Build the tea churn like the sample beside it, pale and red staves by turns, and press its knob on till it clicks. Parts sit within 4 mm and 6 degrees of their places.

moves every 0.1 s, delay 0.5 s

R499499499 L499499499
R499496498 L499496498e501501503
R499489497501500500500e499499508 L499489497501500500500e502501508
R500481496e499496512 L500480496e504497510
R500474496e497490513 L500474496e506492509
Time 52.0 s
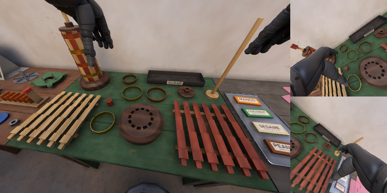C545 R565517299500600500508500600096t515488623i521606624m504606625r487607622l472604602e624507243 L472519320500600500492500400096t515512623i521394624m504394625r487393622l472396602e399501274

R500469497e495484511 L500469497e508488508
R499469498e494482509 L499469498e508486506
R499473499e495482506 L499473500e506485503
R499477500e496483503 L499477500e504485501
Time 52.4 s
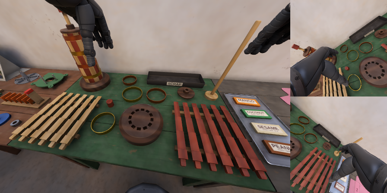C544 R565517300500600501508499600096t515488623i521606624m504606625r487607622l472604602e624510247 L472518321500600501492501400096t515512623i521394624m504394625r487393622l472396602e400504279

R499479500e497484502 L500480500e503486500
R499479500e497484502 L500480499e504486501
R500478500e497484502 L500479500e504486501
R500478500e496484503 L500478500e505486502
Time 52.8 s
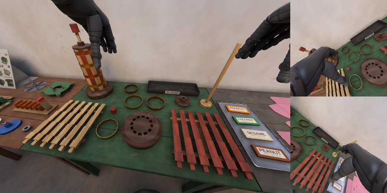C540 R566517307500600501508499600096t515488623i521606624m504606625r487607622l472604602e622516258 L472519328500600501492501400096t515512623i521394624m504394625r487393622l472396602e404511288

R500478500e495485505 L499478501e506487503
R499479501e495486506 L499479501e506489504
R499484501e497488505 L500484501e505491504
R499491501499500500500e497495506 L500491501500500500500e507498506
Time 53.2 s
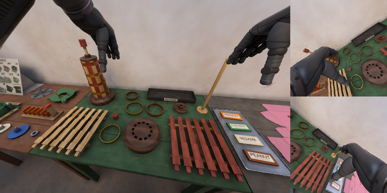C538 R566520313500600501508499600096t515488623i521606624m504606625r487607622l472604602e621520264 L473522334500600500492500400096t515512623i521394624m504394625r487393622l472396602e406516294

Re497501505 Le504504506
R500500500 L499500500499500500500
hold
hold
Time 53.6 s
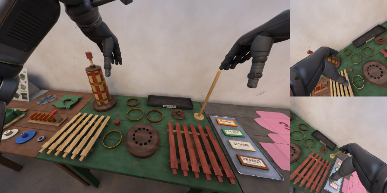C535 R567523319500600501508499600096t515488623i521606624m504606625r487607622l472604602e620525271 L474525340500600500492500400096t515512623i521394624m504394625r487393622l472396602e409522300

hold
hold
Lr500502500
Li501500500m501500500r500520501l501508504
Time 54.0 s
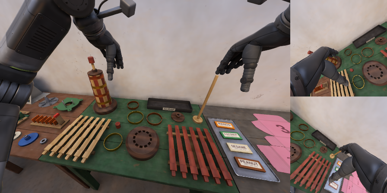C535 R567525320500600500508501600096t515488623i521606624m504606625r487607622l472604602e620528273 L474527341500600499492499400096t515512623i521394624m504394625r487393622l472396602e410525303

Li502500500r501551487l503537506
Li502500500m502500500r502562457l507561486
Lr502541448l506552460
Ll504525456
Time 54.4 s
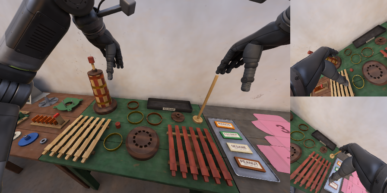C535 R567525320500600500508500600096t515488623i521606624m504606625r487607622l472604602e620527273 L474527341500600500492500400096t515512623i521394624m504394625r488395622l472396602e410525303

hold
hold
Lr500500498l501500498
Rr500499500 Lr500500498l501500498
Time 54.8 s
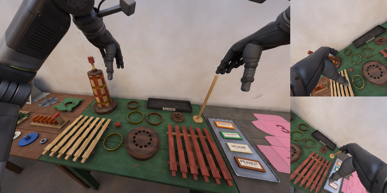C535 R567525320500600500508500600096t515488623i521606624m504606625r487607622l472604602e620527273 L474527341500600499492499400096t515512623i523394624m506394625r490460575l479461578e410525303

Ri501500500m501500500r500480501l501492504 L500499498r500500498
Ri502500500m502500500r501448487l503463506 Ll500500498
Ri502500500r502438457l507439486
Rr502460447l506448460 Lr500499499
Rl504475456 Ll500500499
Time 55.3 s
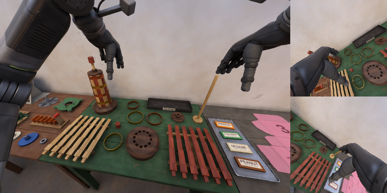C535 R567525320500600500508500600096t515488623i521606624m504606625r487606622l472604602e620527273 L474527341500600499492499400096t515512623i523394624m506394625r490460568l479462562e410525303

Rr501499488
Rr500500498
R500499500t500502501i500494501m500497500r500500497l500501495
R503501507502500501500t500508501i500489501m500492500e504501495
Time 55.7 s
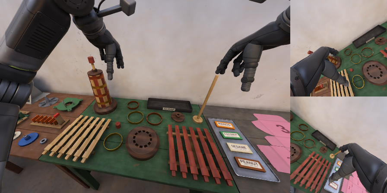C535 R567525320500600500508500600096t515488623i523605624m506606625r489544593l477551599e620527273 L474527341500600499492499400096t515512623i523394624m506394625r490460567l479461561e410525303

R508504516503500503500t500511501i501486501m500488500e509502489
R515508527505500504500t500512501i501488500m500488500e512504485
R520510536505501505500t500512500i500489500m500488500e511508488
R524511544505503504500t500512500i500489500m500488500e506510496
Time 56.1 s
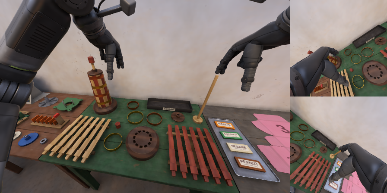C535 R567525320500600500508500600096t515488623i523605624m506606625r490540569l479539563e620527273 L474527341500600499492499400096t515512623i523394624m506394625r490460566l478461560e410525303

R526509550504506503500t500512500i500489500m501488500
R527507551501508501500t500511500i500495500m501489500
R528506552499510500500t500503500i500496500m500495500
R529505552497512498500t500503500m500496500
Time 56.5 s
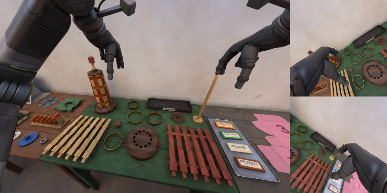C535 R570527328496600504508496600075t515501625i524588626m506593625r490540566l478539560e623529269 L474527341500600500492500400096t515512623i523394624m506394625r490460566l478461560e410525303

R530505551497513497500t500499500i500499500m500499500
R528506547497512496500t500505499i500497499m500496499r500500499l501500499
R526509542497512496500t500502500i500499500m500499500r501500500l501500500
R521512533497510496500t500503500i500499500m500498500r500500499
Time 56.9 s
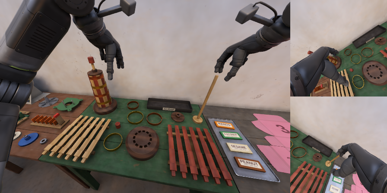C535 R581531347493599507516494599048t515515625i524578626m507578625r490540566l478539560e621531273 L474527341500600500492500400096t515512623i523394624m506394625r490460566l478461560e410525303

R515514523498508497500t499500500i500501500m500501500r500500501
R508513513m500501500
R503511505
hold
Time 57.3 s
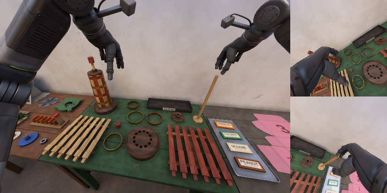C535 R594534368497600502534499594042t515518624i524574625m506574625r490540566l479539559e611529282 L474527341500600500492500400096t515512623i523394624m506394625r490460566l478461560e410525302

R500501499
Rr500500499 L499499499
R499499499
hold
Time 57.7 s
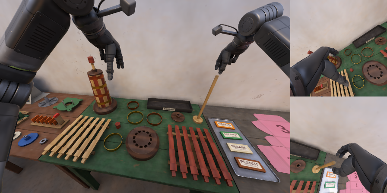C535 R598540375500600500540500592042t515518624i524575625m506575625r490540567l479539560e608530286 L474527341500600499492499400096t515512623i523394624m506394625r490460566l478461560e410525302

hold
hold
hold
R499498498
R498497498
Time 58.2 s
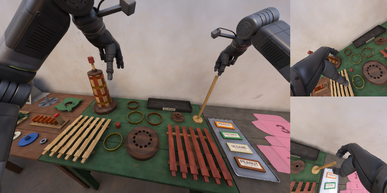C535 R598541375500600500540500592043t515518624i524575625m506575625r490540566l479539560e608530286 L474527341500600499492499400096t515512623i523394624m506394625r490460566l478461560e410525302

hold
R499498498
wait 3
R499501499
R499503499
R499504498
R500504498
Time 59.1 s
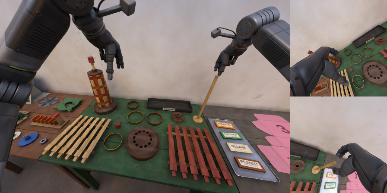C535 R598540375500600500540500592043t515518624i524575625m506575625r490540566l479539560e608530286 L474527341500600499492500400096t515512623i523394624m506394625r490460566l478461560e410525302

R500505498
R499505499
R499504499
R499504499
R499504498
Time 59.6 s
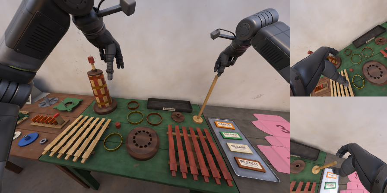C535 R598542375500600500540500592043t515518624i524575625m506575625r490540566l479539560e609531286 L474527341500600499492499400096t515512623i523394624m506394625r490460566l478461560e410525302

R499505498
R500505498
R500505498
R499504499
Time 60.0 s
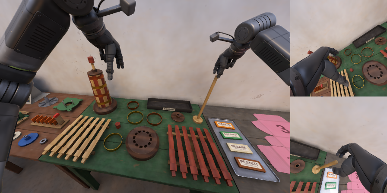C535 R598544375500600500540500592043t515518624i524575625m506575625r490540566l479539560e610533285 L474527341500600499492500400096t515512623i523394624m506394625r490460566l478461560e410525302

R499504499
hold
hold
hold
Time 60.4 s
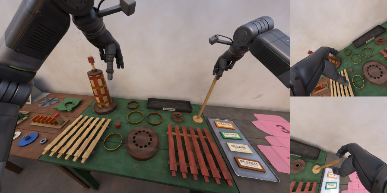C535 R598547375500600500540500592043t515518624i524575625m506575625r490540566l479539560e611534285 L474527341500600500492500400096t515512623i523394624m506394625r490460566l478461560e410525302

R499496499
R499493499
R499488499
R499485498
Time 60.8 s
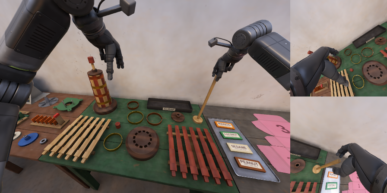C535 R598548374500600500540500592043t515518624i524575625m506575625r490540566l479539560e611535285 L474527341500600499492499400096t515512623i523394624m506394625r490460566l478461560e410525302

R499484498
R499484498
R500487499
R499489499
R500494499
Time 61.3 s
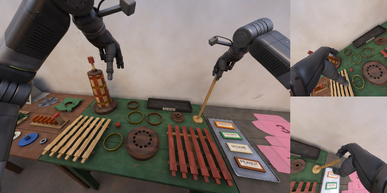C535 R598545375500600500540500592043t515518624i524575625m506575625r490540566l479539560e610533285 L474527341500600499492499400096t515512623i523394624m506394625r490460566l478461560e410525302

hold
hold
hold
hold
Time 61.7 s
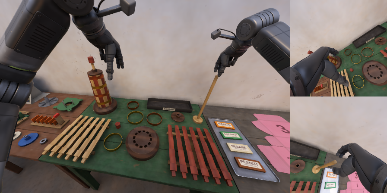C535 R598540374500600500540500592043t515518624i524575625m506575625r490540566l479539560e608531286 L474527341500600500492500400096t515512623i523394624m506394625r490460566l478461560e410525302

R499500499
R499502499
R499504499
R500504499
R500504499
R500504499
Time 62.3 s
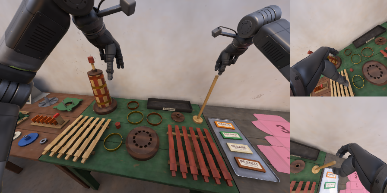C535 R598540374500600500540500592043t515518624i524575625m506575625r490540566l479539560e608530286 L474527341500600499492500400096t515512623i523394624m506394625r490460566l478461560e410525302

R499504499
R499504499
R499504498
R499505498
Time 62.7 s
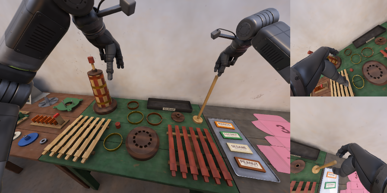C535 R598542375500600500540500592043t515518624i524575625m506575625r490540566l479539560e609531286 L474527341500600499492499400096t515512623i523394624m506394625r490460566l478461560e410525302

R499505499e502500498
R500505499
R500504499
R499504498
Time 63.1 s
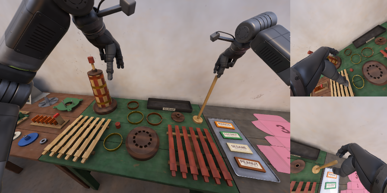C535 R598544375500600500540500592043t515518624i524575625m506575625r490540566l479539560e610533285 L474527341500600499492500400096t515512623i523394624m506394625r490460566l478461560e410525302

R499504499
R499504499
R499503499
hold
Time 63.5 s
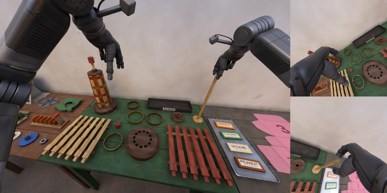C535 R598546375500600500540500592043t515518624i524575625m506575625r490540566l479539560e611533285 L474527341500600500492500400096t515512623i523394624m506394625r490460566l478461560e410525302

hold
hold
R500496499
R500492499
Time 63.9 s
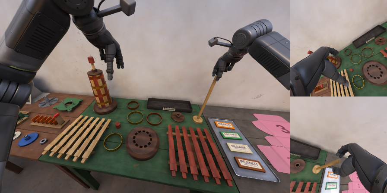C535 R598548375500600500540500592043t515518624i524575625m506575625r490540566l479539560e611534284 L474527341500600499492499400096t515512623i523394624m506394625r490460566l478461560e410525302

R499488499
R499485499
R499484499
R499484498
R499487498
R499490499
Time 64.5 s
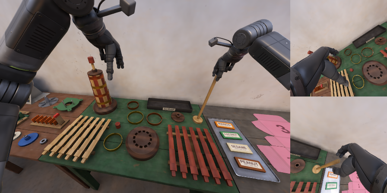C535 R598546375500600500540500592043t515518624i524575625m506575625r490540566l479539560e611533285 L474527341500600499492500400096t515512623i523394624m506394625r490460566l478461560e410525302

R500494499
hold
hold
hold
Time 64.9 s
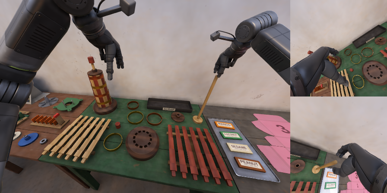C535 R598541374500600500540500592043t515518624i524575625m506575625r490540566l479539560e609531286 L474527341500600500492500400096t515512623i523394624m506394625r490460566l478461560e410525302

hold
R499500499
R499502499
R499504499
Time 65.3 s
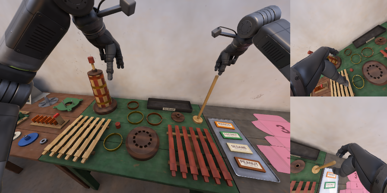C535 R598540374500600500540500592043t515518624i524575625m506575625r490540566l479539560e608530286 L474527341500600499492499400096t515512623i523394624m506394625r490460566l478461560e410525302

R500504499
R500504499
R499504499
R499505499
R499504499
R499504498
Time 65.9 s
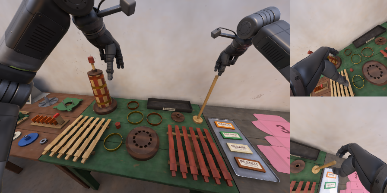C535 R598541375500600500540500592043t515518624i524575625m506575625r490540566l479539560e609531286 L474527341500600499492500400096t515512623i523394624m506394625r490460566l478461560e410525302

R499504498
R500505498
R500505499
R499504499
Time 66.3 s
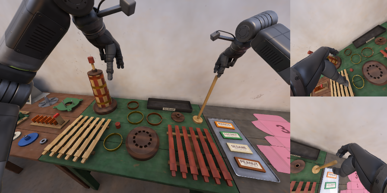C535 R598543375500600500540500592043t515518624i524575625m506575625r490540566l479539560e609532285 L474527341500600499492500400096t515512623i523394624m506394625r490460566l478461560e410525302

R499504499
R499504499
R500504499
R500503499
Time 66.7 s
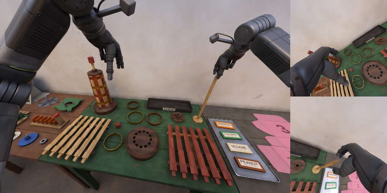C535 R598545374500600500540500592043t515518624i524575625m506575625r490540566l479539560e610534285 L474527341500600500492500400096t515512623i523394624m506394625r490460566l478461560e410525302

hold
hold
hold
R499496499
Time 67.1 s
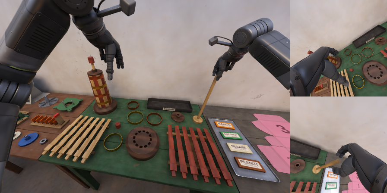C535 R598547375500600500540500592043t515518624i524575625m506575625r490540566l479539560e611535285 L474527341500600499492499400096t515512623i523394624m506394625r490460566l478461560e410525302

R499492499
R499488499
R499485498
R499484498
R499484498
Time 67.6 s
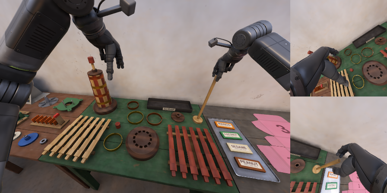C535 R598548375500600500540500592043t515518624i524575625m506575625r490540566l479539560e611535285 L474527341500600499492500400096t515512623i523394624m506394625r490460566l478461560e410525302

R499487499
R499489499
hold
hold
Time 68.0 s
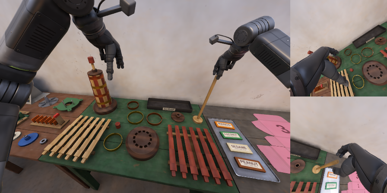C535 R598544374500600500540500592043t515518624i524575625m506575625r490540566l479539560e610532285 L474527341500600499492499400096t515512623i523394624m506394625r490460566l478461560e410525302

hold
hold
hold
R500500499
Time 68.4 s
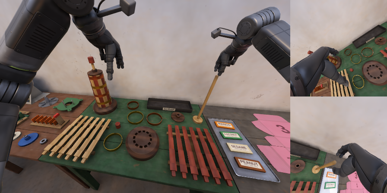C535 R598540374500600500540500592043t515518624i524575625m506575625r490540566l479539560e608530286 L474527341500600500492500400096t515512623i523394624m506394625r490460566l478461560e410525302

R500502499
R500504499
R499505499
R499504500
R499504500e502500497
R500504499
R500504499
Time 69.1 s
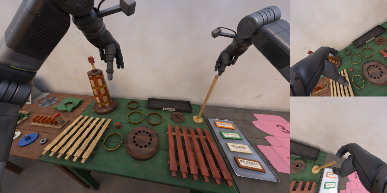C535 R598541375500600500540500592043t515518624i524575625m506575625r490540566l479539560e608531286 L474527341500600499492500400096t515512623i523394624m506394625r490460566l478461560e410525302

R499505499
R499505499
R499505499
R500504499
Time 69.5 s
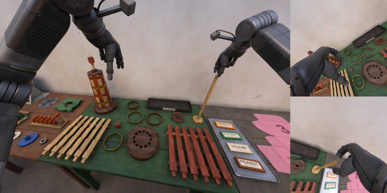C535 R598543375500600500540500592043t515518624i524575625m506575625r490540566l479539560e609531285 L474527341500600499492499400096t515512623i523394624m506394625r490460566l478461560e410525302

R500505499
R500505499
R499505499
R499505500
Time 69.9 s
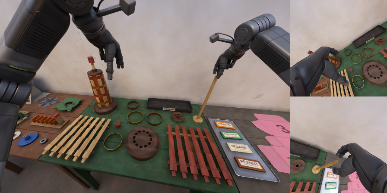C535 R598545375500600500540500592043t515518624i524575625m506575625r490540566l479539560e610533285 L474526341500600500492500400096t515512623i523394624m506394625r490460566l478461560e410525302

R499503499
R500501499
hold
hold
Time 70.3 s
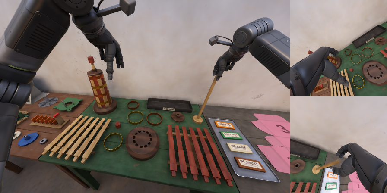C535 R598547375500600500540500592043t515518624i524575625m506575625r490540566l479539560e611534285 L474527341500600500492500400096t515512623i523394624m506394625r490460566l478461560e410525302

hold
Rt501507500i497493500m498493500
Rt501513501i499494501m497494502
Rt501513501i499494501m497494502
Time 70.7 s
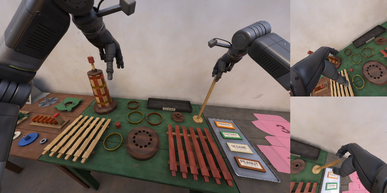C535 R599549375500600500540500592043t515518624i524575625m506575625r490540566l479539560e611535285 L474527341500600499492500400096t515512623i523394624m506394625r490460566l478461560e410525302

Rt502514500i500494500m499493501
Rt501511499i499494500m500493500
Ri499494500m500492499
Ri500494500m500491499
Rt500503500i500494500m501492499
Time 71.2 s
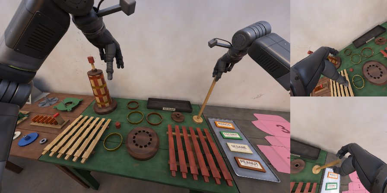C535 R599549375500600500540500592029t515526625i522570626m504570626r490540566l479539560e611535285 L474527341500600499492500400096t515512623i523394624m506394625r490460566l478461560e410525302

Rt500506499i500494500m501491498
Rt500510497i500494499m501490496
Rt499513496i499493499m501489495
Rt499515495i499492499m501489494
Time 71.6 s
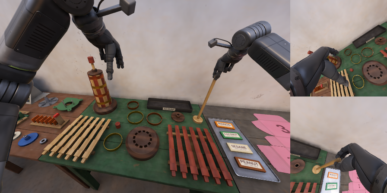C535 R599549375500600500540500592010t516537625i521564626m503561627r490540566l479539560e611535285 L474527341500600500492500400096t515512623i523394624m506394625r490460566l478461560e410525302

Rt498516494
R499496499
R499490499
R499480499
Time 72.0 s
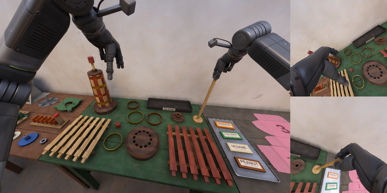C535 R599549375500600500540500592007t517536625i522561627m504555626r490540566l479539560e611535285 L474527341500600500492500400096t515512623i523394624m506394625r490460566l478461560e410525302

R499470499
R499461499
R499456498
R499459498
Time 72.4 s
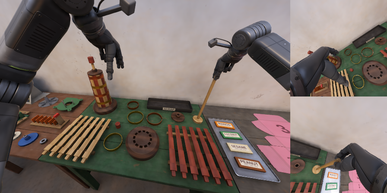C535 R598548375500600500540500592006t517537625i522560628m504554626r490540566l479539560e611534285 L474527341500600499492499400096t515512623i523394624m506394625r490460566l478461560e410525302

R499466498
R499476499
hold
hold
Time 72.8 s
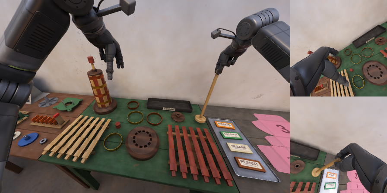C535 R599537375500600500540500592006t517537625i522561628m504554626r490540566l479539560e605527287 L474526341500600500492500400096t515512623i523394624m506394625r490460566l478461560e410525302

R500499498500501499500
hold
hold
hold
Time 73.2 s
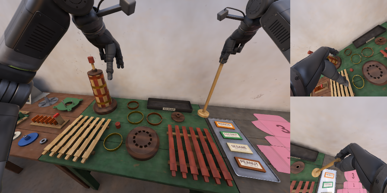C535 R598525375500600500540500592006t517537625i522561628m504554626r490540566l479539560e600520288 L474527341500600500492500400096t515512623i523394624m506394625r490460566l478461560e410525302

B498503499
B493514496
B487528492
B481540489
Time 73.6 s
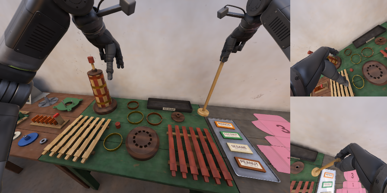C535 R598525375501600500541500591006t517537625i522561628m504554626r490540566l479539560e599520288 L474527341500600499492499400096t515512623i523394624m506394625r490460566l478461560e410525302

B477548487
B475552486
B476550486
B480542488
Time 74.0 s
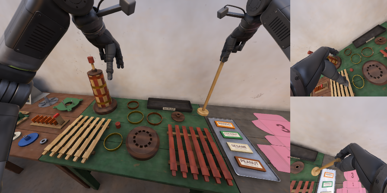C535 R598526375500600500541500591006t517537625i522561628m504554626r490540566l479539560e596520286 L473527340499600499492499400096t515512623i523394624m506394625r490460566l479461560e405525301

B486530491
B493515496
hold
hold
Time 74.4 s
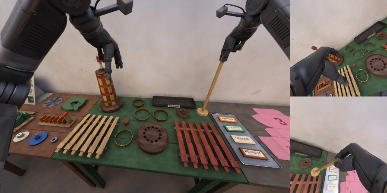C535 R598524375501600501541499591006t517537625i522561628m504554626r490540566l479539560e601520289 L473526341501600500492500400096t515512623i523394624m506394625r490460566l479461560e411525303

hold
hold
hold
hold
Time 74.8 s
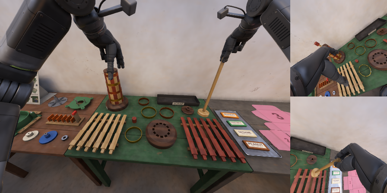C535 R599525375501600500541499591006t517537625i522561628m504554626r490540566l479539560e601521289 L475527341500600500492500400096t515512623i523394624m506394625r490460566l479461560e412525303

hold
hold
hold
hold
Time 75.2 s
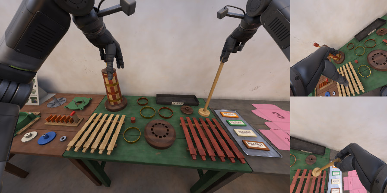C535 R598525375501600500541500591006t517537625i522561628m504554626r490540566l479539560e599520288 L474527340500600499492499400096t515512623i523394624m506394625r490460566l479461560e410525302

R498498498 L498500499i500502501
R492497496500497500500 L494504501500503500500t500494501i500509501m500506500e492501496
R485497495500494500500 L489511505500507499500t500489501i500514501m500512500e480504490
R475498492500489500500 L482519509500511499500t500488501i501512500m500512500e470509485
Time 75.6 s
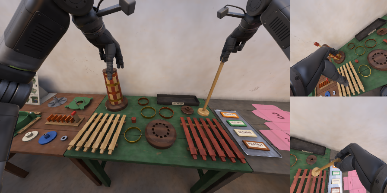C535 R598525375501600500541500591006t517537625i522561628m504554626r490540566l479539560e600520288 L474527341500600500492500400096t515512623i523394624m506394625r490460566l479461560e410525302

R466498490500486500500 L476526512500515499500t500487500i501510500m500512500e466516483
R459498487500483500500 L470532514500518499500t500488500i500511500m500512500
R455498486500482500500 L467535515500520499500t500487500i500511500m500512500
R454499484500481500500 L466536514500520499500t500488500i500510500m500512500
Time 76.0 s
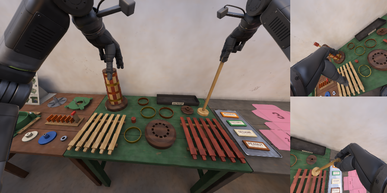C535 R597525375500600500539500592006t517537625i522561628m504554626r490540566l479539560e600521288 L473528341500600499489499401094t515509624i523401626m506397625r490460566l479461560e407525301

R454500483500480501500 L465536512499520500500t500495500i500501500m500502500
R454501482499480501500 L465537509499521500500t501486498i499506499m500506498r500500498l501499498
R455501481499480501500 L465537507499521500500t500499500i500502500m500503500r500500501l500499500
R455502480500480500500e497503503 L465538506499521500500t500495500i500505500m500505500r500501500
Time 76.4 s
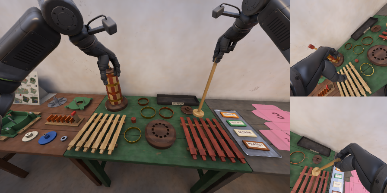C535 R584525371501600500520499598006t517537625i522561628m504554626r490540566l479539560e602523288 L464539346501600499469499405062t515492624i524417626m506414625r490460566l479461560e394534294

R455501479500480501500 L465538506499520501500t501487498i500508499m500509499r500500498l500500498
R455502479500480501500 L465539505499521501500t500502500i500499500m500500501r500500501l501500500
R455502479500481501500 L465539503500521500500r500500501
R456505479500481500500 L465541502500521500500m500495501
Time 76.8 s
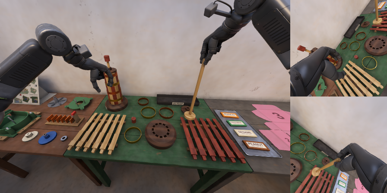C535 R566525365500600500494500600006t517537625i522561628m504554626r490540566l479539560e602526289 L450553351501600497444498417041t516479624i523424625m506423624r490460565l479461559e385546287

R457506478500480500500 L465541501500521500500
R460507479500481500500 L466541501500521500500
R466509481499484501500 L467542501501521500500
R473510485499488501500 L468542500501521499500
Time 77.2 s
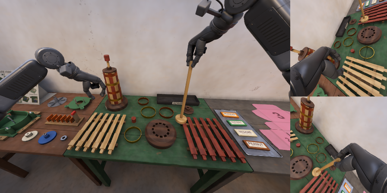C535 R546526356500600501465499594006t517537625i522561628m504554626r490540566l479539560e600527291 L435570353499600496421497438037t516478624i524426625m506426626r490460566l479461559e380553281

R481510489500491500500 L468543498501521499500
R490508493500494500500 L469543497502521500500
R496506496 L469543496502520500500
R500503498 L471541495502519500500
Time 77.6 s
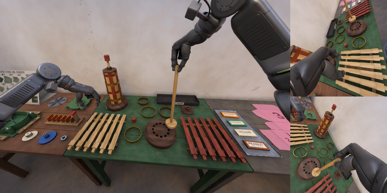C535 R530530348500600501443500582006t517537625i522561628m504554626r490540566l479539560e596529294 L421587354499600496407498462043t515482624i524425625m506424626r490460566l479461559e379559279

L475538495502517500500
L481533495502514500500e508507508
L486527496501510500500e507505507
R502499498 L493518497
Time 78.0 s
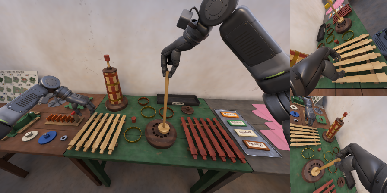C535 R525533346500600500436500577006t517537625i522561628m504554626r490540566l479539560e595532296 L410602354500600498401499486043t515482624i524424625m506424626r490460566l479461559e381564280

L498512498
hold
hold
hold
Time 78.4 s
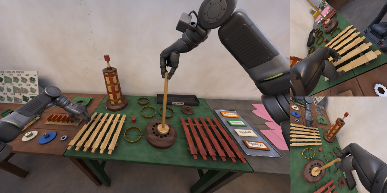C535 R525534346500600500436500577006t517537625i522561628m504554626r490540566l479539560e595533296 L400618352500600500400500507043t515482624i524424625m506424626r490460566l479461559e383568282

L501499499
hold
hold
hold
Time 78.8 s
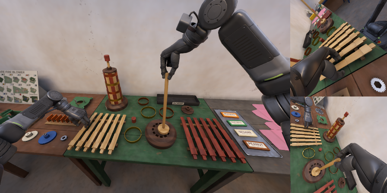C535 R525534345500600500436500577006t517537625i522561628m504554626r490540566l479539560e595533296 L399622352500600500400500509043t515482624i524424625m506424626r490460566l479461559e384569283

L501498499
R502499499 L502497498
hold
L501497498
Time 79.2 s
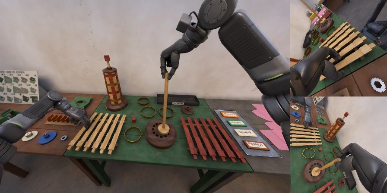C535 R525534346500600500436500577006t517537625i522561628m504554626r490540566l479539560e595533296 L399622352500600500400500509043t515482624i524424625m506424626r490460566l479461559e384569283

hold
hold
hold
R502499498 L501499499
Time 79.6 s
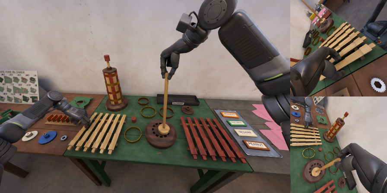C535 R525534346500600500436500577006t517537625i522561628m504554626r490540566l479539560e595533296 L399622352500600500400500509043t515482624i524424625m506424626r490460566l479461559e384569283

R503501497501500502500 L501501499
R504502497502500503500 L501503499
R504502498502500503500 L501504499500501500500
R504502498502500503500e507504497 L501503499
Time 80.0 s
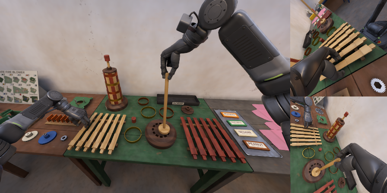C535 R525534346500600500436500577006t517537625i522561628m504554626r490540566l479539560e595533296 L399622352500600500400500509043t515482624i524424625m506424626r490460566l479461559e384569282

R503503498501500503500e508503496 L501503499
R503503498501500503500e508504496 L501503499
R503503498e505505498 L501504499
R502501498 L500503499
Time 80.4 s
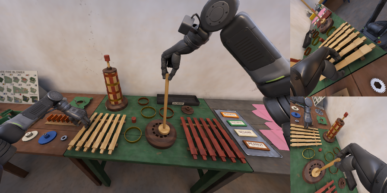C535 R526535345498600502436497577006t517537625i522561628m504554626r490540566l479539560e597535295 L399623352500600500400500509043t515482624i524424625m506424626r490460566l479461559e384569283

R501502499 L498503499
L496503499
L496502500
R501500498 L497502500
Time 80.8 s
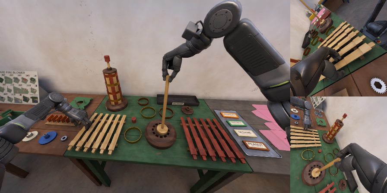C535 R527537345494600503436494577006t517537625i522561628m504554626r490540566l479539560e600537294 L399625352500600500401500510043t515482624i524424625m506424626r490460566l479461559e384570283

L498501500
L498501499
R501500499
hold
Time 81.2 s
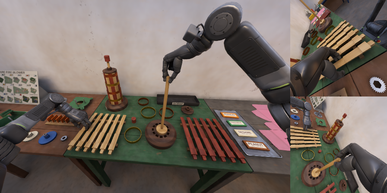C535 R527538345494600503436493577006t517537625i522561628m504554626r490540566l479539560e600537294 L398627352500600500401500510043t515482624i524424625m506424626r490460566l479461559e385571284

hold
Lt501488501i498506501m498508501
Li499506501m497506502
Lt501486501i499506501m498506502
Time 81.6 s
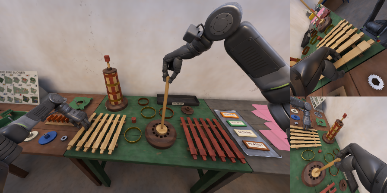C535 R527538345494600503436493577006t517537625i522561628m504554626r490540566l479539560e600537294 L397628352500600500401500510043t515482624i524424625m506424626r490460566l479461559e385571284

Lt501487500i500506501m499507501
Li500506500m500508499
Lt501485497m500509499
Lt501482495i499506500m501510498
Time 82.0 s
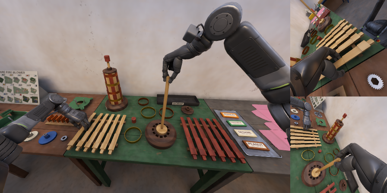C535 R527538345494600503436493577006t517537625i522561628m504554625r490540566l479539560e600537294 L397628352500600500401500510028t516472625i522429626m504430627r490460566l479461559e385571284

Lt500481495
Lt499481494
Lt498482494m500510497
Lt497483494
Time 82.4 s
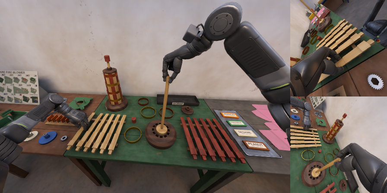C535 R527538345494600503436493577006t517537625i522561628m504554625r490540566l479539560e600537294 L397628352500600500401500510021t517468626i523431627m503433628r490460566l479461559e385571284

hold
hold
Rt498501500i499496499m499500500 L501493499
Rt499500500i500499500m500499500 L502486499
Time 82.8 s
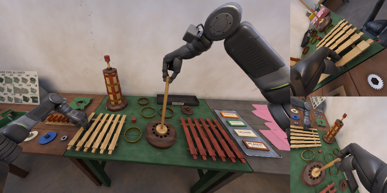C535 R527538345494600503436493577006t517537625i522561628m504554625r490540566l479539560e600537294 L397628352500600500401500510020t516466626i522430629m503432629r490460566l479461559e386571284

R501499499t500499500i500501500m500501500 L505478500502501499500
R501497498t501500500i500502500m500502500 L510472500504503497500
R502491498t500499500i499503500m500503500 L517468500506505494500
R504485498t500499499i499507500m500503500 L524467500508507492500
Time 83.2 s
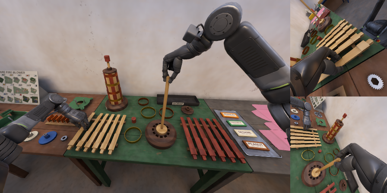C535 R527538345494600503436493577007t517536625i522561628m504555626r490540566l479539560e600537294 L397627352500600500401500510020t515466626i522430629m503432629r490460566l479461559e385571284

R510484501500499500500t499494498i500512498m501508499 L531469500511508490500
R517489503500497500500t499487498i501514497m501513499 L536472500513509489500
R528500506500495499500t499484500i501508497m501516500 L540475500514510488500
R537511509500493499500t499490500i502508498m501511500 L541476499514510488500e496501495
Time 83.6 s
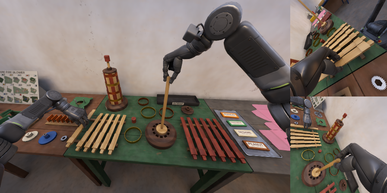C535 R527537345494600503436494577010t517533626i522560628m504557626r490540566l479539560e600537294 L400618353504600504401503514020t515466626i522430629m503432629r490460566l479461559e383568282

R544523510499492499500i502504500m501506500 L541479498514510488500e497502495
R547531508499490499500i501502500 L542480497514510488500e498504496
R547536504499489499500 L542482496515510488500e500507497
R547539501499489499500 L542483495515510487500e500507497
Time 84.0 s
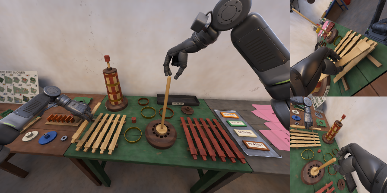C535 R532533347494600503433494574035t516522624i522572626m505570625r490540566l479539560e602535293 L414607354519596519405514527020t515466626i522430629m503432629r490460566l479461559e381569279

R546539498498489499500 L542484494515509488500e501509498
R546541496498489499500 L542486494515509488500e503511499
R544540494499489499500 L542487493515509488500
R544541493499489500500 L543487492516509488500
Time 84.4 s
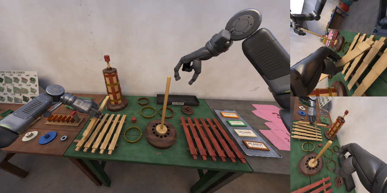C535 R551546350495600501423496564043t515518624i523576625m506576625r490540566l479539560e610544288 L433598354539585535413522545020t515466626i522430629m503432629r490460566l479461559e380570277

R543541492499489500500 L542489490515509488500
R544541491499489499500 L542490490515509488500
R544541491500489499500 L542492489516508488500e508516503
R544541491500489499500 L542493488516508488500
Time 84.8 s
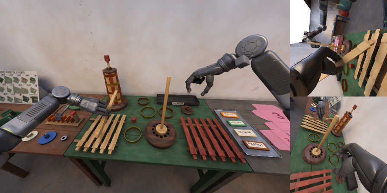C535 R569562349497600498415498552043t515518624i523576625m506576625r490540566l479539560e618554281 L449593352557569544423524560020t515466626i522430629m503432629r490460566l479461559e381574277

R543541491500489500500 L541494486516508488500
R544540490500490499500e507509487 L541494486516508488500
R544540490501490499500e506507488 L541496485516507488500
R544539489501490499500 L541498485516507488500
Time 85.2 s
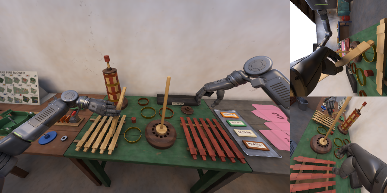C535 R584577347497600497409499540043t515518624i523576625m506576625r490540566l479539560e623561273 L464589349570552549433522571020t515466626i522430629m503432629r490460566l479461559e383580278

R543540488501490499500 L540500484516507488500e526532503
R542541488502490499500 L540501484516507489500e530534502
R538540488502491499500 L537502487514506490500e529529503
R534537488502492499500 L535502490512505491500e531526503
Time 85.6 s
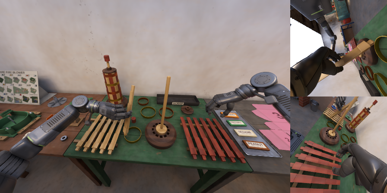C535 R603595343498600497403499526043t515518624i523576625m506576625r490540566l479539560e626565268 L483586344582527550445514582020t515466626i522430629m503432629r490460566l479461559e388588279

R525533489501494499500 L529504495509504494500e531523503
R517527492501495499500 L523504498506502496500
R509520495 L516503502
R503512497 L510503503
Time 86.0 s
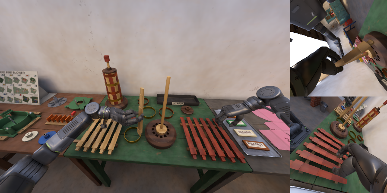C535 R619611339499600499401499514043t515518624i523576625m506576625r490540566l479539560e626569266 L498586339589504546454504589020t515466626i522430629m503432629r490460566l479461559e399600280

L505501502
R499500499
R499498500
hold
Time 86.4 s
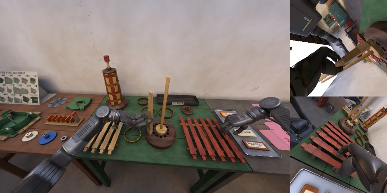C535 R625621336499600500400499508043t515518624i523576625m506576625r490540566l479539560e625572266 L507588338590497544456500590020t515466626i522430629m503432629r490460566l479461559e408607281

hold
hold
hold
hold
R497498499 L497499499
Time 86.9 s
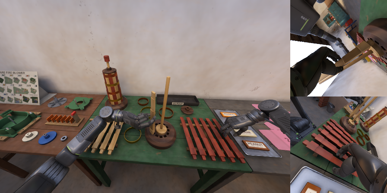C535 R625622336500600500400500508043t515518624i523576625m506576625r490540566l479539560e625572266 L508588339590497544456500590020t515466626i522430629m503432629r490460566l479461559e410607282

R497498500 L496499499
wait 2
R499498499
hold
R499499499 L499499499501501500500
R499501499 L499499499502503500500
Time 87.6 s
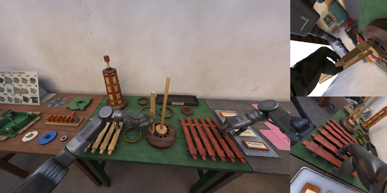C535 R625622336500600500400500508043t515518624i523576625m506576625r490540566l479539560e625572267 L508588339590497544456500590020t515466626i522430629m503432629r490460566l479461559e410607282

R500503499 L498499499502504500500
R500504499 L498499499502504500500
R500505499 L499500500502504500500
R499504499 L501500500
R500504499 L503500501501501500500
R502503499 L504500501
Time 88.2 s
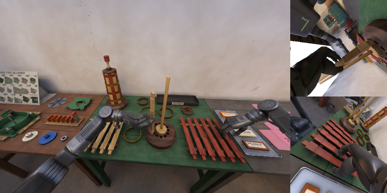C535 R625623336500600500400500508043t515518624i523576625m506576625r490540566l479539560e625573267 L508588339591496542458498591020t515466626i522430629m503432629r490460566l479461559e410607283

R503503498 L504500502
R503502498 L504500501
R503502498 L503500501
R503502499 L504500501
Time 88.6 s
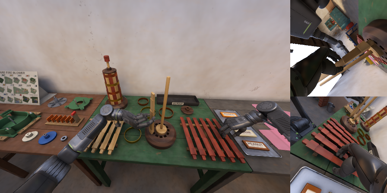C535 R625625336500600500400500508043t515518624i523576625m506576625r490540566l479539560e624573267 L508589339593496538462496593020t515466626i522430629m503432629r490460566l479461559e412606284

R502501499 L503501501
hold
L499502500
hold
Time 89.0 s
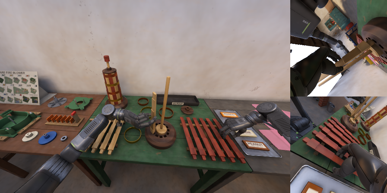C535 R627627336500600500400500508044t515518624i523576625m506576625r490540566l479539560e624574267 L510589340593496538462496592020t515466626i522430629m503432629r490460566l479461559e414607285

L499502499
L499502499
L499503499
L500502499
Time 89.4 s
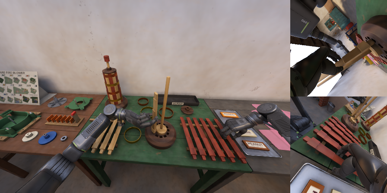C535 R627627336500600500400500508044t515518624i523576625m506576625r490540566l479539560e624574268 L511590340593496538462496592020t515466626i522430629m503432629r490460566l479461559e414607285

L500502499500500501500
L501503500
L500503500499500501500
L501503500499500501500
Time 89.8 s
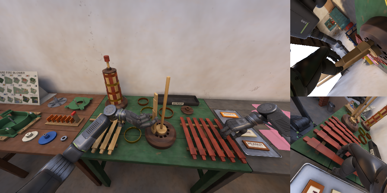C535 R627627336500600500400500508044t515518624i523576625m506576625r490540566l479539560e624574268 L511591341592496538462496592020t515466626i522430629m503432629r490460566l479461559e415607285

L500503500
L500503500
L499503499
L499503499
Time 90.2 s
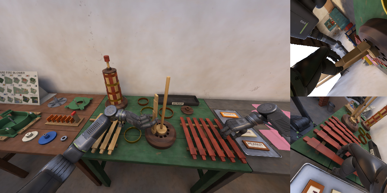C535 R627627336500600500400500508044t515518624i523576625m506576625r490540566l479539560e624574268 L512593341593497538462496592020t515466626i522430629m503432629r490460566l479461559e415607285

L499502499
hold
hold
Rt501511500i498493500m498493501
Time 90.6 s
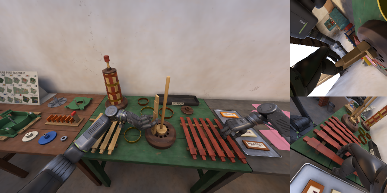C535 R627627336500600500400500508044t515518624i523576625m506576625r490540566l479539560e624574268 L512594341593498538462496592020t515466626i522430629m503432629r490460566l479461559e416608285

Rt500513502i499494501m497494502
Rt500513501i500494501m498494502
Rt501514499i500494500m499493501
Rt501510499i500494500m500492500
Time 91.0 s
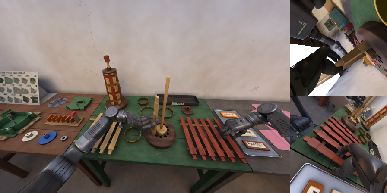C535 R627627336500600500400500508043t515518624i523576625m506576625r490540566l479539560e624574268 L512595341593498538462496592020t514466626i522430629m502432630r490460566l479461559e416608285

Rt502516497i499494500m500492500
Rt503523493i499494500m501491499
Rt502525492i499494500m501490498
Rt501525492i499494500
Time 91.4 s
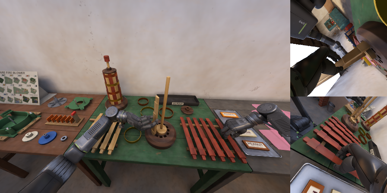C535 R627627336500600500400500508023t516531625i523569627m503569628r490540566l479539560e624574268 L512595341593498538462496592020t514466626i522430629m502432630r490460566l479461559e416608285

Rt500525491i500494500
Rt500525491i500491499
hold
hold
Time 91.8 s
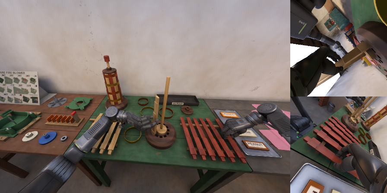C535 R628627336500600500400500508020t516535626i522571628m503569630r490540566l479539560e624574268 L512595341593498538462496592020t514466626i522430629m502432630r490460566l479461559e416608285

R499494500 Lt499497499i500503499m501505498
R498487500 Lt501500500i500501500m500501500
R495477503502501498500 L497499498t500501500i500499500m500499500
R491470507503501495500 L494497497i499498500m499498500
R483465512506502492500 L489495496500500501500t500501500i499497500m499497500e489496498
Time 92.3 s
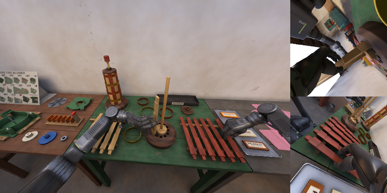C535 R628627336500600500400500508020t516537625i522573629m503570630r490540566l479539560e624574268 L512595341593498538462496592020t514466626i522430629m502432630r490460566l479461559e416608285

R473465515509504490500 L484494496499499501500t500502500i499497500m500497500e485494497
R464467517512505488500 L477494497496498503500t500507499i501497498m502496498
R456471516513506487500e508492488 L471495498493496505500t501511499i502495498m503494497
R451474514515506487500 L467498501490495507500t501512499i502495498m503493497
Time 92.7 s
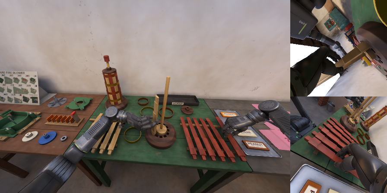C535 R626619338504600503400504509020t516537625i522573629m503570630r490540566l479539560e625572266 L511595340593498538462496592024t514468626i521429628m502430630r490460566l479461559e415608284

R448477510516506487500 L466502504488493509500i501498499m502497498
R447480506516506488500 L466504507486493510500i501501499m501501499
R448482504516506488500 L465505509485492511500
R450482502517506489500 L464506509485492511500e476480496
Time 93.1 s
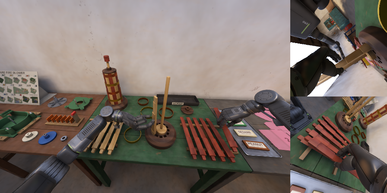C535 R615608345519597515403516516020t516537625i522573629m503570630r490540566l479539560e628569262 L503593340591504540460499592034t514474625i522425627m504425628r490460566l479461559e408605282

R451483500518505489500 L464506509485491511500m501501500
R454484496518505490500 L465506508485491511500
R457485494518504490500 L465507508485492511500
R460485492519504491500 L465507508485492511500
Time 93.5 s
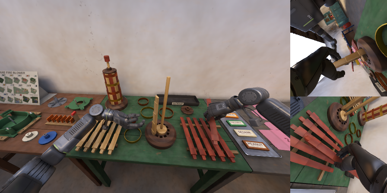C535 R594599349539586534409529531020t516537625i522573629m503570630r490540566l479539560e630568261 L489596343584526547449511586044t515482625i523424625m506423626r490460566l479461559e399600280

R461486491520503491500 L465507508485491511500
R463487489520503492500 L466507506486491512500
R464488486520502492500 L465506506486491512500e487480499
R464489484520501493500 L465506506485491511500e489481500
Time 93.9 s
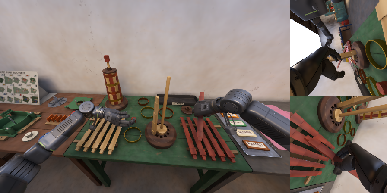C535 R579594349551571548415532542020t516537625i522573629m503570630r490540566l479539560e627569265 L477599346575545548439518577043t515482625i524424625m507424626r490460566l479461559e391592278

R463490482521501494500e478515520 L465506506485491511500
R461492480521500494500 L466506505486491511500
R458495478521499495500 L466506505486491512500
R455498476520497495500 L466506504486490512500
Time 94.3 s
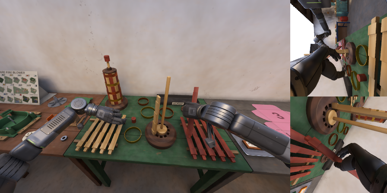C535 R564588345560550562420529553020t516537625i522573629m503571630r490540566l479539560e622574271 L462603349561565546428522565043t515482625i524424625m507424626r490460566l479461559e386586277

R452499474520497496500 L466506503486490511500
R449501474519496496500e453524522 L467506502486490511500
R447503475518496497500e450523519 L468506502486491511500
R449505477516495497500e450532507 L468506502486491512500
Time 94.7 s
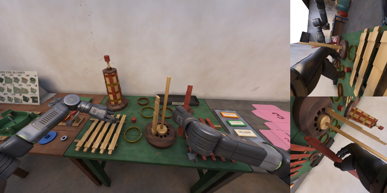C535 R549585338563527573422519560020t516537625i522573629m503571630r490540566l479539560e612581279 L448607351545581538417523551043t515482625i524424625m507424626r490460566l479461559e383580277

R453506480514495498500e454542492 L468507501486490512500
R463507485511496498500e465540485 L468508499486490512500
R474506491509497499500e476528485 L468508499487490511500
R487505497e489515490 L471510499487491511500
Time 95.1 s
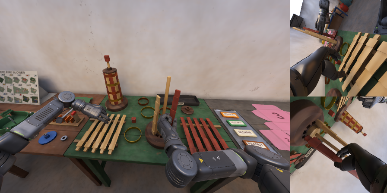C535 R529584329559504580420508559020t516537625i522573629m503571630r490540566l479539560e595591287 L434610352528592526408518536043t515482625i524424625m507424626r490460566l479461559e383576278

R496504502503499499500 L475512499489492510500
R501502503 L482512499492494508500
L487513498494495505500
L493511499497497503500
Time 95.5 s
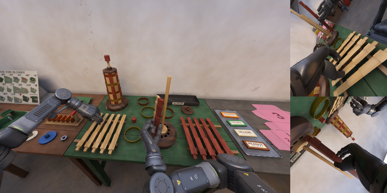C535 R514587323555490583417501555020t516537625i522573629m503571630r490540566l479539560e581605283 L421614352511599510403509521043t515482625i524424625m507424626r490460566l479461559e383573281

L497508498
L500504499
hold
hold
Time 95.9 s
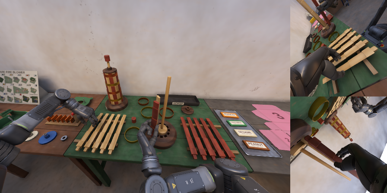C535 R512588324554487583416500555020t516537625i522573629m503571630r490540566l479539560e581606282 L411620351500600497401501510043t515482625i524424625m507424626r490460566l479461559e385572283

hold
hold
hold
hold
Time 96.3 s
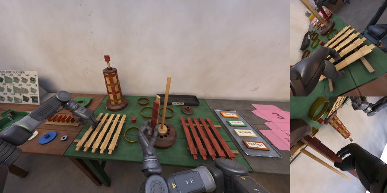C535 R512588324554487583416500555020t516537625i522573629m503571630r490540566l479539560e581606282 L411622351500600497400500510043t515482625i524424625m507424626r490460566l479461559e385573283

R502500498 L503498499
hold
hold
R502499499
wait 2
L501499499
R503499500499498499500 L500501499
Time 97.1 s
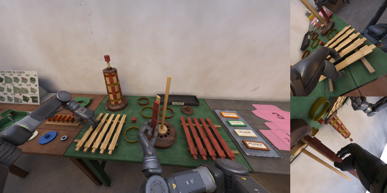C535 R513588324554487583416500555020t516537625i522573629m503571630r490540566l479539560e581606282 L411622351500600497400500510043t515482625i524424625m507424626r490460566l479461559e385573283

R504499500498497498500 L500504499499500500500
R505498501498496497500 L500505499
R505498501498496497500 L500505498
R505499501498496497500 L499504498
R505499501499497497500 L498504499
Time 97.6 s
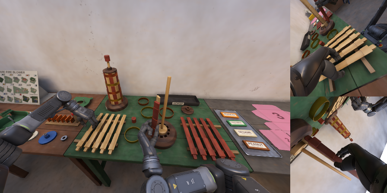C535 R513588324554487583416500555020t516537625i522573629m503571630r490540566l479539560e582606281 L412622351500600497400500510043t515482625i524424625m507424626r490460566l479461559e385573283

R504499502 L497503500
R504500503 L497503500
R504500504 L497503499
R504500504 L497502499
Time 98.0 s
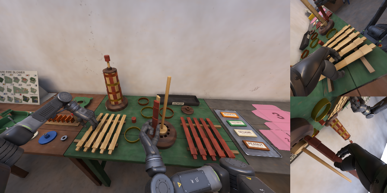C535 R514588325549488587413506550020t516537625i522573629m503571630r490540566l479539560e587604281 L411625351500600496400500510043t515482625i524424625m507424626r490460566l479461559e386574283

R504500504 L497501499
R504500503 L498500499
R504500503 Li500501500
R504500503
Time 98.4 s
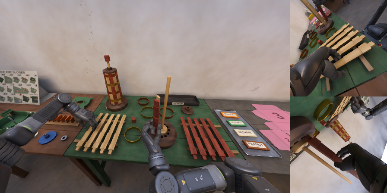C535 R515589326547487587413507548020t516537625i522573629m503571630r490540566l479539560e589602281 L410626351500600496400500510043t515482625i524424625m507424626r490460566l479461559e386575283

R504500504
R504500503
R503501501
R501501500
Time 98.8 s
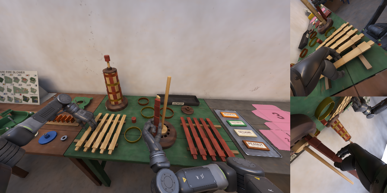C535 R517589328547487587413507548020t516537625i522573629m503571630r490540566l479539560e591602281 L409627351500600496400500510043t515482625i524424625m507424626r490460566l479461559e386575283

R501501499
R501501499
R501502499
R501503500499500501500
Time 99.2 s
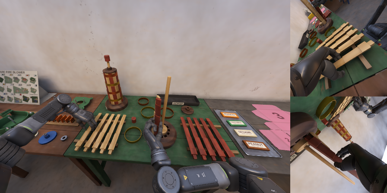C535 R518589329547487587413507548020t516537625i522573629m503571630r490540566l479539560e592601280 L409627351500600496400500510043t515482625i524425625m507424626r490460566l479461559e386575283

R502503501
R503502502498500502500
R503502502497500502500
R503502502497500502500
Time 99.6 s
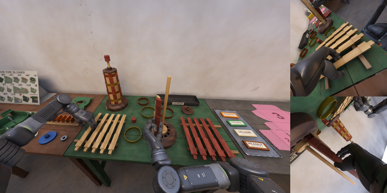C535 R518590329547487587413507548020t516537625i522573629m503571630r490540566l479539560e592602280 L409627351500600496400500510043t515482625i523425625m507424626r490460566l479461559e386575283

R503503502497500502500
R503503502498500502500
R502504501
R502503500e501498501
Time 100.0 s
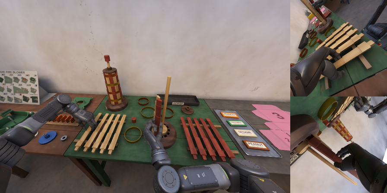C535 R518592330547490587413507548020t516537625i522573629m503571630r490540566l479539560e593602280 L409627351500600496400500510043t515482625i524425625m507424626r490460566l479461559e386575283

R501503499
hold
hold
hold
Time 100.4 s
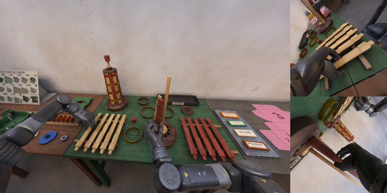C535 R519593332548494588412506548020t516537625i522573629m503571630r490540566l479539560e594602279 L408627351500600496400500510043t515482625i524425625m507424626r490460566l479461559e386575283

R501500499 Lt502485500i498506501m497508500
Lt501485501i499506501m497506502
Lt501485500i499506501m498506502
Lt501489499i500506500m499507501
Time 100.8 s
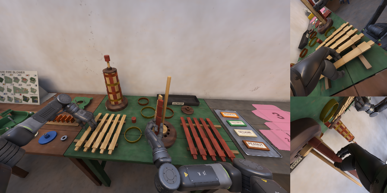C535 R519595332548494588412506548020t516537625i522573629m503571630r490540566l479539560e594601279 L408627351500600496400500510043t515482625i523425625m507424626r490460566l479461559e386575283

Lt501487497i500506500m500509499
L501499500t502480494i500506500m500509499
Lt502475492i499506500m500510498
Lt501475492i499506500
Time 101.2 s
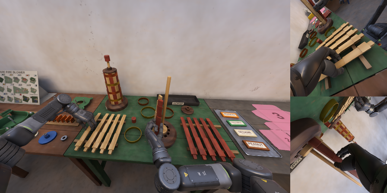C535 R519595332548494588412506548020t516537625i522573629m503571630r490540566l479539560e594601279 L408627351500600496400500510024t516469626i522430627m504430628r490460566l479461559e386575284

Lt500475491i499506500
Lt499475491i499508500
hold
hold
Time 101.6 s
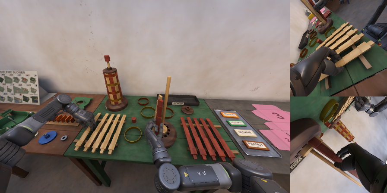C535 R519595332548494588412506548020t516537625i522573629m503571630r490540566l479539560e594601279 L409627351500600496400500510020t517465625i523429628m503431629r490460566l479461559e386575284

hold
R501500499t498501499i500495499m500493498 L501494499
Rt501500500i500499500m500499500 L502487499
R500499497t500499500i500501500m500501500 L506478501502500501500
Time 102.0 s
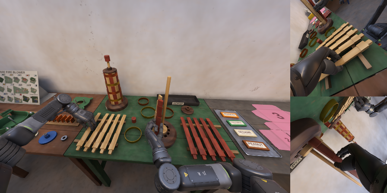C535 R519595332548494588412506548020t516537625i522573629m503571630r490540566l479539560e594601279 L408627351500600496400500510020t516462625i522426629m502429630r490460566l479461559e386575284

R499497495i499503500m500503500 L511471502505500502500e493488496
R496496491499499500500t500500499i499503500m500503500 L521465503508500504500e491487494
R494497489497499500500t500499499i499503499m500503499 L529463505511499505500e492487494
R492502490494498500500t500492499i500501498m501503497 L540466507513498507500
R492507494491498500500t500487499i501502498m502504496 L546467509516497508500
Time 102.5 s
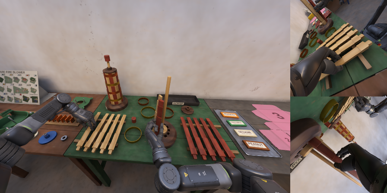C535 R519595332548494588412506548023t515534626i522573629m503570631r490540566l479539560e594601279 L409624351500600496400500510020t516462625i522425629m502429630r490460566l479461559e386573283

R494515499486497501500t500485500i502503498m502506497 L552472509517496509500
R496520502483496501500t500490500i502501499m502502498 L553475509517495510500
R500521501481495501500i501499499m502499499 L554478508518495510500
R504520498480496501500m501497499 L552480506518495509500
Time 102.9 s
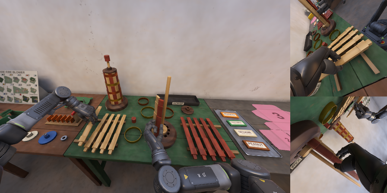C535 R517595329546498589412508546029t515532625i521576628m503575629r490540566l479539560e592603280 L419610354492599510401491508020t516462625i522425629m502429630r490460566l479461559e383569282

R508516495479497501500i500498500 L550483503518495509500
R511513493479497502500e513490501 L548486500518496508500
R515509491479497502500 L546488497519497507500e515500516
R520507491479498502500 L543489494520497506500
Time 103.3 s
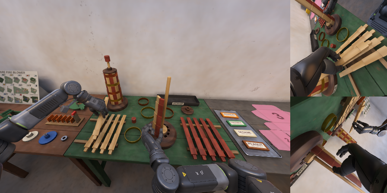C535 R514602329543514589410516541045t515518625i523578626m505579626r490540566l479539560e592603279 L436602359480594528402479500020t516462625i522425629m502429630r490460566l479461559e385568285

R526504491479499502500 L540491491521498505500
R531502493479500502500 L537493487520499503500
R537501496479500502500 L534495484520500502500
R542500500479500503500 L532496481521501501500
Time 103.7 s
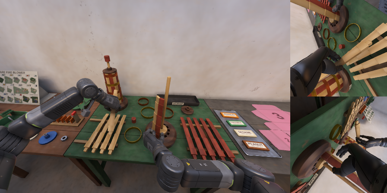C535 R517609327538539584408524531044t515517625i523576626m506576625r490540566l479539560e597599279 L454595361467581548406469488020t516462625i522425629m502429630r490460566l479461559e391568292

R549498505480501504500 L530497478521502500500
R552497509480501505500 L528497475521503499500
R554497513482501505500 L527498472520505497500
R556497517483501506500 L526499469520506497500
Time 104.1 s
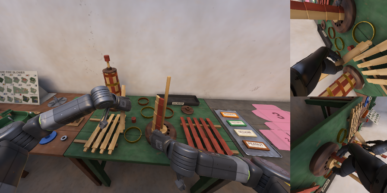C535 R527612323536561570407530522044t515517625i523575626m506576625r490540566l479539560e607593276 L469592358461564567408468477020t516462625i522425629m502429630r490460566l479461559e397570296

R556498520484501506500 L527499468519508496500
R556499522485501507500 L529499467518509496500
R555500523487501507500 L532498466517510495500
R557501522488502507500 L534498465517511495500e518524497
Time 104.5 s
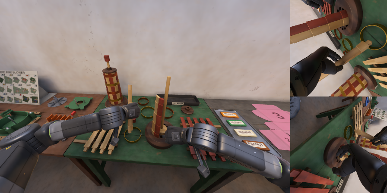C535 R546612326533579551406530514044t515517625i523575626m506576625r490540566l479539560e621582267 L481590350464543583407476472020t516462625i522425629m502429630r490460566l479461559e401577297

R557502520488501507500 L537497465516512495500e521521499
R558503517488501508500 L540497466515513496500
R557504511488501509500 L541497470513514496500
R557506505488501510500 L540498474511513497500
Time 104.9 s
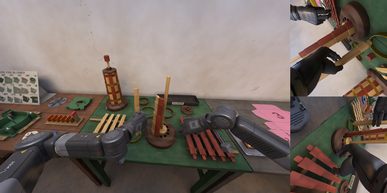C535 R567612333526591533403524510044t515517625i523575626m506576625r490540566l479539560e627576261 L492589339475523594403487477020t516462625i522425629m502429630r490460566l479461559e406588296

R553507498489501509500 L533498481509511498500
R547510493490500508500 L525499489506508498500e514503504
R536511491492500507500 L515501497504506499500e506499504
R525511491495500505500 L507502502e502498503
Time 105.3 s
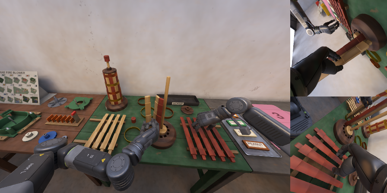C535 R589614340516597517401515508044t515517625i523575626m506576625r490540566l479539560e627574262 L508588326492504600400497492020t516462625i522425629m502429630r490460566l479461559e415596296

R513510494497501502500t500501500 L501501503
R506508496
hold
L499499499
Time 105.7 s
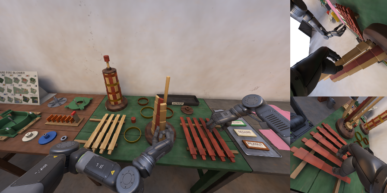C535 R609618339503600503400503507044t515517625i523575626m506576625r490540566l479539560e625574265 L521588319505493600400500505020t516462625i522425629m502429630r490460566l479461559e421598296

hold
hold
R499499499
hold
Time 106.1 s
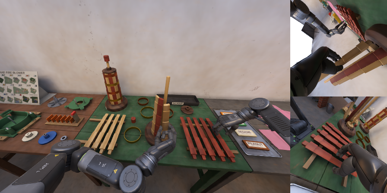C535 R614622337499600499400500508043t515518625i523575626m506576625r490540566l479539560e625575265 L522588320507492599400500507020t516462625i522425629m502429630r490460566l479461559e421598297

R499499499
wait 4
R497498500 L498499499
L497499499
hold
hold
R499498499
hold
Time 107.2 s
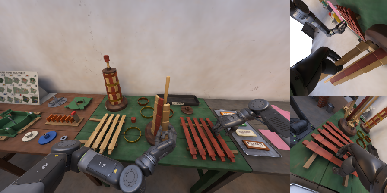C535 R614622337500600499400500508043t515518625i523575626m506576625r490540566l479539560e625575265 L522588320507492599400500507020t516462625i522425629m502429630r490460566l479461559e421598297

R499499499 L499499500500501500500
R499502499 L498499502500503502500
R499504499 L497499503500504504500
R499504499 L497499504500504504500
R500504499 L497499504500505504500
R500504498 L497499504500505504500
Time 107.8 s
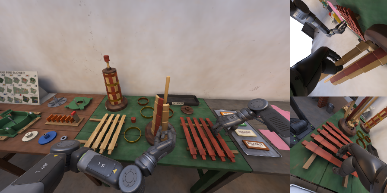C535 R613622337500600499400500508043t515518625i523575626m506576625r490540566l479539560e625575265 L522588320507492599400500507020t516462625i522425629m502429630r490460566l479461559e420598296

R500504498499500500500 L498499503500504504500
R502504498 L499500503
R503503499 L499500504
R504502499 L499500505
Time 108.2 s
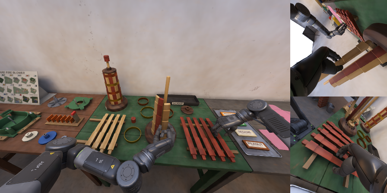C535 R614624337500600499400500508043t515518625i523575626m506576625r490540566l479539560e625576265 L521588322513493599401494513020t516462625i522425629m502429630r490460566l479461559e416594298

R503502499 L500500504
R503502499 L500500504
L500500504
R500500499 L499500504
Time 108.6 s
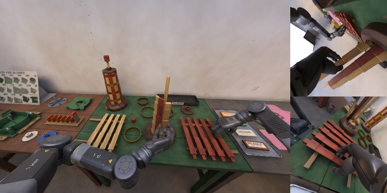C535 R615626337500600498400500508043t515518625i523576626m506576625r490540566l479539560e624576265 L521589324517494598402491516020t516462625i522425629m502429630r490460566l479461559e414591298

L499500504
L499500504
R499498499 L499500504
L499500502
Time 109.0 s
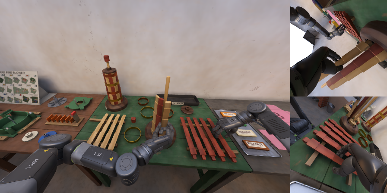C535 R616627337500600498400500508043t515518625i523576626m506576625r490540566l479539560e624577266 L521589326517494598402491516020t516462625i522425629m502429630r490460566l479461559e414590299

L499501500
L499501499
L499502498
L499502499
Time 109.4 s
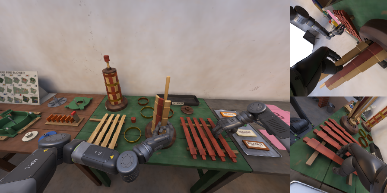C535 R616627337500600498400500508043t515518625i523576626m506576625r490540566l479539560e624577266 L521590328517494598402491516020t516462625i522425629m502429630r490460566l479461559e413590299

L499502500499500500500
L499502501498500500500
L499502503497500500500
L499502503497500500500
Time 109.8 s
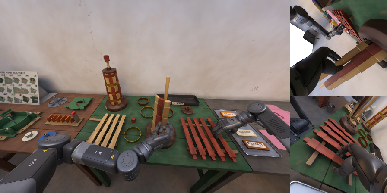C535 R616627337500600498400500508043t515518625i523576626m506576625r490540566l479539560e624577266 L521590328517494598402491516020t516462625i522425629m502429630r490460566l479461559e413590298

L499502504497500500500
L499503504497500500500
L499503503497500500500
L499504501
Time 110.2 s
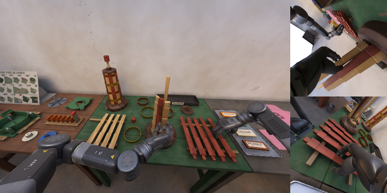C535 R616627337500600498400500508043t515518625i523576626m506576625r490540566l479539560e624577266 L522592329517497598402491517020t516462625i522425629m502429630r490460566l479461559e413590298

L499503500
L499503499e500498501
L499502499e500498501
hold
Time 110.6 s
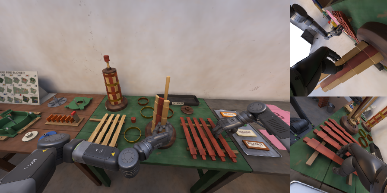C535 R616627337500600498400500508043t515518625i523576626m506576625r490540566l479539560e624577266 L522593330517500599402492517020t516462625i522425629m502429630r490460566l479461559e413590298

hold
Rt501514500i498493501m498493502
Rt501515501i499494501m497494502
Rt501515500i499494501m498494502
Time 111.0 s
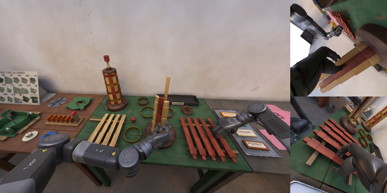C535 R616627337500600498400500508043t515518625i523576626m506576625r490540566l479539560e624577266 L522595330517501599402492517020t515462625i521425629m502429630r490460566l479461559e413589299

Rt501511499i500494500m499493500
Rt501513498i500494500m500492500
Rt501519495i500494500m500492500
Rt501524493i500494500m500492500
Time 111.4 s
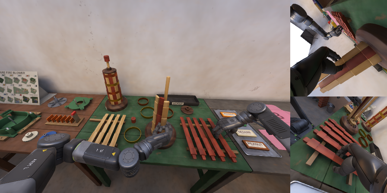C535 R616627337500600498400500508028t516528625i522571627m504571627r490540566l479539560e624577266 L522595330517501598402492517020t515462625i521425629m502429630r490460566l479461559e413590299

Rt500524492i499494500m500490498
Ri499492499
Rt499521493
hold
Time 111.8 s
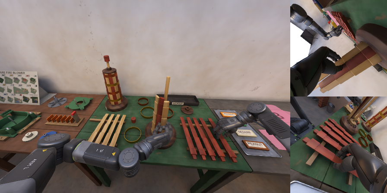C535 R616627337500600498400500508021t517534626i523570628m503569629r490540566l479539560e624577266 L522595331517501598402492517020t515462625i521425629m502429630r490460566l479461559e413590299

hold
R499493499 Lt498499499i500505499m501507498
R499487499501499500500 Lt499500500i500501500m500501500
R497478500503499501500 L499500497t500501500i500499500m500499500
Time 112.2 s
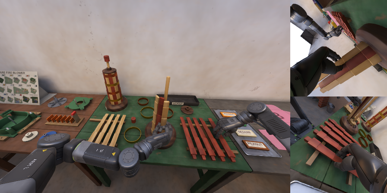C535 R616627337500600498400500508020t516537626i522572629m502570630r490540566l479539560e624577266 L522595331517501598402492517020t515462625i521425629m502429630r490460566l479461559e413590299

R494472499505498502500 L498498494i500497501m500497500
R490467499508498503500e510491487 L495497489499500500500t501500499m500497499
R485466498512496504500 L492498486498500499500t500502499i500498500m500497499
R481466498516495505500 L487503485494500498500t500513499i501485499m501492497
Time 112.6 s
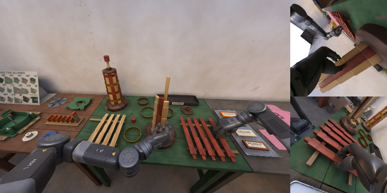C535 R616625337500600498400500508020t516537626i522572629m502570630r490540566l479539560e624576266 L522595330517501599402492517022t515465626i521426629m502429630r490460566l479461559e413590298

R477469498518494506500 L483509487491499497500t500523499i502479497m503488496
R475473498519494506500 L477517492486498496500t500527499i502479496m503487496
R473475497519495506500 L474524498483497495500t500524500i501485497m503487498
R472477496519495506500 L472525504482496494500t500514500i501491498
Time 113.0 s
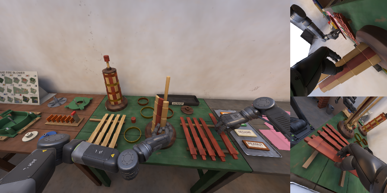C535 R613614337496600508400496504020t516537626i522572629m502570630r490540566l479539560e628573261 L520595327517502599402492517026t515465625i521424630m502425630r490460566l479461559e412590298

R471479496519494506500 L473524508481496493500i500496499m501496500
R470481495520494505500 L475521511481495493500i500498499e477490487
R470483495520495505500 L477517513481495493500
R469484494520495505500e506497479 L478513515482494493500
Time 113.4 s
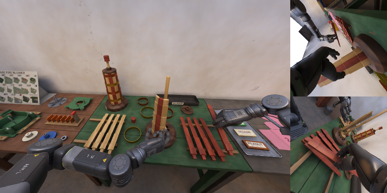C535 R603603338487594532401488495020t516537626i522572629m502570630r490540566l479539560e632573252 L513602324516518597401500516074t515493624i523399626m505410625r490460566l479461559e404591292

R468485494519495505500e505496481 L479510517482493492500
R467486493520495505500 L481506518482493492500
R467487492520495505500 L483503519482493492500
R467490491520495505500 L485501519482492492500
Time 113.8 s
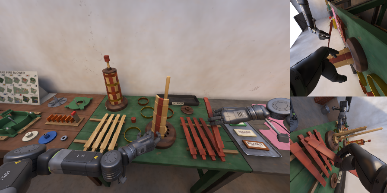C535 R590595337477579556403484482020t516537626i522572629m502570630r490540566l479539560e635573244 L502612328512543589401514507082t515499624i523398625m506406625r490460566l479461559e395588286

R467490490520495504500 L486499519482492492500
R467492490520495504500 L487497519483492492500m500501500
R466493489520496504500 L488495519483492492500
R465495487520496504500 L489493519483491491500
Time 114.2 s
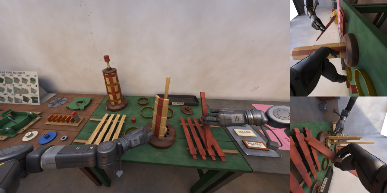C535 R579590335469563572405484473020t516537626i522572629m502570630r490540566l479539560e636572237 L496615334510560579403523495082t515499624i523398626m506406625r490460566l479461559e390583284

R464497486520497504500 L490491518483491491500
R463500485520497504500 L491491517484491491500
R463502485520498504500e480545491 L492490516484491491500
R464504485520498504500e474550490 L493489516484491491500
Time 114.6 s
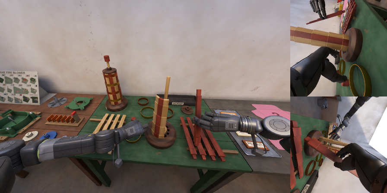C535 R566586332461540583408487463020t516537626i522572629m502570630r490540566l479539560e636576232 L491615341510576564407530478082t515499624i523398626m506407625r490460566l479461559e388578285

R466506487519499504500e467554490 L493488515483491490500i500497499
R470507491515499503500e467545493 L494488513484491490500i500499500e500484505
R476507496511500502500e469538496 L494488512484491490500i501500500e500486504
R483506500507500501500e476526500 L494488512484492491500i500502500
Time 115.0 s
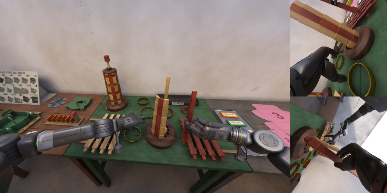C535 R552585326457514589410493457020t516537626i522572629m502570630r490540566l479539560e631588228 L488613347513587547415534460082t515499624i523398626m506407625r490460566l479461559e388573287

R490505503e483518502 L494489511483492491500i500503500
R495503503e491509503 L494488511483492490500i500503500
Re497503502 L494489510484491490500i500504500
L493490510484491490500i500504500
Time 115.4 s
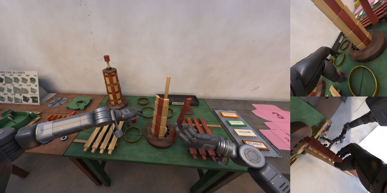C535 R540587323456493590410499456020t516537626i522572629m502570630r490540566l479539560e619606225 L486608352521594529426534442082t515499624i524398626m506407625r490460566l479461559e388567289

L493490510484492490500i500504500
L492491510484492490500
L491492510483492490500
L490494511483492490500
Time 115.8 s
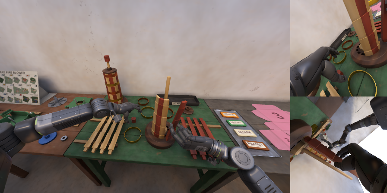C535 R538588324456490589410499456020t516537626i522572629m502570630r490540566l479539560e614611226 L483604356532594508439527426079t515499624i524404626m506407625r490460566l479461559e388564290

L490495512484493490500
L490496513485493491500
L490496513486494492500
L492497510488495494500
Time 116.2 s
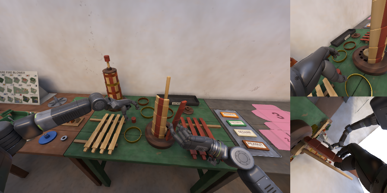C535 R538588324456490589410499456020t516537626i522572629m502570630r490540566l479539560e614611226 L481601360545589492451517415078t515499624i524406626m506407625r490460566l479461559e389564291

L494498507492496496500
L496499504496498498500
hold
hold
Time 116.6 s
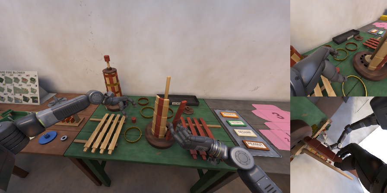C535 R538588324456490589410499456020t516537626i522572629m502570630r490540566l479539560e615611226 L478599364556581480459506409078t515499624i524406626m506407625r490460566l479461559e390565292

L501499499500500500500
hold
hold
hold
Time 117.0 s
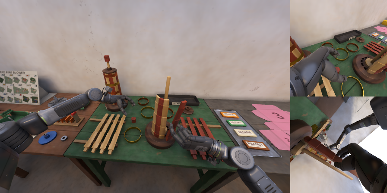C535 R538588324456490589410499456020t516537626i522572629m502570630r490540566l479539560e615611226 L476599366559577476462500407078t515499624i524406626m506407625r490460566l479461559e391566293

hold
hold
R502499499
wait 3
R500499500501500500500
R500500501502498499500
R500500503502496498500
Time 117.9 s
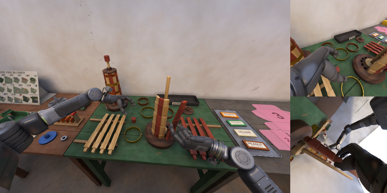C535 R538588324456490589410499456020t516537626i522572629m502570630r490540566l479539560e614611226 L476599366559577476462500407078t515499624i524406626m506407625r490460566l479461559e391566293

R500500504502496497500
R500501505502496496500
R499501505502497497500
R498501505
R497500504
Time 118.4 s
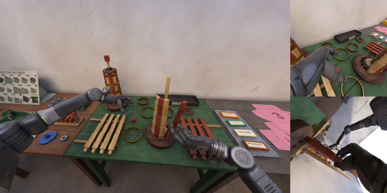C535 R538588324454489588411501454020t516537626i522572629m502570630r490540566l479539560e614611227 L476599366559577476462500407078t515499624i524406626m506407625r490460566l479461559e391566293

R498500504
R498500504
R497500504
R497500505
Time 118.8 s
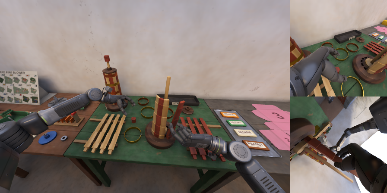C535 R537589326450489586414506450020t516537626i522572629m502570630r490540566l479539560e614611230 L476599366559577476462500407078t515499624i524406626m506407625r490460566l479461559e391566293

R498500505
R498500505
R498500504 L501499499
R498500502
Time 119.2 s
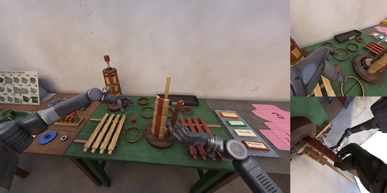C535 R537590328450489586413506450020t516537626i522572629m502570630r490540566l479539560e613612232 L476599366559577476462500407078t515499624i524406626m506407625r490460566l479461559e391566293

R499501500
R500501499
R500502499
R500502499
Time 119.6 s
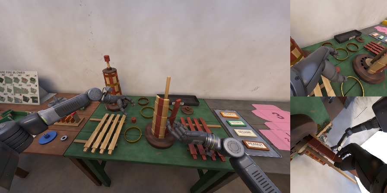C535 R536590330450489586413506450020t516537626i522572629m502570630r490540566l479539560e612613235 L476599366559577476462500407078t515499624i524406626m506407625r490460566l479461559e391566293

R500502499
R500502500499500500500
R499502502498500499500e504496504
R499502503497500498500e506494506
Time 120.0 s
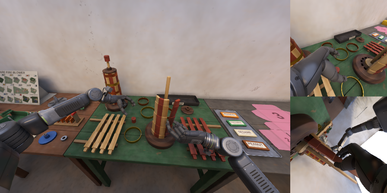C535 R535591331450489586413506450020t516537626i522572629m502570630r490540566l479539560e611613235 L476599366559577476462500407078t515499624i524406626m506407625r490460566l479461559e391566293

R499502503497500498500e505494506
R498503503497500499500e503496505
R498503503497500499500e502497505
R499503501
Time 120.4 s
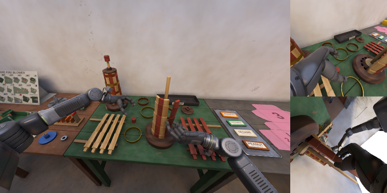C535 R535592331450491586414505450020t516537626i522572629m502571630r490540566l479539560e611613235 L476599366559577476462500407078t515499624i524406626m506407625r490460566l479461559e391566293

R500503500
R500503499
R500502499
R500501499
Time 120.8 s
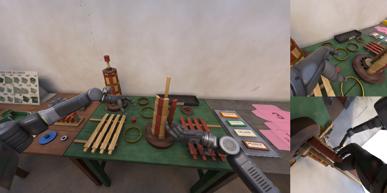C535 R535594333450495586414505450020t516537626i522573629m502571630r490540566l479539560e613611237 L476599366559577476462500407078t515499624i524406626m506407625r490460566l479461559e391566293

R500501499
hold
hold
Rt498502499i500495499m501494498 L501504496501498501500
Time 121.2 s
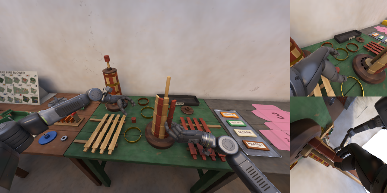C535 R534595333450496586414505450020t516537626i522573629m502571630r490540566l479539560e612612237 L476599366559577476462500407078t515499624i524406626m506407625r490460566l479461559e391566293

Rt501500500i500499500m500499500 L502511492503495503500
R501500497t500499500i500501500m500501500 L503519488504491505500
R503498495t501500500i500503500m500503500 L505523485504488507500
R506496491499500499500t500499500i499503500m500503500 L508525481504485508500
R510494488498501499500t500498499i499503499m499503499 L512526478503483508500
R515495487495503498500t500491498i500501498m501503497 L515524477503482507500
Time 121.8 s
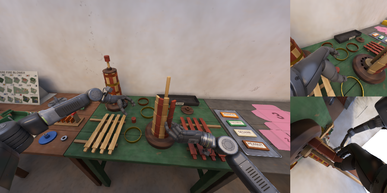C535 R534595333450496586414505450022t515535626i522572628m502570630r490540566l479539560e612612237 L477601365559578479465501406078t515499624i524406626m506407625r490460566l479461559e390566292

R518499489492505498500t500488499i501502498m503504497 L517520477502481507500
R521504496488507497500t500485499i502505498m503507497 L518515477501481507500
R523508502485509498500t500485500i502509499m503510498 L519511476500480506500
R524510509484511498500t500484499i501512499m502513498e522472499 L520507475500480506500e526517517
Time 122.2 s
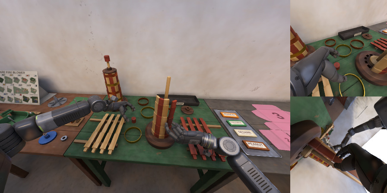C535 R536595331450497586414505450026t515533626i522576629m502574630r490540566l479539560e615610234 L479610360554584491480503402078t515499624i524406626m506407625r490460566l479461559e388566289

R523512513484513499500t500483500i500514500m501515499e519473503 L521504474500480505500e531515520
R521512518484514501500i500509500m500509500e515477507 L521500473498481505500
R519512520485514503500i500503500m500503500 L520498473497481505500
R517511522485514504500m500499500 L519498477496483505500
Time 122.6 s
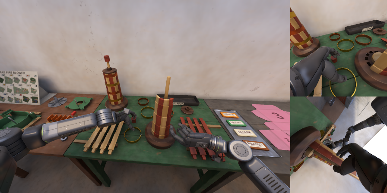C535 R545597329458512590409501457049t515517625i523581626m505582626r490540566l479539560e622602230 L486618350545589506507503400078t515499624i524406626m506407625r490460566l479461559e392574292

R515511523486514504500 L518500481496485504500
R512509524486514506500 L517504488496489503500
R509508524486514507500 L515507493497493502500
R506507523486514507500 L512509499498496501500
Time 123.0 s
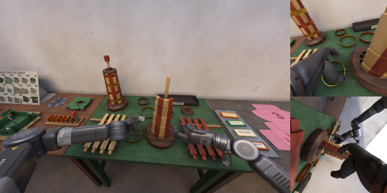C535 R553602335474531591404493475079t515501625i523594626m506595626r490540566l479539560e628593233 L493619340537592516533503406078t515499624i524406626m506407625r490460566l479461559e405579300

R504507523486514508500 L509508501
R502506521486514509500 L505505502
R500505520487514509500
R498503518487514509500
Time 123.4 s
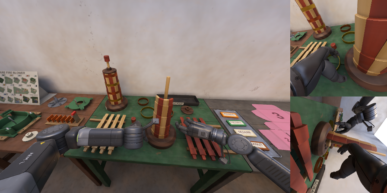C535 R559607344488547587402483495078t515500625i523593626m506594626r490540566l479539560e628591239 L500621335530594517547501412078t515499624i524406626m506407625r490460566l479461559e419583305

R496502517487514509500
R494502514486513510500
R493501513486512510500
R492500511486512510500 L499499499
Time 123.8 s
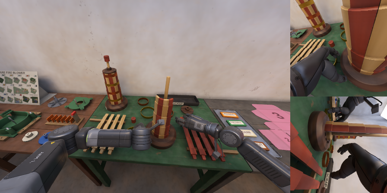C535 R561611353497562579405473517078t515500625i523593626m506594626r490540566l479539560e624595246 L503623336530594517549500413078t515499624i524406626m506407625r490460566l479461559e422585305

R491500509486512510500
R490500507486512510500
R490499505485511509500
R490499504485511509500
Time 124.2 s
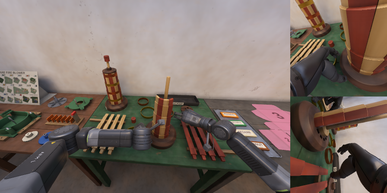C535 R560613358501575566414467539078t515500625i523593626m506594626r490540566l479539560e617600253 L503623336530594517549500413078t515499624i524406626m506407625r490460566l479461559e423585305

R491499502485511509500
R491499501485511510500
R491498500485510510500
R492499498485510510500
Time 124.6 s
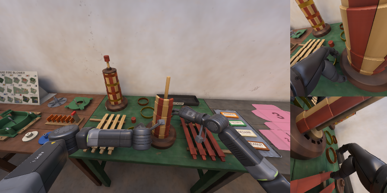C535 R557613361500585552425465556078t515500625i523593626m506594626r490540566l479539560e611603260 L503623336530594517549500413078t515499624i524406626m506407625r490460566l479461559e423585305

R494500497484510510500
R496501497484509509500
R498502497484509509500
R500502496484509510500
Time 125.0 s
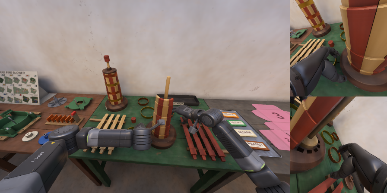C535 R553614361493595532440471575078t515500625i523593626m506594626r490540566l479539560e606604266 L503623336530594517549500413078t515499624i524406626m506407625r490460566l479461559e423585305

R502503496484509510500
R502505495485508509500
R500508495487506508500
R496511494490505506500
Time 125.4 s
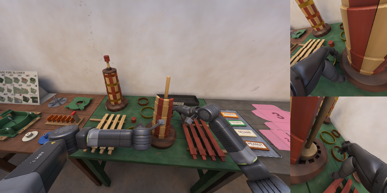C535 R551615360485598514452480585078t515500625i523593626m506594626r490540566l479539560e603603270 L503623335530594517549500413078t515499624i524406626m506407625r490460566l479461559e423585305

R494513494493503504500
R491512494497502502500
R491510494499501501500
R493506496
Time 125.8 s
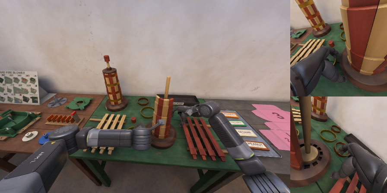C535 R551617358472596495465495593078t515500625i523593626m506594626r490540566l479539560e601603272 L503623335530594517549500413078t515499624i524406626m506407625r490460566l479461559e423585305

hold
hold
hold
hold
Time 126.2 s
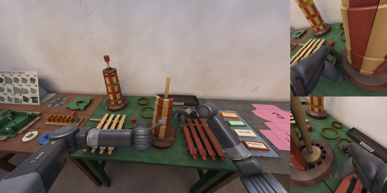C535 R548622355467594489468500595078t515500625i523593626m506594626r490540566l479539560e599605270 L503623335530594517549500413078t515499624i524406626m506407625r490460566l479461559e423585305

R500502499 L498503498
R501507500 L496507498
R501511500 L496511498e496503498
R499512500 L498512499e498503498
R496511498 L502512500e502503499
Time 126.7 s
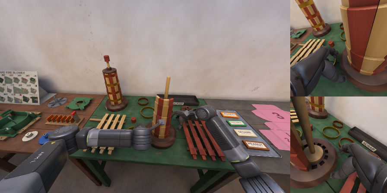C535 R548623355467594490468500595078t515500625i523593626m506594626r490540566l479539560e599606270 L503623335530594517549500413078t515499624i524406626m506407625r490460566l479461559e423585305

R494508497 L505509501
R491507495t500503500m500499500 L507505502
R490506494t501508501i500497501m500496500r500501498l500500498 L508503504500501500500
R490505492500503500500i501496501r500500497 L507502506500504499500t504500500
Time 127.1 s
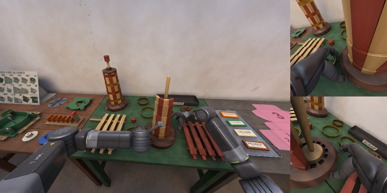C535 R548627355467594489468500595078t515500625i523593626m506594626r490540566l479539560e599607269 L502627335530594517549500413078t515499624i524406626m506407625r490460566l479461559e421586304

R492505490499506501500r500500497l500500497 L506502508499508499500i503503500
R493506487499511501500r500500497 L504502510499512499500t508499501i503504500
R494506485499514501500t507505501m500501500r500500497l501500498 L503503513499516499500t509498501i505504500
R495505482499517501500t509503501i503492501r500500497l500501498 L501503515499519499500t510496502i506507502
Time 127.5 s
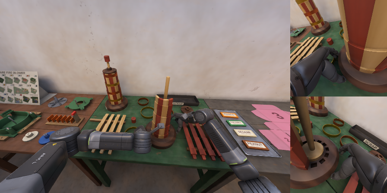C535 R547628355468594490469499595080t511499624i521596625m506593626r490540565l479539559e598608269 L503629337529594517549501413079t511500624i521404625m506407625r490460566l479461559e423587305

R495504481499518501500r500501498l500501498 L501503516499521499500t511493502i506507502
R494504480499520501500t511501502 L503502517499523499500t511491502i505508502e482486498
R493503481499520501500i502491502m500501500 L505503517498523499500t506492502i503507501m500502500e484486499
R492503481499520501500t511500501m500502500r500500501l500500501 L506503516498523499500t504488502i502508501m500504500r500499498l500500498e489486500
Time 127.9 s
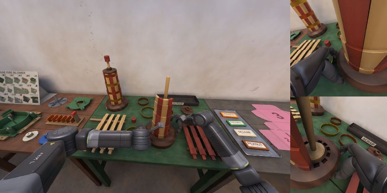C535 R547628352467594496485499599079t504503624i522602624m506591626r490540561l479540556e599611265 L503629340531594513535501406085t510505623i520403624m506407625r490460566l479461559e419585304

R491503482499520501500t511503501i502490502m500501500 L507503515498523499500t504484502i502509501m500505499r500500497
R490503482499520501500t511508502i502487503m500497500r499501500l501500500 L508503514498523499500t504485502m500503500r500500497l500500497
R490503483499520501500r499501498l500500498 L510503513498523499500t505489502i503507502r500500497
R489503483499520501500t511506502i501488502m500498500 L511503512498522499500t506493502i503506502m500499501r500500497l501500498
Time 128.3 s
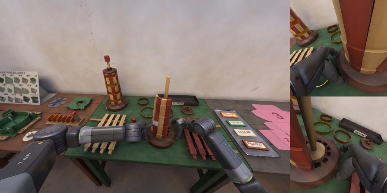C535 R548629347467594504509499600080t504501624i522602624m506591626r490541559l479541554e598615258 L502629346533594505512502401086t512506623i521404624m506407625r490460566l479461559e412580303

R488503484499520501500t511504502i501488502m500501500r500501498 L513503512498523499500t506496501i503505501m500498500r500500497l500499498
R487503485499520501500i501489502 L514504511498523499500t506497501m500497500r500499498
R486503486499520501500t511503501 L515504510498523500500t506494501i504506501m500499500e515487511
R486503487499520501500t511505501i501489502 L515504509498522500500t506494501e517490511
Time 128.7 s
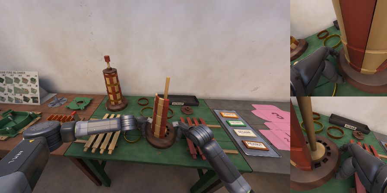C535 R547629341469594513535499594079t504503624i522603624m506590626r490542560l479541554e593620253 L503629352533594496484501401078t509502624i520405624m506412625r490460563l479460556e409575304

R486502488500519501500t511506501i501488502 L515503507498521500500e519494511
R488502490500516501500t511505502i501489502 L515503505498518500500e518500508
R490502492499513501500t511503502i501490502m500501500 L513503503498515500500t506496501i503505501r500500501e517503506
R494502493499508501500t510501502r500499501l501500501 L509503501498510500500m500499500l501501501
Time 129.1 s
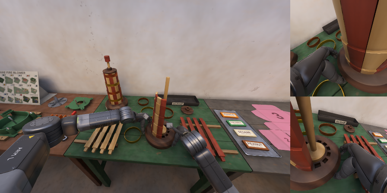C535 R544629334474594522562499579080t504502623i522602624m506591626r490542558l478541553e584625251 L506629358530594486455501411080t509503624i520405624m506409625r490459560l478459554e411570306

R498502494499505501500i501491502m500502500r500499502l501500502 L504502501498507500500t505497501i503504501r500500502l501501502
R501499493m500501500r500499503 L501500501i503502501m500498500r500500502
R503495493t508505501i500490502m500499500r500500501 L499497502t504497501r500500502l500500502
R503490495l500500499 L499492501r500500502
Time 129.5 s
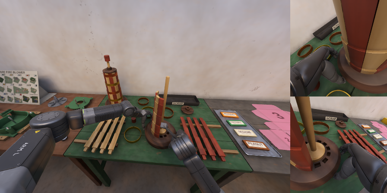C535 R542629330478594527575499566080t505502623i523602624m506591626r490542558l478541553e576627250 L508629362527594481439501421080t510503624i520406625m506410625r490459560l478459554e417568309

R502487497t504505501m500498500r500500499 L499487500t502496501
R500485499t502505500i500495500m500497499r500501498 L501484499t501495500i500504500m500503499r500500499
R499486500t501501500i500498500m500499500l500501499 L501486498t501499500i500499500m500499500r500500502l500500502
R499491500t500493499i500503499m500504500r500499507l501499506 L501491497
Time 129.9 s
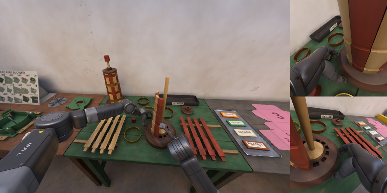C535 R542628328479594527578500562077t512503625i523597625m506592626r490541560l479540555e575628249 L508628363527594478435501424079t513502624i523407625m506408625r490459562l479460556e418569309

L501496498
R500499499 Ll500501501
hold
Lr500500501
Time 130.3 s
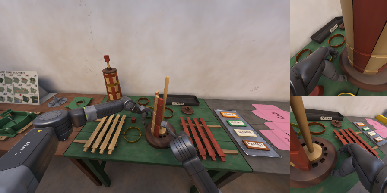C535 R542624327479594527578500562066t515508625i523590626m506589625r490542559l478541553e574627252 L508624363526594477435500424073t515497625i523409625m506409625r490459563l479460558e417567309

hold
hold
R503499502500496500500 L498499497501497500500
R505499504500493500500 L496499494501493500500
R508499507501489500500 L494499491500488501500
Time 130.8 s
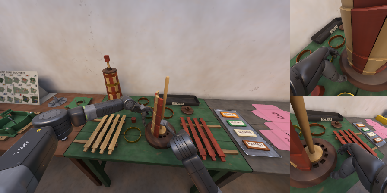C535 R542623327479594527578500562078t515501624i523594625m506594625r490541566l479539560e573627253 L508623363526594477435500424077t515499625i523407626m506407625r490460566l478461560e417567309

R509499510501485500500 L493499488500484500500e486489496
R511499513500481500500 L492499486500482500500
R511499515500479500500e528490501 L491499484500480500500
R510499516500479500500e528489502 L491499483499479500500
R509499516501479500500 L493499482500478500500
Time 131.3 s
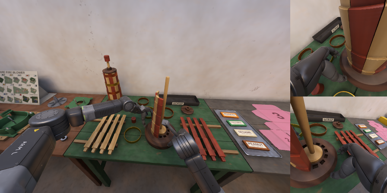C535 R543623329477594525573500569078t515501624i523594625m506594625r490541566l479539560e576626252 L507623361528594480441500419077t515499625i523407626m506407625r490459566l478461560e415565308

R507499517501479500500 L494499482500478500500
R506499516500479500500 L495499482500479500500
R504498517500480500500 L496499482500479500500
R504498517500480501500 L497499481500479500500
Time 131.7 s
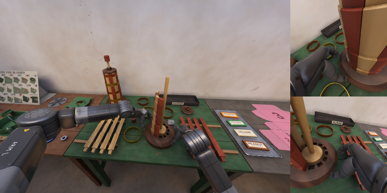C535 R547623335471594518552500585078t515501624i523594625m506594625r490541566l479539560e586623253 L504623356532594487463500407077t515499625i523407626m506407625r490459566l478461560e409564306

R502499518501479501500 L499499481500479500500
R501499518501479500500 L500499480500479500500
R499499517500479500500 L502500480500479500500e517509506
R498500517500480500500 L502500481500480500500e519508507
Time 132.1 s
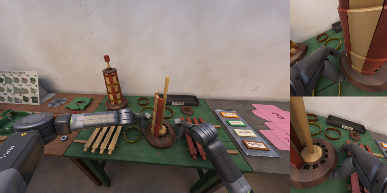C535 R549623342467594508523500597078t515501624i523594625m506594625r490541566l479539560e594619255 L501623349534594498495500400077t515499625i523407626m506407625r490459566l478461560e407568304

R499503515501482500500 L501503483500482500500
R499506513501485500500 L500507485500485500500
R499509509500490500500 L500511489500489500500
R498512505500494500500 L501512493500493500500
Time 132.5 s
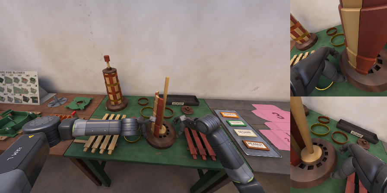C535 R549623348466594499498500600078t515501624i523594625m506594625r490541566l479539560e597613261 L501623343534594507520500402077t515499625i523407626m506407625r490459566l478461560e411572305

R496512500 L503512498
R493510497 L506509501
R491505496 L508506502
R490503495500501500500i501499501 L509504503500502500500
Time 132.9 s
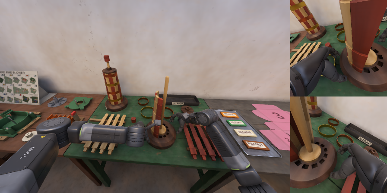C535 R549625353467594492477500597078t515501624i523594625m506594625r490541566l479539560e597610266 L501625337532594514540500408077t515499625i523407626m506407625r490459566l478461560e417577306

R490503493499504500500t504501500i502498501 L508504506499505500500
R491504490499507501500t506502501 L506503508499509500500t506499500i503503501e496494501
R492504487499511501500t509502501i503495501 L503503511499513499500t509497501i503504501e489492499
R493503484499515501500t511502501i503493501 L502503513499517499500t510496501i503505501e485490498
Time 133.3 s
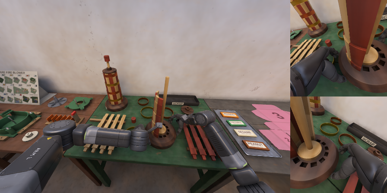C535 R548629354467594492476499597080t512499624i522595625m506594625r490541566l479539560e597611266 L503629338531594515543501410079t511501624i522405625m506407625r490459566l478461560e420579307

R494503482498518501500t513503501i503489502 L502503516499521499500t510493501i505507501e483489497
R494503481498520501500t515503501i504487502 L503503517498523499500t511492502
R493502480499521501500t517504502i504486503 L505503518498523499500t511491502i506508502
R491502480499521501500t518504502i504484503 L507503517499523499500t512490501i505509502
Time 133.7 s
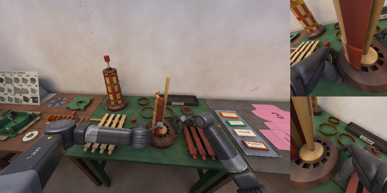C535 R548629351467594497488498599084t507499623i521601624m506594625r490541566l479539560e596613263 L503629341532594512533501405085t510505623i520403624m506407625r490459566l478461560e419577307

R490502481499521501500t518505501i503483502 L509503516499524499500t512488501i505510502
R488502482499520502500t518506501i503482502 L510503514498524499500t513487501i505510502
R487502483499520502500t519507501i502481502 L512503513498524499500t514487501i506512502e504486505
R485502483499521502500t519508501i502481502 L514503512498523499500t514487501
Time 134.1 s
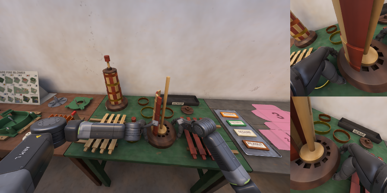C535 R548629346467594505511498599084t509498623i523601624m506594625r490541566l479539560e595618256 L503629346533594504510501400085t511505623i521403624m506407625r490459566l478461560e412573306

R484502484498521501500t519509501i502480501 L516503511498523499500t514487501i505514502
R484502485498521502500t519510501i502479501 L518503510498524499500t515487501i505515502
R484502486499520502500t520511501i501478501 L519503509498524499500t515486501i504516502
R483502487499520502500t520512501 L520503507498523499500t515485501i504518502
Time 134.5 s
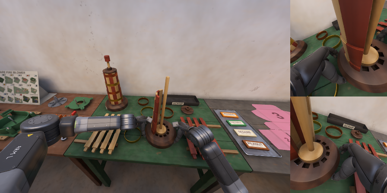C535 R548629339470594516542498591085t512497624i524598625m506594625r490541566l479539560e589623251 L503629354532595494478501403083t512503624i523402625m506407625r490459566l478461560e409568306

R484501490499517502500t520513501i500478501 L520502504498520499500t515485501
R487501492499514502500t520514501i500477501 L518502501498516499500t516484501i504519502
R491501494499510502500t520515501i500476501 L514503499498512499500i503520501
R495501494499506502500t520516501i500475501 L510502498498508500500t517483501i503521501
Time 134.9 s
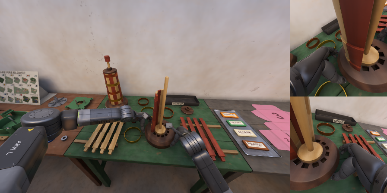C535 R545629334475594523563498578085t513496624i525597625m506594625r490541566l479539560e580627249 L505629359529595486454501411083t513503624i524402625m506407625r490459566l478461560e413563308

R499499494t519517501i499475501e499501500 L506500498498505500500t516482501i502522501
R501495494t518517500e502500501 L504497499t515481501
R501490496t514516500e501499505 L503492498i501521501
R500484499t510514500i500487499 L503487497t512481501i500520501e501490502
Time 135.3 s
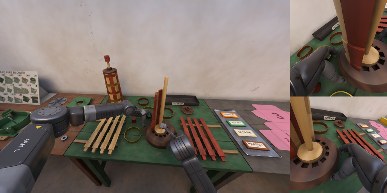C535 R542629330480594527577498564085t514496624i525597625m506594625r490541566l479539560e572629248 L508629363527594480438501422083t514503624i525402625m506407625r490459566l478461560e418564310

R498483501i501494499 L505484495t510484500
R497484503t506506499i501502500 L507484494t507487500i500510500
R499490502t501501500i501511501 L505491495t504493500i501502500
Rt497497500i500516500 Lt502498500i501497500
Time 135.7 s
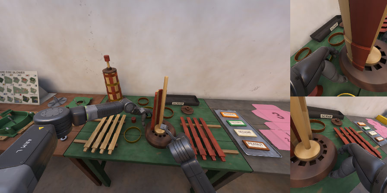C535 R543627327480594526578499563066t524505625i523579626m506594625r490541566l479539560e572629247 L507627364526594478435500424074t519498625i526412626m506407625r490459566l478461560e418564310

Rt490491500i500513499 Lt500502500i501493500
Rt488490500i499508499 Lt498504500i499489500
Lt497506500i498489499
Rt495496499 Lt495507499i498492499
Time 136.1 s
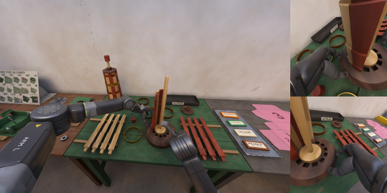C535 R542623328479594526578500563060t529512625i524579626m506594625r490541566l479539560e571628251 L508623363526594478435500424058t525487625i525423626m506407625r490459566l478461560e418561310

Lt493507499i499495499
Lt494506499
hold
R501497498t500507500i500494500m500494500 L498496501t498493500i500506500m500505500
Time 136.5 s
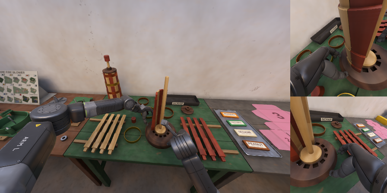C535 R542623328479594527578500563076t517502625i524593625m506594625r490541566l479539560e570628251 L508623363526594477434500425067t523491625i525412626m506407625r490459566l478461560e418561310

R504492495t500512500i500489500m500489500 L495492503t499487500i500512500m500511500
R508488495501498499500t500514500i500488500m500488500 L487487504501502500500i500512500m500512500
R511486496502495498500t499511500i500489500m500488500 L479484503501505501500t500490500i500511500m501512500
R514488501503492497500t500504500i500498500m500498500 L468485500502508502500i499503500m500503499r500500499l501500499
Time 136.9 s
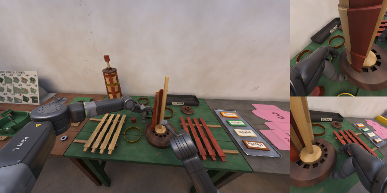C535 R542623328479594527578500563078t515501624i523593625m506594625r490541566l479539560e570628251 L508623363526594477434500424077t516498624i524407625m506407625r490459566l478461560e418561310

R516491507504488496500t501514498i500494499m500494498r500500498l500500498 L459487497503512502500t500501500i500501500m500501500r499500500l501500500
R516495513505485495500t500502500i500497500m500497500r500499500l500499500 L451492493504515503500t500502500i500501500m500501500
R515498516505483494500t500505500i500495500m500495500r500500499l500500499 L447495491504518503500t500490498i500507499m500507499r500500499l500499499e471501483
R514499517505482494500t501513498i500491499m500491499r500500497l500501498 L445497489504519503500t500498500i500502500m500502500r501500500l500499500e472500482
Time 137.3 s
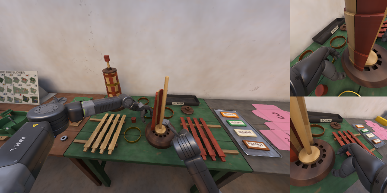C535 R545619326479594527576498565050t515515624i523580625m506580625r490541566l479539560e573627252 L504619364525594477432500426050t515485624i524420625m506420626r490459566l478461560e415560309

R513499517505481494500t500497500i500501500m501500500r500500501l500500501 L444496489505520502500t500494500i500503500m500503500e473501482
R512498516505481494500t499493501e532488496 L444498488505519502500t500503501i500499501m500499501r500500501l500500501e475503482
R511497515504481494500m500505501r500500502l500500501 L443497488504519502500i500499500e478502483
R510496514504481494500 L444497489504519502500m500499500e481500484
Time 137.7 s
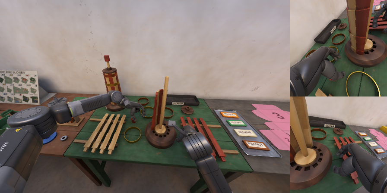C535 R551617331480594528562490577039t515521624i523575625m506575625r490540565l479539559e582625250 L486616362517596478420501440044t515483624i524424625m506424625r490460566l479461559e404561304

R509496513503480495500 L443498489505520502500e483499485
R509495511502480495500l501500500 L444499488505520502500
R509494510502480494500 L444500488505520502500
R509494509502481494500 L447504488504518501500
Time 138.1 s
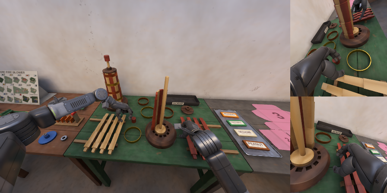C535 R555617338481594529540481590041t515519624i523575625m507575625r490540566l479539560e594621249 L463615358510598481407502462040t515480625i524425626m506425626r490460566l479461560e394561296

R510494508501481494500 L451507489504517501500
R510494506501481495500 L460510491503514501500
R511494505500480495500 L471511493503510501500
R513495504500480495500 L482512495502506501500
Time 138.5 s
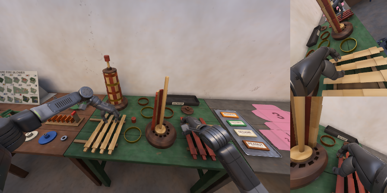C535 R559615343481595526509475597043t515518624i523576625m506576625r490540566l479539559e604614250 L438615354502599487400501491042t515481625i524424625m506424625r490460566l479461560e388561290

R514495503500480494500 L491510497501503501500e500500500
R515496502499480494500 L497507499
R516496501499481495500
R517497500498481495500
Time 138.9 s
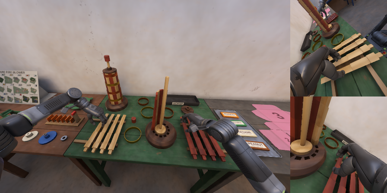C535 R562614346482596522485475596043t515518624i523576625m506576625r490540566l479539559e613607251 L425619351500600491400501507042t515481625i524424625m506424625r490460566l479461560e385563287

R519498498498480495500
R520498498498480495500
R521499497498480495500
R522500497498480495500
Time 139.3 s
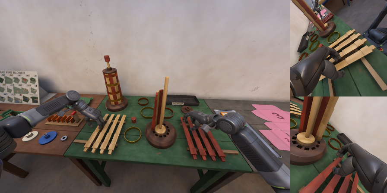C535 R568612347484597517459478588043t515518624i523576625m506576625r490540566l479539559e618599253 L422622351499600491400500510042t515481625i524424625m506424625r490460566l479461560e385563287

R523501496497480495500
R524502495497480495500
R525502493497480496500
R525503493497480496500
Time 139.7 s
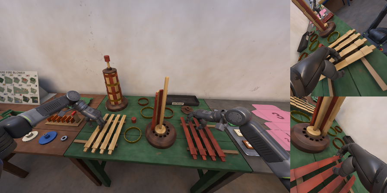C535 R576612346488599509433485573043t515518624i523576625m506576625r490540566l479539559e621594255 L422622351499600491400500510042t515481625i524424625m506424625r490460566l479461560e385563287

R525504492497480496500
R525505492497480496500
R525505491497480497500
R523506491497480498500
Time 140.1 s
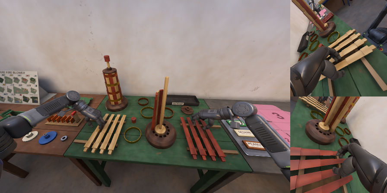C535 R585613344492600503417491555043t515518624i523576625m506576625r490540566l479539559e622590259 L422622351499600491400500510042t515481625i524424625m506424625r490460566l479461560e385563287

R520508491497482498500
R517509493498485498500
R513510494498489499500
R508510496499493499500
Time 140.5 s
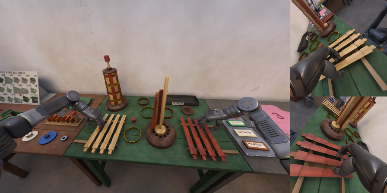C535 R596616341496600497404497528043t515518624i523576625m506576625r490540566l479539559e621586264 L422622351499600491400500510042t515481625i524424625m506424625r490460566l479461560e385563287

R503510497
R501507499
R500503499
R500500499500500500500
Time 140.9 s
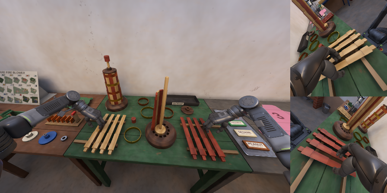C535 R602620338499600494400499510043t515518624i523576625m506576625r490540566l479539559e619584268 L422622351499600491400500510042t515481625i524424625m506424625r490460566l479461560e385563287

R500499499
hold
hold
hold
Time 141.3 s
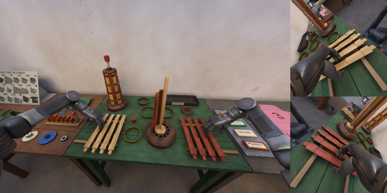C535 R603622338499600493400500508043t515518624i523576625m506576625r490540566l479539559e619585268 L422622351499600491400500510042t515481625i524424625m506424625r490460566l479461560e385563287

R500501499 L500501498
R500503499 L500503498
R500504499 L499505498
R500504499 L499505498
R501505498 L499505498
R501505498 L499504498
R503504498 L498504498
R504503499 L497503499
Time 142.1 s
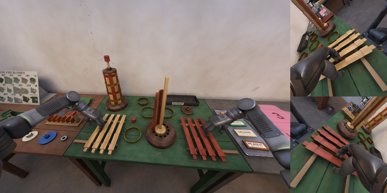C535 R603623338499600494400500508043t515518624i523576625m506576625r490540566l479539559e619585268 L422624350499600491400500510042t515481625i524424625m506424625r490460566l479461560e385563286

R504503499 L496503499
R504503499 L496502500
R504503499 L496502500
R503502499 L497501500
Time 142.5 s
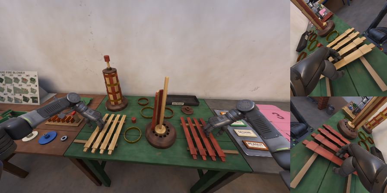C535 R603625338499600494400500508043t515518624i523576625m506576625r490540566l479539559e619586268 L421626350499600491400500510042t515481625i524424625m506424625r490460566l479461560e385564286

L498501499
hold
R500499499
hold
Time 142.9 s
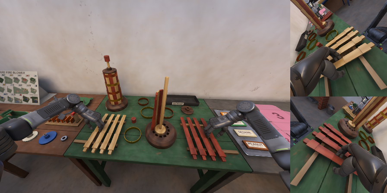C535 R605627338499600494400500508043t515518624i523576625m506576625r490540566l479539559e619586268 L420627350499600491400500510042t515481625i524424625m506424625r490460566l479461560e385565286

hold
Lt502484500i498506501m497507501
Lt501486501m497506502
Lt501485500i499506501m498506502
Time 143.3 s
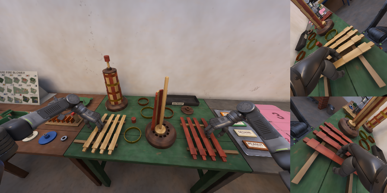C535 R605628338499600494400500508043t515518624i523576625m506576625r490540566l479539559e619586268 L419628350499600491400500510042t515481625i524424625m506424625r490460566l479461560e385565286

Lt501490499i500506500m500507501
Lt501489498i500506500m500508500
Lt501482495i500506500m500508500
Lt501478493i499506500m500509499
Lt501476492i499506500m500510498
Lt500475491i499506500
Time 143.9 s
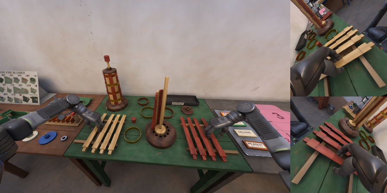C535 R605628338499600494400500508043t515518624i523576625m506576625r490540566l479539559e618586268 L419628350499600491400500510023t516468626i522429627m503430628r490460566l479461560e385565286

R500499499 Lt499475491m501511497
hold
hold
hold
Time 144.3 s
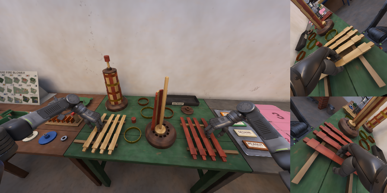C535 R605628338499600494400500508043t515518624i523576625m506576625r490540566l479539559e618586268 L419628350499600491400500510020t517464625i522428628m503431630r490460566l479461560e385565286

Rt502515500i498494501m498493501
Rt501514501i499494501m497494502
Rt501514501i499494501m498494502
Rt501511499i500494500m499493501
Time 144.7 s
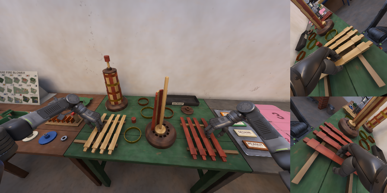C535 R605628338499600494400500508043t515518624i523576625m506576625r490540566l479539559e619586268 L419628350499600491400500510019t516462625i522426629m503429631r490460566l479461560e385565286

Rt501511498i500494500m500492500
Rt502518495i500494500m500492499
Rt502522493i500494500m500491499
Rt501525492i500494500m500490498
Rt500525491i500494500
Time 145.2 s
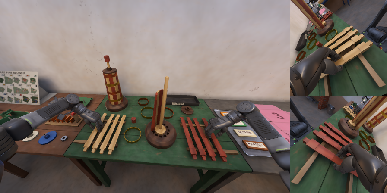C535 R605628338499600494400500508022t516532626i522570627m503569628r490540566l479539559e618586268 L419628350499600491400500510019t516462625i522426629m503429631r490460566l479461560e385565286

Rt500525491i500494500
Rt499524491i499492500
hold
hold
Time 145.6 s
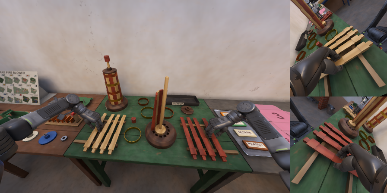C535 R605627338499600494400500508020t517535625i523571628m503569630r490540566l479539559e619586268 L419628350499600491400500510019t516462625i522426629m503429631r490460566l479461560e385565286

R500495499 L501494499
R500490499 L502487499
R500484499 L505477500502500500500
R500481499 L510470500505500500500
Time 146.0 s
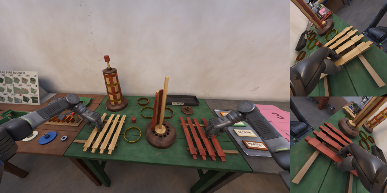C535 R605627338499600494400500508020t516538625i523574629m502571630r490540566l479539559e619586268 L419628350499600491400500510019t516462625i522426629m503429631r490460566l479461560e385565286

R500481499 L519465501509500500500
R500484499 L528463502512500499500e491486491
R500490499 L537464503516499498500e491487491
L542468503518499497500e492490491
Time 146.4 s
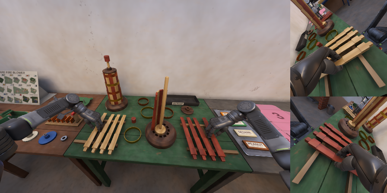C535 R605624338499600493400500508020t516539625i522575629m502571630r490540566l479539559e619585268 L420624350499600492400500510019t516461625i522426629m502429631r490460566l479461560e384564285

L545473502520498497500
L545477501520497496500
L544481501520497495500
L543484500520498494500
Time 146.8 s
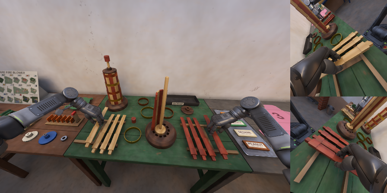C535 R605619338500600494400500508020t516539625i522575629m502571630r490540566l479539559e620583268 L430610352500600507400499509019t516461625i522426629m502429631r490460566l479461560e381558282

L541486499520498493500
L540488498521499493500
L538489497521500493500e500502499
L537490496520501493500e501503501
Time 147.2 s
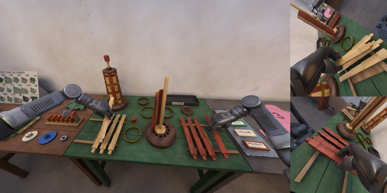C535 R605618338499600494400500508020t516539625i522575629m502571630r490540566l479539559e620583268 L445602354503595530400501506019t515461625i522425629m503429631r490460566l479461560e378557279

L535490495520502492500e502504502
L533492493519503492500
L530492493519504492500
L527492492519505492500
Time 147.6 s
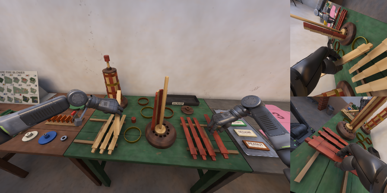C535 R605619338499600494400500508020t516539625i522575629m502571630r490540566l479539559e620583268 L461597355509583555400507505019t515461625i522425629m503429631r490460566l479461560e378558278

L523493491519507492500
L521493489518509492500
L517493490517510493500
L515493489517511493500
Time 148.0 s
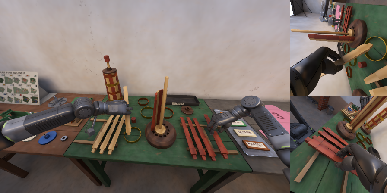C535 R605619338499600493400500508020t516539625i522575629m502571630r490540566l479539559e619583269 L475593354518565574402515511019t515461625i522425629m503429631r490460566l479461560e379561279

L512494489516512493500
L510495489515513493500
L507494489514514493500
L506495489513515494500
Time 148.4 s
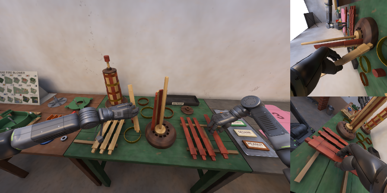C535 R605619338499600494400500508020t516539625i522575629m502571630r490540566l479539559e619583269 L485589351532543584405521525019t515461625i522425629m503429631r490460566l479461560e380568279

L505495489512516495500
L504497489511517496500
L503498489511518497500
L503499490510519498500
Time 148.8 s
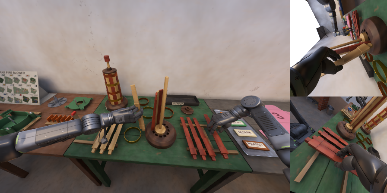C535 R605619338499600494400500508020t516539625i522575629m502571630r490540566l479539559e619583269 L490587347549521585413522544019t515461625i522425629m503429631r490460566l479461560e380565280

L504500491509519499500
L505501492509519501500
L506502493508518502500
L508504495507516503500
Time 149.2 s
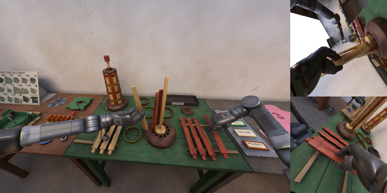C535 R605619338499600494400500508020t516539625i522575629m502571630r490540566l479539559e619583269 L493585343567505574426519565019t515461625i522425629m503429631r490460566l479461560e382560284

L510505498506513503500
L511506500505510503500
L510505501503506502500
L508503501501503501500
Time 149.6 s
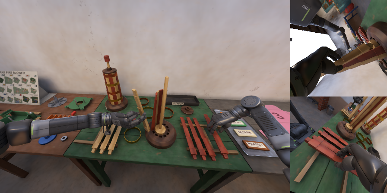C535 R605619338499600494400500508020t516539625i522575629m502571630r490540566l479539559e620583268 L495585339584496555446509583019t515461625i522425629m503429631r490460566l479461560e387557290

L504501500
hold
hold
hold
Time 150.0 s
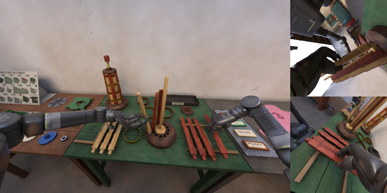C535 R605619338499600494400500508020t516539625i522575629m502571630r490540566l479539559e619583268 L500588338592496540460501592019t515461625i522425629m503429631r490460566l479461560e393557296

hold
hold
hold
R498498500 L499499499
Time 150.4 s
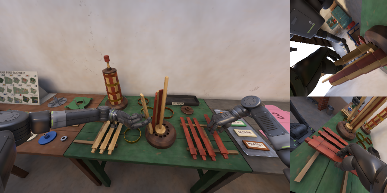C535 R605619338499600494400500508020t516539625i522575629m502571630r490540566l479539559e619583268 L501588338592496538462501592019t515461625i522425629m503429631r490460566l479461560e394557297

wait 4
L500499501501502502500
L502499502501504503500
L503498503501505503500
L504499502501504503500
L503499502501504503500
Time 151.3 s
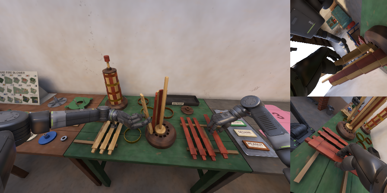C535 R605619338499600494400500508020t516539625i522575629m502571630r490540566l479539559e619583269 L501588338592496538462501592019t515461625i522425629m503429631r490460566l479461560e394557297

L503498502501505503500
L503498502501505503500
L503499502501504503500
L504499502
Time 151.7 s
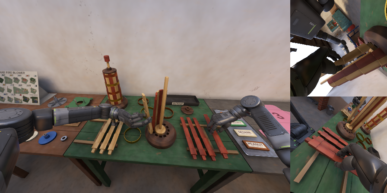C535 R605619338499600494400500508020t516539625i522575629m502571630r490540566l479539559e619583268 L502589339594500533467498594019t515461625i522425629m503429631r490460566l479461560e397555299

L505499502500501501500
L505500501
L505500501
L505500500
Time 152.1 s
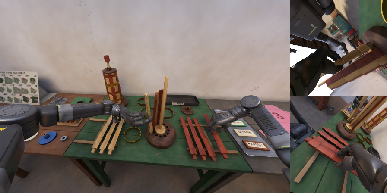C535 R605619338499600494400500508020t516539625i522575629m502571630r490540566l479539559e619583268 L504589340596504527473495596019t515461625i522425629m503429631r490460566l479461560e400554302

L505500501
L505500501
L504500501
hold
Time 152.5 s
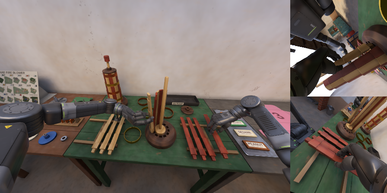C535 R605619338499600494400500508020t516539625i522575629m502571630r490540566l479539559e619583268 L506589341596504526474495596019t515461625i522425629m503429631r490460566l479461560e402554303

L498500500
L497500499
L497501499
L498501499
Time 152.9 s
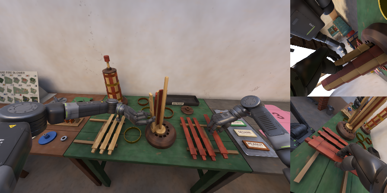C535 R605619338499600494400500508020t516539625i522575629m502571630r490540566l479539559e619583268 L508589342596504526474495596019t515461625i522425629m503429631r490460566l479461560e404554304

L499502499
L499502499e503498502
L500502499
L500501500500500501500
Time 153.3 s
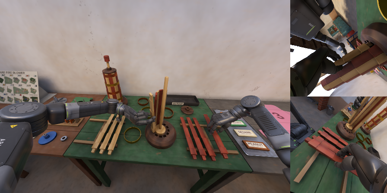C535 R605619338499600494400500508020t516539625i522575629m502571630r490540566l479539559e619583268 L508590342596504526474495596019t515461625i522425629m503429631r490460566l479461560e404555304

L502502500499500502500
L503503500499500503500
L504504500499500504500
L499499499500500500500
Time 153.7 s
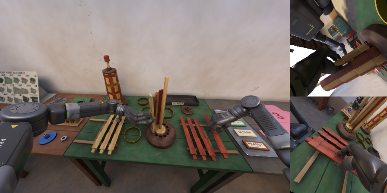C535 R605619338499600494400500508020t516539625i522575629m502571630r490540566l479539559e619583268 L508591342596504526474495596019t515461625i522425629m503429631r490460566l479461560e405554304

L497495499500500499500
hold
hold
hold
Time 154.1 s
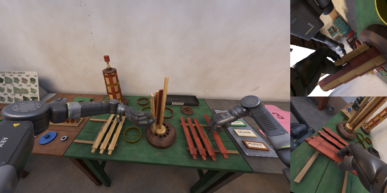C535 R605619338499600494400500508020t516539625i522575629m502571630r490540566l479539559e619583269 L509593342596508526474496596019t514461625i522425629m502429631r490460566l479461560e406554306

hold
hold
hold
L499497499500498500500
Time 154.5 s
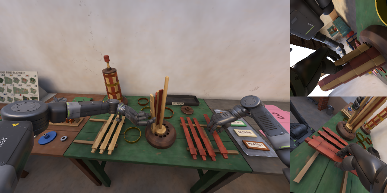C535 R605619338499600494400500508020t516539625i522575629m502571630r490540566l479539559e619583268 L509592342596507526474496596019t515461625i522425629m503429631r490460566l479461560e405553305

L499496498500497498500
L499494498500495496500
L499494498500495495500
L499493499500495495500
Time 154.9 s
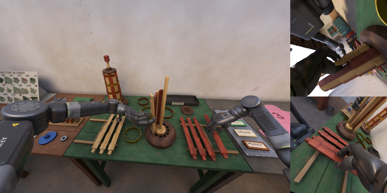C535 R605619338499600494400500508020t516539625i522575629m502571630r490540566l479539559e619583268 L509592342596507526474496596019t515461625i522425629m503429631r490460566l479461560e405553305

L499494499500496496500
hold
hold
hold
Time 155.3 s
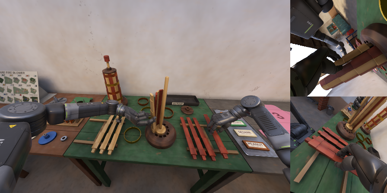C535 R605619338499600494400500508020t516539625i522575629m502571630r490540566l479539559e619583268 L509590342595504532468497595019t515461625i522425629m503429631r490460566l479461560e403555303

L499499499500500499500
hold
hold
hold
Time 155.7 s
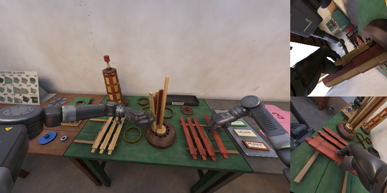C535 R605619338499600494400500508020t516539625i522575629m502571630r490540566l479539559e619583268 L509589342594501535465498594019t515461625i522425629m503428631r490460566l479461560e401556302

L499499499501502500500
L498499499502505501500
L498499499502507501500
L498499499502506501500
L499501499501504501500
L499502499
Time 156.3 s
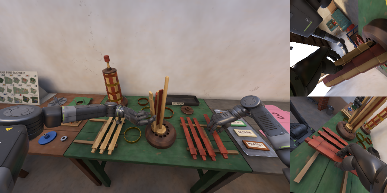C535 R605619338499600494400500508020t516539625i522575629m502571630r490540566l479539559e619583269 L509589342594500534466499594019t515461625i522425629m503428631r490460566l479461560e401556302

L499503499
L499503499
hold
L499501499
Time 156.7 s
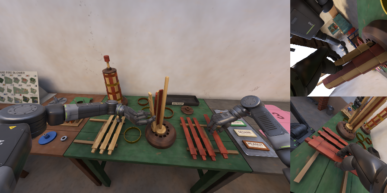C535 R605619338499600494400500508020t516539625i522575629m502571630r490540566l479539559e619583268 L508589342596500527473496596019t515461625i522425629m503428631r490460566l479461560e404555304

L499501499
L499502499
L501502499500500501500
L502503500499500502500
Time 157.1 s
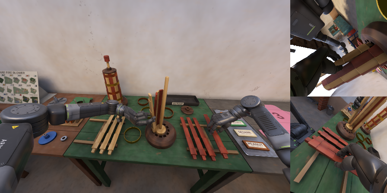C535 R605619338499600494400500508020t516539625i522575629m502571630r490540566l479539559e619583268 L508590342596501527474496596019t515461625i522425629m503428631r490460566l479461560e404556304

L503504501499500503500
L498499499500500500500
hold
hold
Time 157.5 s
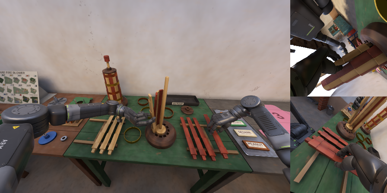C535 R605619338499600494400500508020t516539625i522575629m502571630r490540566l479539559e619583268 L508591342596501527474496596019t514461625i522425629m502428631r490460566l479461560e405556304

L499499499
hold
hold
L498498499500499500500
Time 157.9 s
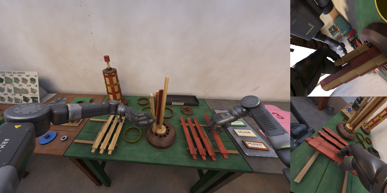C535 R605619338499600494400500508020t516539625i522575629m502571630r490540566l479539559e619583269 L509591342596502526474496596019t513460625i522425629m502428631r490460566l479461560e405556305

L498497499499498500500
L499495498499497499500
L500494498
L499494499500498498500
L499494499500498498500
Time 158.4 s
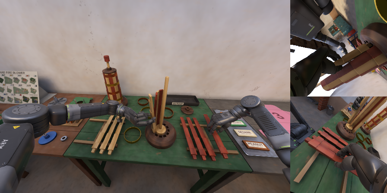C535 R605619338499600494400500508020t516539625i522575629m502571630r490540566l479539559e619583268 L508591342596502526474496596019t513460625i522425629m503428631r490460566l479461560e404556304

hold
hold
L499499499
hold
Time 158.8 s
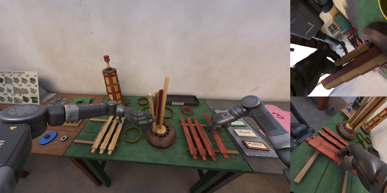C535 R605619338499600494400500508020t516539625i522575629m502571630r490540566l479539559e619583268 L508590342596501529471497596019t514460625i522425629m503428631r490460566l479461560e403556303

hold
L499499499500501501500
L499499500501502503500
L499500500501503503500
L499502500
L499503499
L499503499
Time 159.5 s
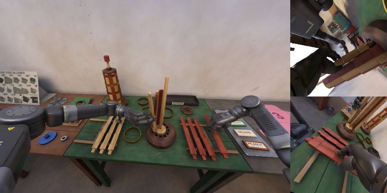C535 R605619338499600494400500508020t516539625i522575629m502571630r490540566l479539559e619583268 L508589342595500531469498595019t514460625i522425629m503428631r490460566l479461560e402556303

L499502499
hold
L499501499
L499502499
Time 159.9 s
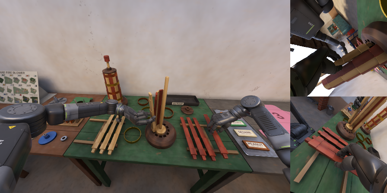C535 R605619338499600494400500508020t516539625i522575629m502571630r490540566l479539559e619583268 L508590342596503528472496596019t514460625i522425629m503428631r490460566l479461560e403555304

L500502499500500501500
L502503500499500502500
L503504501499500503500
L499499499500500500500
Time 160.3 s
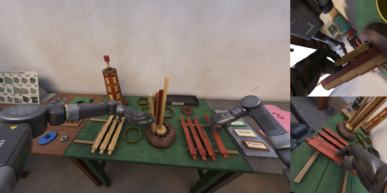C535 R605619338499600494400500508020t516539625i522575629m502571630r490540566l479539559e619583268 L508591342596503528472496596019t514460625i522425629m503428631r490460566l479461560e404556304

L497499498500500500500
hold
hold
hold
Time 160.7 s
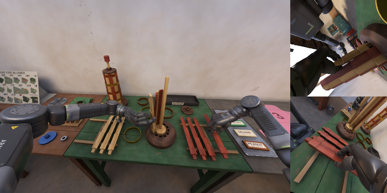C535 R605619338499600494400500508020t516539625i522575629m502571630r490540566l479539559e619583269 L509591343596504528472497596018t512460625i522425629m502428631r490460566l479461560e405556305

hold
hold
L499499499
L499497499
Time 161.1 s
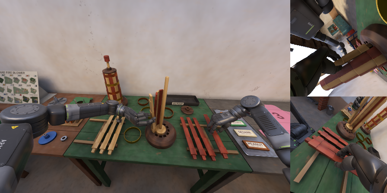C535 R605619338499600494400500508020t516539625i522575629m502571630r490540566l479539559e619583269 L508591342596504528472497596018t512460625i522425629m502428631r490460566l479461560e404556304

L499495499501500500500
L499494499
L499494499501500499500
L499495499
L499496499501500499500
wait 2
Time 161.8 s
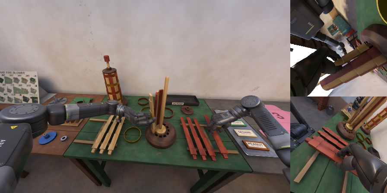C535 R605619338499600494400500508020t516539625i522575629m502571630r490540566l479539559e619583268 L508590342596504528472496596019t513460625i522425629m503428631r490460566l479461560e404555304

hold
hold
hold
L499498499499499500500
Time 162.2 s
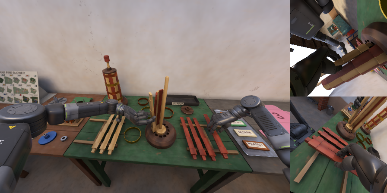C535 R605619338499600494400500508020t516539625i522575629m502571630r490540566l479539559e619583268 L508589342596503528472495596019t513460625i522425629m503428631r490460566l479461560e403555304

L499499499499498501500
L499501499
L499503499
L499503499
L499502499
L499501499
L499501499
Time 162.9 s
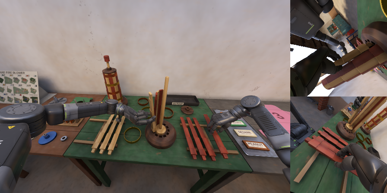C535 R605619338499600494400500508020t516539625i522575629m502571630r490540566l479539559e619583268 L508589342595504530471496595019t513460625i522425629m503428631r490460566l479461560e403555303

L499502499
L500502499
L502502500499500501500
L503502501499500503500
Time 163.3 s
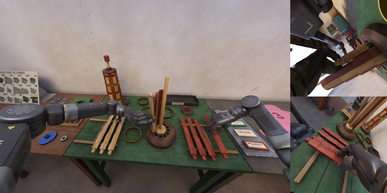C535 R605619338499600494400500508020t516539625i522575629m502571630r490540566l479539559e619583268 L508591342595504530470496595019t513460625i522425629m503428631r490460566l479461560e403556303

L503502501499500504500
L503502501499500503500
L503503500499500503500
L502503500499500502500
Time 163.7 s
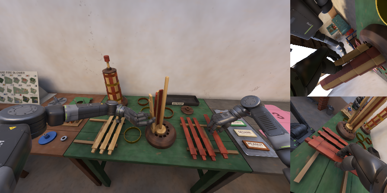C535 R605619338499600494400500508020t516539625i522575629m502571630r490540566l479539559e619583268 L508592342595505530470496595019t513460625i522425629m503428631r490460566l479461560e403556304

L501503500
L500503499
L499503499
L499501499
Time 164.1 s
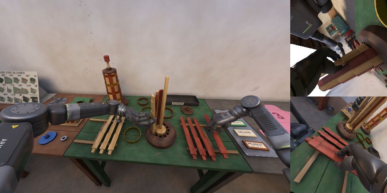C535 R605619338499600494400500508020t516539625i522575629m502571630r490540566l479539559e619583268 L510593343595509530471496596019t513460625i522425629m503428631r490460566l479461560e405555305

L499500499
hold
hold
R497493502502501498500 Lt499500500i500505500m500507499
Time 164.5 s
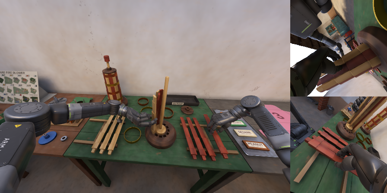C535 R605619338499600494400500508020t516539625i522575629m502571630r490540566l479539559e619583268 L510595343595511530471497596019t513460625i522425629m503428631r490460566l479461560e406556305

R494486506505503496500 Lt501500500i500501500m500501500
R489478511509504493500 L497499499t500501500i500499500m500499500
R484474514511506491500 L494497498i500497499m500497499
R478470517513507489500 L487495496499499501500t500501499i499497499m500497499
R473468519515508489500 L480493493498498501500t500502499i499497499m500497499
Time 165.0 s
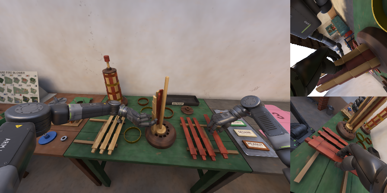C535 R605618338500600494400500508020t516539625i522575629m502571630r490540566l479539559e619583268 L510595343595511529471497596019t513461625i522425629m502428631r490460566l479461560e406556305

R469470518515509489500 L469493489495496501500t501509499i500499499m502498498e475491484
R468473517515510489500 L461494486492495501500t502514499i501500498m503497496e468490477
R469476514515510489500 L453495483489492502500t502516500i502498498m503495496e462490470
R470477512515510489500 L449498480486490504500i501500498m502499497
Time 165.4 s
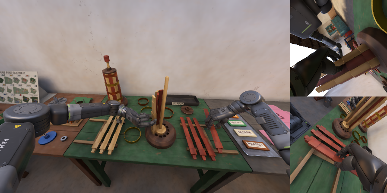C535 R600610344511599507402510516020t516539625i522575629m502571630r490540566l479539559e620582268 L509595342595511530470497595025t513464625i522423628m502425630r490460566l479461560e404555304

R473480508515510489500 L448499478485489505500i501502499m501502499
R476482506515511489500 L449500476485488505500
R481486502514511489500 L450501476485488506500
R484488499514511489500 L452502477485488508500i500501500
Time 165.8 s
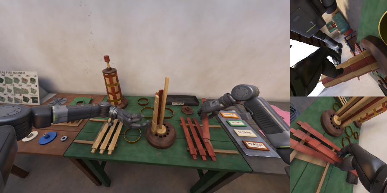C535 R589599352528593524407520532020t516539625i522575629m502571630r490540566l479539559e619581270 L495593338592516535463505593040t515477624i523422626m505422626r490460566l479461560e392552296

R488490495514510489500 L455502480485489509500
R491491492514510488500 L458503482484489509500
R495493488514510488500 L461503486485490510500
R497495485515509488500 L464503490485490511500
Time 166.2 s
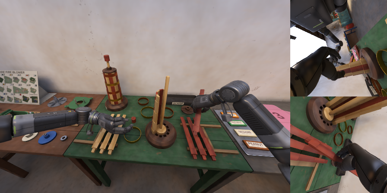C535 R580591355548580537418526551020t516539625i522575629m502571630r490540566l479539559e618581273 L472594329583533546446522581043t515482624i523424625m506424625r490460566l479461560e377549277

R498497481515509488500 L467503494485490511500
R498498478515508488500 L470504498484491511500
R495499475515506488500 L474505503484491512500
R491500473516505487500 L477506507485492513500
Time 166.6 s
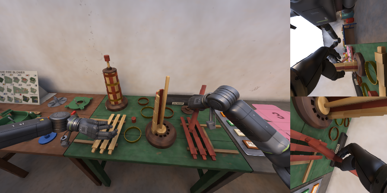C535 R577588353563565542429526565020t516539625i522575629m502571630r490540566l479539559e616582274 L457596323572550549434529569043t515482624i523424625m506424625r490460566l479461560e369549259

R483501471516502487500 L481506510485492513500
R475502470516500488500 L483506514485493513500
R465502471515497490500 L486507517484493513500
R457502473514495492500 L489508520484493513500
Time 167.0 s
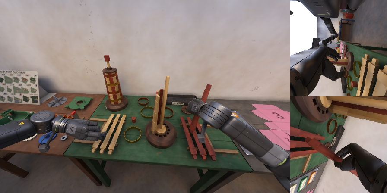C535 R576586345576545547440522577020t516539625i522575629m502571630r490540566l479539559e617585271 L444598322557569544421531554043t515482624i523424625m506424625r490460566l479461560e367551251

R451501477513493493500 L492509522485494513500
R447501480511492494500e459530510 L495510524485494513500e514489536
R445501484510491496500e451539500 L497512525485494513500
R444500487508491497500e447544492 L499513526485493513500
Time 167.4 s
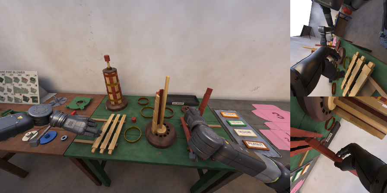C535 R565586333581520555442513581020t516539625i522575629m502571630r490540566l479539559e613592271 L436603327538587531411525538043t515482624i523424625m506424625r490460566l479461560e368548255

R444500490507491498500e447540488 L501514526485493513500e524496541
R444499492507491498500e451528493 L503515526485493512500
R446500494507491498500e460515501 L505517523486494511500
R451500496506491499500e467506507 L505518520488494510500
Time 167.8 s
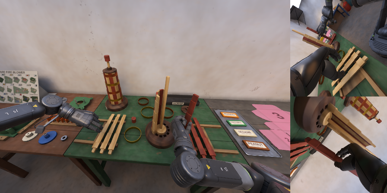C535 R544587326575506566434506575020t516539625i522575629m502571630r490540566l479539559e598604274 L433608336520597514405516526043t515482624i523424625m506424625r490460566l479461560e373544269

R461501499504492499500e477502507 L505518515490495508500
R473502501503494500500e485500505 L503516510493496505500
R486503503502496500500 L502513504496498503500
R496503503 L501509501
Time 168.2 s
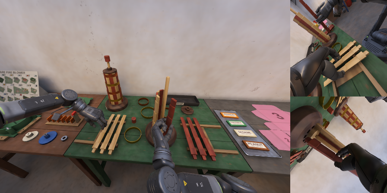C535 R524587324568498573427502568020t516539625i522575629m502571630r490540566l479539559e579616272 L433614345506600497402506516043t515482624i523424625m506424625r490460566l479461560e384543285

L501504500
hold
R501499500 L501499499
hold
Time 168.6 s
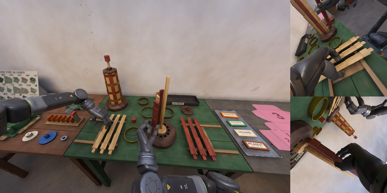C535 R512587324562494578422499562020t516539625i522575629m502571630r490540566l479539559e572616273 L434621349499599486401500511043t515482624i523424625m506424625r490460566l479461560e391545293

hold
hold
hold
hold
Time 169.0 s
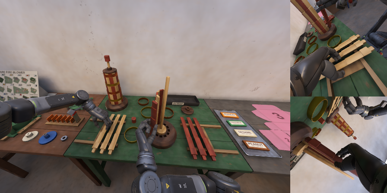C535 R512588325561494579421499561020t516539625i522575629m502571630r490540566l479539559e573616274 L434622349498599486401500511043t515482624i523424625m506424625r490460566l479461560e392545294

R502499498 L502498499
R503499498
hold
L502499499
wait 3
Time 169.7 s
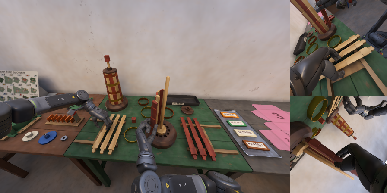C535 R512588325561494579421499561020t516539625i522575629m502571630r490540566l479539559e573616273 L434622349498599486401500511043t515482624i523424625m506424625r490460566l479461560e392545294

R502499500499498499500 L500501499
R503499500498496498500 L500503499
R504499501498495498500 L500504499
R504499501498495498500 L500504499
R504499501498495498500 L500504498
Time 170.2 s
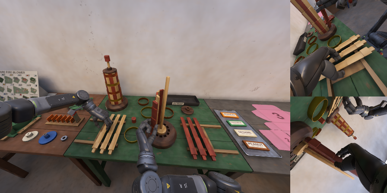C535 R512588325561494579421499561020t516539625i522575629m502571630r490540566l479539559e573616273 L434622349498599486401500511043t515482624i523424625m506424625r490460566l479461560e392545294

R504499501498495498500 L500505498
R505499501498495498500 L499504499
R505499501498495498500 L497504500
R504500502 L496502500
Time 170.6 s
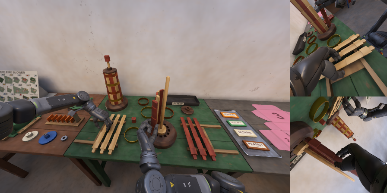C535 R513588326557495582418503557020t516539625i522575629m502571630r490540566l479539559e577615274 L434624349498599486401500511043t515482624i523424625m506424625r490460566l479461560e392546294

R504500503 L496502499
R504500503 L497502499m500501500
R504499503500500500500 L498502499
R504500503
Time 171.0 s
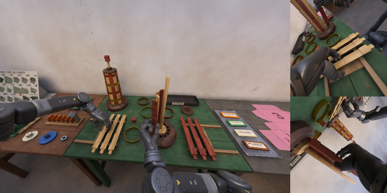C535 R514589327550496586414508550020t516539625i522575629m502571630r490540566l479539559e582613274 L433626349498599486401500511043t515482624i523424625m506424625r490460566l479461560e392547294

R505500504 L500499499
R505500503 L501498499499500500500
R504499503
R504500503 L501499499
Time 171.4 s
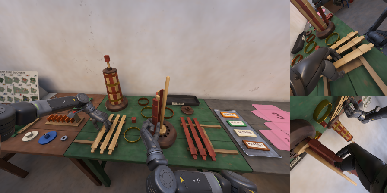C535 R515589328550496587414508550020t516539625i522575629m502571630r490540566l479539559e584612274 L432627349498599486401500511043t515482624i523424625m506424625r490460566l479461560e392548294

R504500503
R503501501
R501501500
R501502499
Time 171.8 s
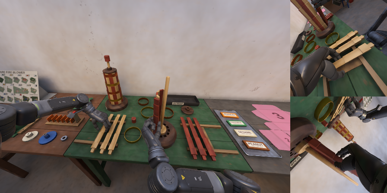C535 R516589330550496587414508550020t516539625i522575629m502571630r490540566l479539559e586612273 L432627349498599485401500511043t515482624i523424625m506425625r490460566l479461560e392548295

R501502499
R501502499
R501502499
R502502500499500501500
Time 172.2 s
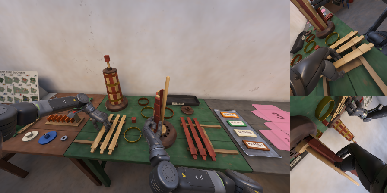C535 R517590331550496587414508550020t516539625i522575629m502571630r490540566l479539559e587611273 L431628349498599485401500511043t515482624i523424625m506425625r490460566l479461560e392548295

R503502501498500502500
R504502502497500502500
R504502503497500502500
R504502503497500502500
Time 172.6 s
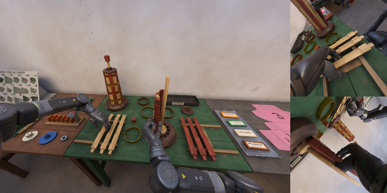C535 R517591331550496587414508550020t516539625i522575629m502571630r490540566l479539559e587612273 L431628349498599485401500511043t515482624i523424625m506425625r490460566l479461560e392548295

R503503502498500502500
R502503501
R502503500
R501503499
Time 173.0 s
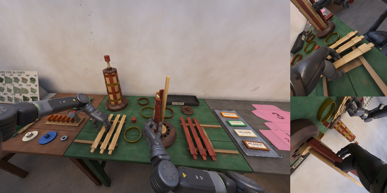C535 R518592332550501587414508550020t516539625i522575629m502571630r490540566l479539559e588612272 L431628349498599485401500511043t515482624i523424625m506425625r490460566l479461560e392548295

R501503499
Re501498502
hold
hold
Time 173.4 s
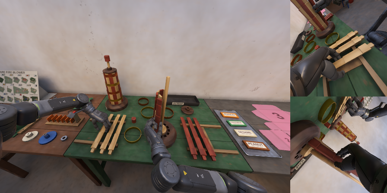C535 R519594333550503587413507550020t516539625i522575629m502571630r490540566l479539559e589612272 L431628349498599485401500511043t515482624i523424625m506425625r490460566l479461560e392548295

hold
Lt502485500i498506501m498507501
Lt501486501i499506501m497506502
Lt501486501i499506501m498506502
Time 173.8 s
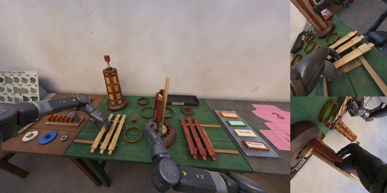C535 R519595333550503587413507549020t515539625i522575629m502571631r490540566l479539559e589611272 L431628349498599485401500511043t515482624i523424625m506425625r490460566l479461560e392548295

R501500499499500500500 Lt501489500i500506501m499507501
Lt501488498i500506500m500508499
Lt501482495i500506500m500509499
Lt501479494i500506500m501510498
Lt501476493
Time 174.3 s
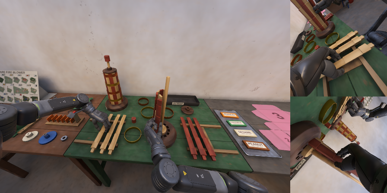C535 R519595333550503587413507549020t515539625i522575629m502571631r490540566l479539559e589611272 L431628349498599485401500511024t516469625i522429626m503430627r490460566l479461560e392548295

Lt500476492
Lt498477492
Lt497479493
hold
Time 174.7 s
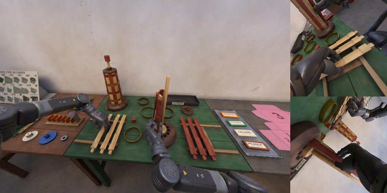C535 R519595333550503587413507549020t515539625i522575629m502571631r490540566l479539559e589611272 L431627349498599485401500511020t517466626i523430628m503432629r490460566l479461560e392548295

hold
Rt498501500i500495500m501493499 L501493499
Rt499500500i500499500m500499500 L501487499501500500500
R500499497t500500499i500501500m500501500 L504477500502500499500
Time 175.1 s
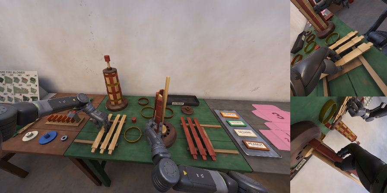C535 R519595333550503587413507549020t515539625i522575629m502571631r490540566l479539559e589611272 L431627349498599485401500511019t516464626i523428628m503431630r490460566l479461560e392548295

R498498494t501501499i499502499m500503499 L509470500504500497500
R495497491t501500499i499504499m499503499 L516465499507500494500
R493497489498499501500t500499499i499507499m499503499 L521464498510500491500
R490502488494498501500t500493499i500503498m502503498 L528467497513501489500
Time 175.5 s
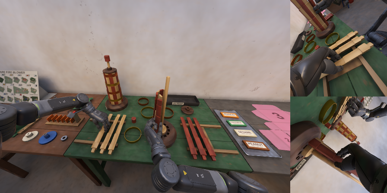C535 R519595333550503587413507549022t514536626i522575630m502571631r490540566l479539559e589611272 L431626349498599485401500510020t515464626i523428628m503430630r490460566l479461560e391547294

R490508490490497502500t500488500i501500497m504504497 L533470496516501488500
R492517495486496503500t500484500i502504497m504507497 L537476494517500487500
R495522498483495503500t500489500i502502498m503503498 L539479492517500487500
R501524498481494503500i502500499m501499499 L540484490517500488500
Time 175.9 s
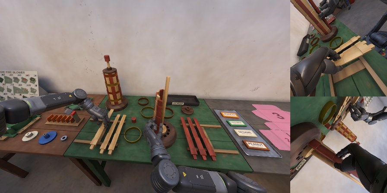C535 R517595331550504587413507549025t515535625i521575629m501574630r490540566l479539559e587612272 L435615349504600492401504511018t514463626i523428628m503430630r490460566l479461560e387543289

R506522496480494504500m501496499 L541487488518500488500e490505487
R512518493480495504500 L542491486518500489500
R517515491480496504500i500499500e521491497 L543492484518500489500
R523512490480496504500m500499500 L543493483518499490500
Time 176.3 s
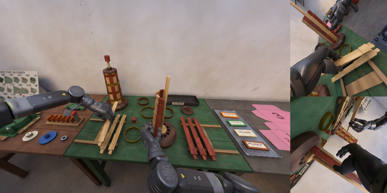C535 R513601328545521587411513543045t515520625i523579626m505580626r490540566l479539559e585614271 L451604348521596515403519514018t513463626i523428628m503430630r490460566l479461560e382543283

R528509490479496504500 L543493482519499490500
R533506491479497504500 L543494481519499491500
R538502492479497504500 L543493481519498492500
R542500495479498504500 L543492480520498493500
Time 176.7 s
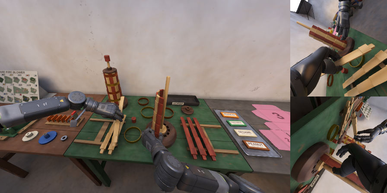C535 R516609326538542582407518533044t515518625i524577626m506577625r490540566l479539559e591612270 L465600345533588535406528519018t513463626i523428628m503430630r490460566l479461560e379545279

R546499499479498505500 L543491479520497494500
R549498505479499505500 L541490479520496495500
R552496510479499506500 L539489479520495497500
R553496516479499507500 L536489479521494499500
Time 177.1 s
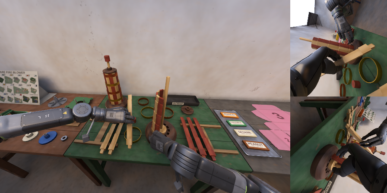C535 R526613323532565569405521523043t515518625i524576626m506576625r490540566l479539559e603606267 L482598340542572555409534526018t513463626i523428628m503430630r490460566l479461560e379550280

R553497520480499507500 L533490481520493501500
R553498524480500508500 L530490482519492502500
R553500526480500508500 L527491483518492504500
R552502526481500508500 L523493483518491506500
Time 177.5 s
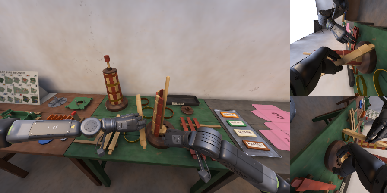C535 R546614323525585546403521514043t515518625i524576626m506576625r490540566l479539559e618594261 L500593332544548576410532531018t513463626i523428628m503430630r490460566l479461560e386549289

R550504525481501508500 L521494485517490507500e557504529
R546507519483501508500 L518496487515490508500e557505524
R542510513484501508500 L515497490514490508500e552506519
R533512506488501506500 L511500494512492507500e541507513
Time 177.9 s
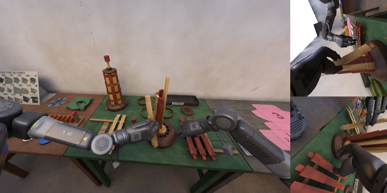C535 R564614330516595525402514510043t515518625i524576626m506576625r490540566l479539559e622587261 L510589326536530588407523530018t514462626i523428628m503430630r490460566l479461560e401547303

R523512503492501504500 L508501498509494505500
R512512500495500502500 L504502502505496503500
R504509500 L501502504502498502500
R500505499 L499502503501499501500
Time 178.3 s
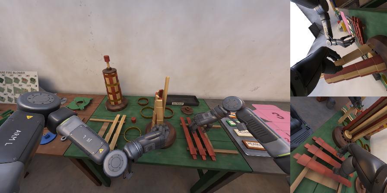C535 R583616338505600501400505507043t515518625i524576626m506576625r490540566l479539559e619584268 L518587321522513597403508521018t514462626i523428628m503430630r490460566l479461560e422549312

R499501499 L499500501
hold
hold
hold
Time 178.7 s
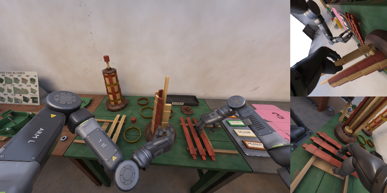C535 R591622339499599490400499508043t515518625i524576626m506576625r490540566l479539559e617584271 L521588321514504599401499514018t514462626i523428628m503430630r490460566l479461560e430551314

hold
hold
hold
R497498500 L497499499
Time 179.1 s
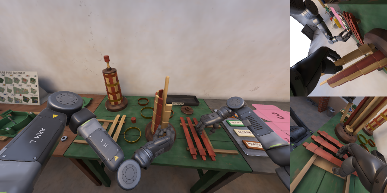C535 R591622339499599490400500508043t515518625i524576626m506576625r490540566l479539559e617584271 L521588321514504599401498514018t514462626i523428628m503430630r490460566l479461560e430551315

hold
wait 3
R499500499 L499500500
R499502498 L498500502500503499500
R500504498 L497500504500505499500
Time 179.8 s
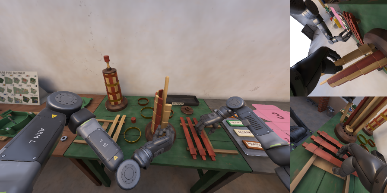C535 R590622339499599490400500508043t515518625i524576626m506576625r490540566l479539559e617584271 L520588321514504599401499514018t514462626i523428628m503430630r490460566l479461560e430551314

R500504498 L496500505500505499500
R500504499 L497500505500504499500
R500505499 L498500505
R500505498 L499500506
R502504498 L500500505
R503502499 L501499505
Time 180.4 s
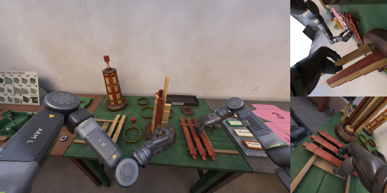C535 R591624339499599490400500508043t515518625i524576626m506576625r490540566l479539559e617585270 L520589323518504598402500518018t514462626i523428628m503430630r490460566l479461560e426550313

R504502499 L500499505e501496500
R503502499 L500500506
R503502499 L500500505
L500500505
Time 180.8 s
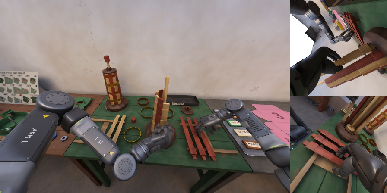C535 R591626339499599489400500508043t515518625i524576626m506576625r490540566l479539559e617586270 L520589325520504598402500520018t514462626i523428628m503430630r490460566l479461560e424550313

R500500499 L500500505
L499500504
L499501502
R499498499 L499501500
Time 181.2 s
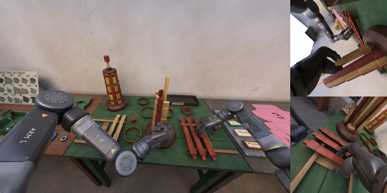C535 R593627339499599490400500508043t515518625i524576626m506576625r490540566l479539559e617586270 L520590328520504598402500520018t514462626i523428628m503430630r490460566l479461560e424549313

L499502499
hold
L499502499
L499502500
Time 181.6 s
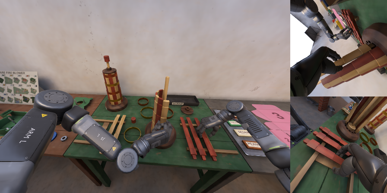C535 R593628339499599490400500508043t515518625i524576626m506576625r490540566l479539559e617586270 L521590330520503598402500520018t514462626i523428628m503430630r490460566l479461560e423549313

L499503501499500500500
L499502502497500500500
L499502503496500500500
L500502504496500500500
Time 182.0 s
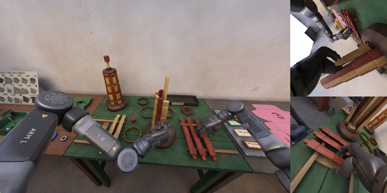C535 R593628339499599490400500508043t515518625i524576626m506576625r490540566l479539559e617586270 L521591330520504598402500520018t514462626i523428628m503430630r490460566l479461560e423550313

L500502504497500501500
L499503503498500501500
L499503501e501497501
L499504500
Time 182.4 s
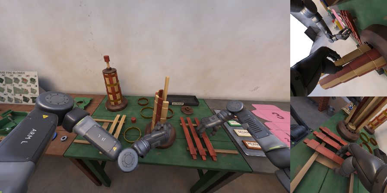C535 R593628339499599490400500508043t515518625i524576626m506576625r490540566l479539559e617586270 L521593330520506598402500520018t514462626i523428628m503430630r490460566l479461560e423550313

L499503499
L499502499
hold
L499501499499500500500
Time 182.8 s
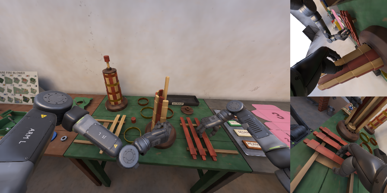C535 R593628339499599490400500508043t515518625i524576626m506576625r490540566l479539559e617586270 L521594332520510597402500520018t514462626i523428628m503430630r490460566l479461560e423549313

hold
hold
hold
Rt500503500i498498500m498498500
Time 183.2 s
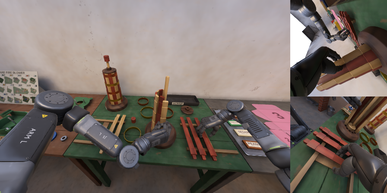C535 R593627339499599490400500508043t515518625i524576626m506576625r490540566l479539559e617586270 L521595332520510597402500520018t513462626i523428628m503430630r490460566l479461560e423550313

Rt501516501i498494501m497494502
Rt501515501i499494501m497494502
Rt502516500i500494501m499494502
Rt501510499i500494500m500492500
Rt501511498i500494501m501492500
Rt501516495i500494500m501491499
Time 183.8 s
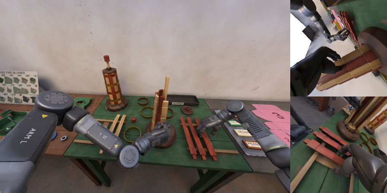C535 R593627339499599490400500508041t515520625i523575626m505575626r490540566l479539559e617586270 L521595332520510597402501520018t513462625i523428628m503430630r490460566l479461560e423550313

Rt500518495i500494500m501490498
Rt500520494i499490499
Rt499521493
Rt499522492
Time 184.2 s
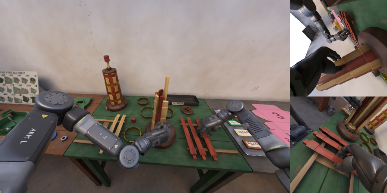C535 R593627339499599490400500508021t516533626i522570628m503568629r490540566l479539559e617586270 L521595332520510597402501520018t513462625i523428628m503430630r490460566l479461560e423550313

hold
hold
hold
hold
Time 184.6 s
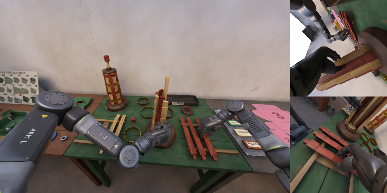C535 R593627339499599490400500508020t516534626i522570629m504568629r490540566l479539559e617586270 L521595332520510597402501520018t513462625i523428628m503430630r490460566l479461560e423550313

R499494499 Lt499498498i500507499m501510497
R499487499 Lt499499500i500503500m500504499
R499478499502500500500 L498499497t500499500i500499500m500499500
R498473498505499500500 L497498494t501498500i500497500m500497500
R496469496509498501500 L498496489499500500500t501499500i499497500m500497500
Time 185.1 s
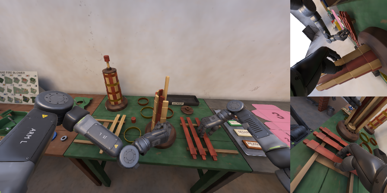C535 R593627339499599490400500508020t516535626i522570629m504569630r490540566l479539559e617586270 L521595332520510597402501520018t513462625i523428628m503430630r490460566l479461560e423550313

R494468495512497501500 L500496484498499499500t501501500i499498500m500498500
R491469493516497501500 L504499481494498499500t500504499i499497499m499497499
R489471492519496502500 L507504482490496498500t501510498i500498498m501497497e517506504
R487473492520496502500 L511509487486495497500t502514498i501496497m502494496e520508504
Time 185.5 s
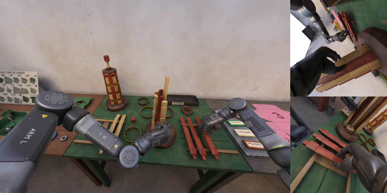C535 R593621338499600492400500507020t515535626i522570629m504569630r490540566l479539559e618584269 L521595331520511597402500520022t512465626i523427629m503429630r490460566l479461560e423550312

R485474492520495503500 L513512491483494497500t502516499i501493498m503491497e519509504
R482475492520495503500 L511510494481493497500t501516500i501489499m502488498e514508503
R480476492520495503500 L508507494480493496500t500517500i501487500m501486499e509504502
R478478492520496503500 L504503494480494496500t500516500i501487500m501487500
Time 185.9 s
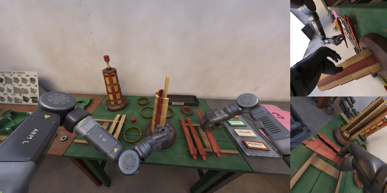C535 R590608337497599516400497502020t515535626i522570629m504569630r490540566l479539559e624583262 L523596325517520597401504516032t513472625i522424627m503425628r490460566l479461560e426551314

R477479492520496503500 L500499495479494496500t500510500i500493500m500493500
R475482492520495503500 L495496497480493496500i500498500m500499500
R475483493520495503500 L492493497480493496500
R474485493520495503500 L489492498480493496500e484488497
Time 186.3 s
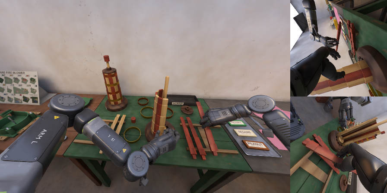C535 R584600336493592538400494495020t515535626i522571629m504569630r490540566l479539559e628583253 L526601322511540591401511507062t515490625i523413626m506412625r490460566l479461560e432554315

R474486493520495503500 L487490499480494496500
R473489493520494503500 L483489501480493495500
R473491493520494503500 L480488503481493495500
R472493493520495503500 L477488505481492495500
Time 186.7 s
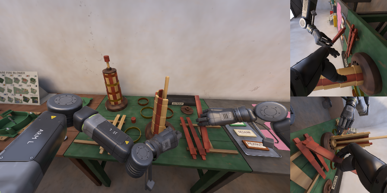C535 R574592334486578561401492487020t515535626i522571629m504569630r490540566l479539559e629585245 L526601321506563577401516494079t515500625i524406626m506406625r490460566l479461560e429553315

R472494492520495504500 L476488507481492495500
R472496491519495504500 L474490508481491494500
R472498490519495504500 L473490510482491493500e466491482
R470501487520495504500 L471492512482490493500
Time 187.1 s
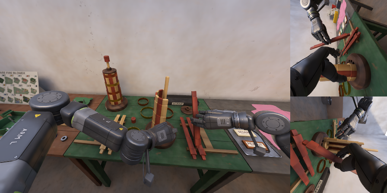C535 R564587332478558578403493478020t515535626i522571629m504569630r490540566l479539559e628590240 L520598320504581558404519481079t515500625i524406626m506406625r490460566l479461560e420548312

R470502485520495504500 L471493515483490492500
R470504484519496504500 L470494517483490492500
R471505486518497504500 L470496519484490491500
R475507490514498504500 L470498521484489491500
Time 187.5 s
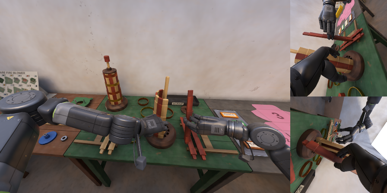C535 R552585329469532590405495469020t515535626i522571629m504569630r490540566l479539559e624599235 L509594323506594534409520463079t515500625i524406626m506406625r490460566l479461560e407545306

R479507494511498503500 L471500523484488490500
R486506499507498501500 L472502525485488490500
R492505502 L474503527485489490500
R497502503 L475505529486489489500
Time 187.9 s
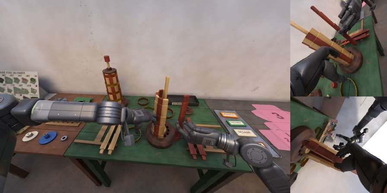C535 R542586324464509593407498464020t515535626i522571629m504569630r490540566l479539559e614611227 L500593328513598516416519449079t515500625i524406626m506406625r490460566l479461560e395544298

L477506530486488489500
R500499500 L478507531486488489500e495508495
L481507532486488489500
L483508534486488489500
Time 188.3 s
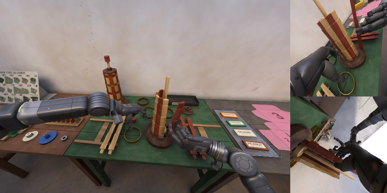C535 R536588323462498593407500462020t515535626i522571629m504569630r490540566l479539559e608617225 L489593337525597499428517432079t515500625i524406626m506406625r490460566l479461560e388547291

L486508535486488489500
L489507534487489490500
L492506531488490491500
L494504525490492494500
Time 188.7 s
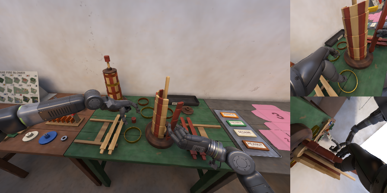C535 R536588323462498592407500462020t515535626i522571629m504569630r490540566l479539559e608617226 L481596349541590486442513419079t515500625i524406626m506406625r490460566l479461560e385551289

L496502518493494495500
L498500510496496497500
hold
hold
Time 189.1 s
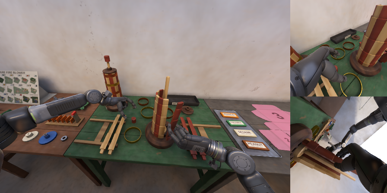C535 R536588323462499593407500462020t515535626i522571629m504569630r490540566l479539559e608617226 L477599362555580477457504410079t515500625i524406626m506406625r490460566l479461560e389556292

hold
hold
hold
hold
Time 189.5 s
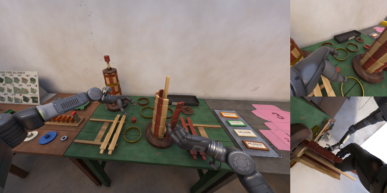C535 R536588323462499592407500462020t515535626i522571629m504569630r490540566l479539559e608617225 L476599367561576475462500407079t515500625i524406626m506406625r490460566l479461560e391558294

R501500499 L501499499
R502500499
hold
L501499500
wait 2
R500499500
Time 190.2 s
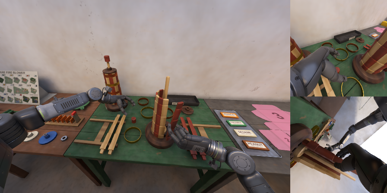C535 R536588323462499592407500462020t515535626i522571629m504569630r490540566l479539559e608617225 L476599367560576475462500407079t515500625i524406626m506406625r490460566l479461560e391558294

R500499502501498501500
R501500504501496501500
R501500505500494500500
R501500505500494500500
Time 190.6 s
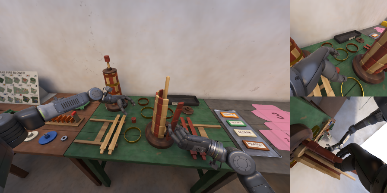C535 R536588323462499592407500462020t515535626i522571629m504569630r490540566l479539559e608617225 L476599367560576475462500407079t515500625i524406626m506406625r490460566l479461560e391558294

R500500505 L500499499
R499500504
R498500504
R498500504
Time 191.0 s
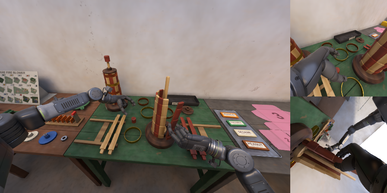C535 R536589325458498591409500458020t515535626i522571629m504569630r490540566l479539559e607617227 L476599367560576475462500407079t515500625i524406626m506406625r490460566l479461560e391558294

R498500505
R498500505
R498500505
R498500504
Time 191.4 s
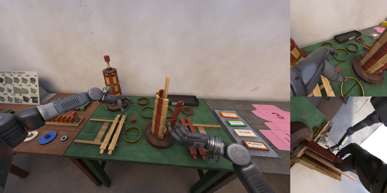C535 R536589327455498589411500455020t515535626i522571629m504569630r490540566l479539559e606617230 L476599367560576475462500407079t515500625i524406626m506406625r490460566l479461560e391558294

R498500504
R498500504
R499501503
hold
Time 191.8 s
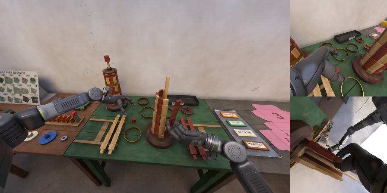C535 R535589329455498589411499455020t515535626i522571629m504569630r490540566l479539559e605618232 L476599367560576475462500407079t515500625i524406626m506406625r490460566l479461560e391558294

R500501499
R500501498
R500502499
R500502499
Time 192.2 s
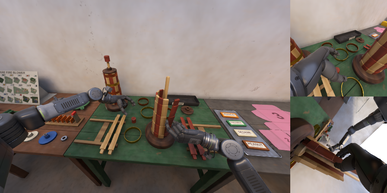C535 R534590331455498589411500455020t515535626i522571629m504569630r490540566l479539559e604618234 L476599367560576475462500407079t515500625i524406626m506406625r490460566l479461560e391558294

R500502501499500499500
R499503502498500499500
R499502503497500499500
R499503503497500499500
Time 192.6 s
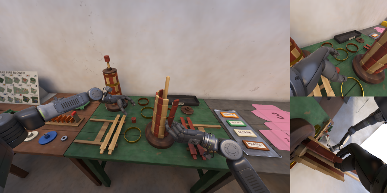C535 R534591331455498589411499455020t515535626i522571629m504569630r490540566l479539559e604619234 L476599367560576475462500407079t515500625i524406626m506406625r490460566l479461560e391558294

R499503503497500499500
R499503503497500499500
R499503502498500499500
R499503500
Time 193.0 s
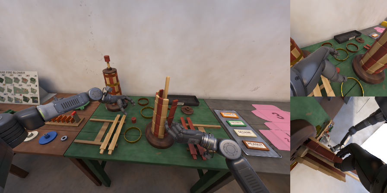C535 R534592332455501589411499455020t515535626i522571629m504569630r490540566l479539559e604618235 L476599367560576475462500407079t515500625i524406626m506406625r490460566l479461560e391558294

R500503499
R500502499
R500501499
hold
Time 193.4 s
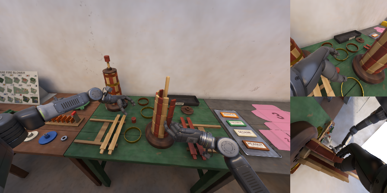C535 R533594333455504589411499455020t515535626i522571629m504569630r490540566l479539559e605618237 L476599367560576475462500407079t515500625i524406626m506406625r490460566l479461560e391558294

hold
Rt499502499i500495499m500494498 L500504495502498503500
R501500499t501500500i501500500m500499500 L499510490503495505500e492489493
R502499497t501500500i500501500m500501500 L500518484504491507500
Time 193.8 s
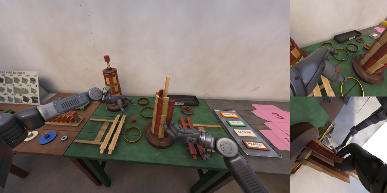C535 R533595333455504589411499455020t515535625i522571629m504569630r490540566l479539559e605618236 L476599367560576475462500407079t515500625i524406626m506406625r490460566l479461560e391558294

R503498495t501500500i499503500m500503500 L502524480504488508500
R504496492499500500500t500499500i499503500m500503500e508496495 L506526479503487508500
R506494490t500498499i499503499m500503499e510495493 L509524480502487508500
R509493489497502501500t500493498i500504498m501503497e511493490 L513522480502485507500
R512493489494504503500t500490499i501506498m502505496 L517521479501482507500
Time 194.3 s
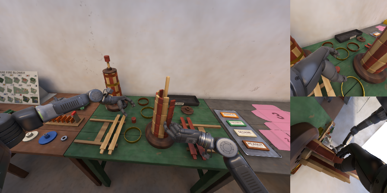C535 R533595333455504589411499455023t514533626i523571629m503570630r490540566l479539559e605618236 L476604364557580482468501405079t515500625i524406626m506406625r490460566l479461560e389555292

R515494490491506504500t500486499i501505497m502508497 L521517478501480507500
R517497494487507505500t500485500i501507498m502511498 L524512476501479506500
R517499499485508506500t500484500i501510499m501513499 L525506474500479506500
R517500503483509507500t500483500i501514500m501515500 L525501472499479506500
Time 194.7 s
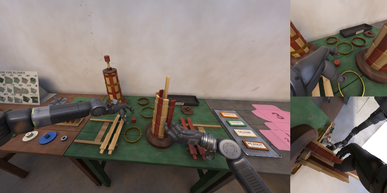C535 R535594330455506589411498455028t515531625i521574628m503573629r490540566l479539559e608616233 L478613357551585492482501402079t515500625i524406626m506406625r490460566l479461560e388553292

R517502506483510507500i501510500m500509500 L524498473498480506500
R517503507483510507500m500503500 L524498475498482505500e542506526
R516504509483510507500i500501500 L522501480498484504500e542506522
R515504510483509507500m500499500 L520504487498488503500e537506517
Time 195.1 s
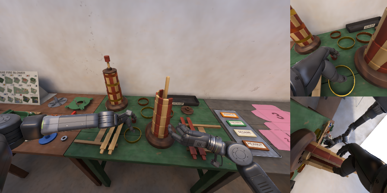C535 R541593327462516591408488464053t515515624i523582625m506584625r490540566l479539559e613612229 L486619349544590505508502400079t515500625i524406626m506406625r490460566l479461560e395561297

R514505511483509507500 L518507493498493502500
R512506511482509508500 L514510498498497501500
R511506512483510508500 L509508501
R511506513483510508500
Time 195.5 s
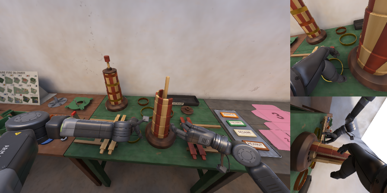C535 R548595330471534590406472480078t515501624i524593625m506594625r490540566l479539559e617608228 L495619339535593513533501406079t515500625i524406626m506406625r490460566l479461560e410564307

R510507513483509507500
R509507513483509507500
R507507513483510507500
R506506514483510507500
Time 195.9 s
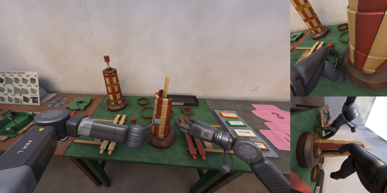C535 R554599334478554582409459502079t515500624i523594626m506594625r490540566l479539559e619605231 L502623337532594514542500409079t515500625i524406626m506406625r490460566l479461560e419567310

R505507514483510507500
R504507514483510507500
R503508513483510507500
R502507513483511507500
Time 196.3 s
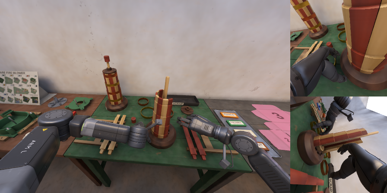C535 R558602339482567571414454521079t515500624i523594626m506594625r490540566l479539559e619604236 L502623337532594514542500409079t515500625i524406626m506406625r490460566l479461560e419568310

R500507512483511507500
R499506512483511507500
R498506511484511506500
R497506511484511506500 L500499499
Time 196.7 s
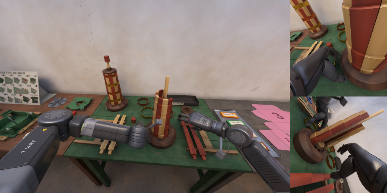C535 R560606345483582554424454546079t515500624i523594626m506594625r490540566l479539559e617605244 L502623337532594514542500409079t515500625i524406626m506406625r490460566l479461560e419568310

R496506510484511506500
R495506510483511506500
R495506509484511506500
R494506508484511506500
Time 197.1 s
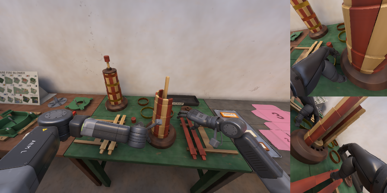C535 R560609348482590539434459564079t515500624i523594626m506594625r490540566l479539559e614605251 L502623337532594514542500409079t515500625i524406626m506406625r490460566l479461560e419568310

R493506508484512506500
R492506507484512506500 L499499499
R490506506484511505500
R489508504486510504500
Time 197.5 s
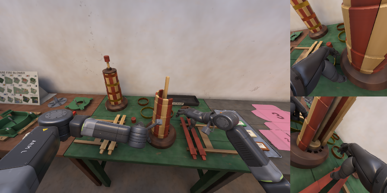C535 R559612352479595521448471580079t515500624i523594626m506594625r490540566l479539559e610605259 L502623337532594514542500409079t515500625i524406626m506406625r490460566l479461560e419568310

R487510501488508504500
R486512499492506503500
R486512497495504502500
R487511496
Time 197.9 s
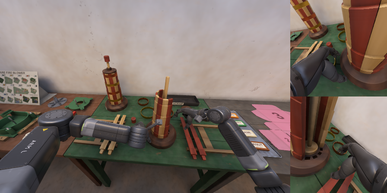C535 R556616355472596501465489593079t515500624i523594626m506594625r490540566l479539559e605604266 L502623337532594514542500409079t515500625i524406626m506406625r490460566l479461560e419568310

R490508496499501500500
R494504497
hold
hold
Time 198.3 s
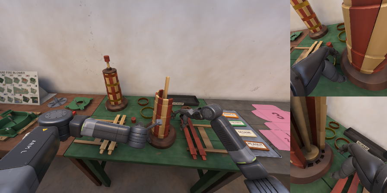C535 R551620355468594492474499596079t515500624i523594626m506594625r490540566l479539559e601606269 L502623337532594514542500409079t515500625i524406626m506406625r490460566l479461560e419568310

hold
hold
R502503500 L498503499
R503508500 L497508498
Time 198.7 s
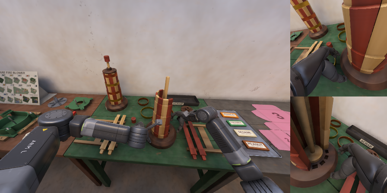C535 R548623354467594491475500597079t515500624i523594626m506594625r490540566l479539559e599607268 L502623337532594514542500409079t515500625i524406626m506406625r490460566l479461560e419568310

R502512500 L496512498
R499513499 L498513499
R496511498 L502511500
R493508497 L506508501
R490505495 L508504502
R489504494500502500500t502502500i501498500 L509502504500502500500t501499500i501500500
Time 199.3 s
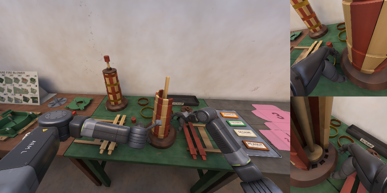C535 R549625354467594491475500597079t515500624i523594626m506594625r490540566l479539559e599608267 L502625337532594514542499409079t515500625i524406626m506406625r490460566l479461560e419569309

R490504492499505500500 L508501506500506500500t502494501i502503501m500503500r500500498l500500499e502496502
R491504489499508501500t506503501i503496501 L506500508500510499500t503490501i503506501m500504500r500500497l501500497e496492501
R493504486499512501500t508503501i503494501 L503499512500515499500
R494503483499516501500t511503502 L503498514501519499500m500502500r500500497l501500497
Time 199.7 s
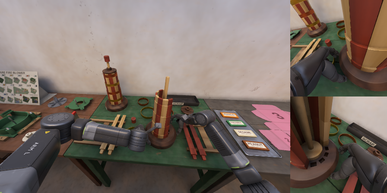C535 R548629354467594492476500597081t512499624i522595625m506594625r490540566l479539559e599609266 L502630338531594515542500409080t513500624i522405625m506406625r490460566l479461560e420572309

R495502480498519501500t513503502i503489502 L503497516501522499500t506492501r500500497
R494502479498520501500t516504502i502486502 L504497516501523498500t506494501i504504501m500499500r500500497l500500498
R492502479499521501500t514503502i501489503 L505497517500523498500t506495501r500500497l500500498
R491502479499521501500t510506502m500497500r500500499 L507496517500523499500t506496501i505503501m501498500r499499498l500499499e492485499
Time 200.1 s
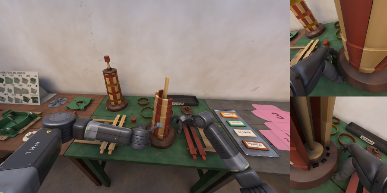C535 R547629352467594497487499599083t507499623i522600624m506594625r490540566l479539559e599612263 L503630340532594511533499406079t509500624i519402625m506409625r490460564l479461558e419569309

R490502479499521501500t510510502i499488503m500495500r500500497l500500497 L508496516500524499500t506496501i505502501r499499500e497485501
R489502480499522501500t510515501i499485502m500493499 L510497515501524499500i505503501r500499502l500500501e501484503
R488502481499522501500r500500497 L511497514500524498500t506493501i504505501
R487502482499522501500m500497500r500500497l501500498 L512497513500524498500t506492502i504506501m500501500r500499500
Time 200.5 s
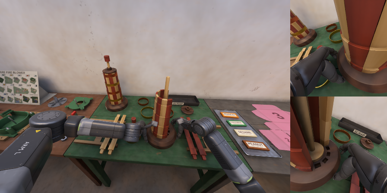C535 R548629346467594504509499600084t506499624i525602624m506594625r490540566l479539559e597616256 L502630345534594503510499401079t509501624i519404625m506410625r490460561l479460555e412566307

R487502483500521501500t511508502i500485503m500501501r500500497l501501498 L513497512500524499500r500500498l500500499
R486502485500520501500t511504502i500487503m500503501r500500497l500501498 L514497510500523499500t505493501l500499498
R487502487500518501500t511502501i500488502m500503500l500500498 L514497508500521499500t505491501i504507501m500502500r500500498
R488502489499515501500t511502501m500503500r499501499l500501499 L513497506500517498500t505489501i504508502m500503500r500499498l500499498
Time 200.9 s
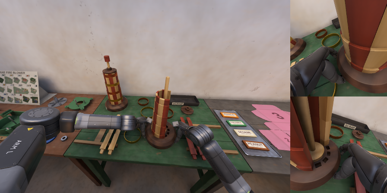C535 R547629339469594514541500591077t504504623i523604624m506587625r490540563l479539556e591621252 L503631353533594492479499402081t510502624i519402625m506408625r490459561l479460555e411560308

R492502491499510500500t511501502i501490502 L510496504501512498500t505490501m500502500r500499498e510499504
R496501492499506500500t511501502m500502500r500501501l500500502 L506496503501508498500t505492501i504507501e505502502
R500499492t510501501r500500503 L501494503500505499500t505494501m500499500
R503496492500501501500l500499503 L498492503t505496501i504505501m500498500
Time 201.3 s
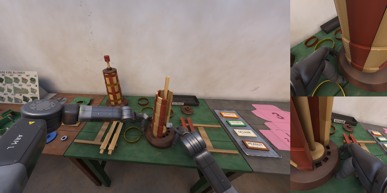C535 R545629334473594521561499579078t504503623i523603624m506588626r490540560l479540554e582626250 L505631358530594484455499411080t510500624i519402625m506409625r490459559l478459554e416554310

R503491494t507503501i500491502m500499500r500500501l500499501 L498487501t504498501i503503501r500500501l501501501
R502486496t504502501i500494501 L498484500t503500500i502503500r500501503l501501502
R499483499i500496500m500501500 L500483499t502501500i501502500m500499500r500501503l501501503
R498485500t501499500 L501486498t501504500i500499500m500498500r500503504l500502504
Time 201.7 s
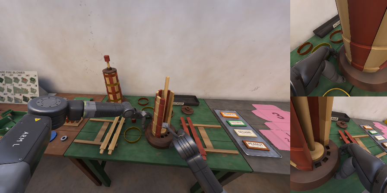C535 R544629330477594524571500570079t508502624i524601624m506591625r490541561l479541555e579627249 L507630360528594480443499418076t511498624i521404625m506411625r490458557l478459552e418554311

R499491501t500496500i500501500m500503500r500500504l501499503 L502491498r500503504l501502503
Rt500496499 Lr500501503l500501503
R500499499m500501500r500500502
Rr500500501l500500501 Lr500499501
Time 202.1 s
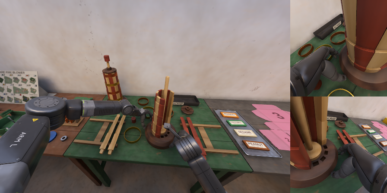C535 R544626329476594524571500570073t515504625i523593626m506591625r490541562l478540556e579626250 L506626361529594480443500418073t515496625i524408626m506409625r490459559l479460554e417552310

Lr500499501l500499501
Lr500499501
Lr499499501l500500501
hold
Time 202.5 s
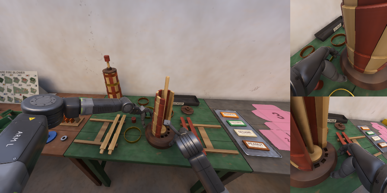C535 R544623330476594524571500570078t515501625i523593626m506593625r490540565l479539559e578626252 L506623361529594479442500418078t515500625i524406626m506407625r491461564l479462558e417551310

Lr500500501
R501499500500498500500 L499499498500498500500
R503499503500495500500 L498499496500495500500
R505498506500491500500 L496498492501491500500
R507498509500487500500 L495499488500487501500e498480498
R508499512500484500500 L494499486500484500500e495486497
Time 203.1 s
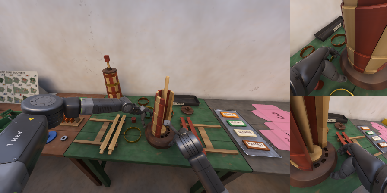C535 R544623330476594524571500570079t515500624i523593626m506593625r490540566l479539559e578626252 L506623361529594479442500418078t515500625i524406626m506407625r490460566l478461559e417551310

R509499514500481500500 L493499484500481500500
R508499516501480500500 L493499483500479500500
R507498517501479500500 L494498483500478500500
R506499517500479501500 L495499482500478500500
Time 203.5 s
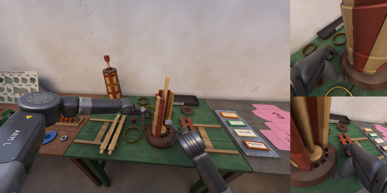C535 R546623332473594520561500579079t515500624i523593626m506593625r490540566l479539559e581625252 L505623358531594484454500411078t515500625i524406626m506407625r490460566l478461560e416547310

R505499517500479501500 L495499482500479500500
R504498517501479500500 L497499481500479499500
R502499517501479500500 L498499481500479500500e507508503
R501499517500480500500 L500499480500479500500e513506506
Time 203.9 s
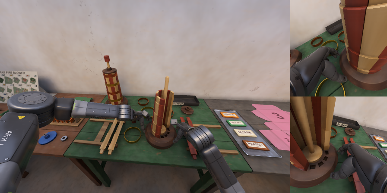C535 R548623338469594514541500591079t515500624i523593626m506593625r490540566l479539559e590621254 L502623353533594491476499403078t515500625i524406626m506407625r490460566l478461560e411549308

R500499518500480500500 L502499480500479500500
R498499517500480500500 L502500481500480500500
R497500517501481501500 L502501482500481500500
R498503515501483501500 L501504484500483500500
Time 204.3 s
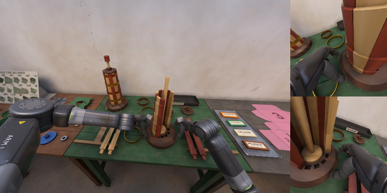C535 R549623344466594504513500599079t515500624i523593626m506593625r490540566l479539559e595617258 L501623347535594501505500400078t515500625i524406626m506407625r490460566l478461560e411554308

R499508511500486500500 L501508486500486500500
R499511507500491500500 L501511491500491501500e515509504
R497512503500495500500 L502513495500495501500e511506503
R495511499 L503511499
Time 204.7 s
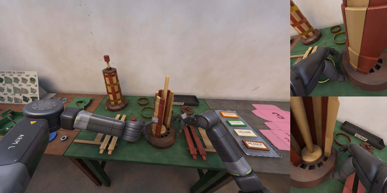C535 R549623351466594495486501599079t515500624i523593626m506593625r490540566l479539559e597611264 L501623340534594511531500405078t515500625i524406626m506407625r490460566l478461560e417557310

R492508496 L506508501500499500500t500499500
R490506494i501498500 L508504503500500500500t501499499
R489504493500501500500t502502501 L508502504500502499500i501502500
R490503491500504500500t505503501i503495501 L507501506500506499500t505497500
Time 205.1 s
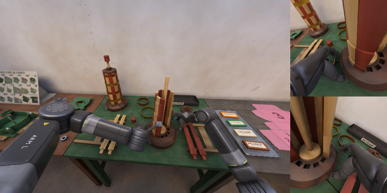C535 R549627355467594490472500596079t515500624i523594626m506593625r490540566l479539559e596610268 L502627336531594516544500410079t515500625i524406626m506407625r490460566l478461560e423561312

R492503489500508500500i503493501 L505500508500510499500t507496501i503505500
R494503486499512500500t510504502i503491501 L504500512500514499500t509496501i503506501
R495503482499516501500t513504502i503489502 L503499515500518499500t510495501i504507501
R495502480499519501500t516504502i504487502 L502499518501521499500t510493501i505508501e482489495
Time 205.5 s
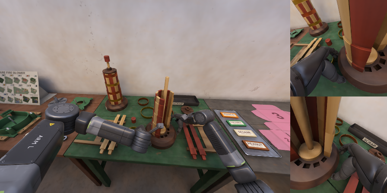C535 R547629354467594491473500596083t510498623i521598624m506593625r490540566l479539559e595611267 L504630337530594516545500411082t510502623i521403625m506407625r490460566l478461560e425563313

R494502479499521501500t518504502i504485502 L503498518501523499500t511492501i506509501e484488495
R492502479499521501500t519504501i504484502 L505498517501523499500t512491501i506509502e487489496
R490502479500521502500t520505501i504483502 L507498517500523499500t513490501i506510502e490491497
R489502480500521502500t521506501i503482502 L508498516500523499500t514490501i506511502e495490499
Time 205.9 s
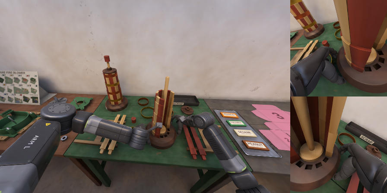C535 R548629350467594498491500600083t506499624i522601624m506593625r490540566l479539559e596614262 L503630341533594509528499404084t510504623i519403624m506407625r490460566l478461560e421561312

R487501480500521502500t521507501i503481502 L510499515500524498500t514489501i506512502e501488501
R486501481499520501500t521508501i502480502 L512499513500524498500t515489501i507513502
R485501482499520501500t522509501i502479502 L514499512500523498500t516488501i507514502
R484501483500521502500t522510501 L516499511500523498500t516487501i507515502
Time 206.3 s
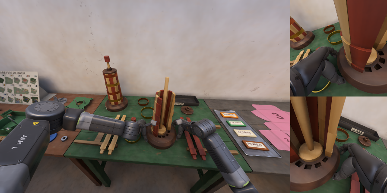C535 R549629345468594506516500599084t508498623i523600624m506593625r490540566l479539559e593619255 L502630347534594501504499400083t510503623i520402624m506407625r490460566l478461560e414557310

R483501484500521502500t522511501i501478502 L518499509500524498500t516487501i506516502
R483501486500520502500t523512501 L519499506500523499500t516486501i505517502e530477509
R483501489499517502500t523514501i501478501 L519498505500520499500t516485501e527487508
R484501491499515502500t524515501i500477501 L519498504500518498500i505519502e515505505
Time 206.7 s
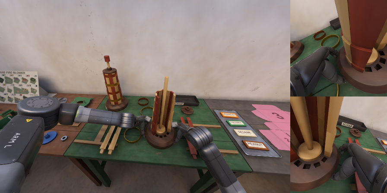C535 R547629338471594516546499589084t511496623i524597625m506593625r490540566l479539559e587624251 L503630355532594490473499404083t512503624i523402625m506407625r490460566l478461560e414551310

R485501492500514502500t525516501 L519498502500516498500t516484501i505519501
R486501493500513502500t525517501i500477501 L518498500499515498500t517483501i504520501
R489501494500510502500t525518500i500476501e485502503 L515498498499512498500i504520501
R492501494499507502500t525519500e491501502 L511498498499509498500t517482501i504521501
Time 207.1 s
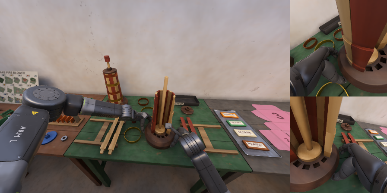C535 R545629333475594522564499577084t511495623i525596625m506593625r490540566l479539559e578627248 L505630359528594483452499412083t513503624i524402625m506407625r490460566l478461560e422543312

R497499494t524520500i500475501 L507496498t518481501
R499495495500502502500i500476500 L504494498t517480501i503521501
R501489497t518519499 L503489498i502522501
R500484499t515517499i501488499 L504484497500502499500t514480500
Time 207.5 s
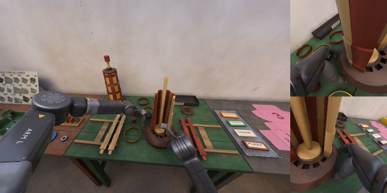C535 R542629330479594526576499565084t513496624i525596625m506593625r490540566l479539559e572629248 L507630363526594479438499422083t513503624i524403625m506407625r490460566l478461560e422552312

R499482501t513514499i501494499 L506482495
R497483503t511510499i501502500 L508484493t511489499i501509499
R498487503t510505499i501510500 L507489494t509492500i500503499
Rt504500500i500516500 L504496497t504497500i500497500
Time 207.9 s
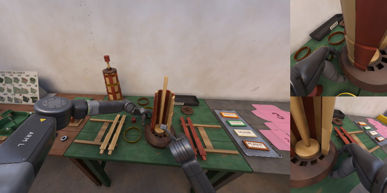C535 R543628327480595525577500563067t524504625i523579626m506593625r490540566l479539559e572629247 L507628364526594478435500424071t518496625i526413626m506407625r490460566l478461560e421555312

Rt490490501i499513500 Lt503500500i500492500
Rt485487501 Lt501503500i498487500
Rt485489500i500503500 Lt499505500i497488500
R500499499t490495499 Lt497507500
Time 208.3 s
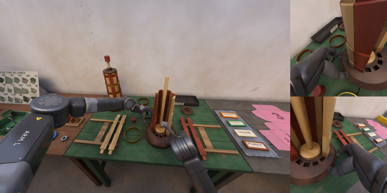C535 R542623328479594526577500563059t535514624i524582626m506593625r490540566l479539559e571628251 L508623363526594477434500425058t526488625i527423626m506407625r490460566l478461560e421552312

Rt494498499i500501499 Lt495507500
Lt493507500
Lt492504499i500499499
R501497498t500504500i500497500m500496500 L499497500t493498499i500501499m500504500
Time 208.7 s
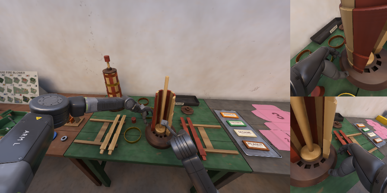C535 R542623328479594526578500563077t519501625i524592626m506593625r490540566l479539559e570628251 L508623363526594477434500425069t526491625i524409626m506407625r490460566l478461560e421552312

R504493496t500510500i500491500m500491500 L496493502t496491500i500507500m500509500
R507489494501499500500t500513500i500487500m500488500 L492488503500501500500t498489500i500513500m500512500
R510487496502497499500t500512500i500487500m500488500 L485486502501504500500t500489500i500513500m500512500
R513488499502493497500t500502500i500499500m500499500 L479485500501507501500t500491500i500510500m500505500
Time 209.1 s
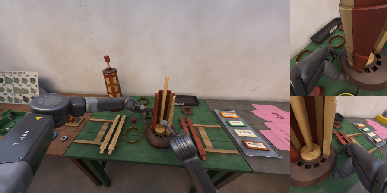C535 R542623328479594526578500563078t515500624i524593625m506593625r490540566l479539559e570628251 L508623363526594477434500425076t519499625i524407626m506407625r490460566l478461560e421552312

R515491505503489496500t500510499i500495500m500495499r500500499l500501499 L471487496502511502500t500498500m500505500
R516494510504485495500t500501500m500496500r500500501l500500501 L466490492503514502500t500498500e476504490
R515498514505483495500t500503500i500496500r500500501l500500501e532494493 L462494488503517502500i500502500e475504488
R513500515505482495500t500510499i500495499m500495499r500500499l501500500e533492492 L460496486503519502500t500501500i500500499
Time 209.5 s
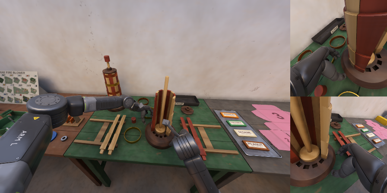C535 R544620326478594527577499564053t515513624i524580625m506581625r490540566l479539559e572628251 L505620364526594477433500426053t515488625i524419625m506419625r490460566l478461560e418552311

R511500515505481495500t500499500i500499500m500499500r500500499 L460497486503519502500t500499500i500499500
R509500513505480495500t500498500i500501500r499500500 L459498486503520502500t500498500i500499500
R508498512504480495500r500500501 L459498486503520502500
R506498510504481495500m500501500l500500501 L458497487504520502500
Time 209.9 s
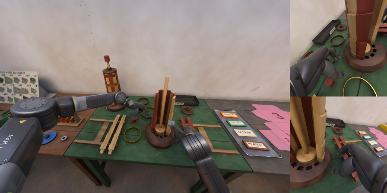C535 R550617330479594527564492577044t515517624i524576625m506576625r490540566l478539560e581626250 L492616362519595476421501439044t515484625i524425625m506424625r490460566l478461560e409553307

R505497510503481495500 L458497487504520501500e484501489
R504497508503480495500 L458498488503519501500e485500488
R504496507502480495500 L459499488503519501500e488500491
R503496506502480496500 L460502488503519501500e489502491
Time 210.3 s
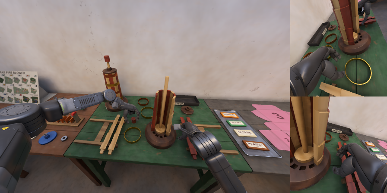C535 R554618336479594527541483590042t515518624i524575625m506575625r490540566l479539559e593622248 L476616357510597477408501461043t515482625i524424625m506424625r490460566l478461560e401556302

R502495505501480496500 L463506489503518501500e491503492
R502495505501480496500 L469509491502515501500
R503495504500480495500 L477511493502511501500
R503495503500480495500 L485512494501508501500
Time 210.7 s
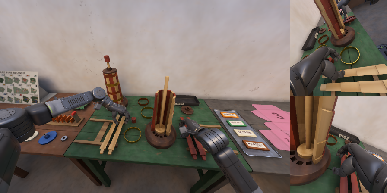C535 R555617340478595524511478597043t515518624i524576625m506576625r490540566l479539560e602617248 L458616352503598480401501490043t515482625i524424625m506424625r490460566l478461560e394556297

R503495503500480496500 L493510496
R504495503499480496500 L497508498
R506495502499480496500
R507495502499480496500
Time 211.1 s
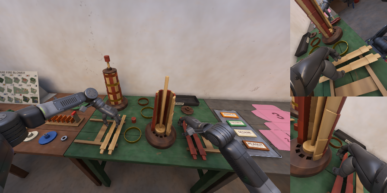C535 R556616342478596520487477596043t515518624i524576625m506576625r490540566l479539560e610610250 L447619349499599483400500507043t515482625i524424625m506424625r490460566l478461560e392558294

R507496501499480496500
R508497501498480496500
R510497501498480496500
R511498501498480496500
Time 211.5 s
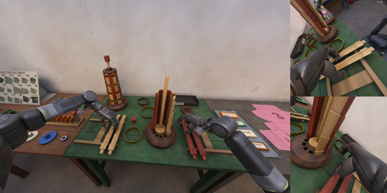C535 R557614343480597513460480590043t515518624i524576625m506576625r490540566l479539560e614603254 L445622348498599483401499510043t515482625i524424625m506424625r490460566l478461560e391559294

R512499500498480496500
R513500499497480496500
R514500499497480496500
R515501499497480496500
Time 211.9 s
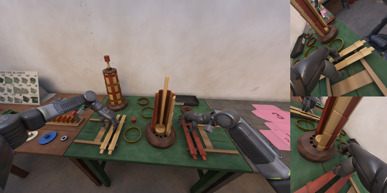C535 R561613343482598506437484576043t515518624i524576625m506576625r490540566l479539560e616598258 L445622348498599483401499510043t515482625i524424625m506424625r490460566l478461560e391559294

R516502498497480496500
R517503497497480497500
R518504496497480497500
R518505495497481497500
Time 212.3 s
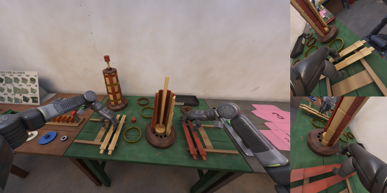C535 R567614343488599497416491554043t515518624i524576625m506576625r490540566l479539560e616594264 L445622348498599484401499510043t515482625i524424625m506424625r490460566l478461560e391559294

R517507495497482497500
R514509495497484498500
R511510496498488499500
R508511496499492499500
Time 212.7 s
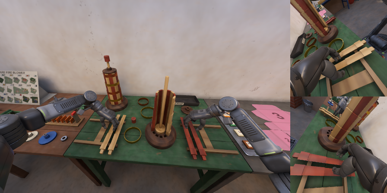C535 R574615342494599491405497530043t515518624i524576625m506576625r490540566l479539560e614590270 L445622348498599484401499510043t515482625i524424625m506424625r490460566l478461560e391559294

R505510497
R502508498500498499500
hold
hold
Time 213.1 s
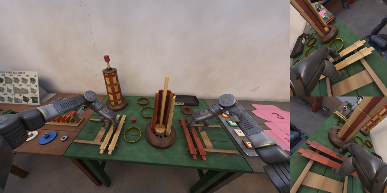C535 R578619341498599487401500512043t515518624i524576625m506576625r490540566l479539560e613588274 L445622348498599484401499510043t515482625i524424625m506424625r490460566l478461560e391559294

hold
hold
hold
R500500499 L500500499
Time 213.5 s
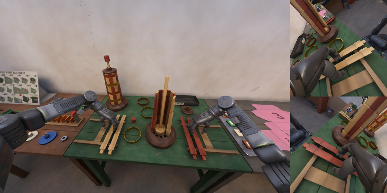C535 R580622340499599486400500508043t515518624i524576625m506576625r490540566l479539560e612589274 L445622348498599484401499510043t515482625i524424625m506424625r490460566l478461560e391559294

R500502499 L500502499
R500504499 L500504499
R500505499 L500504498
R500505498 L499504498
R500505498499500501500 L499505498
R501504498 L499505498
R502504499 L498504499
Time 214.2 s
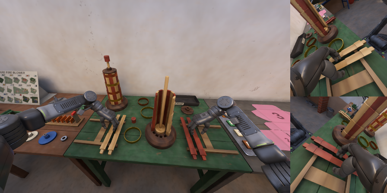C535 R580623340500599486400501508043t515518624i524576625m506576625r490540566l479539560e612589274 L445623348498599483401499510043t515482625i524424625m506424625r490460566l478461560e391560294

R504504499 L496503499
R505503498 L495503500
R505502498 L495503500
R504502499 L497502500
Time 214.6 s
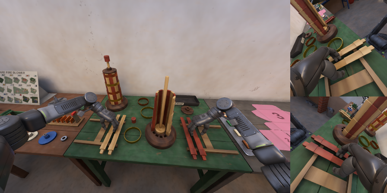C535 R580625340499599486400500508043t515518624i524576625m506576625r490540566l479539560e612590273 L444626348498599484401499510043t515482625i524424625m506424625r490460566l478461560e391561294

L498501499
R501501499
hold
hold
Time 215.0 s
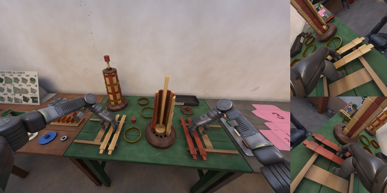C535 R581627340499599485400500508043t515518624i524576625m506576625r490540566l479539560e612590273 L443627348498599483401499510043t515482625i524424625m506424626r490460566l478461560e391561293

hold
Lt501488500i497507501m498509500
Lt501485501i499506501m497506502
Lt501485500i499506501m498506501
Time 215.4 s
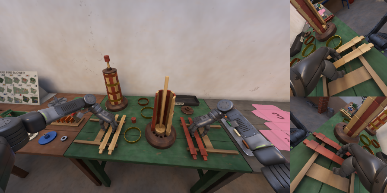C535 R582628340499599485400500508043t515518624i524576625m506576625r490540566l479539560e612590273 L442628348498599484401499510043t515482625i524424625m506424626r490460566l478461560e391562293

Lt501488499i500506500m500507501
Lt501489498i500506500m500508500
Lt501482496m500507501
Lt502475492i500506500m500508500
Lt501475492m500509499
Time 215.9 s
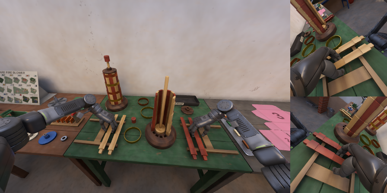C535 R582628340499599485400500508043t515518624i524576625m506576625r490540566l479539560e612590273 L442628348498599483401499510026t516471625i522429626m503430627r490460566l478461560e391562293

Lt500475491i499506500
L500500499t499476491i499506500m501511497
hold
hold
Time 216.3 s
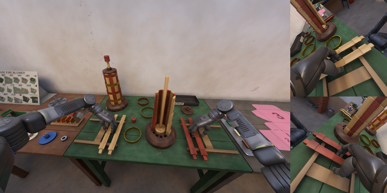C535 R582628340499599485400500508043t515518624i524576625m506576625r490540566l479539560e612590273 L442628348498599484401499510020t517466626i523430627m503432629r490460566l478461560e391562293

hold
Rt502515500i498494501m497493501
Rt501513501i499494501m497494502
Rt501513501i499494501m498494502
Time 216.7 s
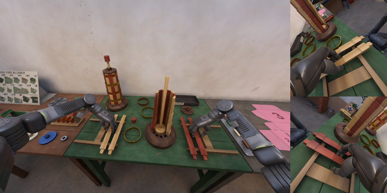C535 R582628340499599485400500508043t515518624i524576625m506576625r490540566l479539560e612590273 L442628348498599484401499510019t517462625i522425629m502430631r490460566l478461560e391561293

Rt501512500i500494501m500493501
Rt501509499i499494500m500492500
Rt501515497m500492500
Rt501522494i499494500m500491499
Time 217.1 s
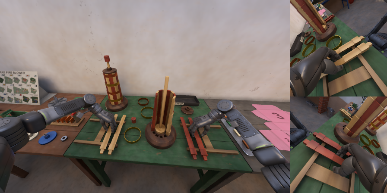C535 R582628340499599485400500508029t516528625i522572626m504571626r490540566l479539560e612590273 L442628348498599483401499510019t517461625i522425629m503429631r490460566l478461560e391562293

Rt501525492m500490498
Rt500525491
Rt499524492
Rt498523492i500491499
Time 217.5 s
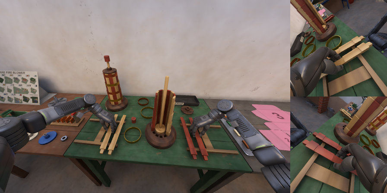C535 R582628340499599486400500508021t517533626i522569627m503567629r490540566l479539560e612590273 L442628348498599483401499510019t517461625i522425629m503429631r490460566l478461560e391562293

hold
hold
R500494499 L501495499
R500488499501500500500 L501490499
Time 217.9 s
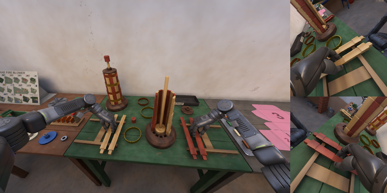C535 R582628340499599486400500508019t516537626i522572628m502569630r490540566l479539560e612590273 L442628348498599484401499510019t517461625i522425629m503429631r490460566l478461560e391562294

R500479499503500500500 L500484499
R499474498505499500500 L500482499e498490499
R499470497509498501500 L500482499
R498470497513497502500 L500484499
R496472496516496502500 L500490499
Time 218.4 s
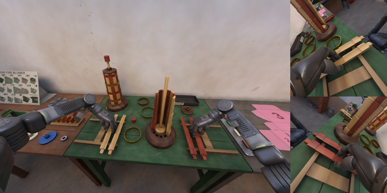C535 R582627339499599485400500508019t515537626i522573629m502570630r490540566l479539560e612590273 L442627348498599483401499510019t517461625i522425629m503429631r490460566l478461560e391561293

R494473495518495502500 L500495499
R492474495520495503500
R490475494520495504500
R488475494520495504500
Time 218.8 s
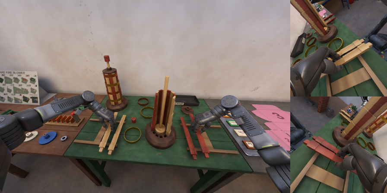C535 R582617339498600494400499506019t515537626i522573629m502570630r490540566l479539560e616588270 L442621348498599484401499510019t517461625i522424629m503429631r490460566l478461560e390558293

R487476494520495503500
R486477493520495503500
R484479492519495504500e507504482
R483480491519495504500
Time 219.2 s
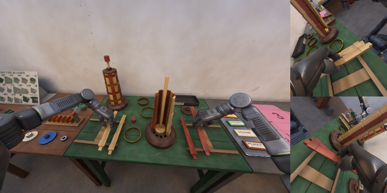C535 R578606339494597522400494498019t515537626i522573629m502570630r490540566l479539560e620589263 L442619348498599483401499510019t517461625i522424629m503429631r490460566l478461560e390558293

R483482491520495504500
R482484491520494503500
R481486490520494504500
R480488489520494504500
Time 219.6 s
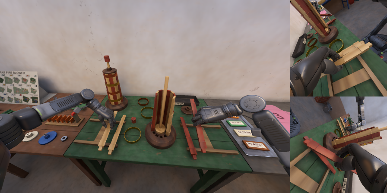C535 R574598338488589544401492490019t515537626i522573629m502570630r490540566l479539560e623590256 L442619348498599484401499510019t517461625i522424629m503429631r490460566l478461560e390558293

R480490488520494504500
R480492488520494504500
R479494488520495504500
R478497487519495504500
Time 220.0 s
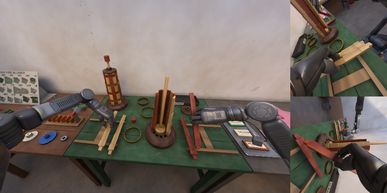C535 R566590336481574564402491481019t515537626i522573629m502570630r490540566l479539560e624594250 L442619348498599483401499510019t517461625i522424629m503429631r490460566l478461560e390558293

R478498486520494504500
R478500485520494504500
R477502484519495505500
R476504485518495505500
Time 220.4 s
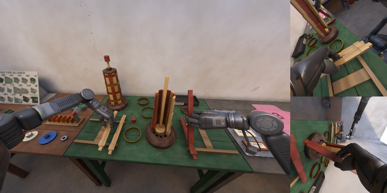C535 R557586331470550581405492470019t515537626i522573629m502570630r490540566l479539560e621601242 L442619348498599484401499510019t517461625i522424629m503429631r490460566l478461560e390558293

R477506487517495505500
R481506492515496504500
R484506497511497503500
R489505501506498502500
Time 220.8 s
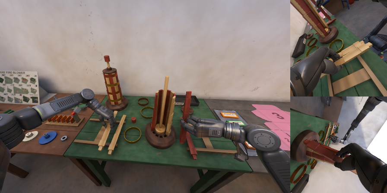C535 R549585327463529588407496463019t515537626i522573629m502570630r490540566l479539560e614611234 L442619348498599483401499510019t517461625i522424629m503429631r490460566l478461560e390558293

R493505503503499501500
R497503502
hold
hold
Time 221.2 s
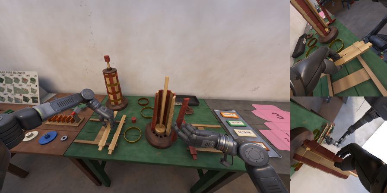C535 R540587323456505590410499456019t515537626i522573629m502570630r490540566l479539560e604619229 L442619348498599484401499510019t517461625i522424629m503429631r490460566l478461560e390558293

hold
hold
R500499501500499500500
R500500502501497499500
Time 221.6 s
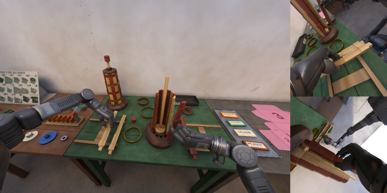C535 R538588324456502590410499456019t515537626i522573629m502570630r490540566l479539560e602621229 L442619348498599484401499510019t517461625i522424629m503429631r490460566l478461560e390558293

R501501504502495498500
R501501504502494497500
R500500504502495498500
R499499504
R498500505
R498500505
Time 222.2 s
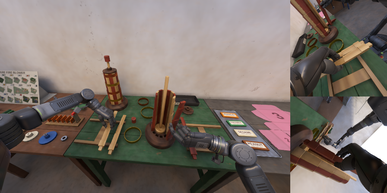C535 R538589325452502588412502452019t515537626i522573629m502570630r490540566l479539560e602620231 L442619348498599484401499510019t517461625i522424629m503429631r490460566l478461560e390558293

R498500504
R498500504
R498500504
R498500504
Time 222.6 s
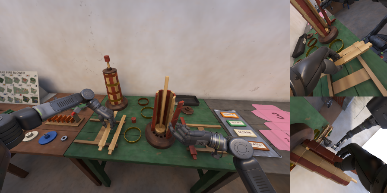C535 R537589327449501586414503449019t515537626i522573629m502570630r490540566l479539560e602620234 L442619348498599484401499510019t517461625i522424629m503429631r490460566l478461560e390558293

R498500504
R498500504
R499500503
R500501501
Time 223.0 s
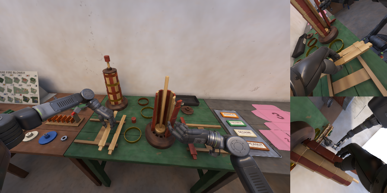C535 R536589329449501586414503449019t515537626i522573629m502570630r490540566l479539560e601620236 L442619348498599484401499510019t517461625i522424629m503429631r490460566l478461560e390558293

R500501500
R500501499
R500502499
R501502499
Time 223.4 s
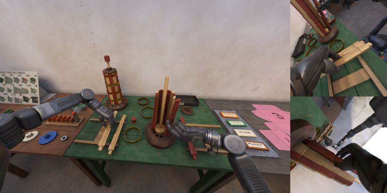C535 R536590331449501586414503449019t515537626i522573629m502570630r490540566l479539560e601620238 L442619348498599484401499510019t517461625i522424629m503429631r490460566l478461560e390558293

R500502500499500500500
R500502501498500499500
R499502502498500499500
R499502503498500498500
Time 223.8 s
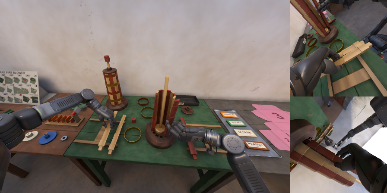C535 R535591331449501586414504449019t515537626i522573629m502570630r490540566l479539560e600621238 L442619348498599484401499510019t517461625i522424629m503429631r490460566l478461560e390558293

R498502503497500499500
R499503503497500498500
R499504502497500499500
R500503501
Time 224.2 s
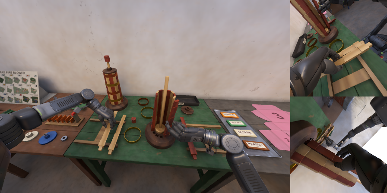C535 R535592332449504586414503449019t515537626i522573629m502570630r490540566l479539560e600620238 L442619348498599484401499510019t517461625i522424629m503429631r490460566l478461560e390558293

R500503499
R500502499
R500502499
hold
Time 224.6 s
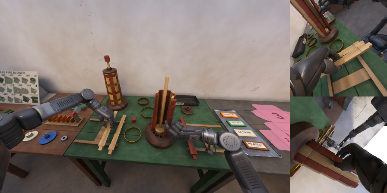C535 R534594333449508586414503449019t515537626i522573629m502570630r490540566l479539560e601620240 L442619348498599484401499510019t517461625i522424629m503429631r490460566l478461560e390558293

hold
hold
Rt498501499i500495499m501493498 L506492500503501498500
R501500498t501500500i500499500m500499500 L513485500505502496500
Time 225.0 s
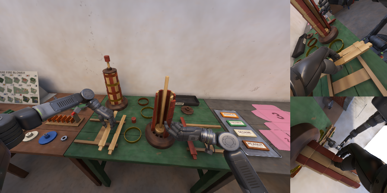C535 R534595334449508586414503449019t515537626i522573629m502570631r490540566l479539560e601620240 L442619348498599484401499510019t517461625i522424629m503429631r490460566l478461560e390558293

R502499496t500499500i500501500m500501500 L522478501509504493500
R504497494i500503500m500503500 L529475501511505491500
R507495491499500499500t500500499i499503500m499503500 L535474502514506490500e498496498
R511494489497500499500t500499499i499503499m499503499 L538476502515506489500e499497499
R516494489494501499500t501491499i500502498m502503497 L540479501516506488500e499500499
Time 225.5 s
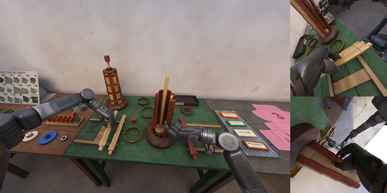C535 R534595333449508586414502449021t514535626i522572628m502570630r490540566l479539560e601620240 L444617348500599487401501512019t517461625i522424629m503429631r490460566l478461560e390557293

R520495491490501498500t501487499i501502498m504504496 L540484500516505488500e499505499
R523497498485502497500t501485499i502504498m504506496 L539487500517505488500e499507498
R523500504482503497500i502501499m502502498 L537489499517505488500e500508499
R522503508480504496500t500495500i501499499m501499499 L535489497517506487500
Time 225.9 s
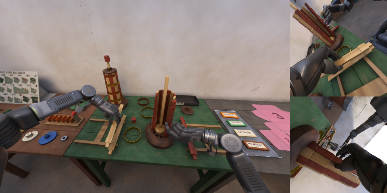C535 R537594331449510586414503449026t514534625i521576628m501574630r490540566l479539560e603619238 L457608350512599504403511520019t517461625i522424629m503429631r490460566l478461560e389556292

R520505509479504496500t500499500i500497500m501497500 L533491495516506488500
R518505510479505496500i500498500 L531490494516506488500
R516506510479505496500 L528490493516506488500
R515507510480505495500 L525489492516506488500
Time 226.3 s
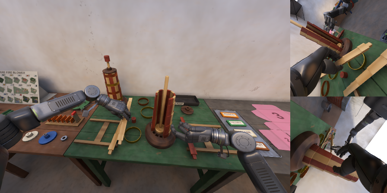C535 R545594330452527583413496451045t515519624i523579626m505579626r490540566l479539560e610613239 L473602352528593524407520530019t517461625i522424629m503429631r490460566l478461560e389558292

R514507510480505495500 L522488490516506488500
R513507509480506495500 L520487489517507488500e499514495
R512508509480506495500 L517487487517507488500
R511508509480506495500 L514486487516507489500
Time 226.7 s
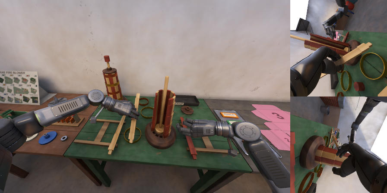C535 R552597333459552575410488459044t515518624i524576626m506576626r490540566l479539560e616606245 L486599350544580540414527543019t517461625i522424629m503429631r490460566l478461560e389563291

R510509508480506495500 L511486486516507489500
R509509507480506495500 L508486486516508490500
R509510507480506494500 L505487485517509490500
R508510506481506494500 L503488486517509491500
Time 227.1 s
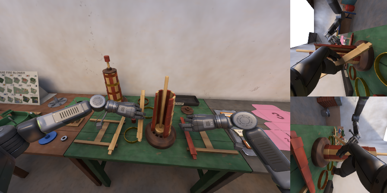C535 R558602337469575558406484471043t515518624i524576626m506576626r490540566l479539560e618600253 L495593347561559552423528558019t517461625i522424629m503429631r490460566l478461560e389569289

R507510506481507494500 L502490487517509491500e504525491
R507510505481507494500 L500493488517510492500e508531491
R507510504481507494500 L499498489517510493500e512534490
R506511503481507494500 L499502492516510494500e514532492
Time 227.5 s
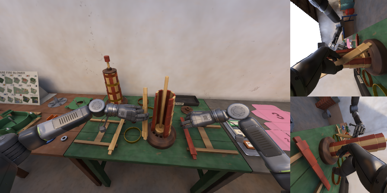C535 R562607340478589540403484481043t515518624i524576626m506576626r490540566l479539560e617595261 L499588342572541556432524570019t517461625i522424629m503429631r490460566l478461560e388577286

R506512503481507494500 L500506494515509495500e516528495
R504513502482507494500 L502508498512508496500e516523498
R504513502484506494500 L504508500510506498500e516518500
R503513501487504496500 L506507501506503499500e514513502
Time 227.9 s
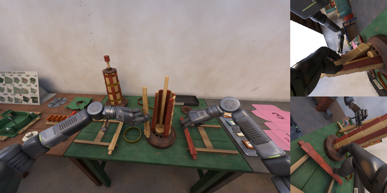C535 R566612341489598514401490495043t515518624i524576626m506576626r490540566l479539560e615592269 L499584337584518552446512583019t517461625i522424629m503429631r490460566l478461560e391587282

R502513500491503497500 L507505501e512510502
R501512499495502498500 L505502501501501500500
R500509499
R500505499 L499499499500500500500
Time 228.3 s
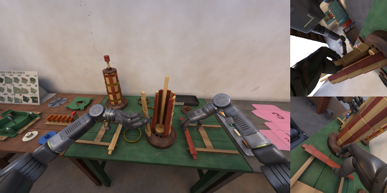C535 R568617341497600491400498505043t515518624i524576626m506576626r490540566l479539560e611589275 L500587336589506545455500589019t517461625i522424629m503429631r490460566l478461560e397597281

L499499499
hold
hold
hold
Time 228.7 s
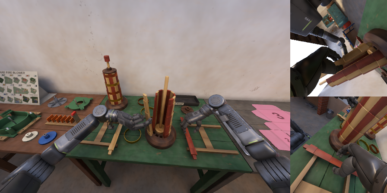C535 R568622341499599484400500508043t515518624i524576626m506576626r490540566l479539560e609589277 L502588337589505544456499590019t517461625i522424629m503429631r490460566l478461560e400599282

R500501499 L500499499501501500500
R500503499 L501499500502503500500
R500504498 L502498501502505501500
R500505498 L502498502502506501500
R500505498 L501499502503506501500e512502508
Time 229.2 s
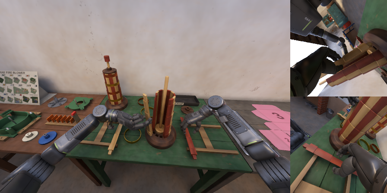C535 R568622341499599485400500508043t515518624i524576626m506576626r490540566l479539560e609589277 L502588337589505545455499590019t517461625i522424629m503429631r490460566l478461560e400599281

R500505498 L501499502503505501500
R501504498 L502499502503505501500e513503507
R503503499 L502499502503505501500
R504503499 L503500501502505501500
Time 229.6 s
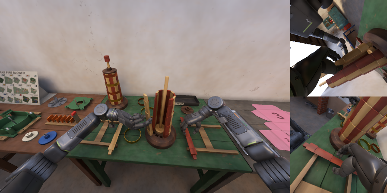C535 R568624341499599485400500508043t515518624i524576626m506576626r490540566l479539560e608590276 L503588337592505540460497592019t517461625i522424629m503429631r490460566l478461560e402599284

R504503499 L503499502
R503502498 L504499501
R503501499 L504500502
R502501499 L505500501
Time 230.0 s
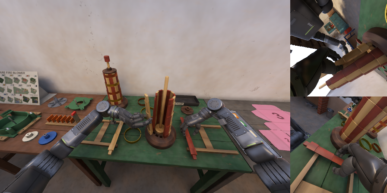C535 R569627341499599485400500508044t515518624i524576626m506576626r490540566l479539560e609591276 L503589338594505532468492594019t517461625i522424629m503429631r490460566l478461560e407600287

L505500501
L505500501
L504500502
L504500502
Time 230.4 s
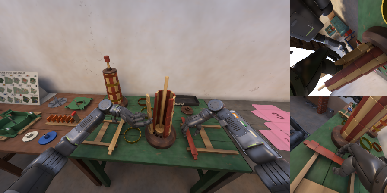C535 R570628340499599485400500508044t515518624i524576626m506576626r490540566l479539560e609591275 L505589339595505531470492595019t517461625i522424629m503429631r490460566l478461560e409600288

L504500501
L503500501
L502500500
L500501499
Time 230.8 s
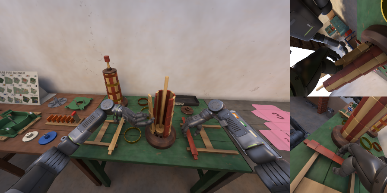C535 R571628340499599485400500508044t515518624i524576626m506576626r490540566l479539560e609591275 L507589340595505531470492595019t517461625i522424629m503429631r490460566l478461560e411600289

hold
L499501499
L499502499
L501503499
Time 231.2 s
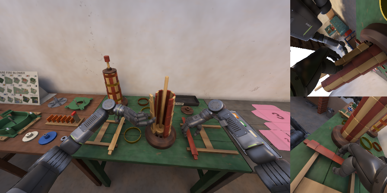C535 R571628340499599485400500508044t515518624i524576626m506576626r490540566l479539560e609591275 L508590341595505531470492595019t517461625i522424629m503429631r490460566l478461560e412600290

L502502500499500502500
L503502501499500503500
L503502501499500503500
L504503501499500503500
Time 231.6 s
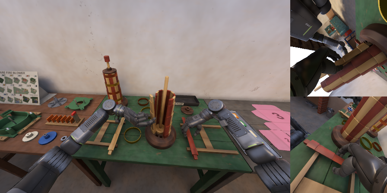C535 R571628340499599485400500508044t515518624i524576626m506576626r490540566l479539560e609591275 L508591341595505531470492595019t517461625i522424629m503429631r490460566l478461560e412600290

L504503501498500503500
L503503501
L501503500499500501500
L500503499
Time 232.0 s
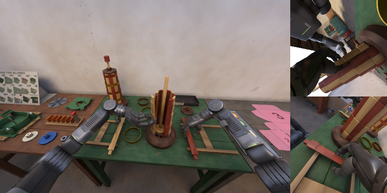C535 R571628340499599485400500508044t515518624i524576626m506576626r490540566l479539560e609591275 L510592341595509531470492595019t517461625i522424629m503429631r490460566l478461560e413600291

L499503499
hold
hold
hold
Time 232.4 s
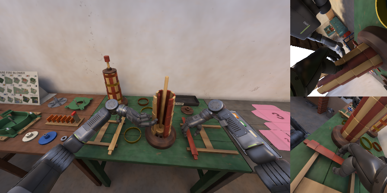C535 R571628340499599485400500508044t515518624i524576626m506576626r490540566l479539560e609591275 L511594342595512531470493595019t517461625i522424629m503429631r490460566l478461560e414600292

hold
hold
R499498499
hold
hold
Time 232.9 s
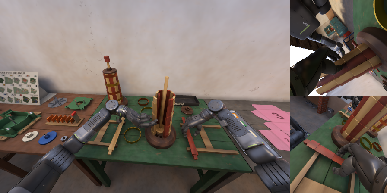C535 R571628340499599485400500508044t515518624i524576626m506576626r490540566l479539560e609591275 L511595342594512531470493595019t516460625i522424629m502429631r490460566l478461560e414600292

R499499499
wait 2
Rt502515500i498493501m497493501
Rt501514501i499494501m497494502
Rt501514501i499494501m498494502
Rt501511500i500494501m500493501
Rt501511499i500494501m500491500
Rt501517496m500491499
Rt501521494i499493500m500489498
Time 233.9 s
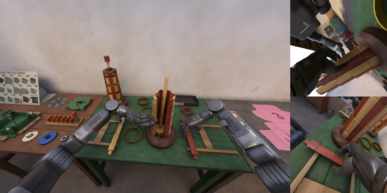C535 R570628340499599485400500508029t516528625i522572627m504571627r490540566l479539560e609591275 L511595342594512531470493595019t516460625i522424629m502429631r490460566l478461560e414600292

Rt500522493i499491499m500489497
hold
Rt499521493
Rt498521493
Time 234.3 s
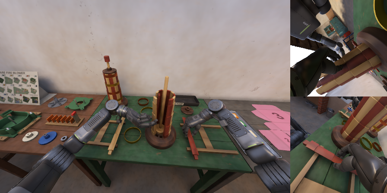C535 R570628340499599485400500508020t517533626i523570628m503568629r490540566l479539560e609591275 L511595342594512531470493595019t516460625i522424629m502429631r490460566l478461560e414600292

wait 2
R500494500 L500500499t498500500i500505500m501507499
R500488500 Lt500501500i500501500m500501500
R499479501502501499500 L498499499i500499500m500499500
R498475502504501497500 L495498498t501499499i499497499m500497499
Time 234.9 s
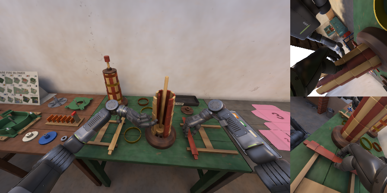C535 R570628340499599485400500508020t515535626i522570629m502568630r490540566l479539560e609591275 L511595342594512531470493595019t516460625i522424629m502429631r490460566l478461560e414600292

R496472505507502495500 L490495496500499501500t501500499i499497499m499497499
R494473507510503493500 L485494495499499502500t500502499i499497499m499497499
R492474510512504490500 L480494497496497503500t499509499i500500499m501499497e482492496
R491476512514506488500 L479496499493496505500t499514500i501501498m503498496
R490479513514507488500 L480499501490494507500t499516500i502499498m503496496
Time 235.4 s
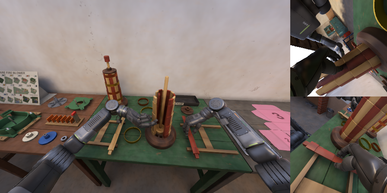C535 R570623341500599486400501509020t514535626i522570629m502568630r490540566l479539560e610589275 L510595342594512531470493595023t516463625i522423629m502427632r490460566l478461560e414600291

R490481513514508488500 L482502503488492509500i502500498m503498497
R492481512514509487500 L483505505486491511500i501501499m502501499
R493482509513510487500 L484506506486491511500i501503500
R496484506513511488500 L484507506485491511500
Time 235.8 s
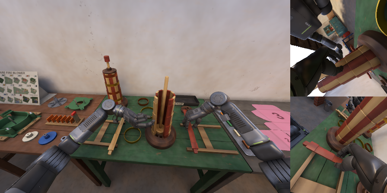C535 R568612346512599502402512515020t514535626i522570629m502568630r490540566l479539560e611586277 L503593341593518533467497594033t515471624i521422627m503424628r490460566l478461560e407597289

R498486503513511488500 L484507506485490511500
R500487499513510487500 L484507505485490512500
R502488496513510487500 L484506505486490512500
R504490492513509487500 L484506505486491511500
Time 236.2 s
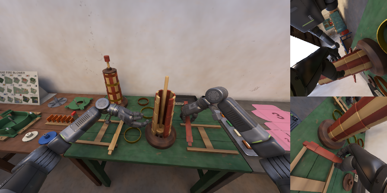C535 R566606351528595515407523528020t514535626i522570629m502568630r490540566l479539560e611583279 L497596343586533538458506590044t515481624i523422625m506423626r490460566l478461560e402594288

R505491488514509487500 L483507505486490511500e491485502
R504492484514508487500 L484507504486490511500
R502493480515506488500 L483507503486490512500
R499494477515505488500 L484506503485490511500
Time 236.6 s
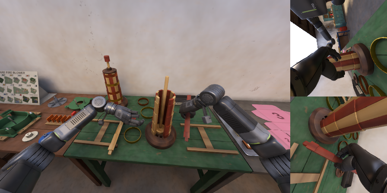C535 R566600352548583527418532547020t514535626i522570629m502568630r490540566l479539560e612582279 L490600346573556539443517580043t515482624i524424626m506424626r490460566l478461560e398589288

R496494474516503488500 L483507503485490511500
R490494473517501489500 L483506503486490511500
R483495472517499490500 L483507502486490512500
R474495472518497491500 L483506502486490512500
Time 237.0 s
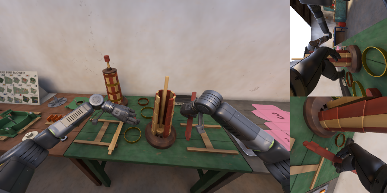C535 R569596347565568535430535562020t514535626i522570629m502568630r490540566l479539560e614582276 L483604348558573536430522568043t515482624i524424626m506424626r490460566l478461560e395584289

R467495473518495492500 L483507501486490512500
R460495475518494494500 L483507501486490512500
R454494477517493495500e469514519 L484508500486490512500
R449494480516492496500e463513523 L484507500486490511500
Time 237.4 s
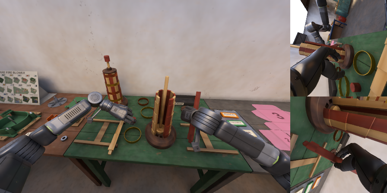C535 R566594338574548547436529571020t514535626i522570629m502568630r490540566l479539560e615585274 L476607349542587527419523553043t515482624i524424626m506424626r490460566l478461560e394580290

R446493484515491497500e458514522 L484507499487490511500
R444494487514490498500e453525513 L484508498486489512500
R445494489512490498500e452534501 L485509498487490512500
R447495492511491499500e453540491 L487510498488490511500
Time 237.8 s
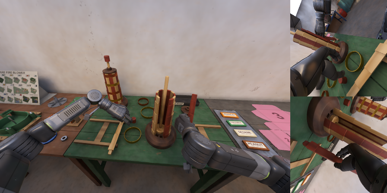C535 R553592329573531560433519572020t514535626i522570629m502568630r490540566l479539560e606591278 L469610349527595515410519540043t515482624i524424626m506424626r490460566l478461560e394576292

R453495495510492500500e459536485 L489511497489492510500
R463497498509493500500e471523489 L491512497491493508500
R474499501507494500500 L494512498494495506500
R486501504 L497511499497497503500
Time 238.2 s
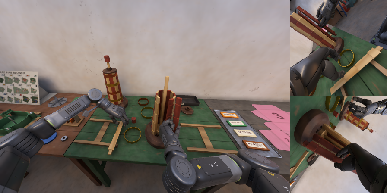C535 R532589324566515574425508566020t514535626i522570629m502568630r490540566l479539560e589600284 L462614348511599499403511523043t515482624i524424626m506424626r490460566l478461560e395574293

R496502504502498500500 L500509499
R501501503 L500505499
hold
hold
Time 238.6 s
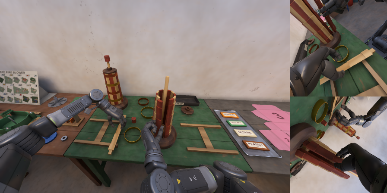C535 R514587323558505581419501558018t513536626i522570629m502568630r490540566l479539560e576609280 L458619347499599486401501512043t515482624i524424626m506424626r490460566l478461560e396574294

hold
L501499499
hold
hold
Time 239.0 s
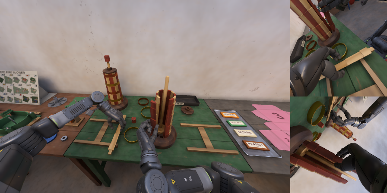C535 R512588325556503583417500556018t513536626i522570629m502568630r490540566l479539560e577609280 L457622347498599484401500511043t515482624i524424626m506424626r490460566l478461560e396575294

hold
hold
R502499498 L502498499
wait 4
R503499500500499500500 L500501498
R504500501499498500500 L500503498
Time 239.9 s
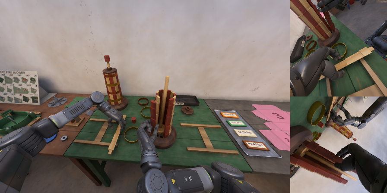C535 R512588324556503583417500556018t513536626i522570629m502568630r490540566l479539560e577609280 L457622347498599484401500511043t515482624i524424626m506424626r490460566l478461560e396575294

R505500501499497500500 L500505498
R505500501499496500500 L500505499
R505499501499496500500 L500505499
R505499502500497500500 L500504498
R505500502500498500500 L499504498
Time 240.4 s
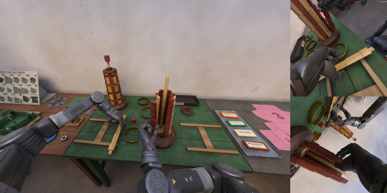C535 R513588325556503583417500556018t513536626i522570629m502568630r490540566l479539560e579609280 L457623347498599484401500511043t515482624i524424626m506424626r490460566l478461560e396575294

R505500503 L497503499e499498500
R504500504 L496503500
R504500504 L496502500
R504500504 L497502500
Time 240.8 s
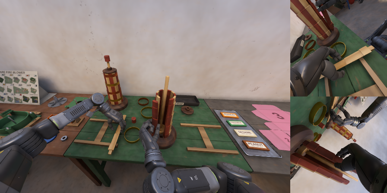C535 R514589326551504586414501551018t513536626i522570629m502568630r490540566l479539560e583608279 L457625346498599484401500511043t515482624i524424626m506424626r490460566l478461560e396576294

R504500504 L498501499
R504500504 L499500499
R505500504
R505500504
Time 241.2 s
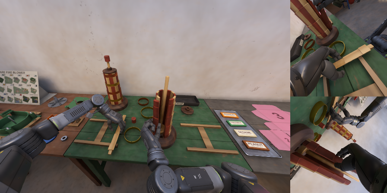C535 R515589328550504586414501550018t513536626i522570629m502568630r490540566l479539560e585607279 L455627347498599484401500511043t515482624i524424626m506424626r490460566l478461560e396576293

R504500504
R503500502
R502501500
R501502499
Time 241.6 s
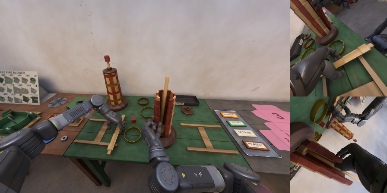C535 R517590330550504586414501550018t513536626i522570629m502568630r490540566l479539560e587606278 L454628347498599484401500511043t515482624i524424626m506424626r490460566l478461560e396576293

hold
R500502499
R501502499
R502502500499500500500
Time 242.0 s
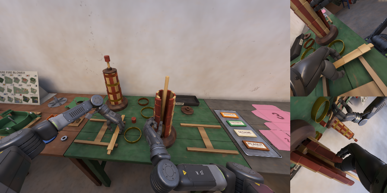C535 R518590331550504586414501550018t513536626i522570629m502568630r490540566l479539560e589606278 L454628347498599484401500511043t515482624i524424626m506424626r490460566l478461560e396576293

R503502501498500501500
R503502502497500502500
R503503503497500502500
R504502503498500502500
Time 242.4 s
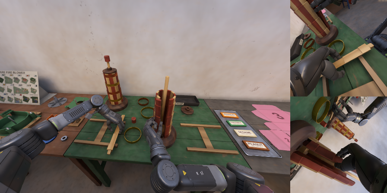C535 R518592331550504586414501550018t513536626i522570629m502568630r490540566l479539560e589606277 L454628347498599484401500511043t515482624i524424626m506424626r490460566l478461560e396576293

R504503502498500502500
R503503501
R502504500
R502504500499501500500
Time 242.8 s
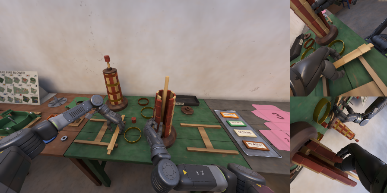C535 R518593332550508586414501550018t513536626i522570629m502568630r490540566l479539560e589606277 L454628347498599484401500511043t515482624i524424626m506424626r490460566l478461560e396576293

R502504500
Rt498505498
R501499499500500500500t499507497
R502499500t498507497
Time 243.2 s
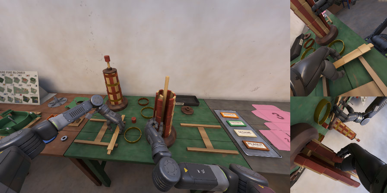C535 R519594333550510586413500550018t513536626i522570629m502568630r490540566l479539560e590607277 L454628347498599484401500511043t515482624i524424626m506424626r490460566l478461560e396576293

Rt499510497
Rt499515495m501491497
Rt500520494
hold
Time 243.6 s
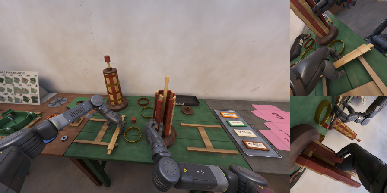C535 R519595333550511586414500550019t512534626i522569629m502567629r490540566l479539560e590607276 L454628347498599484401500511043t515482624i524424626m506424626r490460566l478461560e396576293

Li499500499m499501499
Rt498507498 Lt502484500i498506501m497507501
R503499500t499511497 Lt501486501i499506501
Rt500516495 Lt501486501i499506501m498506502
Rt501520494 Lt501490500i500506501m500507501
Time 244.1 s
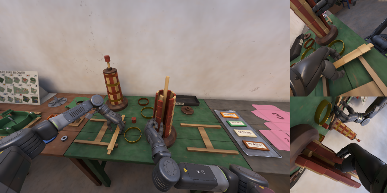C535 R519595333550511586413500550018t512535625i522569629m502567629r490540566l479539560e590607276 L454628347498599484401500511043t515482624i524424626m506424626r490460566l478461560e396576293

Rt501523493 Lt501487498i500506500m500507500
Rt501525492 Lt502480494i500506500m500508500
Lt501477493i499506500m500509499
Lt501476492
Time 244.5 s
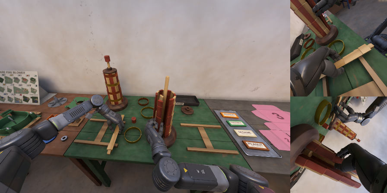C535 R519595333550511586413500550019t512534625i522568629m502567629r490540566l479539560e591607276 L454628347498599484401500511024t516469625i522429627m503430627r490460566l478461560e396576293

R502499500 Lt500475491
Lt499476491
hold
hold
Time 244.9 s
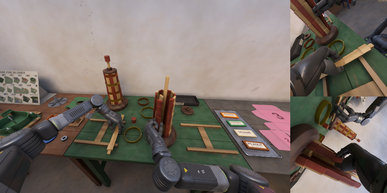C535 R519595333550511586413500550018t512537626i522570629m502569629r490540566l479539560e591607276 L454628347498599484401500511020t517464625i522428629m503431630r490460566l478461560e396576293

Rt498503499i500493499m501492498 L501494499
Rt500501500i500498500m500498500 L502488499
R501498498t500500499i500501500m500501500 L506480499502500501500
R500498496t500501500i499502500m500502500 L511477498505500502500
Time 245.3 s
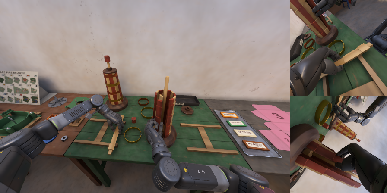C535 R519595333550511586413500550018t512537626i522570629m502569629r490540566l479539560e591607276 L454627347498599484401500511019t516462625i522426629m502430630r490460566l478461560e396576293

R496496493499500501500t500500499i499502500m500503500 L518475497509500503500
R491496489498500502500t500499500i499503500m499503500 L523476496512499504500
R486499489495500504500t501494499i500503498m500504498 L527477496516498506500
R482504491493499507500t502489498i501505498m501506496 L528479497518498507500
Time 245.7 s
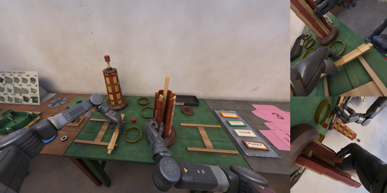C535 R519595333550511586414501550022t512534626i522571629m502569630r490540566l479539560e590607276 L456623347497599485401499511019t516462625i522426629m502429631r490460566l478461560e395575293

R483510497490498510500t502486499i502506498m503508497 L528479498519497508500
R485516501488498513500t502485499i501506498m503510498 L527480498519496508500
R490519501486498514500i501504498m503507499 L525480498519496507500
R494520499486498515500i501502499m502502499 L522480497519496507500e505488507
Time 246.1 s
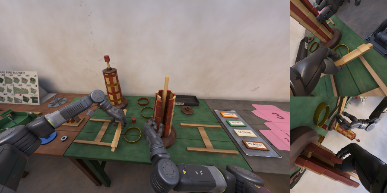C535 R516594330550515586414500550027t512532626i521574629m502573629r490540566l479539560e586609277 L462615346492600500401492509019t516462625i522426629m502429631r490460566l478461560e394571293

R500520496486497515500t500498500i501500500m501498500 L520480496519496506500e505488507
R506519494486498515500m500497500 L519480495519496505500
R513518491486498516500 L518482494520496504500
R517515489486499516500e528500480 L518483492520496503500
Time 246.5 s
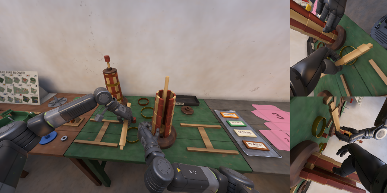C535 R509601329544535583413494549052t515515624i523580626m505584626r490540566l479539560e581612275 L472608347481595524402480501019t516462625i522426629m502429631r490460566l478461560e395567296

R521513488486499515500m500499500e533497479 L518484490521497502500
R524511488486500515500e534495477 L518485488521498501500
R527510488486501515500e537493475 L518487487521499500500
R530508489486501516500 L519489485520500500500
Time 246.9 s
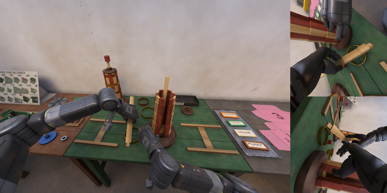C535 R510610327532558575414486548053t515513624i524581626m506581625r490540566l479539560e586615269 L479600347472584546404474489019t516462625i522426629m502429631r490460566l478461560e398564298

R532505490486502516500 L521491483520502499500
R533501492487503515500 L523492481520503498500
R534497495487505515500 L525493478520505497500
R535494497486506515500 L526493477520506497500
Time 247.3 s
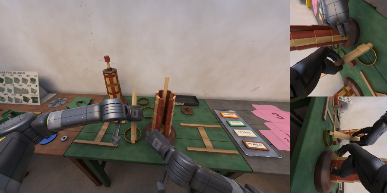C535 R519616322516578560418477552053t515513624i524581626m506580625r490540566l479539560e599613260 L486594343469566569405478478019t516462625i522426629m502429631r490460566l478461560e401565301

R534489500486507514500 L528494476519508497500
R533486503487507514500 L529495475519509496500
R531481507488509514500 L530497475518510496500e524516505
R530479510488510514500 L531497475517512497500
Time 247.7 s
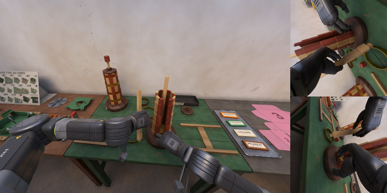C535 R532617319501590544426470561053t515513624i524581626m506580625r490540566l479539560e614606250 L496590336475546585403487478019t516462625i522426629m502429631r490460566l478461560e408570304

R528475513489511514500 L532498477515513498500
R526473515489511513500 L530499480514512498500
R524469517490512513500 L524501486511510498500
R522467518490513513500 L519502492509508498500
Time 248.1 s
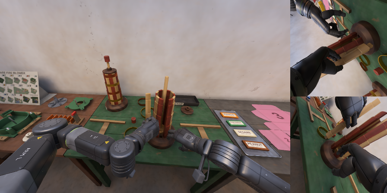C535 R543612320488595530437469571053t515513624i524581626m506580625r490540566l479539560e625594244 L506588328486527595401495487019t516462625i522426629m502429631r490460566l478461560e417577306

R520465519490514512500 L511502499505505499500
R517464519490514512500 L505502503502503500500
R516462519491514512500 L501501503
R515461519492514512500
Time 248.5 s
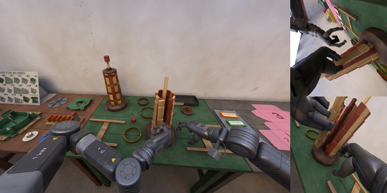C535 R553602325475595519455471584053t515513624i524581626m506580625r490540566l479539560e630586243 L518587321501509600400499502019t516462625i522426629m502429631r490460566l478461560e424582307

R515460517492514512500
R514460514492514512500
R514459511491514513500
R514459508491514512500
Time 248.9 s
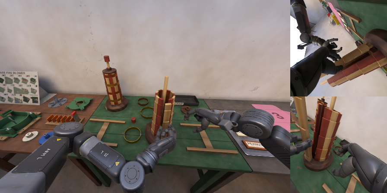C535 R560589332462591512476477594053t515513624i524581626m506580625r490540566l479539560e630583248 L522588321507504600400499507019t516462625i522426629m502429631r490460566l478461560e424582307

R513461503492513512500
R512466500493511511500
R510473497494508509500
R508479497495506506500
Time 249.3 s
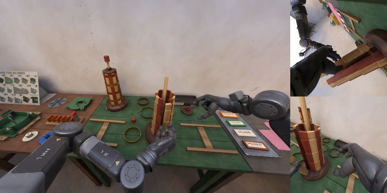C535 R565573338449585511498486599053t515513624i524581626m506580625r490540566l479539560e629579255 L522588321507505600400499507019t516462625i522426629m502429631r490460566l478461560e424582307

R504488497497503503500
hold
hold
hold
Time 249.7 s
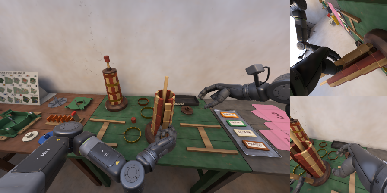C535 R570560339438578511514497599053t515513624i524581626m506580625r490540566l479539560e629574258 L522588321507505600400499507019t516462625i522426629m502429631r490460566l478461560e424582307

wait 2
L498499499
R497499500 L497499499
Le499497501
hold
R498498499
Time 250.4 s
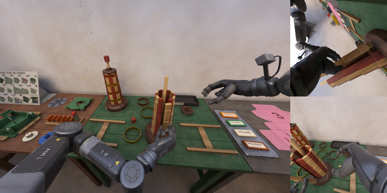C535 R571557339436576510517500599053t515513624i524581626m506580625r490540566l479539560e629573259 L522588321507505600400499507019t516462625i522426629m502429631r490460566l478461560e424582307

L499499500
hold
L498499500501500500500
L498499501501502501500
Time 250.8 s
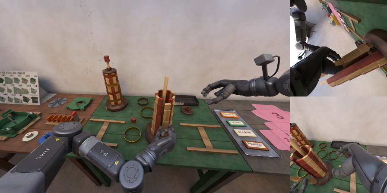C535 R571557339436576510517500599053t515513624i524581626m506580625r490540566l479539560e629573259 L522589321507505600400499507019t516462625i522426629m502429631r490460566l478461560e424581307

L498500503501504502500
L497500504501504502500
L497500504501503502500
L498500504
L500500505
L500500505500501500500
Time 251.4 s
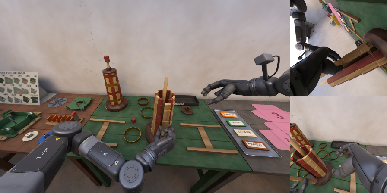C535 R571557339436576510517500599053t515513624i524581626m506580625r490540566l479539560e629573259 L521589322509504600400497509019t516462625i522426629m502429631r490460566l478461560e422580307

L500500505
L499500505
L499500505
L499499505
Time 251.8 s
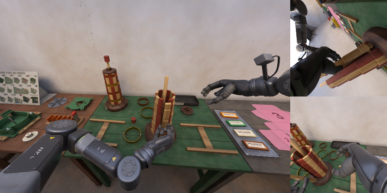C535 R571557339436576510517500599053t515513624i524581626m506580625r490540566l479539560e629573259 L521589324511503599401495512019t516462625i522426629m502429631r490460566l478461560e419578307

L499499505
L499500504
L499501504
L499501502
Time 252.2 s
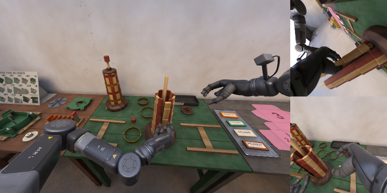C535 R571557339436576510517500599053t515513624i524581626m506580625r490540566l479539560e629573259 L522590326512503599401495513019t516462625i522426629m502429631r490460566l478461560e418578307

L499501500
L499501499
L499502499
L499502499
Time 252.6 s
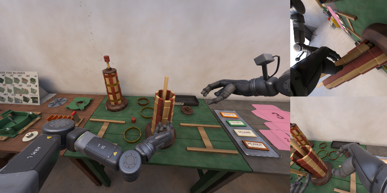C535 R571557339436576510517500599053t515513624i524581626m506580625r490540566l479539560e629573259 L522590328512503599401495513019t516462625i522426629m502429631r490460566l478461560e418577307

L499502499e501499501
L499502501499500500500
L500502503498500500500
L499503503497500500500
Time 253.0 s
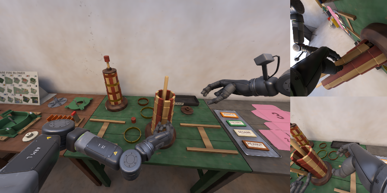C535 R571557339436576510517500599053t515513624i524581626m506580625r490540566l479539560e629573259 L522591328512503599401495512019t516462625i522426629m502429631r490460566l478461560e418578306

L499504504496500500500
L499505504496499500500
L499505504497499500500
L499505502
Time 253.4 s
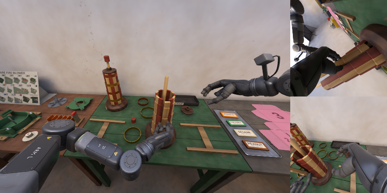C535 R571557339436576510517500599053t515513624i524581626m506580625r490540566l479539560e629573259 L522592329512504599401495513019t515462625i522426629m502429631r490460566l478461560e418577307

L499505500
L499504499
L499503499
hold
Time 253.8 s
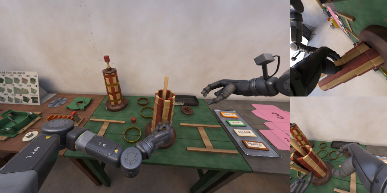C535 R571557339436576510517500599053t515513624i524581626m506580625r490540566l479539560e629573260 L522593330512508599401496513020t515462625i522426629m502428631r490460566l478461560e418577307

hold
Lt499499499i500506499m501508498
Lt499500500i500501500m500501500
Lt500500499i500499500m500499500
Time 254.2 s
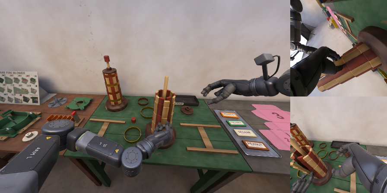C535 R571557339436576510517500599053t515513624i524581626m506580625r490540566l479539560e629573260 L522595331512509599401496512020t514462625i522426629m502428631r490460566l478461560e417578306

Lt500499500i500497500m500497500
L499499499t501500500i499497500m500497500
L499499499t501502500i499497500m499497500
Lt501508499i500499499m501498498
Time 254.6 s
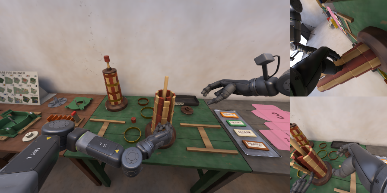C535 R571557339436576510517500599053t515513624i524581626m506580625r490540566l479539560e629573260 L522595331512509599401496513021t514464625i522427629m502429631r490460566l478461560e417578306

Lt500512499i501498498m503497496
Lt500515500i502495498m503494496
Lt500516500i502494498m503491497
Li501498499m502495499
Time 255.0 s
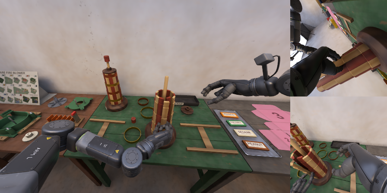C535 R571557339436576510517500599053t515513624i524581626m506580625r490540566l479539560e629573259 L522595331512509599401496512026t514465625i521423629m502425631r490460566l478461560e417578306

Lm501499499
Lm500502500
hold
L499499498
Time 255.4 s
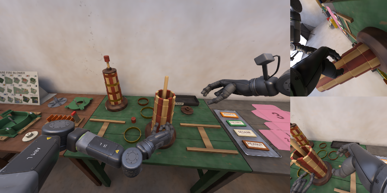C535 R571557339436576510517500599053t515513624i524581626m506580625r490540566l479539560e629573259 L522595331512509599401496512043t514478625i523420627m505421627r490460566l478461560e417578306

L499498497
L498497494499500500500
L496497489
L492499486497499499500
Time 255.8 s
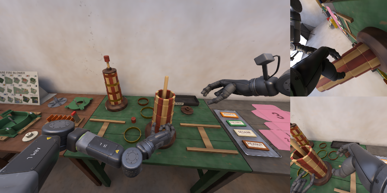C535 R571557339436576510517500599053t515513624i524581626m506580625r490540566l479539560e629573259 L522595331512509599401496512053t515487625i523419626m506418626r490460566l478461560e417578306

L486505485495498497500
L480512488491497495500e485509489
L475519493488495493500e478510485
L472523499486494491500e474509482
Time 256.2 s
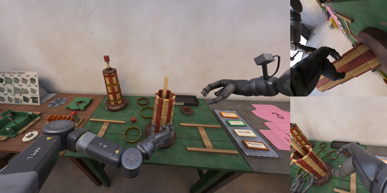C535 R571557339436576510517500599053t515513624i524581626m506580625r490540566l479539560e629573259 L522595329512510599401496512053t515487625i523419626m506419626r490460566l478461560e417578306

L471523505484493490500
L472521510483493490500
L474516513484493490500
L476511515484492490500
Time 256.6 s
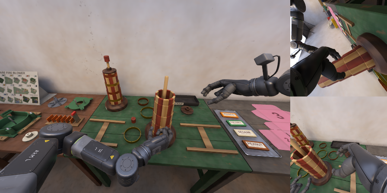C535 R571557339436576510517500599053t515513624i524581626m506580625r490540566l479539560e629573259 L516598325510518598400502509053t515487625i523419626m506419626r490460566l478461560e412582302

L477507517484492490500
L479502520484491489500
L481498521485491489500
L484494521485491489500e490484498
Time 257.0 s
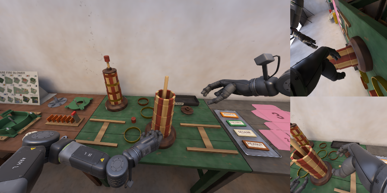C535 R571557339436576510517500599053t515513624i524581626m506580625r490540566l479539560e629573259 L505608327505537593401516499053t515487625i523419626m506419626r490460566l478461560e401583295

L486491521485492490500
L487488521485491489500
L488485520485491489500
L489483518485491489500
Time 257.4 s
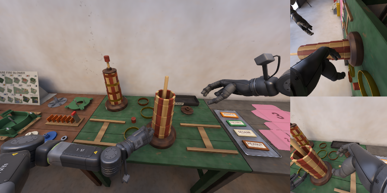C535 R571557339436576510517500599053t515513624i524581626m506580625r490540566l479539560e629573259 L497611333501556583405527483053t515487625i523419626m506419626r490460566l478461560e394580290

L492480517486492489500
L493478516486491488500
L494477514486491488500
L495476513485491488500
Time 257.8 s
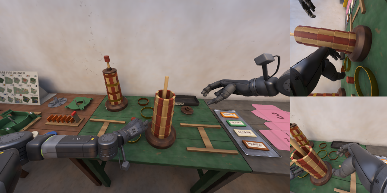C535 R571557339436576510517500599053t515513624i524581626m506580625r490540566l479539560e629573259 L491608342502573568414536463053t515487625i523419626m506419626r490460566l478461560e391574290

L496474511485491488500
L497473509486491488500
L498473506486492488500e500484503
L497472505486492488500
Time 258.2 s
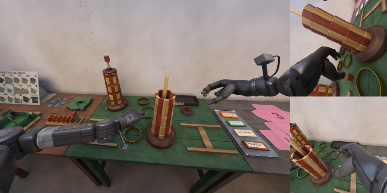C535 R571557339436576510517500599053t515513624i524581626m506580625r490540566l479539560e629573259 L489601348507584553426540446053t515487625i523419626m506419626r490460566l478461560e390568291

L497471504486492488500
L497472503486492488500
L498472501486492487500
L497472500485492487500
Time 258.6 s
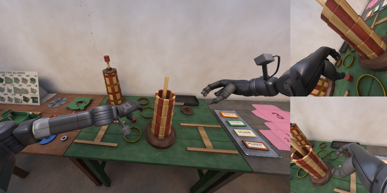C535 R571557339436576510517500599053t515513624i524581626m506580625r490540566l479539560e629573259 L488591351516591537439539431053t515487625i523419626m506419626r490460566l478461560e390563292

L496472500485493488500
L494472500485493488500
L493474500486493488500
L492474501486493487500
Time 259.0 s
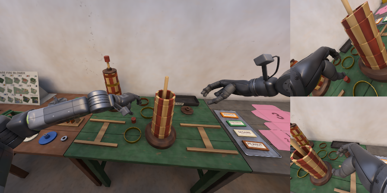C535 R571557339436576510517500599053t515513624i524581626m506580625r490540566l479539560e629573259 L487582353527593524452534419053t515487625i523419626m506419626r490460566l478461560e390558293

L490474502485493488500e496492497
L489475503485493488500e498491498
L488477504486494489500e498493498
L488481505488495490500e498496498
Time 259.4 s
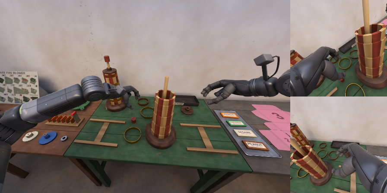C535 R571557339436576510517500599053t515513624i524581626m506580625r490540566l479539560e629573259 L486571352543590507467522408053t515487625i523419626m506419626r490460566l478461560e389555293

L490486504491496493500
L493489503494497495500
hold
L498497499499500499500
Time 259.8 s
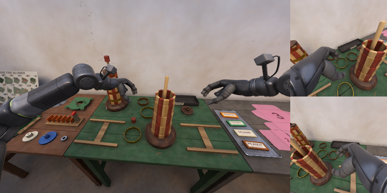C535 R571557339436576510517500599053t515513624i524581626m506580625r490540566l479539560e629573259 L484562353555583495477510403053t515487625i523419626m506419626r490460566l478461560e388552292

hold
hold
L500500499
hold
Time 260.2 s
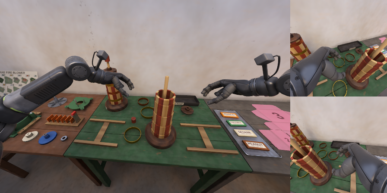C535 R571557339436576510517500599053t515513624i524581626m506580625r490540566l479539560e629573259 L481556355563577489483500402053t515487625i523419626m506419626r490460566l478461560e388551291

hold
hold
hold
hold
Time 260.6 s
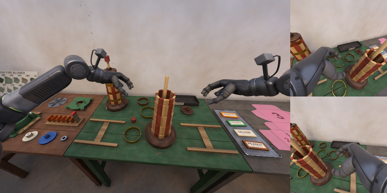C535 R571557339436576510517500599053t515513624i524581626m506580625r490540566l479539560e629573259 L480556354563577489482500402053t515487625i523419626m506419626r490460566l478461560e388551291

R500503499e501503499 L499503500e502510503
R500512500e501511501 L500512500e505526507
R500522500499501500500e501522503 L500522501499500500500e507541510
R500528501e501528503 L500528501e506548511
R499529500e502530502 L499530500e506548510
R499526500e502527502 L500526499e505543509
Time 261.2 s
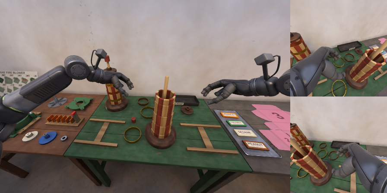C535 R571557339436576511517500599053t515513624i524581626m506580625r490540566l479539560e629572259 L480557354563577489482500402053t515487625i523419626m506419626r490460566l478461560e388551291

R500521498e502525503 L499522498e504537509
R500519498e503523504 L500519498e504534510
R500517498e503523506 L500518498e505535511
R499512498e503521508 L500512498e507533513
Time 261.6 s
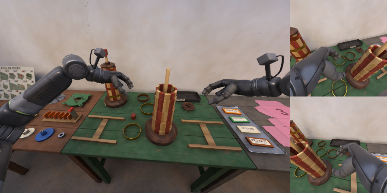C537 R570558335436576510518501598053t515513624i524581626m506580625r490540566l479539560e629572255 L480558350563577488482499402053t515487625i523419626m506419626r490460566l478461560e390558290

R499504497501499500500e502512506 L499503497501500500500e507523510
R499498497 Le505510505
hold
hold
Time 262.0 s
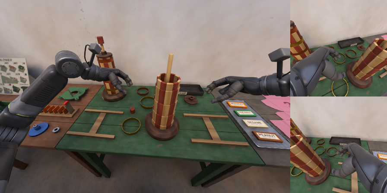C540 R570556329436576510517501598053t515513624i524581626m506580625r490540566l479539560e630571251 L480555344563576488482499402053t515487625i523419626m506419626r490460566l478461560e391562288

hold
hold
Lm500501499
Lt501506501i499493501m500511495
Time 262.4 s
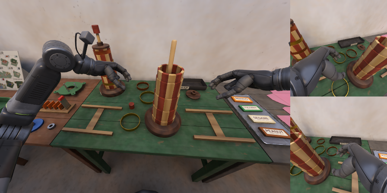C541 R570552326436576511517500599053t515513624i524581626m506580625r490540566l479539560e631570251 L479552342563577489483500402053t515487625i523419626m506419626r490460566l478461560e392565289

Lt501515500i496484500m499529479
Lt500521499i494482499m500534460
Lt500519498i494484497m501523458
Li496491497m501508476
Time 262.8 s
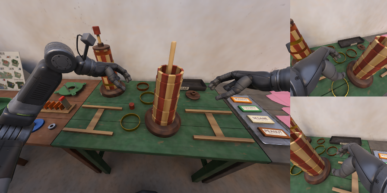C541 R570553327436576510517500599053t515513624i524581626m506580625r490540566l479539560e630571250 L479553342563577489483500402053t515487625i523419626m506419626r490460566l478461560e392565289

Lm501502492
Lm500500495
hold
hold
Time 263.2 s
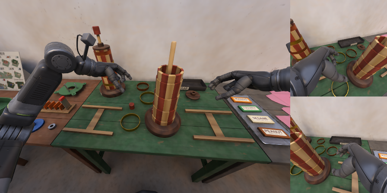C541 R570553327436576510517500599053t515513624i524581626m506580625r490540566l479539560e630571250 L479553342563577489483500402066t515508624i517399625m506455586r490460566l478461560e392565289

hold
Rt500496501i498506501m500491496
Rt500487501i496515501m499477484
Rt500480500i495521499m499468466
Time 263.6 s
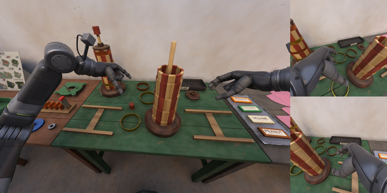C541 R570553327436576510517500599053t515513624i524581626m506580625r490540566l479539560e630570250 L479553342563577489483500402072t515512623i515395623m506456574r490460566l478461560e392565289

Rt500480498i494516498m500475457
Ri495510497m501488472
hold
Ri499502499m501499494
hold
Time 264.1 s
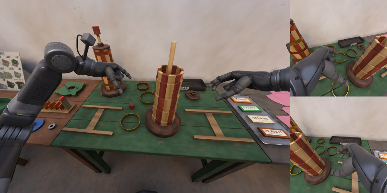C541 R570553327436576510517500599061t515500625i520596627m505556607r490540566l479539560e630571250 L479553342563577489483500402072t515512623i515395623m506456574r490460566l478461560e392565289

hold
hold
hold
hold
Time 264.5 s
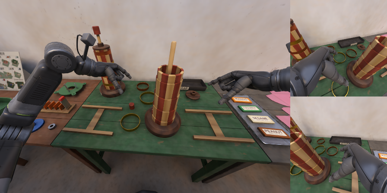C541 R570553327436576510517500599071t515488623i515605624m506544579r490540566l479539560e630571250 L479553342563577489483500402072t515512623i515395623m506456574r490460566l478461560e392565289

R496503506500499500500t500502501i499498501 L501505505500499500500t500493501i500507502
R491508514499498499500t500507501i499492500 L503511511500498501500t500488501i500515502
R485514524499496498500t501511501i500488500 L505520519499496502500t500485501i500517502
R480518531499495498500t500513501i500489500 L506524525499495502500t500487500i500513500
R476522537499495498500i500489500 L507531530499494503500t500487500i500511500
R474525540498495497500i500494500 L508534533500493503500t500494500i500504500
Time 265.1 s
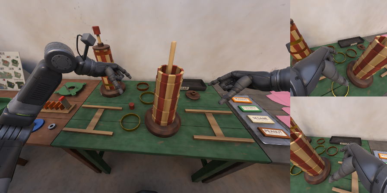C541 R569553327436576510516500599070t515488623i515602625m507543574r490540566l479539560e630571251 L479553343563577489483500401069t515510623i516396624m506456574r490460566l478461560e392565289

R473526542498494496500t500503498i500495500 L509537534500493504500t500484499i500514499m500500498r500500498l501499498
R472526542499494496500t500508499i500496500 L509537534500493503500t500497500i500502500m500500501r499500500l501500500
R471526541499495496500t500499500i500498500 L508538534501493503500t500490499i500510499m500500499r500500499l500500499
R470526540500496495500t501508500i501489499m500500499r500500499l500500499 L508539534501493503500t500504500i500495500m500500501r500500501l500500501
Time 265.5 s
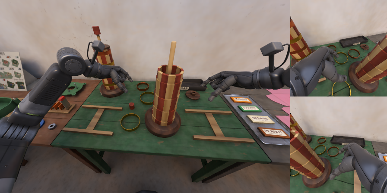C541 R564559337437578506511502599050t515501626i515589625m507543574r490540566l479539560e623574262 L481561351562578491488498401044t515495624i516414625m506456574r490460566l478461560e396568291

R469526539500496494500t500502500i500499500m499500500r499500500 L507537532502493503500
R468526539501496494500t500504500 L507536529502493503500
R467527537502496494500t500503500 L505533523501494503500
R465527535502497493500 L504527517501496502500e512507504
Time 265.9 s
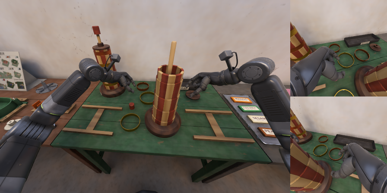C541 R553570353441581498503504600040t515508624i515582625m507543574r490540566l479539560e612576275 L485576364559581496497497400028t515483624i515423625m506457574r490460565l479461559e404573294

R464527532503497493500t500502500m501500500r501500500 L503520510501497501500
R465526528503497493500 L501513505
R471524521504498494500 L500506500
R477522516503499495500l500500501 L500502499
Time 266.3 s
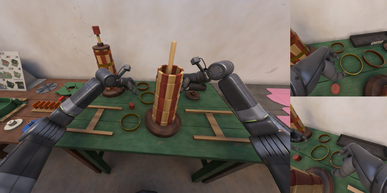C541 R540582370448585494496505600035t515511625i515580625m506543574r490540566l479539559e598576285 L488593378555583502506499400033t515486624i515420625m506457574r490460566l479461559e411578297

R486518509503500497500
R493513504 L501498499
R498507501501500500500
hold
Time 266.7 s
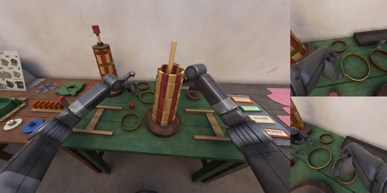C541 R527593381457590494492502600034t515513625i515580625m507543574r490540566l479539559e584575292 L488599381554584504509499400033t515486624i515420625m506457574r490460566l479461559e413579297

hold
hold
hold
hold
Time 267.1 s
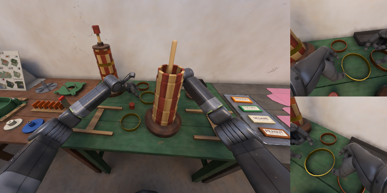C541 R523599384459591496492500600034t515513625i515580625m507543574r491540566l478539560e580576293 L488599381554584504509499400033t515486624i515420625m506457574r490460566l479461559e413580297

hold
R502498498 L501499499
L502499499
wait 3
R500504498 L500503498
R500509497 L501508496
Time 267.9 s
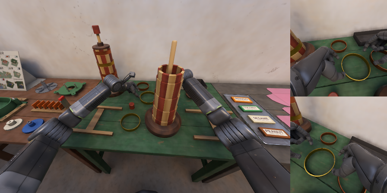C541 R523599384459591497492500600034t515513625i515580625m507543574r491540566l478539560e580576293 L489599381554584504509499400033t515486624i515420625m506457574r490460566l479461559e413580297

R500514496 L501513496
R499515496 L501515496
R498515496 L502515497
R496512497 L504512498
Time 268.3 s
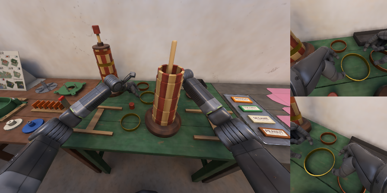C541 R523599384459591497492500600034t515513625i515580625m507543574r491540566l478539560e580577293 L489599381554584504509499400033t515486624i515420625m506457574r490460566l479461559e413580297

R494507498 L507506499
R493503498 L508503499
R493499499 L507500500
R494497499 L506497500
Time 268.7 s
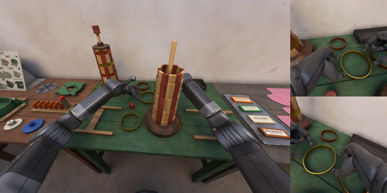C541 R523606383459591496492500600034t515513625i515580625m507543574r491540566l478539560e580580292 L489606380554584504509499400033t515486624i515420625m506457574r490460566l479461559e413583295

R494492498 L506492499t501500501
R495486498t503500500 L505487499
R496479498e500488505 L505479498t503499501i500501501
R496474498t505501500i502499500 L504474498t504499500
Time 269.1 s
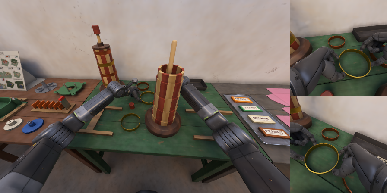C541 R521607383459591497492500600034t514513624i515580625m507543574r491540566l478539560e579581292 L491607380554584504509499400034t514487624i515419625m506457574r490460566l479461559e415584296

R497475498i502498500 L504474498i501502500
R496479498t506501500 L504479498t504494500i502506500m500500499r500500499l500500499
R496487498t506501500 L504487498t504490499i502510499m500500497r500500497l501500497
Rt507502500
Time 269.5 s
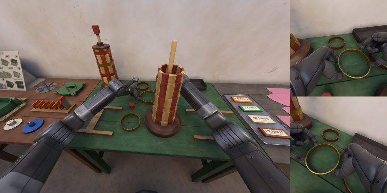C541 R520603383460591497492500600035t512512624i514581625m507543574r491540566l478539560e579579292 L492603380554584504509499400035t512488625i514418626m506457574r490460566l479461559e415582296

L505497498t504493499i502508499m500500497r500500497l501499497
R497497498i502497501 Lt504495500i502505500m500500497r500500497
Rt507502501 L505497498t503497500i501504500m500500497r500500497l500500498
Rt507503501 Lt503498500i501503500r500499498l500500499
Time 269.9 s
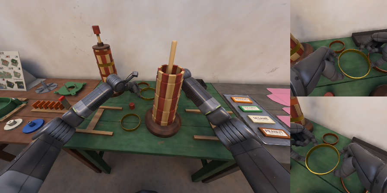C541 R520597383460591497492500600035t513512624i514581625m507543574r491540566l478539560e579576294 L492597380554584505510499400034t512487624i514419625m506456573r490460565l479461558e415579298

Ri502497500 Li501503500r500499500
Rt504502500i501498500 Lt504498500m500500501r500499501l500500501
Rt502506499i501494499m500500499r500500499l500500499 Lm500500502r500500502l500500502
R497493497t501508499i500492499m500500497r500500497l501500497 L505493497t504498501
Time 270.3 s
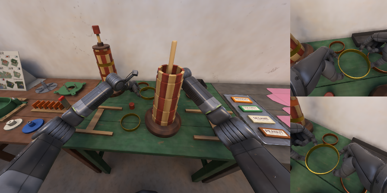C541 R520596383460591497492500600035t514512624i515581626m507543574r491540566l478539560e579576294 L492597380554584504510499400034t511487624i514419625m506456568r490460561l479460555e416579298

R498484496500500502500i500493499 L506484496501501498500e500493503
R500472494500501504500t502505500i501495500m500500497r500500497l501500497 L506471495501502496500
R501460492500501506500t503503500i502497500m500500497r499500497l500500498 L507459494501502495500t504496500i501504500
R502450490500501507500t503502500i501498500m500500497r499501498l500501498 L507450493500502494500t504495500i502505500m500500499r500500499l500500499
R503443489500501508500i501498500m500500499l500501499 L508442492501503493500m500500498r500500498
R503440488500502508500t503501500i501498500m500500501r500500501l500500501 L508439491501504493500l500500498
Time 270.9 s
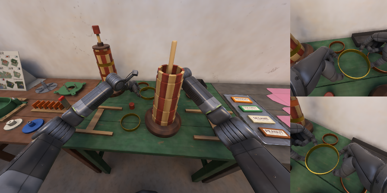C541 R520595382460591497492500600034t513513624i514580625m507543572r491540564l479539558e580575294 L492596380554584504509499400035t511488624i514419625m506456570r490459562l479460556e415578298

R503439487499502508500m500500502r500500502 L508438490501504494500t504496500
R502438487499502508500i502499500m500500502r500500502l500500502 L507437489500503494500i501504500l501500500e506471509
R502437486500502508500r500500502 L508437488500503495500t504497500i501503500
R502437484500502507500i502498500e504471503 L508437487500503496500m500500501r499500501
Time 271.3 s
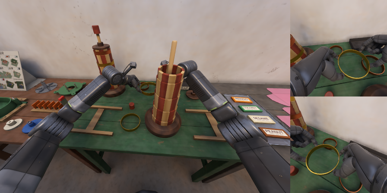C541 R522580380453588497494500600035t512513624i514581625m507543569r490541561l479540555e583570294 L493580378559581504508499400034t511487624i514419625m506456569r490459562l478460556e415572300

R503438483500502507500t504503500i502496500 L509439486500504497500l500500501
R504439481500502506500t504504500m500500499r500500499l501500499 L509439484
R504439480500501506500r500501498 L510439482500503498500m500500501
R504440477500501505500i501496500m500500498l500500498 L510440479501503499500
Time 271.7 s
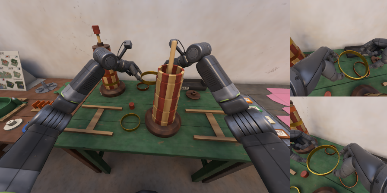C541 R524558376445583499498500600035t511512624i514581625m507543571r490541563l478540557e584561296 L495558375565576502504499400034t511487624i514419625m506456568r490459561l479460555e416562303

R504441475500501505500t504503500l500500499 L511441477501504499500e514461502
R505444471501502504500t504502500i501497500 L512443474
R507446468501502504500m500500501 L514446471500503499500
R509451463500501504500r500500501l501500501 L516451465500503499500
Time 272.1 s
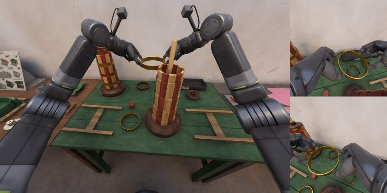C541 R526535370438579501502500600034t511513624i514581625m507543571r490540563l479540557e586550296 L497535371568574500501499400035t511487624i514419625m506456569r490459561l478460556e421550306

R510457459500501505500t503501501 L517457461500503498500
R512468455500501505500t504501501m500500501 L518468456500503498500
R512482452501501504500r500499501 L518482453500503497500
R511500455500501503500t504504500i502496500r500499500e524513490 L517500456500503496500
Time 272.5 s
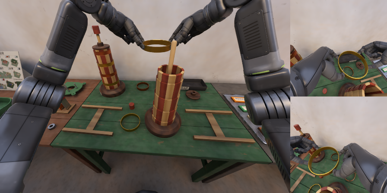C541 R529514362434575503505500600035t511513624i514581625m507543569r490541562l478540556e588539295 L500514363568573498497500400035t511487624i514419625m506456570r490459561l478460556e425536307

R509518462500501503500t504506500i502495500m500500499r500500499l500500499e531522486 L515519463499503496500
R505534473i502494500m500500498r500501498l500500498e532530484 L511535474499502497500
R501546483m500500497r500501497e527539485 L508546484
R497553491500499501500i501495500e520544487 L504552491500501498500i502504500m500500499e483540500
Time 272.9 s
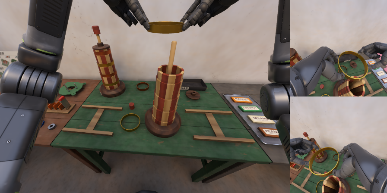C541 R534500347430571505508500600035t511512624i514581625m507543570r490541563l479540557e593535292 L505499349569572496494500400035t511487624i514419625m506456570r490459561l478460556e428529306

R496554495t504505500 L503554495
R495553497t504504500 L502554496t504496500
R496551497i502496500 L503552497
R496551498 L503551497
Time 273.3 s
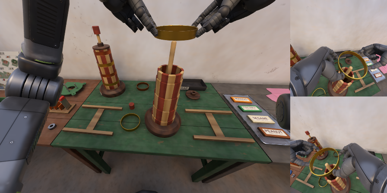C541 R539510334428569507510500600035t511512624i514581625m507543569r490541561l479540555e605546287 L510510336572569494493500400035t511487624i514419625m506456570r490459562l478460556e424539307

R496551498t504503500m500500501r500500501 L503551497
R496550498l500500501 L502551497500501500500
R496550498 L503551497
R496548498m500500501 L503549497
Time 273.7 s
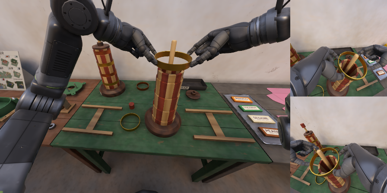C541 R539528333427568507510500600035t511512624i513581625m507543568r490541560l479540555e611562280 L510527335573568494492500400035t511487624i514419625m506456569r490459562l478460556e417554305

R496546498 L503546497
R496539498 L503539497e491522487
R496530498 L503530498e494516490
R495519498 L502519497
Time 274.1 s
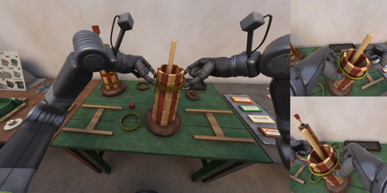C541 R539548333427568507510500600035t511512624i514581625m507543568r490541561l479540555e614576272 L510547336573568494492500400035t511487624i514419625m506456569r490459562l478460556e413568301

R495509498
hold
L503499498
hold
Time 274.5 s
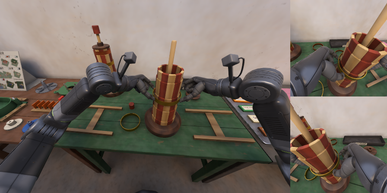C541 R539565333427568507510500600035t511512624i514581625m507543569r490541561l478540556e616585264 L510564336573568494492500400035t511487624i514419625m506456569r490459562l478460556e409577296

hold
R496500498 L503500498
R496501498 L503501498
R496503498 L503503497
R496504498 L503504497
R496506498 L503505497
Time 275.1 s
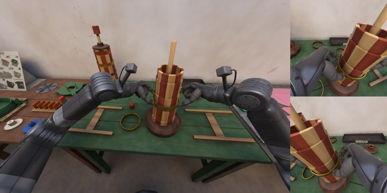C541 R539568333427568507510500600035t511512624i514581625m507543569r490541561l478540556e616586263 L510568336573568494492500400035t511487624i514419625m506456569r490459562l478460556e408578295

R496508498 L503507497
R496511498 L503510497
R496513498 L503514498
R496516498 L503516498
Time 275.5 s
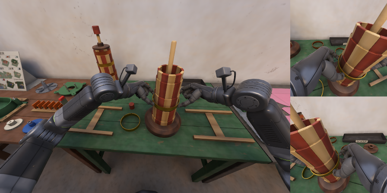C541 R539570333427568507510500600035t511512624i514581625m507543569r490541561l478540556e616587263 L510569336573568494492500400035t511487624i514419625m506456569r490459562l478460556e408579295

R496519498 L503519498
R496520498 L503520497
R496521498 L503521497
R496520498 L502520498
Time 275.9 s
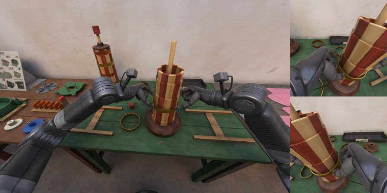C541 R539574333427568507510500600035t511512624i514581625m507543569r490541561l478540556e616589260 L510573336573568494492500400035t511487624i514419625m506456569r490459562l478460556e408582293

R495519499 L502519498
R496515499 L503516498
R496512498 L503512498
R496507498 L503508497
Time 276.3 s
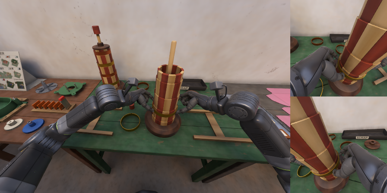C541 R539581333427568507510500600035t511512624i514581625m507543569r490541561l478540556e617592256 L510581335573568494492500400035t511487624i514419625m506456569r490459562l478460556e407586290

R496504498 L503504497
R496501499 L503501498
hold
L503500498
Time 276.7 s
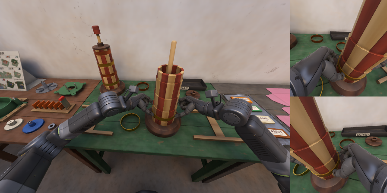C541 R539588333428569507510500600035t511512624i514581625m507543569r490541561l478540556e617595253 L510588336573568494492500400035t511487624i514419625m506456569r490459562l478460556e406589288

hold
hold
R497500498 L501500498t502498500i501502500
R500500498t503500501i501500501m500500502r500500502l500500501 L499500499t499500500i499500500
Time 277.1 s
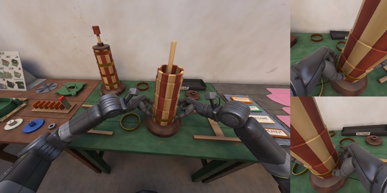C541 R539589333427568507510500600035t512512624i514581625m507543569r490541561l478540556e617595253 L510589336573568494492500400035t512487624i514419625m506456569r490459562l478460556e406590287

R505499499t503497501i501503501m500500504r500498503l501499503 L494499501t500501500i500499500
R510498501t502496500i501504500m500500505r500498504 L487497503t500502500i500498500
R515497503t501496500r500499503l500499502 L479493506t501504500i501497500m500500501
R518496503t500498500l500500502 L472488507t502504500i501497500m500500503r500500502l500500502e478485493
R517496503l500500501 L466481508m500500504
R514496503 L462474508t502501500r500500502
R508497501 L459468506m500500502r500500502l500500501
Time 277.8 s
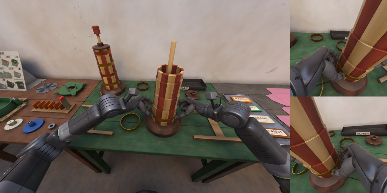C541 R540589333427568506509500600037t515511625i515583626m507543572r490540564l479539558e618595251 L508589336573568493491500400035t512488624i514418625m506456569r490459562l478460556e404589286

R503498500 L457464505500501500500l501500501
L456462504m500500501r500500502
L457462503l501500501
L460464502l500501501
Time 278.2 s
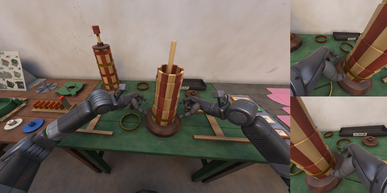C541 R547588335427568507509500600042t515508625i515585625m507543575r490540566l479539560e620593249 L497584339573568494492500400041t514491624i515415625m506457572r490459563l478460557e395583283

L464468501
L472475501500499500500
L479481501
L489489500
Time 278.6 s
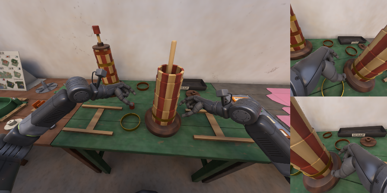C541 R548588335427568507509500600041t515508625i515585625m507543575r490540566l479539560e621592249 L481570341573568493491500400041t515492624i515415625m506457574r490459565l479460559e385574278

L496495499
L500499499
hold
hold
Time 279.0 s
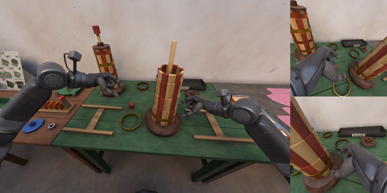C541 R548588335427568507509500600041t515508625i515585625m507543575r490540566l479539560e621592249 L468559342573568494492500400041t515492624i515415625m506457574r490459566l478461560e381568274

B499503497
B498511487
B496524472
B495536457
B494547445
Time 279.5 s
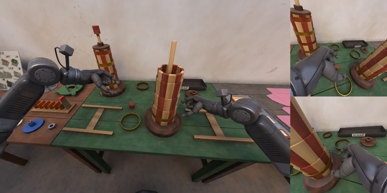C541 R548588335427568507509500600041t515508625i515585625m507543575r490540566l479539560e621592249 L466557342573568494492500400041t515492624i515415625m506457574r490459566l478461560e381568274

B493554436
B493560429
B493562426
B493562426
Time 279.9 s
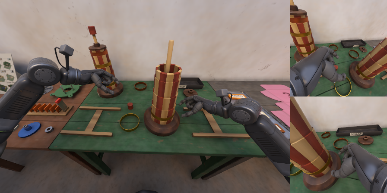C541 R547588335427568507509500600041t515508625i515585625m507543575r490540566l479539560e619592249 L465557342573568494492500400041t515492624i515415625m506457574r490459566l478461560e379568274

B493558430
B494554436
B495546445
B495536457
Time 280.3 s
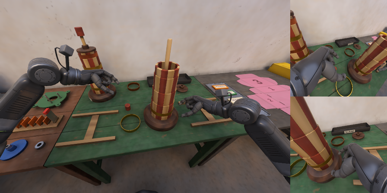C541 R548588335427568507509500600041t515508625i515585625m507543575r490540566l479539560e621592250 L466557342573568494492500400041t515492624i515415625m506457574r490459566l478461560e380568275

B496523472
B498511487
hold
hold
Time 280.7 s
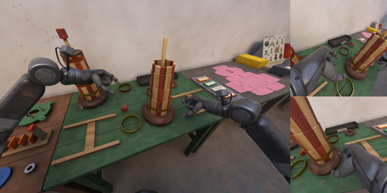C541 R549588335427568507509500600041t515508625i515585625m507543575r490540566l479539560e623592251 L466557342573568494492500400041t515492624i515415625m506457574r490459566l478461560e383568273

hold
hold
hold
hold
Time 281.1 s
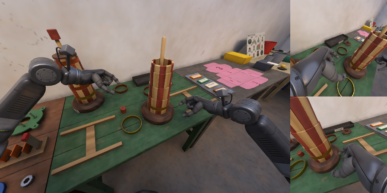C541 R549588335427568507509500600041t515508625i515585625m507543575r490540566l479539560e622592249 L467557342573568494492500400041t515492624i515415625m506457574r490459566l478461560e382568275

hold
hold
R499499509t500503500i500495500 L503501507500500501500t500495500i500505500
R497500520499499499500t500504500 L507504517499501503500t501492500i501508500r500500499
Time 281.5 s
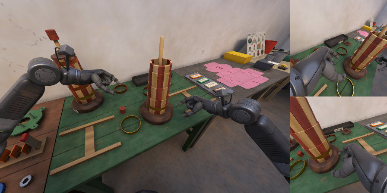C541 R548588335427568507509500600041t515508625i515585625m507543575r490540566l479539560e621592249 L466557342573568494492500400041t515492624i515415625m506457574r490459566l478461560e381568274

R494501534499498498500 L511509529498502505500t500498500i500502500r500501500
R493502544499497497500t500499500i500499500 L515513537498502505500t500495500i500506500
R491502552499497495500t500504500i500495500m500500499 L518517543498502506500t500501500i500499500
R489502557498498495500t500501500i499500500 L520521545498502506500
R485501558499499494500t500502500i500497500 L521524546499501506500r500499500
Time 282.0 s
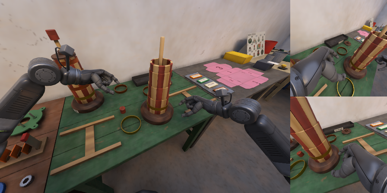C541 R548588339427568506509500600037t515510625i515582625m507543575r490540566l479539560e619593253 L467558345572569493491499400035t515488624i515419625m506457574r490459566l478461560e383568277

R483502558499499494500i500502500 L522526546500501505500
R480503556500500493500m500500501 L522527545501501505500
R477504555500501492500 L522528544502500505500
R474506553501502492500 L522529543503499505500
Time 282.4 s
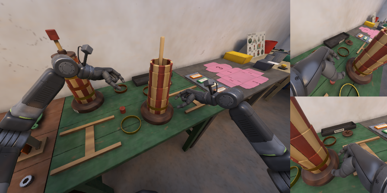C541 R544589357431572501505503600033t515513625i515578625m507543574r490540566l479539560e609590269 L473565361566574488488495401033t515486624i515421625m506457574r490460566l478461559e395569289

R474507549502503493500 L522530542503498504500
R477510540503504494500 L522531541504498504500
R481511530503504495500 L521531537505497504500
R488511519503503496500 L518529530504497504500
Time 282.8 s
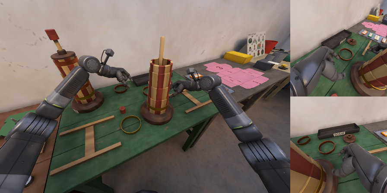C541 R538591377436577499503504600034t515513625i515580625m507543574r490540566l479539560e592582286 L480575376561578486486493401034t515487624i515420625m506457574r490460566l478461559e410569299

R493509510 L514525523504497503500
R498505503 L508520514
L504514507
L501507502
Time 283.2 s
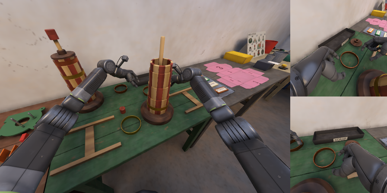C541 R529595395443582502507502600034t515513625i515580625m507543575r490540566l479539560e575572296 L489587393557582490488496401034t515487624i515420625m506457574r490460566l478461559e427569305

L501502500
hold
hold
hold
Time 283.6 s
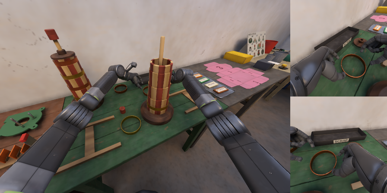C541 R526598399446584505508500600034t515513625i515580625m507543575r490540566l479539560e571571297 L493598402554584494491499400034t515487624i515420625m506457574r490460566l478461559e436568307

R500504498 L500503498
R500509498 L500508497
R500515497 L501514497
R499516498 L502516497
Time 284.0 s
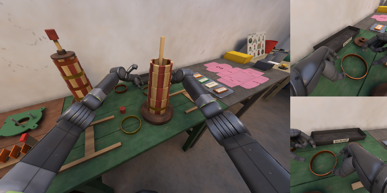C541 R526598399446584505509500600034t515513625i515580625m507543575r490540566l479539560e571571297 L494599402554584495491500400034t515487624i515420625m506457574r490460566l478461559e437569307

R498515498 L503516497
R496512498 L504512497
R494507498 L505506498
R493502499 L507502498e505497501
R493499499 L508500498
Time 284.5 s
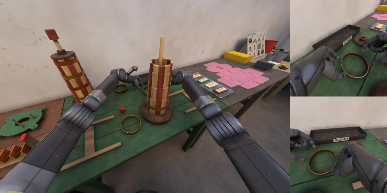C541 R526603399446584505509500600034t515513625i515580625m507543575r490540566l479539560e571574296 L494603402555584495491500400034t515487624i515420625m506457574r490460566l478461559e437571306

R494497499 L507496498
R494492499t502501500 L506492498t501499501
R495486499 L505486497t502498501
R495478498t504501500 L505478497t503498501
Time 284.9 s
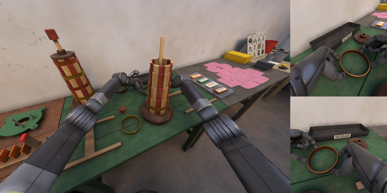C541 R524607399446584505509500600034t515513625i515580625m507543575r490540566l479539560e569575296 L495607401555584495491500400034t515487624i515420625m506457574r490460566l478461559e438573306

R496474498t505502500 L505474497i501502500
R496474497 L505475497t503494500i501507500m500500499r500500499l501500499
R497479498t504504500i501496500m500500499 L505479497t504489499i502511500m500500497r500500497l501500497
R496486498t504508500i502491500m500500497r500501498l500501498 L504486497t504487498i502513499
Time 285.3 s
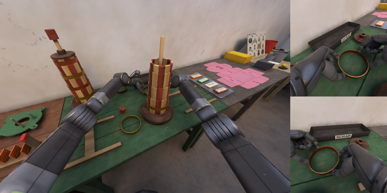C541 R523606399446584505509500600035t512512624i514581625m507543575r490540566l479539560e568574296 L497606401554584495491499400036t512488624i514418625m506457574r490460566l478461559e438571306

Rt503508500r500500497l501500497 Lt504489499i502511499m500500497r500500497l501499497
Rm500500497l501500497 Lt504492500i502509500m500500497r500500497l501499497
Rt503506500i501494500m500500497r500500497l501500498 Lt504495500i501506500m500500497
Rt504505500i501495500m500500497r500500497l500500498 Lt504496500i501504500m500500497r500500497l500500498
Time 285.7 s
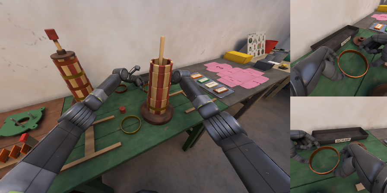C541 R523598399446584505509500600035t512512624i514582625m507543574r490540566l479539560e569571297 L497598401554584495492500400034t512487624i514419625m506457573r490460565l479461558e437568307

Rt504504500i501496500m500500497r500501498l500501498 Lt504497500i501503500r500499498l500499499
Rt504503500i502497500 Lt504498500m500499500r500499500l500500501
Rm500501500r499501500l500501500 Li502503500m500500502r500499502
Rm500500501l500500501 Lr500500502l500500502
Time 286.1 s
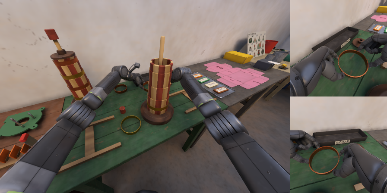C541 R523596399446584505509500600034t511513624i514581625m507543570r491540563l479539556e569571297 L497596401554584495492500400034t512487624i514419625m506456569r490460561l479460555e437567307

R497493497t504505500i501495500 L505492497t504496500i502504500l500500501
R497484496500500501500i501494500 L505484495
R498471494500500502500m500500499r500501499l500500499e505488502 L505471493500501498500t504495500i501505500r500500499
R498459491501500504500 L505459491500501497500m500500499l500500499
R498449489501500505500i501496500 L506449490500501496500
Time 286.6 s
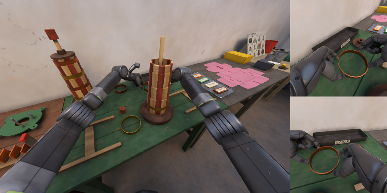C541 R523596399446584505509500600035t511512624i514581625m507544568r490541561l479540555e569571297 L497596401554584495491500400035t512488624i514419625m506456568r490459561l479460555e437567307

R498443489501500505500t504504500 L505442489500501496500
R497438489500500505500t504503500i501497500m500500501r500500501l501500501 L504439488500501495500
R497438488500499505500t504504500 L503437488500501495500e498472503
R497438488501499506500 L503438487500501495500t504497500i501504500m500500501l501500501e499470502
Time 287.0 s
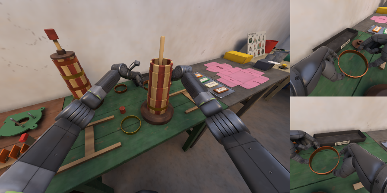C541 R524590398445583505510500600035t511512624i514580625m507544568r490541561l478540555e572568297 L497590400555583495491500400035t512487624i514419625m506456569r490459561l478460556e435565308

R496437487501499506500i502495500 L503437487499500495500r500500501
R496437486501499505500t504505500 L503437485499500494500
R496438484501499505500m500500499r500500499 L503438483500500494500
R496440483500499505500l500500499 L503440481500500495500
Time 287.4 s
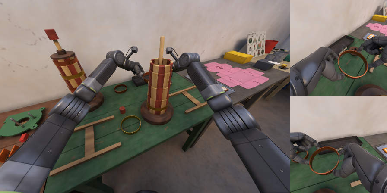C541 R524566394440580506510500599035t511512624i514581625m507544568r490541561l479540555e575561298 L497566397560580495491500400035t512487624i514419625m506456568r490459561l478460555e433556309

R497439481500499505500e499467499 L503440479500500495500
R498441478501499505500e502469498 L505440477500500495500
R499442474501499504500 L506441473500501495500
R500445470501499504500 L508444469500501496500
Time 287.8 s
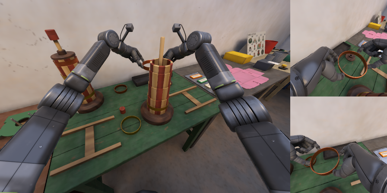C541 R524546391435576507510500600035t511513624i514581625m507544569r490541561l479540555e575550299 L497546393564577494491500400035t511488624i514419625m506456569r490459561l479460556e432546309

R502447466500499504500 L509448465499501496500
R503454461500499503500 L510454460e496479494
R505460455500499503500 L512460454500501497500
R506472451 L513472451
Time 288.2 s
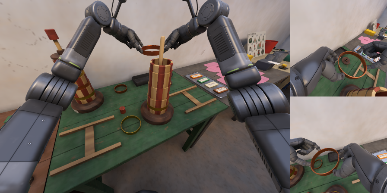C541 R524524384431572507510500600035t511513624i514581625m507544568r490541560l479540555e577539298 L497524386568573495492500400035t511488624i514419625m506456569r490459562l479460556e432535308

R507485451 L515485450500501498500
R506503457 L514503456
R504521466 L512520465
R501536476t506504500e522537494 L509536476
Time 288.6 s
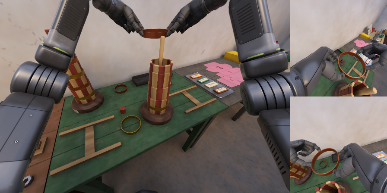C541 R526505371428569507509500600035t511513624i514581625m507544568r490541560l479540554e581532296 L499505374571570494492500400035t511488624i514419625m506456569r490459562l479460556e430528306

R498547486 L506547486
R497551493 L504552492
R496554496 L503554496
R496552498 L503551497
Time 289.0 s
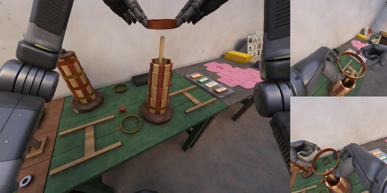C541 R530502355427568507510500600035t511513624i514581625m507544568r490541560l479540554e589539294 L503502357573569495492500400035t511488624i514419625m506456569r490459562l479460556e424532306

R496551498 L504551497
R496548497 L504548497
R496545497 L504545497e489529492
R496538498 L503538497
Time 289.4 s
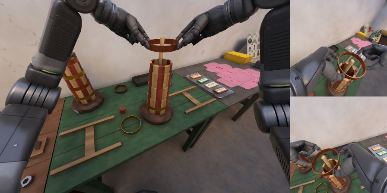C541 R531520351427568507509500600035t512512624i514581625m507544568r490541560l479540554e596555291 L504520353573569494492500400035t511488624i514419625m506456569r490459562l479460556e418547305

R495530498 L503529497t505495501i502504500r500500499
R495519498 L503519497
R496509498
R496502498 Lm500500499l500500499
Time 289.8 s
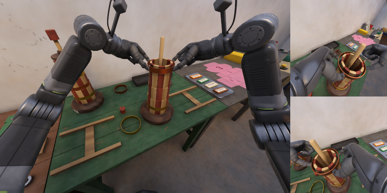C541 R531542350427568507509500600035t512512624i514581625m507544568r490541560l479540554e600570286 L504542353572569494492500400035t511488624i514419625m506456569r490459562l479460556e413559303

Lt505494500i502506500
Lm500500498r499499499
Ll500499499
Lr500499499
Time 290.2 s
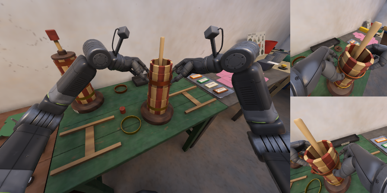C541 R531550350427568506509500600035t512512624i514581625m507544568r490541560l479540554e601576283 L504551353572569494492500400035t511488624i514419625m506456569r490459561l479460556e410564301

R496499498
hold
L504499497t504495500i501505500
R496500498
R496502498 L504501498t505495500m500500501
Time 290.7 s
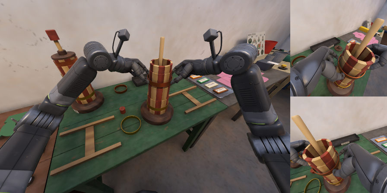C541 R531551350427568506509500600035t512512624i514581625m507544568r490541560l479540554e601576283 L504551353572569494492500400035t511488624i514419625m506456567r490458560l478459554e410564301

R496504498 L504502498
R496506498 L504504498
R496508498 L504507497t505495500i502504500r500501501l501501501
R496511498 L504510497
R496514498 L504514497
R496518498 L504516498
R496521498 L504520498
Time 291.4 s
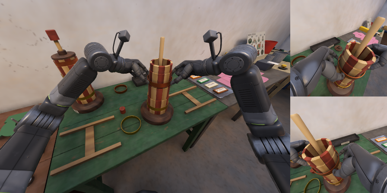C541 R531552350427568506509500600035t512512624i514581625m507544568r490541560l479540554e602577283 L504552353572569494492500400035t511488624i513419625m506456568r490458560l478459554e410565300

R496523498 L504522498
R496523498 L503523497
R495522498 L503522497
R495519498 L503519497
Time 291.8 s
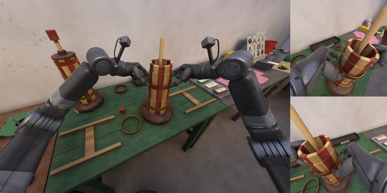C541 R532557350427569507509500600035t512512624i514581625m507544568r490541560l479540554e602581280 L504557353572569494492500400035t511487624i514419625m506456568r490459561l479460555e409569299

R496515498 L504515498
R496510498 L504509498
R496507498 L504506497
hold
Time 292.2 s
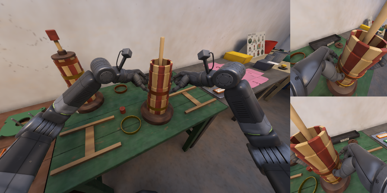C541 R532567351427568507509500600035t512512624i514581625m507544568r490541560l479540554e603586277 L504566353572569494492500400035t511488624i514419625m506456568r490459561l479460555e408574297

hold
Rt503505501 Li501505500
hold
Lr500499499l500500499
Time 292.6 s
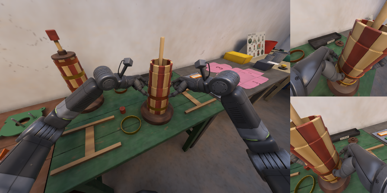C541 R532571351427568506509500600035t512512624i514581625m507544568r490541560l479540554e603589275 L504571353572569494492500400035t511488624i514419625m506456568r490459561l479460555e407576295

Rt504506500i501494500
Ri501493500m500500499r500500499
Rt504507499l500500499
Rm500501498r500501498
R496500498t502503500i501497500m500500499r500500499 L502499498t502498500i501503500
R498500498t500500501i501500500m500500501r500500501l500500501 L501499499t499500500i500500501
R503499498t500499501i500501500 L496499500t500501500i500499500
R508499500t500498500i500502500 L491498502t500502500i500498500
R514497499t500497500i500502500 L485497504501500501500t500503500i500498499
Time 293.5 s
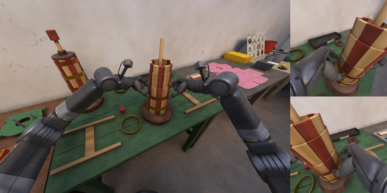C541 R532572351427568506509500600035t512513624i514581625m507544566r490542559l478540554e604589275 L504571353572569494492500400035t512487624i514419625m506456568r490458560l479460554e407577295

R517494495499501500500t501497500i500503500m500500502r500500502l500500501 L481498504501501502500t502503500i501497500m500500503r500500502l500500502
R516492487497502499500t503498500i501502500m500500504l500500502 L480500502502503506500t503502500m500500504r500501504l500500503
R511491477495503498500m500500505r500500502 L482504498503505509500m500500505r500501504l500500503
R502491467493505498500t502499500m500500504r500500502l500500502 L485507494504506512500r500502503e490489498
R491492458492506498500r500500502 L488511489505507515500t501501500m500500502r499500502l500500502
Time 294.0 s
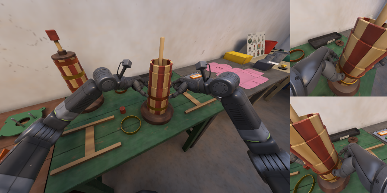C541 R534572351427568506508500600037t512511625i514583625m507544567r490542560l478540555e605589274 L502571353573568494491500400037t511489624i513417625m506456568r490458560l479460554e405576294

R480494454492507497500m500500502r500500502l501500502 L489513486506508517500m500500501r500500502
R470498455493507497500 L488514485506509518500
R463504461494508497500r500499501 L485514484505510517500r500500501
R457511468496509497500r500499501l500499501 L483515484505511517500l500501501
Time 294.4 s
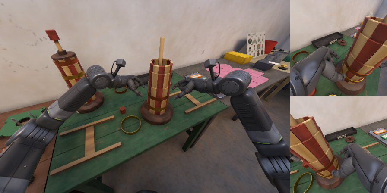C541 R539569345428570505512505599041t514509625i515585625m507544572r490541562l478540556e609586271 L495573354566575493487502401041t514491624i514415625m506457573r491459564l479460557e401574293

R454516476498509498500r500499501 L480515483505512516500
R452521483500509498500e464507522 L477517481505512516500
R453526489502510498500r500500501e461510518 L474518480504513515500l501500500
R454531492505512498500e459514515 L472521480504513514500
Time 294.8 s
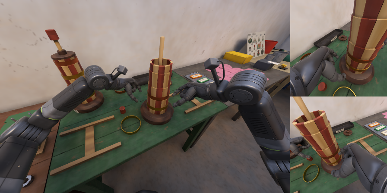C541 R529568327432573506523514596042t515508625i515585625m507544574r490541565l479540559e607585274 L489579348544589492473505404041t515492624i514415625m506457574r490460566l478460559e398570292

R458534494506512498500 L474522482503513511500
R464536495507513497500 L478523484502511509500
R473533496507512497500 L484520489501508506500
R481531495506510498500 L491516493501504503500
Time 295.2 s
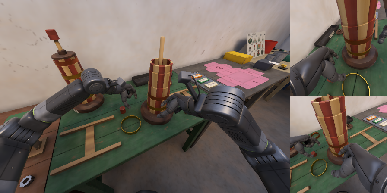C541 R514575320434575512534515593042t515508625i515585625m507544574r490540566l478539559e594587282 L481585342526596493460504409041t515492624i514415625m506457574r490460566l478461560e393569287

R488524495505507498500 L497510496501502501500
R494518496503504499500
R498510498e499502498
R501505499500501500500
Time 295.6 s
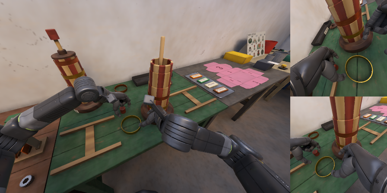C541 R497590318441575531551505586042t515508625i515585625m507544574r490540566l478539559e579594285 L470595336510599494444500417041t515492624i514415625m506457574r490460566l479461559e386569281

hold
hold
hold
hold
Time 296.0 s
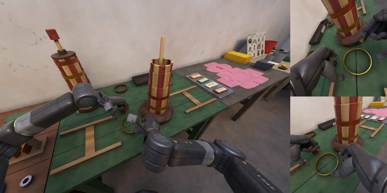C541 R494598318445574538557500582042t515508625i515585625m507544574r490540566l478539559e576598283 L469598335509599494443501418041t515492624i514415625m506457574r490460566l479461559e385570279

R501502499t500504500i500495500 L501503499t500495500i500505500
R501507499 L502507499t500491500i501508500r500500499
R501512499 L502513499t500498500i500502500r500501500
R501515500t500501500i500498500 L503515499t501495500i501505500r500500499
R500515500t501507499i501492499m500500498r500500498l501500499 L503515499t500501500i500499500r500500501
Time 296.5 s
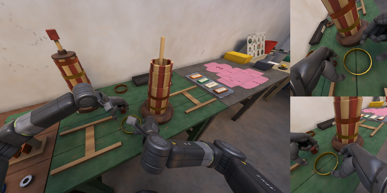C541 R494599318445574538557500582042t515508625i515585625m507544574r490540566l478539559e576598283 L469598335509599494443500418041t515492624i514415625m506457574r490460566l479461559e385570279

R499513501t500499500i500499500m499500500r499500500l501500500 L504513498
R498508502t500501500i500502500r500500501 L504509497
R497505503t500498500m500500501r500500501 L505505495
R495502502 L506501495
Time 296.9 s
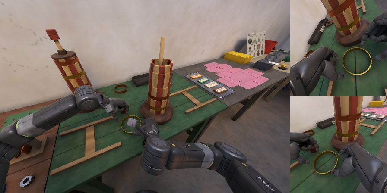C541 R494603318445575538557500582036t515512625i515580625m507544574r490540566l478539559e577600281 L469603335509599494443500418033t515486624i515420625m506457574r490460566l479461559e385572278

R495500502 L506499495r500500499
R496497502e496496504 L506497496
R497495502t501501500 L505495496t503499501
R497490501 L505490496
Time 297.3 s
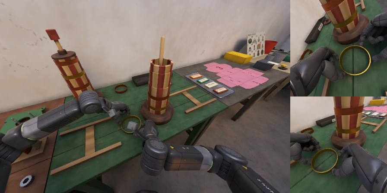C541 R493607319445575538557500582034t515513624i515580625m506544574r490540566l479539559e577602280 L471607334509599494443500418034t515487624i515420625m506457574r490460567l479461559e386574278

R498484500 L504484497t505498501i501502500
R498478500t504502501 L504478497t505496500i502504500
R498477500t505502501i502497501 L504477497t504491499i502509499m500500498r500500498l500500498
R498479500t504505500i502496500 L504479497t504485499i502514499m500500497r500500497
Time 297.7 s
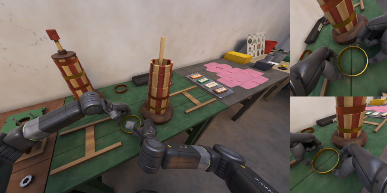C541 R492607320446575538558500582036t513512624i514581625m506544574r490540566l479539559e576601281 L472607334509599494443500418036t511489624i514418625m506457574r490460566l479461559e386574279

R498482500t503509500i501492500m500500497r500500497l500500498e495491509 L504483497t505484499i502515499m500500497r500500497l501500497
R498488500t503509499 L504489497t505487499i502512499m500500497r500500497
Rm500500497r500500497l500500497 Lt505491499i502509499m500500497r500500497l501499497
R499497500t504507500i502492500m500500497r500500497 Lt505494500i502507500m500500497r500500497
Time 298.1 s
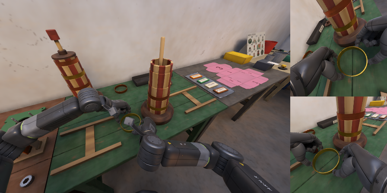C541 R491600320446575538558500582036t512512625i514582625m506544574r490540566l479539559e574599283 L472599334508600495443500418035t511488624i514419625m506457573r490460565l479461558e387572280

Rm500500497r500500497l500500498 Lt506496500i502505500m500500497r500500497l500500498
Rm500500497l501501498 Lt506497500i502504500m500499498r500499499l499499499
Rm500500497r500501498l501501498 Lt505497500i501503500m500499500
Rt504506500m500500497r500501498l500501498 Lt505496500m500500501r499499501l500500501
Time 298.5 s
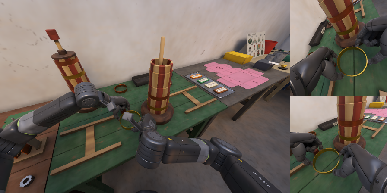C541 R491596320446575538558500582035t511514624i513582625m506544571r490540563l479539557e572596285 L472596333508599495443500418034t510487624i514419625m506456569r490460562l479461556e387570281

Ri502493500 Lt505494500i502505500
Rr500501499
R499493502501499501500 L503494497499500499500t505493500i502506500r500499499e500495502
R499485504502497502500 L502486499498498499500m500500499l500499499
R500474507503494504500 L501474500498495497500
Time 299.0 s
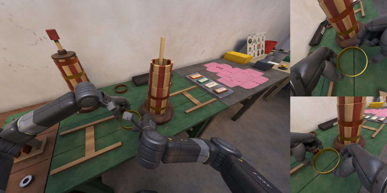C541 R491596320446575538558500582035t511513624i513582625m506544566r490541559l479541553e572596285 L472596333509599495443500418036t511488624i513419625m506456567r490459560l478460554e387570281

R500464509503492505500e509482509 L501463501497493496500t505494500
R500453511503490505500e514468516 L499453501497491494500
R499445511503489505500e512462518 L498446500496490493500
R498441510503489505500e507465516 L497443499496490492500
R497440508503489504500e501468514 L497441498496491492500
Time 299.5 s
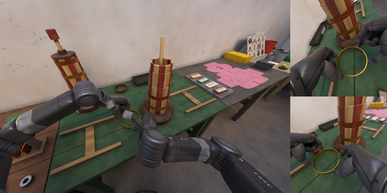C541 R491593320444574538556500583035t511513624i513582625m506544566r490542559l478541553e574595286 L472593334509599493445500417035t511488624i514419625m506456567r490458559l478459554e387567282

R497439506502490503500e503461514 L498439496496491491500
R498439505501491503500e505454514 L499439495496492491500
R500438505501491502500e504455512 L502439496497492491500
R503439505501491502500e500460509 L504440497497493491500
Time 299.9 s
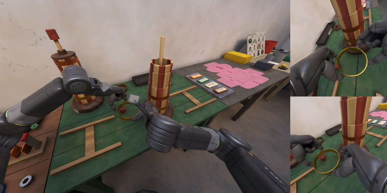C541 R491576324436569532545500589035t511513624i513582625m506544566r490542559l478541553e578583292 L470576335518598491456500410035t511488624i514419625m506456567r490458559l478459554e387561284

R505439506501492501500 L508440498497494490500
R508440506501493501500 L511441499497494490500
R511441508500493501500 L515442501498494489500
R515443510500493501500 L519444502498495489500
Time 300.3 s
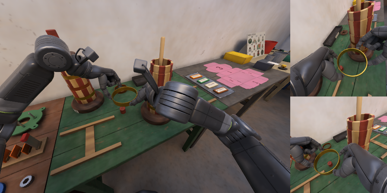C541 R491554327430566525534500594035t511513624i513582625m506544566r490542559l478541553e580567297 L468553335530595490467500405035t511488624i513419625m506456567r490458559l478459554e389552287

R520446512501494500500 L523447505498496489500
R524449514501494500500 L528449508498496490500
R529454516500495500500 L533454511498496490500
R534459519500495500500 L538460513499496489500
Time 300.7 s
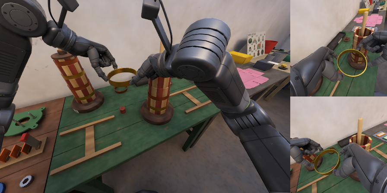C541 R494531329427566519525500597035t511513624i513582625m506544566r490542559l478541553e579553299 L470531335542590490477500403035t510488624i513419625m506456567r490458559l478459554e395542292

R538467521501495500500 L543468516499496488500
R542475523501495500500 L547476519499496489500e533486511
R541487523501496499500 L547488519499497490500e529494510
R537500520500497499500 L544501517500498491500
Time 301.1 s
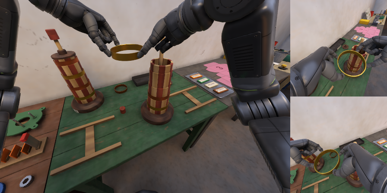C541 R502511335426566513517500599035t511513624i513582625m506544566r490542559l478541553e581542298 L478512339554583491483500401035t511488624i513419625m506456567r490458559l478459554e406532298

R529516516500498499500 L536517513500498492500
R519530511 L526531509500499494500
R510542506 L517542504
R502549501e517541494 L510549500
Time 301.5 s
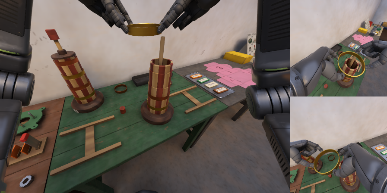C541 R518500344426567508511500599035t511513624i514582625m506544566r490542559l478541553e586536295 L493501347566575492489499401035t511488624i513419625m506456567r490458559l478459554e418526302

R497549498 L505549498
R496545497t506507500 L503545497
R495537497 L503536497e488524496
R496529497 L504528497
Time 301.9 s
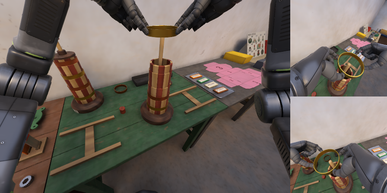C541 R529508350427568507510500600035t511513624i514582625m506544566r490542559l478541553e592545294 L505508352572569494492500400035t511488624i514419625m506456567r490458559l478459554e420535305

R496518498 L503518497
R496509498 L504509497
hold
hold
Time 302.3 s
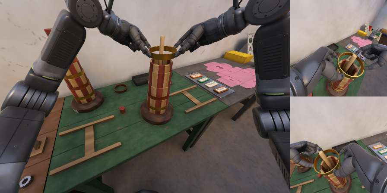C541 R531526350427568507510500600035t511513624i514582625m506544566r490542559l478541553e598558290 L506526353572569494492500400035t511488624i514419625m506456567r490458559l478459554e415547304

hold
hold
R495500498 L503500497
R495501497 L503501497
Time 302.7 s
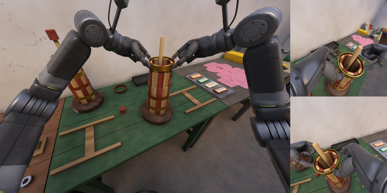C541 R531533350427568507510500600035t512513624i514582625m506544566r490542559l478541553e599563289 L506533353572569494492500400035t511488624i514419625m506456567r490458559l478459554e413550303

R495504497 L503503496
R495506497500499500500 L503505496
R495509497 L503508497
R495511498 L503511497
R496514498 L504514497
R496517498 L504517497
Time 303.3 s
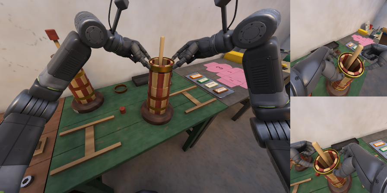C541 R530534350427568507510500600035t512513624i514582625m506544566r490542559l478541553e599563289 L506534353572569494492500400035t511488624i514419625m506456567r490458559l478459554e413550303

R496521498 L504520497
R496523498 L503522497
R495523498 L503523497
R495522498 L503521497
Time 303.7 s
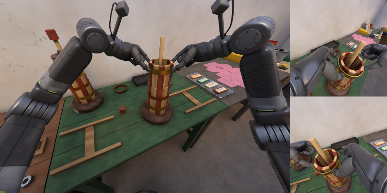C541 R530539350427568507509500600035t512513624i514582625m506544566r490542559l478541553e600566288 L505539352572569494492500400035t511488624i514419625m506456567r490458559l478459554e411553303

R496519497 L504518497
R496515497 L504514497
R496509498 L504510497
R496506498 L504505498
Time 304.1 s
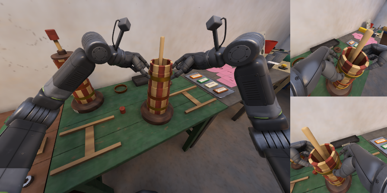C541 R530548350427568507509500600035t512513624i514582625m506544566r490542559l478541553e601573285 L505548352572569494492500400035t511487624i514419625m506456567r490458559l478459554e409559301

L504502498
hold
hold
hold
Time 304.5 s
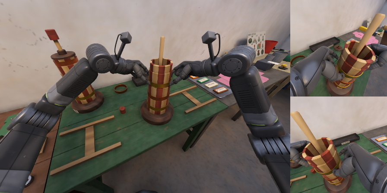C541 R530553350427568507509500600035t512513624i514582625m506544566r490542559l478541553e602577282 L505554352572569494492500400035t511487624i514419625m506456567r490458559l478459554e408563300

hold
R497500498t502503500i501496500 L502499498t502497500i501503500
R499500498t499500500i499500500 L499499498t499500500i499500500
R503499499t500499500i500501500 L494499500t500501500i500499500
R509498500t500498500i500502500 L489498502t500502500i500498500
R517496501t500497500i500503500 L484497505t501503500i501497500m500500501r500500501l500500501
R524496501t501496500i500503500m500500504r500499503l500499502 L483495506t502504500i501497500m500500504r500501503l500500502
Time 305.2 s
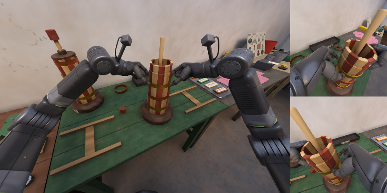C541 R531554350427568506509500600035t513513624i514582625m506544566r490542559l478541553e602577282 L505554353572569494491500400035t511488624i514418625m506456567r490458559l478459554e408563300

R532496501t502497500i501502500m500500506r500498503l501498503 L484495506t503503500m500500506r500502503
R538496501m500500506r500498504l501498503 L487496505m500500505r500502503l500500502e492496496
R539497500i501500500m500500504r500499503l501499503 L492498503m500500503r500501503
R537498498t501500500m500500503l500500502 Lm500500502l500500502
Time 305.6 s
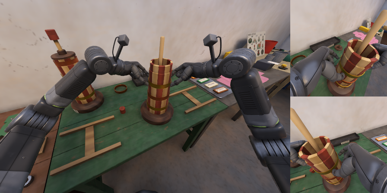C541 R535553350427568506509500600039t512510624i513584625m506544566r490542559l478540553e604577281 L501554354573568494491500400039t512490624i514416625m506456567r490458560l478459554e406563299

R530498497r500500502 Lr500500502
R523499497l500500501 Lr500499502
R513499498l500500501 Ll501502502
Rr499501501
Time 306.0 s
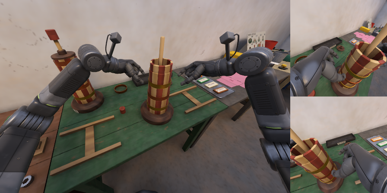C541 R547552351427568506509500600042t514508624i515586625m506544572r491539563l479538557e610577277 L497553356573568494491500400041t514492624i514415625m506456573r490460563l478459556e403562297

Rl500501501
hold
hold
hold
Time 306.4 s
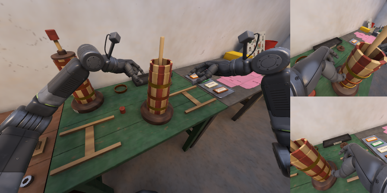C541 R557552351427568506509500600041t515508624i515585625m506544574r491540565l479538559e613576273 L497553356573568494491500400042t515492624i514415625m506456574r490460566l478460559e403562297

hold
R498499499
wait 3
B500499501
B503495506
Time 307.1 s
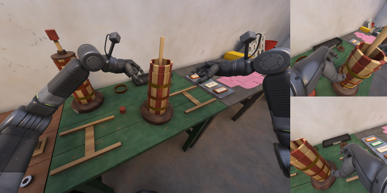C541 R557552351427568506509500600041t515508624i515585625m506544574r490540566l479539560e613576273 L497553356573568494491500400042t515492624i514415625m506456574r490460566l479461559e403562297

B507488517
B512479530
B518470543
B523463553
B527457562
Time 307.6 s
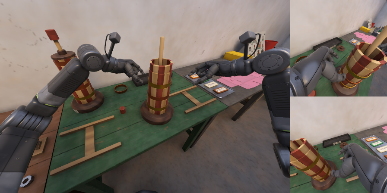C541 R557552351427568506509500600041t515508624i515585625m506544574r490540566l479539560e614576274 L497553356573568494491500400042t515492624i514415625m506456574r490460566l479461559e403562297

B530453570
B532450574
B534448578
B534447579
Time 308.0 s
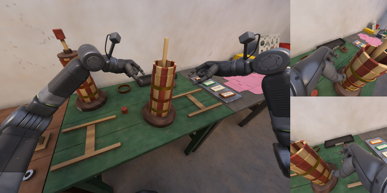C541 R557552351427568506509500600041t515508624i515585625m506544574r490540566l478539560e614576273 L497553356573568494491500400042t515492624i514415625m506456574r490460566l479461559e404562298

B534448577
B532450573
B529453568
B525459560
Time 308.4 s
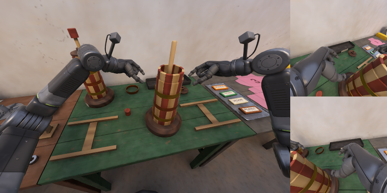C541 R557552351427568506509500600041t515508624i515585625m506544574r490540566l479539560e613576273 L497553356573568494491500400042t515492624i514415625m506456574r490460566l479461559e403562298

B522465551
B517472541
B512480529
R499498498 B506489516
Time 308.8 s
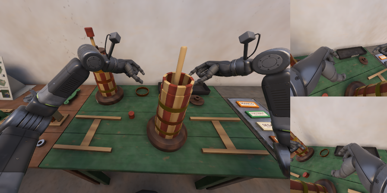C541 R557553351427568506509500600041t515508624i515585625m506544574r490540566l478539560e614576277 L497553356573569494491500400042t515492624i514415625m506456574r490460566l479461559e403562296

hold
hold
hold
hold
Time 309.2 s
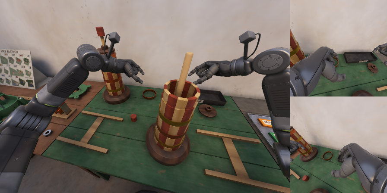C541 R556553351427568506509501600041t515508624i515585625m506544574r490540566l479539560e613576274 L496553356573569494491500400042t515492624i514415625m506456574r490460566l479461559e402562296

hold
hold
hold
hold
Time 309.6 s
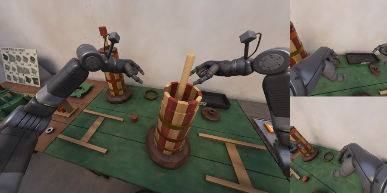C541 R557552350427568506509500600041t515508624i515585625m506544574r490540566l478539560e614576273 L496552356573568494491500400042t515492624i514415625m506456574r490460566l479461559e403562297

R495504505500499499500t500504500i500495500 L500506504500499501500t501494500i501505500
R491511512499498498500 L501514511500498503500t501491500i501508500r500500499
R484519522499497497500t500504500 L502524519499497504500t500498500i500502500r500500499
R480525528499496496500t500503500i500497500 L502531525499496505500t500495500i500505500
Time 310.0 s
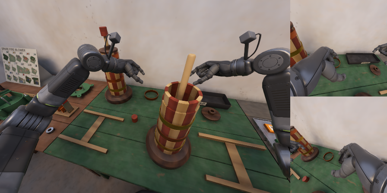C541 R557552351427568506509500600041t515508624i515585625m506544574r490540566l478539560e613576273 L497553356573568493491500400042t515492624i514415625m506456574r490460566l479461559e403562297

R475530533499495495500t500509499i501491499m500500498r500500498l500500498 L503538529500496507500t500501500i500499500r500500501
R474532535500495494500t500499500i500499500m500500501r501500500l501500500 L503541532500495508500
R472534536500495494500t500498500i500503500m500500501r500500501 L503543533501494508500i500498500
R472535535500495494500l500500501 L503544532501494507500
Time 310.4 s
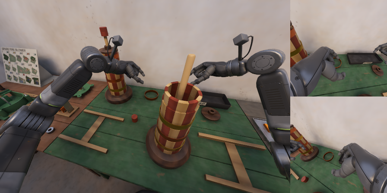C541 R554556355428570504507501600036t515512624i515581625m506544574r490540566l478539560e610577276 L497558360571571495493499400033t515486624i515420625m506456574r490460566l479461559e405563298

R471536535501495493500t500499500 L501544531501494507500e519508506
R471536533501496493500 L500542529501494507500
R471537532502497493500 L498537524501495506500
R473536529502498494500 L497532517501496504500
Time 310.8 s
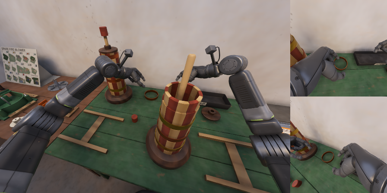C541 R544569368433574498499502600032t515514624i515578625m506544574r490540566l479539559e600577283 L498574372564577498499498400034t515487624i515420625m506456574r490460567l479461559e411567300

R477534524502498495500 L497523511
R482529518502499496500 L498515505501499501500
R489522510502500497500 L499507501
R494515505 L500502499
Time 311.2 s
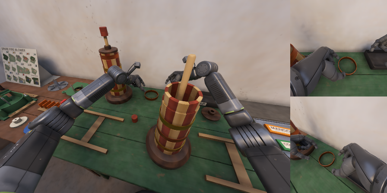C541 R532586383441581494493502600034t515513624i515580625m506544574r490540566l478539560e587576291 L498593385556583504507499400034t515487624i515420625m506456574r490460567l479461560e418570302

R499507501501500499500
hold
hold
R500499499
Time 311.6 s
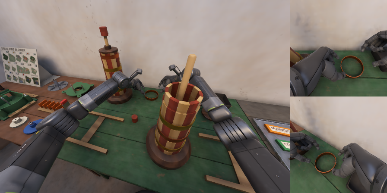C541 R526596389445583494491501600034t515513624i515580625m506544574r490540566l478539560e577576294 L497598387555584505508500400034t515487624i515420625m506456574r490460567l479461560e420573302

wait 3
R500503498 L500503499
R500508498 L500509499
R500514498 L500515498
R499516498 L501517498
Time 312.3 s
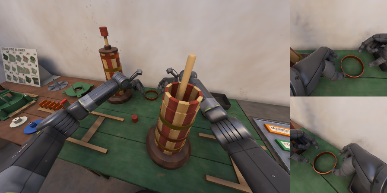C541 R526599390446584495491500600034t515513624i515580625m506544574r490540566l478539560e576576294 L497599387555584505509500400034t515487624i515420625m506456574r490460567l479461560e420573302

R497515498 L503516498
R496512498 L504512499
R494506498 L506506499
R494503497 L507502500
R493499498 L508499500
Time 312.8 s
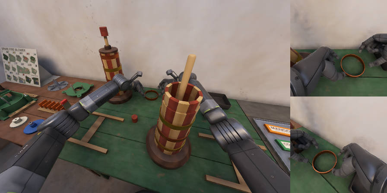C541 R526603390446584495491500600034t515513624i515580625m506544574r490540566l478539560e575578294 L497603387555584505509500400034t515487624i515420625m506456574r490460567l479461560e420576301

R494497498 L506497500
R494492498 L506492499
R495487498t503501500 L505487498500500500500t502499501
R496479498i501498500 L504479498t504498501e502488505
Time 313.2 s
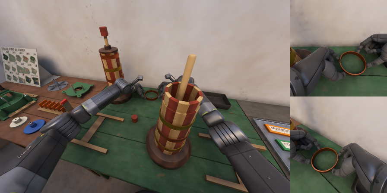C541 R524607390446584495491500600034t515513624i515580625m506544574r490540566l478539560e574580293 L499607387555584505509500400034t515487624i515420625m506456574r490460567l479461560e422578301

R497475498t505501500 L504474498
R497474498t506501501 L503474498t505495500i501504500r500500499
R497479498t507502501i501497501 L503479498t504491500i501508500m500500498r500500497l500500498
R497487498t506502500 L503487498t505486499i502513499m500500497l501500497
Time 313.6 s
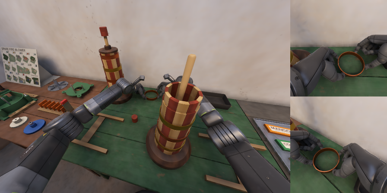C541 R522605389446584495491500600035t512513624i514582625m506544574r490540566l478539560e574580293 L500606388554584505509500400036t511489624i515419625m506456574r490460567l479461560e423577302

Rt503507500i501494500m500500499r500500499l501500499 Lm500500497r500500497
R497497498t502511499i501490499m500500497r500500497l501500497 L504496498t505489499i501511499m500500497r500500497l501499497
Rt503510500 Lt505492499i501508499m500500497r500500497
Rt504508499i501492499m500500497r500500497l501500497 Lt505495500i501505500m500500497r500500497l500500498
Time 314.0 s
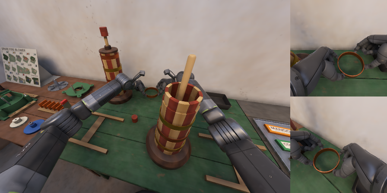C541 R522598390446584495491500600036t512512624i514582625m506544574r490540566l478539560e574576295 L500599388554584505509500400036t511488624i515419625m506456574r490460566l479461559e423572303

Rt504506500i501494500m500500497r500500497 Lt505496500i501503500m500500497r500499497l500499498
Rt504504500i501496500m500500497l500500498 Lt505497500i501502500r500499499l500499499
Rt504503500i501497500m500500497r500501498l500501498 Lt505498500i501502500m500500501l500500501
Rt504502500i501497500m500500499l500501500 Li501502500m500500502r500500502
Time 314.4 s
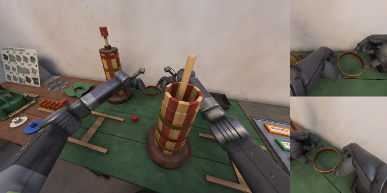C541 R523596390446584495491500600034t511514624i514581626m506544572r490540564l479539558e575576295 L500597388554584505509500400033t511487624i514420625m506456570r490460562l479460556e423572303

R497494496500500501500i501498500m500500501r500501501 L504493496m500500503r500500502l500501502
R499486493500500503500i501497500l500500502 L505485493500500498500i501503500
R501475487500500505500t504504501i501496500e513499498 L506474487501500497500t505496501i501504500
R503465481500500506500t504505500i501495499l501500500 L508464481501500496500m500500499
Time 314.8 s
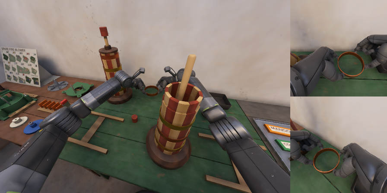C541 R522596390446584495491500600034t511513624i514581626m506544568r490540561l479540555e574576295 L500597388554584505509500400035t511488624i514419625m506456567r490459560l479460554e423572303

R504458475499500507500i502495500m500500499r500500499 L509457475501500496500r500500499
R505452470499500508500t505505500l500500499 L510451470500501495500t505495500i501504500l501499499e492485501
R506450466499500509500l500500499 L510449467500501494500i501505500m500500499e491484501
R506450464500499508500t505504500r500500499 L510449465500501494500m500500499r499499499e493484501
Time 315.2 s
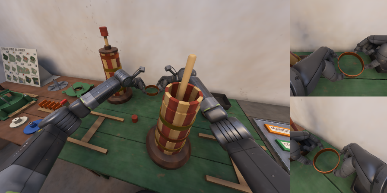C541 R523591387443582495491500600035t511513624i514581625m506544569r490541562l478540556e577576294 L501591385556583505509500400035t511488624i515419625m506456570r490459562l478460556e422571303

R505450463499499507500 L510449463500500494500m500500499l500500499e495485501
R505450463499499506500 L510450462501500494500i501504500e496484501
R504449463499499506500 L509450462501500494500t505496500i500503500
R503450463500499506500 L509450463500501494500m500500501l500500501
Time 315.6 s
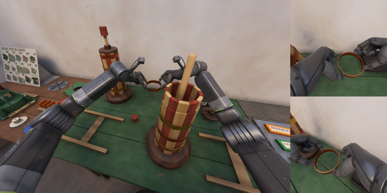C541 R526573376436576495492500600034t510513624i515581625m506544568r490541561l479540555e586576291 L504573374561579506509500400035t511488624i515420625m506456568r490459561l479460555e417566303

R503450464500499505500 L508449464500501494500t505497500i500502500r500500501
R503449464499499504500 L508449464500501495500i501502500r500501501
R502448464499499503500i501496500 L507449464500500495500m500500501r500501501l501501501
R501448464500499503500 L507449464500500495500i501503500e507472503
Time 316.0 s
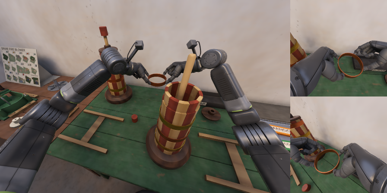C541 R529557364431572494492500600035t510513624i515581625m506544568r490541560l479540555e593573289 L506557363566575507510501400035t511488624i514420625m506456568r490458560l479460554e415560303

R501449464500499503500 L507450463500500496500t506496501i501504500e506469502
R501449463i501495500 L506450463501500497500t506495501e509468502
R500451462500499502500 L506451462500501497500m500500499r500499499l500499499e512469502
R500452460 L506452461500501497500t506495500i501505500e512467500
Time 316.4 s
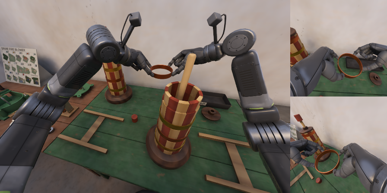C541 R531538352427568494492500600035t511513624i515581625m506544568r490541560l479540555e597567289 L508538350570571507509500400035t510488624i514419625m506456569r490459561l478460555e416552304

R501455458 L507455458m500500498e514466499
R501457454e511466493 L508459454r500500499e515465497
R502465450500500500500e519466486 L509466450i501504500l501500499
R503472447500500499500e526468479 L509473447t506496500e510463491
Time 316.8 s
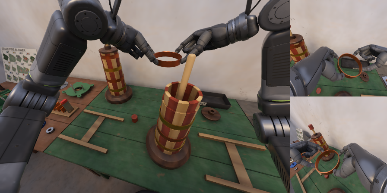C541 R533519339425566494491500600035t510513624i515582625m506544568r490541560l479540555e599556290 L510519337573567507509500400035t510488624i514419625m506456569r490459561l479460556e418540305

R502487449500500498500e522480481 L509487450500500501500i501503500m500500501l501500500e503466489
R501501455500499498500e518494485 L508502455500500502500r500500501e495470487
R500518465500499498500 L506519466l500500501e493485491
R499534477 L505534477i501504500e492502498
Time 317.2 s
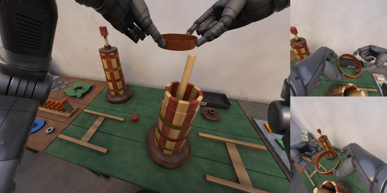C541 R535504322425566494491500600035t510513624i514582625m506544568r490541560l479540555e603544287 L512504321575566507509500400035t510488624i514419625m506456567r490459560l478460555e423527304

R497543487 L504543487
R497546493 L503546494
R496540496 L502540497
R496531496 L502532497
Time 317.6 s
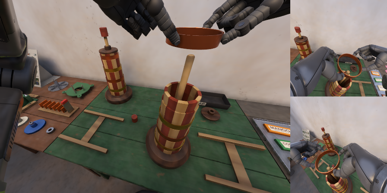C541 R537503306427568494491500600035t510513624i514581625m506544568r490541560l479540555e611541281 L514503304573568507509501400035t510488624i514419625m506456568r490459561l479460555e422516300

R495519497 L501520497
R496509497 L502509498500500500500
hold
L502500499
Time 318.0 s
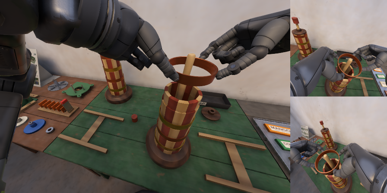C541 R537520303427568494491500600035t510513624i514581625m506544568r490541560l479540555e617553276 L515519301573568507509500400035t510488624i514419625m506456568r490459561l478460555e418523301

hold
hold
R496500499 L501501499
R495501499 L501502499
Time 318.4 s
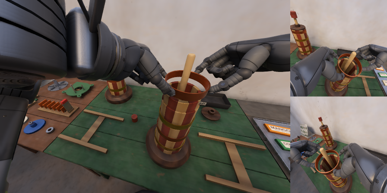C541 R537525303427568494491500600035t510513624i514581625m506544568r490541560l479540555e619558274 L515525301573568507509500400035t510488624i514419625m506456568r490459561l478460555e418526302

R495503499 L501504500
R496505499 L502505500
R496508499 L502508500
R496510498 L502511499
R496513498 L501514499
R496515498 L501515499
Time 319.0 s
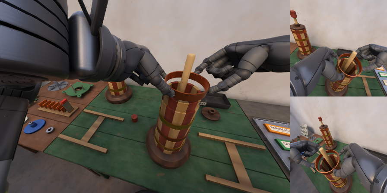C541 R537526303427568493491500600035t510513624i514581625m506544568r490541560l479540555e619558274 L514526301573568507509500400035t510488624i514419625m506456568r490459561l478460555e417527302

R496515498 L502514499
R496513498 L502513499
R496509498 L502510499500500500500
R496506498 L501506499
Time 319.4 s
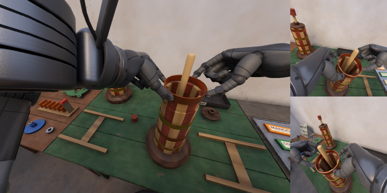C541 R537530303427568493491500600035t510513624i514581625m506544568r490541560l479540555e620561272 L514530301573568507509500400035t510488624i514419625m506456568r490459561l478460555e417530303

hold
R496501498 L502501498
hold
hold
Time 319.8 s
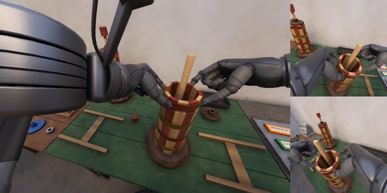C541 R537535303427568493491500600035t510513624i514581625m506544568r490541560l479540555e621565269 L514535301573568507509500400035t510488624i514419625m506456568r490459561l478460555e416533303

L502500499
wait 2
R498500498i501496500 L500500499t503498500i501502500
R500499499t505500501i501499500m500500502r500500502l500500502 L498500499t500499500i500500501
R506498501t504496501i501503500m500500505r500501503l500500503 L493500499t500501500i500499500
R512497504t503495501i500504500m500500506r500500504 L488498500t500502500i500498500
R517497509499502499500t502496500i500504500r500500502 L481495503499500500500t500503500i500497499
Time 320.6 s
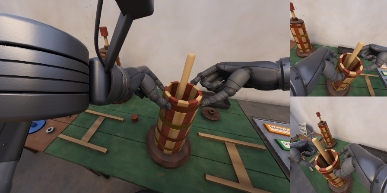C541 R537536303427568493491500600035t510513624i514582625m506544568r490541560l479540555e621566269 L514536301573568507509500400035t511488624i514419625m506456568r490459561l478460555e416533304

R520497513499505498500r500500502l500500501 L476491506498500501500t502503501i500496500m500500503r500500502l500500502
R520498518498509496500r500499501 L469488509497501502500t503502501i501497500m500500504
R519501521496512495500r500499501 L463486508497501502500m500500504r500500502e464504480
R515505524495515494500r500499501l500499501 L459489503497501501500t502500500m500500503r500500502l500500502
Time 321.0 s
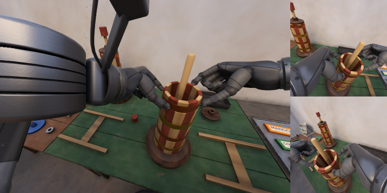C541 R540536304427568493491500600040t515509625i515585626m506544574r490541564l478540558e622566267 L511536302573568507509500400037t511489624i514418626m506456568r490459561l478460555e414534303

R513510525495517493500 L458492497r500500502
R513515524496519493500 L462500490501500500500
R513520523496519493500l501500501 L467505485503500499500m500500501r500501501l501501501
R516525521497520493500 L476509483503499499500r500501501
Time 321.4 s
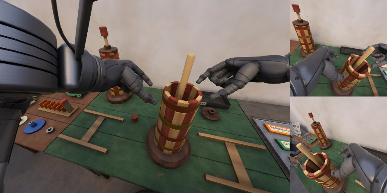C541 R547536311429571498501504600042t515508624i515586626m506544575r490540565l478540558e624564266 L501532305571570504508497400041t513492625i515414626m506456572r490459563l478460557e403536297

R518528520498520493500 L483509485503499498500
R522533519499520493500 L492506490502499499500
R525537519500519493500 L497502495
R529539517501519494500
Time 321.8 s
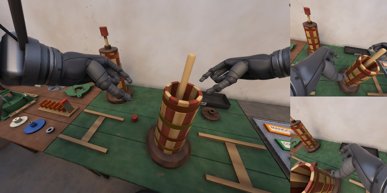C541 R554543323438578511528509595042t515508624i515586626m506544575r490540566l479539560e624561267 L486532301572569504508498400041t515491624i515414625m506456574r490459565l478460559e389540287

R533540515503518495500
R536540513504517497500
R538540511505515498500
R540540510506514500500
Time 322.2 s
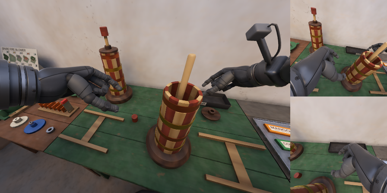C541 R562555330448583523550507586042t515508624i515586626m506544575r490540566l479539560e625564264 L483534298573568507509500400041t515491624i515414625m506456574r490460566l479461559e383543281

R541539510507513502500
R541537509507511504500
R538535508506509505500
R531530506505507505500
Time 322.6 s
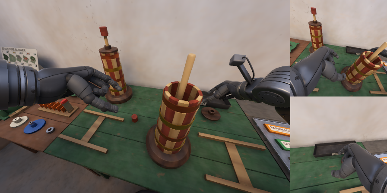C541 R576571337459583537568501573042t515508624i515586626m506544575r490540566l479539560e629570254 L483534298573568507509500400041t515491624i515414625m506456574r490460566l479461559e383543281

R522526504504505504500
R512519502503503502500
R506513501501502501500
hold
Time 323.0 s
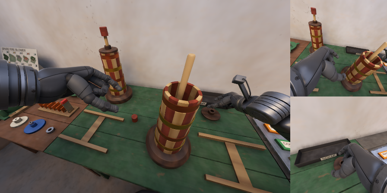C541 R592585341462578550579499562042t515508624i515586626m506544575r490540566l479539560e634572240 L483534298573568507509500400041t515491624i515414625m506456574r490460566l479461559e383543281

hold
R499499499
hold
hold
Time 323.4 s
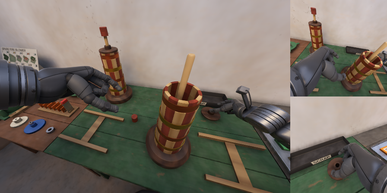C541 R598594343461575554582500558042t515508624i515586626m506544575r490540566l479539560e635573234 L483534298573568507509500400041t515491624i515414625m506456574r490460566l479461559e383543281

hold
hold
L498499499
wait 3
R499502500t499502500i500498500
R499506500t499505500i500496500
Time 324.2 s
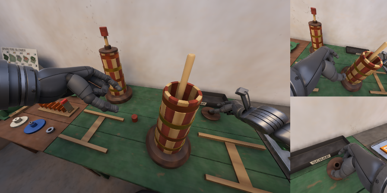C541 R598595343462575554582500558042t515508624i515586626m506544575r490540566l479539560e635573234 L482534298573568507509500400041t515491624i515414625m506456574r490460566l479461559e383543281

R498510500i500496500
R498512500t500504500i500496500e500501499
R498513500t500503500i500495500
R499512500t500503500
R499511499t501500500i500499500
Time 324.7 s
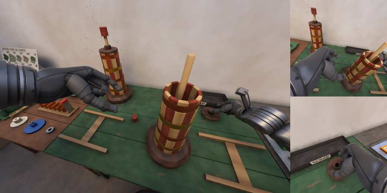C541 R598596343461575554582500558039t515510624i515584626m506544575r490540566l479539560e634573234 L482534298573568507509500400041t515491624i515414625m506456574r490460566l479461559e383543281

R499507499t501505499i501494499m500500499r500500499l500500499
R499503499t500501500i500499500r499500500l500499500
Rt500503500i500496500l500500499
Rt500500501i500502500r500500501l500500501
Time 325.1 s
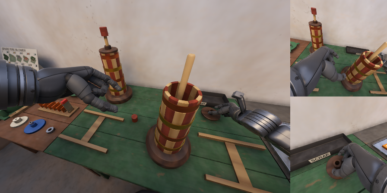C541 R597600343462575554582500558033t515514624i515579626m506544575r490540566l479539560e634574234 L482534298573568507509500400041t515491624i515414625m506456574r490460566l479461559e383543281

Rm500500501
Rt500499500
hold
Rl500500499
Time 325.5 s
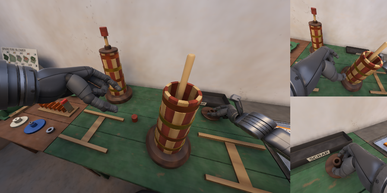C541 R597603343462575554582500558028t515517624i515575625m506544574r490540566l479539559e634575234 L482534298573568507509500400041t515491624i515414625m506456574r490460566l479461559e383543281

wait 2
Rt500505500i500496500
hold
Rt500505500i500496500
Rt500504500i500496500
Rt500504500i500496500
Rt500504500i500496500
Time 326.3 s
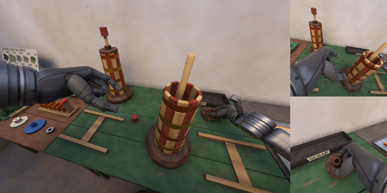C541 R597603343462575554582500558028t515517624i515576625m506544575r490540567l478539559e634575234 L482534298573568507509500400041t515491624i515414625m506456574r490460566l479461559e383543281

Rt500504500i500496500
Rt499500500i500501500
Rt500506499i500495499m500500499r500500499
Rt501512497i501489497m500500497r500500497l501500497
Rt501516496i501485496
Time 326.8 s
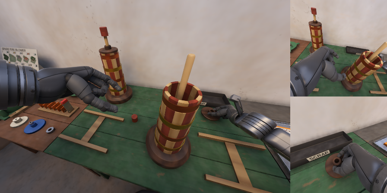C541 R597603343462575554582500558018t515524625i516570625m506544575r490540567l478539559e634575234 L482534298573568507509500400041t515491624i515414625m506456574r490460566l479461559e383543281

Ri502486496m500500497r500500497
R500498500t501515496i502485496m500500497r500500497l501501498
R500496500m500500497r500500497l501501498
R500492500m500500497r500500497l500500498
R499486499m500500497r500500497l500500498
R498479498
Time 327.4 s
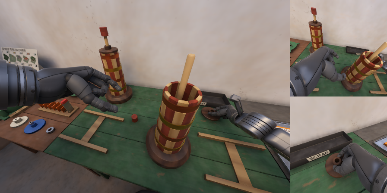C541 R597603343462575554582500558016t515526624i515568625m506544571r490540563l479539556e634575234 L482534298573568507509500400041t515491624i515414625m506456574r490460566l479461559e383543281

R496472498500498500500m500500497r500501497l500501498
R491465496500496500500
R486459494500493500500m500500497l500501498
R479455490501490500500m500501498r499501499
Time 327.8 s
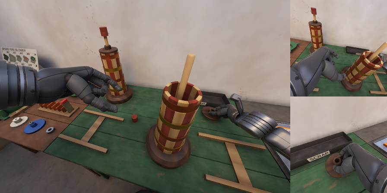C541 R597601343461575554582500558015t515526624i515568625m507544567r490540560l479540554e634575234 L482534298573568507509500400041t515491624i515414625m506456574r490460566l479461559e383543281

R474453488500488500500
R470451485500486500500
R468452484500485501500r500502499l500501500
R469452483500485501500e500488513
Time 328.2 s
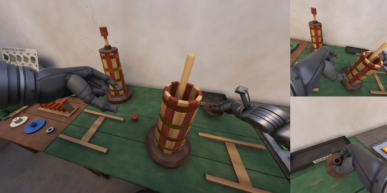C541 R594589342459575552579500562015t515526624i515568625m507544564r490541557l479541552e635571236 L482534298573568507509500400041t515491624i515414625m506456574r490460566l479461559e383543281

R469452483500485501500
R470451483501485500500
R470450483501485500500
R472449484500486500500
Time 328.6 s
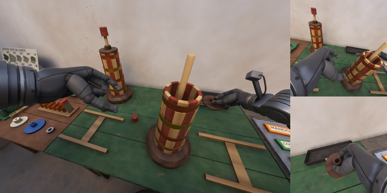C541 R583571337450574545567500574016t515526624i515568625m507545563r490542556l478541551e635567239 L482534298573568507509500400041t515491624i515414625m506456574r490460566l479461559e383543281

R473448485500487501500
R474448486500487501500
R474447486500487500500
R474447486500488500500
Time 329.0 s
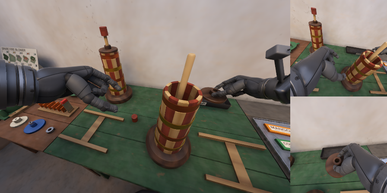C541 R570550329441574533549500587016t515526624i515568625m507545563r490543556l478542551e633563247 L482534298573568507509500400041t515491624i515414625m506456574r490460566l479461559e383543281

R473448486500489500500
R472449485500489500500
R470451483500490500500e481461521
R467455481500491500500e483456513
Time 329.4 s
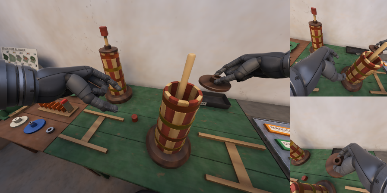C541 R561532324437574524535500594016t515526624i515568625m507545563r490543556l478542551e628556262 L482534298573568507509500400041t515491624i515414625m506456574r490460566l479461559e383543281

R464458478501492500500e485456507
R462466476501493500500e484461506
R461473474500494500500e482467506
R465484476500496500500
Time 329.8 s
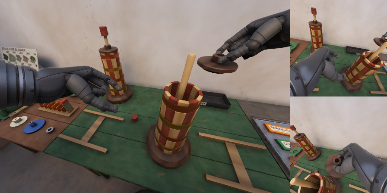C541 R549511317434574513520501598016t515526624i515568625m507545563r490543556l478542551e619543273 L482534298573568507509500400041t515491624i515414625m506456574r490460566l479461559e383543281

R471493479500497500500
R480500485500498500500
R489503491
R495503496 L501499499
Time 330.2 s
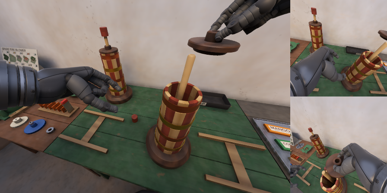C540 R534500308434574507511500599016t515526624i515568625m507545563r490543556l478542551e613527277 L482535299573568507509500400041t515491624i515414625m506456574r490460566l479461559e383543281

hold
hold
hold
hold
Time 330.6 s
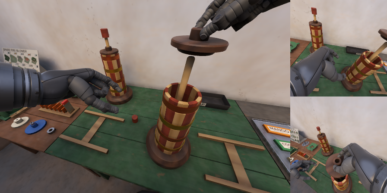C540 R527500304434575506509500600016t515526624i515568625m507545563r490543556l478542551e609523279 L482535299573568507509500400041t515491624i515414625m506456574r490460566l479461559e383543281

hold
hold
R501499498
hold
R501499498
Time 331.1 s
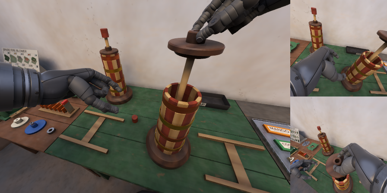C540 R526501303434575506509500600016t515526624i515568625m507545563r490543556l478542551e609524279 L482535299573568507509500400041t515491624i515414625m506456574r490460566l479461559e383543281

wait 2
R501500498
R501501498
R501503498
R500504498500500499500
R500506498
R500507498
R500510498
R501512498
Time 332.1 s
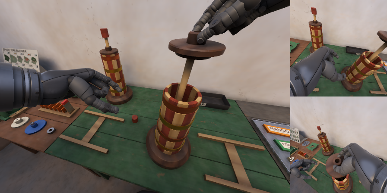C540 R527501303434575506509500600016t515526624i515568625m507545563r490543556l478542551e609524279 L482535299573568507509500400041t515491624i515414625m506456574r490460566l479461559e383543281

R501516498
R501520498
R501523498
R501524498
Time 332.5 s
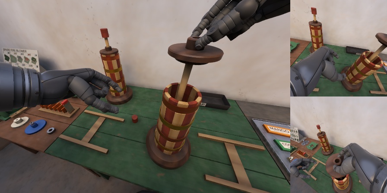C540 R527505303434575506509500600016t515526624i515568625m507545563r490543556l478542551e610526279 L482535299573568507509500400041t515491624i515414626m506456574r490460566l479461559e383543281

R501523498
R502522497
R501519497
R501516498
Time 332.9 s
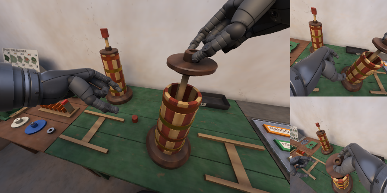C540 R527512303434575506509500600016t515526624i515568625m507545563r490543556l478542551e613532278 L482535299573568507509500400041t515491624i515414625m506456574r490460566l479461559e383543281

R500512499
R500510499
R500508499
R501506498
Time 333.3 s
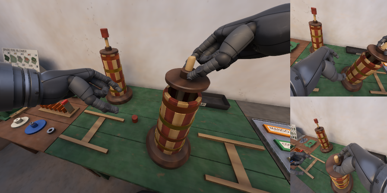C540 R527522302434575506509500600016t515526624i515568625m507545563r490543556l478542551e616538276 L482535299573568507509500400041t515491624i515414625m506456574r490460566l479461559e383543281

R501504498
R500502499
R500501499
R500501499
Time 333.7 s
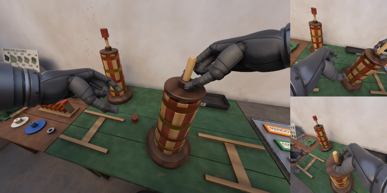C540 R527526302434575506509500600016t515526624i515568625m507545563r490543556l478542551e617541276 L482535299573568507509500400041t515491624i515414625m506456574r490460566l479461559e383543281

hold
hold
hold
R500499499
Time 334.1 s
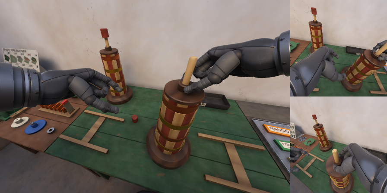C540 R527527302434575506509500600016t515526624i515568625m507545563r490543556l478542551e618542275 L482535299573568507509500400041t515491624i515414625m506456574r490460566l479461559e383543281

hold
hold
hold
R500499499
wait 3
Rt501510498i501489498 L501502508499501501500t500497500i500503500
Rt500503499i500497499 L503506517497501502500t500496500i500504500
R501500499t500499500i500501500 L505512529495502504500t500496500i500505500
R502500499t500499500i500501500 L506517536494502505500t500497500i500504500
R505498498t500498500i500502500 L507526540494502506500t501489499i501511499m500500497r500500498l500500498
R509494498t500498500i500502500 L507533540495501506500t501500500i500501500m501500500r500500501l500500501
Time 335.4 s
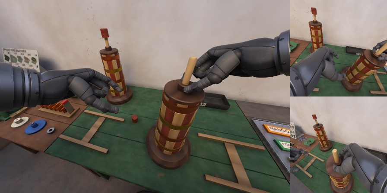C540 R527527302434575506509500600016t515526624i515569625m507545563r490543556l478542551e618542275 L482536301572569506509499400039t515490624i515416625m506456574r490460566l479461559e383544281

R516490498t500493500i500506500m500499502r500499502l500499501 L506540536497500506500t500502500m500500501r500500501l500500501
R522488498t500490500i500509500m500499506r500498504l500498503 L504544532499499505500
R528491498500501499500t500492500i500507500m500498507r500499503l501498506 L503549526501499505500i500498500
R534497499500503498500m500499507r500499506l500499504 L502551522503499505500
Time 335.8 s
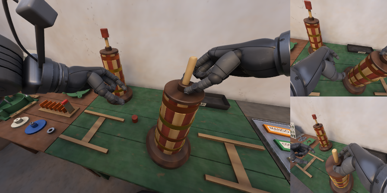C540 R528527302434575505509500600020t515523624i515571625m507545563r490543556l478542551e618542275 L485544314567574498506491401027t515482624i516425625m506456573r490460565l479461558e387549285

R540506499500504498500m500500505l500500502 L500553519504499505500e498522494
R545513499500504498500r500499505l500500502 L499553517504499505500e497521492
R548519498499503500500m500501502r500500502 L498551514505499504500e497521491
R549522497499501503500r500500502 L498549511505499503500e498522490
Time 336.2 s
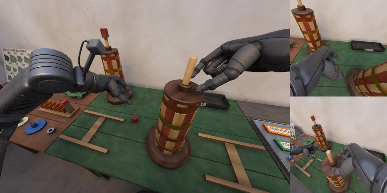C540 R537524302435576506509500600032t515514624i515579625m507543569r490541560l478540555e622542270 L486563327562578496507490401033t515487624i515420625m506456575r490460566l478461560e389557287

R545521494500498506500l501500501 L498543507504499502500e497520491
R538516492501496507500 L498535505503499501500
R527510490501496507500 L498524502
R517504492502497506500l500499501 L498515501
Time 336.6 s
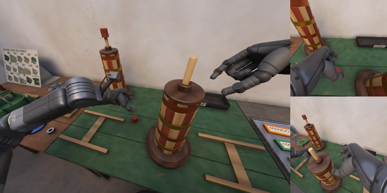C540 R553528302436576509514500599033t515513624i515580625m507543573r490540565l478540558e632549255 L485581333558582501508495400033t515487624i515420625m506456575r490460566l478461560e388566284

R508500495 L498507500501500500500
hold
hold
hold
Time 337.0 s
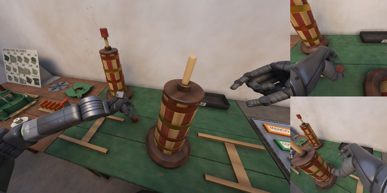C540 R568535299429570506509501600034t515513624i515580625m507544574r490540566l479540559e639550225 L485596336556583505509500400033t515487624i515420625m506456575r490460566l478461560e387572281

hold
hold
hold
hold
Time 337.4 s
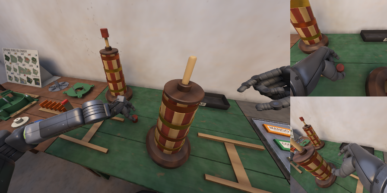C540 R570535299427568506509500600034t515513624i515580625m507544574r490540566l478539559e639543214 L485597336556583505509500400033t515487624i515420625m506456575r490460566l478461560e387573281

R499499500
R498499500
hold
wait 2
L499503500t500497500i500503500
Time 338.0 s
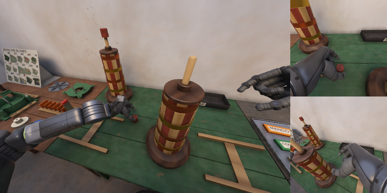C540 R569535299427568506509500600034t515513624i515580625m507544574r490540566l478539559e639544214 L485597336556583505509500400033t515487624i515420625m506456575r490460566l478461560e387573281

L499507500t500495500i500504500m500500499
L498511500t500498500i500502500m500500499
L498512499t500496500i500504500
L498513499t500501500i499500500m500500501
L499513499t500501500i500499500m500500501
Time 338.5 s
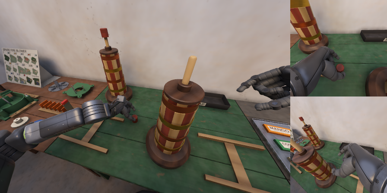C540 R569535299427568506509500600034t515513624i515580625m507544574r490540566l478539559e639544215 L485597336556583505509500400033t515487624i515420625m506456575r490460566l478461560e387573281

L499510500
L500507500
hold
hold
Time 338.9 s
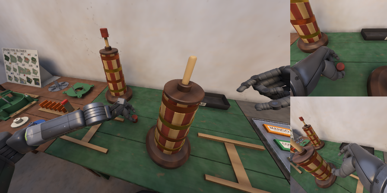C540 R569535299427568506509500600034t515513624i515580625m507544574r490540566l478539559e639544215 L484602336556583505509500400027t515482624i515424625m506456574r490460566l478461560e386575279

hold
hold
hold
Lt500495500i500505500
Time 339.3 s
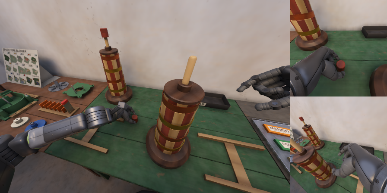C540 R569535299427568506509500600034t515513624i515580625m507544574r490540566l478539559e639544215 L484606336556583505509500400029t515484624i515423626m506456575r490460566l478461560e387577278

hold
Lt500495500i500505500
Lt500496500i500505500
Lt500496500i500505500
Lt500496500i500505500
Lt500496500i500506500
Lt500495499i500506499m500500499r500500499l500500499
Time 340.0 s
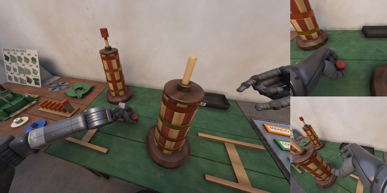C540 R569535299427568506509500600034t515513624i515580625m507544574r490540566l478539559e639544215 L484606336556583505509500400023t515480624i515427626m506456575r490460566l478461560e387577278

Lt501489498i501511497m500500497r500500497l500500497
Lt501484496i502515495l501500497
Lm500500497r500500497
L499497500t501482495i502516495m500500497r500500497l501499498
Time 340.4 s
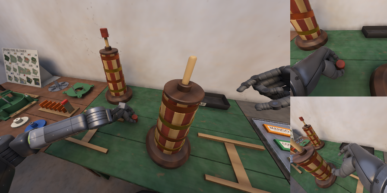C540 R569535299427568506509500600034t515513624i515580625m507544574r490540566l478539559e639544215 L484606336556583505509500400018t515477625i515432626m506456574r490460566l478461560e387577278

L499492499i502516496m500500497l501499498
L499486499t502483496m500500497r500500497l500500498
L501478499m500500497l500500498
L503470499i502517495m500500497r500499497l500500498e503486510
L507461497500501500500e506482514
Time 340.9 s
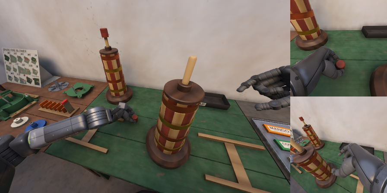C540 R569535299427568506509500600034t515513624i515580625m507544574r490540566l478539559e639544215 L484606336556583505509500400016t515476624i515433625m506456571r490460563l479461557e387577278

L511455495500502500500m500500497r500499498l500499498
L516449492500503500500
L519446490500504500500
L520444488500504500500m500499499r499499499l500499499
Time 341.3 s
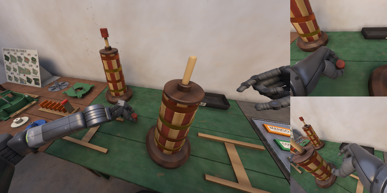C540 R569535299427568506509500600034t515513624i515580625m507544574r490540566l478539559e639544215 L485598336556583505509500400016t515475624i515432626m506456566r490460559l479460553e387574280

L520443487500504500500e522470525
L519443486500504500500e522467523
L518442486500505500500e523466520
L517442486500505500500e525466518
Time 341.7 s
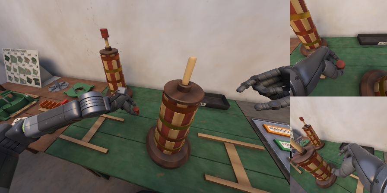C540 R569535299427568506509500600034t515513624i515580625m507544574r490540566l478539559e639544215 L489583334556583504506500400016t515475624i515432625m506456564r490459557l478459552e392567288

L516441486500506500500e524465515
L515442485500506499500e524464512
L514442485500506499500
L514443484500506500500
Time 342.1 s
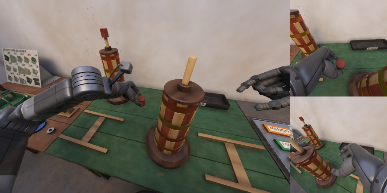C540 R569535299427568506509500600034t515513624i515580625m507544574r490540566l478539559e639544215 L497561329556583501501500400016t515475624i515432625m506455563r490458556l478458551e400555297

L515443482500506500500
L518445480500506500500
L521447477500506499500t501483496r500499499
L524453475500507500500
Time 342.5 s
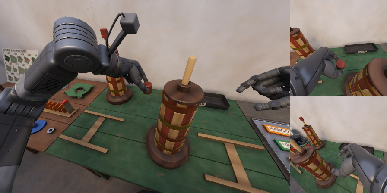C540 R569536299427568506509500600034t515513624i515580625m507544574r490540566l478539559e639544215 L504536323556583496492500400016t515475624i515432625m506455563r490458556l478458551e410541302

L526460472500507500500
L526470473500506500500
L523481476500505499500
L516491483
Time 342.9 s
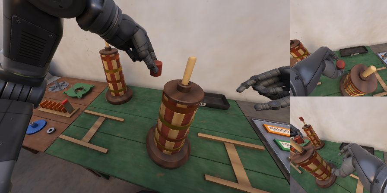C540 R569535299427568506509500600034t515513624i515580625m507544574r490540566l478539559e639544215 L512515316555583491484500401016t515475624i515432625m506455563r490458556l478458551e421526304

R498499500 L508499491500502499500
L503502496
hold
hold
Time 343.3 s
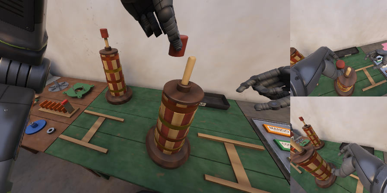C540 R569536299427568506509500600034t515513624i515580625m507544574r490540566l478539559e639544215 L521503307554583487477500403016t515475624i515432625m506455563r490457556l478458551e432515303

hold
hold
hold
hold
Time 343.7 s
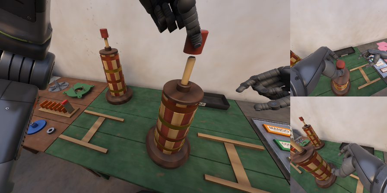C540 R569536299427568506509500600034t515513624i515580625m507544574r490540566l478539559e639544215 L525503303554583485474500403016t515475624i515432625m506455563r490457556l478458551e434515303

L499501499
L499502499
L499502499500500499500
L499502499t500483496
L499503499
L499503499
L499503499
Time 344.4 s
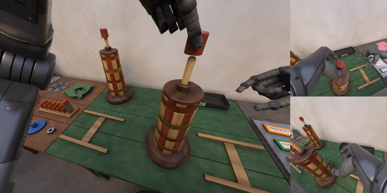C540 R569536299427568506509500600034t515513624i515580625m507544574r490540566l478539559e639544215 L525503303554583485474500403016t515475624i515432625m506455563r490457556l478458551e434515303

L499503499
L499504499
L498504499
L498504499
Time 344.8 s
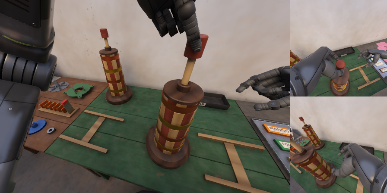C540 R569536299427568506509500600034t515513624i515580625m507544574r490540566l478539559e639544215 L525504303555582485474500403016t513475624i515432625m506455563r490457556l478458551e434516304

L498504499
L499504499
L499504499
L499503500
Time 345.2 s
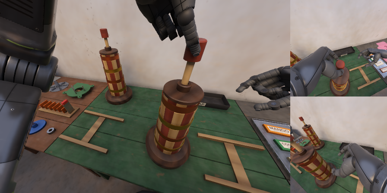C540 R569536299427568506509500600034t515513624i515580625m507544574r490540566l478539559e639544215 L525506303555582485474500403016t513475624i515433625m506455563r490457556l478458551e434517304

L498502500
Lt503483496
hold
hold
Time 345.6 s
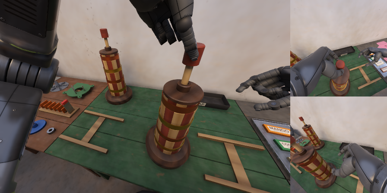C540 R569536299427568506509500600034t515513624i515580625m507544574r490540566l478539559e639544215 L525508303555582485474500403016t513475624i515433625m506455563r490457556l478458551e433519304

Lt501487497i502513497
Lt500496499i501504499
Lt500501500i500499500
Lt500501500i500499500
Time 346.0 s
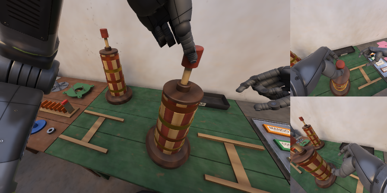C540 R569536299427568506509500600034t515513624i515580625m507544574r490540566l478539559e639544215 L525509303555582485474500403016t514475624i515433625m506455563r490457556l478458551e433519305

Lt500502500i500498500
Lt500502500i500498500
Lt500505500i500494500m500500502r500501501l500501501
Lt500510500i500490500m500501506r500501502
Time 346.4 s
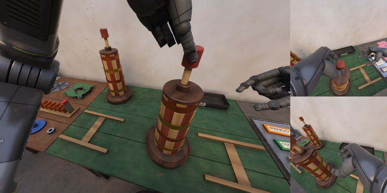C540 R569536299427568506509500600034t515513624i515580625m507544574r490540566l478539559e639544215 L525509303555582485474500403019t514477624i515431625m506455563r490457556l478458551e433519305

Lt500510500i500489500m500500506r500502506l501502505
Lt501507500m500500506r500501504l501501503
L499499499m500500505l501501506
Lm500501504r500500502
Ll500501504
Lm500500501r500500502l500500502
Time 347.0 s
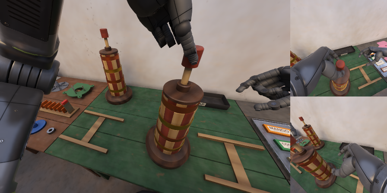C540 R569536299427568506509500600034t515513624i515580625m507544574r490540566l478539559e639544215 L525509303555582485474500403031t514485624i515422626m506456567r490458557l478459552e433519305

L499498499m500500501r500500502
L499495499r500500502
L499492499r500500502
L499488498
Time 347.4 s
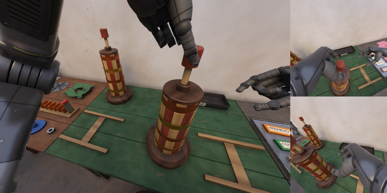C540 R569536299427568506509500600034t515513624i515580625m507544574r490540566l478539559e639544215 L525509303555582485474500403038t515489624i515417626m506456573r490459562l479461558e433519305

L501485496r500500501e504487495
L505484493500500499500
L509486490499500498500
L513492486499500497500
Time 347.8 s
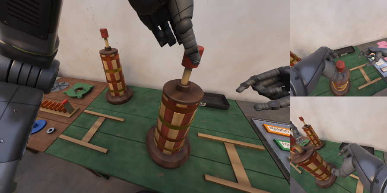C540 R569536299427568506509500600034t515513624i515580625m507544574r490540566l478539559e639544215 L525508303555582485474500403038t515490624i515417626m506457574r490459565l478461560e433518304

L516498484499500496500e508490496
L515504485500500497500e501490495
L511506488500500497500e500493496
L506507492
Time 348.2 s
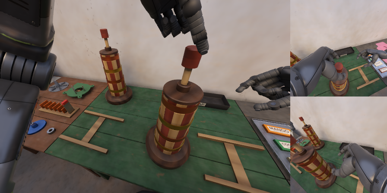C540 R569536299427568506509500600034t515513624i515580625m507544574r490540566l478539559e639544215 L528502301556581485474499403038t515490624i515417626m506457574r490459566l478461560e436514303

L502507496
L500506498
L499505499
hold
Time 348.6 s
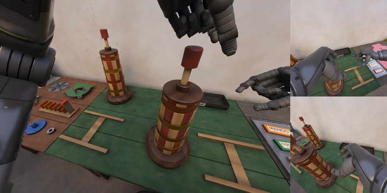C540 R569536299427568506509500600034t515513624i515580625m507544574r490540566l478539559e639544215 L533503296559579484474500403038t515490624i515417626m506457574r490459566l478461560e437511301

hold
hold
hold
hold
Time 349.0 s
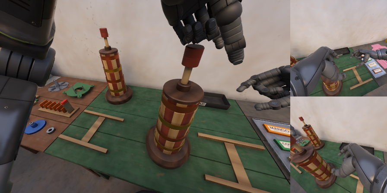C540 R569535299427568506509500600034t515513624i515580625m507544574r490540566l478539559e639544215 L534506295560579484474500403038t515490624i515417626m506457574r490459566l478461560e437511302

L499501500
L499503500
L499504499
L498504499
L499505499
Lr500501501
L500506499
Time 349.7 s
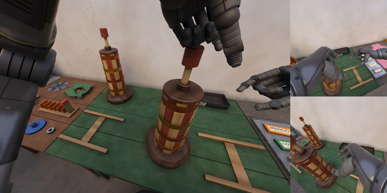C540 R569535299427568506509500600034t515513624i515580625m507544574r490540566l478539559e639544215 L534506295560579484474500403038t515490624i515417626m506457574r490459566l478461560e437512302

hold
hold
Lr501499500
hold
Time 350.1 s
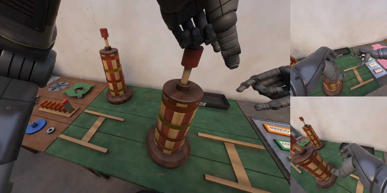C540 R569535299427568506509500600034t515513624i515580625m507544574r490540566l478539559e639544215 L534507295559579485474501403038t515490624i515417626m506457574r490460566l478461560e437512302

hold
R503499499t500494500i500506500 L500500499t500506500i500494500
R507499498t500490500i500511500 L499495500t500507500i500492500
R513498496 L497487500
R516498494 L493480500t500503500
R520498493t500498500 L484479502
R523499492 L473483506
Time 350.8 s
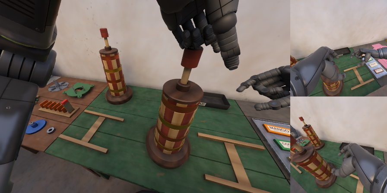C540 R569535299427568506509500600034t515513624i515580625m507544574r490540566l478539559e639544215 L534507295559579486474502403038t515490624i515417626m506457574r490460566l478461560e437512302

R522499493 L460489510
R520499494 L450495513
R515499496 L445502515
R511499497 L444509515
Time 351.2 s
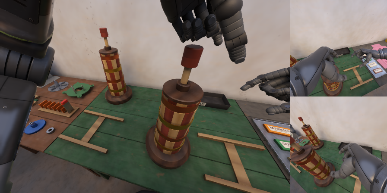C540 R575535297427568506509500600049t515504624i515590625m507544574r490540566l478539559e637538205 L533502295559579484474500403049t515497625i515409626m506457574r491460566l478461560e436510301

R505499498 L447517514
L450523513e454531492
L455529511
L460530510
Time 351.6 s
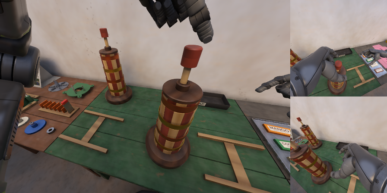C540 R584535295427568506509500600049t515503624i515591625m507544574r490540566l478539559e635536198 L515499300560579484474500403049t515497625i515409626m506457574r491460566l479461560e423515300

L469526507
L478519505
L487511503
hold
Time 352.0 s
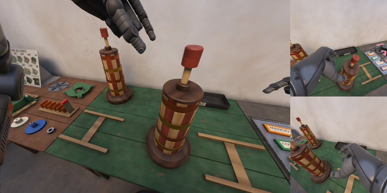C540 R586535294427568506509500600049t515503624i515591625m507544574r490540566l478539559e635535197 L498506305560579484474500403049t515497625i515409626m506457574r491460566l479461560e406527297

L499500500
hold
hold
hold
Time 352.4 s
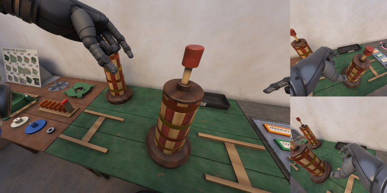C540 R586535294427568506509500600049t515503624i515591625m507544574r490540566l478539559e635535197 L486515307560579484474500403049t515497625i515409626m506457574r491460566l479461560e397536293

hold
hold
hold
hold
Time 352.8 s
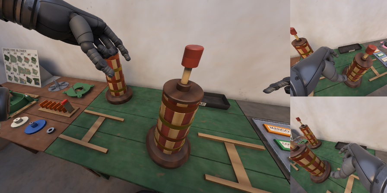C540 R586535294427568506509500600049t515503624i515591625m507544574r490540566l478539559e635535197 L486516308560579484474500403049t515497625i515409626m506457574r491460566l479461560e397536294

hold
hold
hold
hold
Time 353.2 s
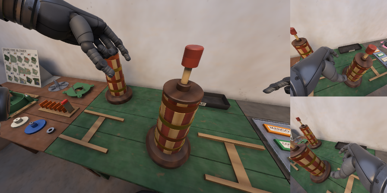C540 R586535294427568506509500600049t515503624i515591625m507544574r490540566l478539559e635535197 L486516308559579484474500403049t515497625i515409626m506457574r491460566l479461560e397536294

hold
hold
hold
hold
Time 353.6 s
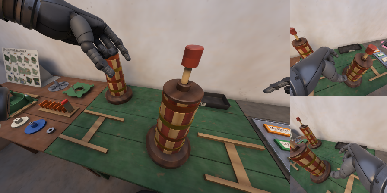C540 R586535294427568506509500600049t515503624i515591625m507544574r490540566l478539559e635535197 L486516308559579484474500403049t515497625i515409626m506457574r491460566l479461560e397536294

done
